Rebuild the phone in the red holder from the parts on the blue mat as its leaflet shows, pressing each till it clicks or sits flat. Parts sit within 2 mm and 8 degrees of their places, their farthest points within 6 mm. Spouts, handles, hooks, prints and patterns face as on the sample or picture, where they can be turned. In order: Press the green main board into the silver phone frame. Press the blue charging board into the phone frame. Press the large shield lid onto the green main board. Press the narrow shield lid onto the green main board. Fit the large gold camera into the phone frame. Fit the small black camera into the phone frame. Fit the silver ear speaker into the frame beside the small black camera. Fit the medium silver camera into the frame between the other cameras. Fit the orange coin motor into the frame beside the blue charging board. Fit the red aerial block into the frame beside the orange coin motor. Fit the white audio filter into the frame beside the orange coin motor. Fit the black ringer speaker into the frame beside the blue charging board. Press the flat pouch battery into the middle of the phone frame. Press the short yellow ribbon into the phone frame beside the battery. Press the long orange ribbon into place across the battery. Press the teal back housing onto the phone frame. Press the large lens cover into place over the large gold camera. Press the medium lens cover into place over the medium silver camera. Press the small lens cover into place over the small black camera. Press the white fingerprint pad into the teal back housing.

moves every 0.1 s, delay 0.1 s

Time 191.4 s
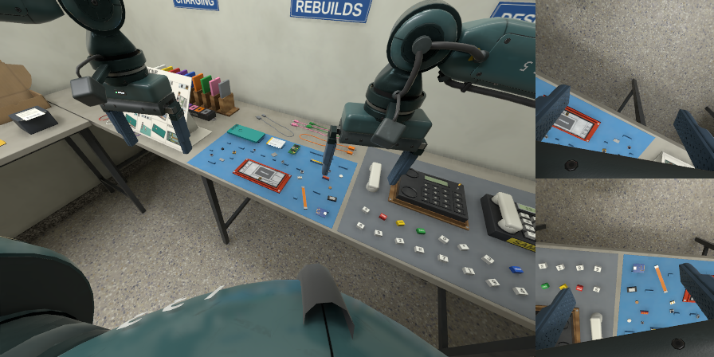C547 R541569318500600500403500522110e606523281 L447561332501600500402501522110e390496284 E512546

hold
L497502499
L492504497500499500500
L481510492500497500500
L467518486500494500500
L459524481500492500500
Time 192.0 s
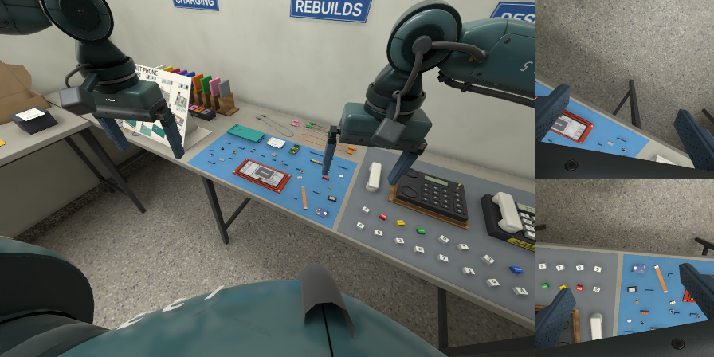C547 R541569318499600500403499522110e606523281 L441564330501600500402501519110e386499281 E512546

L457525477500492500500
L465522477500493500500
L478517483e482575490
L486512487499497501500e494580501
L488510489499497501500e502574502
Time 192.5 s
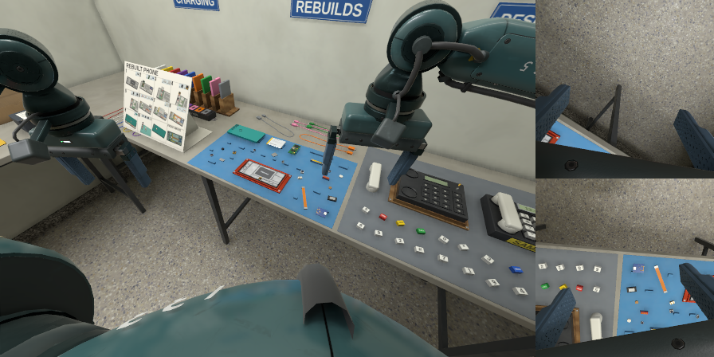C546 R541569318499600500403499522110e607523281 L424575320502600501400502508110e370532270 E512546

L486511488499496501500e503552493
L485511487499496501500e501529485
L483513484500496501500e499519476
L482514481500496501500e497516468
L481516479499495500500e498515464
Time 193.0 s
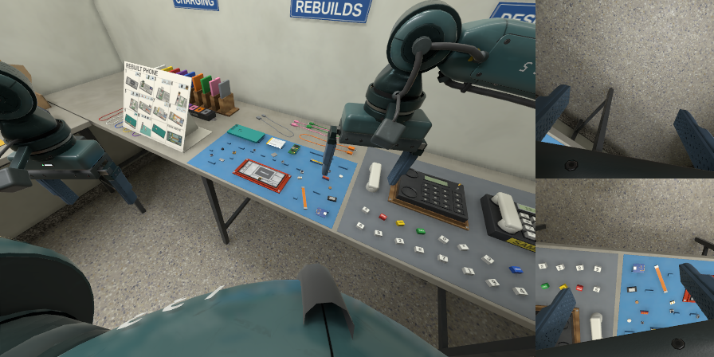C547 R541569318499600500403499522110e606523281 L416581313501600501400501501110e370558264 E512546

L480519474499494500500e502518459
L477523468500493501500e506521448
L478525465500492501500e509517442
L482525465500492500500e514514444
L488519473499494500500e513511458
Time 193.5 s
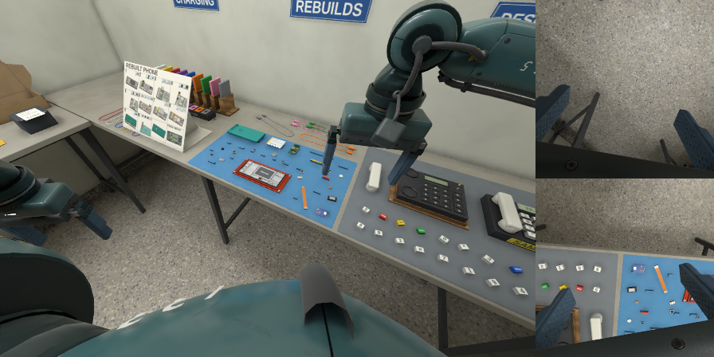C547 R541569318499600500403500522110e606523281 L405593298501600501401501489110e372568239 E512546

L493511483
L497505493500499501500
L499502498
hold
hold
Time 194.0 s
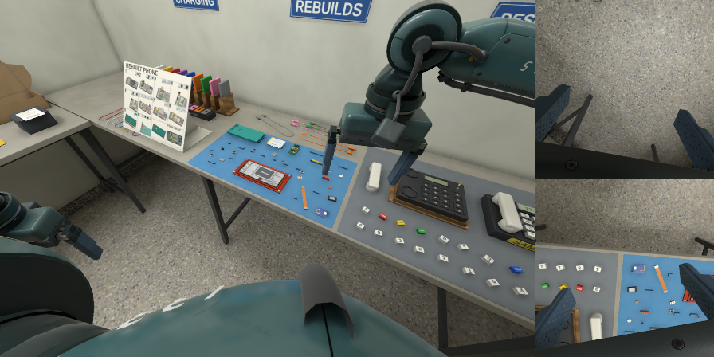C547 R541569318500600500403500522110e606523281 L402597292500600501401501484110e377571226 E512546

hold
B501502499
B503504498
B504507498
B506510497
B508513496
B509515494
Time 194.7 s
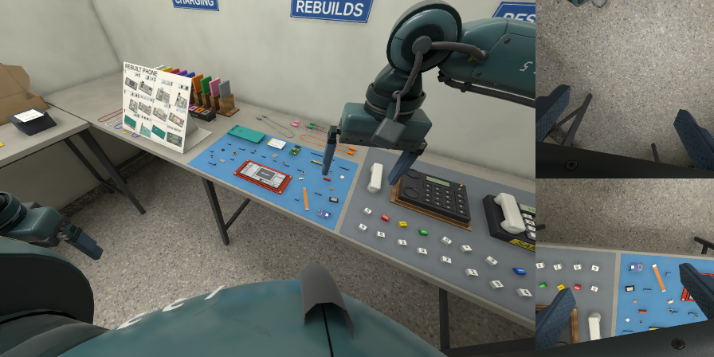C547 R541569318499600500403499522110e606523281 L402597292500600501401501484110e376571227 E512546

B510518493
B512520493
B514523492
B515525491
B516527491
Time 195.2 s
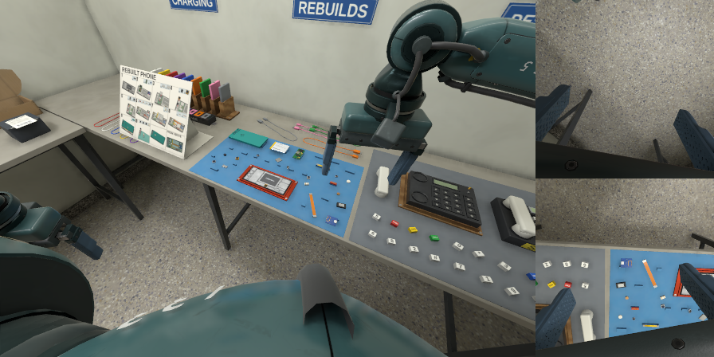C546 R541569318499600500403499522110e606523281 L402597292500600501401501484110e376571227 E512546

B517529490
B519531489
B520532488
B521534488
B521535488
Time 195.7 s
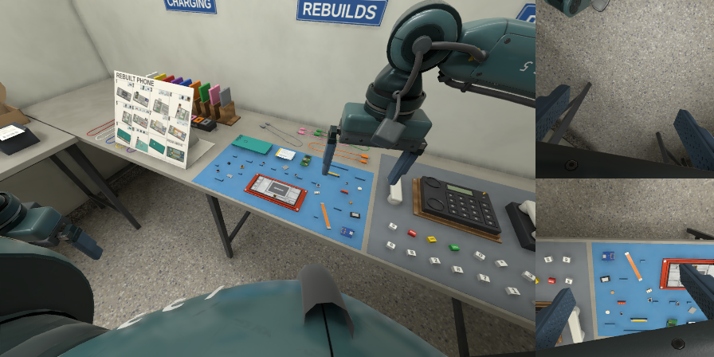C547 R541569318500600500403500522110e606523281 L402597292501600501401501484110e377571227 E512546

B522537487
B523538486
B524539486
B524539486
B524540486
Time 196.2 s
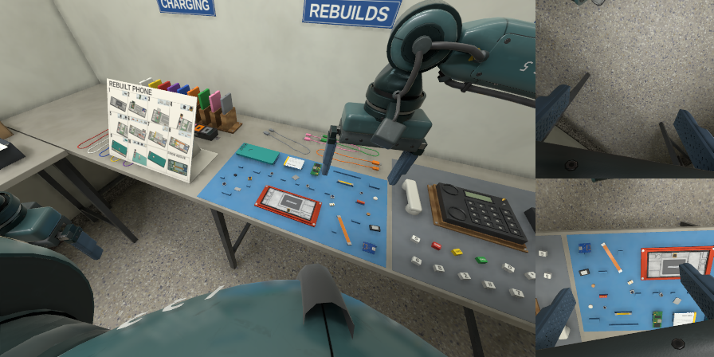C547 R541569318500600500403500522110e606523281 L402597292501600501401501484110e376571227 E512546

B525540486
B525540486
B525540486
B524540485
B524540486
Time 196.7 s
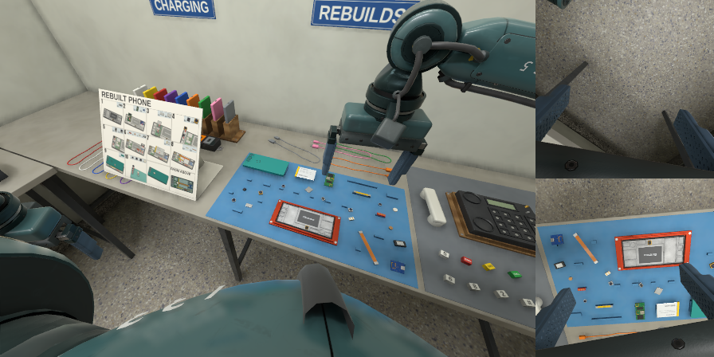C547 R541569318500600500403500522110e606523281 L402597292501600501401501484110e376571227 E512546

B524540486
B524539486
B523537486
B522536487
B521535488
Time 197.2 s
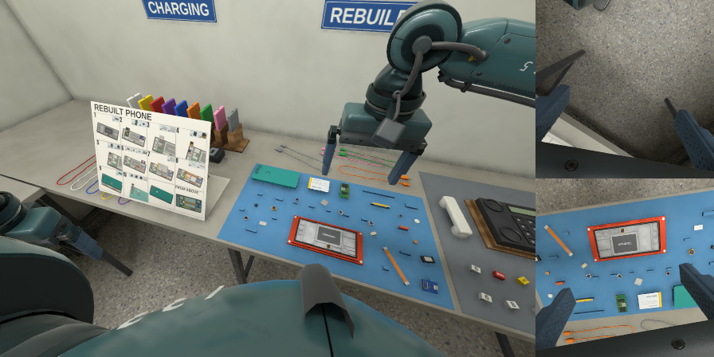C547 R541569318500600500403500522110e606523281 L402597292501600501401501484110e377571227 E512546

B520534488
B519532489
B518530489
B517528490
B516526491
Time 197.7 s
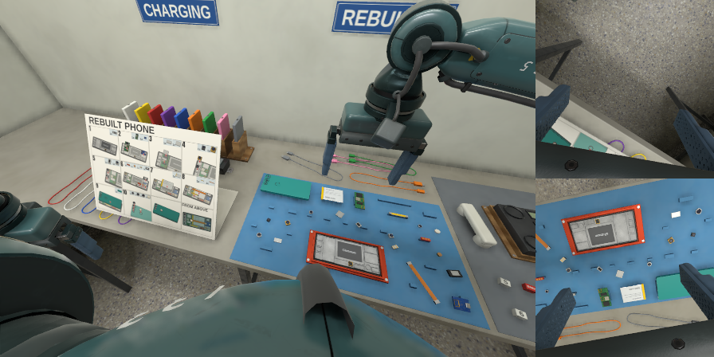C547 R541569318500600500403500522110e606523281 L402597292501600501401501484110e377571227 E512546

B515524492
B514522492
B512520493
B510517494
B508515495
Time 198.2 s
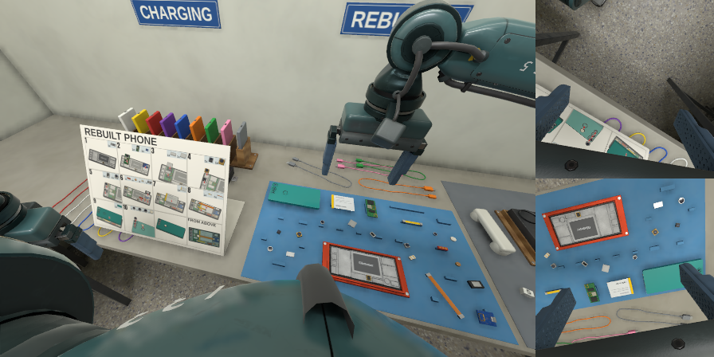C547 R541569318500600500403500522110e606523281 L402597292501600501401501484110e377571226 E512546

B507512496
B506509497
B504506497
B502504498
hold
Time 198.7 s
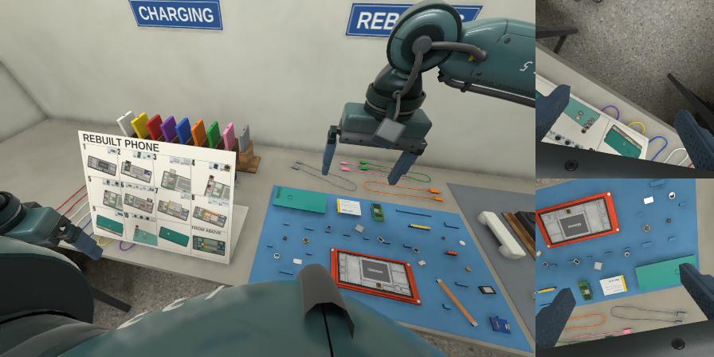C547 R541569318500600500403500522110e606523281 L402597292501600501401501484110e377571226 E512546

hold
hold
hold
E486499
E459497
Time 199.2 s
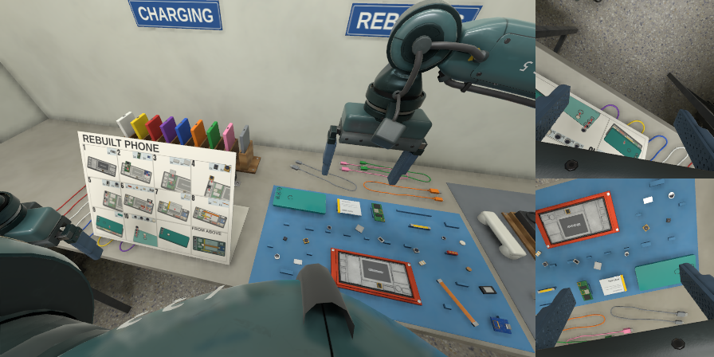C547 R541569318500600500403500522110e606523281 L402597292501600501401501484110e376571227 E512546

E424494
E394491
E377490
E376490
E394491
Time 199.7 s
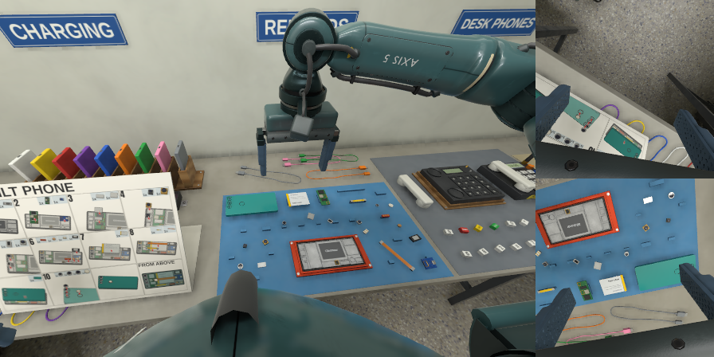C545 R504569327500600500401500484110e579524318 L386598250500600501415501448110e387572180 E490544

E426494
hold
hold
hold
hold
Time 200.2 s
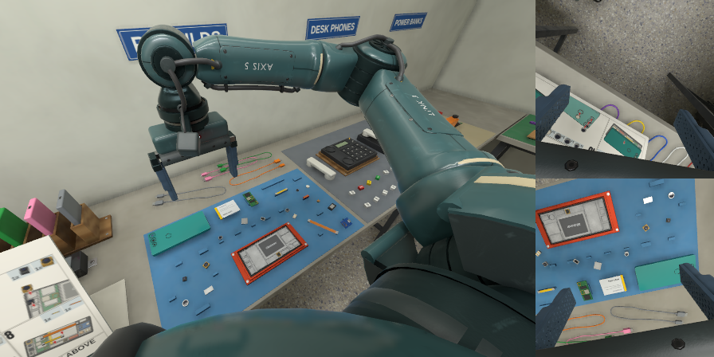C543 R467570322500600500415500447110e540524342 L388598206500600501441501419110e415572141 E467542

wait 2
R500501501
R502504505
R504510513
R508520529
R513528543500500500460
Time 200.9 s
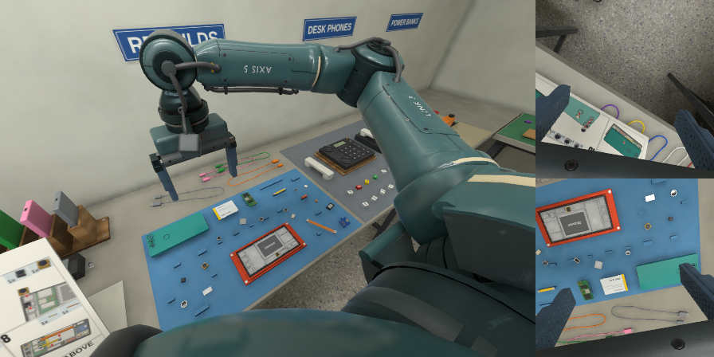C543 R468572324500600500415500447110e541526342 L388598205500600501441501419110e416572141 E467542

R516533552500499500460
R517535556500499500460
R517535556500500500460
R517534556500500499460
R516534554501499500462
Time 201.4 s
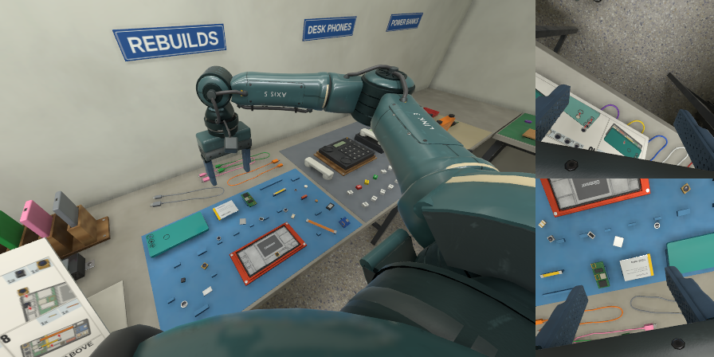C543 R475589351500600499416499446078e551536343 L388598205500600501441501419110e416572141 E467542

R514535549501499500500
R511534535
R506531520
R501523508
R499514502
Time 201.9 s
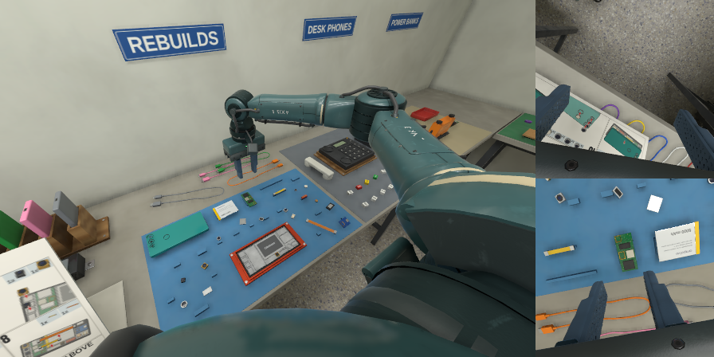C543 R482607373500600499416500445040e552544343 L388598205500600501441501419110e416572141 E467542

R499506500
Re500497500
hold
hold
R500504499
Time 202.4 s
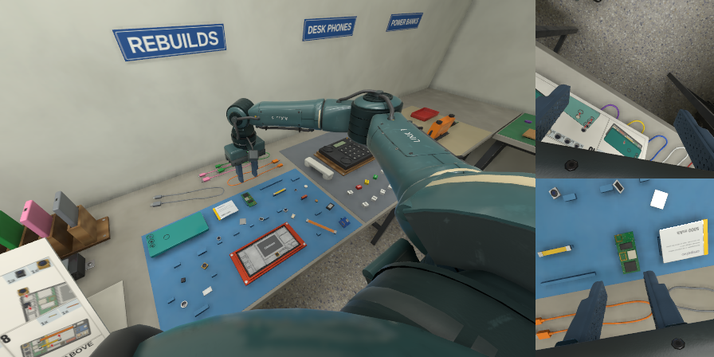C543 R482610373500600500416500445040e551545343 L388598205500600501441501419110e416572141 E467542

R499510499
R498521499500501500500
R497529499
R498533499500501500500
R499532499
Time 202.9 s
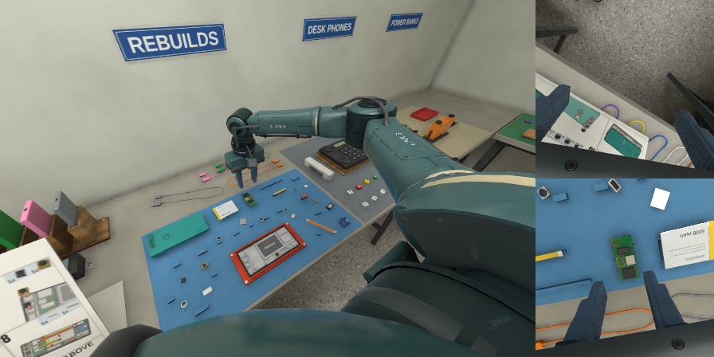C543 R481618373500600500416500446040e549548343 L388598205500600501441501419110e416572141 E467542

R499524499
R500514500
R500506500
hold
R500500500
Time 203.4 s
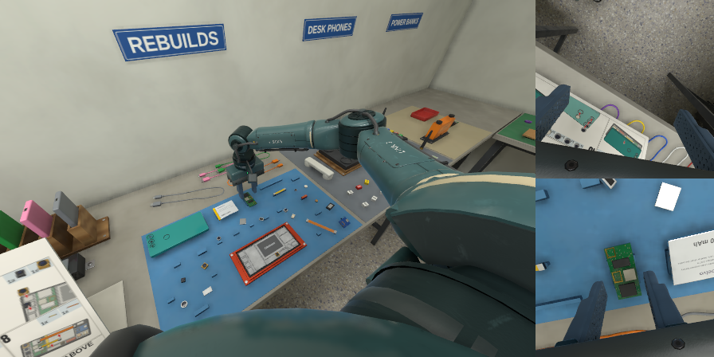C543 R481629373500600500416500446040e548553342 L388598205500600501441501419110e416572141 E467542

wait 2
R501504500
R501508500
R501512500
R500513500
R500511500
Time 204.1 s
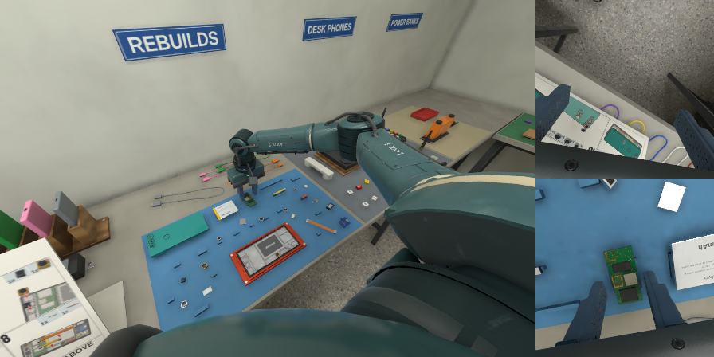C543 R481632373500600500416500446040e547555342 L388598205500600501441501419110e416572141 E467542

R500507500
R500503500
R500501500
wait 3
R499500501
hold
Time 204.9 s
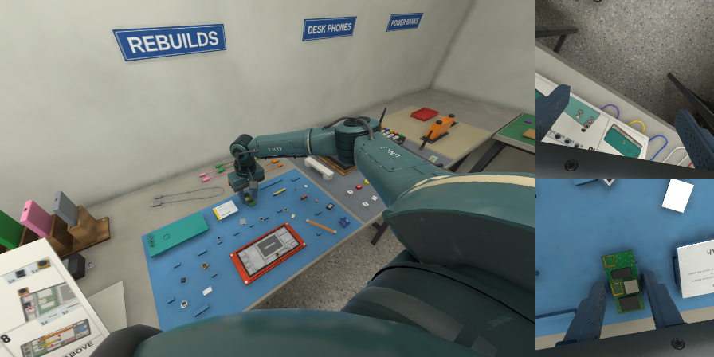C543 R481635373500600500416500446040e546556342 L388598205500600501441501419110e416572141 E467542

hold
hold
R500500500500500500460
hold
hold
hold
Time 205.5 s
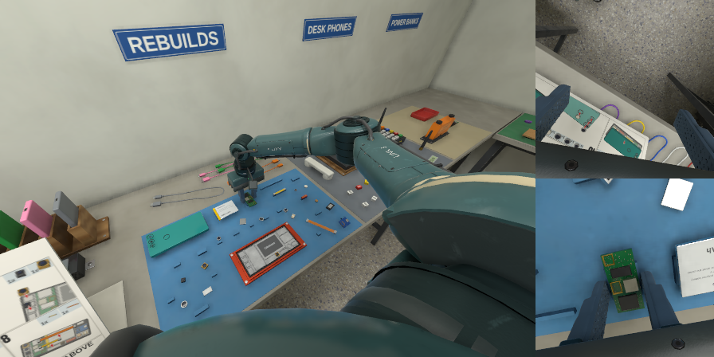C543 R481635373500600500416500446030e546556342 L388598205500600501441501419110e416572141 E467542

hold
hold
R500497500
R500492500
R501484498
R501475494
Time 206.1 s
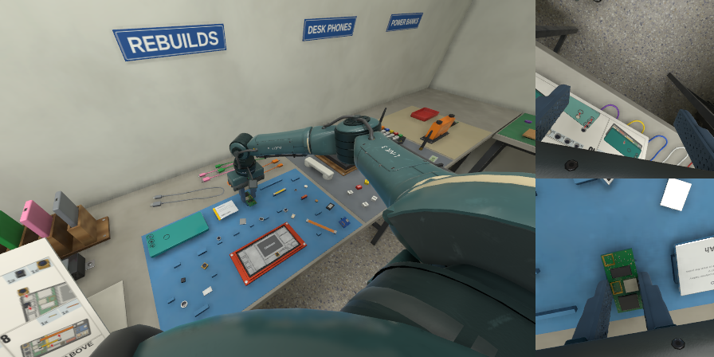C543 R481634373500600500416500446029e546556342 L388598205500600501441501419110e416572141 E467542

R502475481
R504483464
R507493450500500500500
R508498443e520495498
R508500440
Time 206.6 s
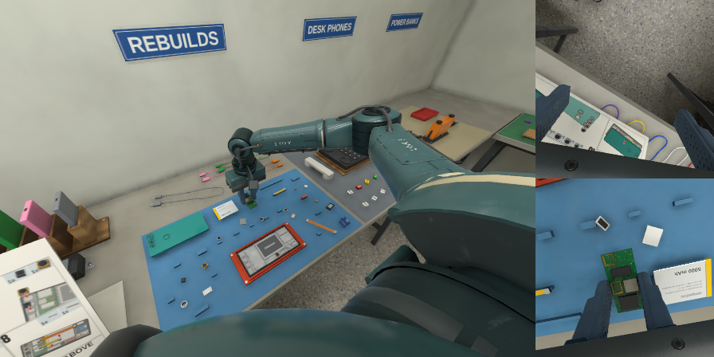C543 R483625359500600501416500446029e555551342 L388598205500600501441501419110e416572141 E467542

R507500439
R507501440500500500500
R507503442
R506509454
R503518471
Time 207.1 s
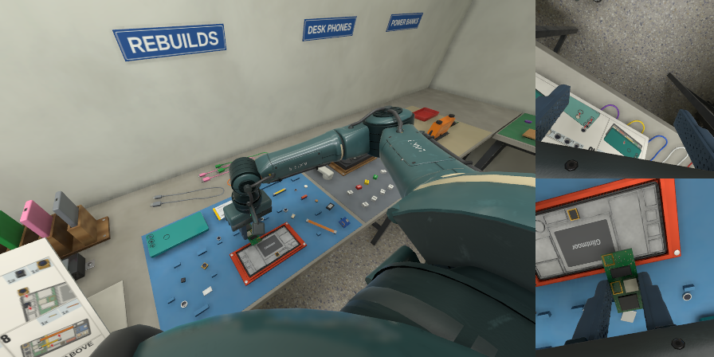C543 R487625327499600501416500446029e559552341 L388598205500600501441501419110e416572141 E467542

R501520485
R500516495
R500509499
R500504500
hold
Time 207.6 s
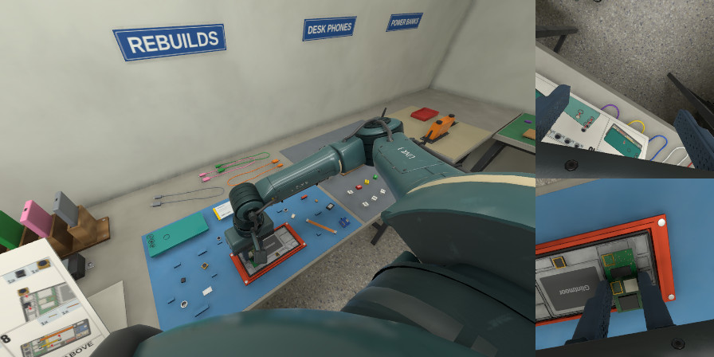C543 R488633318500600500416500446029e557557341 L388598205500600501441501419110e416572141 E467542

hold
hold
R502499499500501501500
R504499499
R503501499
R501502499
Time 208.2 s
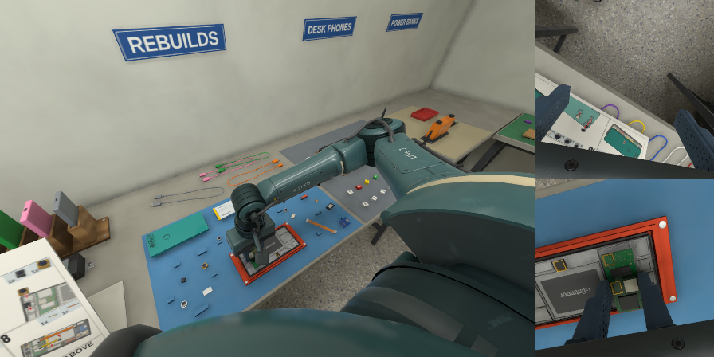C543 R489633318499600500415499447029e559557341 L388598205500600501441501419110e416572141 E467542

hold
hold
hold
R501501500
R501501500499499500500
R501502500
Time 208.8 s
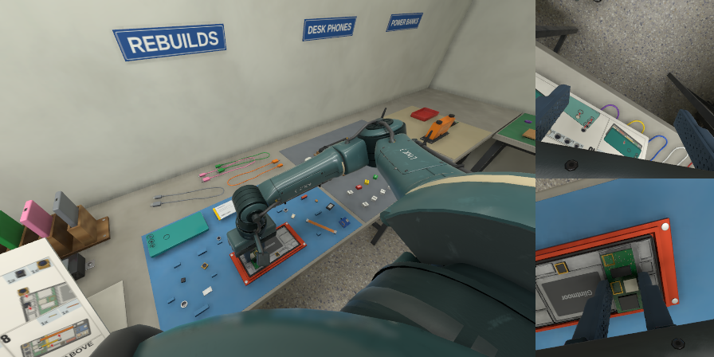C543 R489634318499600500415499447029e559557340 L388598205500600501441501419110e416572141 E467542

R500502500
R500503500
hold
R500502500
hold
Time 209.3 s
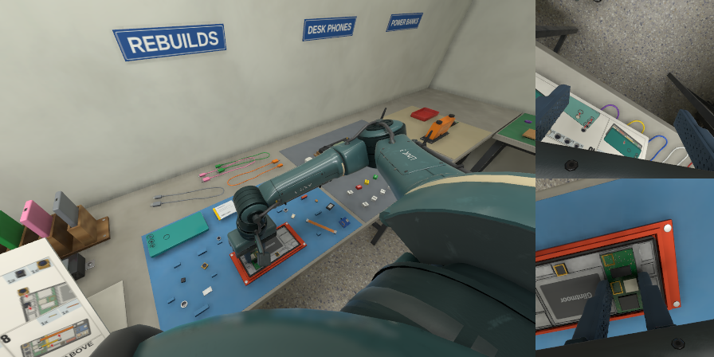C543 R489635318499600499416498446029e559557340 L388598205500600501441501419110e416572141 E467542

hold
R500500500500500500510
R500500500500500500505
hold
hold
hold
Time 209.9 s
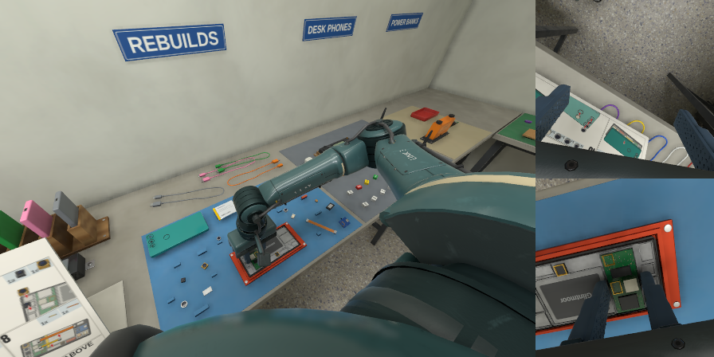C543 R489635318499600499416498446034e559557340 L388598205500600501441501419110e416572141 E467542

R500496500
R500492500
R500493500
hold
hold
hold
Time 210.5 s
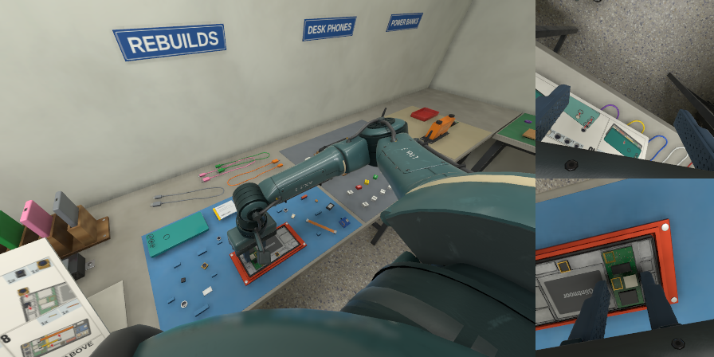C543 R489633318499600499416498446034e559556340 L388598205500600501441501419110e416572141 E467542

R500500499500500500474
R501500499500500500466
hold
hold
hold
hold
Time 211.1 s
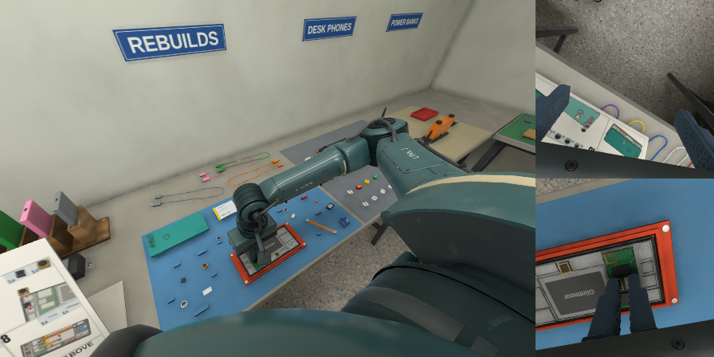C543 R490633317499600499416498446005e560556340 L388598205500600501441501419110e416572141 E467542

hold
R500501500
R500504500
R500508500
R500511500
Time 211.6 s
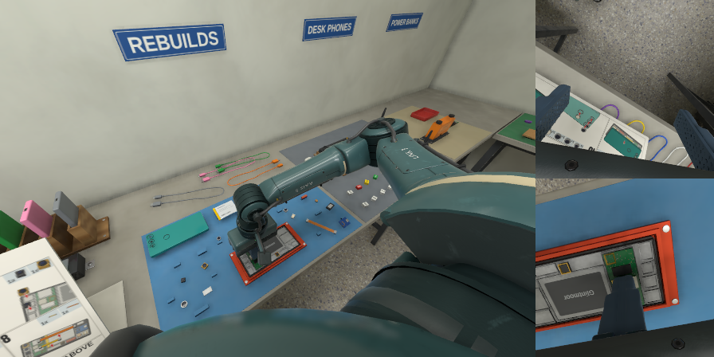C543 R490633317499600499416498446000e559557340 L388598205500600501441501419110e416572141 E467542

R500514500e496503500
R500514500
R500512500
R500507500
R500501500
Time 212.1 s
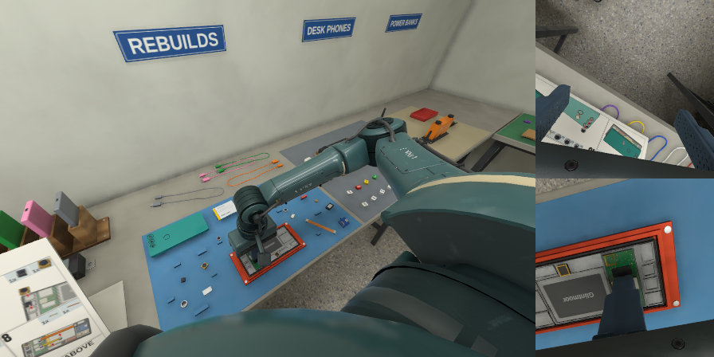C543 R489634318499600500416499446000e559556341 L388599205500600501441501419110e415572141 E467542

R500500500
hold
hold
hold
R500494500
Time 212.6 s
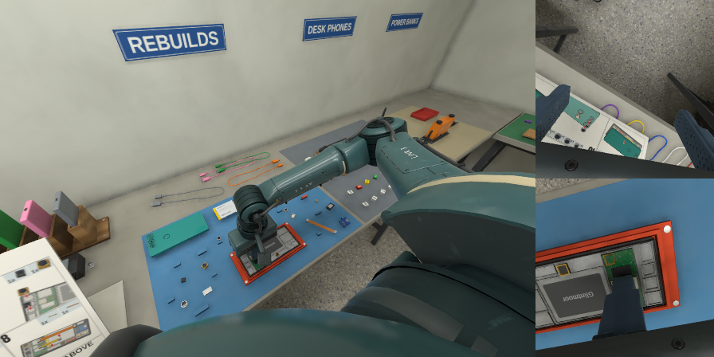C543 R490634318499600499416498446000e559556341 L388598205500600501441501419110e416572141 E467542

R501488500
R502479501501503500500
R506474503501509500540
R517479507502521501540
R527490511502533503540
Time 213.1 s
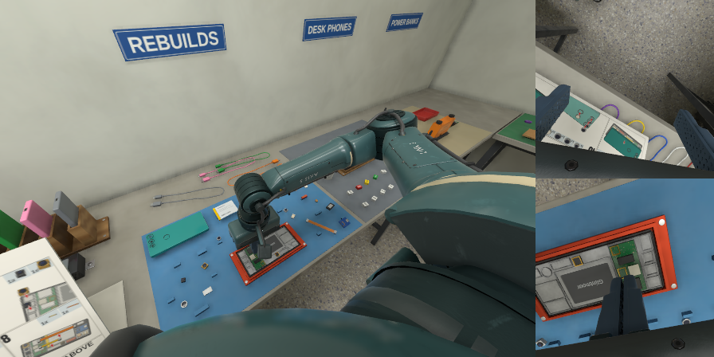C543 R492625318499600500411499455006e562553341 L388598205500600501441501419110e416572141 E467542

R533497514502540504532
R536499514502544504500
R537500514502546505500
R537501515502546506500
R538501515501545506500
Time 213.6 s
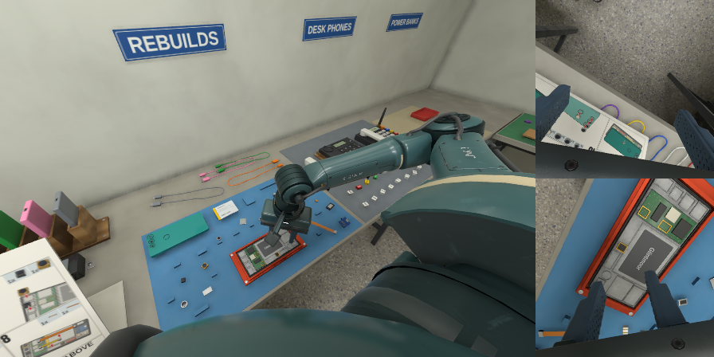C543 R510623325493600507405492530042e584550332 L388598205500600501441501419110e416572141 E467542

R537500515500545506500
R537499515500545507500
R537500514500545508500
R537500514500545509500
R537500515499545509500
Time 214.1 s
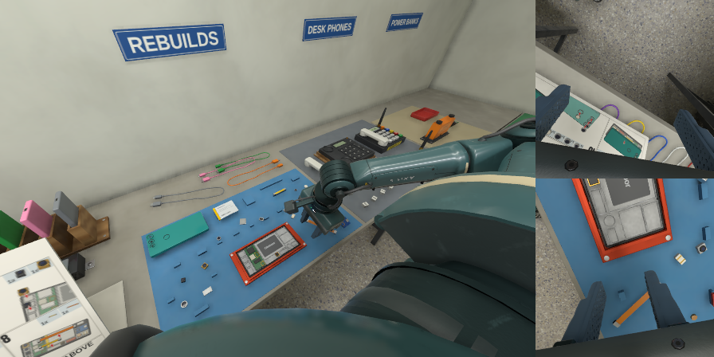C543 R529623333489598513460483590042e604545315 L388598205500600501441501419110e416572141 E467542

R537500515498545510500e523487465
R537500514498544511500e519490465
R537499514498544511500e517491465
R536499514497544512500
R535502514497542512500
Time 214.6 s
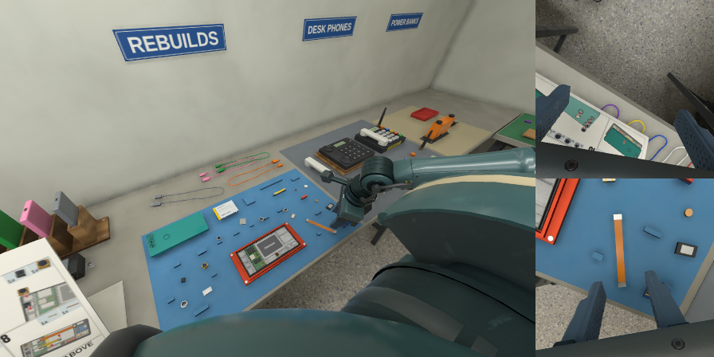C543 R549623341484597520542488590042e616538296 L388598205500600501441501419110e415572141 E467542

R532504513497538511500
R523511508497527508500
R512517505498515505500
R505517502500506502500
R501512501
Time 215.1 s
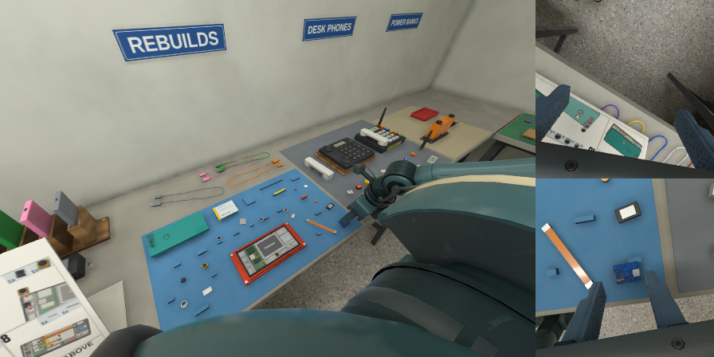C543 R561628346481595524582502558042e618536288 L388598205500600501441501419110e416572141 E467542

R500505500500500500500
hold
R500500500
hold
R500501500
R500504500499500499500
R499508501
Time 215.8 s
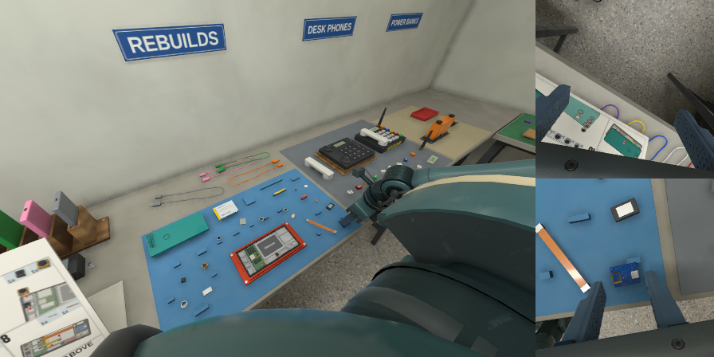C543 R561630346481595525582502557042e618536290 L388598205500600501441501419110e416572141 E467542

R498512502
R497513503
R498510503
R499507502
hold
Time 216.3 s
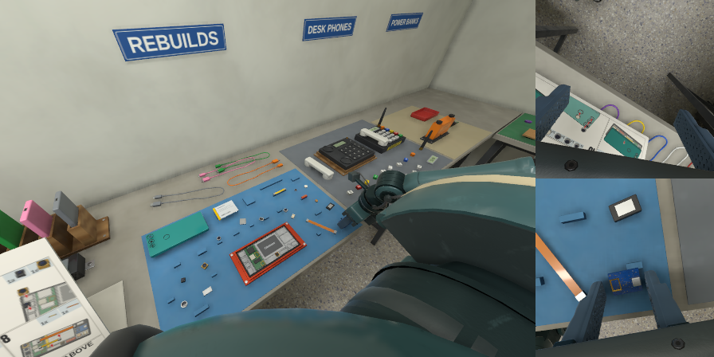C543 R560636347482595524582502557042e616538294 L388598205500600501441501419110e416572141 E467542

hold
R500500500
hold
R500500500500501500460
R500500500500500500460
R500500500500500500460
hold
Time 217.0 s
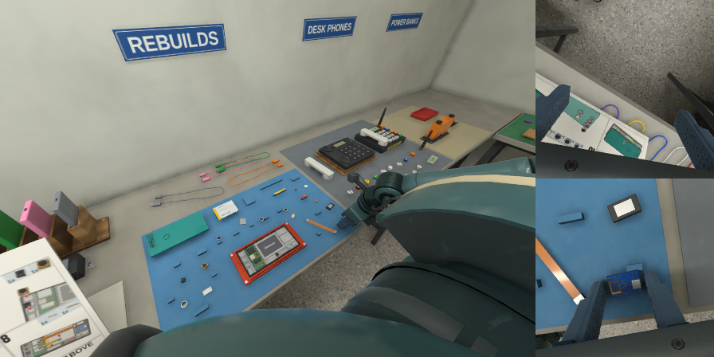C543 R560637348482595524582501557042e616538295 L388598205500600501441501419110e416572141 E467542

hold
R500500500500500500460
hold
hold
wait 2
R500494500
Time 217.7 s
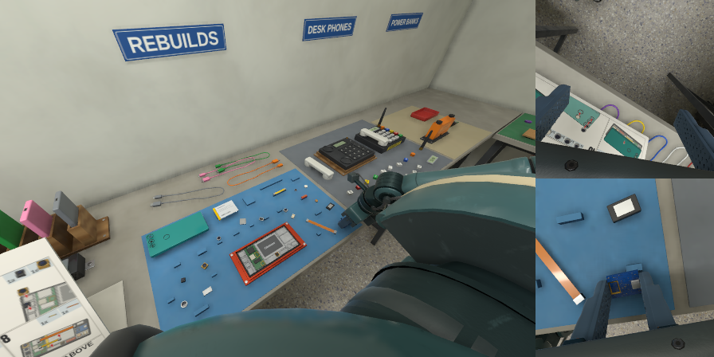C543 R560637348482595524582502557031e616538295 L388598205500600501441501419110e416572141 E467542

R499487500
R496478499499500500500e504500489
R490473497498500499500e504500490
R476478493496501497500e498503507
R461487488494501496500e489508527
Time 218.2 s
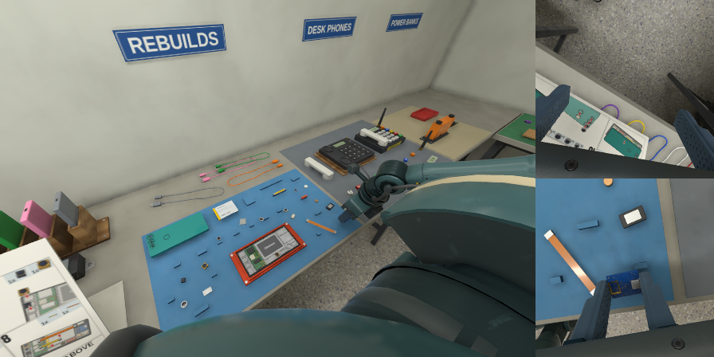C543 R557627347483596522582502557031e617538291 L388598205500600501441501419110e416572141 E467542

R451495487493501495500e481512542
R447499485493501495500
R446501484492501495500
R446501484492501495500
R448502485492502495500
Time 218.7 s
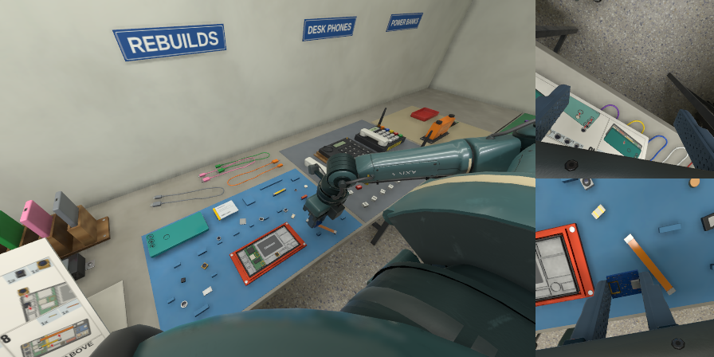C543 R531625339492599509583502555031e606543313 L388598205500600501441501419110e416572141 E467542

R452505486493502495500
R466512489495501497500
R481518494497500499500
R493517498
R498512500500500500500e493501504
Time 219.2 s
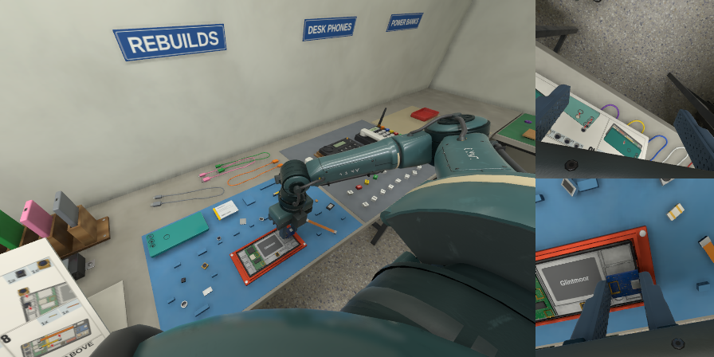C543 R513631333499600499584501554031e586550331 L388598205500600501441501419110e416572141 E467542

R500506500
hold
hold
R500502499
R499503499
R499504499
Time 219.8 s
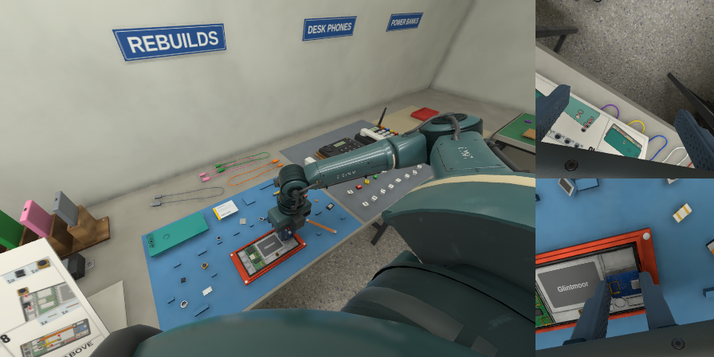C543 R513633333499600500585501553031e584551332 L388598205500600501441501419110e415572141 E467542

R500503500
R500503500
R500503500
hold
hold
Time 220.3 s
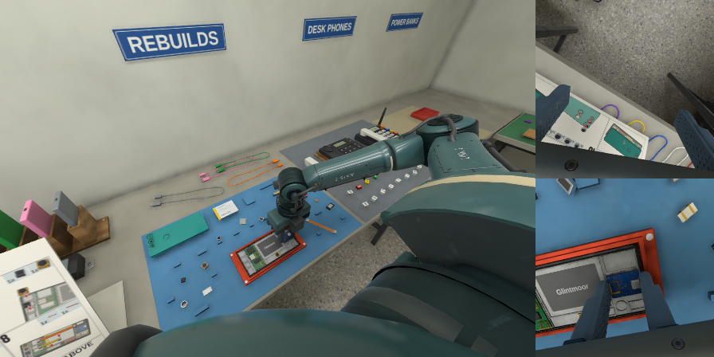C543 R512635333499600500584501554031e583551332 L388598205500600501441501419110e416572141 E467542

R500501500499500500510
R500501500499500500505
hold
hold
R500497500
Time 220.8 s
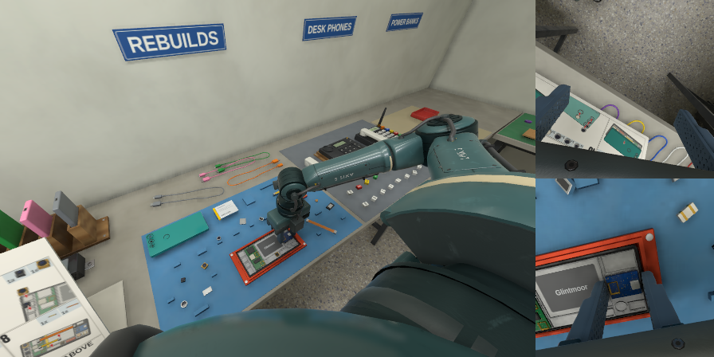C543 R512635333499600499585501553036e583551332 L388598205500600501441501419110e415572141 E467542

R500493500
R500492500
R500496500
hold
hold
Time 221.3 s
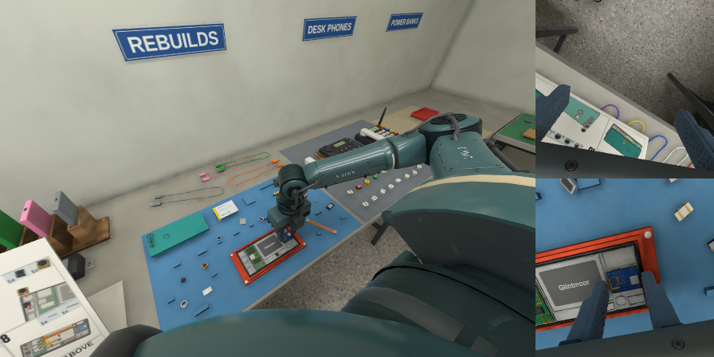C543 R512632333499600499584501554036e584551332 L388598205500600501441501419110e416572141 E467542

R502501502500500500493
R503502503500500500487
R503502502
R501501501
hold
R500501500
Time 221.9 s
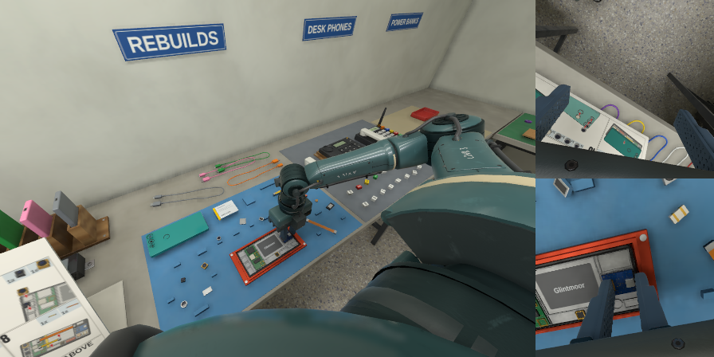C543 R513633334499600499584501553023e584551332 L388598205500600501441501419110e416572141 E467542

R500504500
R500508500
R500511500
R500514500
R501514500
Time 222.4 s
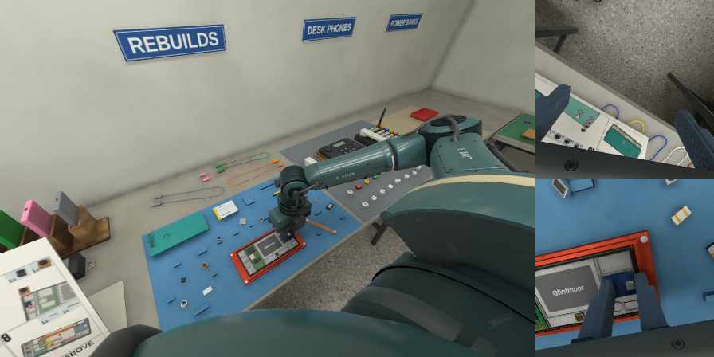C543 R513634335499600499584501553022e584551332 L388598205500600501441501419110e415572142 E467542

R501513500
R500507500
R500501500
R500500500
hold
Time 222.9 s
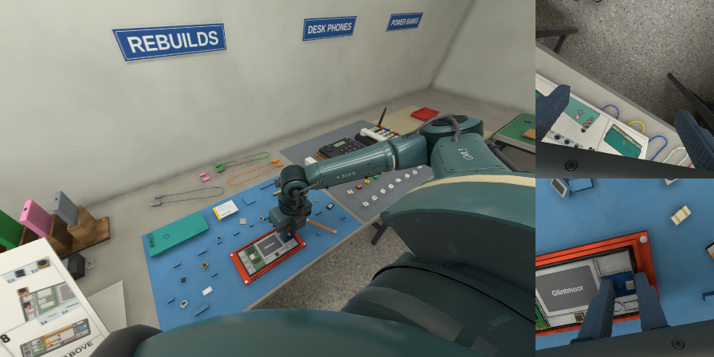C543 R513634334499600499584502553023e584551331 L388598205500600501441501419110e416572141 E467542

hold
hold
R500495500
R499488500
R496479502500497500500
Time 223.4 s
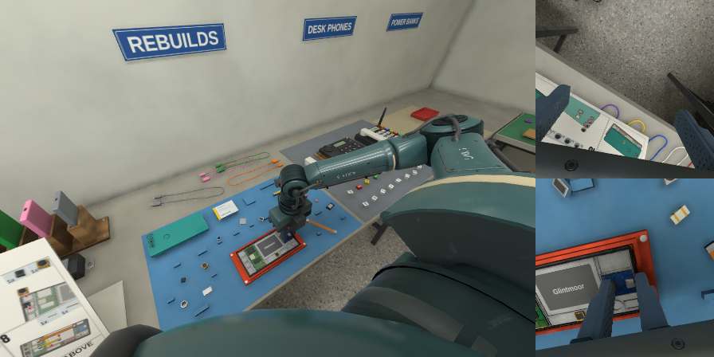C543 R513633334499600499584501554023e584551332 L388598205500600501441501419110e415572141 E467542

R491476504500491500509
R477482510500479500500
R462492516500467500500
R451498521500459500500e453500521
R448500522500456500500e448498519
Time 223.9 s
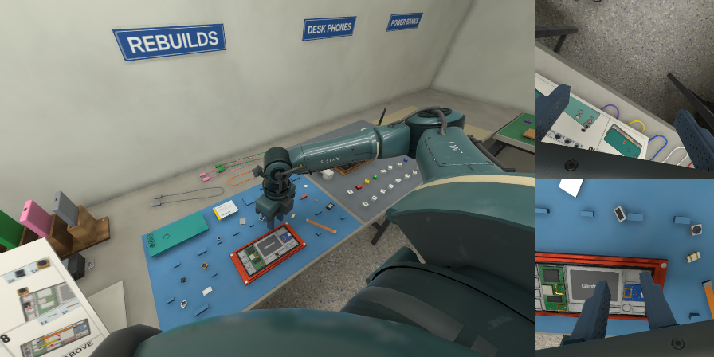C543 R501625339499600499560501580032e577549336 L388598205500600501441501419110e415572141 E467542

R449500522500456500500
R454503519500459500500
R467509514500471501500
R482515508501483501500
R494515503
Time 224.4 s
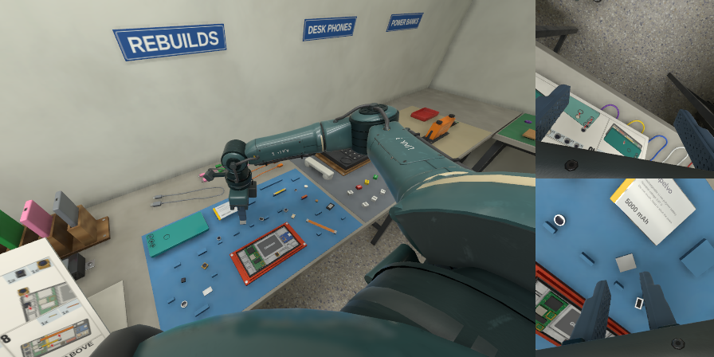C543 R479627349500600499497501600032e553550343 L388598205500600501441501419110e416572141 E467542

R499511501
R500506500500500500500
hold
hold
hold
R501504500500499500500
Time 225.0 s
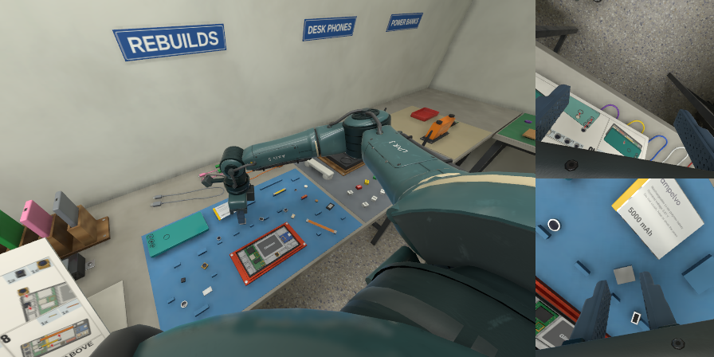C543 R478631349500600500493500600032e550553342 L388598205500600501441501419110e416572141 E467542

R501508500
R501512500500499500500
R500513500
R500511500
R499507500
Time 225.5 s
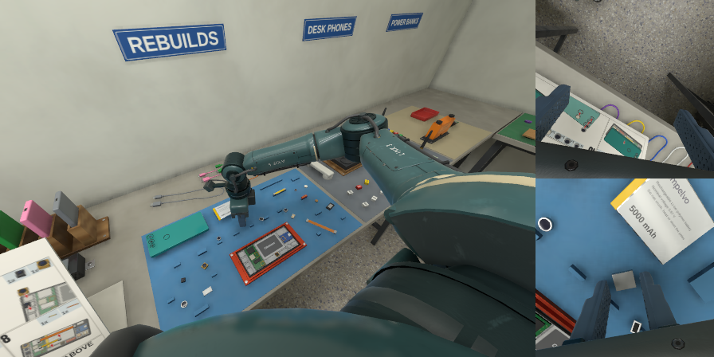C543 R478636349500600500492500600032e549555342 L388598205500600501441501419110e416572141 E467542

R500504500
hold
R500500500
hold
R500500500500500500468
hold
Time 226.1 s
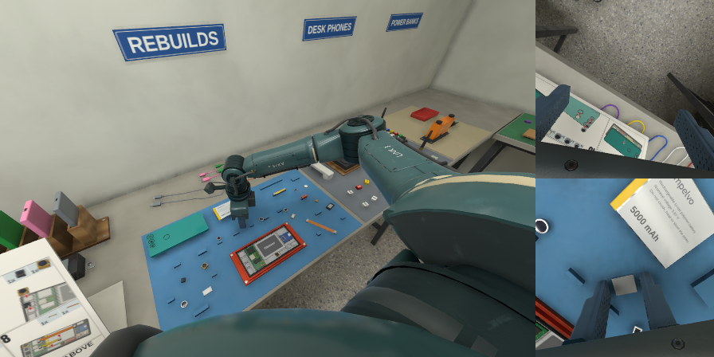C543 R478637349499600500492500600032e549556342 L388598205500600501441501419110e416572141 E467542

hold
R500500500
R500499500
R500494500
R500488500
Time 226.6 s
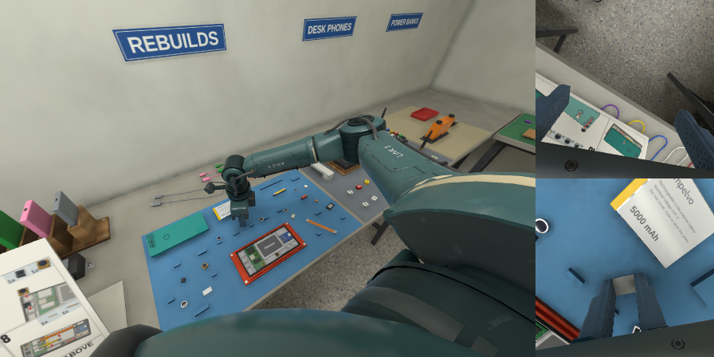C543 R478637349500600500492500600021e549556342 L388598205500600501441501419110e416572141 E467542

R500479497500503500500
R502473492500509500500
R506477482500521500500
R509488471500533500500
R511495464500541500500e511498499
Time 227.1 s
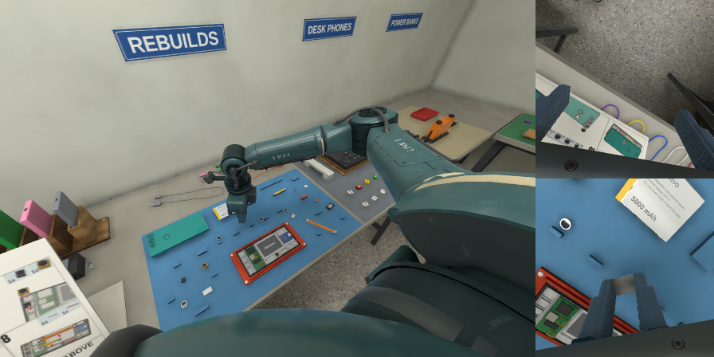C543 R480627344499600500514500599021e553552342 L388598205500600501441501419110e416572141 E467542

R512499461500545500500
R512501462500545500500
R511504465499542500500
R508510475499530500500
R504515486499517500500
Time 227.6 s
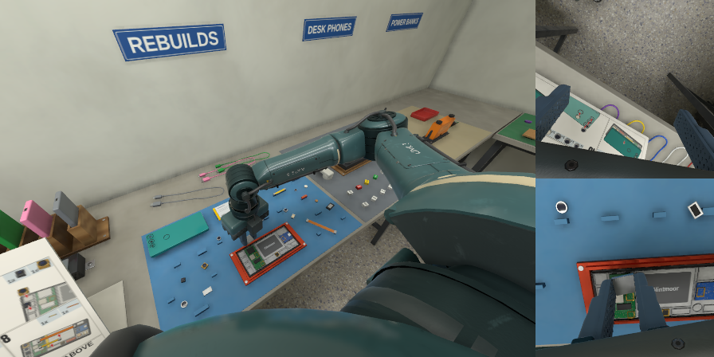C543 R486627324499600500578501562021e558553341 L388598205500600501441501419110e416572141 E467542

R502516494500507500500
R500511498
R500506500500501500500
R500502500
hold
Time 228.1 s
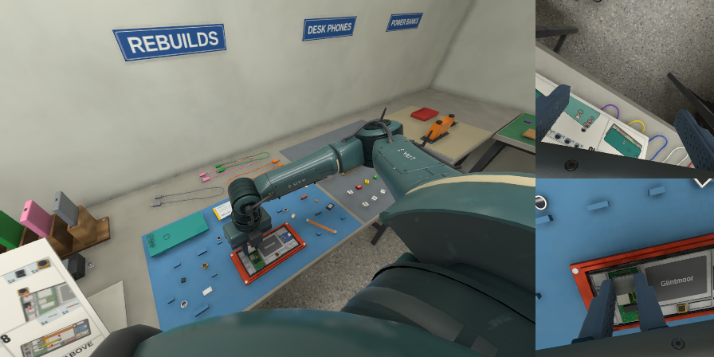C543 R486633322499600499584501554021e557557341 L388598205500600501441501419110e416572141 E467542

hold
R500501500
hold
R500502500
R500503500
R500503500
R500503500
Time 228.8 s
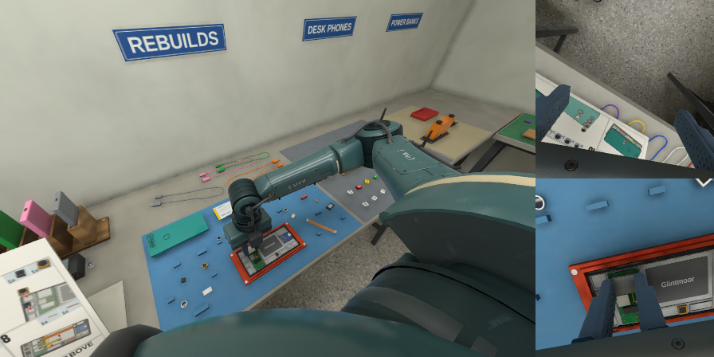C543 R486634322499600499584501554021e557558341 L388598205500600501441501419110e416572141 E467542

hold
hold
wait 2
R500501500500500500510
R500501500500500500504
hold
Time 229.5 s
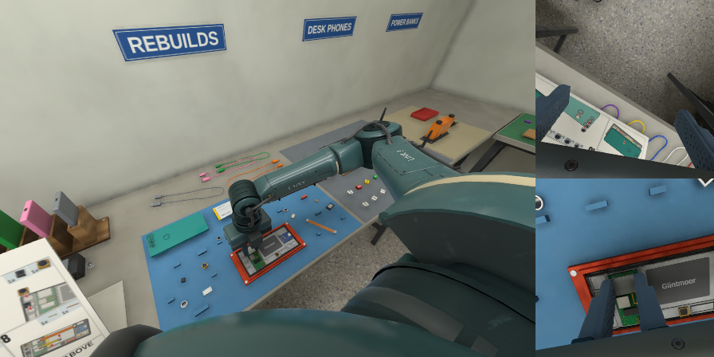C543 R486634322499600499584501554026e557558341 L388598205500600501441501419110e416572141 E467542

hold
hold
hold
R500498500
R500494500
R500494500
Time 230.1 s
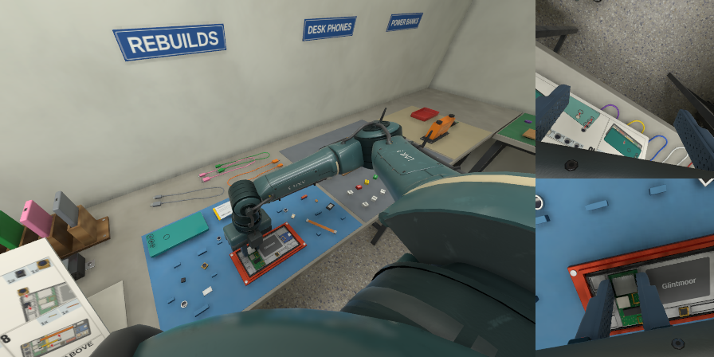C543 R486634322499600499584501554025e557558340 L388598205500600501441501419110e416572141 E467542

R500497500
hold
hold
R500500500500500500488
hold
hold
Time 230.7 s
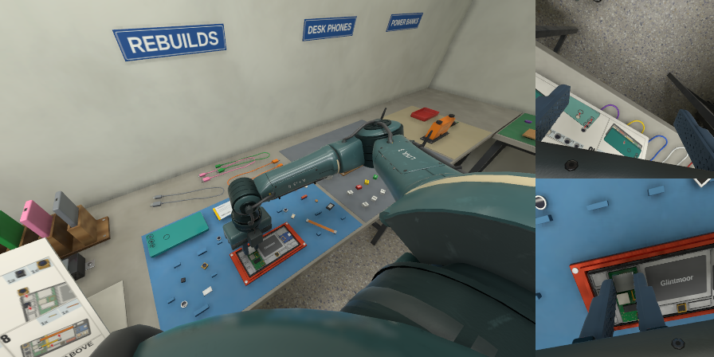C543 R486633322499600499584501554016e558558341 L388598205500600501441501419110e416572141 E467542

hold
R500502500
R499507500
R499510500
R500512500
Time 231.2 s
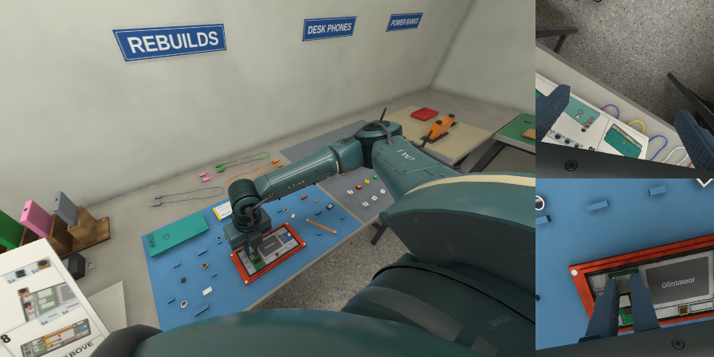C543 R486634322500600500584501554013e557558341 L388598205500600501441501419110e416572141 E467542

R500513500
R500514500
R500510500
R500504500e499498501
R500500500
hold
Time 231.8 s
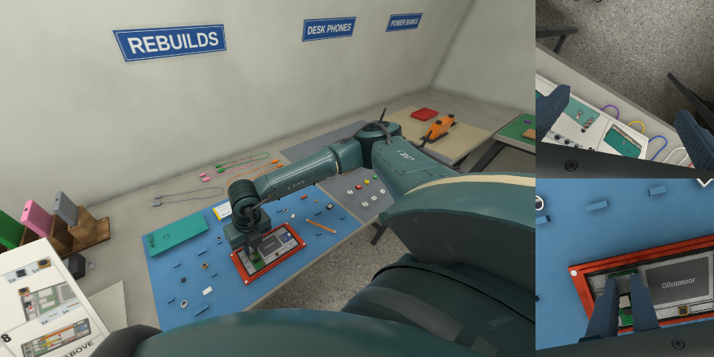C543 R486634322500600500584501554013e557558341 L388598205500600501441501419110e416572141 E467542

hold
hold
hold
R500495500
R499488500
R497480498
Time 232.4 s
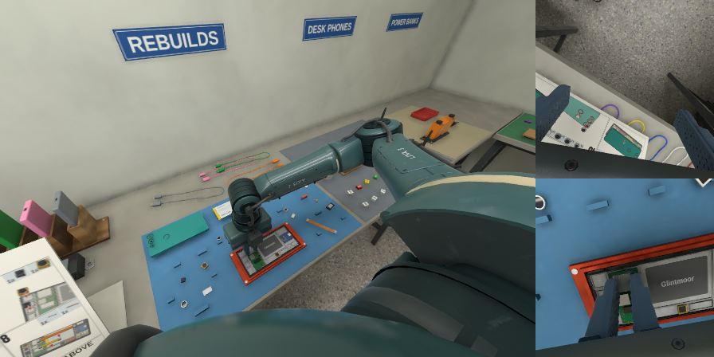C543 R486632322499600499584501554013e557557341 L388598205500600501441501419110e415572141 E467542

R493477493500500500519
R483484482500499500500
R473493471
R466499464500499500500
R464500462500499500500e449508497
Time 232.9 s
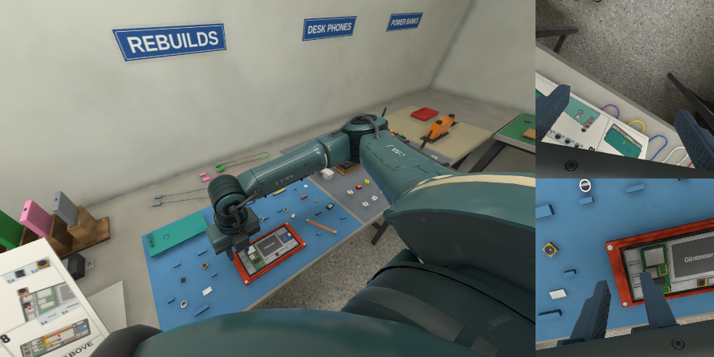C543 R478625313500600500584501554032e549555342 L388598205500600501441501419110e415572141 E467542

R464501463e449506494
R468502466500499500500
R477508475
R487514486
R495515494
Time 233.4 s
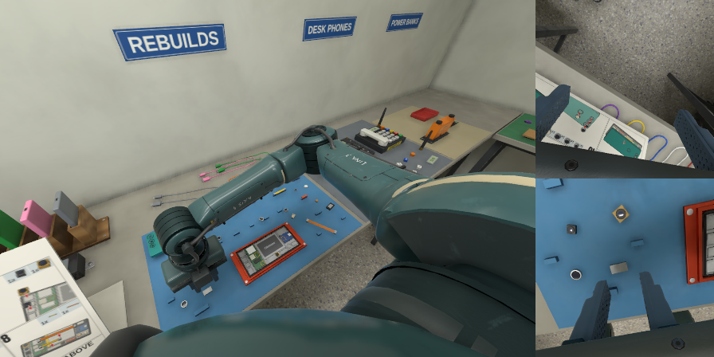C543 R462627296500600500583500556032e525560339 L388598205500600501441501419110e416572141 E467542

R499512499
R500506500
hold
hold
R500504500500499500500
R500508500
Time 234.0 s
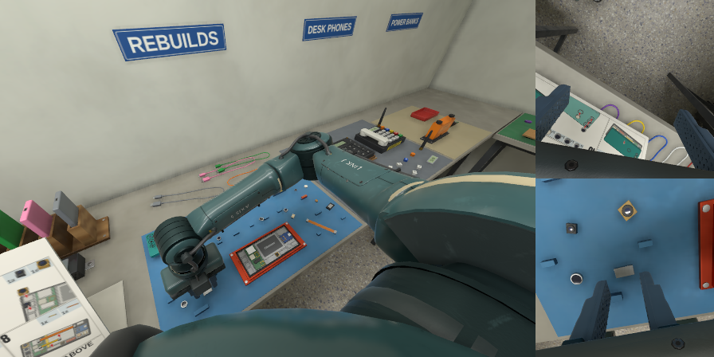C543 R461631296500600500583500556032e523563338 L388598205500600501441501419110e416572141 E467542

R500512500
R500513500
R500511500
R500507500
R500503500
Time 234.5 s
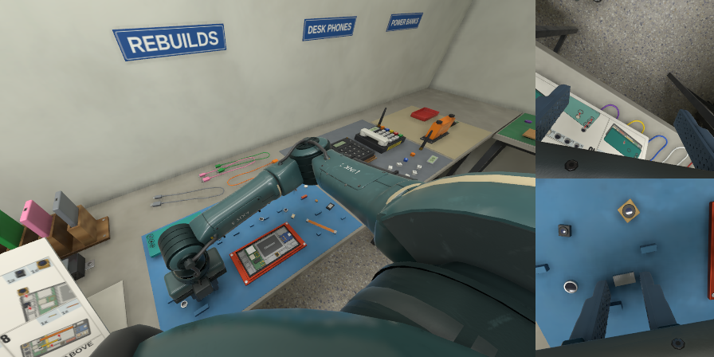C543 R461636295500600500582500557032e523565337 L388598205500600501441501419110e416572141 E467542

R500501500
hold
hold
R500500500500500500468
hold
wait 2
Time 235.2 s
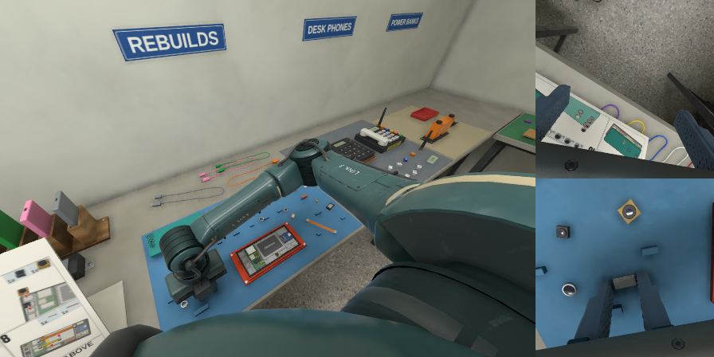C543 R461637296500600500582500557022e523566336 L388598205500600501441501419110e416572141 E467542

hold
hold
R500497500
R500492500
R502483501
R505474503
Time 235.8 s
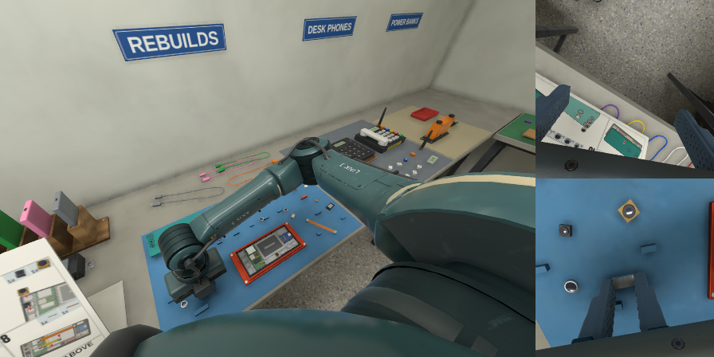C543 R461635295500600500582500557021e523565337 L388598205500600501441501419110e416572141 E467542

R514474509
R526482516500501501500
R537492522
R543498526500501500500e552488508
R544501526500501499500
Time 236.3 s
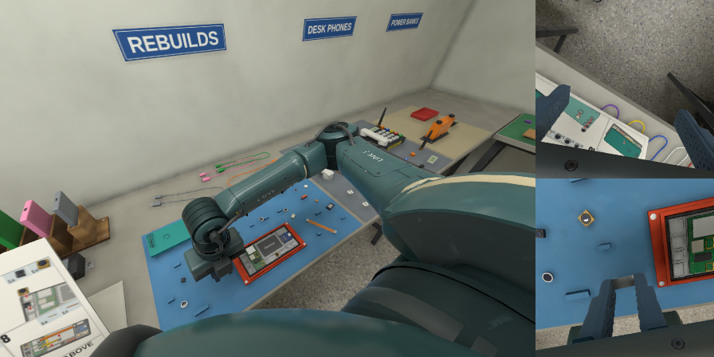C543 R474625303498600500583501556021e536559341 L388598205500600501441501419110e416572141 E467542

R542502524500501499500
R534506520500501499500
R522514513
R511517507500501500500
R504514502
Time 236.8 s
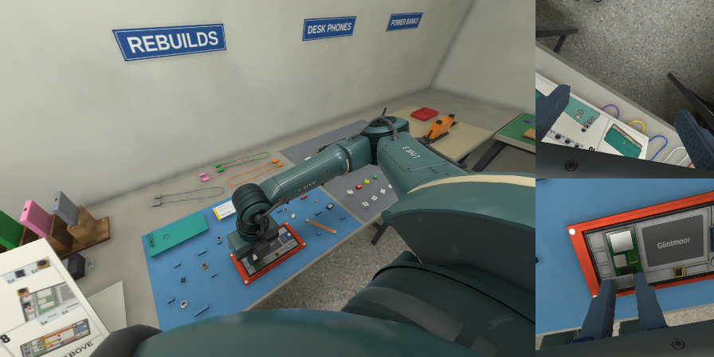C543 R491630313499600499584501554021e559556341 L388598205500600501441501419110e415572141 E467542

R501508501500500500500
R500504500
hold
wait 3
R500501500
R500502500
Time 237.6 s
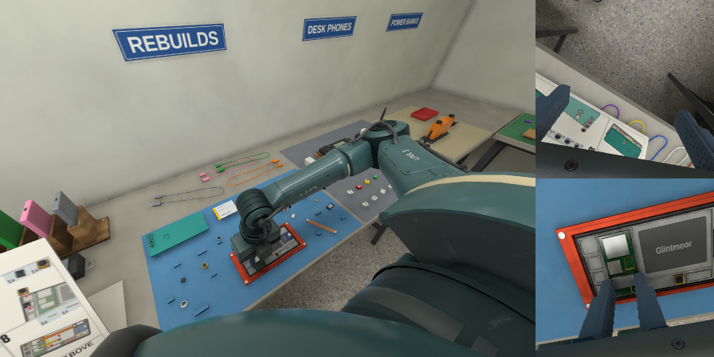C543 R492633314499600499584501554021e561558340 L388598205500600501441501419110e416572141 E467542

R500503500
R500503500
R500503500
hold
hold
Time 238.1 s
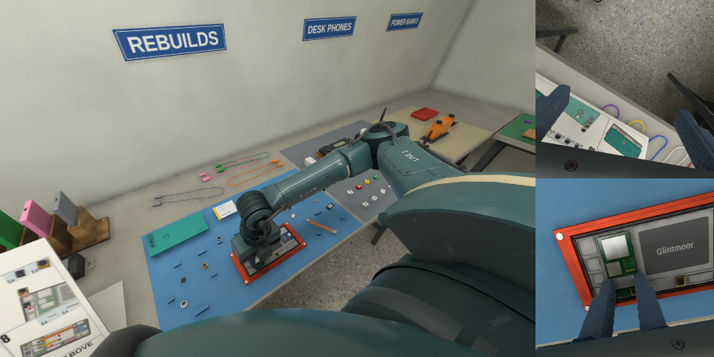C543 R492634314499600499584501554021e560558340 L388598205500600501441501419110e415572141 E467542

R500501500500500500510
R500501500500500500504
hold
hold
hold
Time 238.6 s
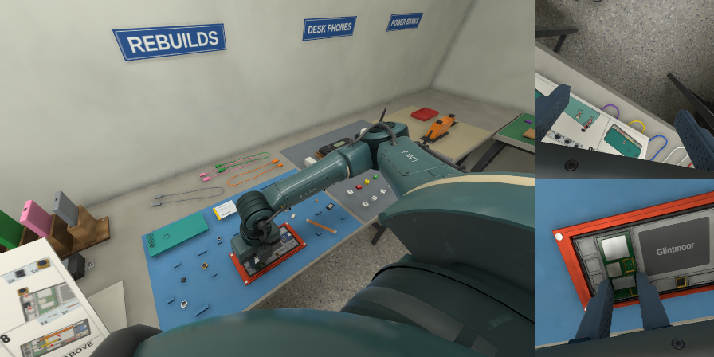C543 R492634314499600499584501554025e560558340 L388598205500600501441501419110e416572141 E467542

R500497500
R500494500
R500495500
hold
hold
R499500501500500500494
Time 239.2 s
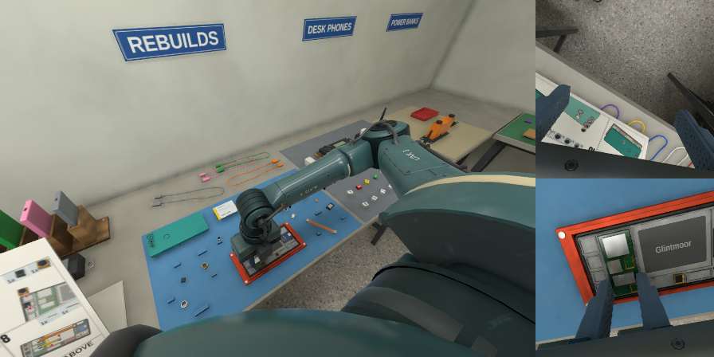C543 R492632314499600499584501554025e561558340 L388598205500600501441501419110e416572141 E467542

R499500502500500500488
hold
R500501500
R500505500
R500509500
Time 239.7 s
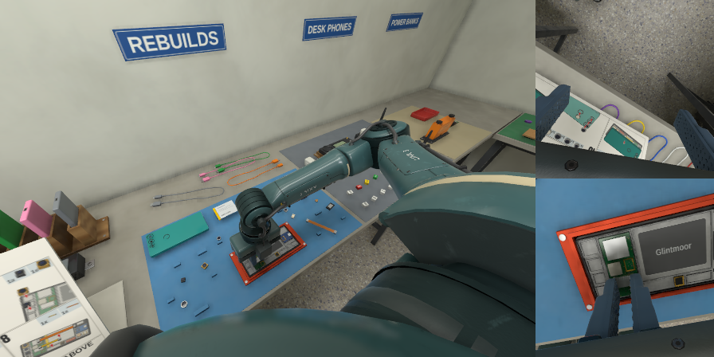C543 R491633314499600499584501554013e561558340 L388598205500600501441501419110e416572141 E467542

R500511500
R500514500
R500514500
R500513500
R500507500e497501500
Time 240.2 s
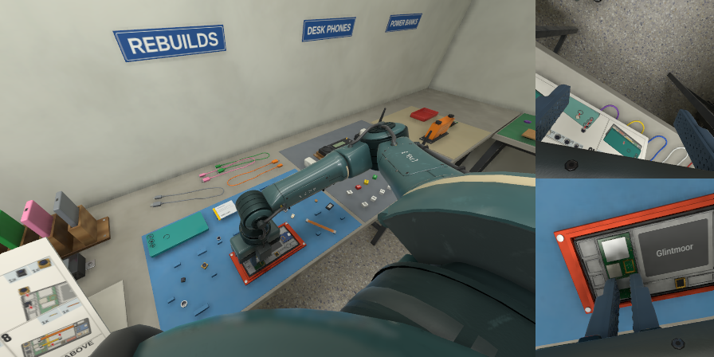C543 R491634315499600500584501554013e560559340 L388598205500600501441501419110e415572141 E467542

R500501500e498497501
R500500500
hold
hold
hold
R499495500
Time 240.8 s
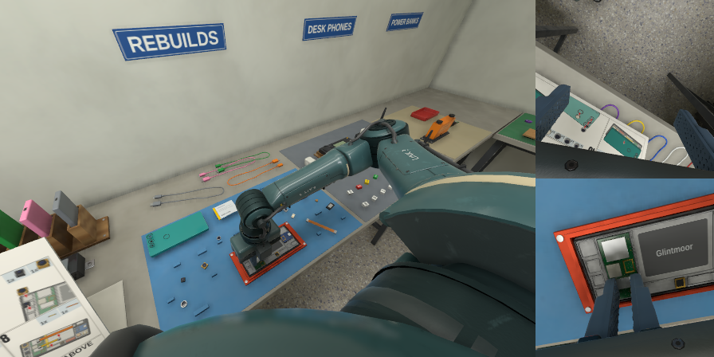C543 R492633314499600499584501554014e560557340 L388598205500600501441501419110e415572141 E467542

R499488500
R496480500500498500500
R490477499500496500511
R476484498500491500500
R461493498500486500500
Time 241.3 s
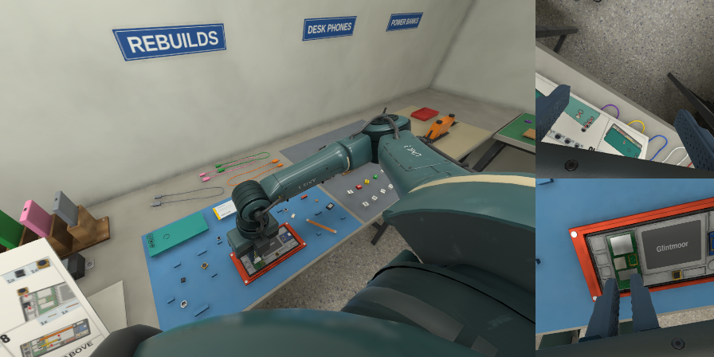C543 R490626314499600499583501556014e559554341 L388598205500600501441501419110e415572141 E467542

R451499498500482500500
R448500497500481500500
R449500497500481500500
R453501497500482500500
R466508498500487500500e469501494
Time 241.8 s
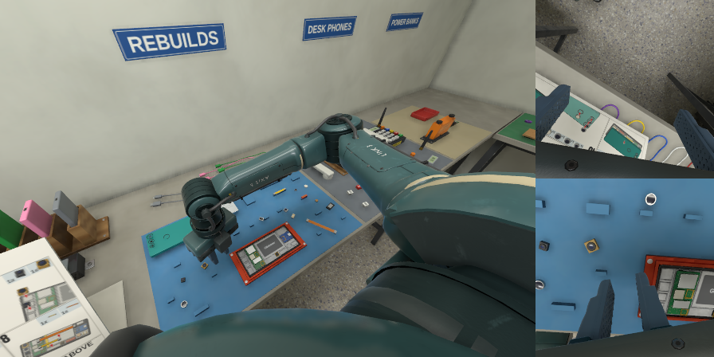C543 R465625313500600500561501579024e534555342 L388598205500600501441501419110e415572141 E467542

R481514499500493501500
R493514500
R499511500
hold
R500502500
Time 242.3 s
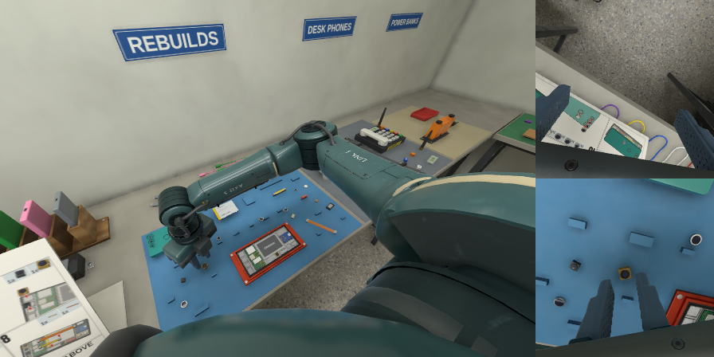C543 R455630312499600500551501586024e525558339 L388598205500600501441501419110e416572141 E467542

hold
hold
R501504500
R501508500
R501512500
R500513500
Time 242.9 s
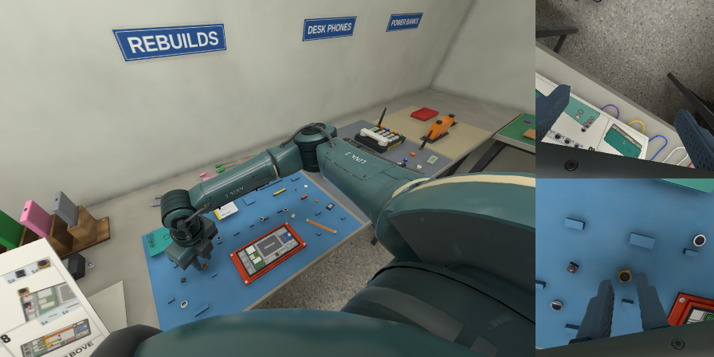C543 R456632312499600499551501586024e525559339 L388598205500600501441501419110e416572141 E467542

R500511500
R500508500
R500504500
hold
hold
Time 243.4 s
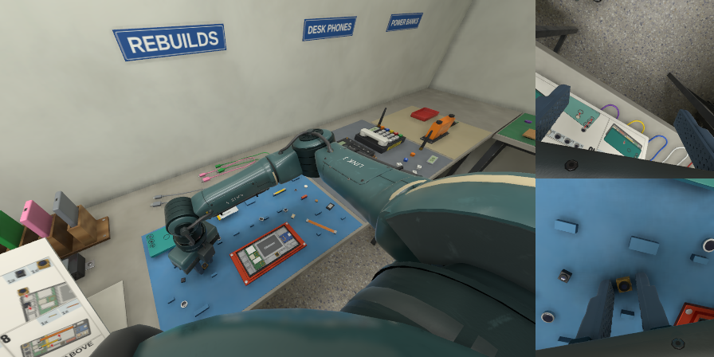C543 R456637312499600499551501586024e525561338 L388598205500600501441501419110e416572141 E467542

R500500500500501500476
hold
hold
hold
R500499500
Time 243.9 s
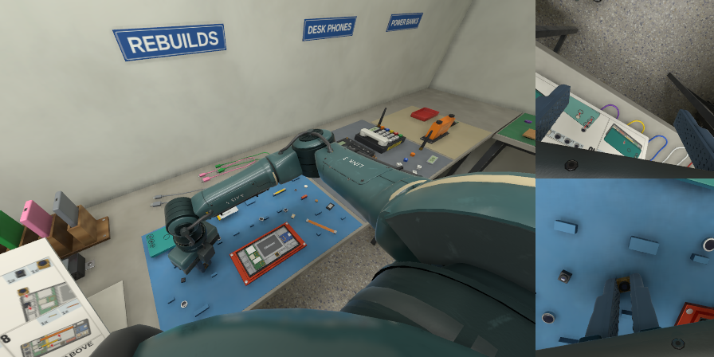C543 R456637312499600500552501586013e525561338 L388598205500600501441501419110e416572141 E467542

R500494500
R500487500500499500500
R502478501500496500500
R506473502500491500500
R516479505500479500500
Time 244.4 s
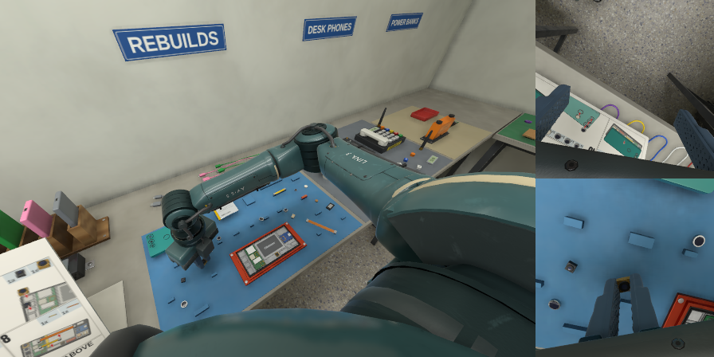C543 R456630312499600500548501588013e525559339 L388598205500600501441501419110e416572141 E467542

R526488508500466500500
R533496510500458500500
R535499510500454499500
R535501510501454499500e532488504
R532504510500458500500e530489502
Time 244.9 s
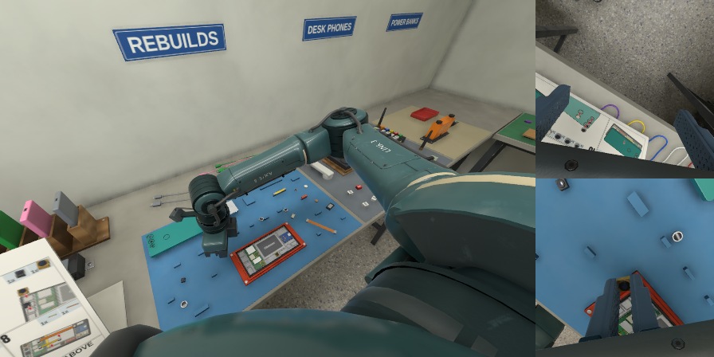C543 R471626317499600500482500598013e539552343 L388598205500600501441501419110e416572141 E467542

R523511507500470500500
R513518504500483500500
R505517501500492499500
R501512501
R500506500500500500500
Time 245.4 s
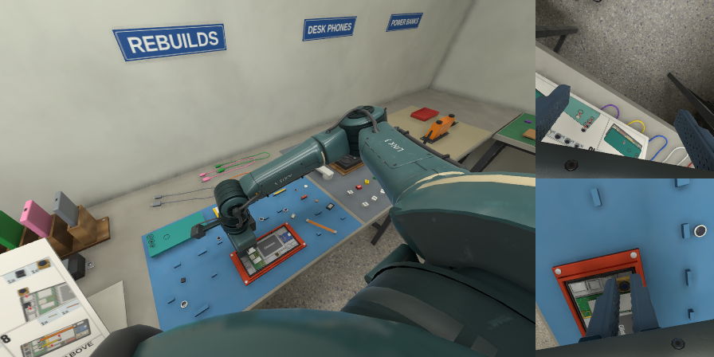C543 R480632320499600499446500584013e548551343 L388598205500600501441501419110e416572141 E467542

hold
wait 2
R500501500
R501501501
R501502501
R500503500
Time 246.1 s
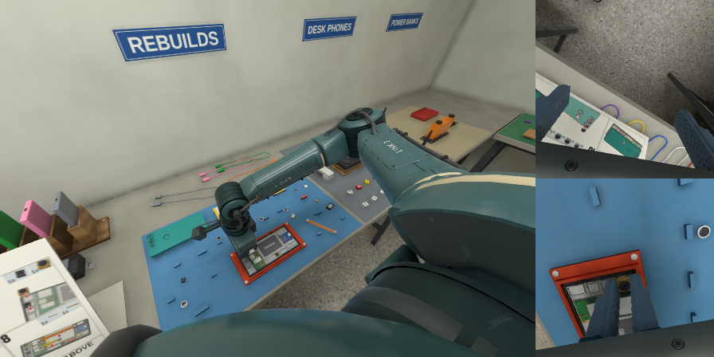C543 R480633320499600499446500584013e548552343 L388598205500600501441501419110e416572141 E467542

R500503500
R500502500
hold
hold
R500501500500500500510
R500501500500500500505
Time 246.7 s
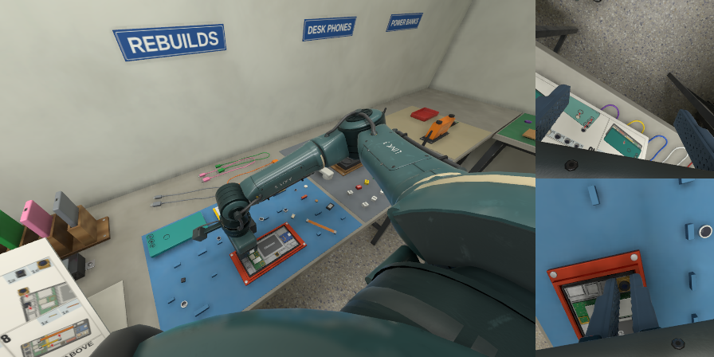C543 R480634320499600499446500584013e548553343 L388598205500600501441501419110e416572141 E467542

hold
hold
R500498500
R500493500
R500492500
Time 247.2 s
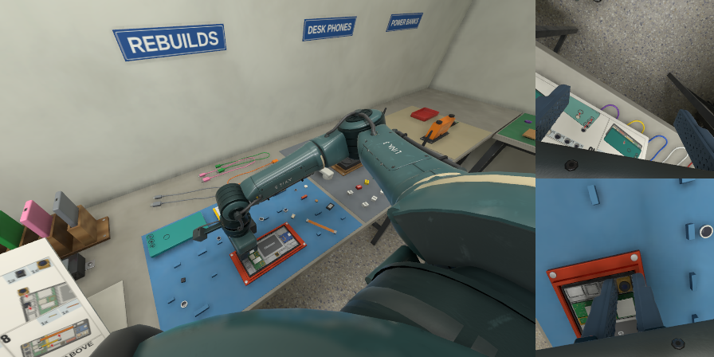C543 R480634320499600499446500584018e548553343 L388598205500600501441501419110e416572141 E467542

hold
R500499500
hold
hold
R500500500500500500482
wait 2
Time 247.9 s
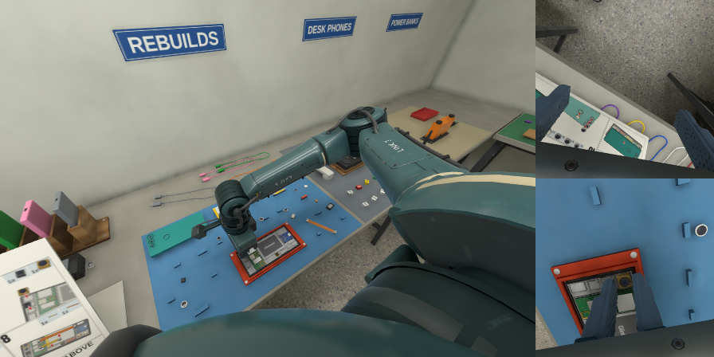C543 R480632320499600499446500584017e548552343 L388598205500600501441501419110e416572141 E467542

hold
hold
hold
R500503500
R500507500
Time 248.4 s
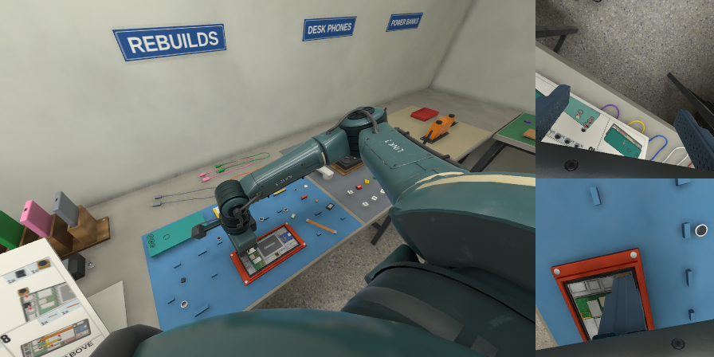C543 R480632320499600499446500584000e548552343 L388598205500600501441501419110e416572141 E467542

R499510500
R499511500
R500513500
hold
R500510500
R500503500
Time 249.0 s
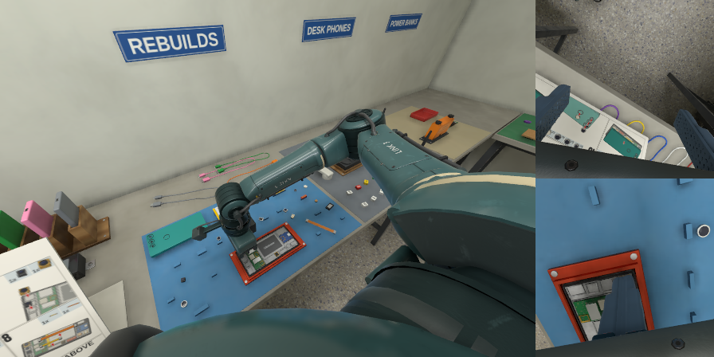C543 R480634320499600500446499584000e548553343 L388599205500600501441501419110e415572141 E467542

R500500500
hold
R499500500
hold
hold
R500495500
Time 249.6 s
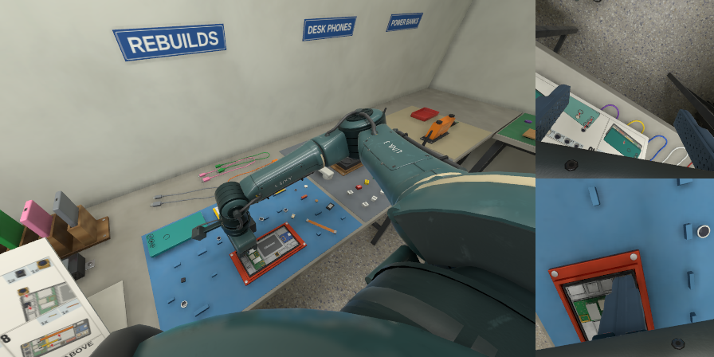C543 R480633320499600499446500584000e548553343 L388598205500600501441501419110e416572141 E467542

R500488499
R496480498500501500500
R490478496500502500520
R475484489500506500500
R461493482500510500500e456501498
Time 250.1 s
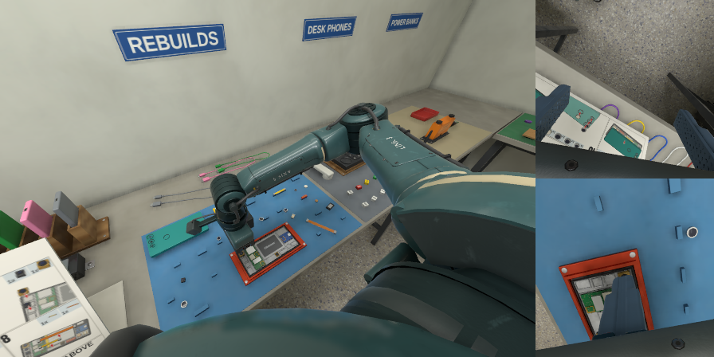C543 R478626319499600500447500585000e547550343 L388598205500600501441501419110e415572141 E467542

R451498477500512500500e445504494
R447500476500513500500
R448501476500513500500
R453502478500512500500
R467508484500509500500
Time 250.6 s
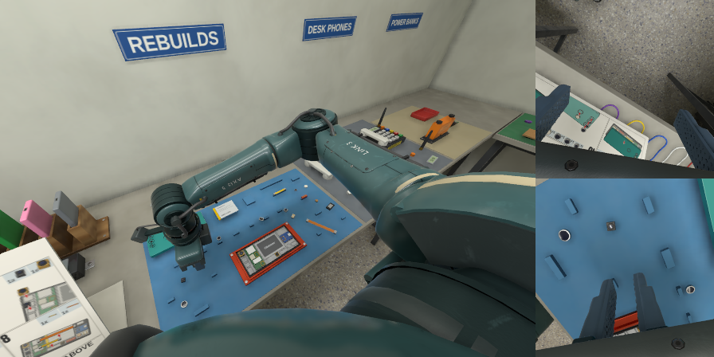C543 R454625308500600500466500594020e521552339 L388598205500600501441501419110e416572141 E467542

R481514491500505501500
R493515497
R498511500
hold
R500502500
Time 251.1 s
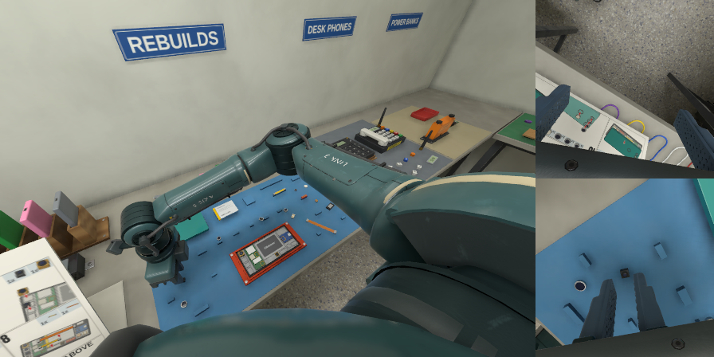C543 R444630303499600500475500597020e511557334 L388598205500600501441501419110e415572141 E467542

hold
hold
R501504500
R501508500
R501512500
R500513500
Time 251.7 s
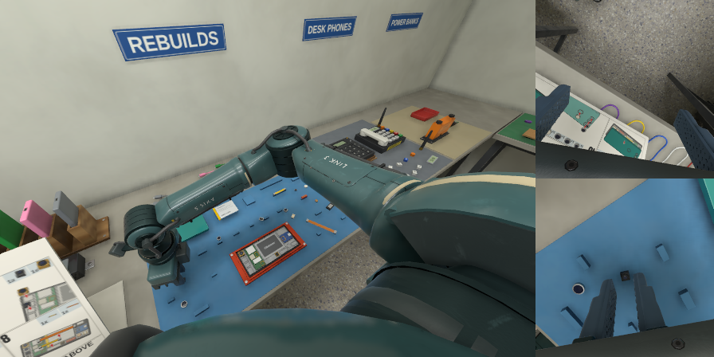C543 R444632303499600500475500597020e511558334 L388598205500600501441501419110e416572141 E467542

R500511500
R500507500
hold
R500501500
hold
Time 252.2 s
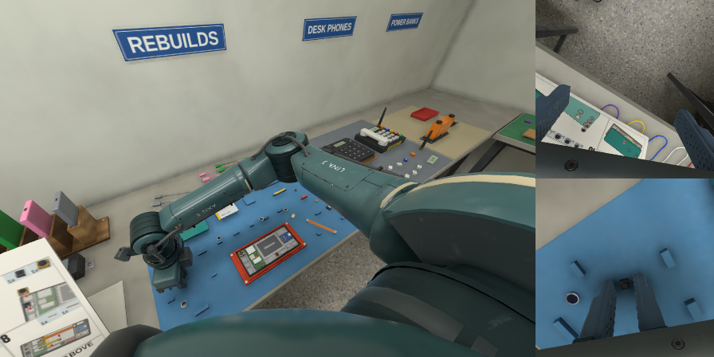C543 R444637303499600500475500597020e511560333 L388598205500600501441501419110e416572141 E467542

hold
R500500500500500500480
hold
hold
hold
hold
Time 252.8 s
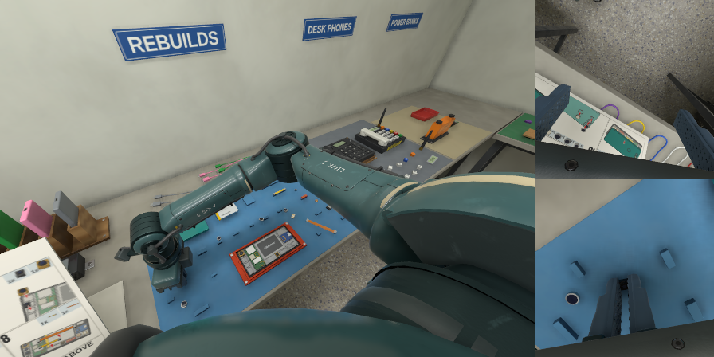C543 R444637303499600500475500597009e511560333 L388598205500600501441501419110e416572141 E467542

hold
R500497500
R500492500
R502483501500499500500
R506473502
R519473505500496500500
R536482508500492500500
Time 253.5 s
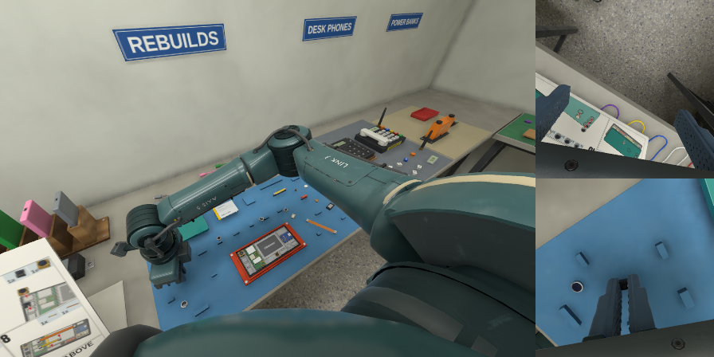C543 R445630303499600500474500597009e512556335 L388598205500600501441501419110e416572141 E467542

R550492511500489500500
R558497513500487499500
R560500513500487499500e555489511
R557503513500487499500
R546508510500490499500
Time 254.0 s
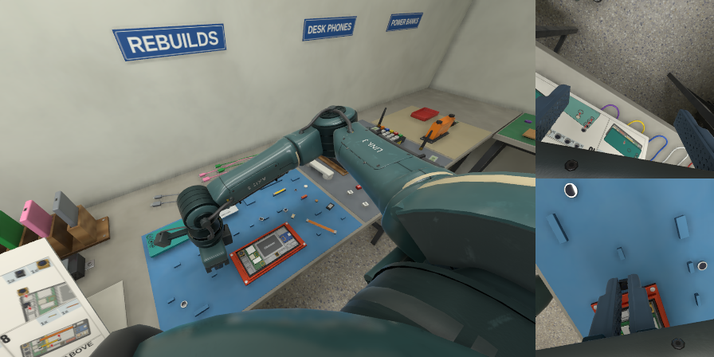C543 R471625309499600500456499590009e536550343 L388598205500600501441501419110e416572141 E467542

R530517506500494499500
R515519503500497499500
R505516501
R500509501
R500504500
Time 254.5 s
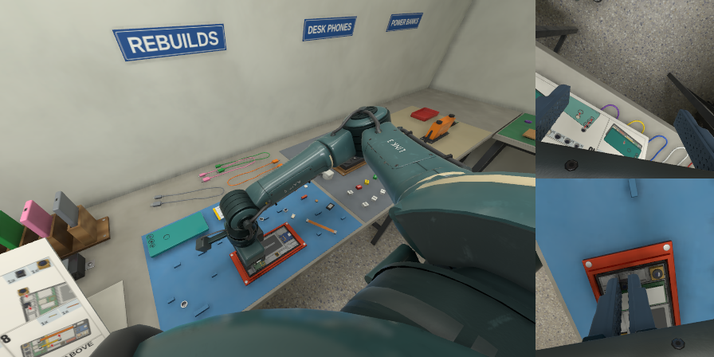C543 R485632312500600500446500584009e550552343 L388598205500600501441501419110e416572141 E467542

hold
hold
R500500500
R500501500
R500502500
R500503500
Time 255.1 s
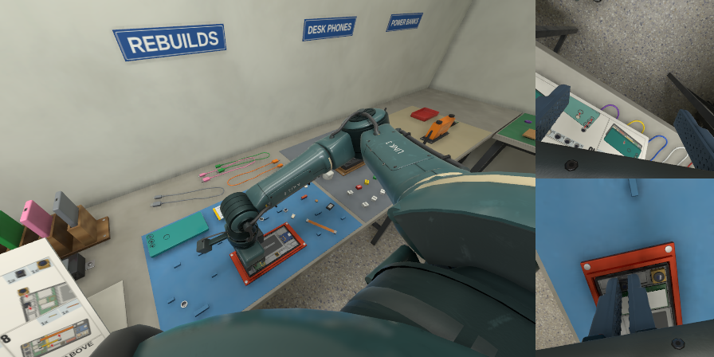C543 R485633312500600500446500584009e550553342 L388598205500600501441501419110e416572141 E467542

R500503500
R500503500
hold
hold
R500501500499500500510
R500501500499500500505
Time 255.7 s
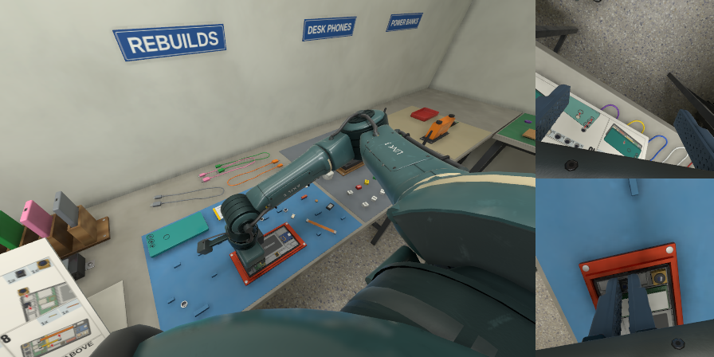C543 R485634312500600500446500584009e550553342 L388598205500600501441501419110e416572141 E467542

hold
hold
R500497500
R500493500
R500493500
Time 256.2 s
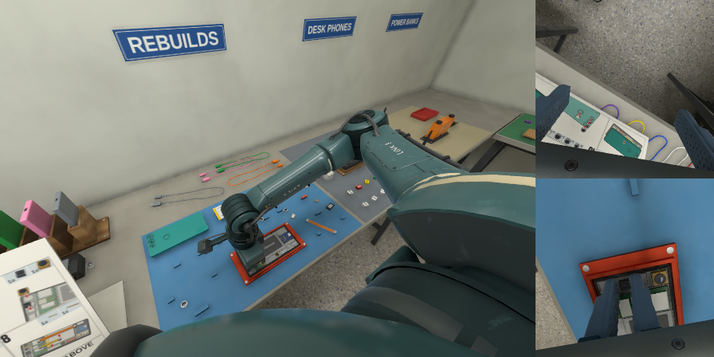C543 R485634312500600499446501584014e550553342 L388598205500600501441501419110e416572141 E467542

R500496500
hold
hold
hold
R500500500500500500486
hold
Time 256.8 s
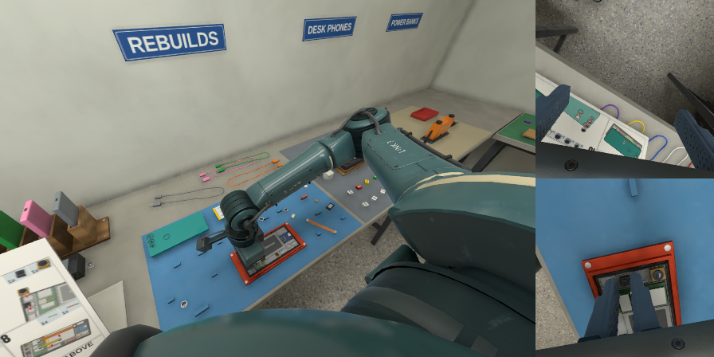C543 R485632312500600499446501584014e550552343 L388598205500600501441501419110e416572141 E467542

hold
hold
hold
hold
R500503500
R500507500
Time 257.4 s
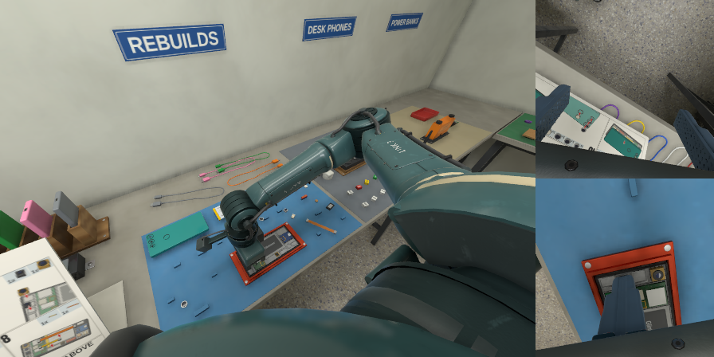C543 R485632312500600499446501584000e550552343 L388598205500600501441501419110e416572141 E467542

R500510500
R500512500
R500514500
R500513499500500500500
R500510499
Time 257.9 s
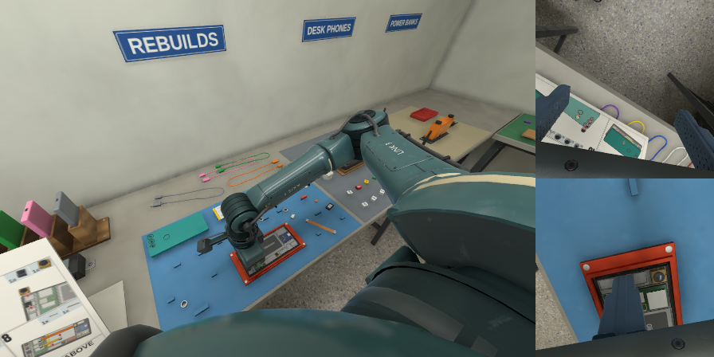C543 R485634313499600500446500584000e550553343 L388599205500600501441501419110e415572141 E467542

R500503500
R500500500
hold
hold
R500500499
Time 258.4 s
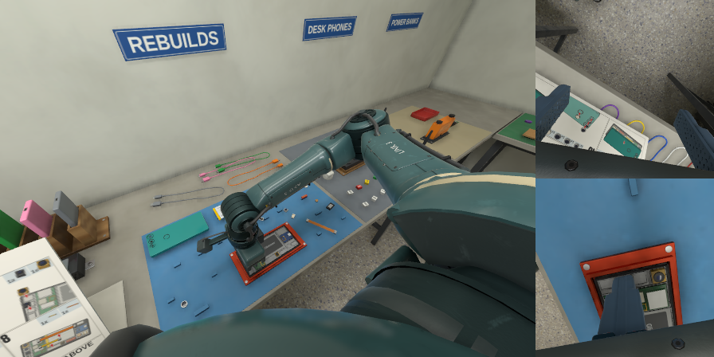C543 R485633312500600500446500584000e550553342 L388598205500600501441501419110e416572141 E467542

hold
R500497500
R500492500
R500485503501499500500
R501479506501497499500e501483502
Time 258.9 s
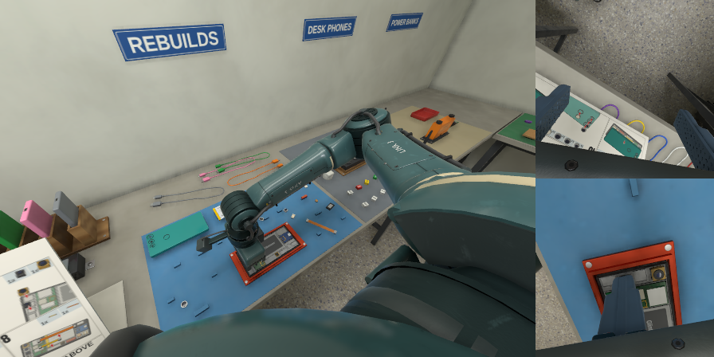C543 R485631312499600500446500584000e550552342 L388598205500600501441501419110e416572141 E467542

R503480517504492495520e496481502
R505488533508484489500
R507496546509478485500
R509499553509475482500
R509499554509475480500
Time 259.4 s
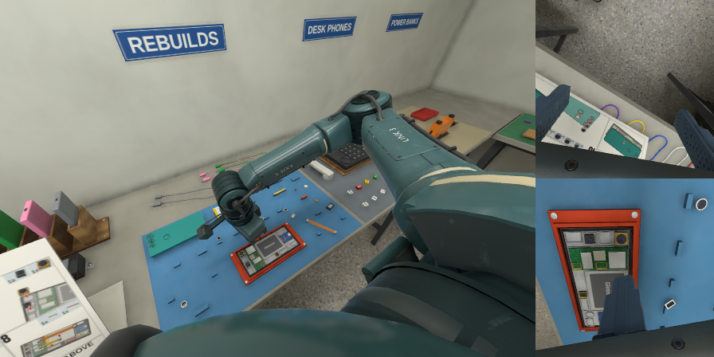C543 R488625328514598513426502568000e548544343 L388598205500600501441501419110e416572141 E467542

R508499552508476480500
R507503542506481483500
R505510527504488489500
R502514513502494494500
R500512504
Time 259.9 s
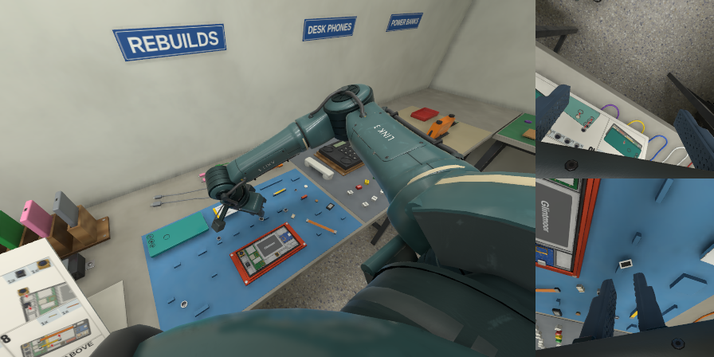C543 R491627349534589531411519541020e539542343 L388598205500600501441501419110e416572141 E467542

R500508500
hold
R500501500
hold
hold
R502503502500502498500
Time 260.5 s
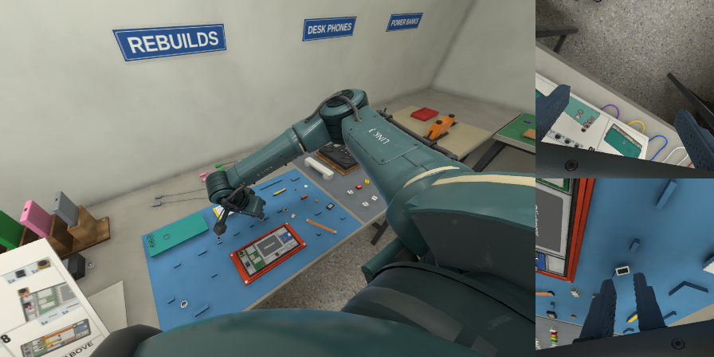C543 R491630350534588532411520540020e537544343 L388598205500600501441501419110e416572141 E467542

R504507503500503496500
R505510504500503495500
R505511504501502496500
R504510504
R503507502500501500500
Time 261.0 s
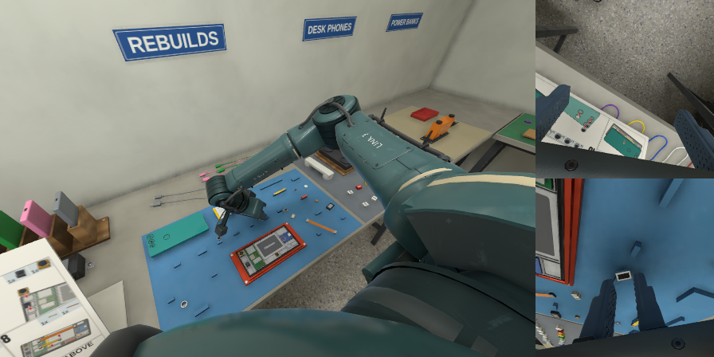C543 R493634352541586531414525544020e535547343 L388598205500600501441501419110e416572141 E467542

R502503501
R501501500500500500500
hold
hold
R500500500500500500480
hold
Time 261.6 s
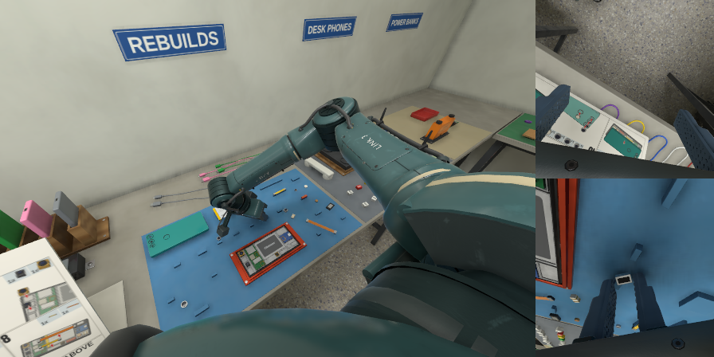C543 R494635352541586531414525545020e535548343 L388598205500600501441501419110e416572141 E467542

hold
hold
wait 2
R500494500
R500487500
R499478497500501502500
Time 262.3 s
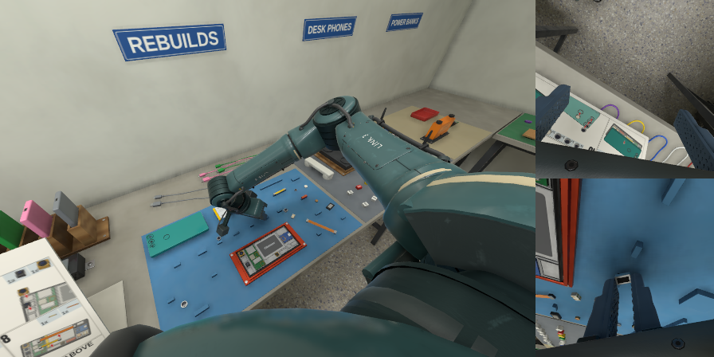C543 R494634352541586531414525545015e535547343 L388598205500600501441501419110e416572141 E467542

R499473491499503504500
R498479478498508508500
R496489466497512513500e515495501
R495497457496515517500e519498501
R494500453495517518500
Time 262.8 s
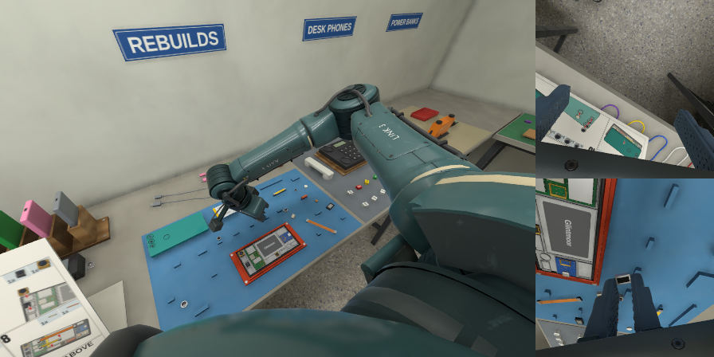C543 R493624341531592523418514555015e541542344 L388598205500600501441501419110e416572141 E467542

R494502452494519517500
R494502452492519517500
R494502453492518516500
R495503458492516514500
R496510470494512509500
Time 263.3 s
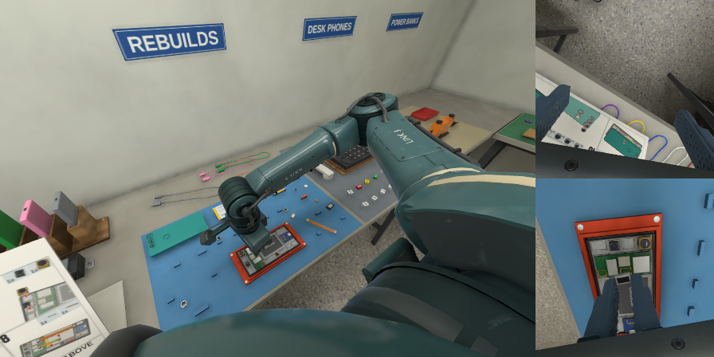C543 R490625316506600505438500579015e551545343 L388598205500600501441501419110e415572141 E467542

R498517483496507505500
R499516493498503502500
R500511498
R500506500
hold
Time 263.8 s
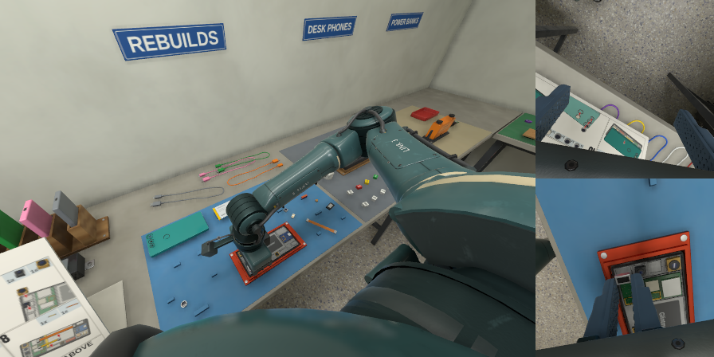C543 R489631309500600499446500584015e553551342 L388598205500600501441501419110e415572141 E467542

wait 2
R500501500
R500503501
R500504500
R500503500
R500502500
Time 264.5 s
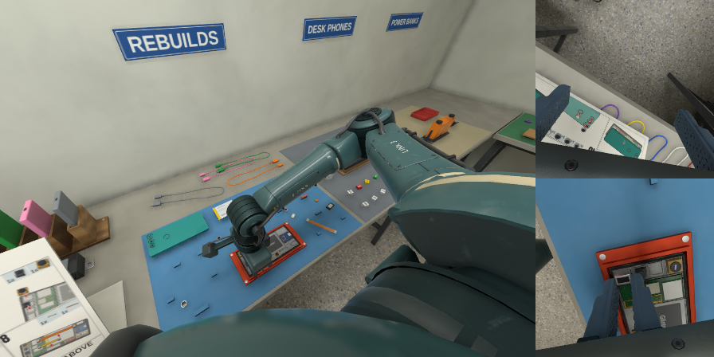C543 R489632309500600499446500584015e552552342 L388598205500600501441501419110e415572141 E467542

R500502500
R500502500
hold
hold
R500500500500500500510
R500500500500500500505
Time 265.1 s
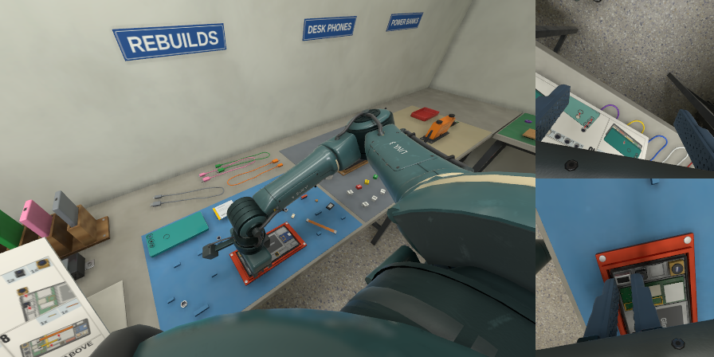C543 R489633309500600499446500584015e552553342 L388598205500600501441501419110e415572141 E467542

hold
hold
hold
R500499500
R500498500
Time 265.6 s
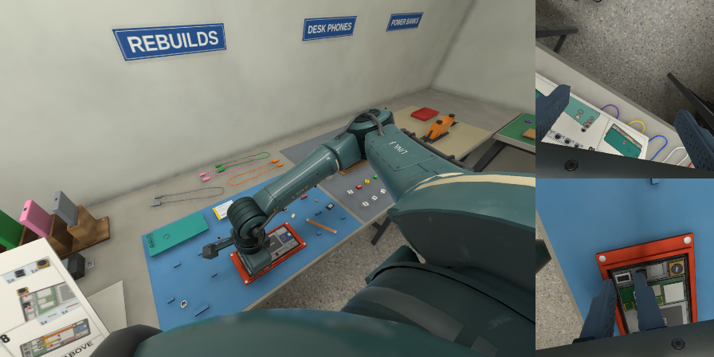C543 R489633309500600499446500584020e552553342 L388598205500600501441501419110e415572141 E467542

R500498500
hold
hold
R500500501500500500480
hold
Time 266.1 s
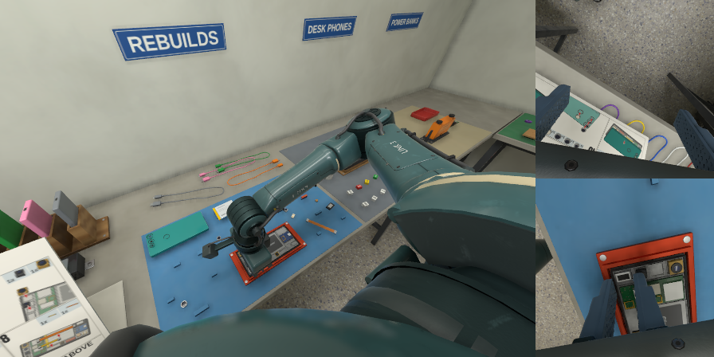C543 R489633309500600499446500584020e552553342 L388598205500600501441501419110e415572141 E467542

hold
hold
hold
R499504499
R499509499
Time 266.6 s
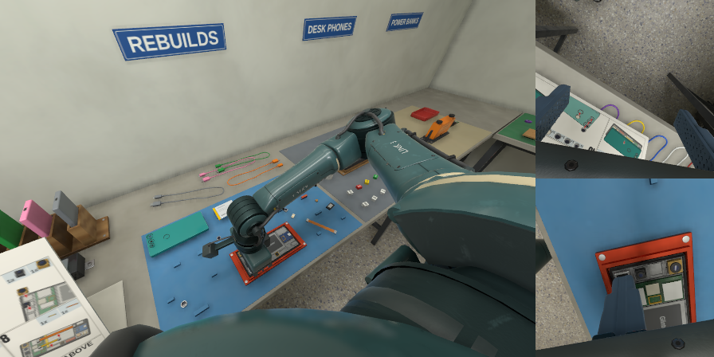C543 R489633309500600499446500584000e553552342 L388598205500600501441501419110e415572141 E467542

R500511499
R500512499
R501513499
R501512499
R501506499
R501501499
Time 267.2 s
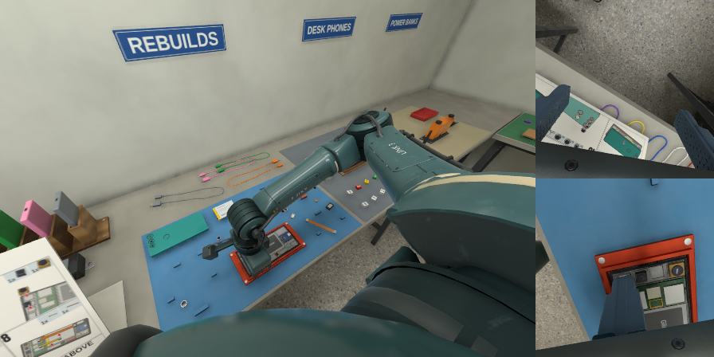C543 R488634309499600500446499584000e552554343 L388598205500600501441501419110e415572141 E467542

R500500499
R500500499
hold
hold
R500494500e500493501
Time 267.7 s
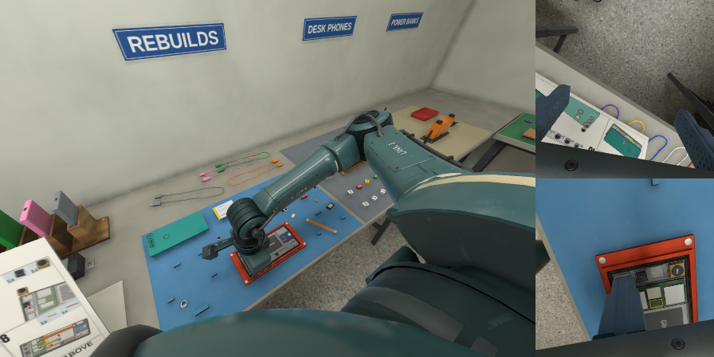C543 R489634309500600500446500584000e552553342 L388598205500600501441501419110e415572141 E467542

R501488501
R502479505500503500500
R506475511500508500522
R513481526500519500500
R522491541500530500500
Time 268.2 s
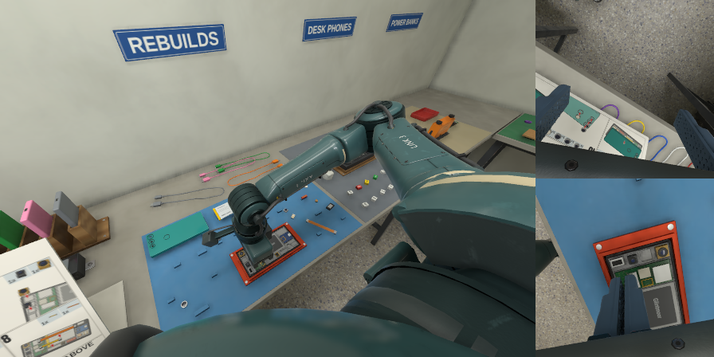C543 R490625312499600499453500588007e555549342 L388599205500600501441501419110e416572141 E467542

R527497552500537500500
R529500556500540500500
R529501557500542500500e532495488
R530501557500542500500e526494489
R528500555500540500500
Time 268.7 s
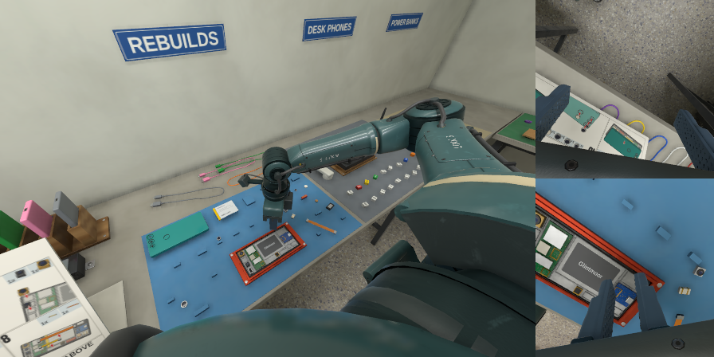C543 R504624340499600499522501597022e576546337 L388598205500600501441501419110e416572141 E467542

R526502550500536500500
R518509535500525500500
R510515520501514500500
R503515508501506499500
R501511502
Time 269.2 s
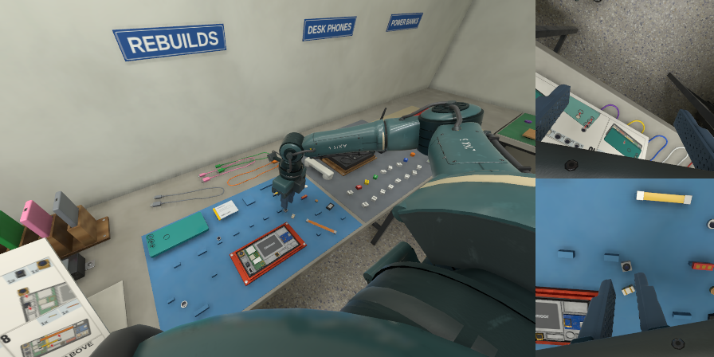C543 R514628360499600500565501576022e581546334 L388598205500600501441501419110e416572141 E467542

R500506500
hold
hold
hold
R500504500500501500500
R501508500
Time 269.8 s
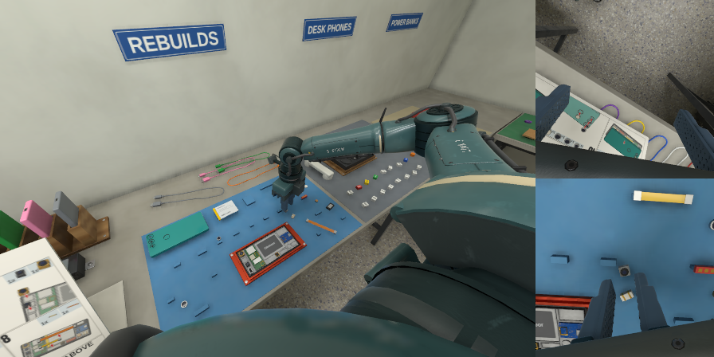C543 R514630360499600500566500576022e581547334 L388598205500600501441501419110e416572141 E467542

R501512500500501500500
R500513500
R500511500
R500507500
hold
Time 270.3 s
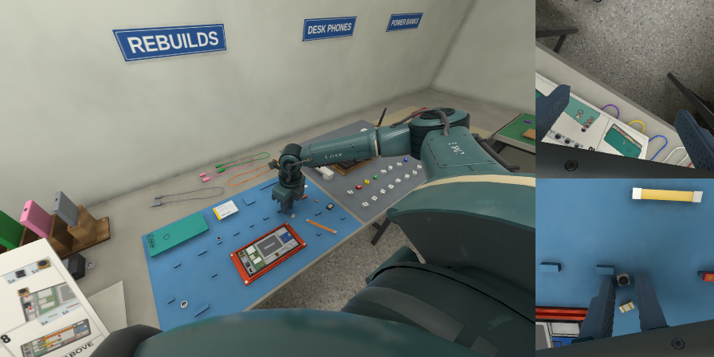C543 R515636360499600500567500575022e579549335 L388598205500600501441501419110e416572141 E467542

hold
hold
R500500500500500500496
hold
hold
R500500500500500500496
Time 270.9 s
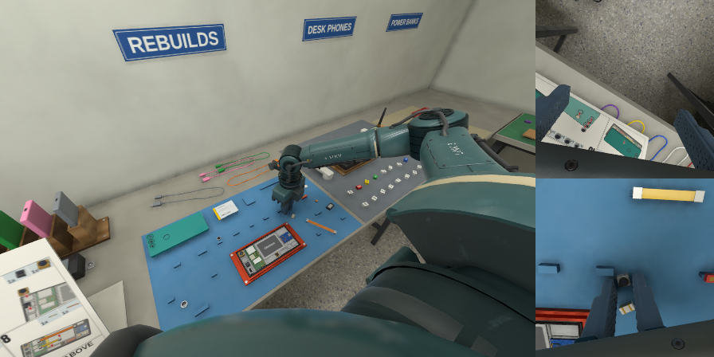C543 R515637360499600500567500575018e579549335 L388598205500600501441501419110e416572141 E467542

hold
R500500500500500500496
hold
R500500500500500500497
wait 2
R500497500
R500492500
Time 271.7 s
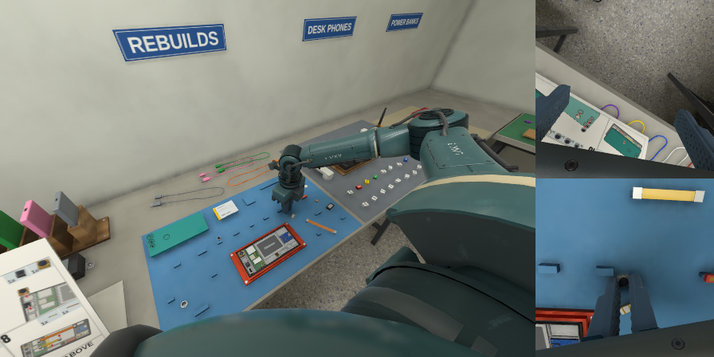C543 R515637360499600500567500575011e579549335 L388598205500600501441501419110e416572141 E467542

R498483498500501500497
R496473495
R489472485500503500500
R479481470500505500500e493494504
R470490458500507500500e485496508
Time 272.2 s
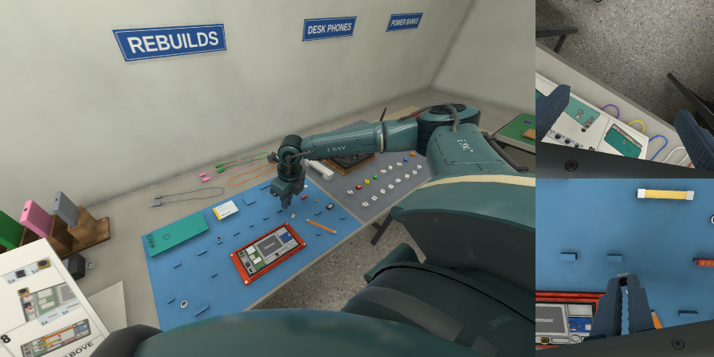C543 R512627357499600500568500573008e581547334 L388598205500600501441501419110e416572141 E467542

R466496452500508500500e476500511
R465500450500509500500
R465501449499509500500
R465501450499509500500
R466502452499509501500
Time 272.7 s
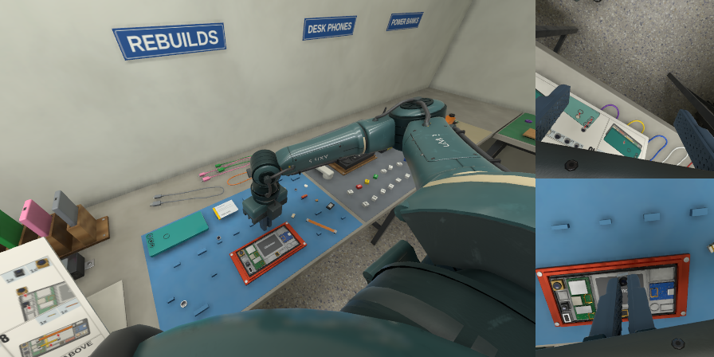C543 R495624332500600500578500563008e568547340 L388598205500600501441501419110e415572141 E467542

R473508462500507501500
R483517475500504500500
R492520488499502500500
R497516496
R500509500
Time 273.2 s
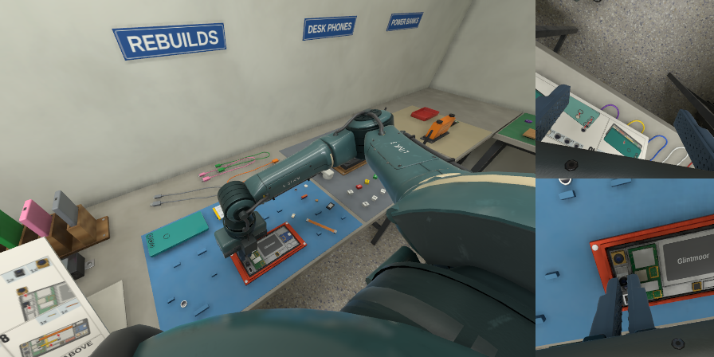C543 R484629315500600499584501554008e551554342 L388598205500600501441501419110e415572141 E467542

hold
hold
hold
R500500499
R500501499
R500503500
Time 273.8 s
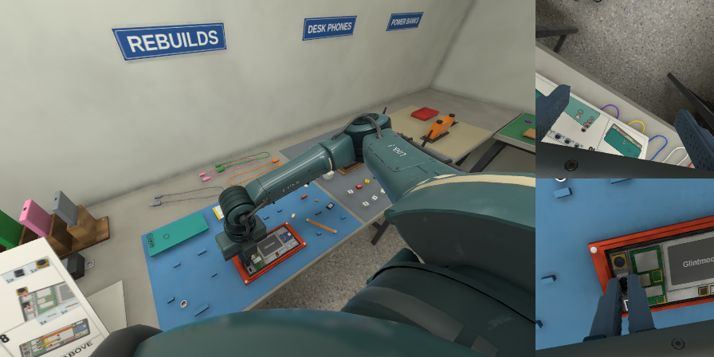C543 R483632315499600499584501554008e551555342 L388598205500600501441501419110e415572141 E467542

R500503500
R500503500
R500503500
hold
R500501500
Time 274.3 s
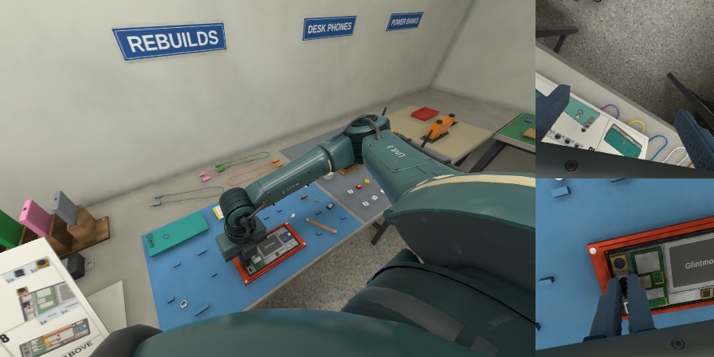C543 R483633315499600499584501554008e551556342 L388598205500600501441501419110e415572141 E467542

hold
hold
R500501500500501500508
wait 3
R500499500e497496500
R500496500
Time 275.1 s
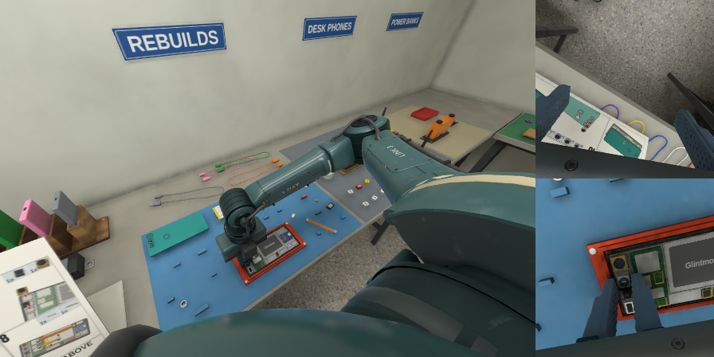C543 R483633315499600499584501554016e551556342 L388598205500600501441501419110e415572141 E467542

R500495500
R500497500
hold
hold
R500500500500500500484
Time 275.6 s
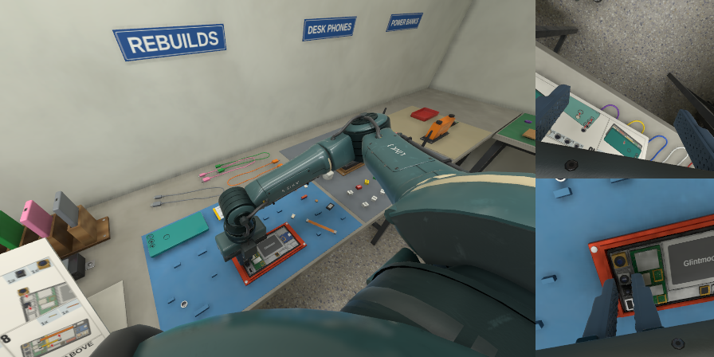C543 R483632315499600499584501554016e551555342 L388598205500600501441501419110e416572141 E467542

hold
hold
hold
hold
R500504500
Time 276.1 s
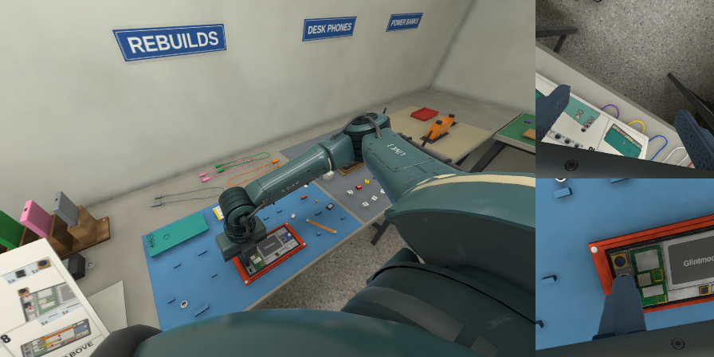C543 R483632315499600499584501554000e551555342 L388598205500600501441501419110e416572141 E467542

R500509501
R500511501
R500514501
R500515500
R500514500
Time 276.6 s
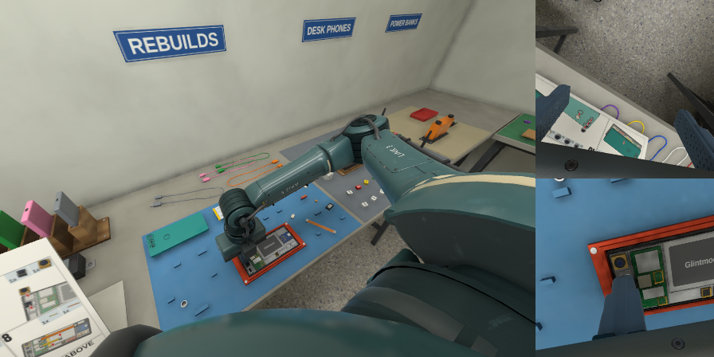C543 R483634315499600500584501554000e550556343 L388599205500600501441501419110e415572142 E467542

R500508500
R500502501
R500501500
hold
hold
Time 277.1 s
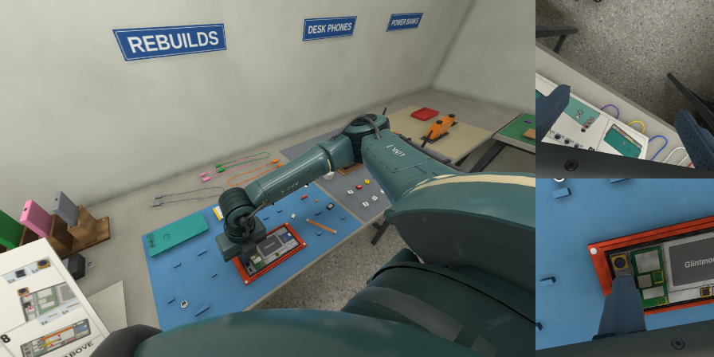C543 R483633315500600499584501554000e551555342 L388598205500600501441501419110e416572141 E467542

hold
R500500500500500500520
R500498500
R500496500
R500495500
hold
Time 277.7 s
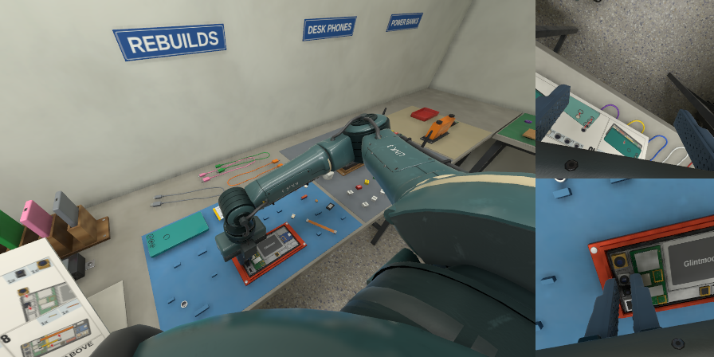C543 R483632315499600499584501554018e551555342 L388598205500600501441501419110e416572141 E467542

hold
hold
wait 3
R499501501500500500495
R498503502
R498504502
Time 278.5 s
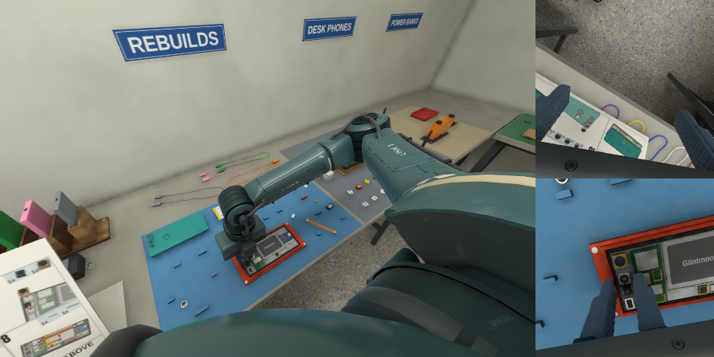C543 R483632315499600499584501554015e551555342 L388598205500600501441501419110e416572141 E467542

R499504501
R500503501
R500503501
hold
hold
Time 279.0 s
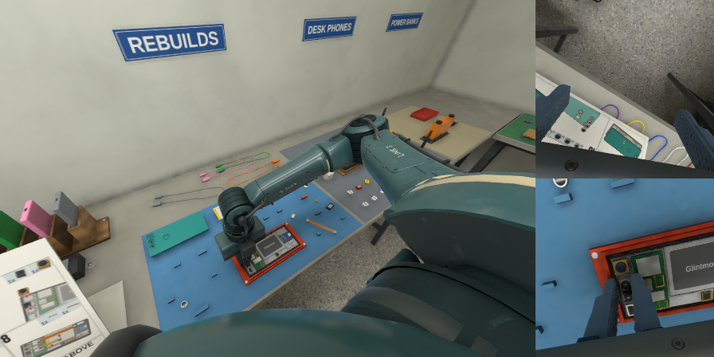C543 R483634316499600499584501554015e551556342 L388598205500600501441501419110e416572141 E467542

hold
R500500499500500500496
hold
R500500500500500500497
hold
R500500500500500500497
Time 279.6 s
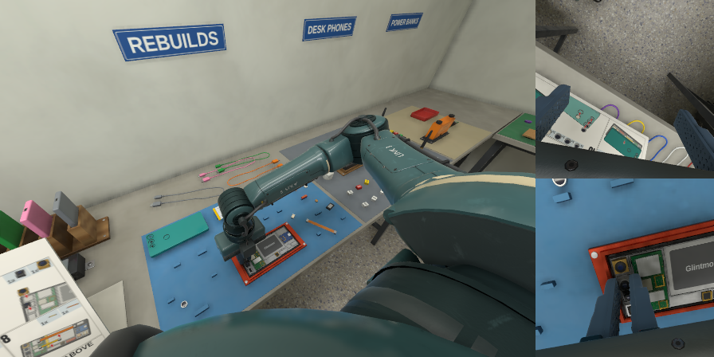C543 R483634315499600499584501554011e550556342 L388598205500600501441501419110e416572141 E467542

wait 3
R499500501
R498500502
R498500503
hold
R498501502
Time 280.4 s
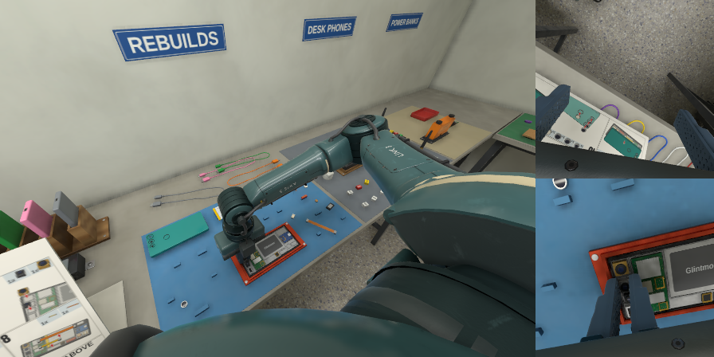C543 R482634316500600499584501554011e550556342 L388598205500600501441501419110e416572141 E467542

R499501502
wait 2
R500500500
R501500499
R501500498
R501500498
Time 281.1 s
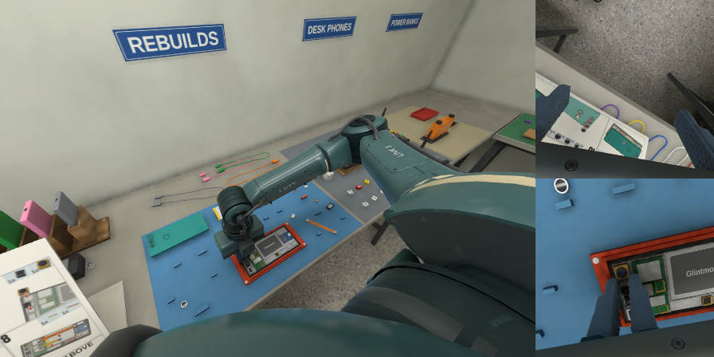C543 R482634317499600499584501554011e550556342 L388598205500600501441501419110e416572141 E467542

R501500498
hold
hold
hold
R501500499500500500503
hold
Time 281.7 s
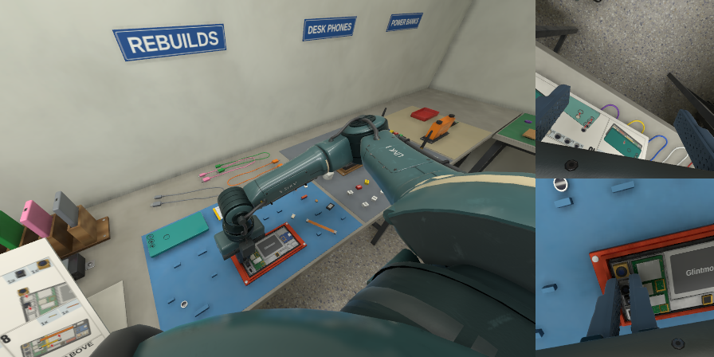C543 R482634316499600500584501553011e550556342 L388598205500600501441501419110e416572141 E467542

R500499499
R500496500
R500494500
hold
hold
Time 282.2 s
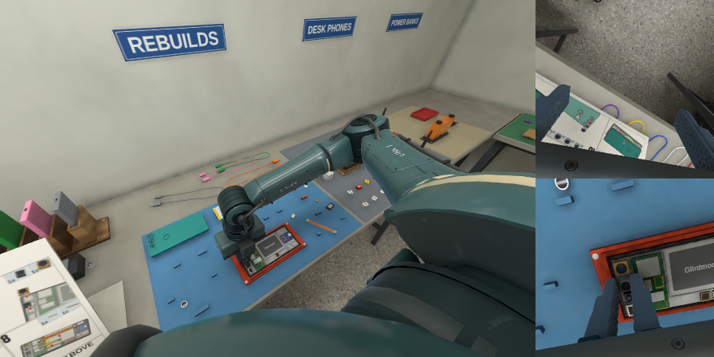C543 R483632316499600500584501554014e551555342 L388598205500600501441501419110e416572141 E467542

hold
R500500500500500500494
R500500499500500500486
hold
R500501499
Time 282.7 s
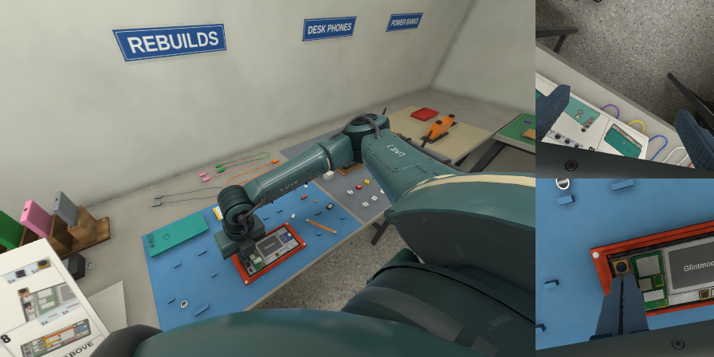C543 R482632316499600500584501554000e551555342 L388598205500600501441501419110e416572141 E467542

hold
hold
R500504500
R500509500
R500511500
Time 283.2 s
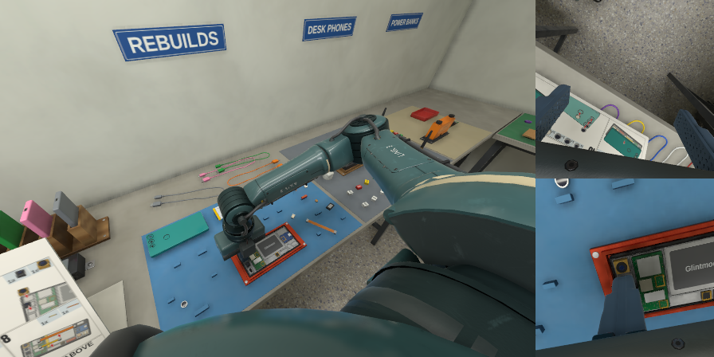C543 R482633316499600500584501553000e550556342 L388598205500600501441501419110e416572141 E467542

R500514500
R501515500
R501514500
R501508500
R501502500e499499500
R500501500e499496501
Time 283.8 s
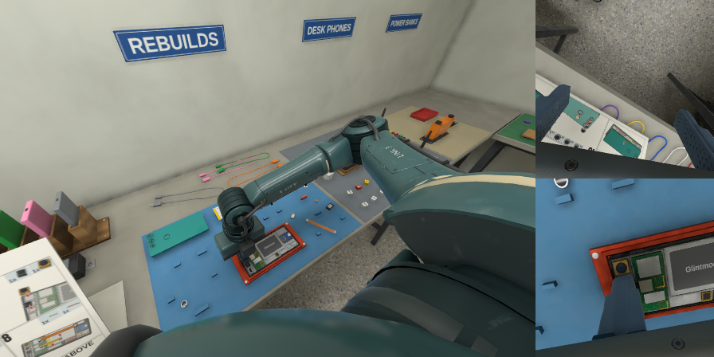C543 R482633316499600500584501554000e550556342 L388599205500600501441501419110e416572141 E467542

Re500497501
hold
hold
R500499500500500500520
R500498500
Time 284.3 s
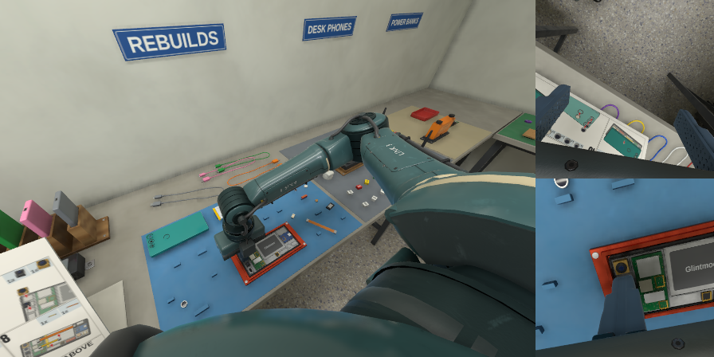C543 R483633316499600500584501554000e550555342 L388598205500600501441501419110e415572141 E467542

R500496500
R500495500
hold
hold
hold
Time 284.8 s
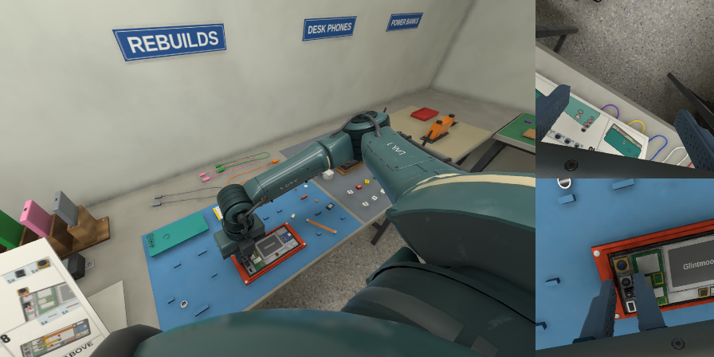C543 R483631316499600500584501554020e550554342 L388598205500600501441501419110e415572141 E467542

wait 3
R501502500500500500495
R501503499
R501504499
R500503499
R500503500
R500503500
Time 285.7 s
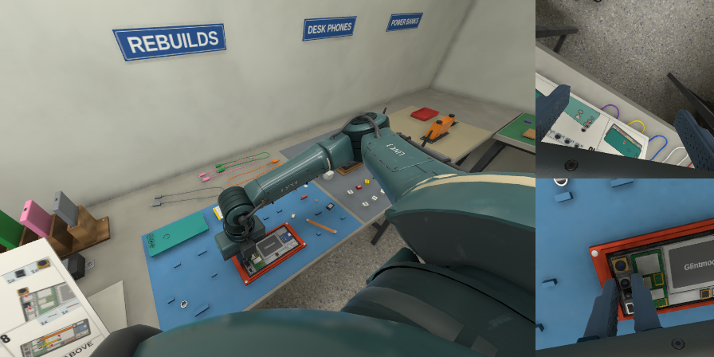C543 R483633315499600500584501554015e550555342 L388598205500600501441501419110e416572141 E467542

hold
hold
hold
R500500501500500500496
hold
R500500500500500500497
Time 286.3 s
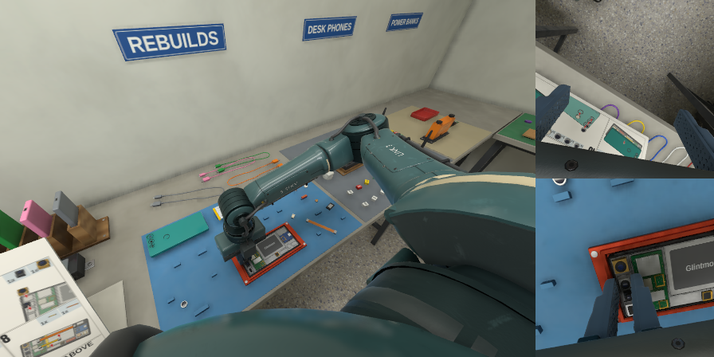C543 R483633315499600500584501554012e550555342 L388598205500600501441501419110e416572141 E467542

hold
R500500500500500500497
hold
hold
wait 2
R501501501
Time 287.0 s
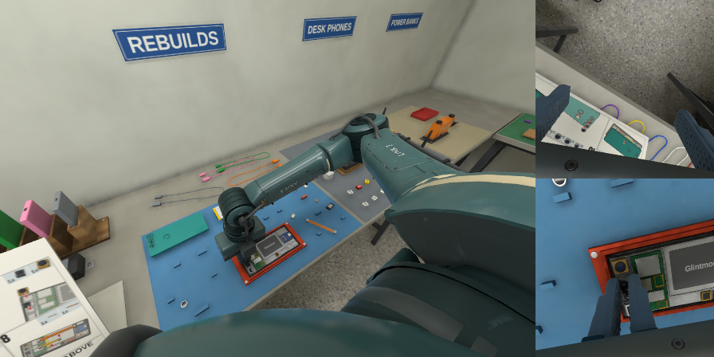C543 R483633315499600500584501554010e550555342 L388598205500600501441501419110e416572141 E467542

R502501502500500500497
R502501503
hold
R502503503500500500497
hold
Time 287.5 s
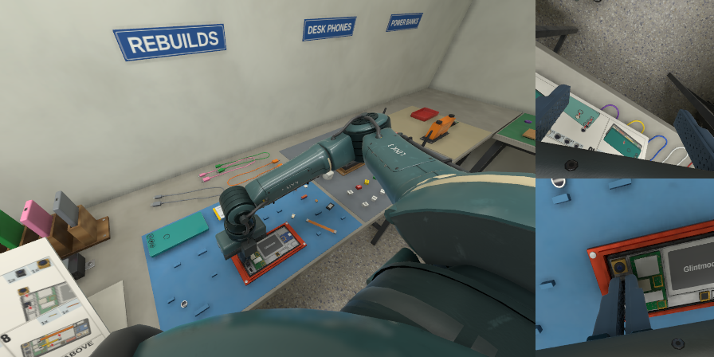C543 R483633316499600499584501554004e551555342 L388598205500600501441501419110e416572141 E467542

hold
R500500500500500500500
hold
hold
hold
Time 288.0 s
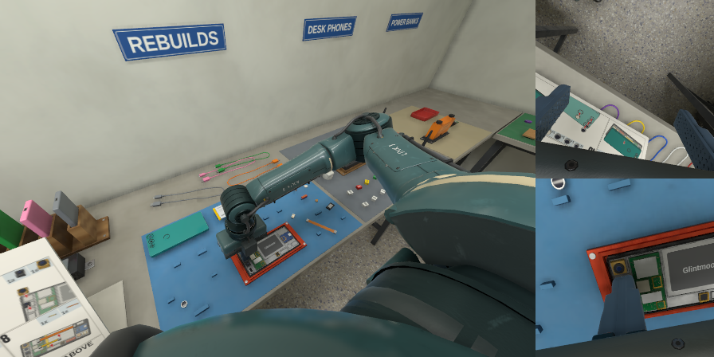C543 R483633316498600499584502554000e552555342 L388598205500600501441501419110e416572141 E467542

hold
R500500500500500500513
hold
hold
hold
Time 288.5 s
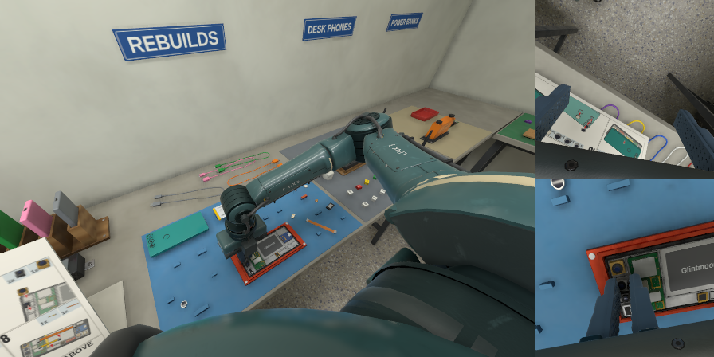C543 R483633316499600499584502554013e552555342 L388598205500600501441501419110e416572141 E467542

hold
R500499500
R500498500
hold
R500499500
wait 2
R499500500500500499495
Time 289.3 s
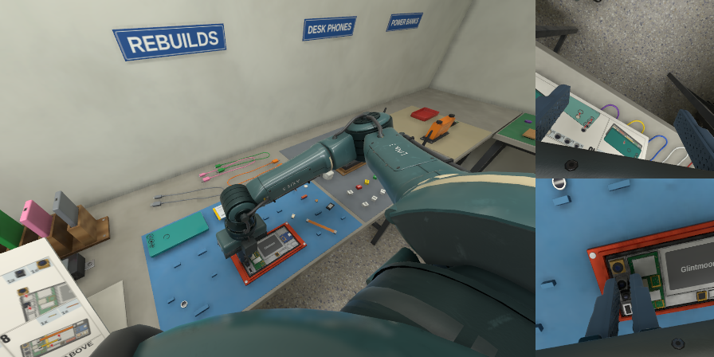C543 R483632316498600499584502554013e552554342 L388598205500600501441501419110e416572141 E467542

R499500500500500499487
R499500500
hold
hold
R500501500
R500505500
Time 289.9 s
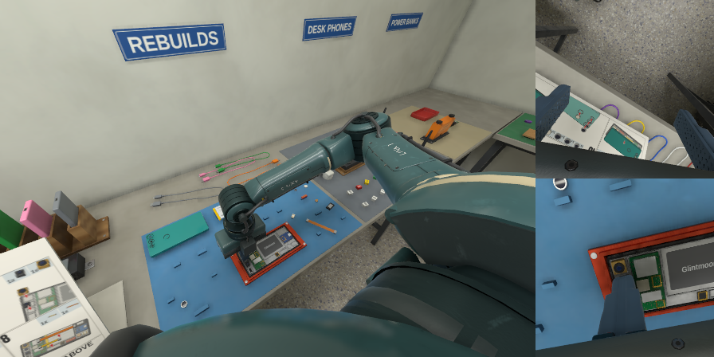C543 R483632316499600499584501554000e551554342 L388598205500600501441501419110e416572141 E467542

R500509500
R500511500
R500515500
hold
hold
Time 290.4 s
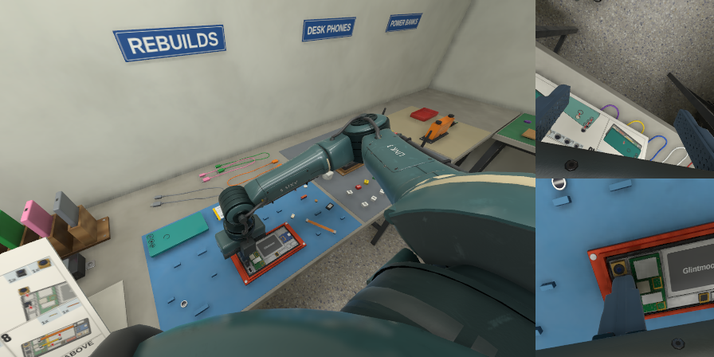C543 R483633317499600499584501554000e550555343 L388598205500600501441501419110e415572142 E467542

R501509500
R501503500
R500502500
R500502500501500500500
hold
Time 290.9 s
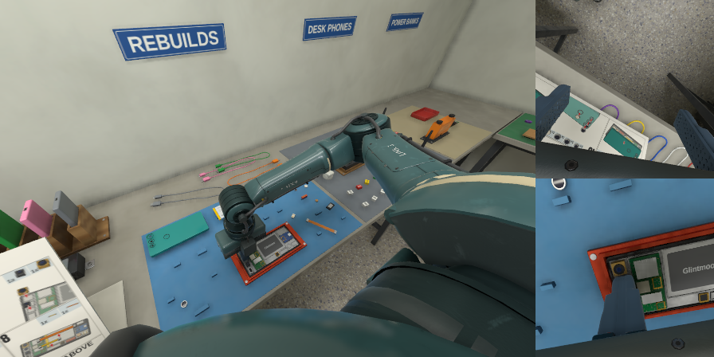C543 R483633316500600499584501554000e551555342 L388598205500600501441501419110e416572141 E467542

hold
R500500500500500500520
R500498500
R500496499
R500496500
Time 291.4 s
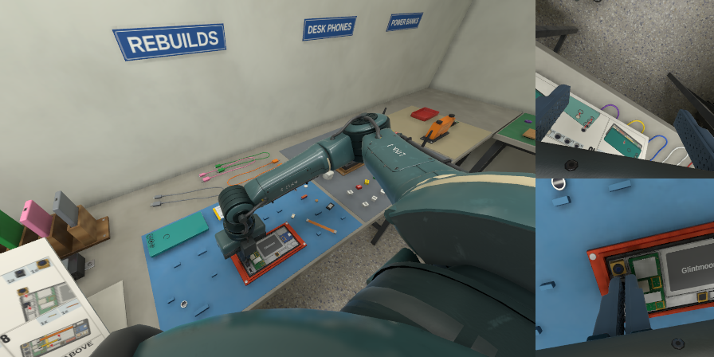C543 R483632316500600500584500554008e551555342 L388598205500600501441501419110e415572141 E467542

R500497500
hold
hold
hold
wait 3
R499502499500500500495
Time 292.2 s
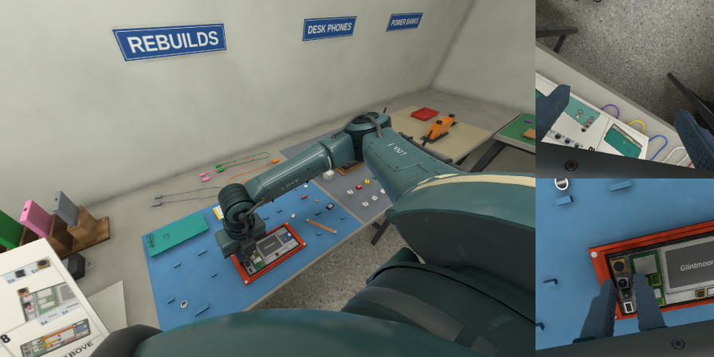C543 R483631316500600500584501554020e551554342 L388598205500600501441501419110e416572141 E467542

R499504498
R500504498
R500503499
R500503500
R500503500
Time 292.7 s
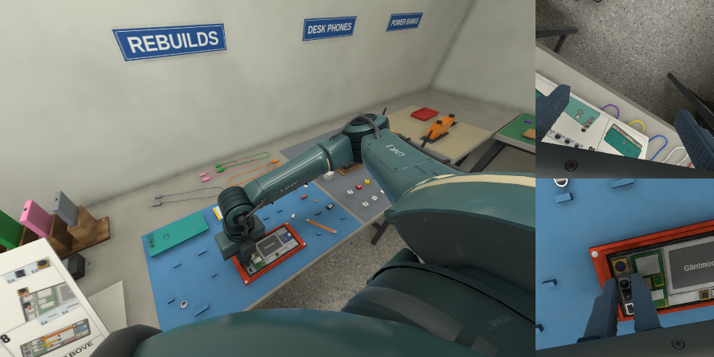C543 R483633316500600500584501554015e550555342 L388598205500600501441501419110e415572141 E467542

hold
hold
hold
R500501500500500500496
hold
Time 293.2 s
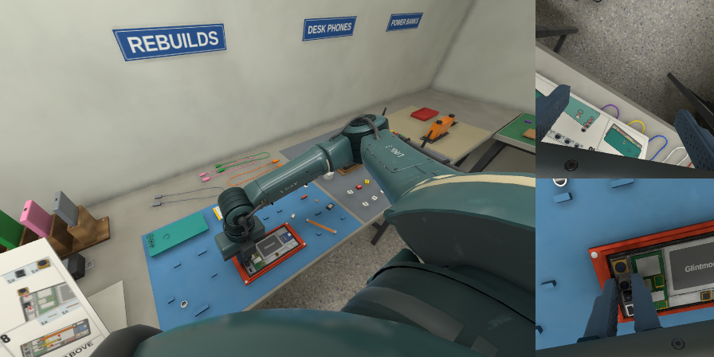C543 R483633316500600500584501554015e550555342 L388598205500600501441501419110e416572141 E467542

R500501500500500500496
R500501500500500500497
hold
hold
R500501500500500500497
hold
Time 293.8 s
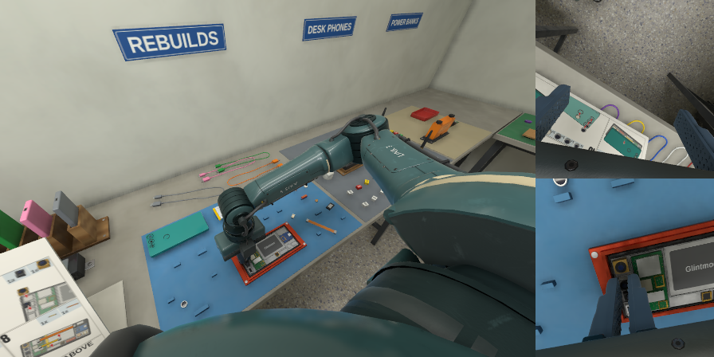C543 R483633316499600500584501554009e550555342 L388598205500600501441501419110e416572141 E467542

hold
R499501500
R498501499
hold
R497501499
R497502499
R496502498
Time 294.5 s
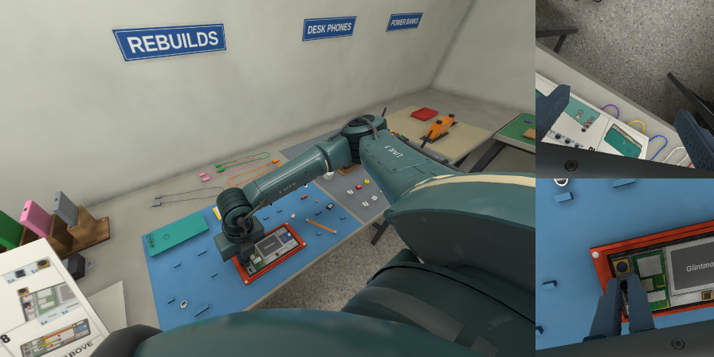C543 R482633315500600500584500554008e550556342 L388598205500600501441501419110e415572141 E467542

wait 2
R497502499
R498502499
R499502500
R500502500
hold
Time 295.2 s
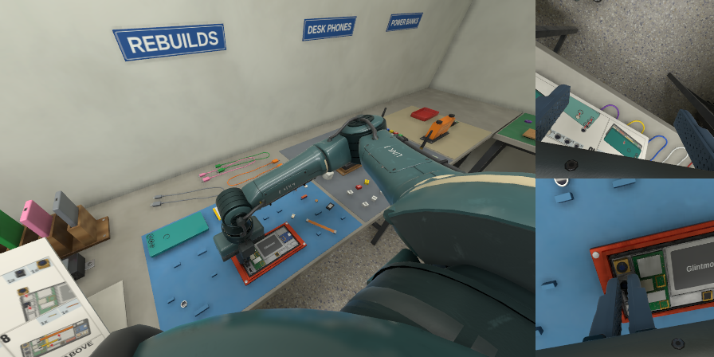C543 R482633315500600500584500554008e549556342 L388598205500600501441501419110e415572141 E467542

hold
R500502500500500501505
hold
hold
hold
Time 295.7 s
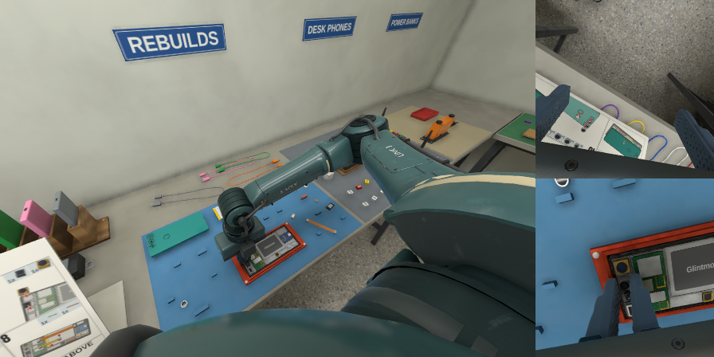C543 R482633316499600500584501554013e550556342 L388598205500600501441501419110e415572141 E467542

R500500500
R500497500
R500496500
R500497500
hold
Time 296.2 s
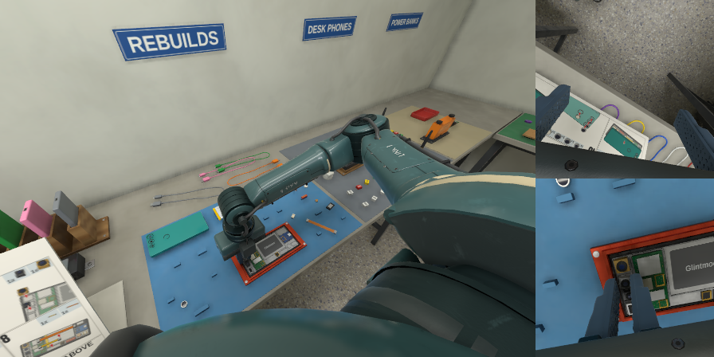C543 R483632315499600500584501554013e551555342 L388598205500600501441501419110e416572141 E467542

hold
R500500500500500500495
R501500501500500500487
hold
R500500500
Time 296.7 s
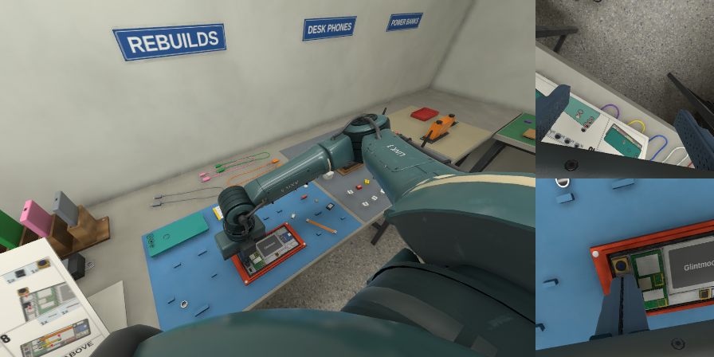C543 R483632316499600500584501554000e551555342 L388598205500600501441501419110e416572141 E467542

hold
hold
R500504500
R500509500
R500512500
R500515500
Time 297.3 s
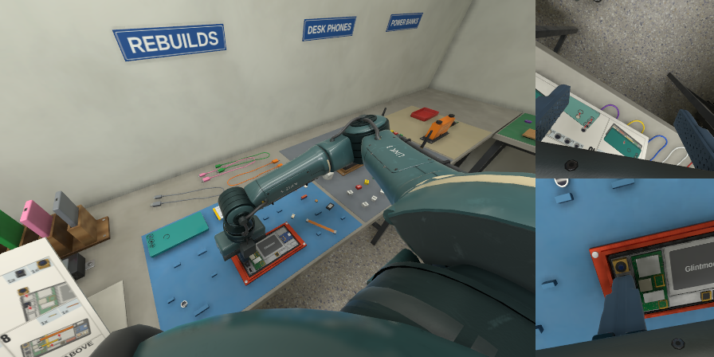C543 R482633316499600500584501554000e551556342 L388598205500600501441501419110e415572141 E467542

R501515500499500499500
R501514500e496502500
R501509500e497501500
R501503500
R500502500
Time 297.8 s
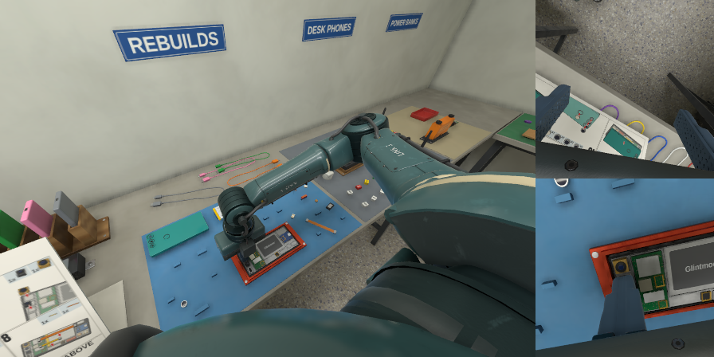C543 R483633316499600500584501554000e550555342 L388598205500600501441501419110e416572141 E467542

R500502500
hold
hold
R500500500500500500520
R500498500
R500496500
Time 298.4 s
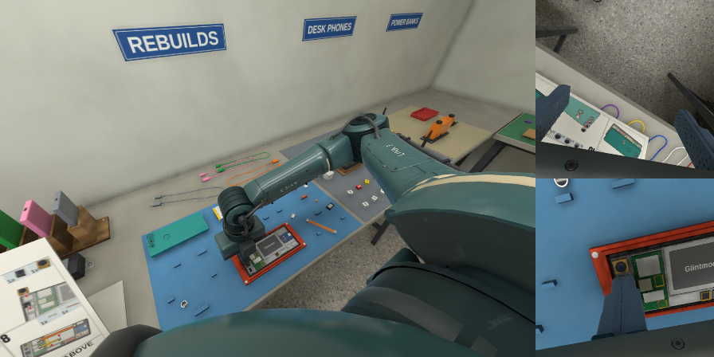C543 R483633316499600499584501554004e550555342 L388598205500600501441501419110e415572141 E467542

R500495500
hold
hold
hold
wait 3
R500502500500500500488
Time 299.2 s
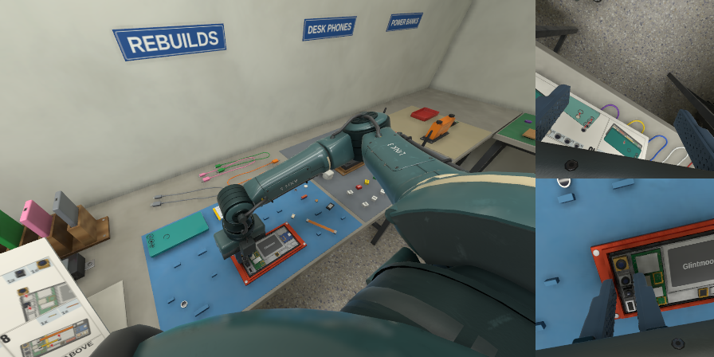C543 R483631316499600499584501554020e551554342 L388598205500600501441501419110e416572141 E467542

R500503500500500500480
hold
hold
hold
R500501500
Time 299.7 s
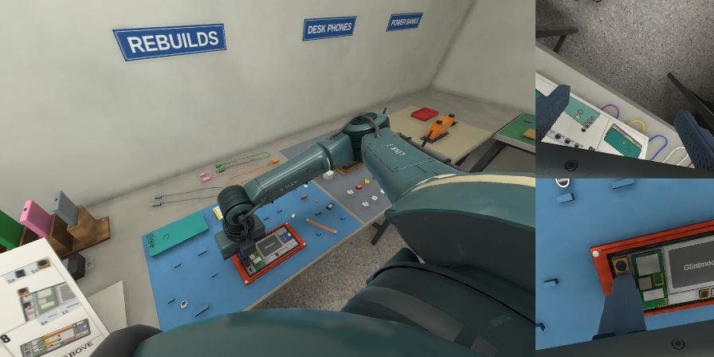C543 R483632316499600499584501554000e551555342 L388598205500600501441501419110e416572141 E467542

R500505500
R501510500
R501513500
R501515500
R501516500
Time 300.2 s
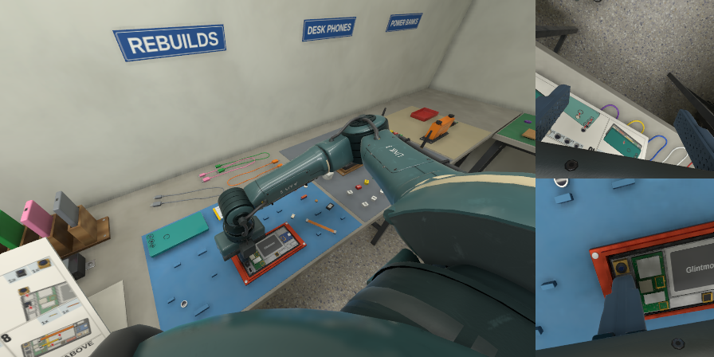C543 R482634316499600500584501554000e550556343 L388598205500600501441501419110e415572141 E467542

R501515500
R501508500
R501501500
R501500500
hold
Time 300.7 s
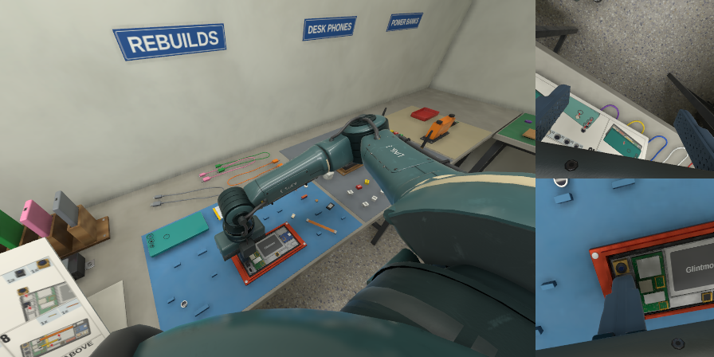C543 R483633316500600499584501554000e551555342 L388598205500600501441501419110e416572141 E467542

hold
hold
R500498500500500500520
R500496500
R500495500
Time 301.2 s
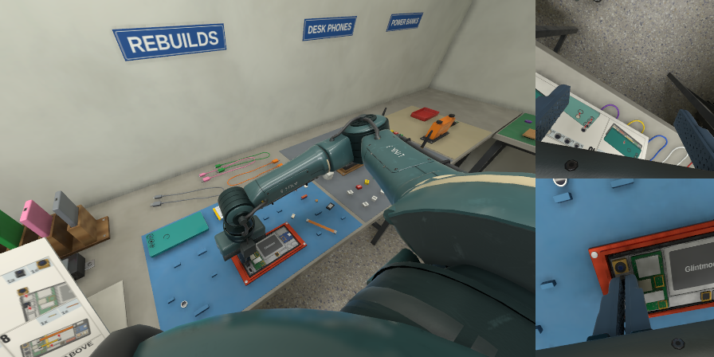C543 R483633316499600499584501554008e551555342 L388598205500600501441501419110e415572141 E467542

R500496500
R500497500
hold
hold
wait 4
R500495500
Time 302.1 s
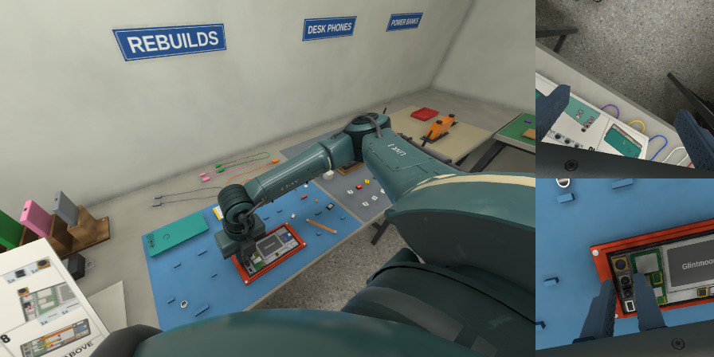C543 R483631316499600499584501554020e551555342 L388598205500600501441501419110e416572141 E467542

R500489501
R503482503
R509480508e513484501
R521486519
R533495531
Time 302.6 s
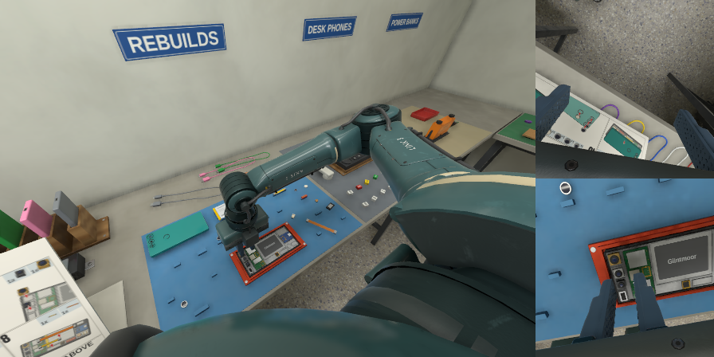C543 R485624318499600500584501554020e554550342 L388598205500600501441501419110e416572141 E467542

R541500538
R544500541
R546500542
R546500543
R545500543
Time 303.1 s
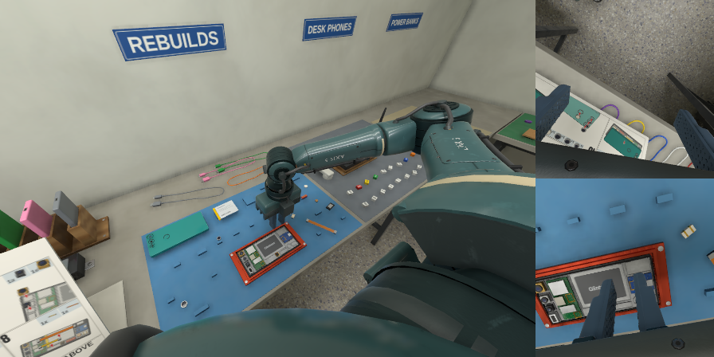C543 R508623339499600499584502554020e578546335 L388598205500600501441501419110e416572141 E467542

R545500542e529494482
R545501542e522493485
R545501542
R543501540
R540504536
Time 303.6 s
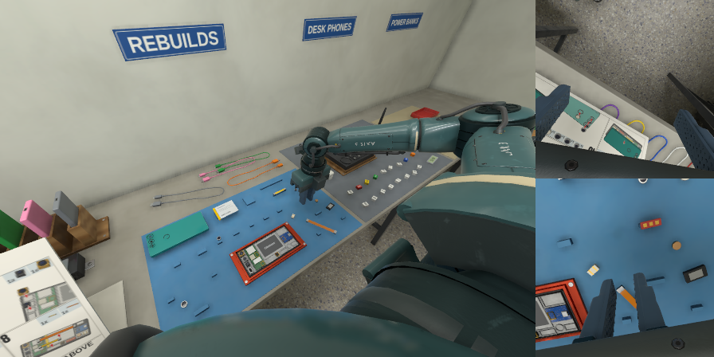C543 R531624362498600500584501554020e593544326 L388598205500600501441501419110e416572141 E467542

R528511526
R515518515
R506518506
R501512502
R500506500
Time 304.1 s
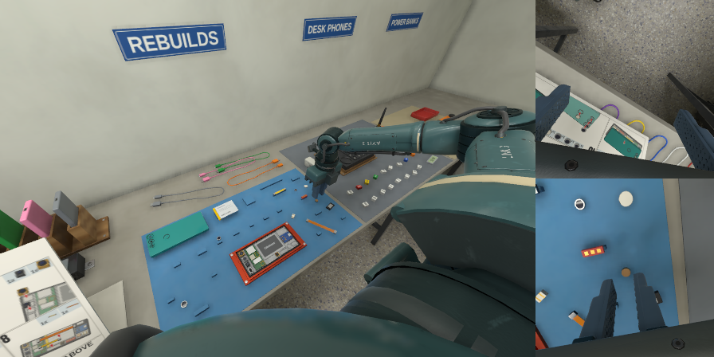C543 R542630372499600500584501554020e595545325 L388598205500600501441501419110e416572141 E467542

hold
hold
hold
R500503500
R501507501
R501511501
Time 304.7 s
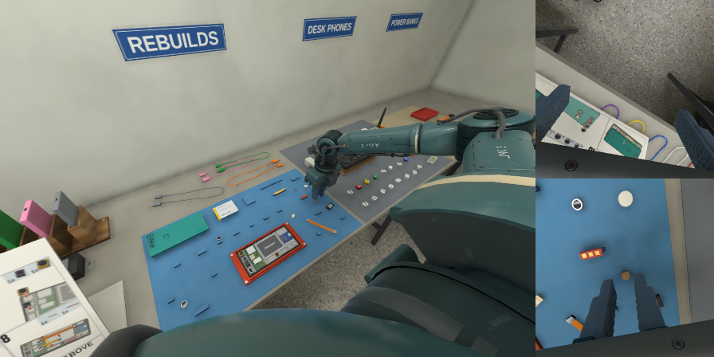C543 R542632372499600500584501554020e594545325 L388598205500600501441501419110e416572141 E467542

R500513500
R500511500
R500507500
R500503500
hold
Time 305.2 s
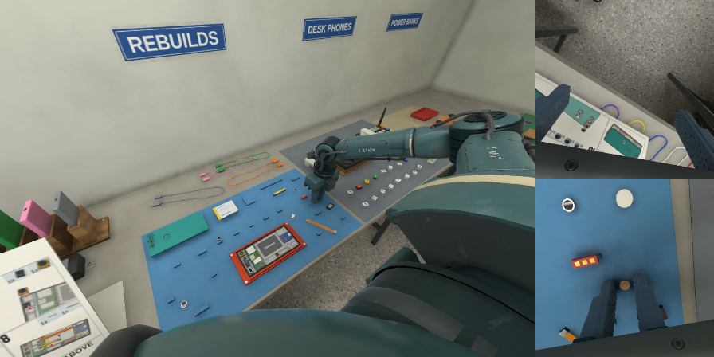C543 R542637372499600500584501554020e593547326 L388598205500600501441501419110e416572141 E467542

hold
R500500500500500500480
hold
hold
hold
hold
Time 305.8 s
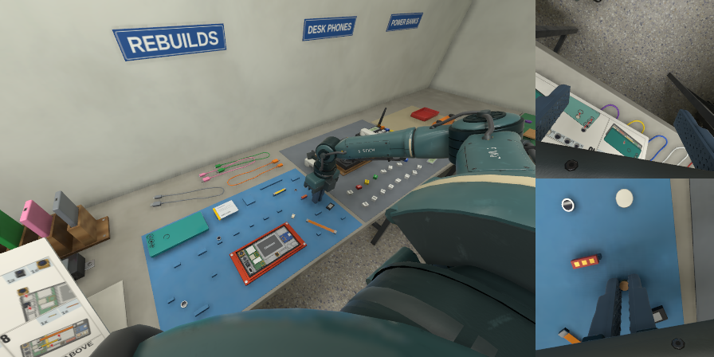C543 R542637372499600500584501554009e593547326 L388598205500600501441501419110e416572141 E467542

hold
R500497500
R500491500
R499482498
R496473494
R490473484
R481481470
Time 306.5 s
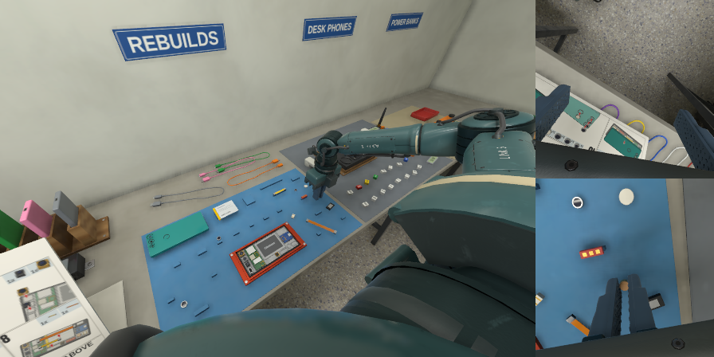C543 R541630371499600500584501554009e595545325 L388598205500600501441501419110e415572141 E467542

R474490458500500499500
R470496452
R468500449e494499506
R468501449e489499510
R468501450
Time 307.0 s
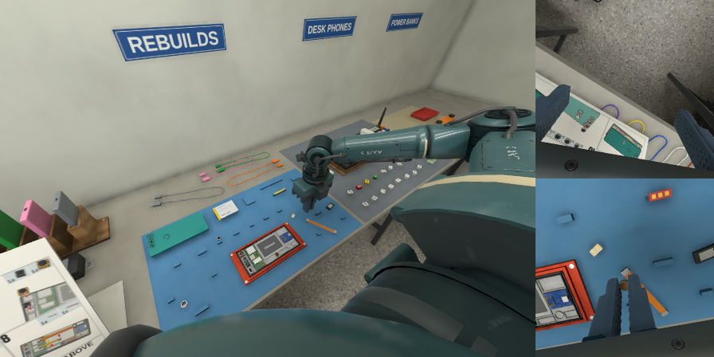C543 R528625349500600500584500554009e596545324 L388598205500600501441501419110e416572141 E467542

R470503452
R476509461
R484518475
R492521487
R497516496500500501500
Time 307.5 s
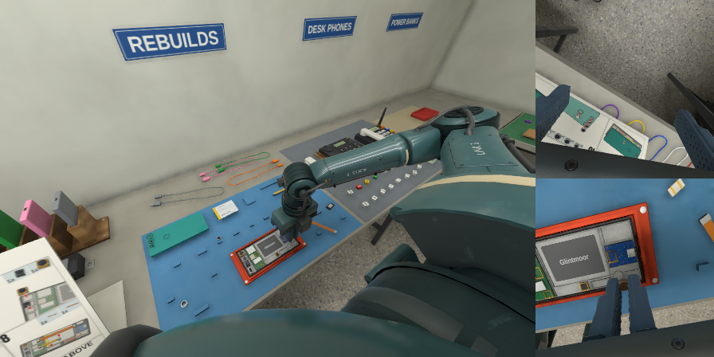C543 R515628327500600500584500554009e586547331 L388598205500600501441501419110e415572141 E467542

R500509500
hold
hold
hold
R499500500
R499501500
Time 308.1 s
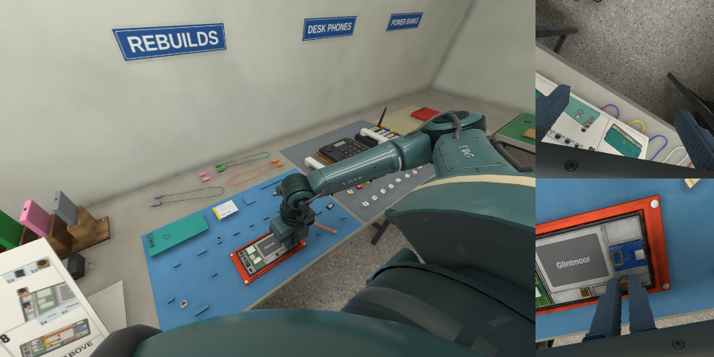C543 R514633326499600500584501554009e585549332 L388598205500600501441501419110e415572141 E467542

R500502500
R500503500
R500503500
R500503500
hold
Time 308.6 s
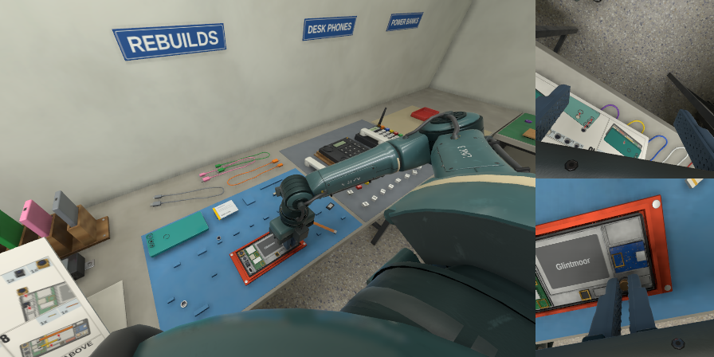C543 R514634326499600500584501554009e584550332 L388598205500600501441501419110e415572141 E467542

hold
R500501500500500500510
R500501500500500500505
hold
hold
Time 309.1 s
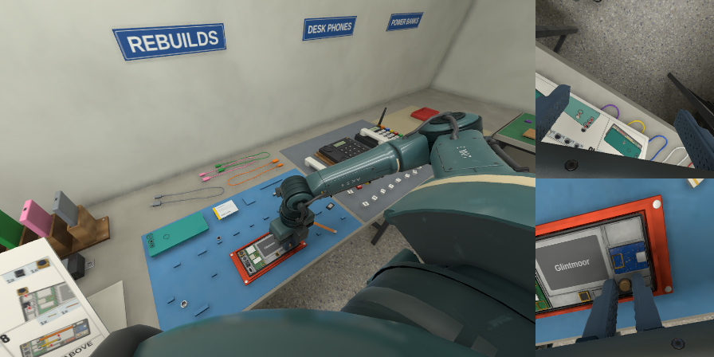C543 R514635326499600500584501554014e584550332 L388598205500600501441501419110e415572141 E467542

R500499500
R500496500
R500493500
R500495500
hold
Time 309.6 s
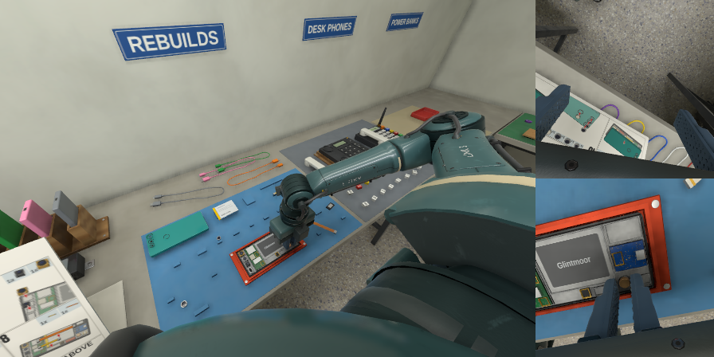C543 R514633326499600500584501554014e584550332 L388598205500600501441501419110e415572141 E467542

hold
R500500500500500500486
hold
hold
hold
hold
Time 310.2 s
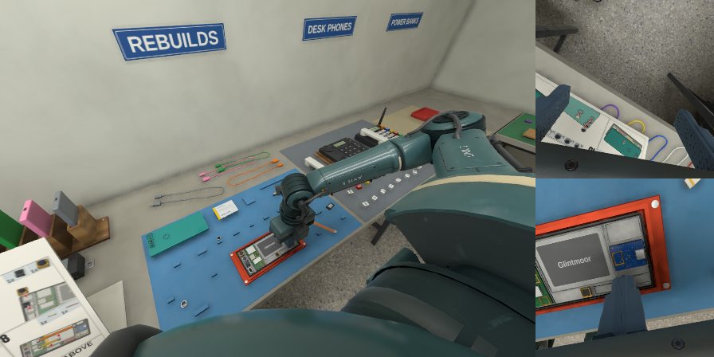C543 R514633326499600500584501554000e585549332 L388598205500600501441501419110e415572141 E467542

R500504500
R500508501
R500511501
R500512500
R500513500
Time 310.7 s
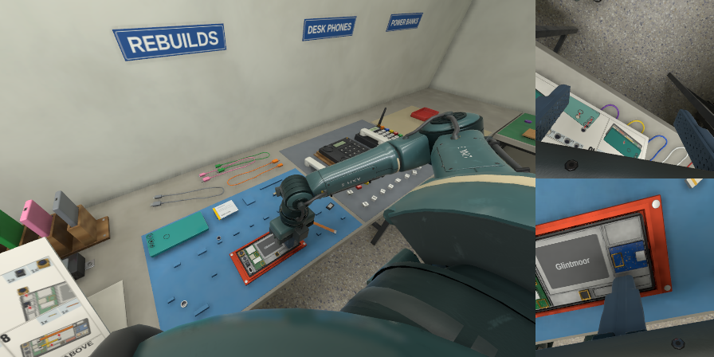C543 R514634326499600500584501554000e584550332 L388598205500600501441501419110e415572141 E467542

R500512500
R500506500
R500501500
R500500500
hold
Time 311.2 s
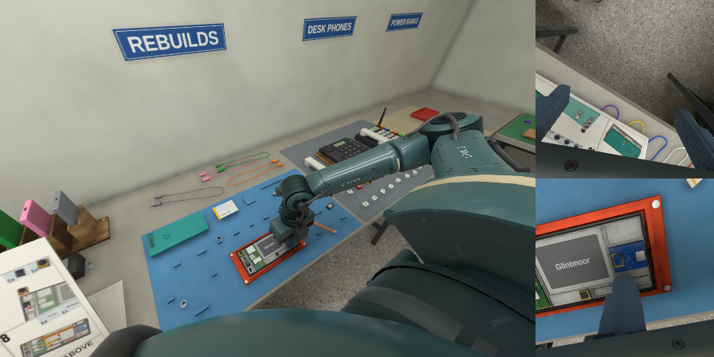C543 R514634326499600500584501554000e584550332 L388598205500600501441501419110e416572141 E467542

hold
hold
R500494500
R500488501
R501479504500496500500e505489498
R504475510500490500518e508486496
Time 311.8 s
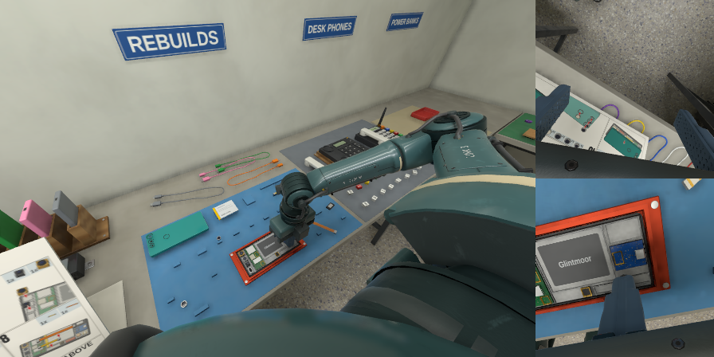C543 R514631326499600500584501554000e585549331 L388598205500600501441501419110e415572141 E467542

R509481524500477500500
R514491539500464499500
R517498548500456499500
R518500550500454500500
R518500550500453500500
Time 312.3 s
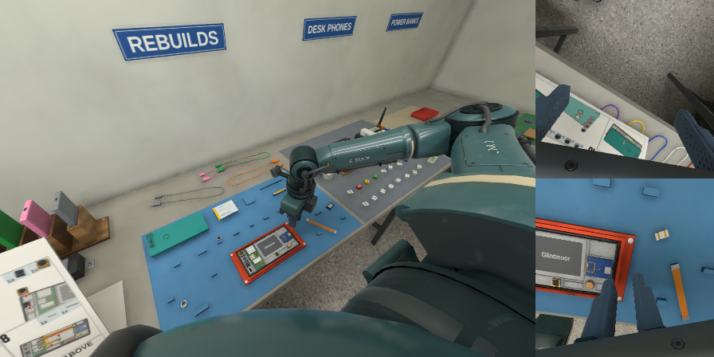C543 R519624341499600500550500587018e590544328 L388598205500600501441501419110e415572141 E467542

R518500550500452500500
R518500550500452500500e495496504
R518501549500453500500
R514504540501462500500
R509510525501475500500
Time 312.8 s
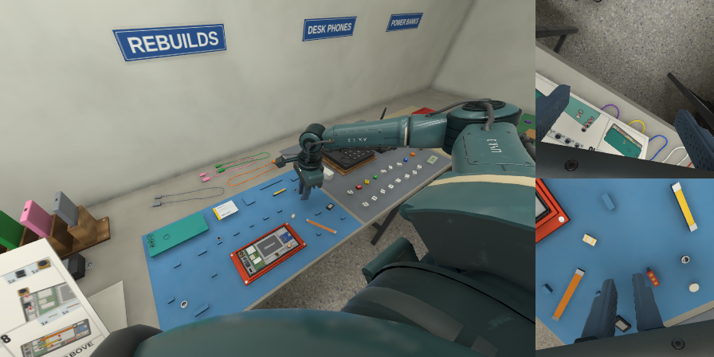C543 R529624368499600500467500594018e589543329 L388598205500600501441501419110e416572141 E467542

R504511512501488500500
R501510503
R500506500500499499500
R500503500
R500501500
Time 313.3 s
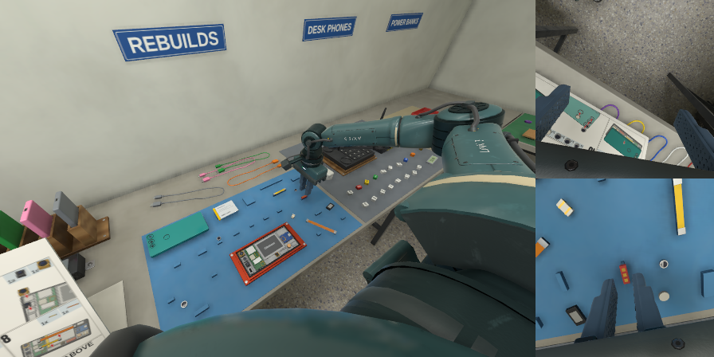C543 R531629375499600500446499584018e586545331 L388598205500600501441501419110e416572141 E467542

hold
hold
R501502500
R501506500
R501511500
R500513500
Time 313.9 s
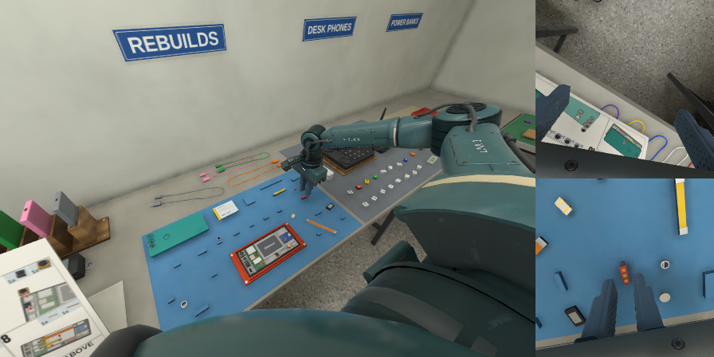C543 R532630375499600500446499584018e586545331 L388598205500600501441501419110e416572141 E467542

R500511500
R500509500
hold
R500502500
hold
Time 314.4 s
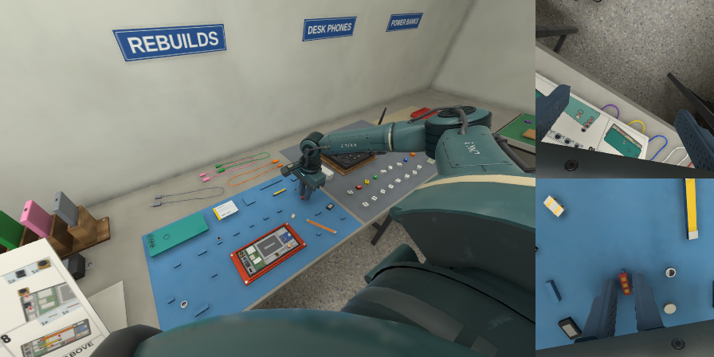C543 R531635375499600500446499584018e585547332 L388598205500600501441501419110e416572141 E467542

hold
R501500501500500500482
hold
R500500500
hold
hold
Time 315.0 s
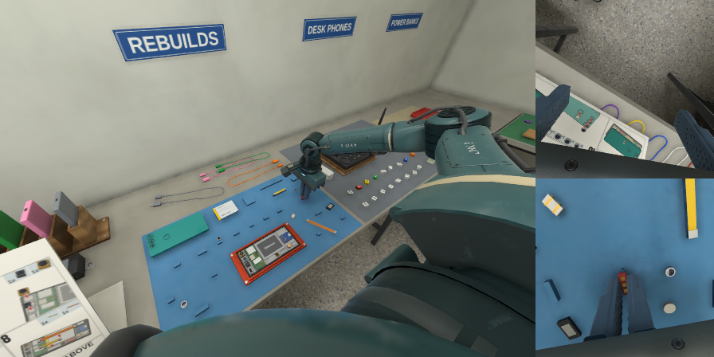C543 R532635376499600500446499584007e585547332 L388598205500600501441501419110e416572141 E467542

R500496500
R500491500
R499482497
R497474493
R492476480
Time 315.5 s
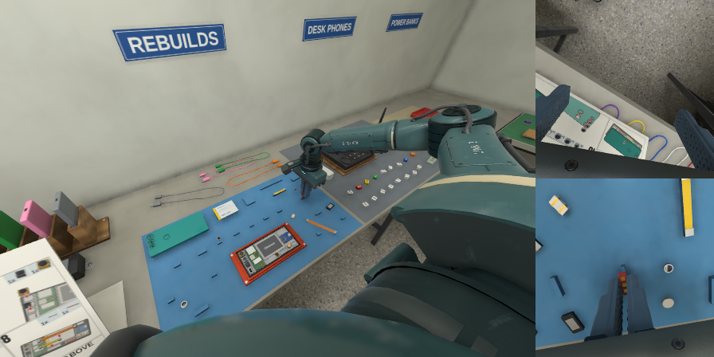C543 R531631375499600500446499584007e586546331 L388598205500600501441501419110e416572141 E467542

R485486463
R479495450500500500500
R476498444e504498498
R475500441e498498502
R475500440e491500506
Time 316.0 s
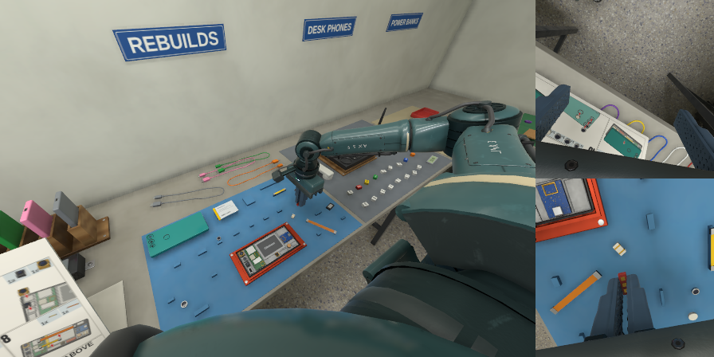C543 R523624355499600501446499584007e590544328 L388598205500600501441501419110e416572141 E467542

R476502442
R477504444
R482510456
R489518473
R495521487
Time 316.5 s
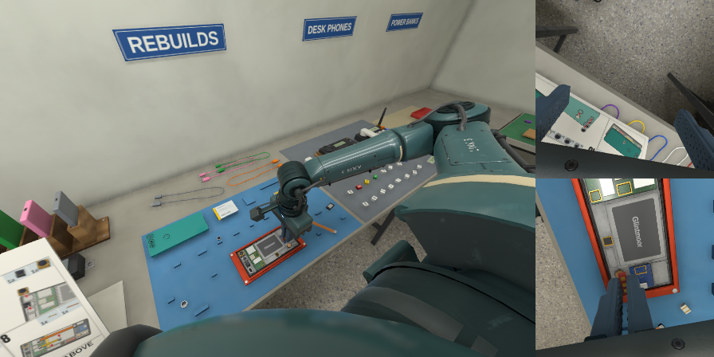C543 R511626325500600500446500584007e583546333 L388598205500600501441501419110e416572141 E467542

R498516496
R499508500
R500503500
hold
hold
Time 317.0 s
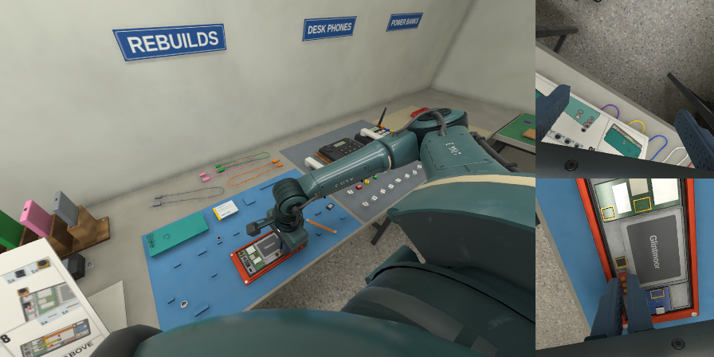C543 R510633322500600499446500584007e579549335 L388598205500600501441501419110e416572141 E467542

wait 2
R500501500
R500503500
R500503500
R500503500
R500503500
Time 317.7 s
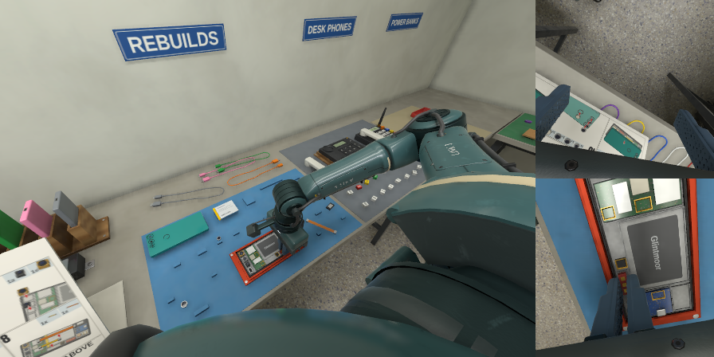C543 R510634322500600499446500584007e579550335 L388598205500600501441501419110e416572141 E467542

hold
hold
R500500500
R500499499
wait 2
R501501500
R501502500
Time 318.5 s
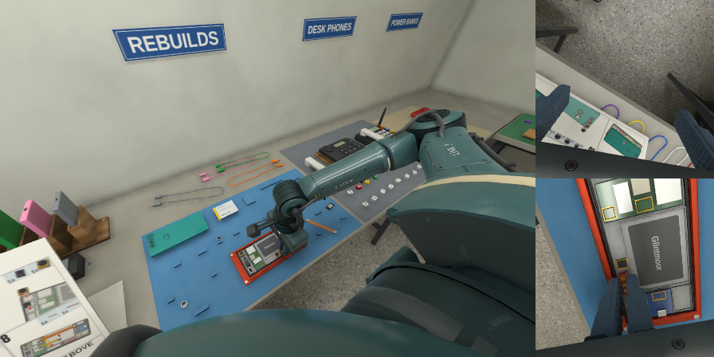C543 R510634322499600499446500584007e579550335 L388598205500600501441501419110e416572141 E467542

R500502500
R500501500500501500500
hold
hold
R500501500500500500510
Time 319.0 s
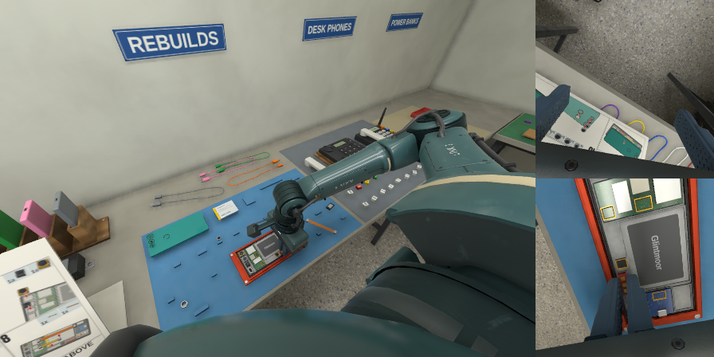C543 R510634322499600500447500585007e579550335 L388598205500600501441501419110e416572141 E467542

R500501500500500500505
hold
hold
hold
R500497500
R500494500
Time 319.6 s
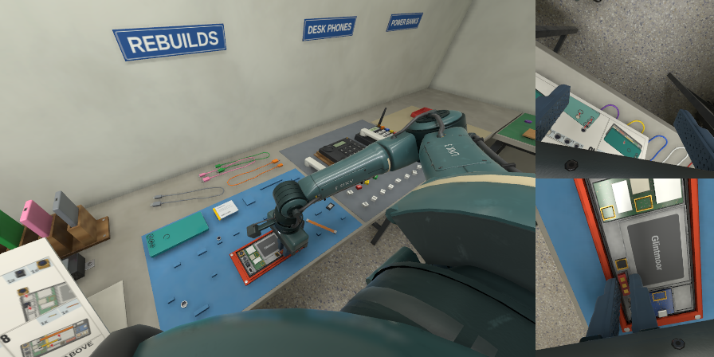C543 R510634322499600500447500585012e579550335 L388598205500600501441501419110e416572141 E467542

hold
hold
R500500500
hold
R500500500500500500488
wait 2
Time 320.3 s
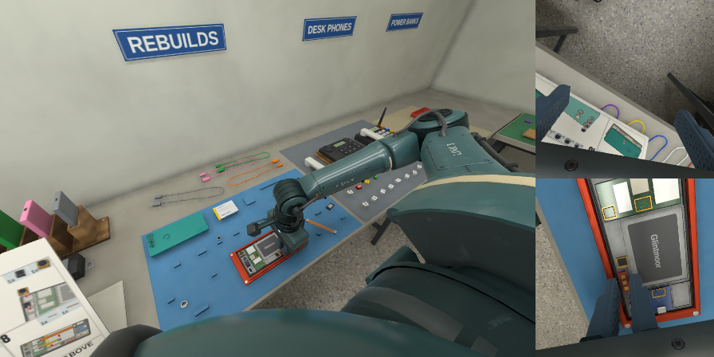C543 R510633322499600500447500585010e580550335 L388598205500600501441501419110e416572141 E467542

hold
hold
R500504500
R499509501
R499512500
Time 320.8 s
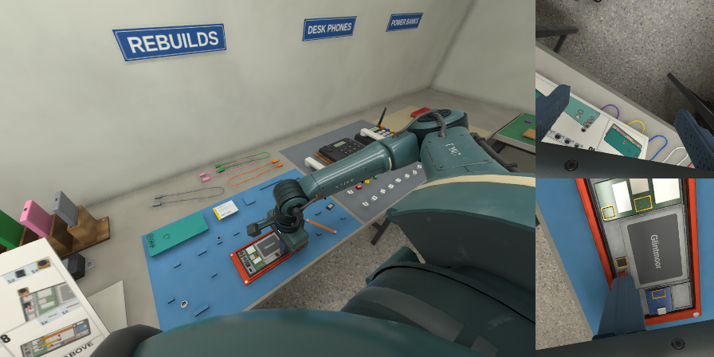C543 R510634322499600500447500585000e579550335 L388598205500600501441501419110e416572141 E467542

R499514501
R500515500
R500514500
R500508500
R500503500
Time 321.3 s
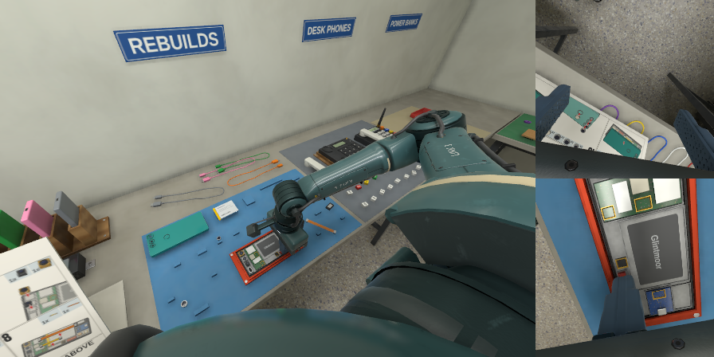C543 R510634322499600500447500585000e579550335 L388599205500600501441501419110e416572142 E467542

R499502500
hold
R499502500
hold
R499501500500500501520
R499500500
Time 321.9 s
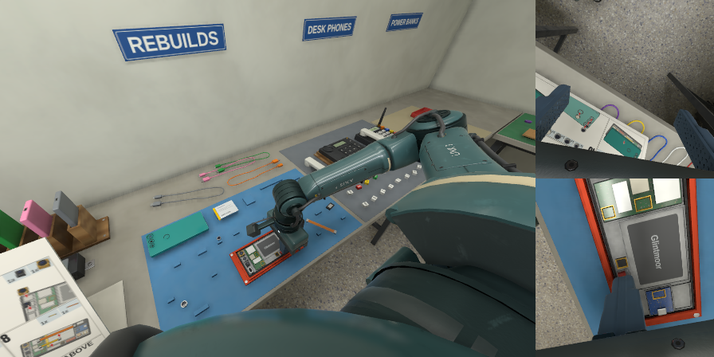C543 R510634322500600499447500585000e579550335 L388598205500600501441501419110e415572141 E467542

R500498500
R500496500
R500495500e498494501
Re499495501
hold
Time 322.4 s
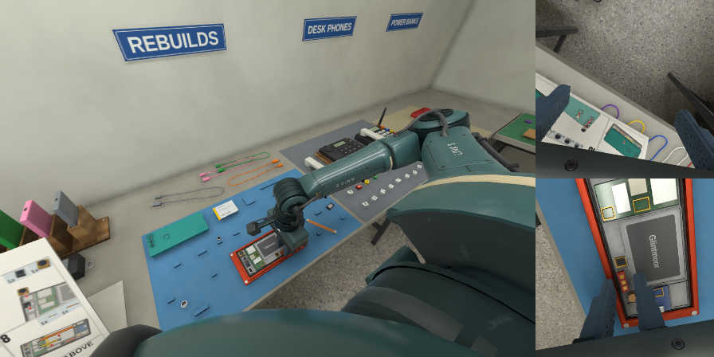C543 R510632322499600499447500585020e580549335 L388598205500600501441501419110e415572141 E467542

hold
hold
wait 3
R500502500500500500494
R501503500
R501504499
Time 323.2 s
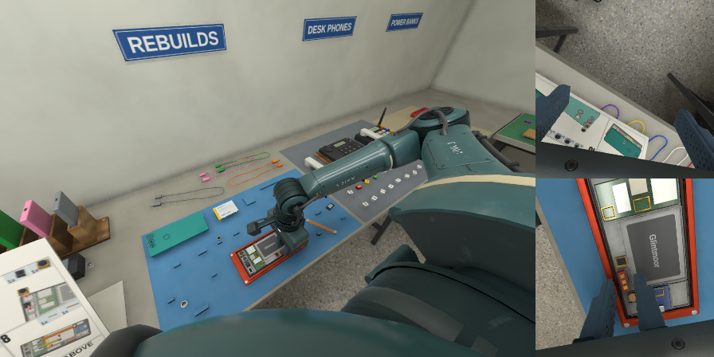C543 R510633322499600500447500585016e580549335 L388598205500600501441501419110e416572141 E467542

R501504500
R500504500
R500503500
hold
hold
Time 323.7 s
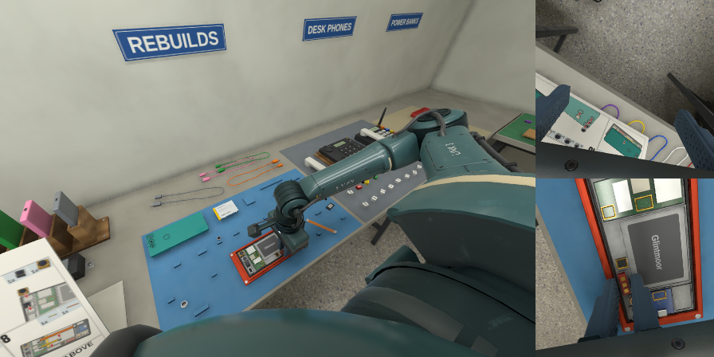C543 R510634322499600500447500585014e579549335 L388598205500600501441501419110e416572141 E467542

hold
R500500500500500500486
hold
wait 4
R499500501
R498501502
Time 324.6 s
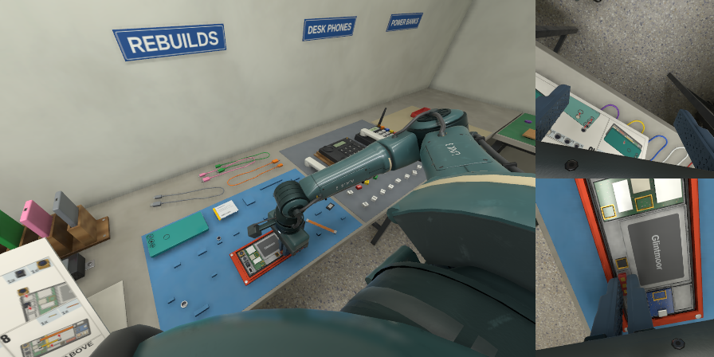C543 R510634322499600500447500585007e579549335 L388598205500600501441501419110e416572141 E467542

R498501502
R498501502
hold
R498501503
hold
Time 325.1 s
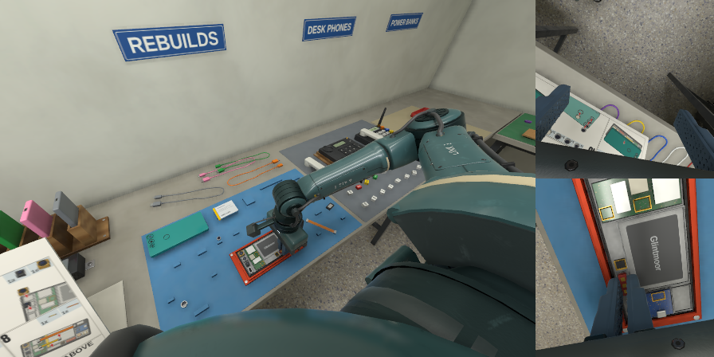C543 R510635322499600499447500585007e579550335 L388598205500600501441501419110e415572141 E467542

hold
hold
R499501501
R500501501
R500501500
hold
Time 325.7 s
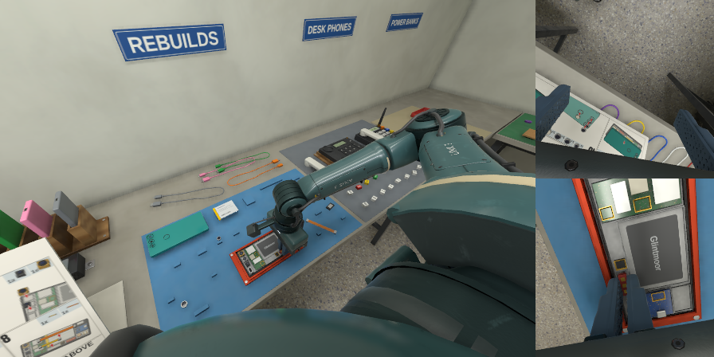C543 R510635322499600499447500585007e579550335 L388598205500600501441501419110e416572141 E467542

hold
R500501500500500500510
R500501500500500500505
hold
hold
R500498500
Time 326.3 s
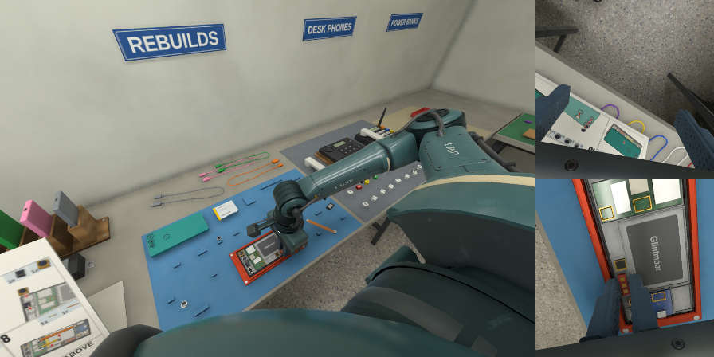C543 R510635322499600499447500585012e579550335 L388598205500600501441501419110e416572141 E467542

R500495500
R500494500
hold
hold
hold
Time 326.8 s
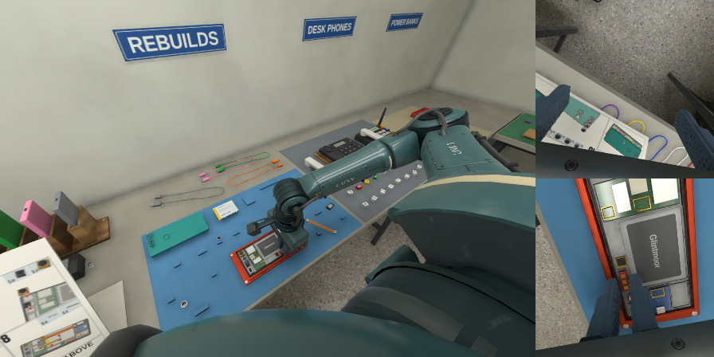C543 R510633322499600499447500585012e579549335 L388598205500600501441501419110e416572141 E467542

R500500500500500500488
hold
hold
hold
R500503500
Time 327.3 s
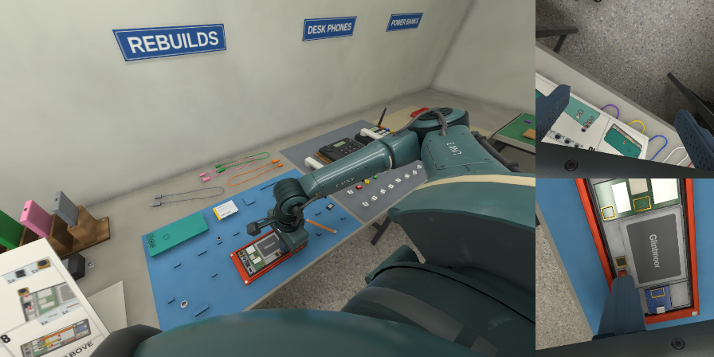C543 R510633322499600499447500585000e580549335 L388598205500600501441501419110e416572141 E467542

R500507499
R500510499
R501511500
R501513500
hold
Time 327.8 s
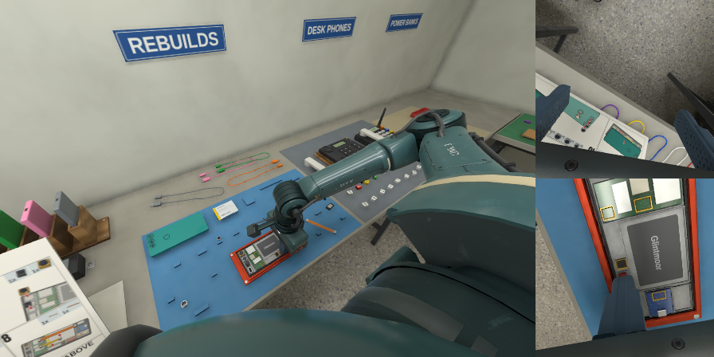C543 R510635322499600500447499585000e579550335 L388598205500600501441501419110e415572141 E467542

R501510500
R501503500
R501500500
hold
R500500499
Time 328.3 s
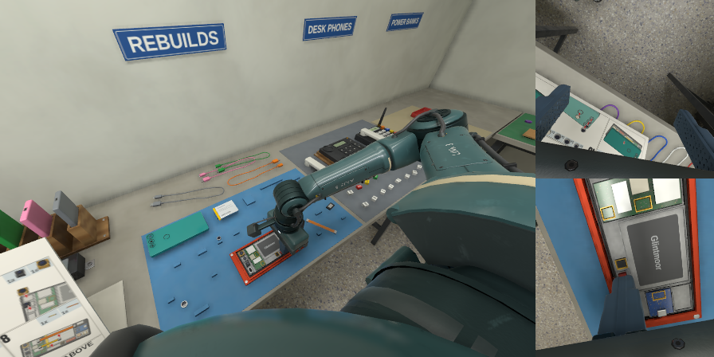C543 R510634322499600499447500585000e579550335 L388598205500600501441501419110e416572141 E467542

hold
R500500500
hold
R500499500500500500520
R500497500
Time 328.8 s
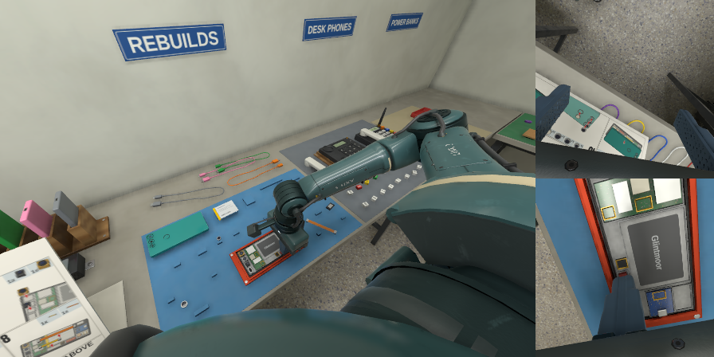C543 R510634322499600499447500585000e579550335 L388598205500600501441501419110e416572141 E467542

R500496500
R500495500
R500496500
hold
hold
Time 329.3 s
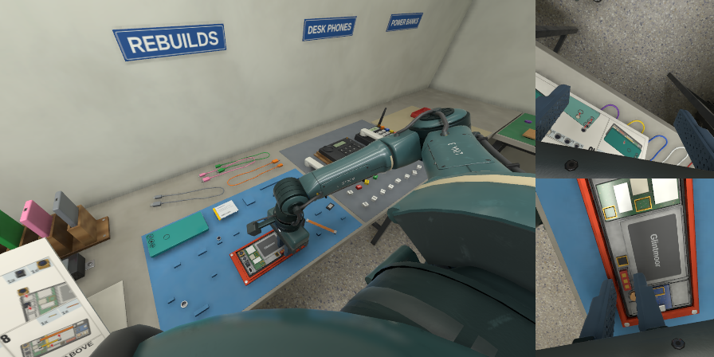C543 R510632322499600499447500585020e580549334 L388598205500600501441501419110e416572141 E467542

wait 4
R500495500
R500489501
R501483503500499500500
R503482508500496500500
R506488522500490500500
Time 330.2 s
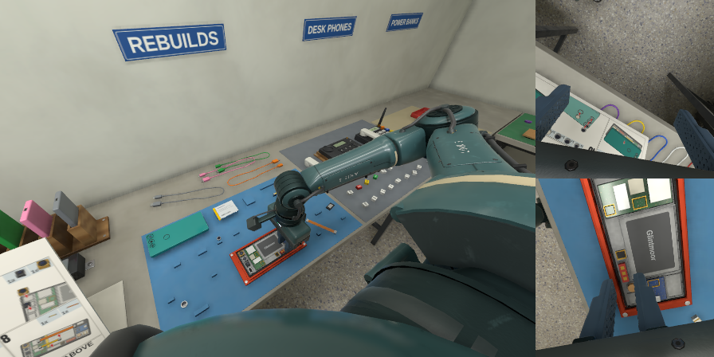C543 R510627323499600500446500584020e581547334 L388598205500600501441501419110e416572141 E467542

R510496535500484500500
R513499543500479500500
R514500546500478499500
R513500546500478500500e504494498
R512502542500480500500
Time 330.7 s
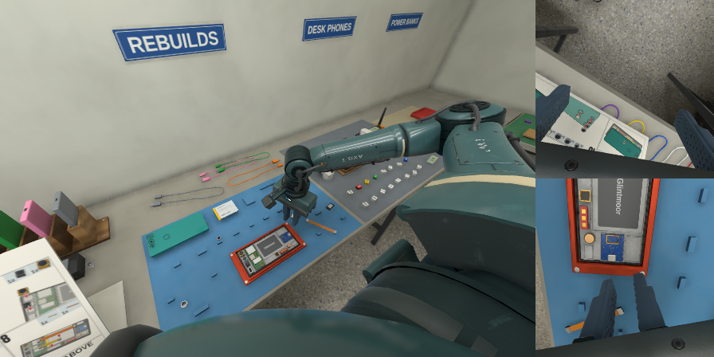C543 R516625343499600500422499562020e587545331 L388598205500600501441501419110e416572141 E467542

R509508530501485500500
R505513517501491500500
R502514507
R501510502
R500505499500500500500
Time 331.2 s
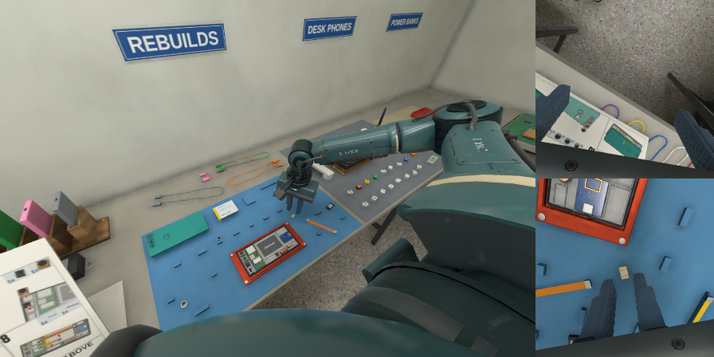C543 R519630354499600500411499546020e586544331 L388598205500600501441501419110e416572141 E467542

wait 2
R500500500
R500501500
R500504501
R501508501
R501512500
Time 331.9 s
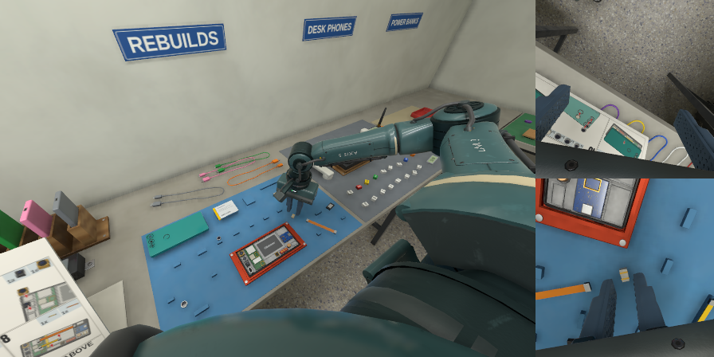C543 R519631354499600500411499546020e586545331 L388598205500600501441501419110e416572141 E467542

R501513500
R500511500
R500507500
R500504500
hold
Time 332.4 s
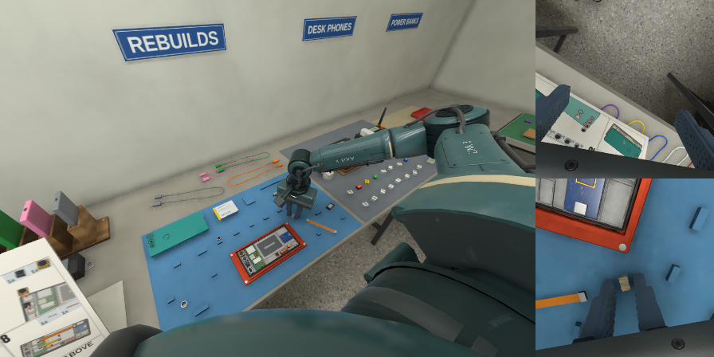C543 R520637354499600500411499546020e584547332 L388598205500600501441501419110e416572141 E467542

hold
hold
R500500500500500499480
hold
hold
hold
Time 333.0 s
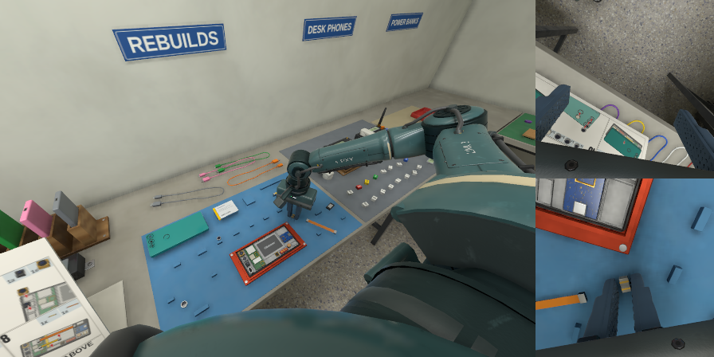C543 R520637354499600500411499546010e584547332 L388598205500600501441501419110e416572141 E467542

hold
hold
R500497500
R500491500
R500483498500501500500
R499474494500503500500
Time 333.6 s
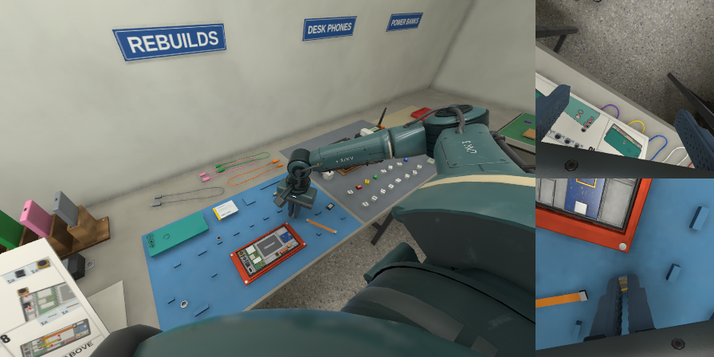C543 R520635354499600500411499546008e584547332 L388598205500600501441501419110e416572141 E467542

R498474482500510500500
R498483466500520500500
R497494455500526500500
R496500450500528500500e504499498
R497507458499525501500
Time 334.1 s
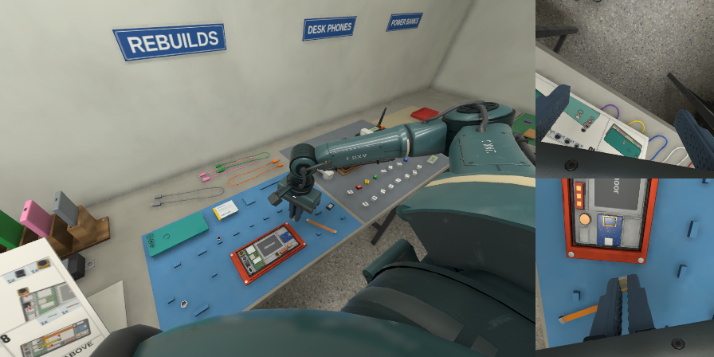C543 R519626341499600500426499567008e589545329 L388598205500600501441501419110e416572141 E467542

R498515473499517501500
R499518486499509500500
R499515495
R500509499
hold
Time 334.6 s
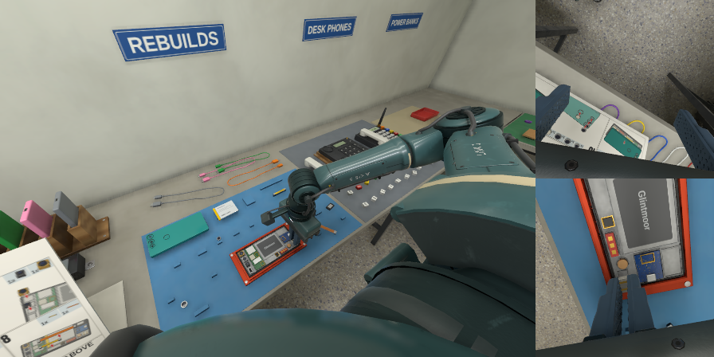C543 R518632328499600499446500584008e588547330 L388598205500600501441501419110e416572141 E467542

hold
hold
R500501501
hold
R500502500
R500503500
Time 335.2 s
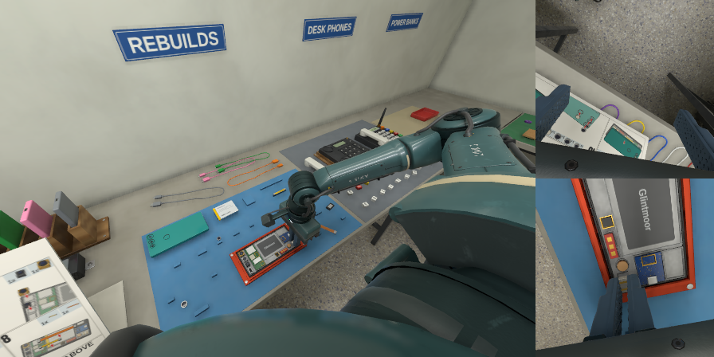C543 R518633328499600499446500584008e588547330 L388598205500600501441501419110e416572141 E467542

R500503500
R500503500
hold
hold
R500501500500500500510
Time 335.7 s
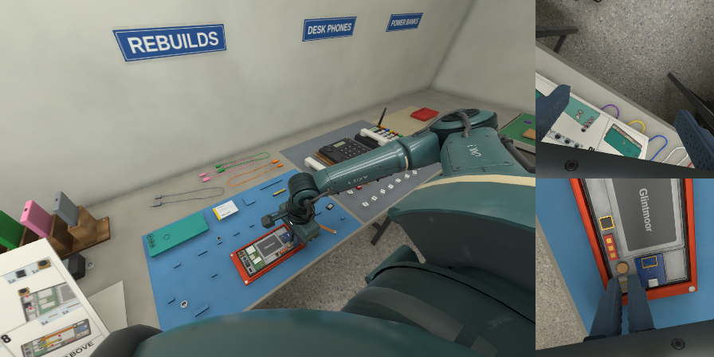C543 R518635328499600499446500584008e587548330 L388598205500600501441501419110e416572141 E467542

R500501500500500500505
hold
hold
R500499500
R500496500
R500493500
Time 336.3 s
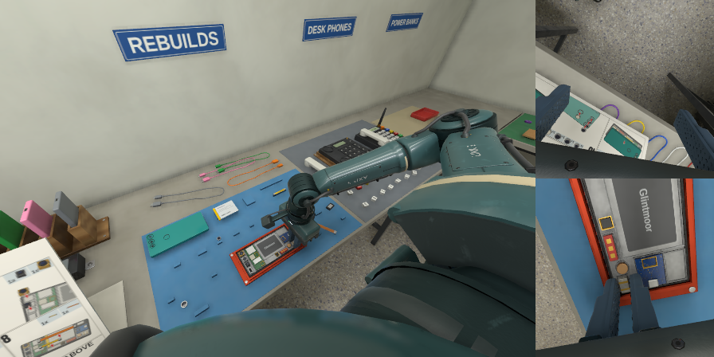C543 R518635328499600499446500584013e587548330 L388598205500600501441501419110e416572141 E467542

hold
R500498500
hold
hold
R500500500500500500487
hold
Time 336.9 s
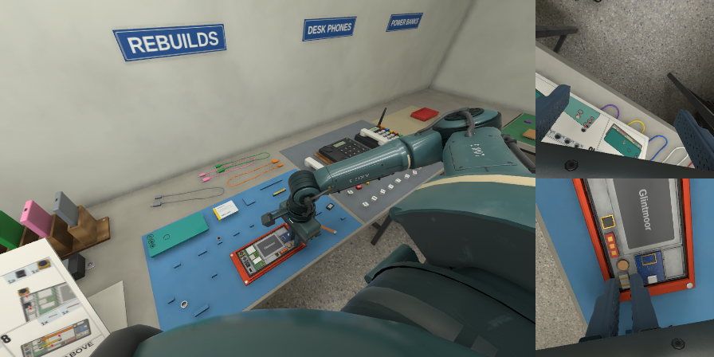C543 R518633328499600499446500584013e588547330 L388598205500600501441501419110e416572141 E467542

hold
hold
R500501500
R500505500
R500509500
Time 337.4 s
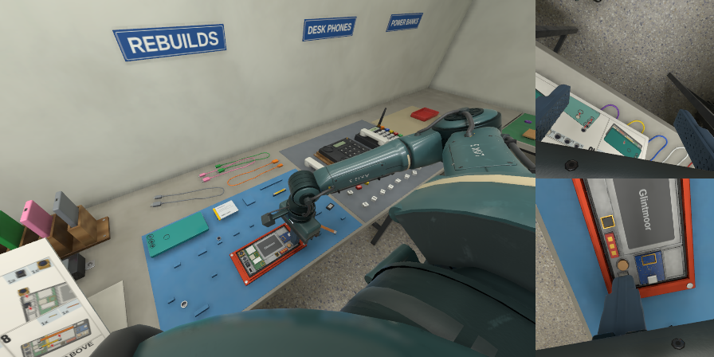C543 R518633328499600499446500584000e588547330 L388598205500600501441501419110e416572141 E467542

R500511500
R500514500
R500515499
R500514499
R500508499
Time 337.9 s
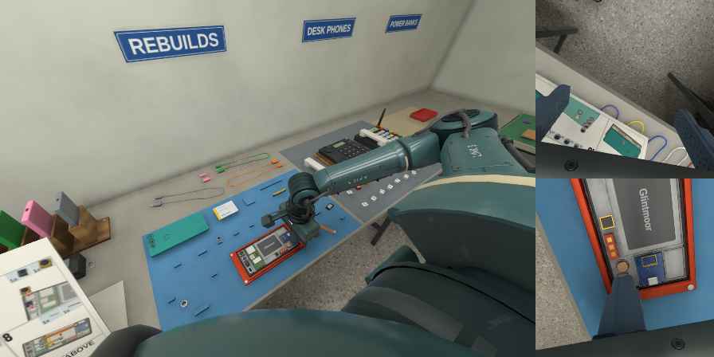C543 R518634329499600500446499584000e587548331 L388599205500600501441501419110e416572142 E467542

R500502499
R500501499
hold
hold
hold
R500499500500500500520
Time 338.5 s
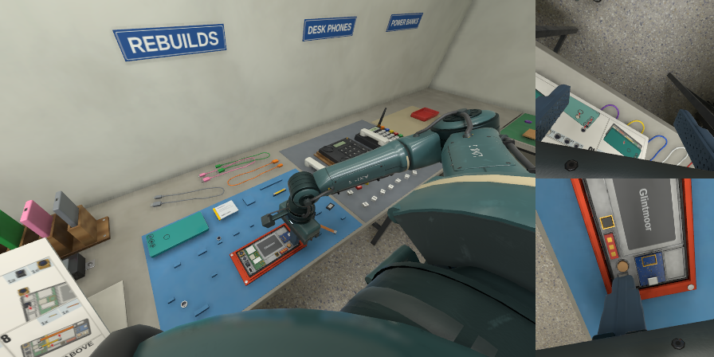C543 R518634328499600500446500584000e588548330 L388598205500600501441501419110e416572141 E467542

R500497500
R500496500
R500496500
R500497500
hold
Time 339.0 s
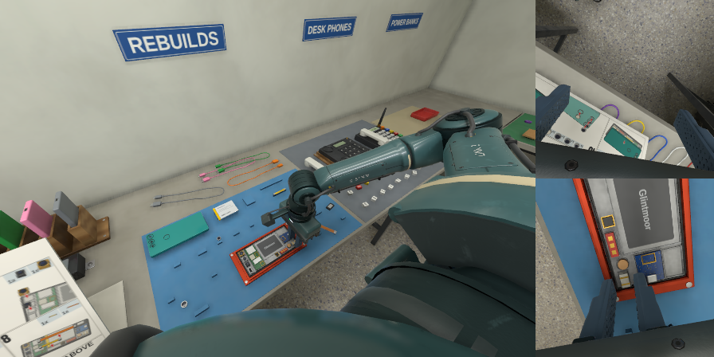C543 R518632328499600500446500584020e588547330 L388598205500600501441501419110e416572141 E467542

hold
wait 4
R500502500500500500488
R499503500500500500480
R499503500
hold
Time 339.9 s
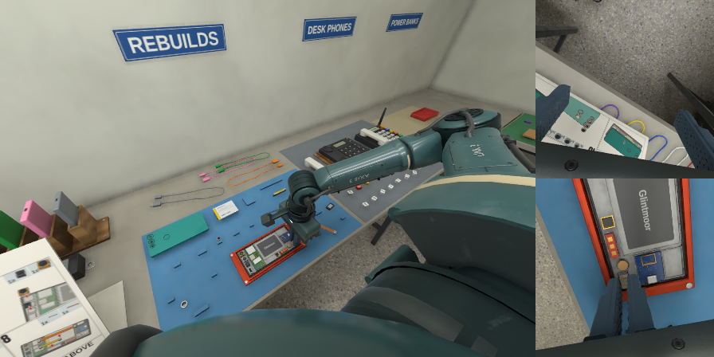C543 R518633328499600500446500584003e588547330 L388598205500600501441501419110e416572141 E467542

hold
hold
R500505500
R500510500
R500512500
R500516500
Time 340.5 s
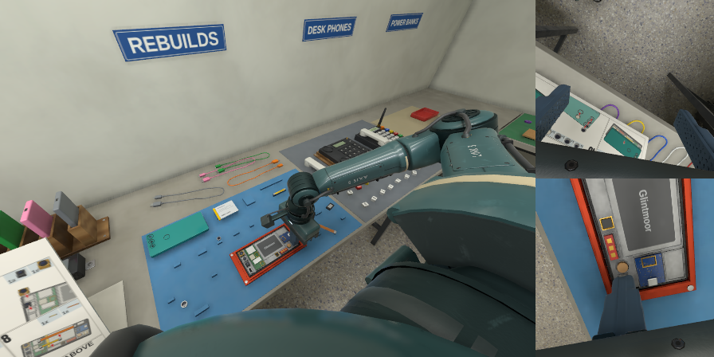C543 R518634328499600500446500584000e587548330 L388598205500600501441501419110e416572141 E467542

R501517499
R501516499
R501509499
R501503499
R500501499
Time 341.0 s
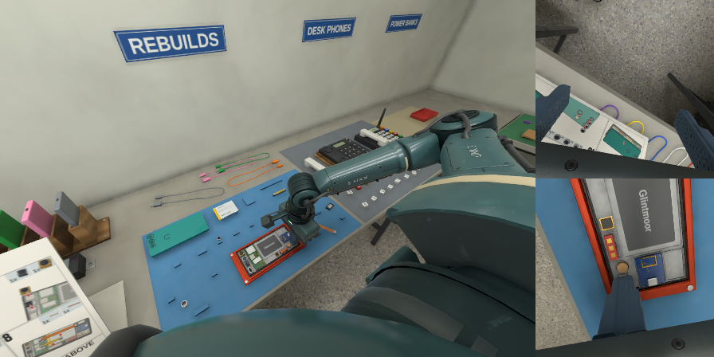C543 R518634329499600500446499584000e587548331 L388599205500600501441501419110e416572141 E467542

hold
hold
hold
R500499500500500500520
R500498500
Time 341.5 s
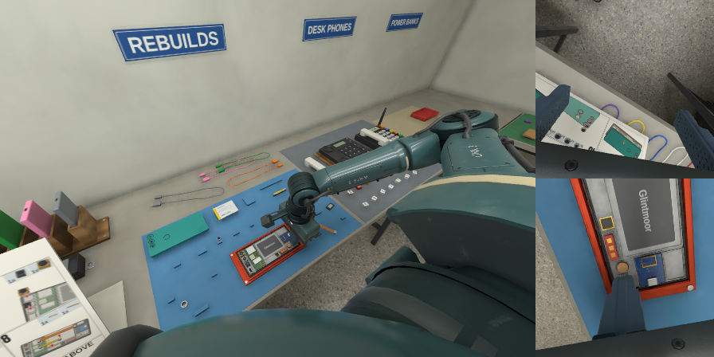C543 R518634328499600500446500584000e587548330 L388598205500600501441501419110e416572141 E467542

R500496500
R500495500
R500497500
hold
hold
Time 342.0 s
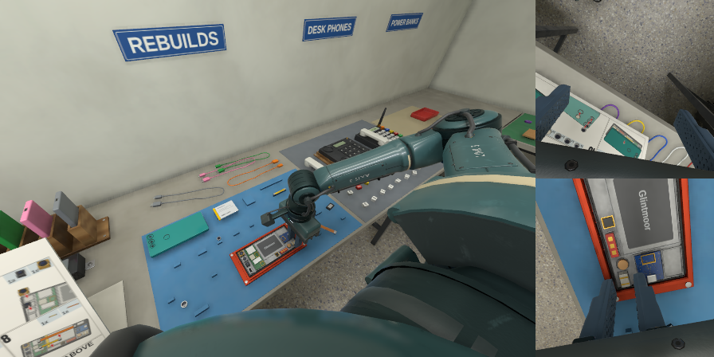C543 R518632328499600500446500584020e588548330 L388598205500600501441501419110e416572141 E467542

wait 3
R500502500500500500494
R499503500
R499504500
R500504500e498498502
R500504499
R500503500
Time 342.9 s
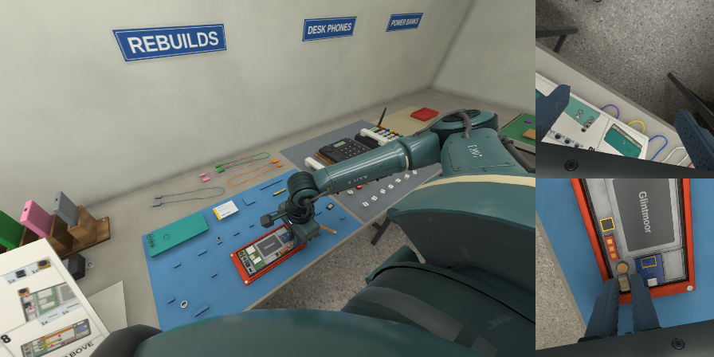C543 R518634328499600500446500584014e587548330 L388598205500600501441501419110e416572141 E467542

hold
hold
hold
R500500500499500500486
hold
hold
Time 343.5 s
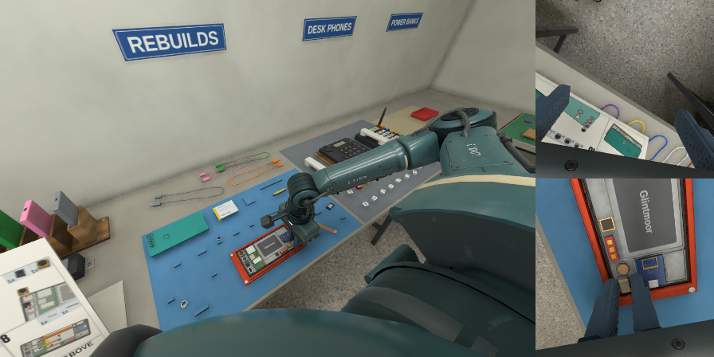C543 R518634328499600499446500584014e587547331 L388598205500600501441501419110e416572141 E467542

hold
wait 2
R501500500
R502500500
R502501501
R503501501
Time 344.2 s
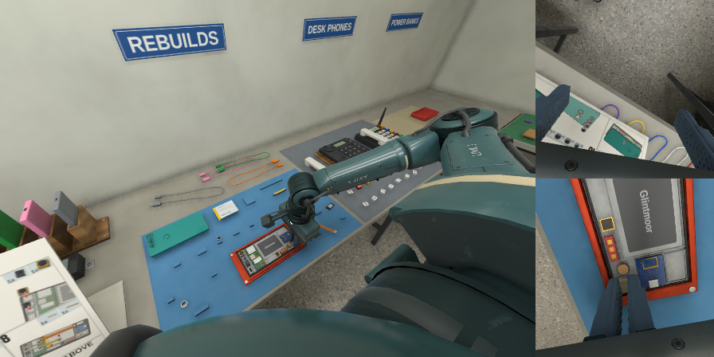C543 R518634328499600499446500584008e587547330 L388598205500600501441501419110e416572141 E467542

hold
R503501501
hold
hold
R502501501
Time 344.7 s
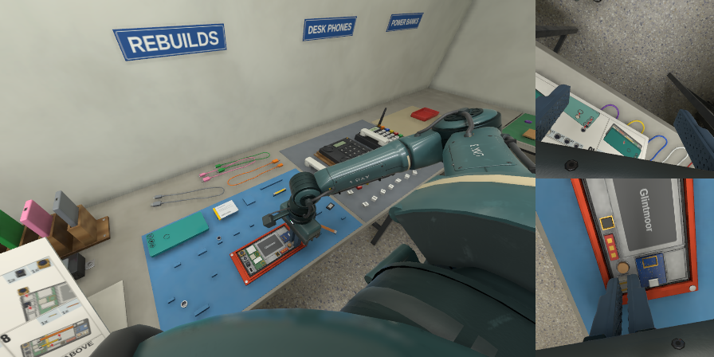C543 R518634328498600499446500584008e588547330 L388598205500600501441501419110e416572141 E467542

R501501500
R500501500
R499500500
hold
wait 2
R500500500500500500510
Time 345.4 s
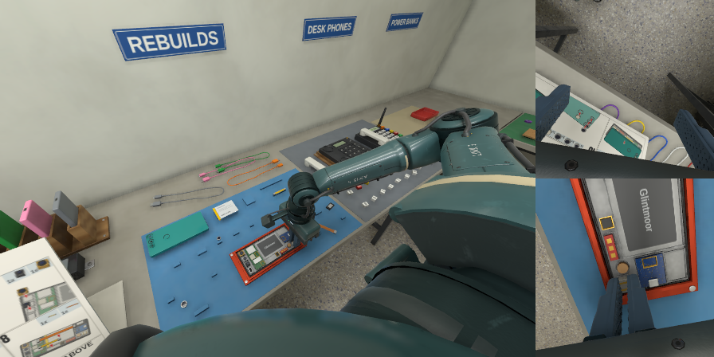C543 R518634328499600499446500584008e587547330 L388598205500600501441501419110e416572141 E467542

R500500500500500500505
hold
hold
hold
R500497500
R500494499
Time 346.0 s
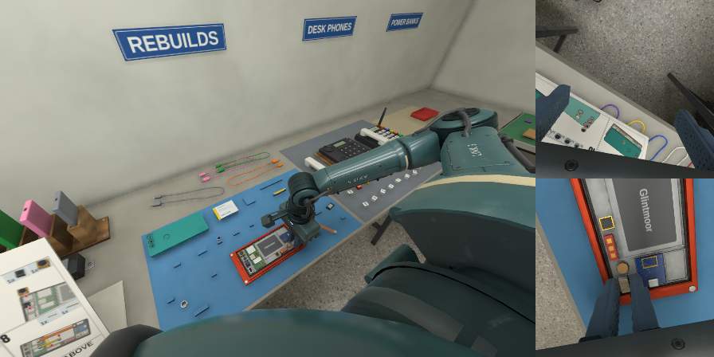C543 R518634328499600499446500584013e587547330 L388598205500600501441501419110e416572141 E467542

R500495500
R500498500
hold
hold
R500500500500500500487
hold
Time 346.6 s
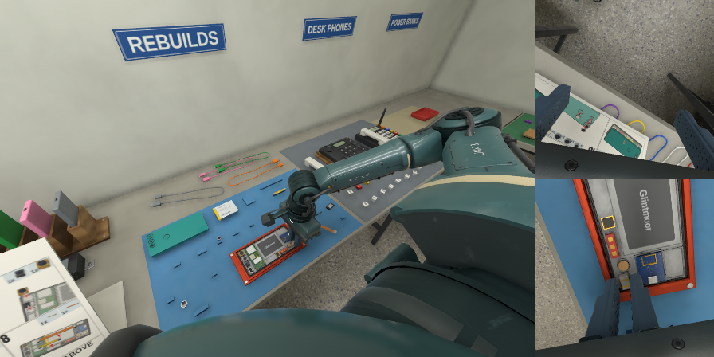C543 R518633328499600499446500584013e588547330 L388598205500600501441501419110e416572141 E467542

hold
hold
R500503500
R500507500
R499510500
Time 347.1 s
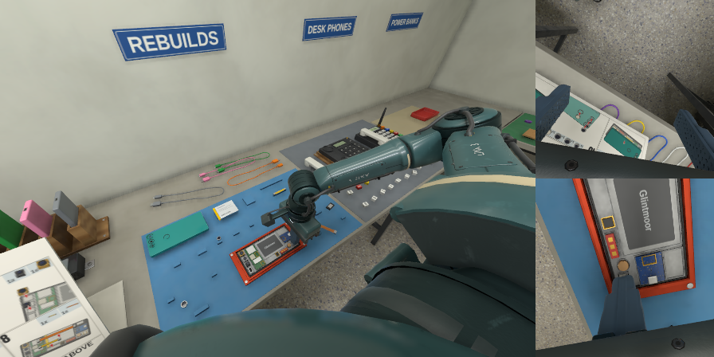C543 R518633328499600499446500584000e588547330 L388598205500600501441501419110e416572141 E467542

R500511500
R500513500
R500514500
R500510500
R500503500
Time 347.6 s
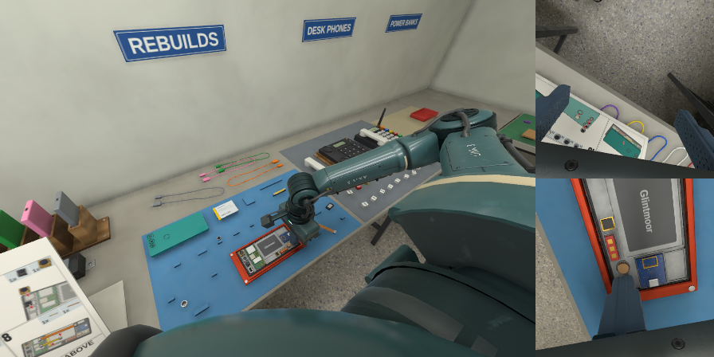C543 R518634329499600500446500584000e587548331 L388598205500600501441501419110e416572142 E467542

R500500500
hold
hold
hold
hold
R500498500501500501520
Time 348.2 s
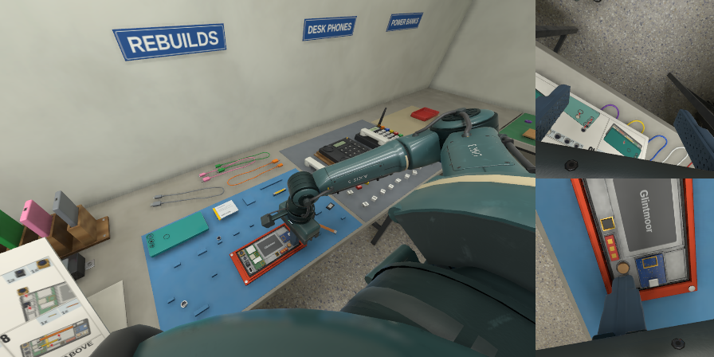C543 R518634328499600499446500584000e587548330 L388598205500600501441501419110e415572141 E467542

R500496500
R500495500500500500500
R500496500
hold
R500499500
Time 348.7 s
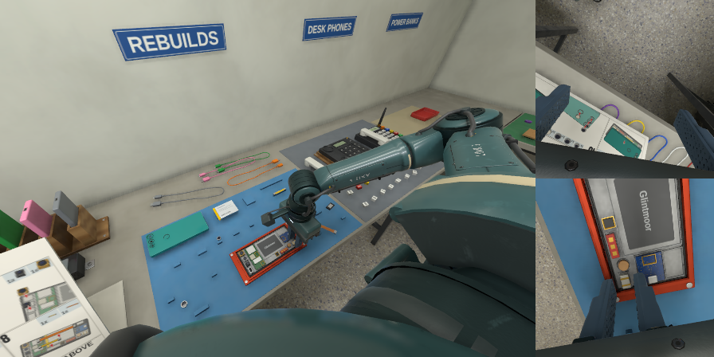C543 R518632328499600500446500584020e588547330 L388598205500600501441501419110e416572141 E467542

hold
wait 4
R500495500
R500489500
R503483503
R508481508500499500507
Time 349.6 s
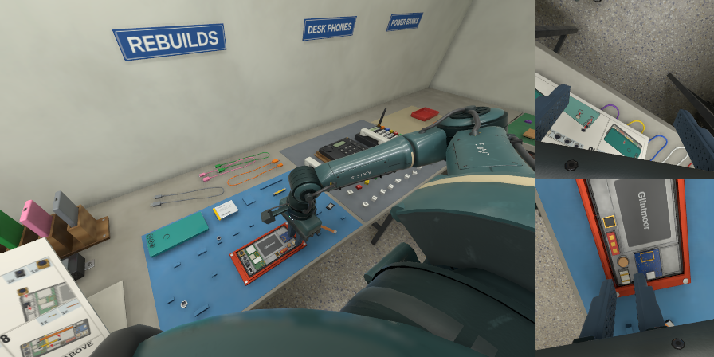C543 R518629328499600500446500584020e589546329 L388598205500600501441501419110e416572141 E467542

R519487519500497500500
R529495530500495500500
R537500538500494500500
R540500542500493500500
R541500543500493500500
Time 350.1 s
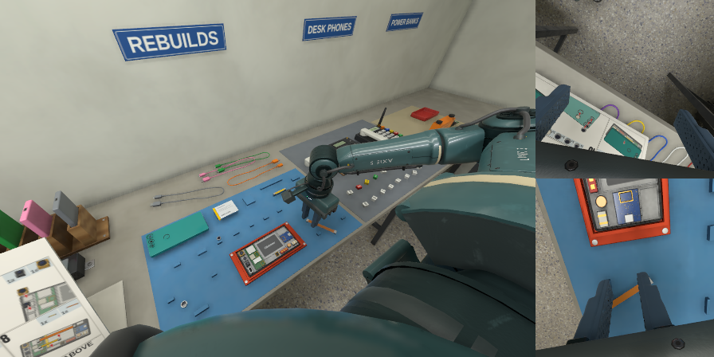C543 R531624342498600500440499580027e599544321 L388598205500600501441501419110e415572141 E467542

R541501542500493500500
R539501540500494500500
R536502536500494499500
R525509526500495499500
R514515515
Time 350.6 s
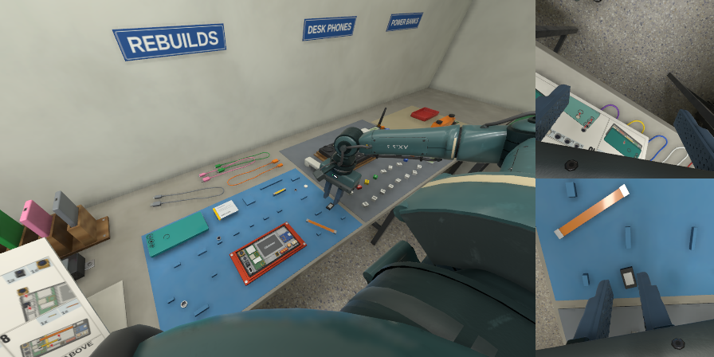C543 R552625364499600500431499573027e604543315 L388598205500600501441501419110e415572141 E467542

R505515506
R502511501
R500506500
hold
hold
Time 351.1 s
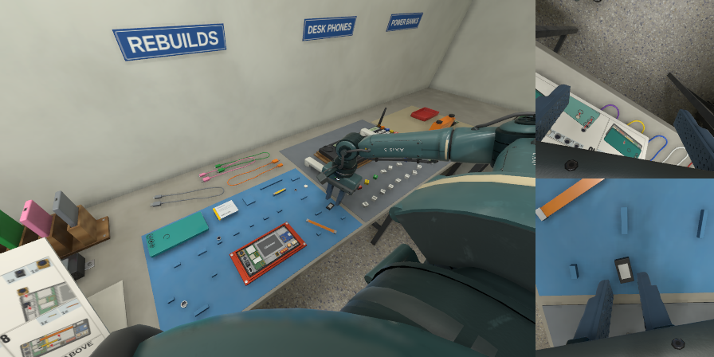C543 R554631366499600500431499572027e603544317 L388598205500600501441501419110e415572141 E467542

hold
R501504500
R501508501501499500500
R501512501
R500512500
R500510500e496499506
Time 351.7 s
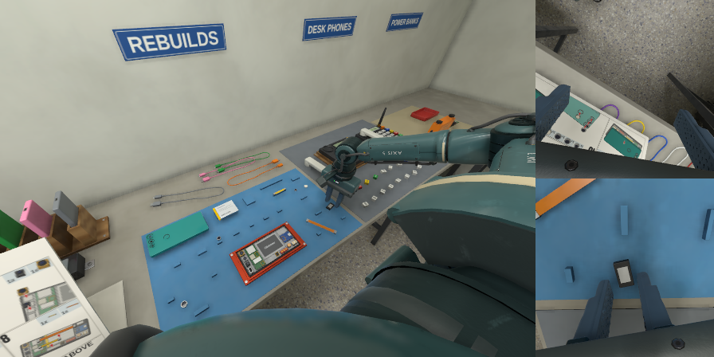C543 R554635366499600501430499571027e602544317 L388598205500600501441501419110e416572141 E467542

R500507500
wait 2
R500500500
hold
R500500500500500500473
hold
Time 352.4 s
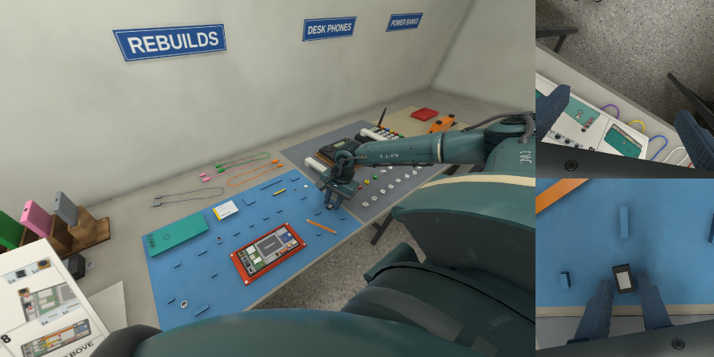C543 R554637366499600501430499571027e601544319 L388598205500600501441501419110e416572141 E467542

hold
hold
R500499500
R500494500
R499488500
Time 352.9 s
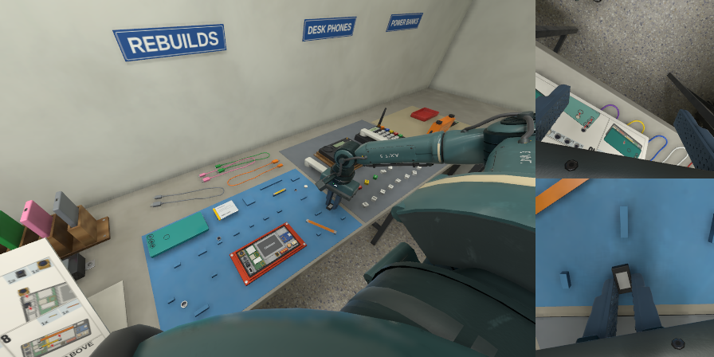C543 R554637366499600501430499571016e601544319 L388598205500600501441501419110e416572141 E467542

R497478498
R491471495500502500500
R478476487499503500500
R465486479499505500500
R455494473500506500500
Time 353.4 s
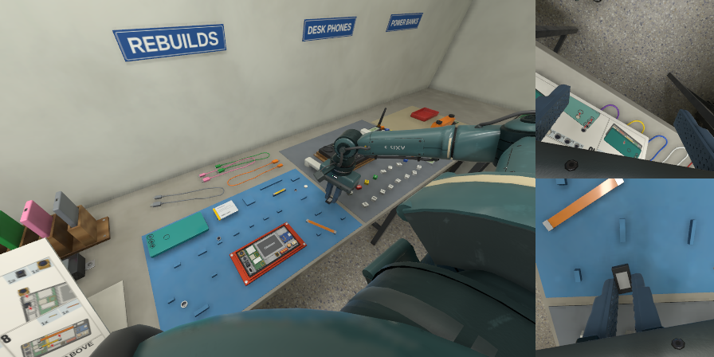C543 R549626364499600501432499573016e603543317 L388598205500600501441501419110e416572141 E467542

R451499471500506500500
R450500470500506500500e477500523
R451501470500507500500e472500524
R453502472500507500500e469501524
R456505474499506501500e468504522
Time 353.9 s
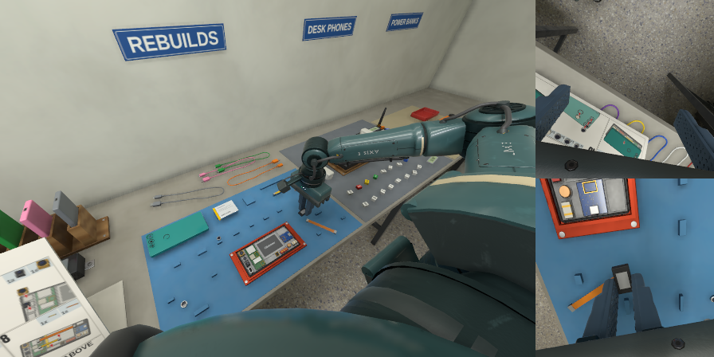C543 R525624348500600501440499580016e593543327 L388598205500600501441501419110e416572141 E467542

R468513481500504501500e472506517
R482520489500503501500
R494518496
R499512499
R500506500
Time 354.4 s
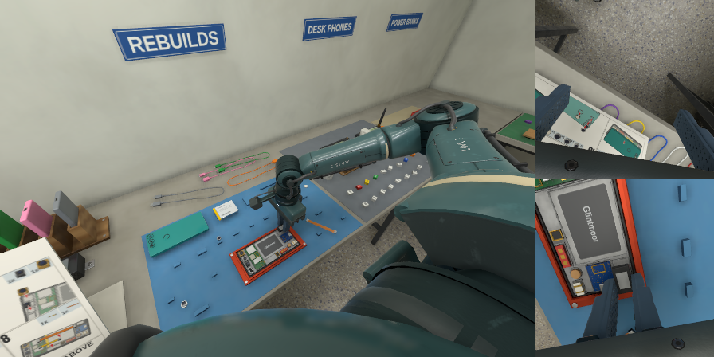C543 R510631339499600500446499584016e580546334 L388598205500600501441501419110e416572141 E467542

R500502500
hold
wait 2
R500501501
R500502501
R500503500
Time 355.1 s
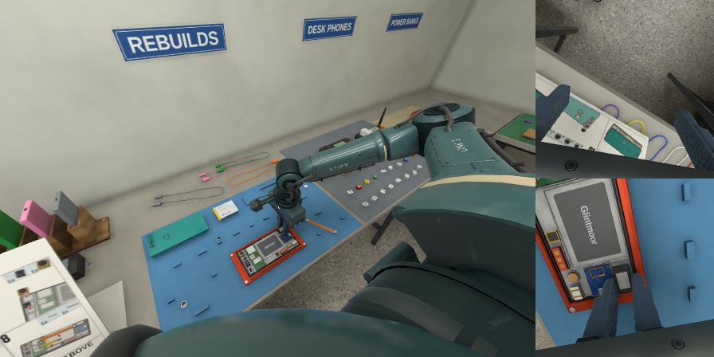C543 R510633340499600500446499584016e580547335 L388598205500600501441501419110e416572141 E467542

R500503500
R500503500
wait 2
R500500499
R499499499
hold
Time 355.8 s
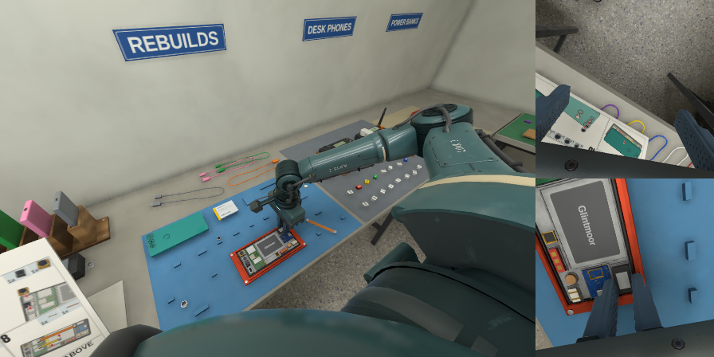C543 R510634340499600500446499584016e580547335 L388598205500600501441501419110e416572141 E467542

hold
R500501500
R500502500
hold
hold
R500501500500500500510
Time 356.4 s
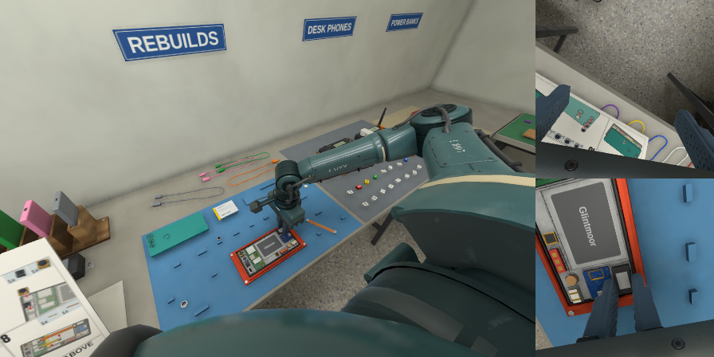C543 R510634339499600500446499584016e580547335 L388598205500600501441501419110e416572141 E467542

R500501500500500500505
hold
hold
R500498500
R500495500
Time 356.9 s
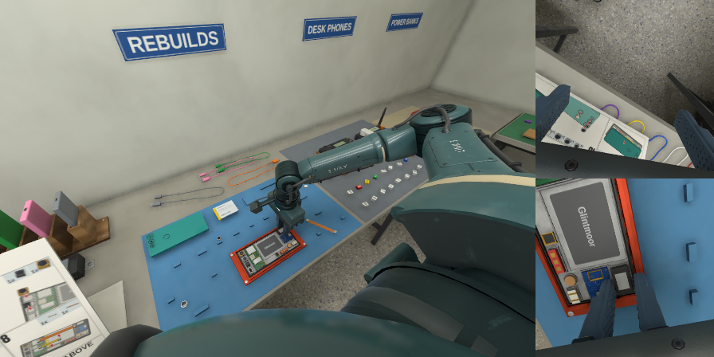C543 R510634339499600500446499584021e580548335 L388598205500600501441501419110e416572141 E467542

R500494500
hold
R500499500
hold
hold
R500500499500500500487
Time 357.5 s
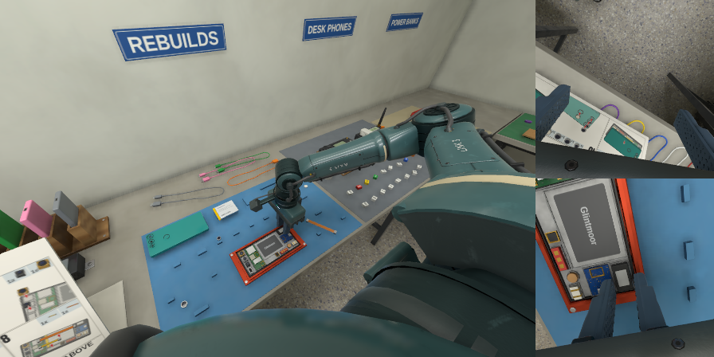C543 R510633339499600500446499584021e580547335 L388598205500600501441501419110e416572141 E467542

R499500499500500500479
hold
hold
hold
R500501500
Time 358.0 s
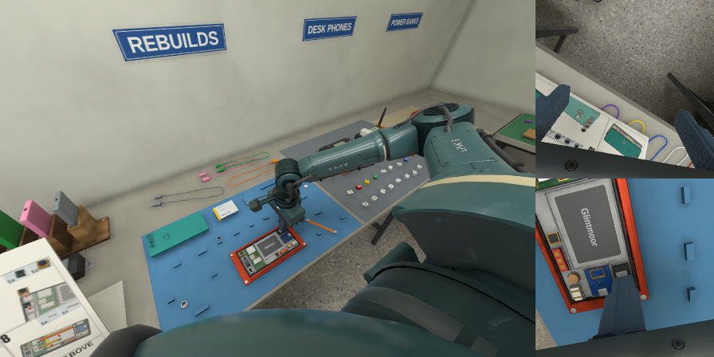C543 R510633339499600500446499584000e580547335 L388598205500600501441501419110e416572141 E467542

R500505500
R500509500
R500511500
R500513499
R501514499
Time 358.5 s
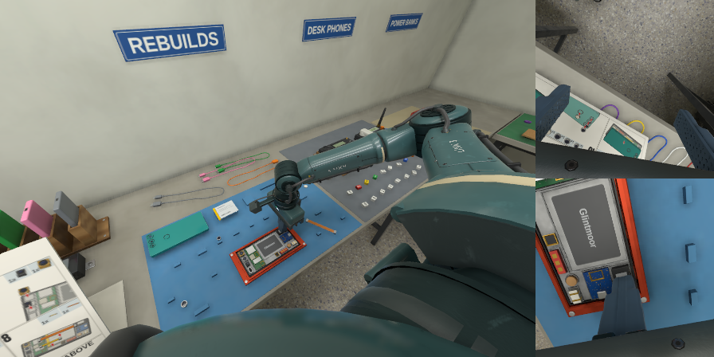C543 R510634340499600500446499584000e579548335 L388598205500600501441501419110e415572142 E467542

R501513499
R501507499
R501501499
R500500499
hold
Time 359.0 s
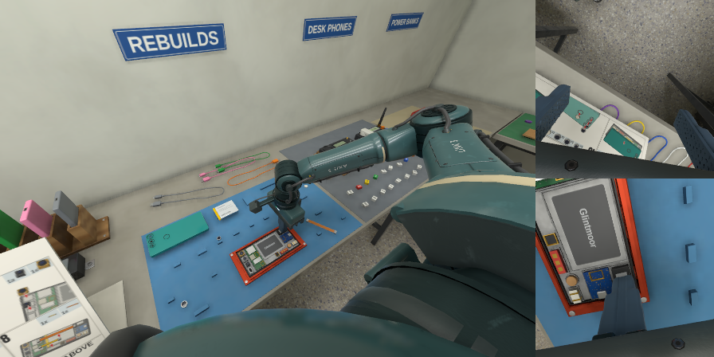C543 R510634339499600500446500584000e580548335 L388598205500600501441501419110e416572141 E467542

hold
R500500500
R500499500
R500495500
R500488501
R496479502
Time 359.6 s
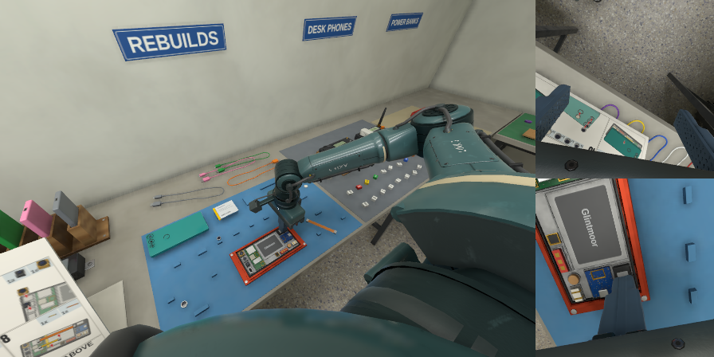C543 R510632339499600500446499584000e580547335 L388598205500600501441501419110e415572141 E467542

R489475504500500500540
R474481509500500500540e477492511
R458491515500500500540
R447497519500500499540
R443500520500500500540
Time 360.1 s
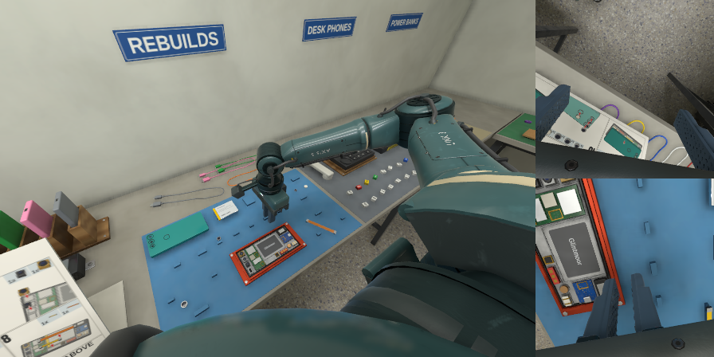C543 R497624344499600500446499584020e572544338 L388598205500600501441501419110e416572141 E467542

R442500520500499500540
R443501520500499500533
R445501520
R450502518
R464506513
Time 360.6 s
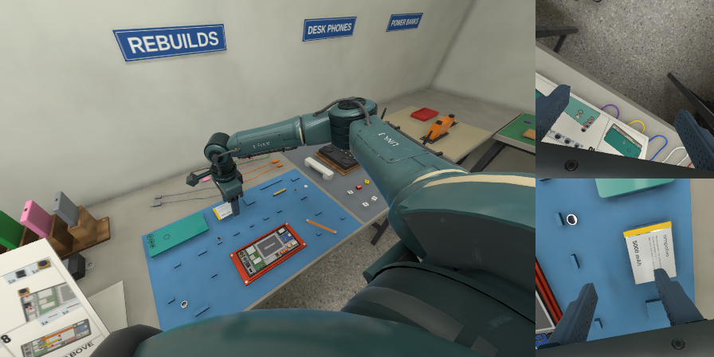C543 R467624355500600500445500584065e542548343 L388598205500600501441501419110e416572141 E467542

R480511508
R493512504
R498510502
R501506500
hold
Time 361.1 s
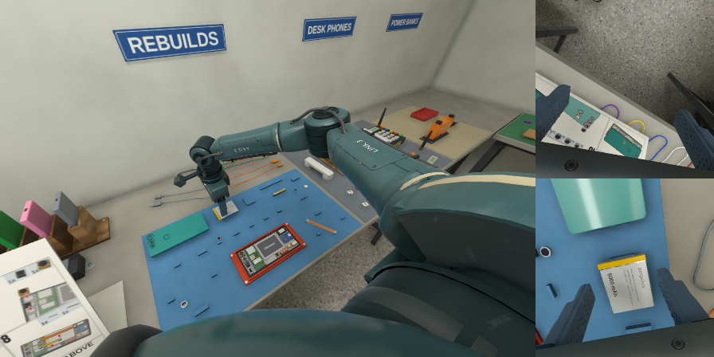C543 R459629358499600501445499584067e530551341 L388598205500600501441501419110e416572141 E467542

hold
hold
R500504501
R500508501
R500512500
R500513500
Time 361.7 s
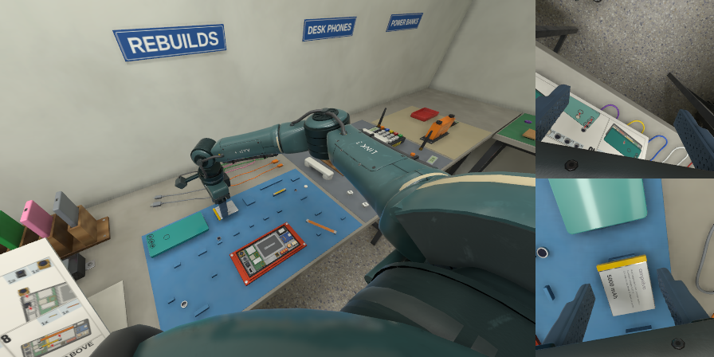C543 R459630358499600501445499584067e530552341 L388598205500600501441501419110e416572141 E467542

R500512500
R500508501
hold
hold
hold
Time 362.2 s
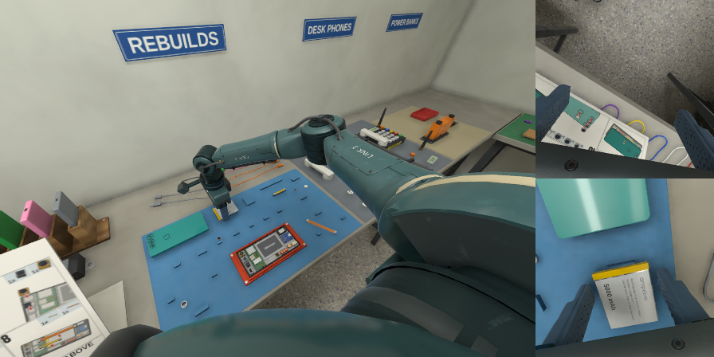C543 R459635358499600501445499584067e529555341 L388598205500600501441501419110e416572141 E467542

R500500500500500500496
hold
R500500500500500500496
hold
R500500500500500500496
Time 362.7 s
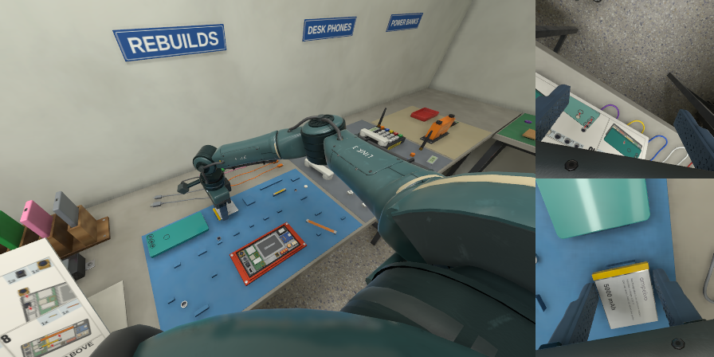C543 R459635358499600501445499584058e529555341 L388598205500600501441501419110e416572141 E467542

hold
R500500500500500500496
hold
R500497500
R500492500
R502483499
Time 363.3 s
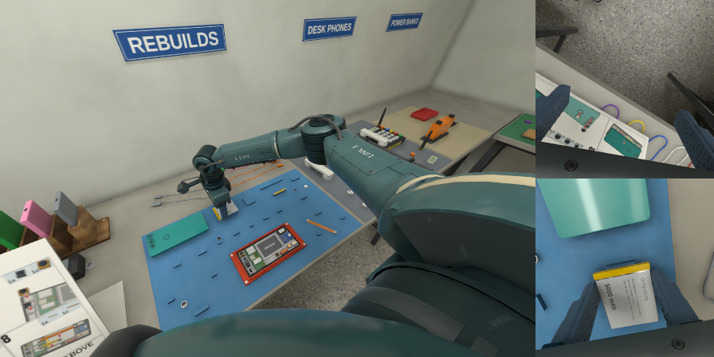C543 R459634358499600501445499584056e529555341 L388598205500600501441501419110e416572141 E467542

R505475496e508483505
R513476488
R525485477
R535493469
R540498465
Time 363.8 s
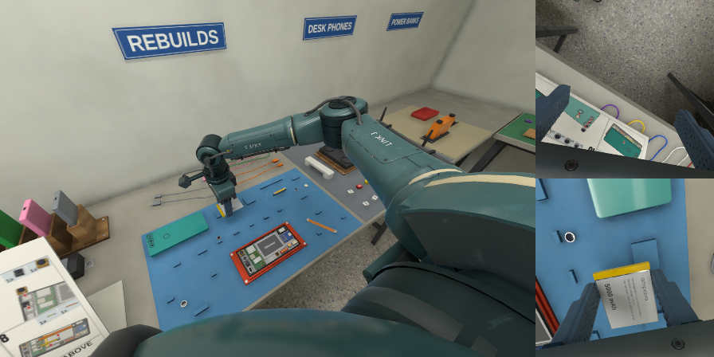C543 R467624351499600501445499584056e537547343 L388597205500600501441501419110e415572141 E467542

R542500463499501500500
R542500462
R541501463
R540503464e533497494
R533509471
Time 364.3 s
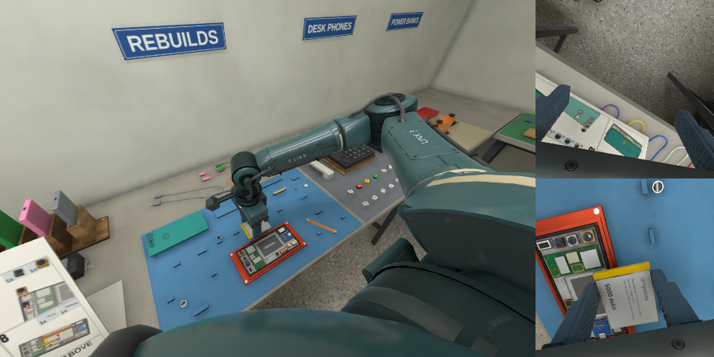C543 R488624331499600500446499584056e559545342 L388598205500600501441501419110e415572141 E467542

R520517482
R510521491
R503516497
R501509499
hold
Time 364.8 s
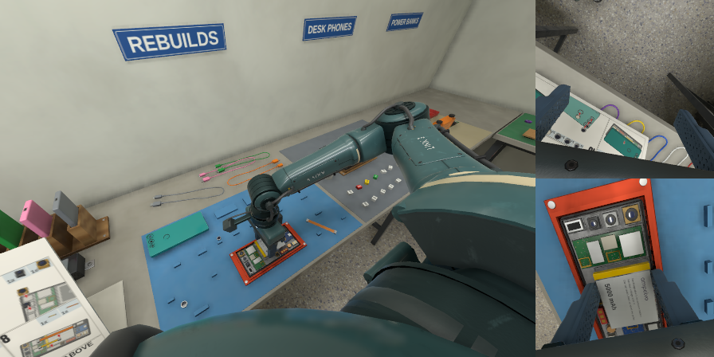C543 R497632324499600499446500584056e565548340 L388598205500600501441501419110e416572141 E467542

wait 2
R500501501
hold
R501502500
R500502500
R500503500
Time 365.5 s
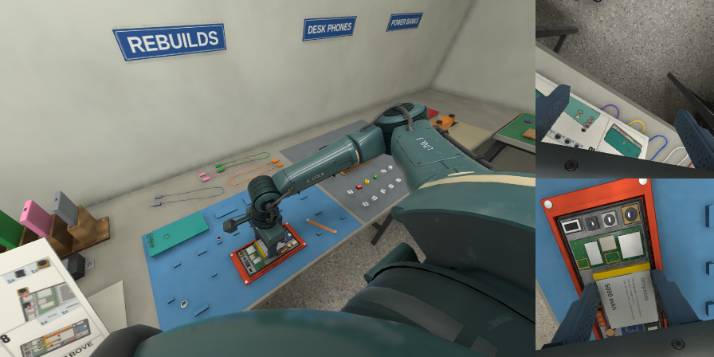C543 R497633324499600499446500584056e565549340 L388598205500600501441501419110e416572141 E467542

R500503500
hold
hold
R500501500500500500510
R500501500500500500504
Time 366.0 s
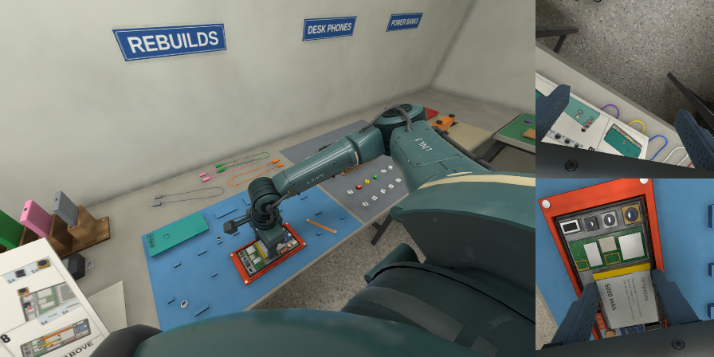C543 R497634324499600499446500584056e565550340 L388598205500600501441501419110e416572141 E467542

hold
R500500500500500500496
hold
hold
R500498500
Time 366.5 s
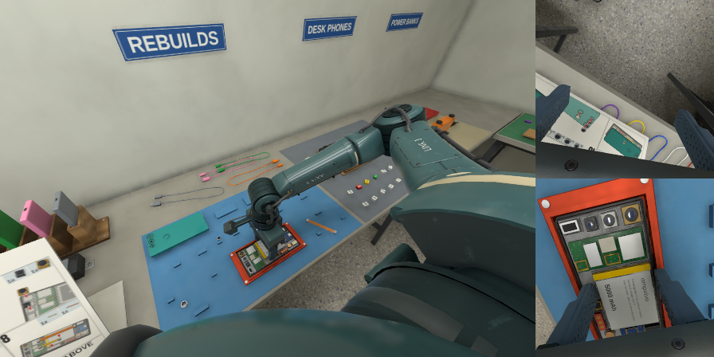C543 R497635324500600499446500584062e565550340 L388598205500600501441501419110e416572141 E467542

R500494500
R500494500
R500497500500500500497
hold
hold
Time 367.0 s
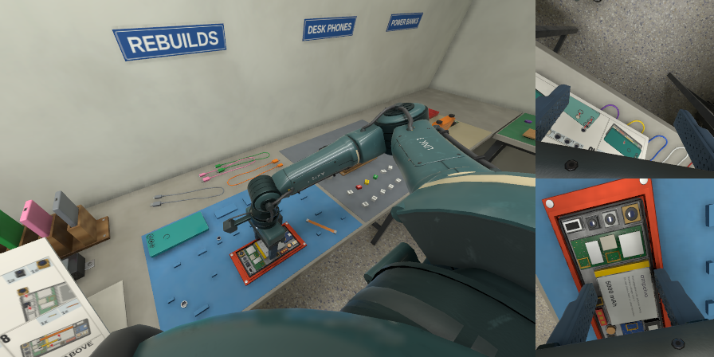C543 R497633324500600499446500584058e565549340 L388598205500600501441501419110e416572141 E467542

hold
hold
R504500503500500500495
R508500505500500500488
R507500504
R503501501
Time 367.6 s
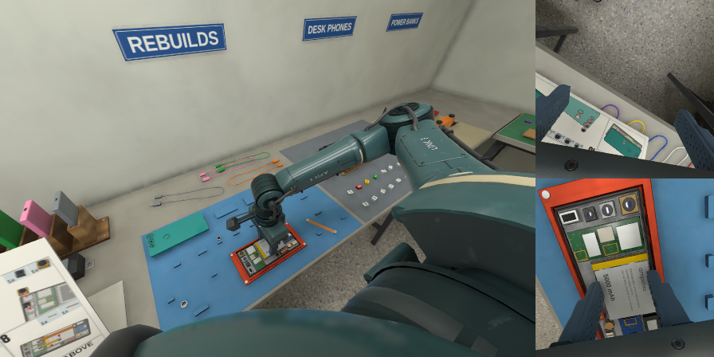C543 R499633325500600499446500584047e567549340 L388598205500600501441501419110e415572141 E467542

R500505500
R500509500
R500511500
R500513500
R500514500
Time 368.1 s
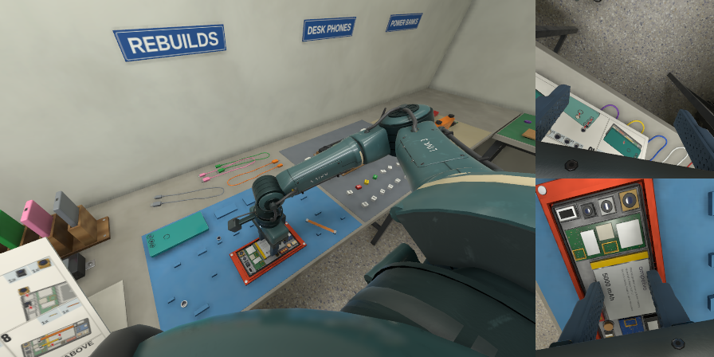C543 R499634326499600500446500584047e567550340 L388598205500600501441501419110e415572142 E467542

R500513500
R500507500
R500501500
R500500500
hold
hold
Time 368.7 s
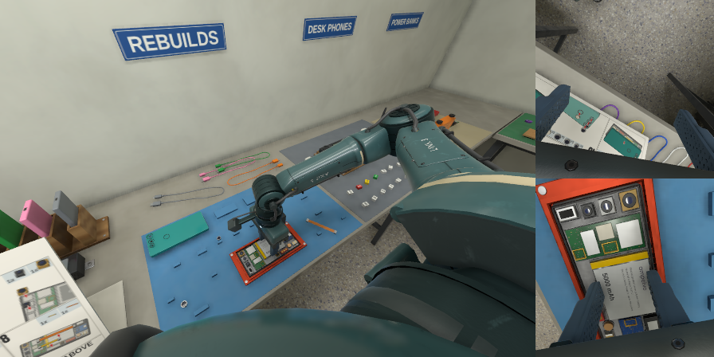C543 R499634325500600499446500584046e568549339 L388598205500600501441501419110e416572141 E467542

hold
R500495500
R500488501
R501479505
R503474512500500500471e509485498
R506480529e511485497
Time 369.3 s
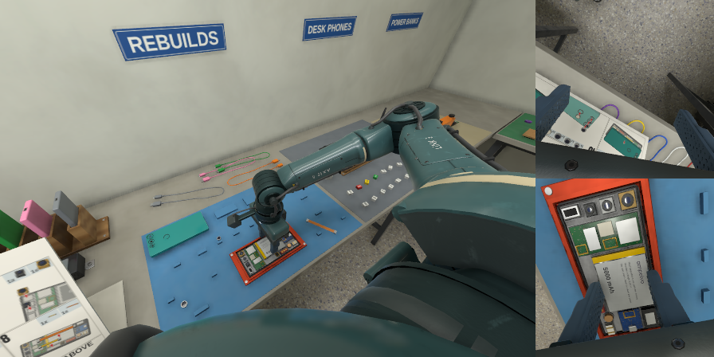C543 R499629326499600499446500584047e569547339 L388598205500600501441501419110e416572141 E467542

R509490545
R511497557
R511500561
R512501563
R512501562
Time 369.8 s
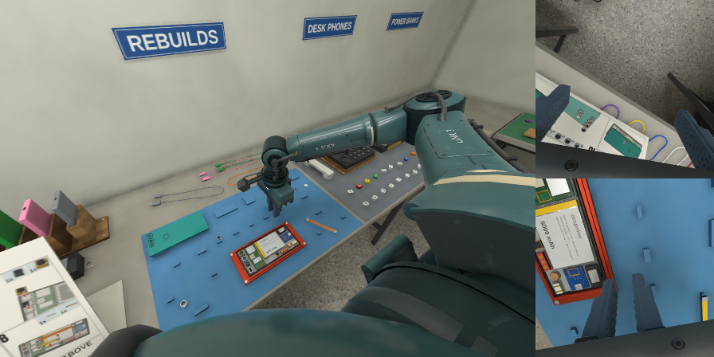C543 R503623350499600499446500584018e574542338 L388597205500600501441501419110e415572141 E467542

R511501560
R510502555
R507507539501500500500
R504512522
R502512509
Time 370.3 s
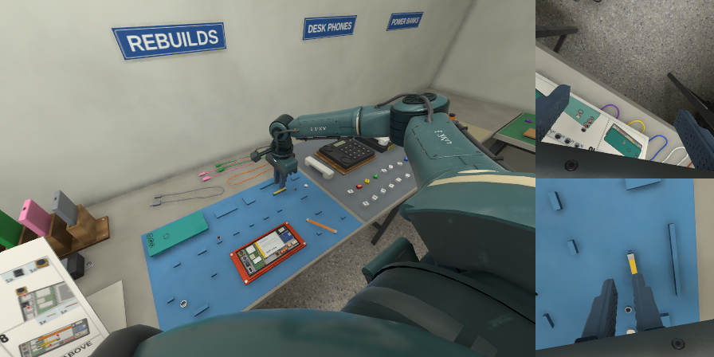C543 R509624380499600500446500584018e569544339 L388597205500600501441501419110e415572141 E467542

R501510503
R500506500
hold
hold
hold
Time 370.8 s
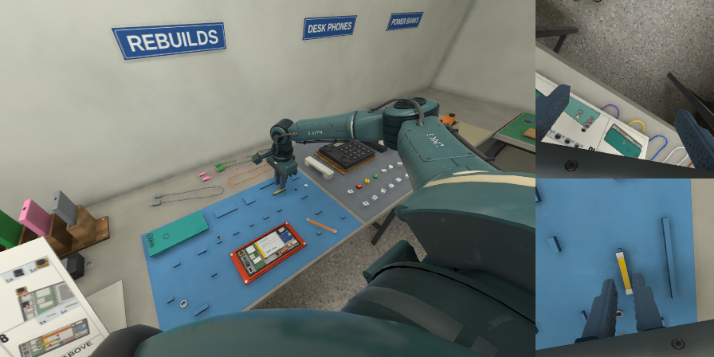C543 R509628382499600501446499584018e567546340 L388597205500600501441501419110e415572141 E467542

R500504500
R501508501
R501512500
R500513500
R500511500
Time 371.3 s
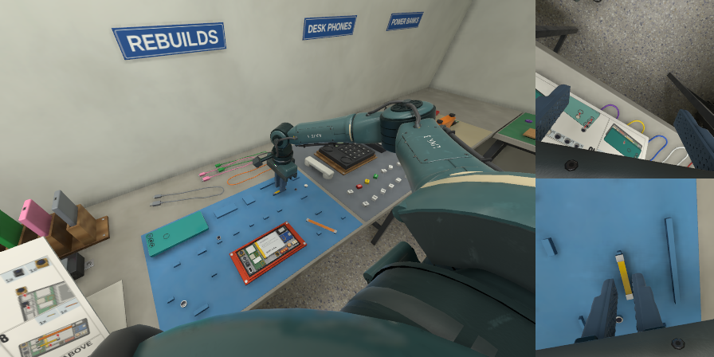C543 R510632382499600501446499584018e567548340 L388597205500600501441501419110e415572141 E467542

R500507500e496500501
hold
R499501500
R500501500
hold
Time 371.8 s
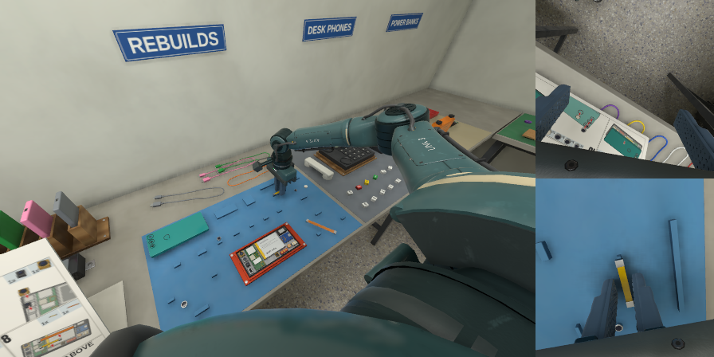C543 R509636382499600501446499584018e565549340 L388599205500600501441501419110e416572141 E467542

R500500500500500500496
R500500500
R500500500500500500497
hold
R500500500500500500497
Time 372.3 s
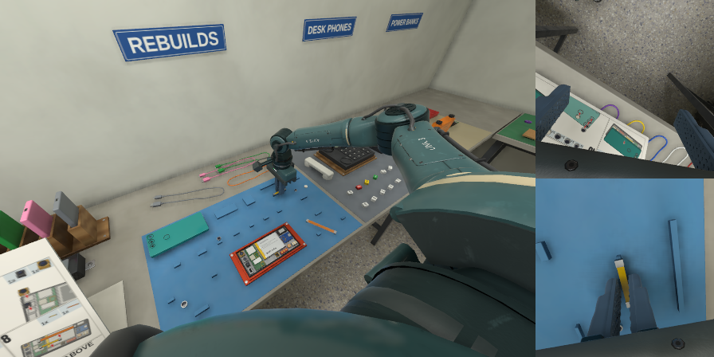C543 R509635382499600501446499584010e565549340 L388598205500600501441501419110e416572141 E467542

hold
R500500500500500500497
hold
R500499500
R500494500500500500506
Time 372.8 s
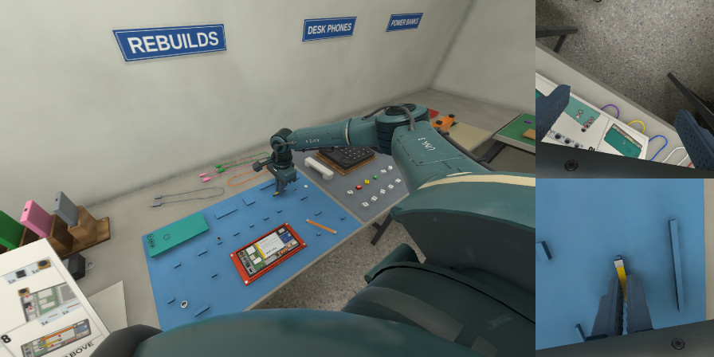C543 R509635382499600501446499584006e565549340 L388598205500600501441501419110e416572141 E467542

R500488500
R500479496
R499473489
R496478473
R493489457
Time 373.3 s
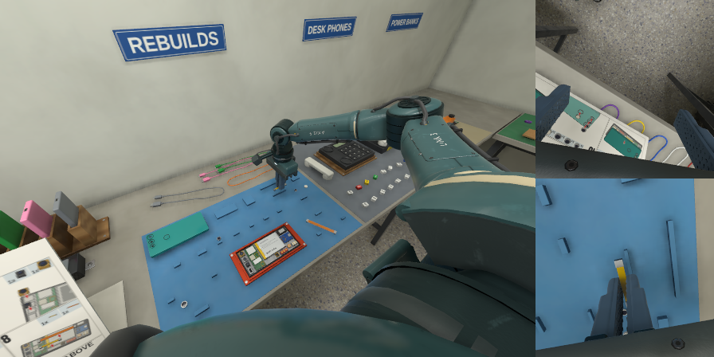C543 R509626379499600501446498584006e569546339 L388598205500600501441501419110e416572141 E467542

R493497446
R492499443
R492500441e508498497
R491500440e503498499
R491500440e498500501
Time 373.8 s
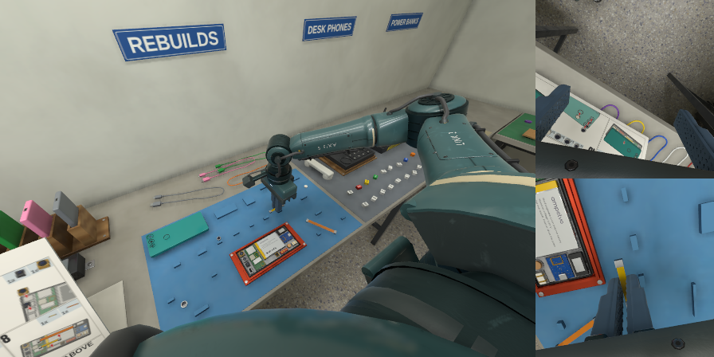C543 R505624349499600501446499584006e576543337 L388598205500600501441501419110e416572141 E467542

R492501440e493502503
R492502442
R492504448
R494513463
R497520479
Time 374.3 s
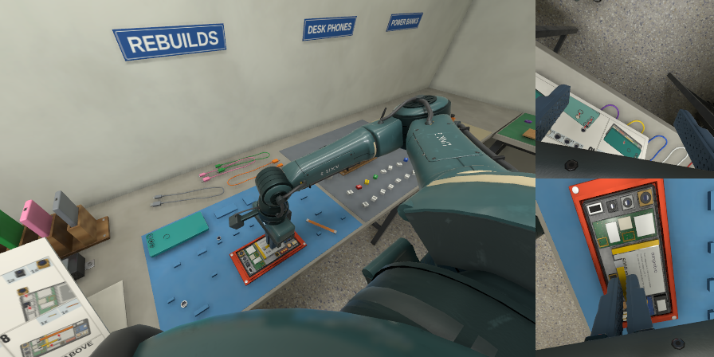C543 R501625320499600500446500584006e571545339 L388598205500600501441501419110e416572141 E467542

R499518491
R500512498
R500506500
hold
hold
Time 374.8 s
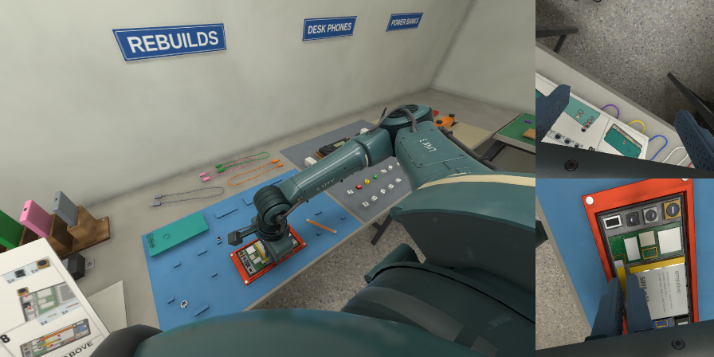C543 R501632316499600499446500584006e567550340 L388598205500600501441501419110e415572141 E467542

R500501501
R500501501500501500500
R500502500
R499502500
R500503500
R500503500
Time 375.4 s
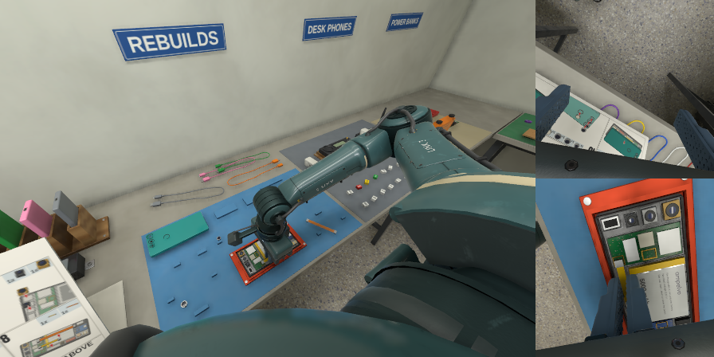C543 R500633316499600499447500585006e567550340 L388598205500600501441501419110e415572141 E467542

hold
hold
R500501500500500500510
R500501500500500500506
hold
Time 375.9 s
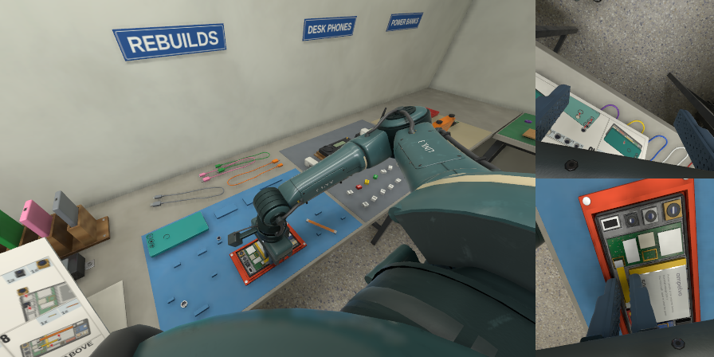C543 R500634316499600499447500585016e567550340 L388598205500600501441501419110e416572141 E467542

hold
R500499500
R500496500
R500494500
R500495500
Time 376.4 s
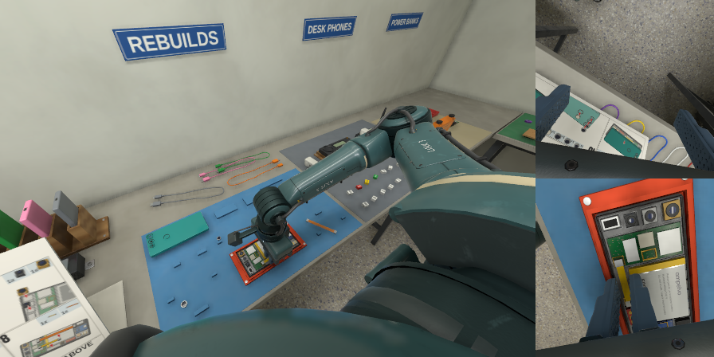C543 R500633316499600499447500585012e567550340 L388598205500600501441501419110e415572141 E467542

R500498500
hold
hold
R500500500500500500488
hold
hold
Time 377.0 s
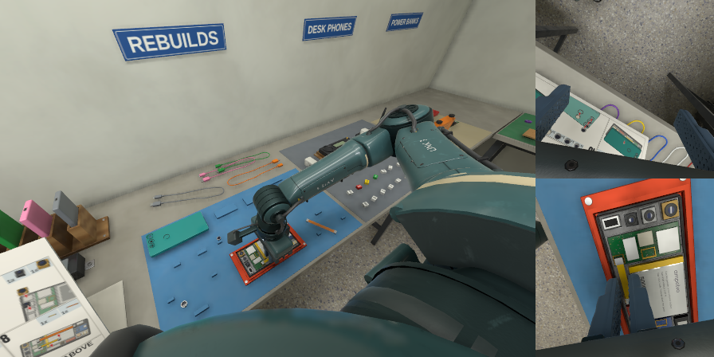C543 R500632316499600499447500585005e567550340 L388598205500600501441501419110e415572141 E467542

hold
R500503500
R500507500
R500511500
R500512500
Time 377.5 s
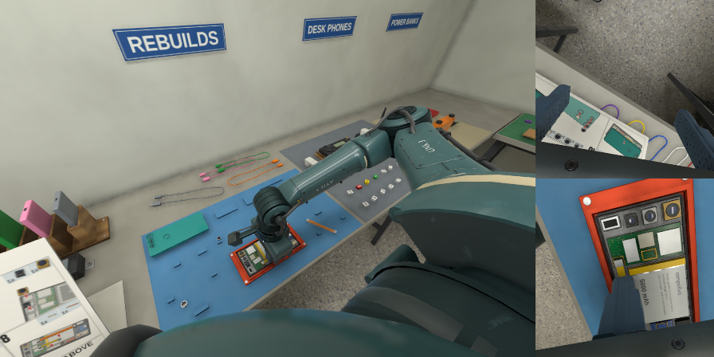C543 R500634316499600499447500585000e567550340 L388598205500600501441501419110e415572141 E467542

R500513500
hold
R500509500
R500503500
R500500500e499496501
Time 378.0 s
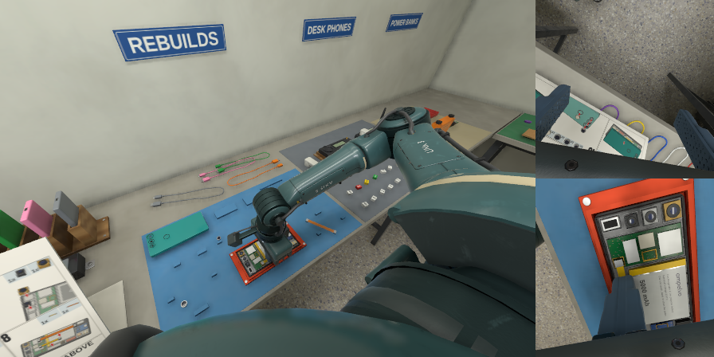C543 R500634316500600500447500585000e567551340 L388598205500600501441501419110e416572141 E467542

R500499500
hold
R500500500
R500500500
R500497500
R500492500
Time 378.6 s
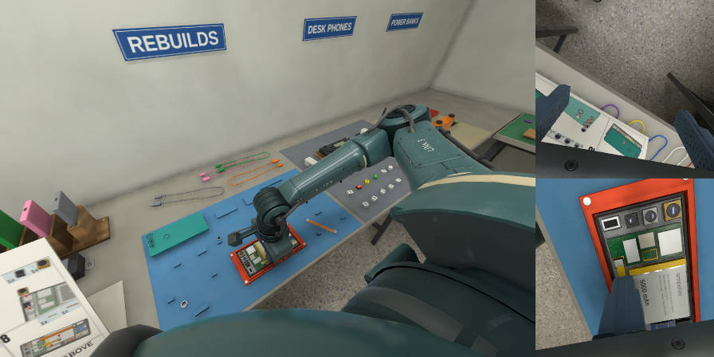C543 R500634316500600499447500585000e567550340 L388598205500600501441501419110e415572141 E467542

R502485501500501500500
R505478503500504500500
R514479510500511500520
R527488519500521500500
R538496527500529500500
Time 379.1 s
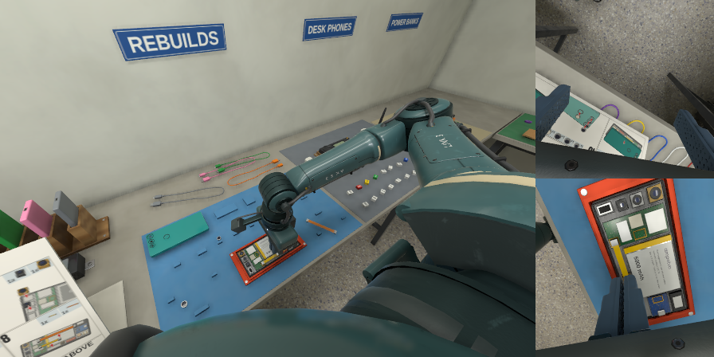C543 R505625319499600499457500590007e573546338 L388598205500600501441501419110e416572141 E467542

R544500530500533500500
R546501531500535500500
R546500532500535500500
R545500531500534500500
R543501529500533500500
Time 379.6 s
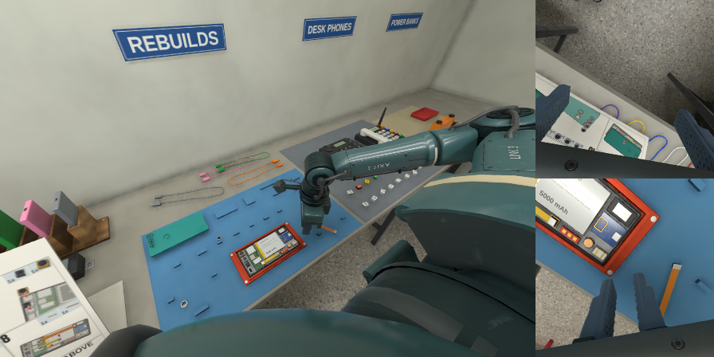C543 R528624335498600500517501598020e597544323 L388598205500600501441501419110e416572141 E467542

R535506524500527500500
R522514515500517500500
R510517508500508500500
R503514503
R501508500
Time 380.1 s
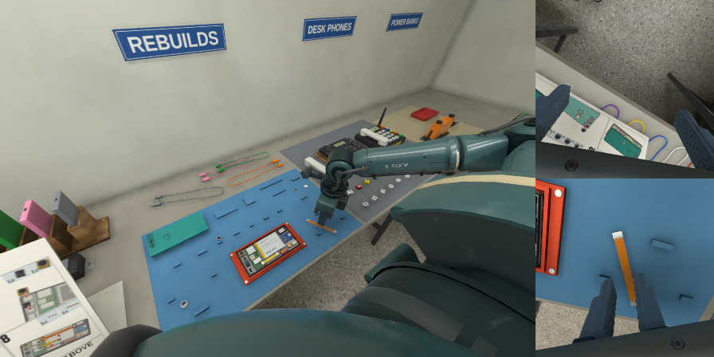C543 R540630344497600500550502586020e605544315 L388598205500600501441501419110e416572141 E467542

R500503500
hold
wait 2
R500504500500500499500
R501508501500499499500
R501511501
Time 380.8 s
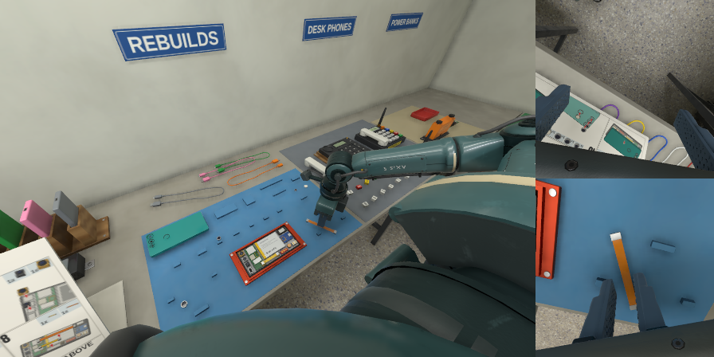C543 R541632344498600500550501587020e604544316 L388598205500600501441501419110e415572141 E467542

R501512500
R500510500
R499507500
hold
R500501500
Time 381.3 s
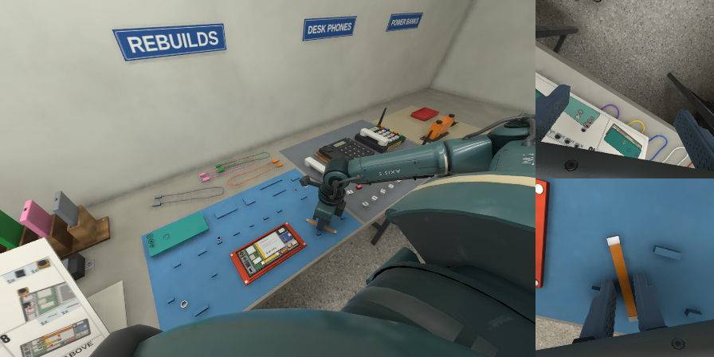C543 R541637344499600500549501587020e602545318 L388598205500600501441501419110e416572141 E467542

hold
hold
R500500500500500500496
hold
R500500500500500500496
hold
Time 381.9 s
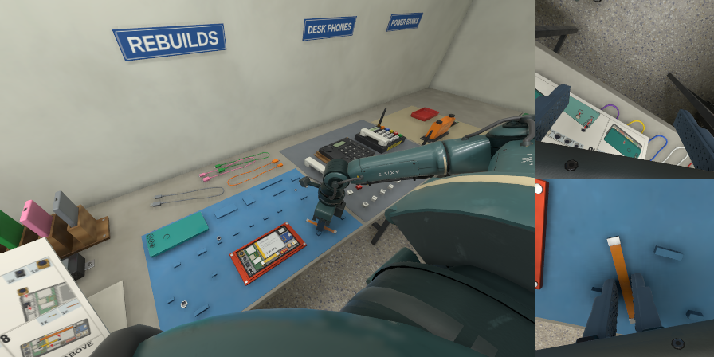C543 R541637344499600500549501587016e602545318 L388598205500600501441501419110e416572141 E467542

R500500501500500500497
hold
R500500500500500500497
hold
hold
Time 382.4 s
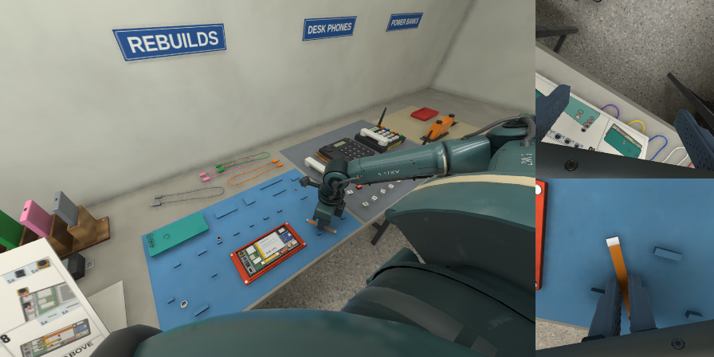C543 R541637345499600500549501587009e602545318 L388598205500600501441501419110e416572141 E467542

hold
R500497500
R500491500
R498482499500499500500
R494474497500495500500
R481474491500486500500
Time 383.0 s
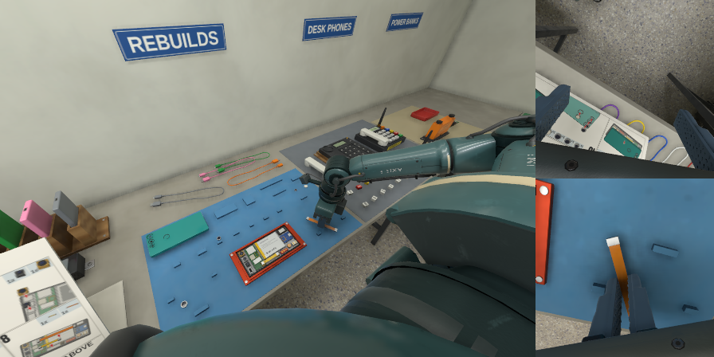C543 R540633344498600500549501587009e603544316 L388598205500600501441501419110e415572141 E467542

R464482483500473500500e484498519
R450491477500462499500e469498532
R443496474500456499500e457501538
R442500472500455500500e449504537
R444502473500457500500e445502534
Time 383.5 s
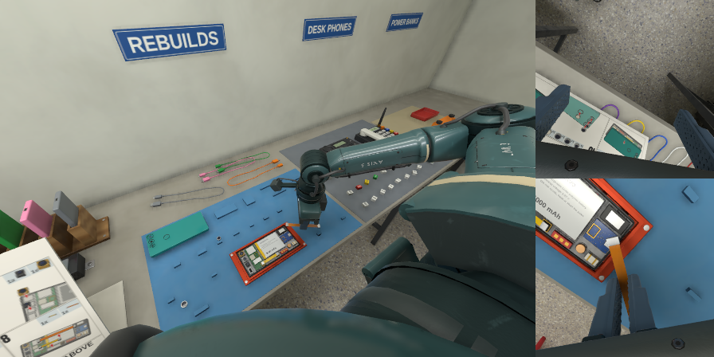C543 R521625335500600500498500600009e592544327 L388598205500600501441501419110e416572141 E467542

R454507478500465500500
R471515486499478501500
R486518493499489501500
R496515498
R499508500
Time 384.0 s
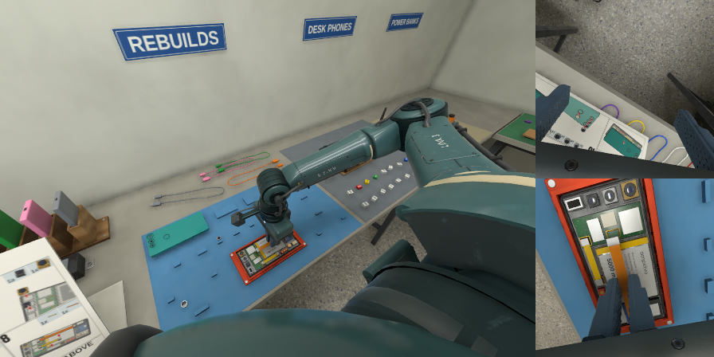C543 R501630325500600499447500585009e570547339 L388598205500600501441501419110e416572141 E467542

R500503500
hold
hold
R500501500
R500502500
R500502500
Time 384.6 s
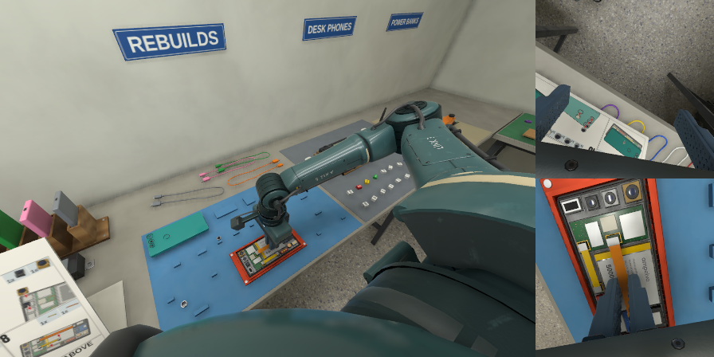C543 R501632325499600499447500585009e570548339 L388598205500600501441501419110e415572141 E467542

R501502500
R500503500
R500503500
R500502500
hold
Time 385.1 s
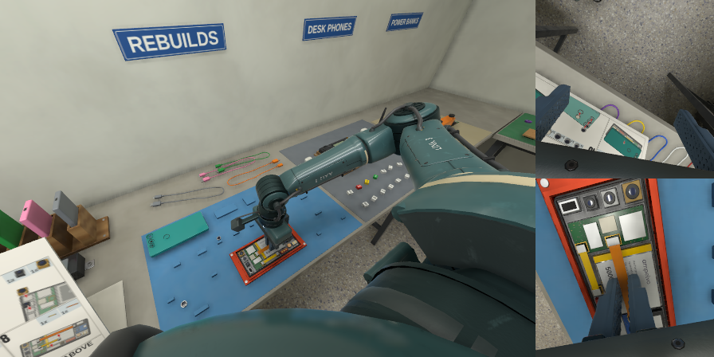C543 R501634325499600499447500585009e569548339 L388598205500600501441501419110e415572141 E467542

hold
R500501500500500500505
hold
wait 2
R500498500
R500495500
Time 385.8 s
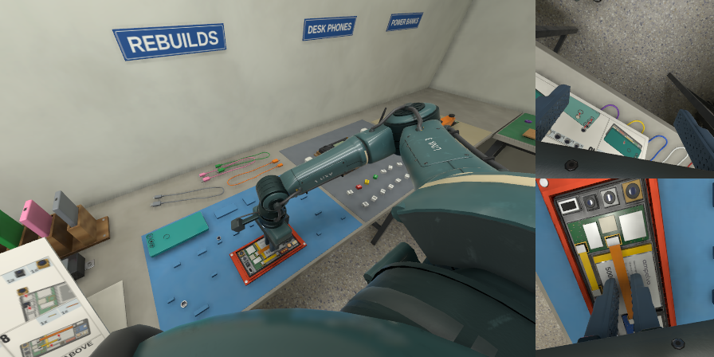C543 R501634325499600499447500585014e569548339 L388598205500600501441501419110e415572141 E467542

R500494500
hold
hold
hold
R500500501500500500486
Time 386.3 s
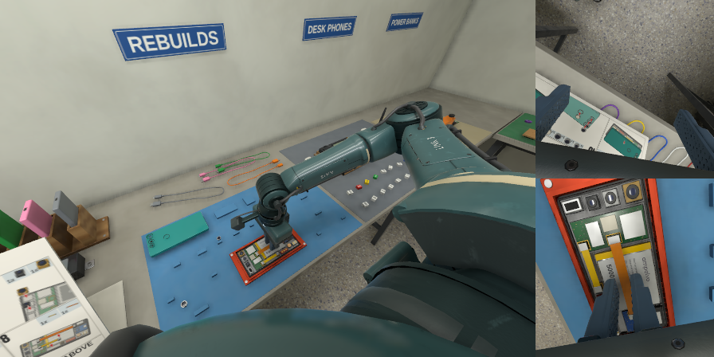C543 R501632325499600499447500585014e570548339 L388598205500600501441501419110e415572141 E467542

hold
hold
hold
R500502500
R500507499
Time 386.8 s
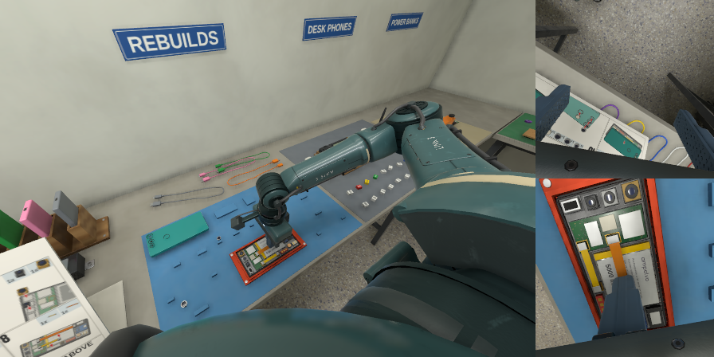C543 R501632325499600499447500585000e570548339 L388598205500600501441501419110e415572141 E467542

R500511499
R500512500
R500513500
hold
R500510500
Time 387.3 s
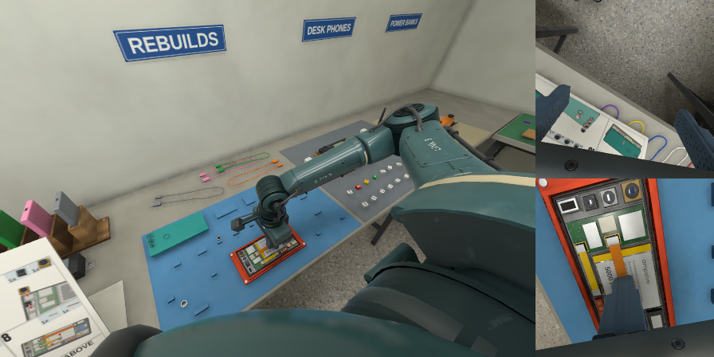C543 R501634326499600500447499585000e569549340 L388598205500600501441501419110e415572142 E467542

R500503500
R500500500
R500500500
hold
R500500500
hold
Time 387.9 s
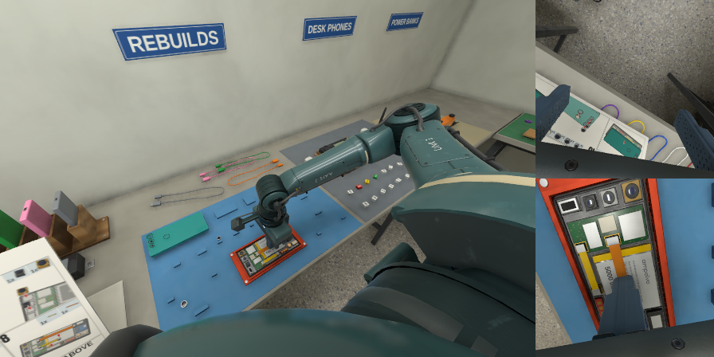C543 R501633325499600499447500585000e570549339 L388598205500600501441501419110e415572141 E467542

R500497500
R500492500
R498483500
R493475501
R480475503500500500540e483487506
R461484506500500500540
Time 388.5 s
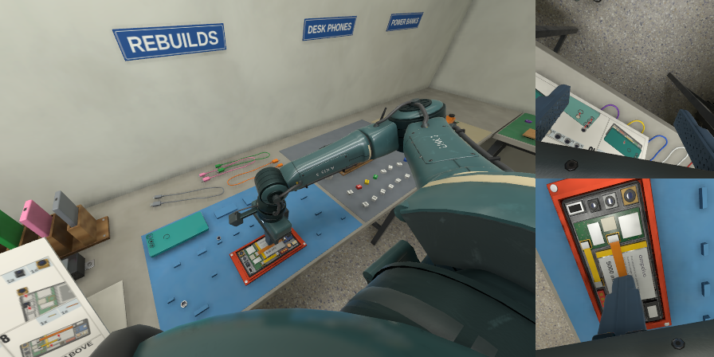C543 R500627326499600499447500585000e570546339 L388598205500600501441501419110e415572141 E467542

R446493509500500500540
R438499510500500500540
R436500511500500500540
R435500511500500500540
R435501511501500501540
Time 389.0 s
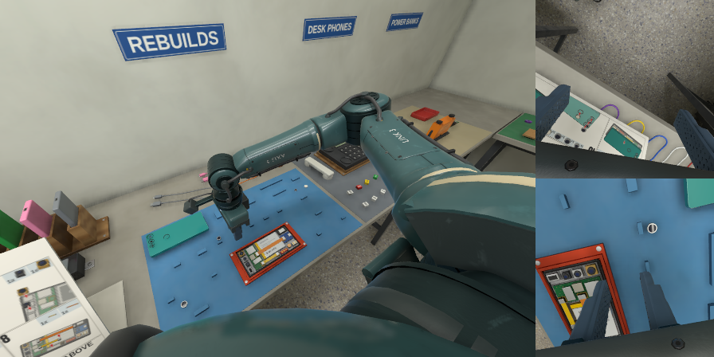C543 R472623330500600500447500585037e544545343 L388598205500600501441501419110e416572141 E467542

R435501510501500501540
R437501510500500501535
R440501511
R452506509
R469512506501500500500
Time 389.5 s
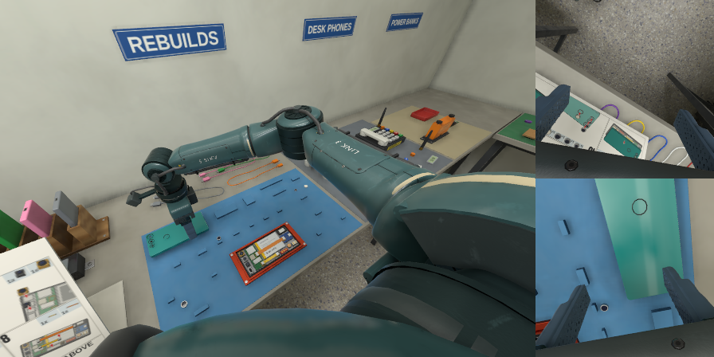C543 R438623336499600500447500585082e513550336 L388598205500600501441501419110e416572141 E467542

R485515504
R496513502
R500508502
hold
R500501500
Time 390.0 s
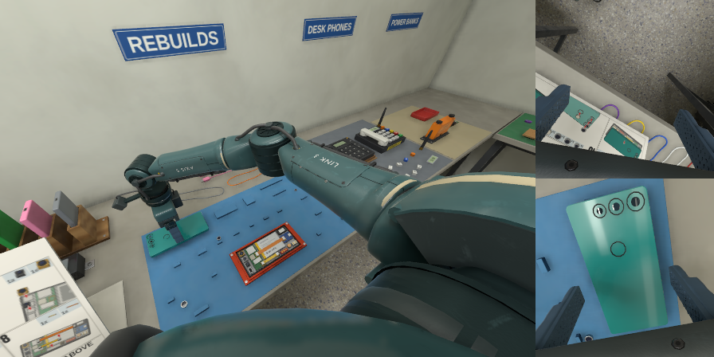C543 R430628337499600501447499585090e503554330 L388598205500600501441501419110e415572141 E467542

hold
hold
R500504500
R500509500500499500500
R500512500
R499513500
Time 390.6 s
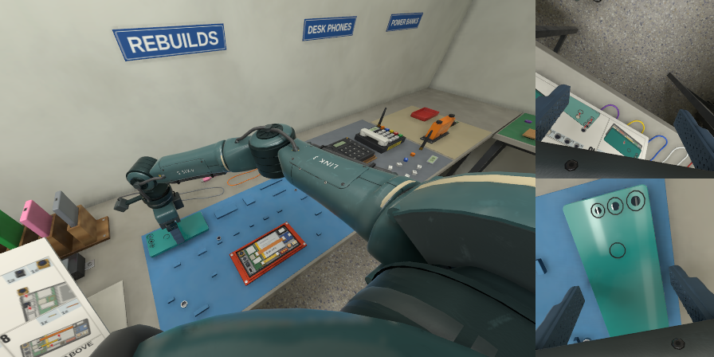C543 R430630337499600501446499584090e503555330 L388598205500600501441501419110e416572141 E467542

R500511500
R500508500
hold
hold
hold
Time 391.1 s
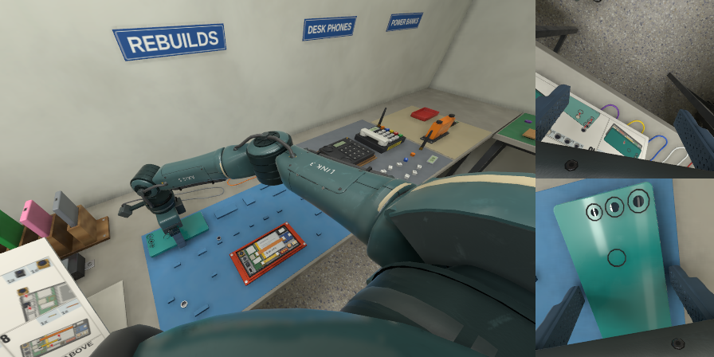C543 R429635337499600501446499584090e502558329 L388598205500600501441501419110e416572141 E467542

R500500501500500500494
hold
R500500500500500500494
R500500499500500500494
R500500500500500500494
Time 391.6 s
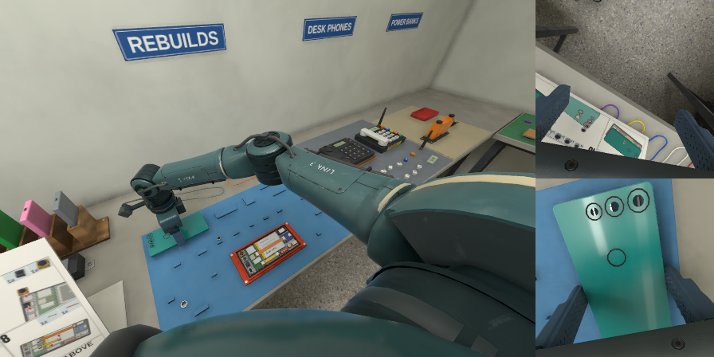C543 R429635338499600501446499584080e502558329 L388598205500600501441501419110e416572141 E467542

hold
R500500500500500500494
hold
R500497500
R500492500
R502483500
R507474499
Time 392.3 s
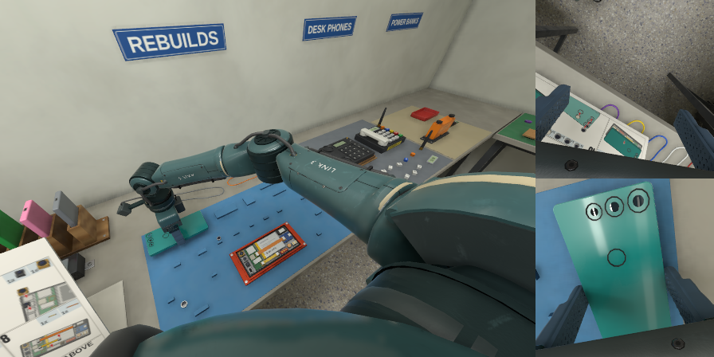C543 R429633338499600501446498584079e502557329 L388598205500600501441501419110e416572141 E467542

R519474496
R537483493
R552493490
R560498489
R563499488e556490516
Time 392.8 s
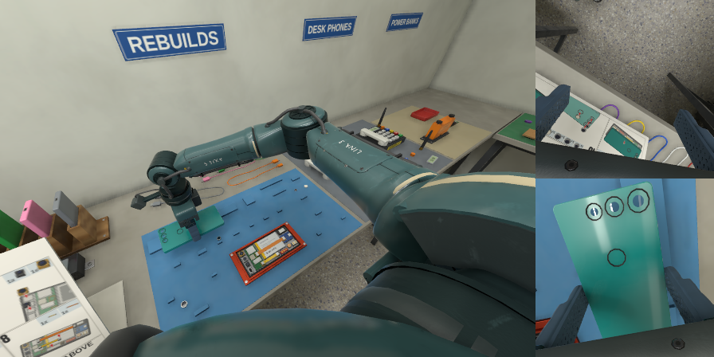C543 R447624334499600501446498584079e518549338 L388598205500600501441501419110e415572141 E467542

R564501487e557491511
R565501487499500500500e558493506
R565501488
R563502488
R560503488
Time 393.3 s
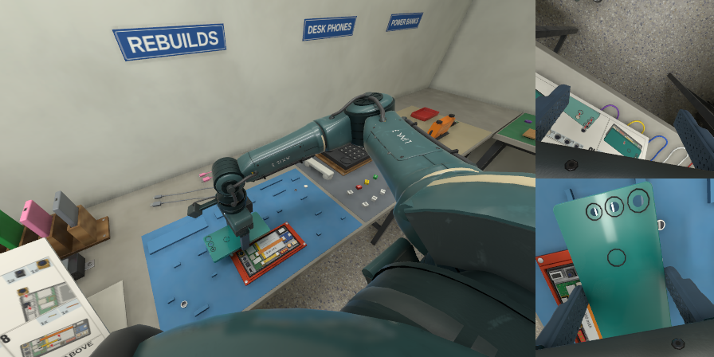C543 R481624327498600500446499584079e549545343 L388598205500600501441501419110e416572141 E467542

R549509490
R531517494
R515520497
R506516499
R502509500
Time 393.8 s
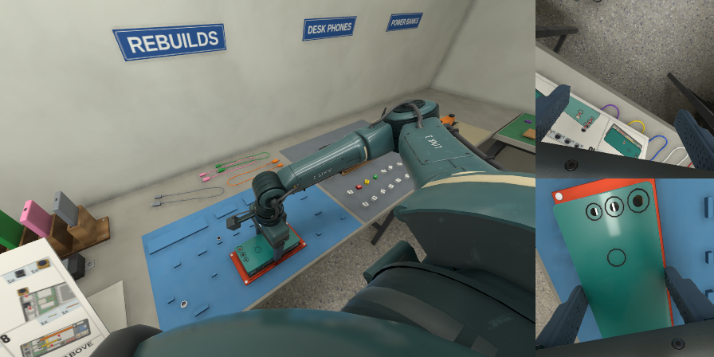C543 R499631323499600499446500584079e568547339 L388598205500600501441501419110e416572141 E467542

R500504500
R499501500
hold
hold
R500502501
R501504501
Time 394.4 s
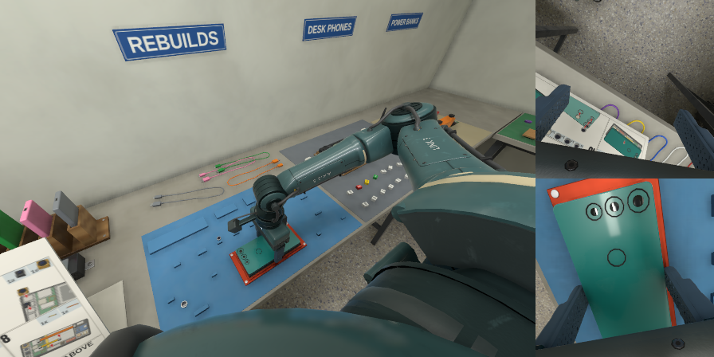C543 R499632324499600499446500584079e568548339 L388598205500600501441501419110e416572141 E467542

R501504500
R501504500
R500503500
R500503500
hold
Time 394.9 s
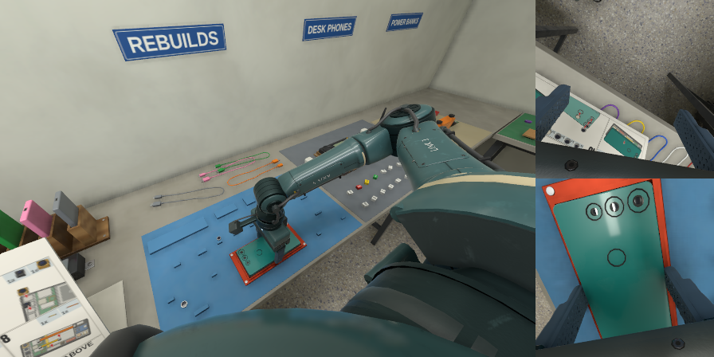C543 R499634324499600499446500584079e568549339 L388598205500600501441501419110e416572141 E467542

hold
R500501500500500500510
R500501500500500500504
hold
hold
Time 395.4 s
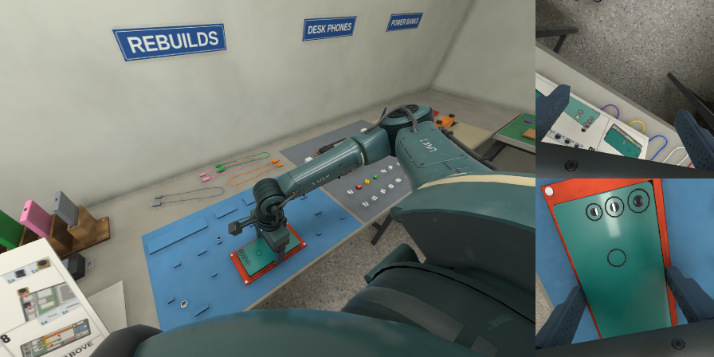C543 R499635324499600500446500584083e568550339 L388598205500600501441501419110e416572141 E467542

R500499500
R500497500
R500494500
R500493500e500492501
R500493500e500495500
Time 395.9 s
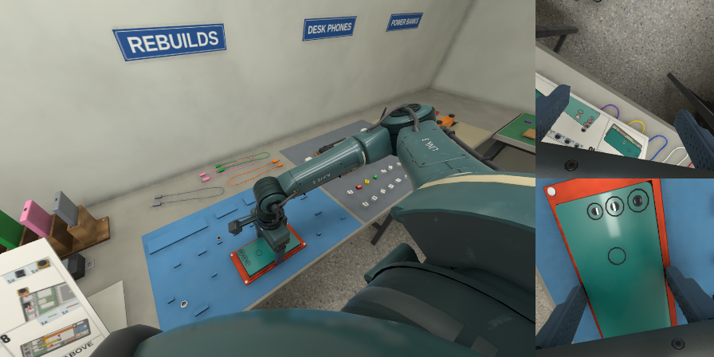C543 R499633324499600499446500584083e568549339 L388598205500600501441501419110e416572141 E467542

R500496500e500498500
hold
hold
hold
R500499500500500500460
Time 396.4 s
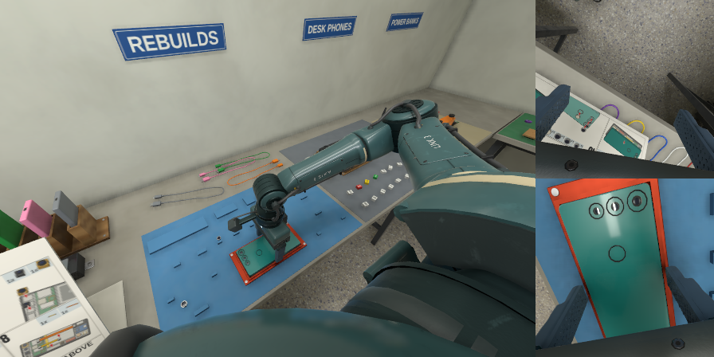C543 R500631324499600499446500584083e568547340 L388598205500600501441501419110e416572141 E467542

R500498500500500500460
R502497502500500500460
R506498504500500500460
R514500509500500500460
R520500513500500500460
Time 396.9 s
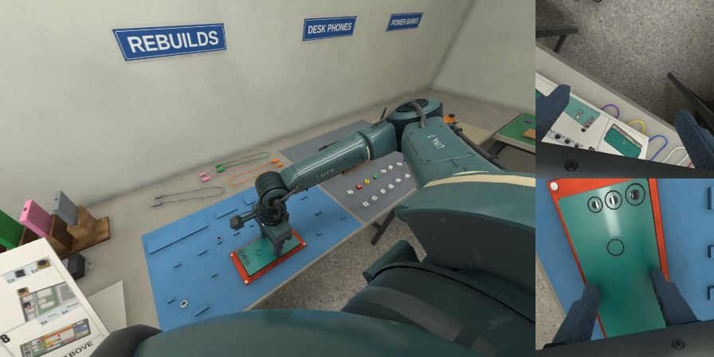C543 R501631325499600499446500584050e570547339 L388598205500600501441501419110e416572141 E467542

R518501511500500500463
R511501507
R505502504
R501502502
R500502500
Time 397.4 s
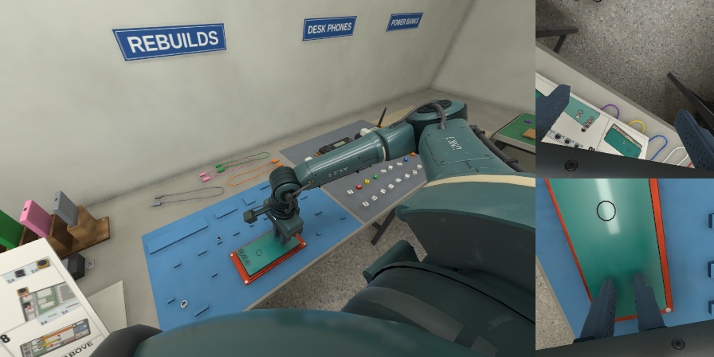C543 R508631329499600499446500584015e577546336 L388598205500600501441501419110e416572141 E467542

hold
hold
R500500500500500500494
hold
hold
hold
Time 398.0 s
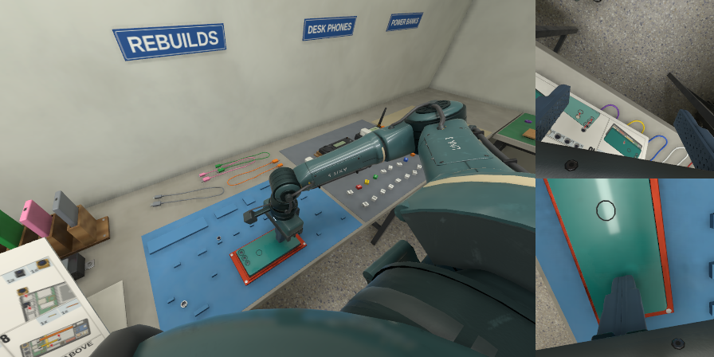C543 R508632329499600499446500584000e577546336 L388598205500600501441501419110e415572141 E467542

R500501500
R500504500
R500509500
R500512500
R500515499
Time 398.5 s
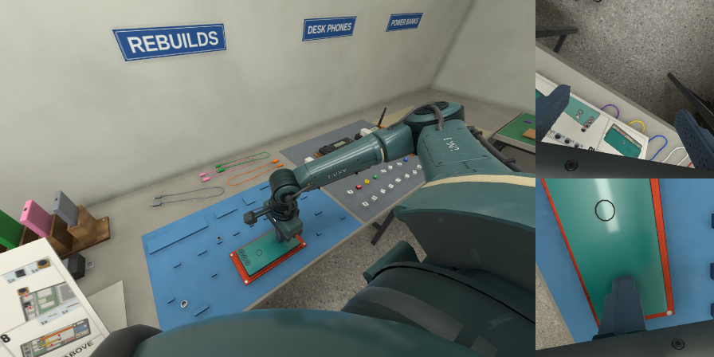C543 R508633330499600500446500584000e577547336 L388598205500600501441501419110e415572141 E467542

R500515499
R500514499
R500507499
R500501499
R500500499
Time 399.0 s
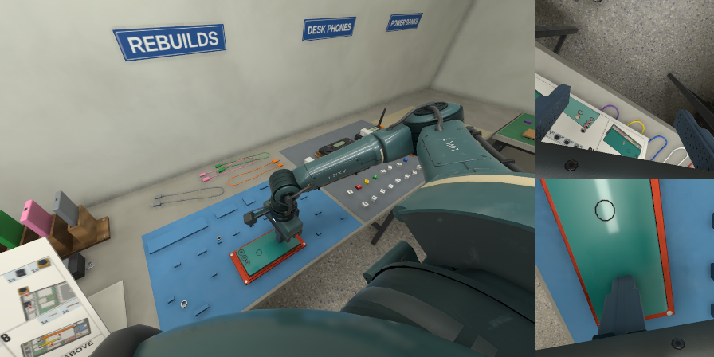C543 R508633330499600500446500584000e577547336 L388598205500600501441501419110e416572141 E467542

hold
hold
hold
R500495500
R499488499
R496479498500499500500e500488501
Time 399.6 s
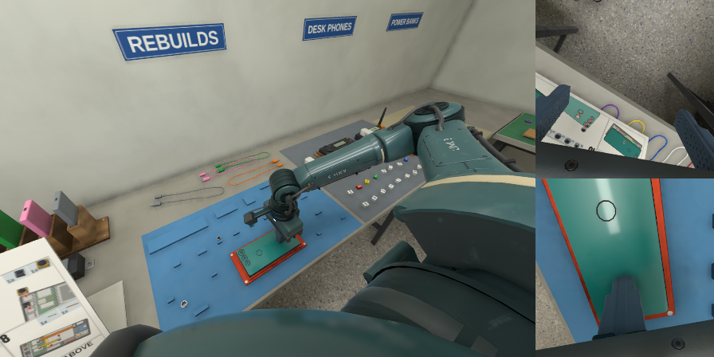C543 R508632329499600499446500584000e577547336 L388598205500600501441501419110e415572141 E467542

R490476494500496500525
R475483484500491500500
R461492474500485500500
R451498468500481500500
R447500465500480500500
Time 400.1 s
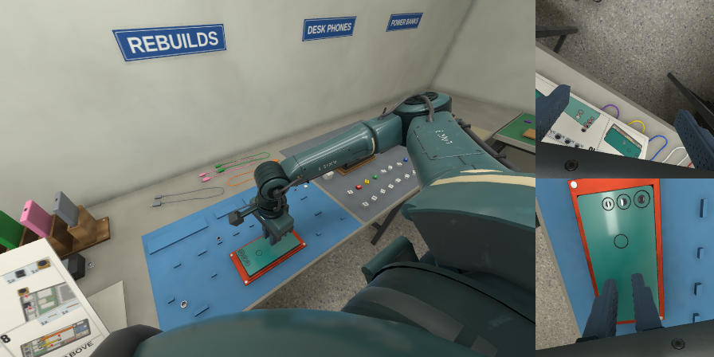C543 R498623323499600499436500577021e568544340 L388598205500600501441501419110e415572141 E467542

R446500463500480500500e429504507
R446500463500480500500e429504500
R446500464500480501500e432505493
R447500464500480501500e435505487
R449501465500480500500
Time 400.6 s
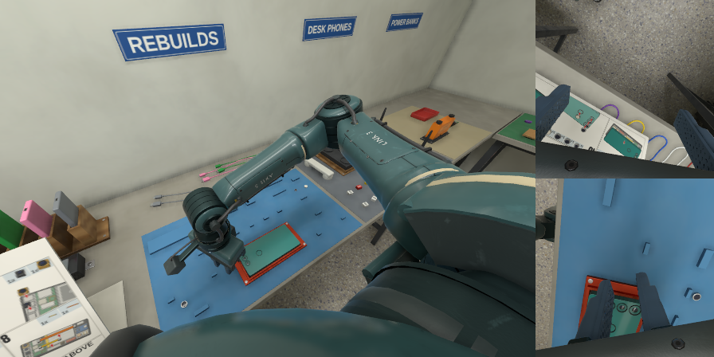C543 R470623304500600500412500548025e531546342 L388598205500600501441501419110e416572141 E467542

R453503468500482500500
R467511477500487501500
R482518487500493501500
R493518495
R498512499
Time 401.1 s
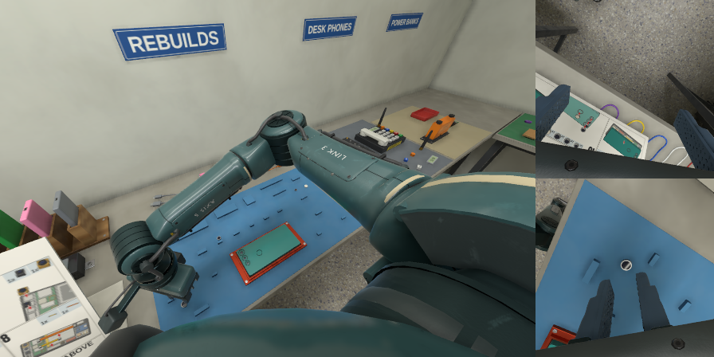C543 R449627290500600500403500522025e507551334 L388598205500600501441501419110e415572141 E467542

R500506500
R500502501500500500500
hold
hold
R501504501
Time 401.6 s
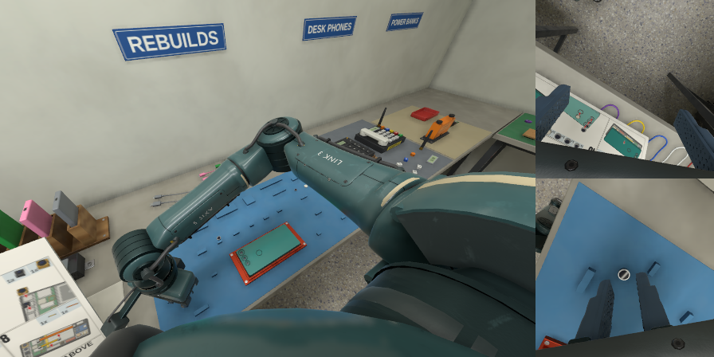C543 R449631289500600500402500522025e506553333 L388598205500600501441501419110e415572141 E467542

R501509501
R501512500
R500513499
R500511499
R500507500
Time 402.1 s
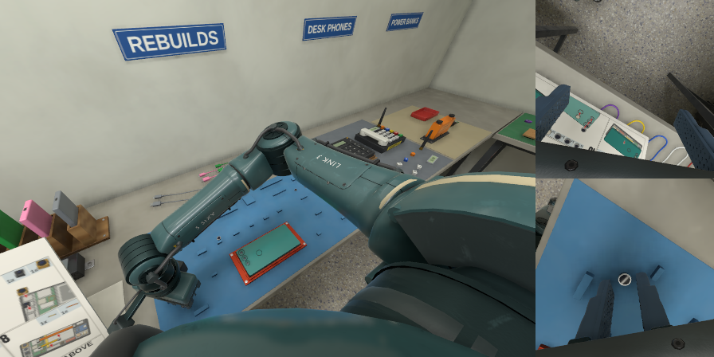C543 R449635290500600500402500522025e506555332 L388598205500600501441501419110e415572141 E467542

R500503501
hold
hold
hold
R500500500500500500475
hold
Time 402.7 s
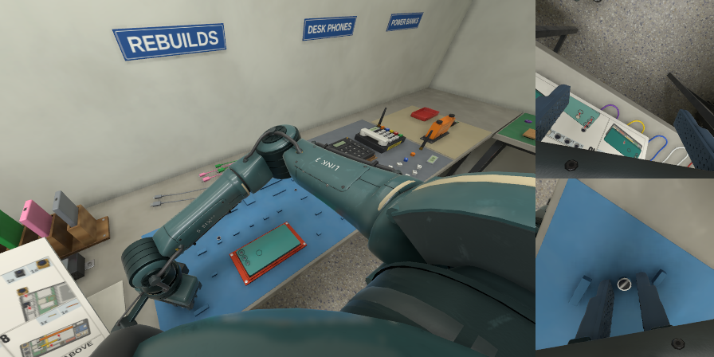C543 R449637290500600500402500522025e506556332 L388598205500600501441501419110e415572141 E467542

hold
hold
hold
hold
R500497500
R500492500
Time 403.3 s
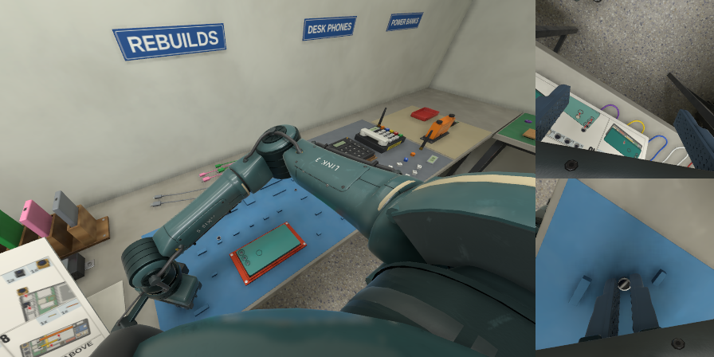C543 R449637290500600500402500522013e506556332 L388598205500600501441501419110e415572141 E467542

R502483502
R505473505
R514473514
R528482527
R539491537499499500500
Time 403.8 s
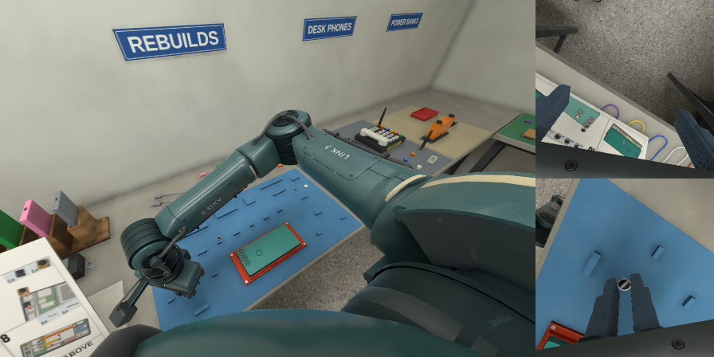C543 R453627294500600500402499522014e511550335 L388598205500600501441501419110e416572141 E467542

R544497542
R545500543
R544501542e555489508
R536505534
R523511522
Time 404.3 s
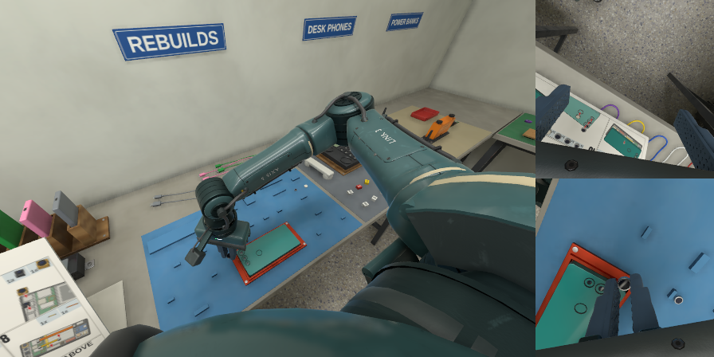C543 R476625316499600499402499521013e540545343 L388598205500600501441501419110e415572141 E467542

R511514510
R503512504
R500507501
R500503500
hold
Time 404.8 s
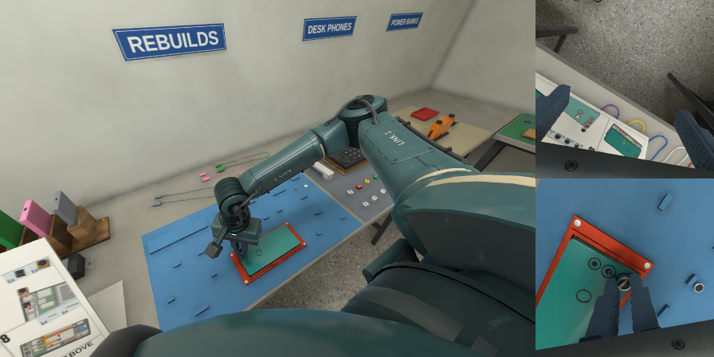C543 R480631320499600499402499521013e547546343 L388598205500600501441501419110e416572141 E467542

hold
R500501500
R501502501
R501503501
R500503500
R500503500
R500502500
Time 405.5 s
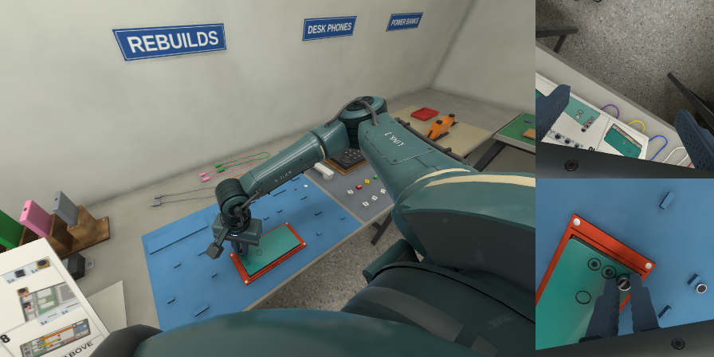C543 R481632320499600499402499521013e547547343 L388598205500600501441501419110e415572141 E467542

R500501500
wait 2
R500501500500501500510
R500501500500500500506
R500501500500500500500
hold
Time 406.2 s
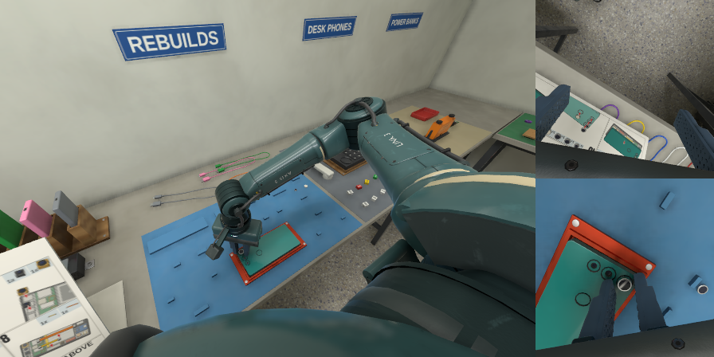C543 R481632320499600499402500522022e547547343 L388598205500600501441501419110e415572141 E467542

R500498500
R500494500
R500493500
hold
hold
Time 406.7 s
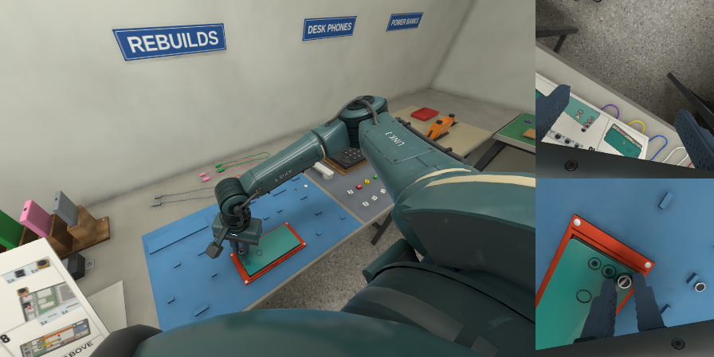C543 R481631320499600499402499522019e547547343 L388598205500600501441501419110e415572141 E467542

hold
R500500500500500500481
hold
hold
hold
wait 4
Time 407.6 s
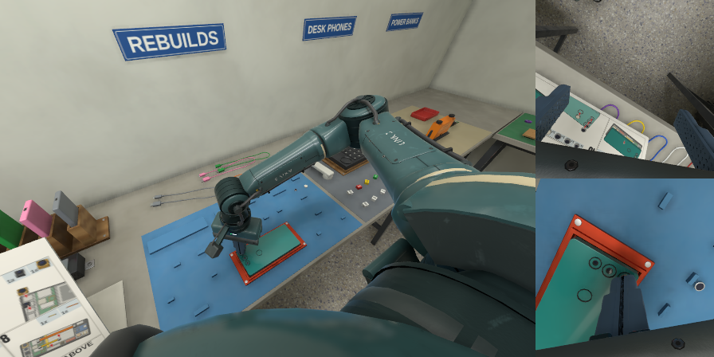C543 R481630320499600499402499522000e547546343 L388598205500600501441501419110e415572141 E467542

R500503500
R500507499
R500510499
R500512499
R500514499
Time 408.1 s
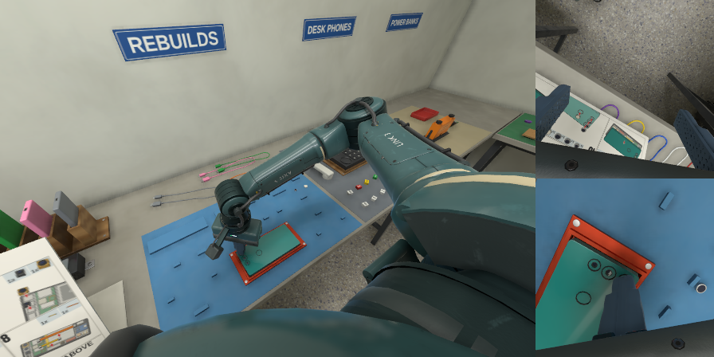C543 R480632320499600500402499522000e547547344 L388598205500600501441501419110e415572141 E467542

hold
R500510499
R500503499
R500500499
hold
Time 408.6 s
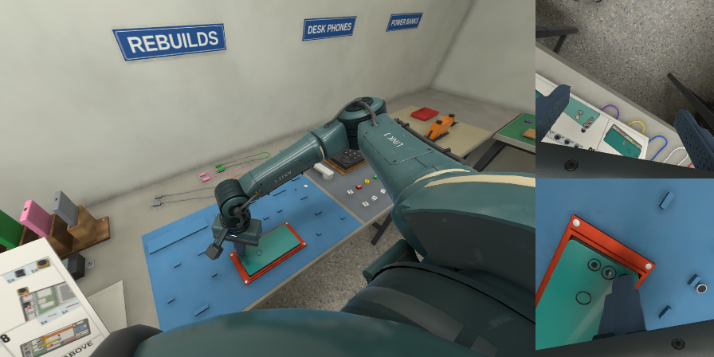C543 R481632320500600500402500522000e547547343 L388598205500600501441501419110e416572141 E467542

hold
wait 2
R500495499
R499490500
R496484503500498500500
R492483505500494500523
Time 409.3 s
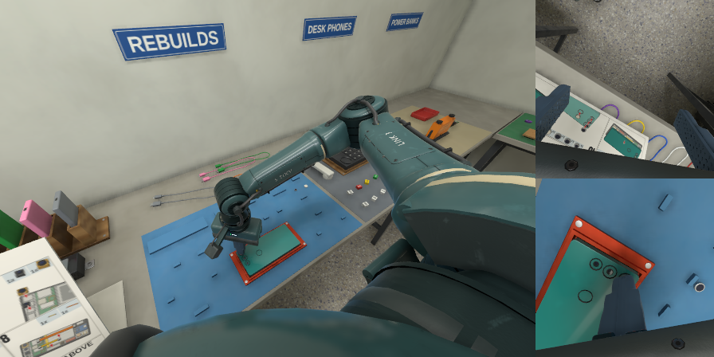C543 R480630320499600499402500522000e547546343 L388598205500600501441501419110e415572141 E467542

R482489513500485500500
R471496522500476500500
R464500526500472500500
R465502525501472500500
R475508518501479500500
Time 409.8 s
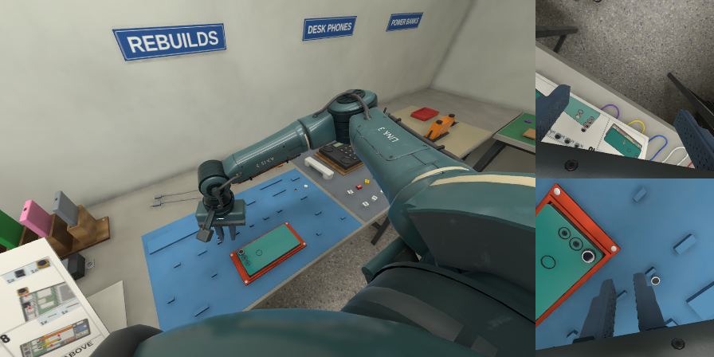C543 R469625328499600499400499491023e539544343 L388598205500600501441501419110e415572141 E467542

R485514511500488500500
R494514505500495500500
R499510502
R500505500
R500502500
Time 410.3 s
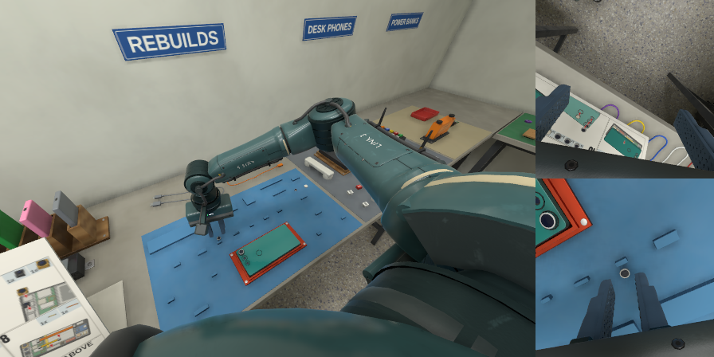C543 R461630334500600500405500470023e532548342 L388598205500600501441501419110e415572141 E467542

hold
hold
R500504500e500498500
R500508500
R500512500
R500513500
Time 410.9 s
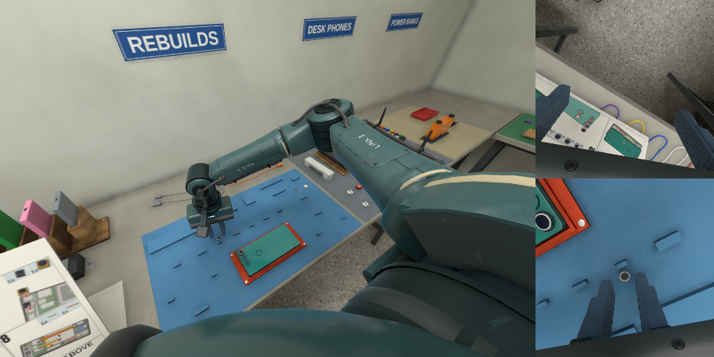C543 R461632334500600500405500470023e531548342 L388598205500600501441501419110e416572141 E467542

R500511500
R500508500
hold
hold
hold
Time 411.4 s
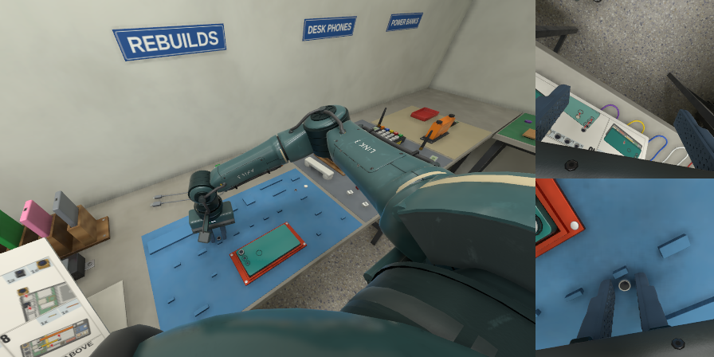C543 R461637334500600500405500470023e530551342 L388598205500600501441501419110e416572141 E467542

R500500500500500500477
hold
hold
hold
hold
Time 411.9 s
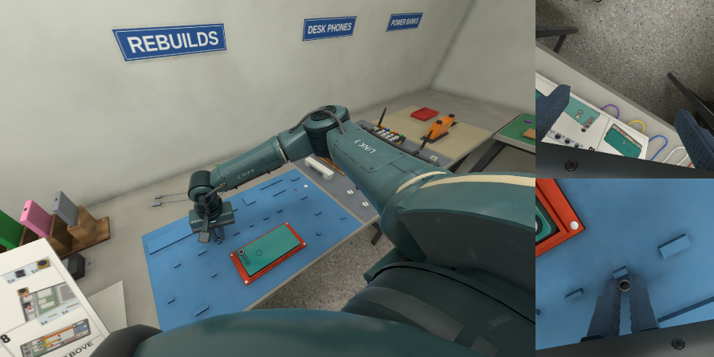C543 R461637334500600500405500470011e530551342 L388598205500600501441501419110e416572141 E467542

hold
R500497500
R500492500
R502483499
R505474496
R514474488
R528483477
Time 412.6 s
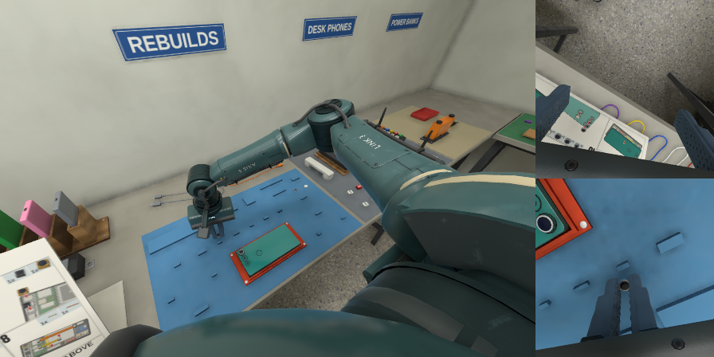C543 R462630333499600500405500470011e532547342 L388598205500600501441501419110e416572141 E467542

R538493469
R542498465
R535503471e522499500
R522509481e512502500
R510513490499500500500e504504500
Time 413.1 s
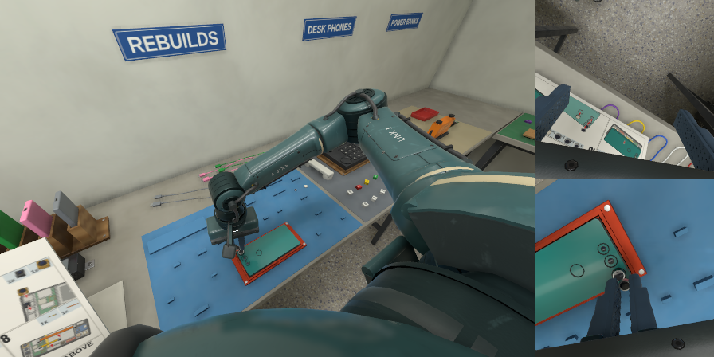C543 R480627318499600500405500470011e546544344 L388598205500600501441501419110e416572141 E467542

R504512496e502506500
R501507500
hold
hold
hold
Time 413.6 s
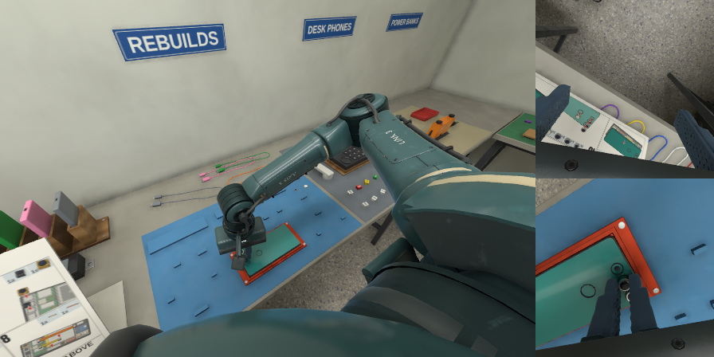C543 R483631316500600499405499470011e547546343 L388598205500600501441501419110e416572141 E467542

R500501500
R500502500
R500502500
R500502500
R500503500
R500503500
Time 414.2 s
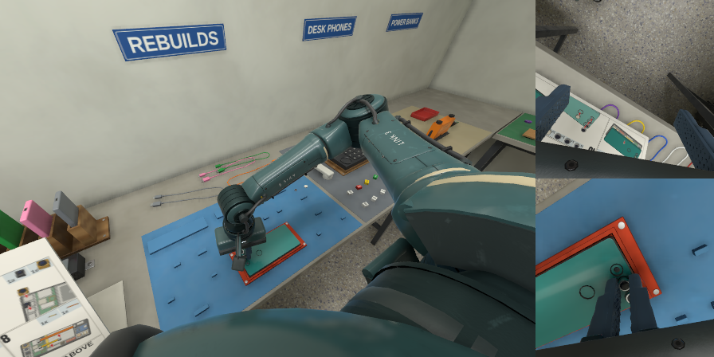C543 R483632316500600499405499470011e547546343 L388598205500600501441501419110e416572141 E467542

R500502500
hold
hold
R500501500500500500510
R500501500500500500506
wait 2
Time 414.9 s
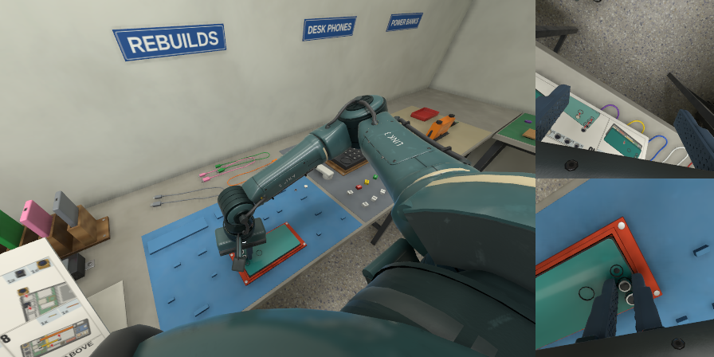C543 R483632316499600499405499470017e547547343 L388598205500600501441501419110e416572141 E467542

R500498500
R500494500
R500493500
hold
hold
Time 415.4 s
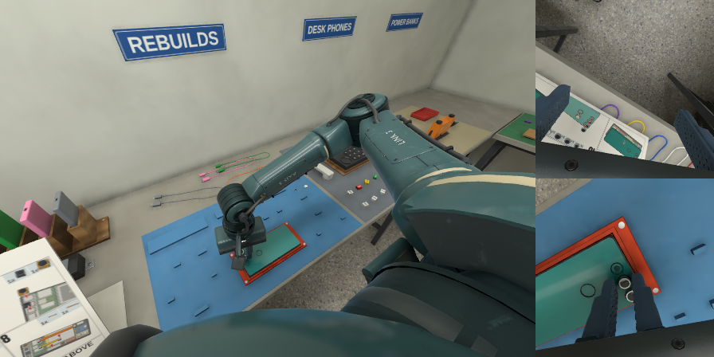C543 R483631316499600499405499470017e547546343 L388598205500600501441501419110e416572141 E467542

hold
R500500501500500500483
hold
hold
hold
hold
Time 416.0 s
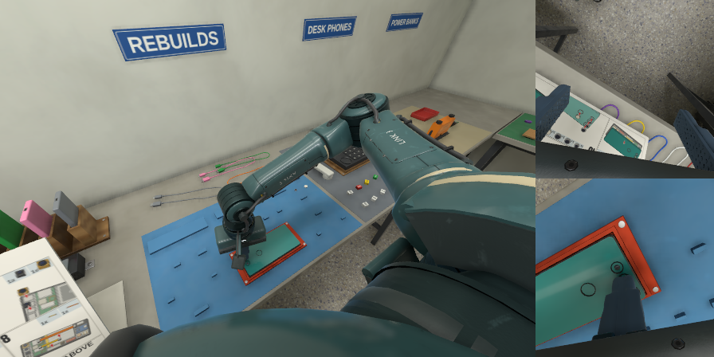C543 R483631316499600499405499470000e547546343 L388598205500600501441501419110e416572141 E467542

hold
R500502500
R501507499
R501511499
R501512499
R500514499
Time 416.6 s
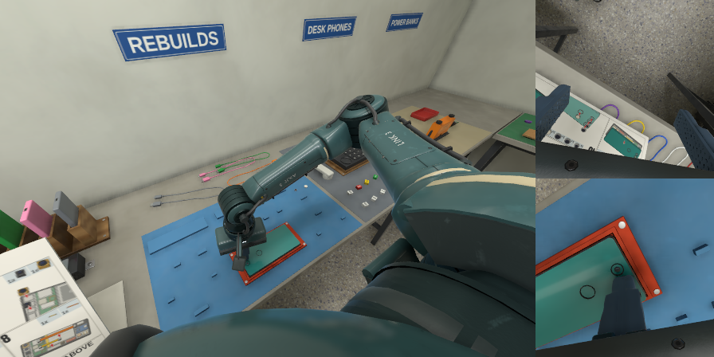C543 R483632316499600500405499470000e547547344 L388598205500600501441501419110e415572141 E467542

hold
R501510499
R501504500
R500500499
R500500499500500500500
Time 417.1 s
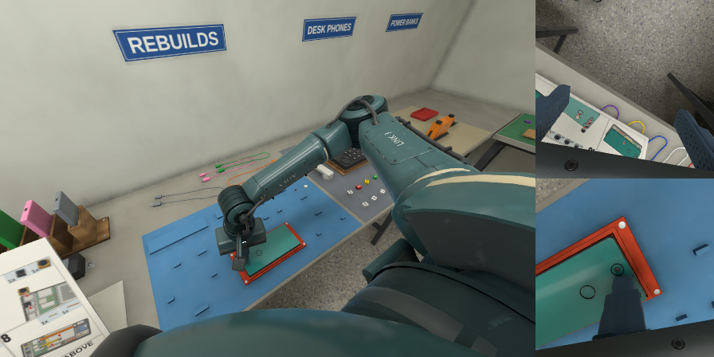C543 R483632316499600500405499470000e547547343 L388598205500600501441501419110e416572141 E467542

hold
hold
hold
R500495500
R501489501
R502481504
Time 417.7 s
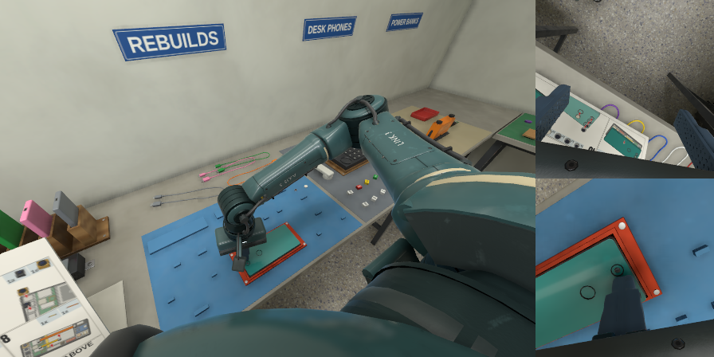C543 R483631316500600500405499470000e547546343 L388598205500600501441501419110e416572141 E467542

R506477510500500500521
R514483524
R524493538e534491496
R530499548e538493492
R532500552e536494491
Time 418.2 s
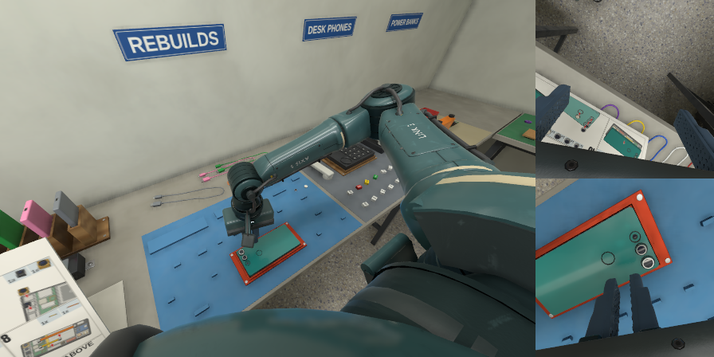C543 R489623325499600500405499470017e558541342 L388598205500600501441501419110e416572141 E467542

R532501553e533498490
R532501552
R533500552
R532499553
R532500552
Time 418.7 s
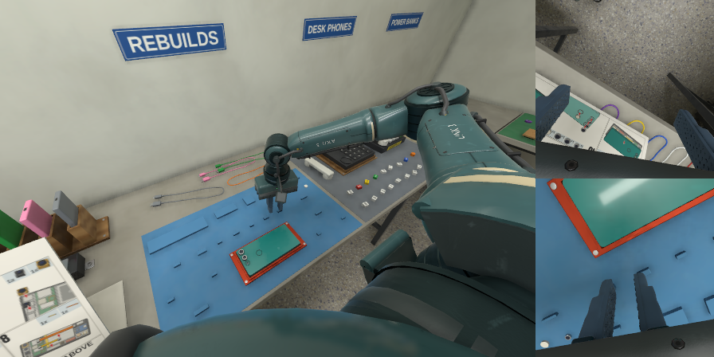C543 R506623353499600500405499470021e575539337 L388598205500600501441501419110e415572141 E467542

R532501551
R531502550
R528505546
R519512532e491503505
R511519518
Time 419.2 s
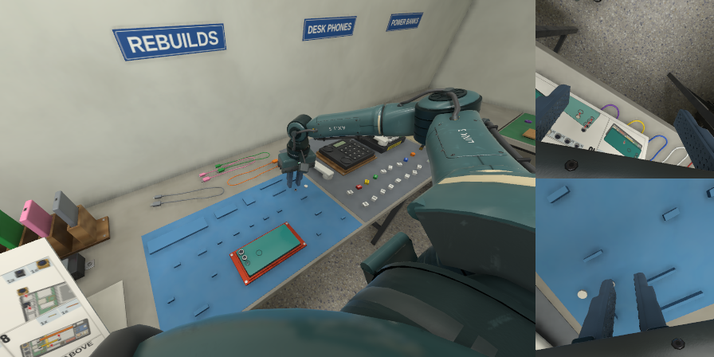C543 R522623380499600500405499470021e578541336 L388598205500600501441501419110e415572141 E467542

R504517508
R501512502
R500506500
hold
hold
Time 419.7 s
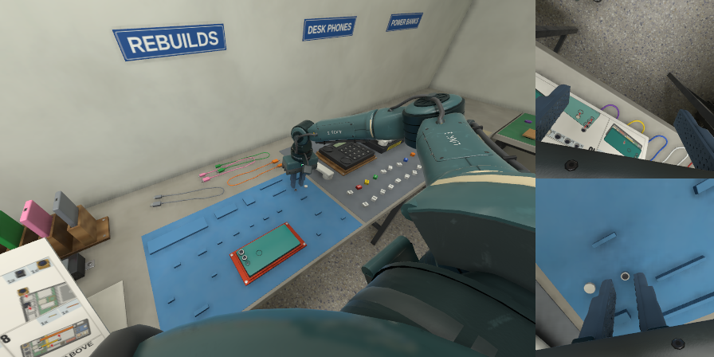C543 R525631385499600501405499470021e575544337 L388598205500600501441501419110e416572141 E467542

hold
R500504500
R500508501
R500512501
R500513501
R500511500
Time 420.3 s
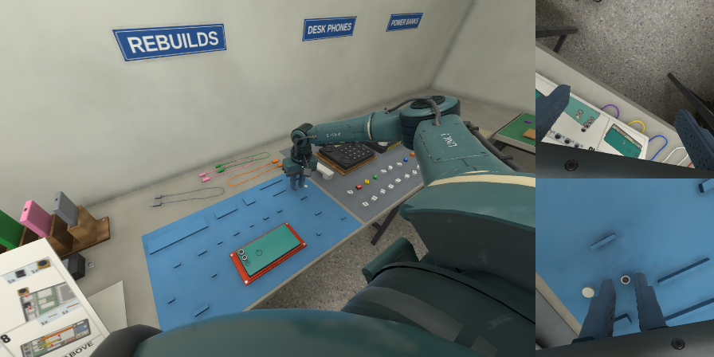C543 R525634386499600501405499470021e574545337 L388598205500600501441501419110e416572141 E467542

R500507500
R500503500
hold
hold
R500500500500500500479
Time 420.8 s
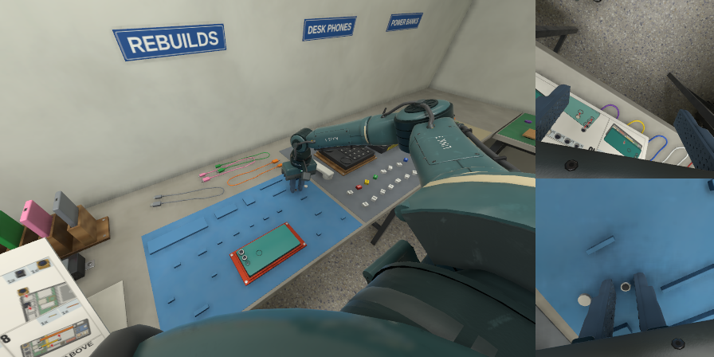C543 R525637386499600501405499470021e573546338 L388598205500600501441501419110e416572141 E467542

hold
hold
hold
hold
hold
R500497500
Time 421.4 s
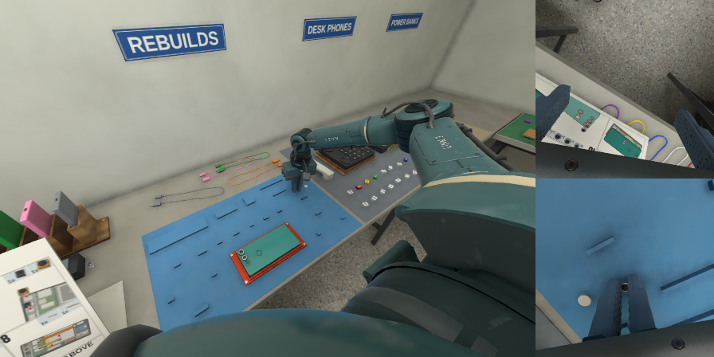C543 R525637386499600501405499470009e573546338 L388598205500600501441501419110e416572141 E467542

R500492500
R499482498
R497472494
R491472483
R482480467500500499500
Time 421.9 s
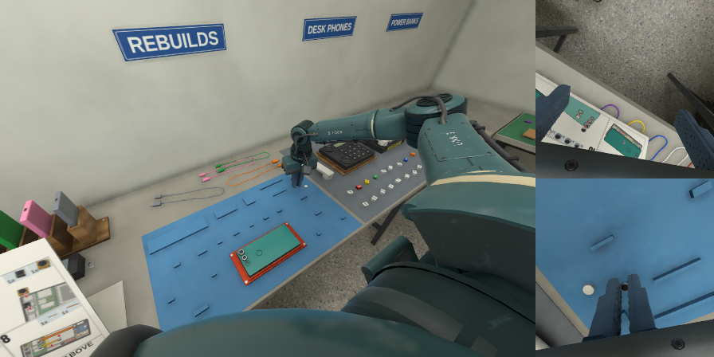C543 R524628384499600501405499470009e576544337 L388598205500600501441501419110e416572141 E467542

R475489454
R471495448e501495500
R470499445e495495503 Le500498500
R469500444e489497505
R469501444e484499507
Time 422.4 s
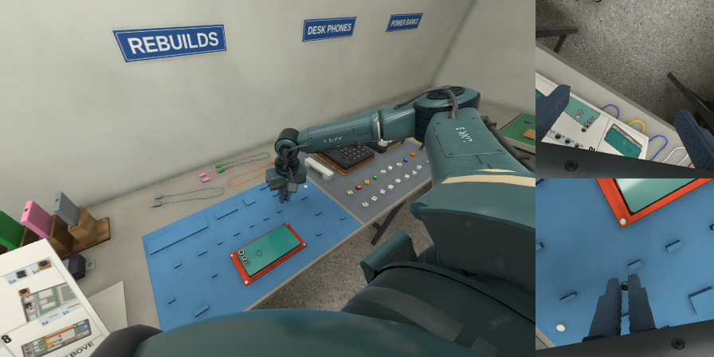C543 R510624358500600501405500470009e578540336 L388599205500600501441501419110e416572141 E467542

R469500445
R469500444
R469500444
R470500446
R471501448e458503509
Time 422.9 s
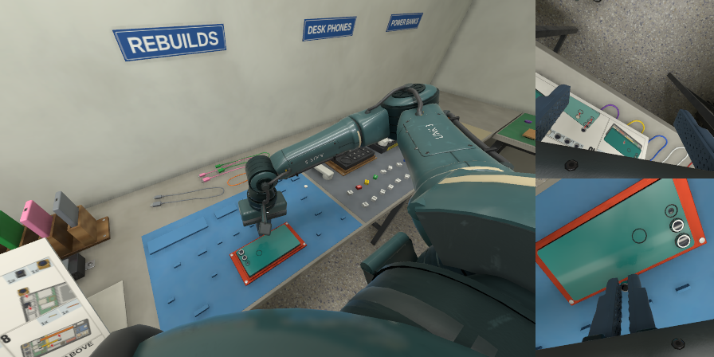C543 R494624328500600500405500470009e565541341 L388598205500600501441501419110e416572141 E467542

R477506457
R485513473
R493516487
R498514496
R500509500
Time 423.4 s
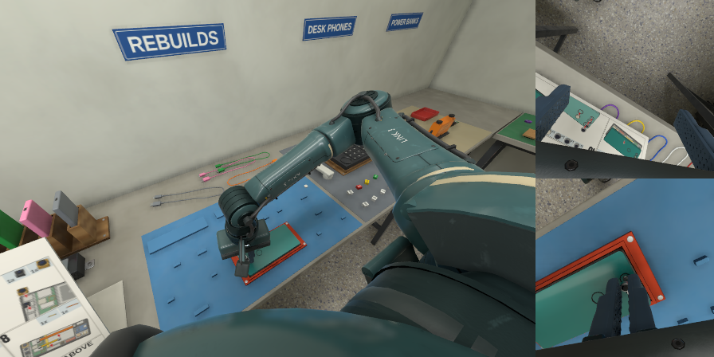C543 R486629312500600500405500470009e548544343 L388598205500600501441501419110e415572141 E467542

R500504500500500501500
hold
hold
hold
R500500501
R500501501
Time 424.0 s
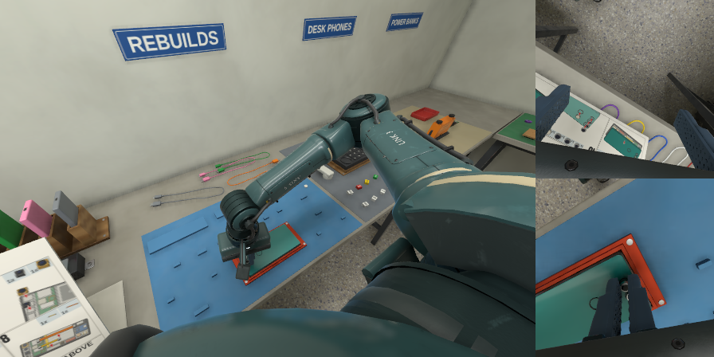C543 R486631312500600500405499470009e548546343 L388598205500600501441501419110e415572141 E467542

R500502500
R500503500
R500503500
R500503500
hold
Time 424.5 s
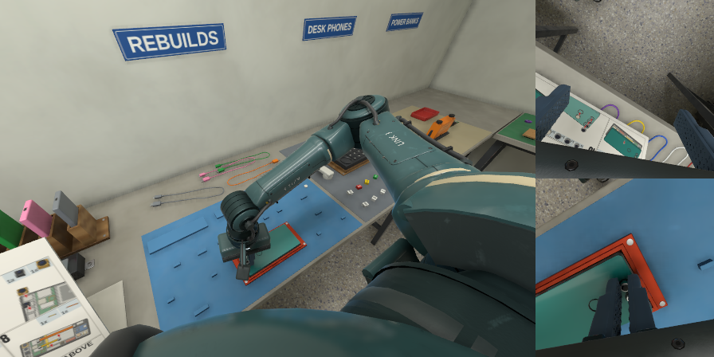C543 R486632312500600500405499470009e548547343 L388598205500600501441501419110e415572141 E467542

hold
R500501500500500500510
R500501500500500500506
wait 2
R500499500
R500496500
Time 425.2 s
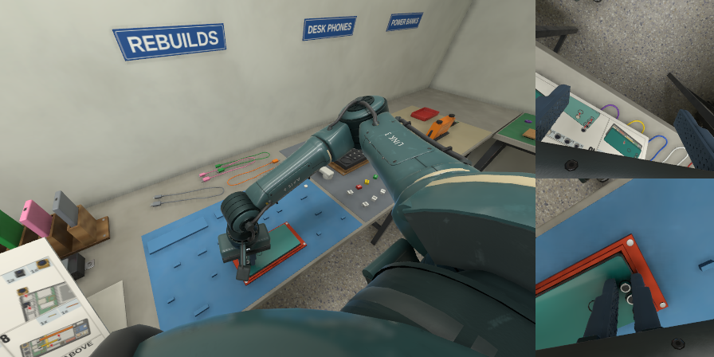C543 R486632312500600500405500470015e548547343 L388598205500600501441501419110e415572141 E467542

R500493500
R500495500
hold
hold
R500500501500500500493
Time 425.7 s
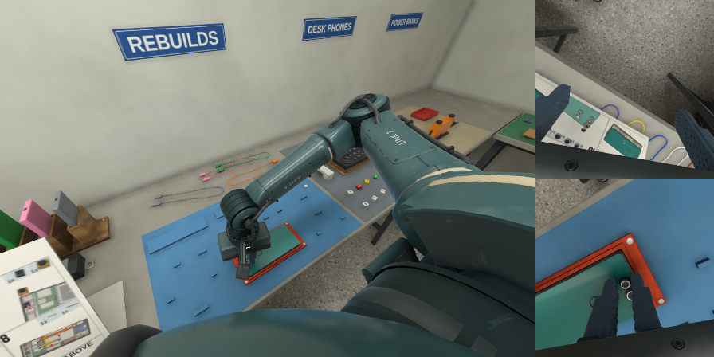C543 R486630312499600500405499470015e548546343 L388598205500600501441501419110e415572141 E467542

R500500502500500500485
hold
hold
hold
R499501500
R499504500
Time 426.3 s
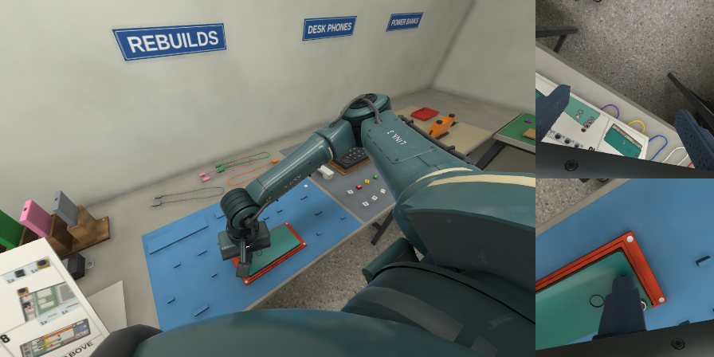C543 R486630312499600500405499470000e548546343 L388598205500600501441501419110e415572141 E467542

R500508500
R501511500
R501513499
R501514499
R501513499
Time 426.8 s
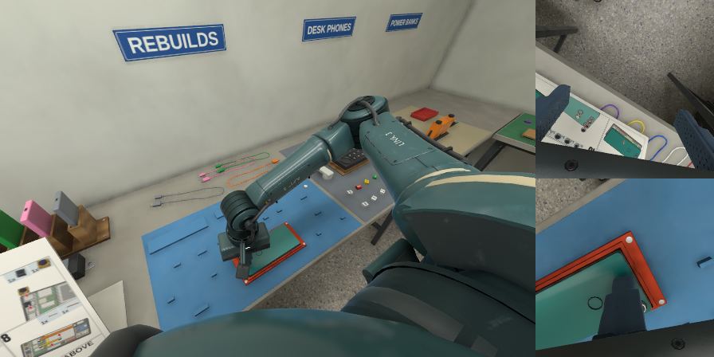C543 R485632313499600501405499470000e548547344 L388598205500600501441501419110e415572141 E467542

R501507499
R501501499
R501500499
hold
hold
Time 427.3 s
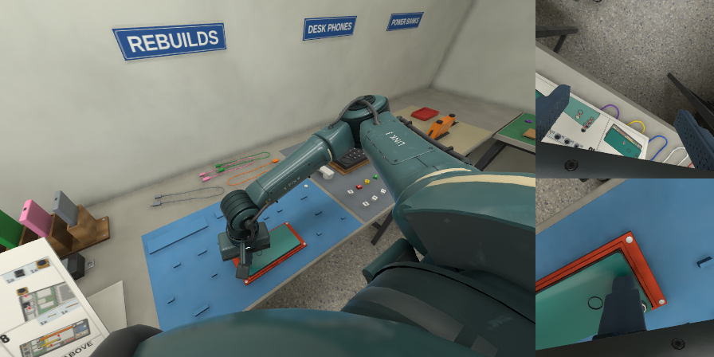C543 R485631312500600500405500470000e548547343 L388598205500600501441501419110e416572141 E467542

R500500500
hold
hold
R500495500
R500489501
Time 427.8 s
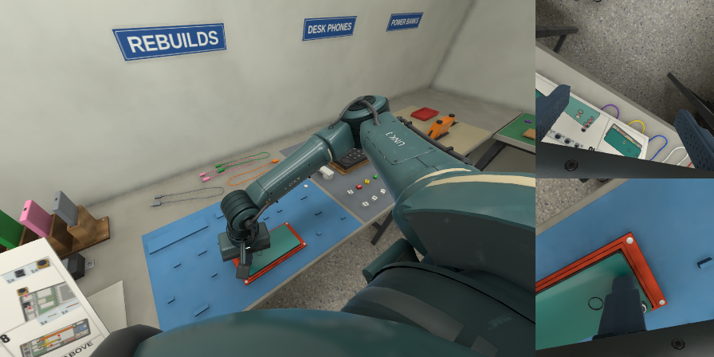C543 R485632312499600500405499470000e548547343 L388598205500600501441501419110e415572141 E467542

R502481504
R506477509500501500524
R515483523500502500500
R524493537500503500500e537488494
R530499547500505499500
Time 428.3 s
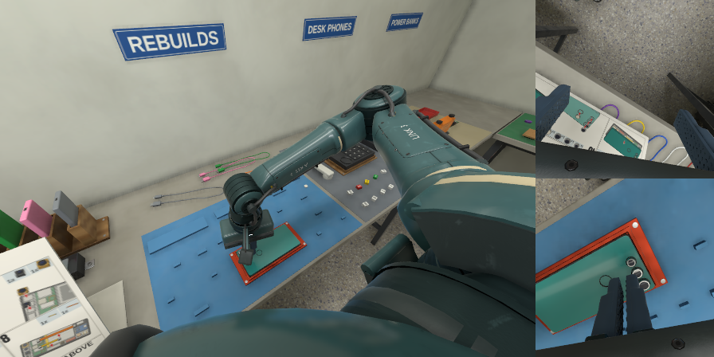C543 R489623317499600500404499471010e555542343 L388598205500600501441501419110e416572141 E467542

R532500550500505499500
R533501551500505500500
R533501551500505500500
R533500551500505500500
R533500551501505499500
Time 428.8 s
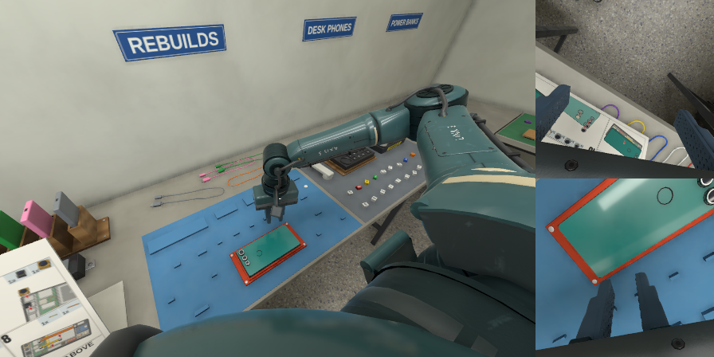C543 R505623343499600500402499480024e575540337 L388599205500600501441501419110e416572141 E467542

R533500551501505499500
R533501551500505500500
R533501551500505500500e505499497
R533501551500504500500e500499500 Le499502501
R531501549501504500500e495501503
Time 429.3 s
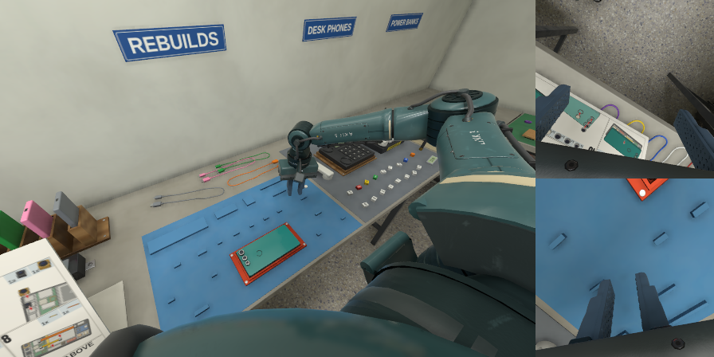C543 R523624371499600500401499490024e583541333 L388599205500600501441501419110e416572141 E467542

R528504544501504500500
R520511531500503500500
R511519517500502500500
R504518508
R501512502
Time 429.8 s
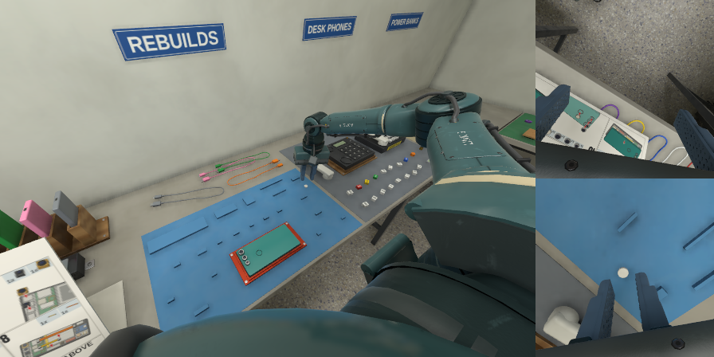C543 R535627390499600500400499495024e579543335 L388598205500600501441501419110e415572141 E467542

R500506500
hold
hold
hold
R501503500
R501508501
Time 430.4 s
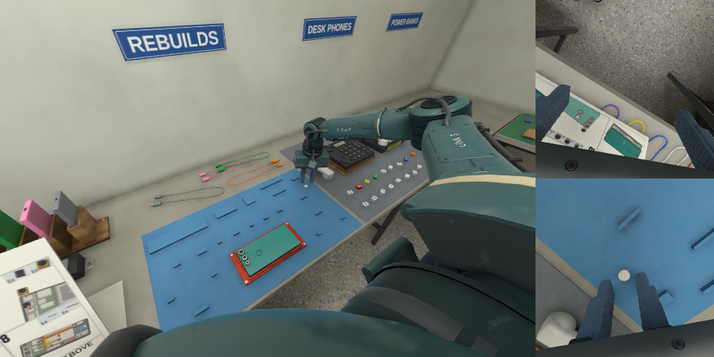C543 R535631391499600501400499496024e578544336 L388598205500600501441501419110e415572141 E467542

R501512501
R500512500
R500510500
R500507500
hold
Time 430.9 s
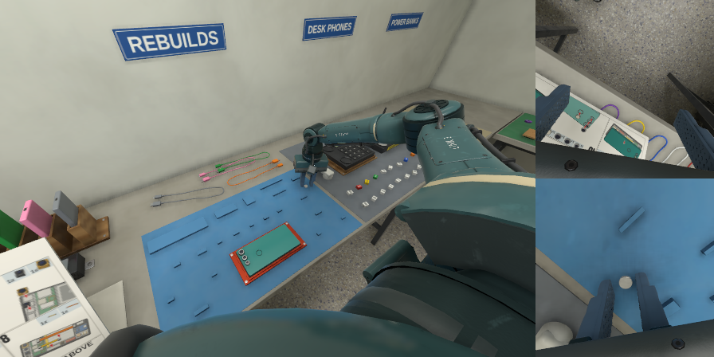C543 R536636391499600501400499496024e576546336 L388598205500600501441501419110e415572141 E467542

hold
R500500500
hold
R500501500500500499476
hold
hold
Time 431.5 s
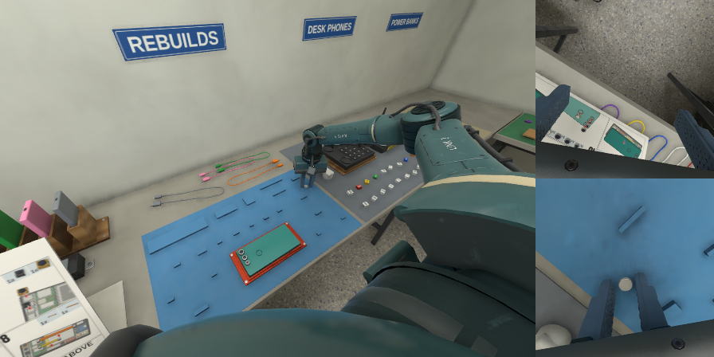C543 R536637391500600501400500496018e576547337 L388598205500600501441501419110e415572141 E467542

hold
R500499500
R500494500
R499487500
R497477496
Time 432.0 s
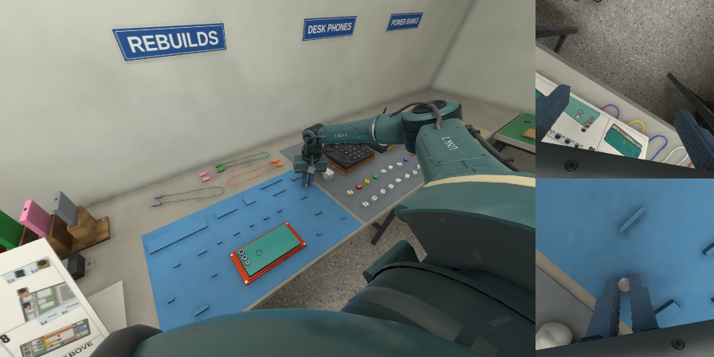C543 R536635391500600501400500496012e576546336 L388598205500600501441501419110e415572141 E467542

R494471490
R485475476
R477484462500500500500
R471493452e509492496
R468498447e504495498
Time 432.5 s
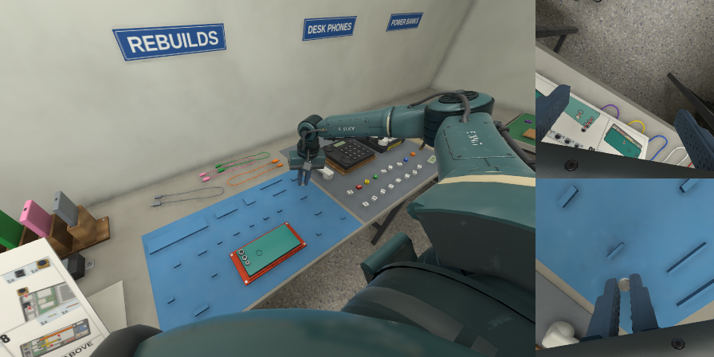C543 R528624379500600501400500496012e582541334 L388598205500600501441501419110e415572141 E467542

R467500446e498496501 Le500499500
R467501445
R467500446
R467500446
R467500446
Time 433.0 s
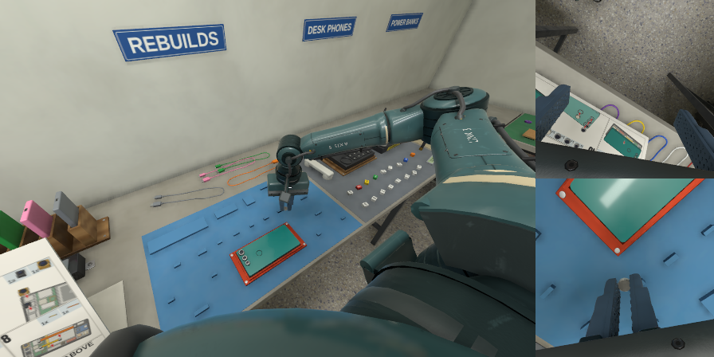C543 R511624350500600501400500496012e580540335 L388598205500600501441501419110e416572141 E467542

R467500446e470498511
R468500448
R471502453
R480510466499500501500
R488516481
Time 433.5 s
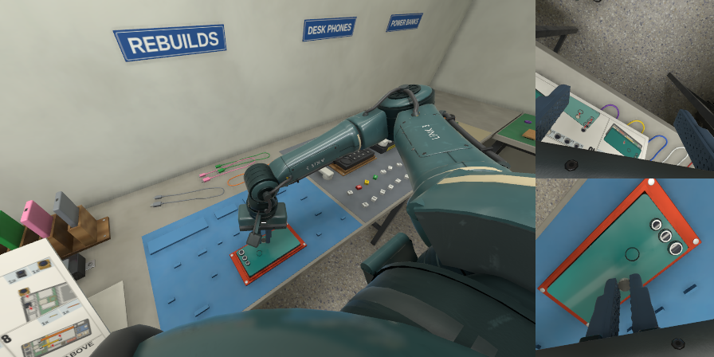C543 R495625323500600500400500495012e564541341 L388599205500600501441501419110e416572141 E467542

R495515492
R499511498
R500506501
R500502501
hold
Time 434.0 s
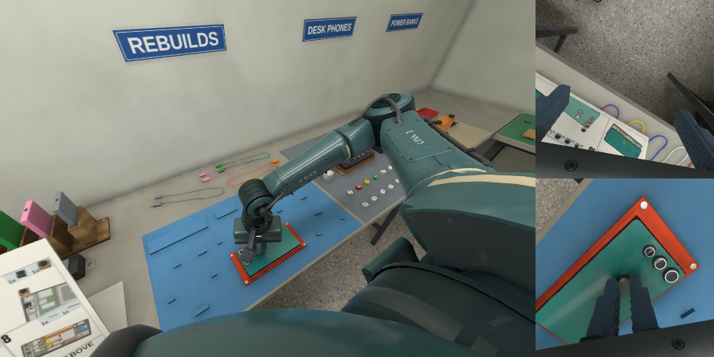C543 R493631319499600499400499495012e558545342 L388599205500600501441501419110e416572141 E467542

hold
R500500501500501500500
R501501501
R501502501
R500503500
R500503500
R500503500
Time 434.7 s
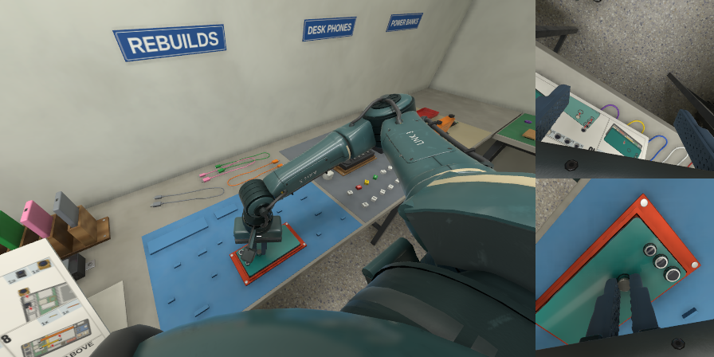C543 R493632320499600499400499496012e559546342 L388599205500600501441501419110e416572141 E467542

hold
hold
R500500500500500500510
R500500500500500500505
hold
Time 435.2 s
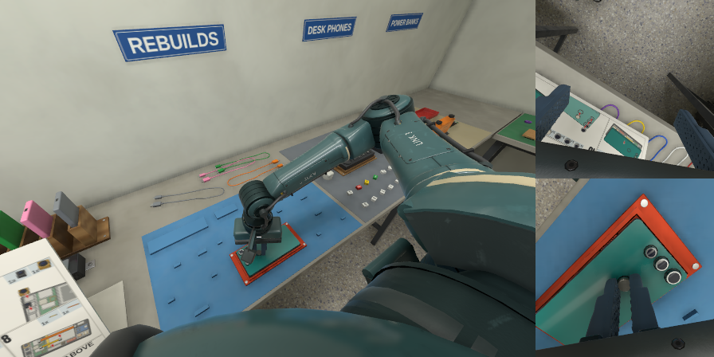C543 R493633320499600499400499496016e558546342 L388599205500600501441501419110e416572141 E467542

hold
hold
R500497500
R500494500
hold
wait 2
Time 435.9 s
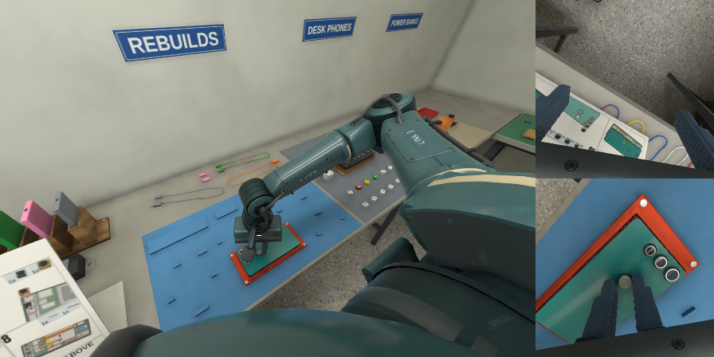C543 R493631320499600499400499496017e559545342 L388599205500600501441501419110e416572141 E467542

R500500500500500500483
hold
hold
hold
hold
hold
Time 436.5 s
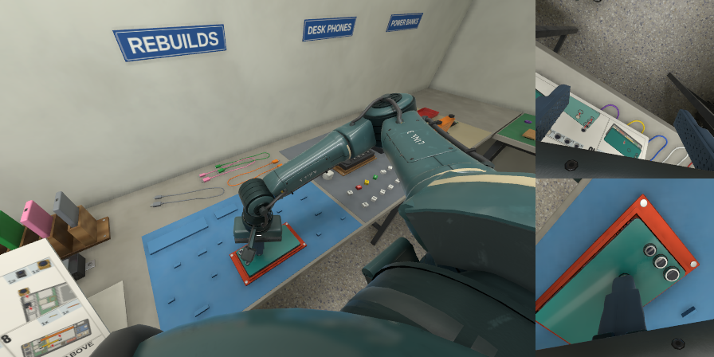C543 R493631320499600499400499496000e559545342 L388599205500600501441501419110e416572141 E467542

R500502500
R500506499
R500510499
R500512500
R500513500
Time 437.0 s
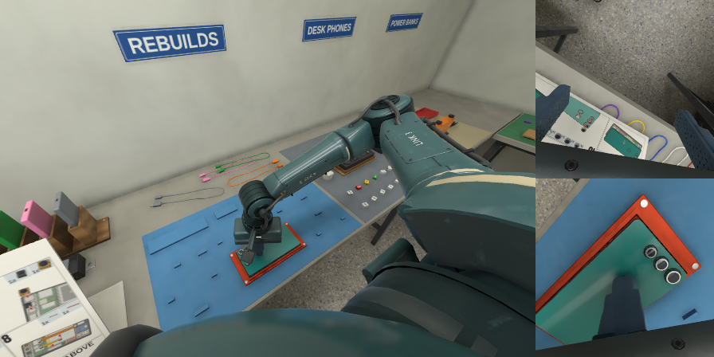C543 R493632320499600500400499496000e558546342 L388599205500600501441501419110e416572141 E467542

R500514500
R500510500
R500503500
R500500500
hold
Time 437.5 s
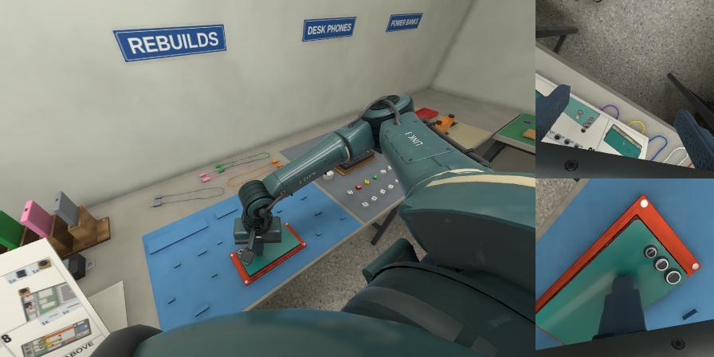C543 R493632320500600499400500496000e558546342 L388599205500600501441501419110e416572141 E467542

hold
hold
hold
R500494500
R500486500e500490500
R499474499
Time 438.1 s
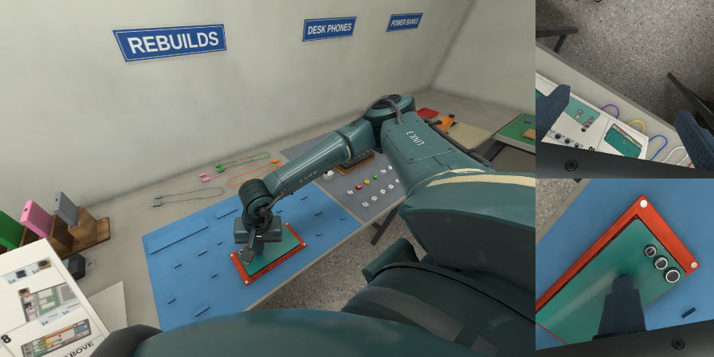C543 R493630320499600499400499496000e559546342 L388598205500600501441501419110e416572141 E467542

R497463497500500500540
R494442493500500500540
R492429488500500500540
R490450485500500500540e491473499
R490482486500500499540
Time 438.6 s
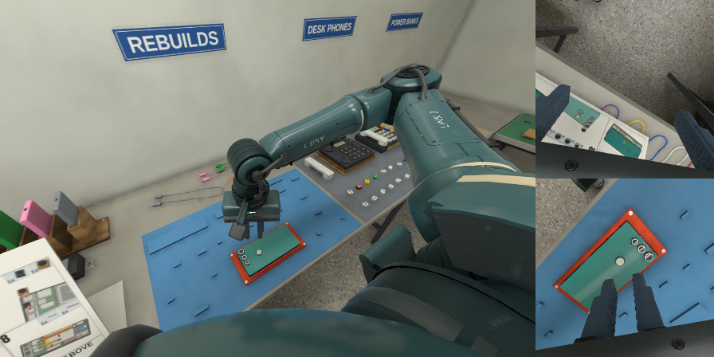C543 R490603316499600500400498496023e560533342 L388598205500600501441501419110e415572141 E467542

R492500490499500499540
R495502495499500500540
R498502497500500500540
R500501499500500500540
R500501500500500500540
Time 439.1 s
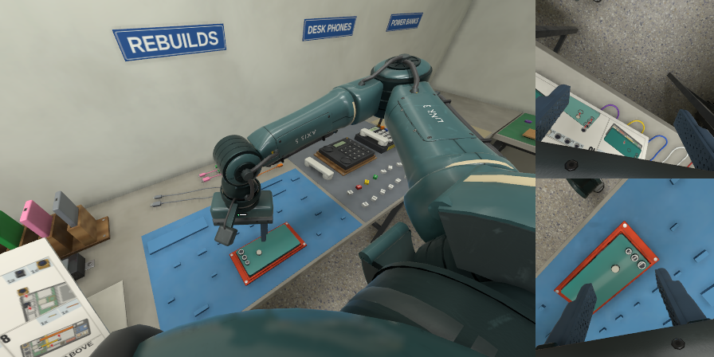C543 R487602312500600499400500496068e555530342 L388598205500600501441501419110e415572141 E467542

R500500500500500500538
R500500500
hold
hold
hold
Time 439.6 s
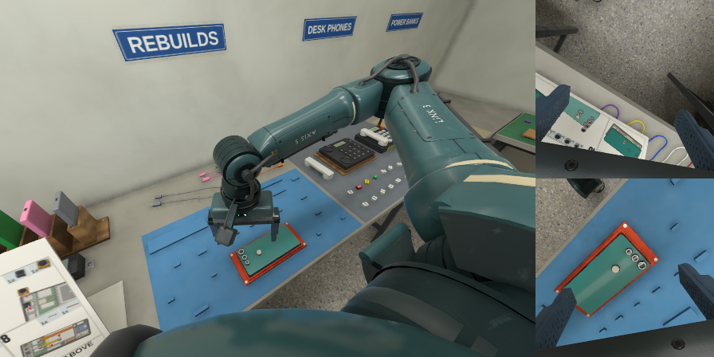C543 R487602312500600499400500496110e555530342 L388598205500600501441501419110e416572141 E467542

hold
hold
hold
hold
hold
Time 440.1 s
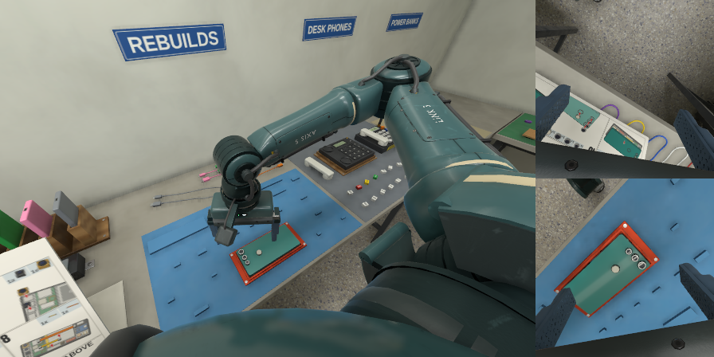C543 R487602312500600499400500496110e555530342 L388598205500600501441501419110e416572141 E467542

hold
hold
hold
hold
hold
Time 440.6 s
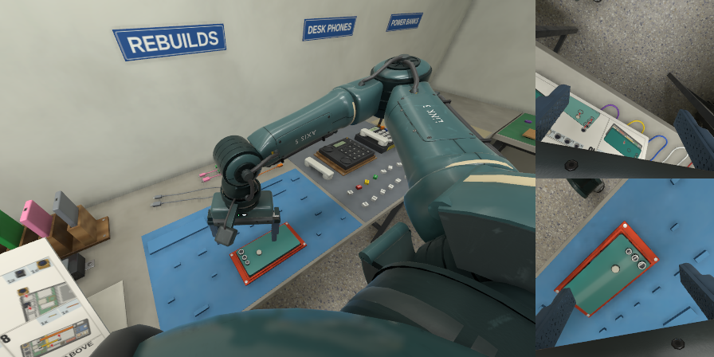C543 R487602312500600499400500496110e555530342 L388598205500600501441501419110e416572141 E467542

done
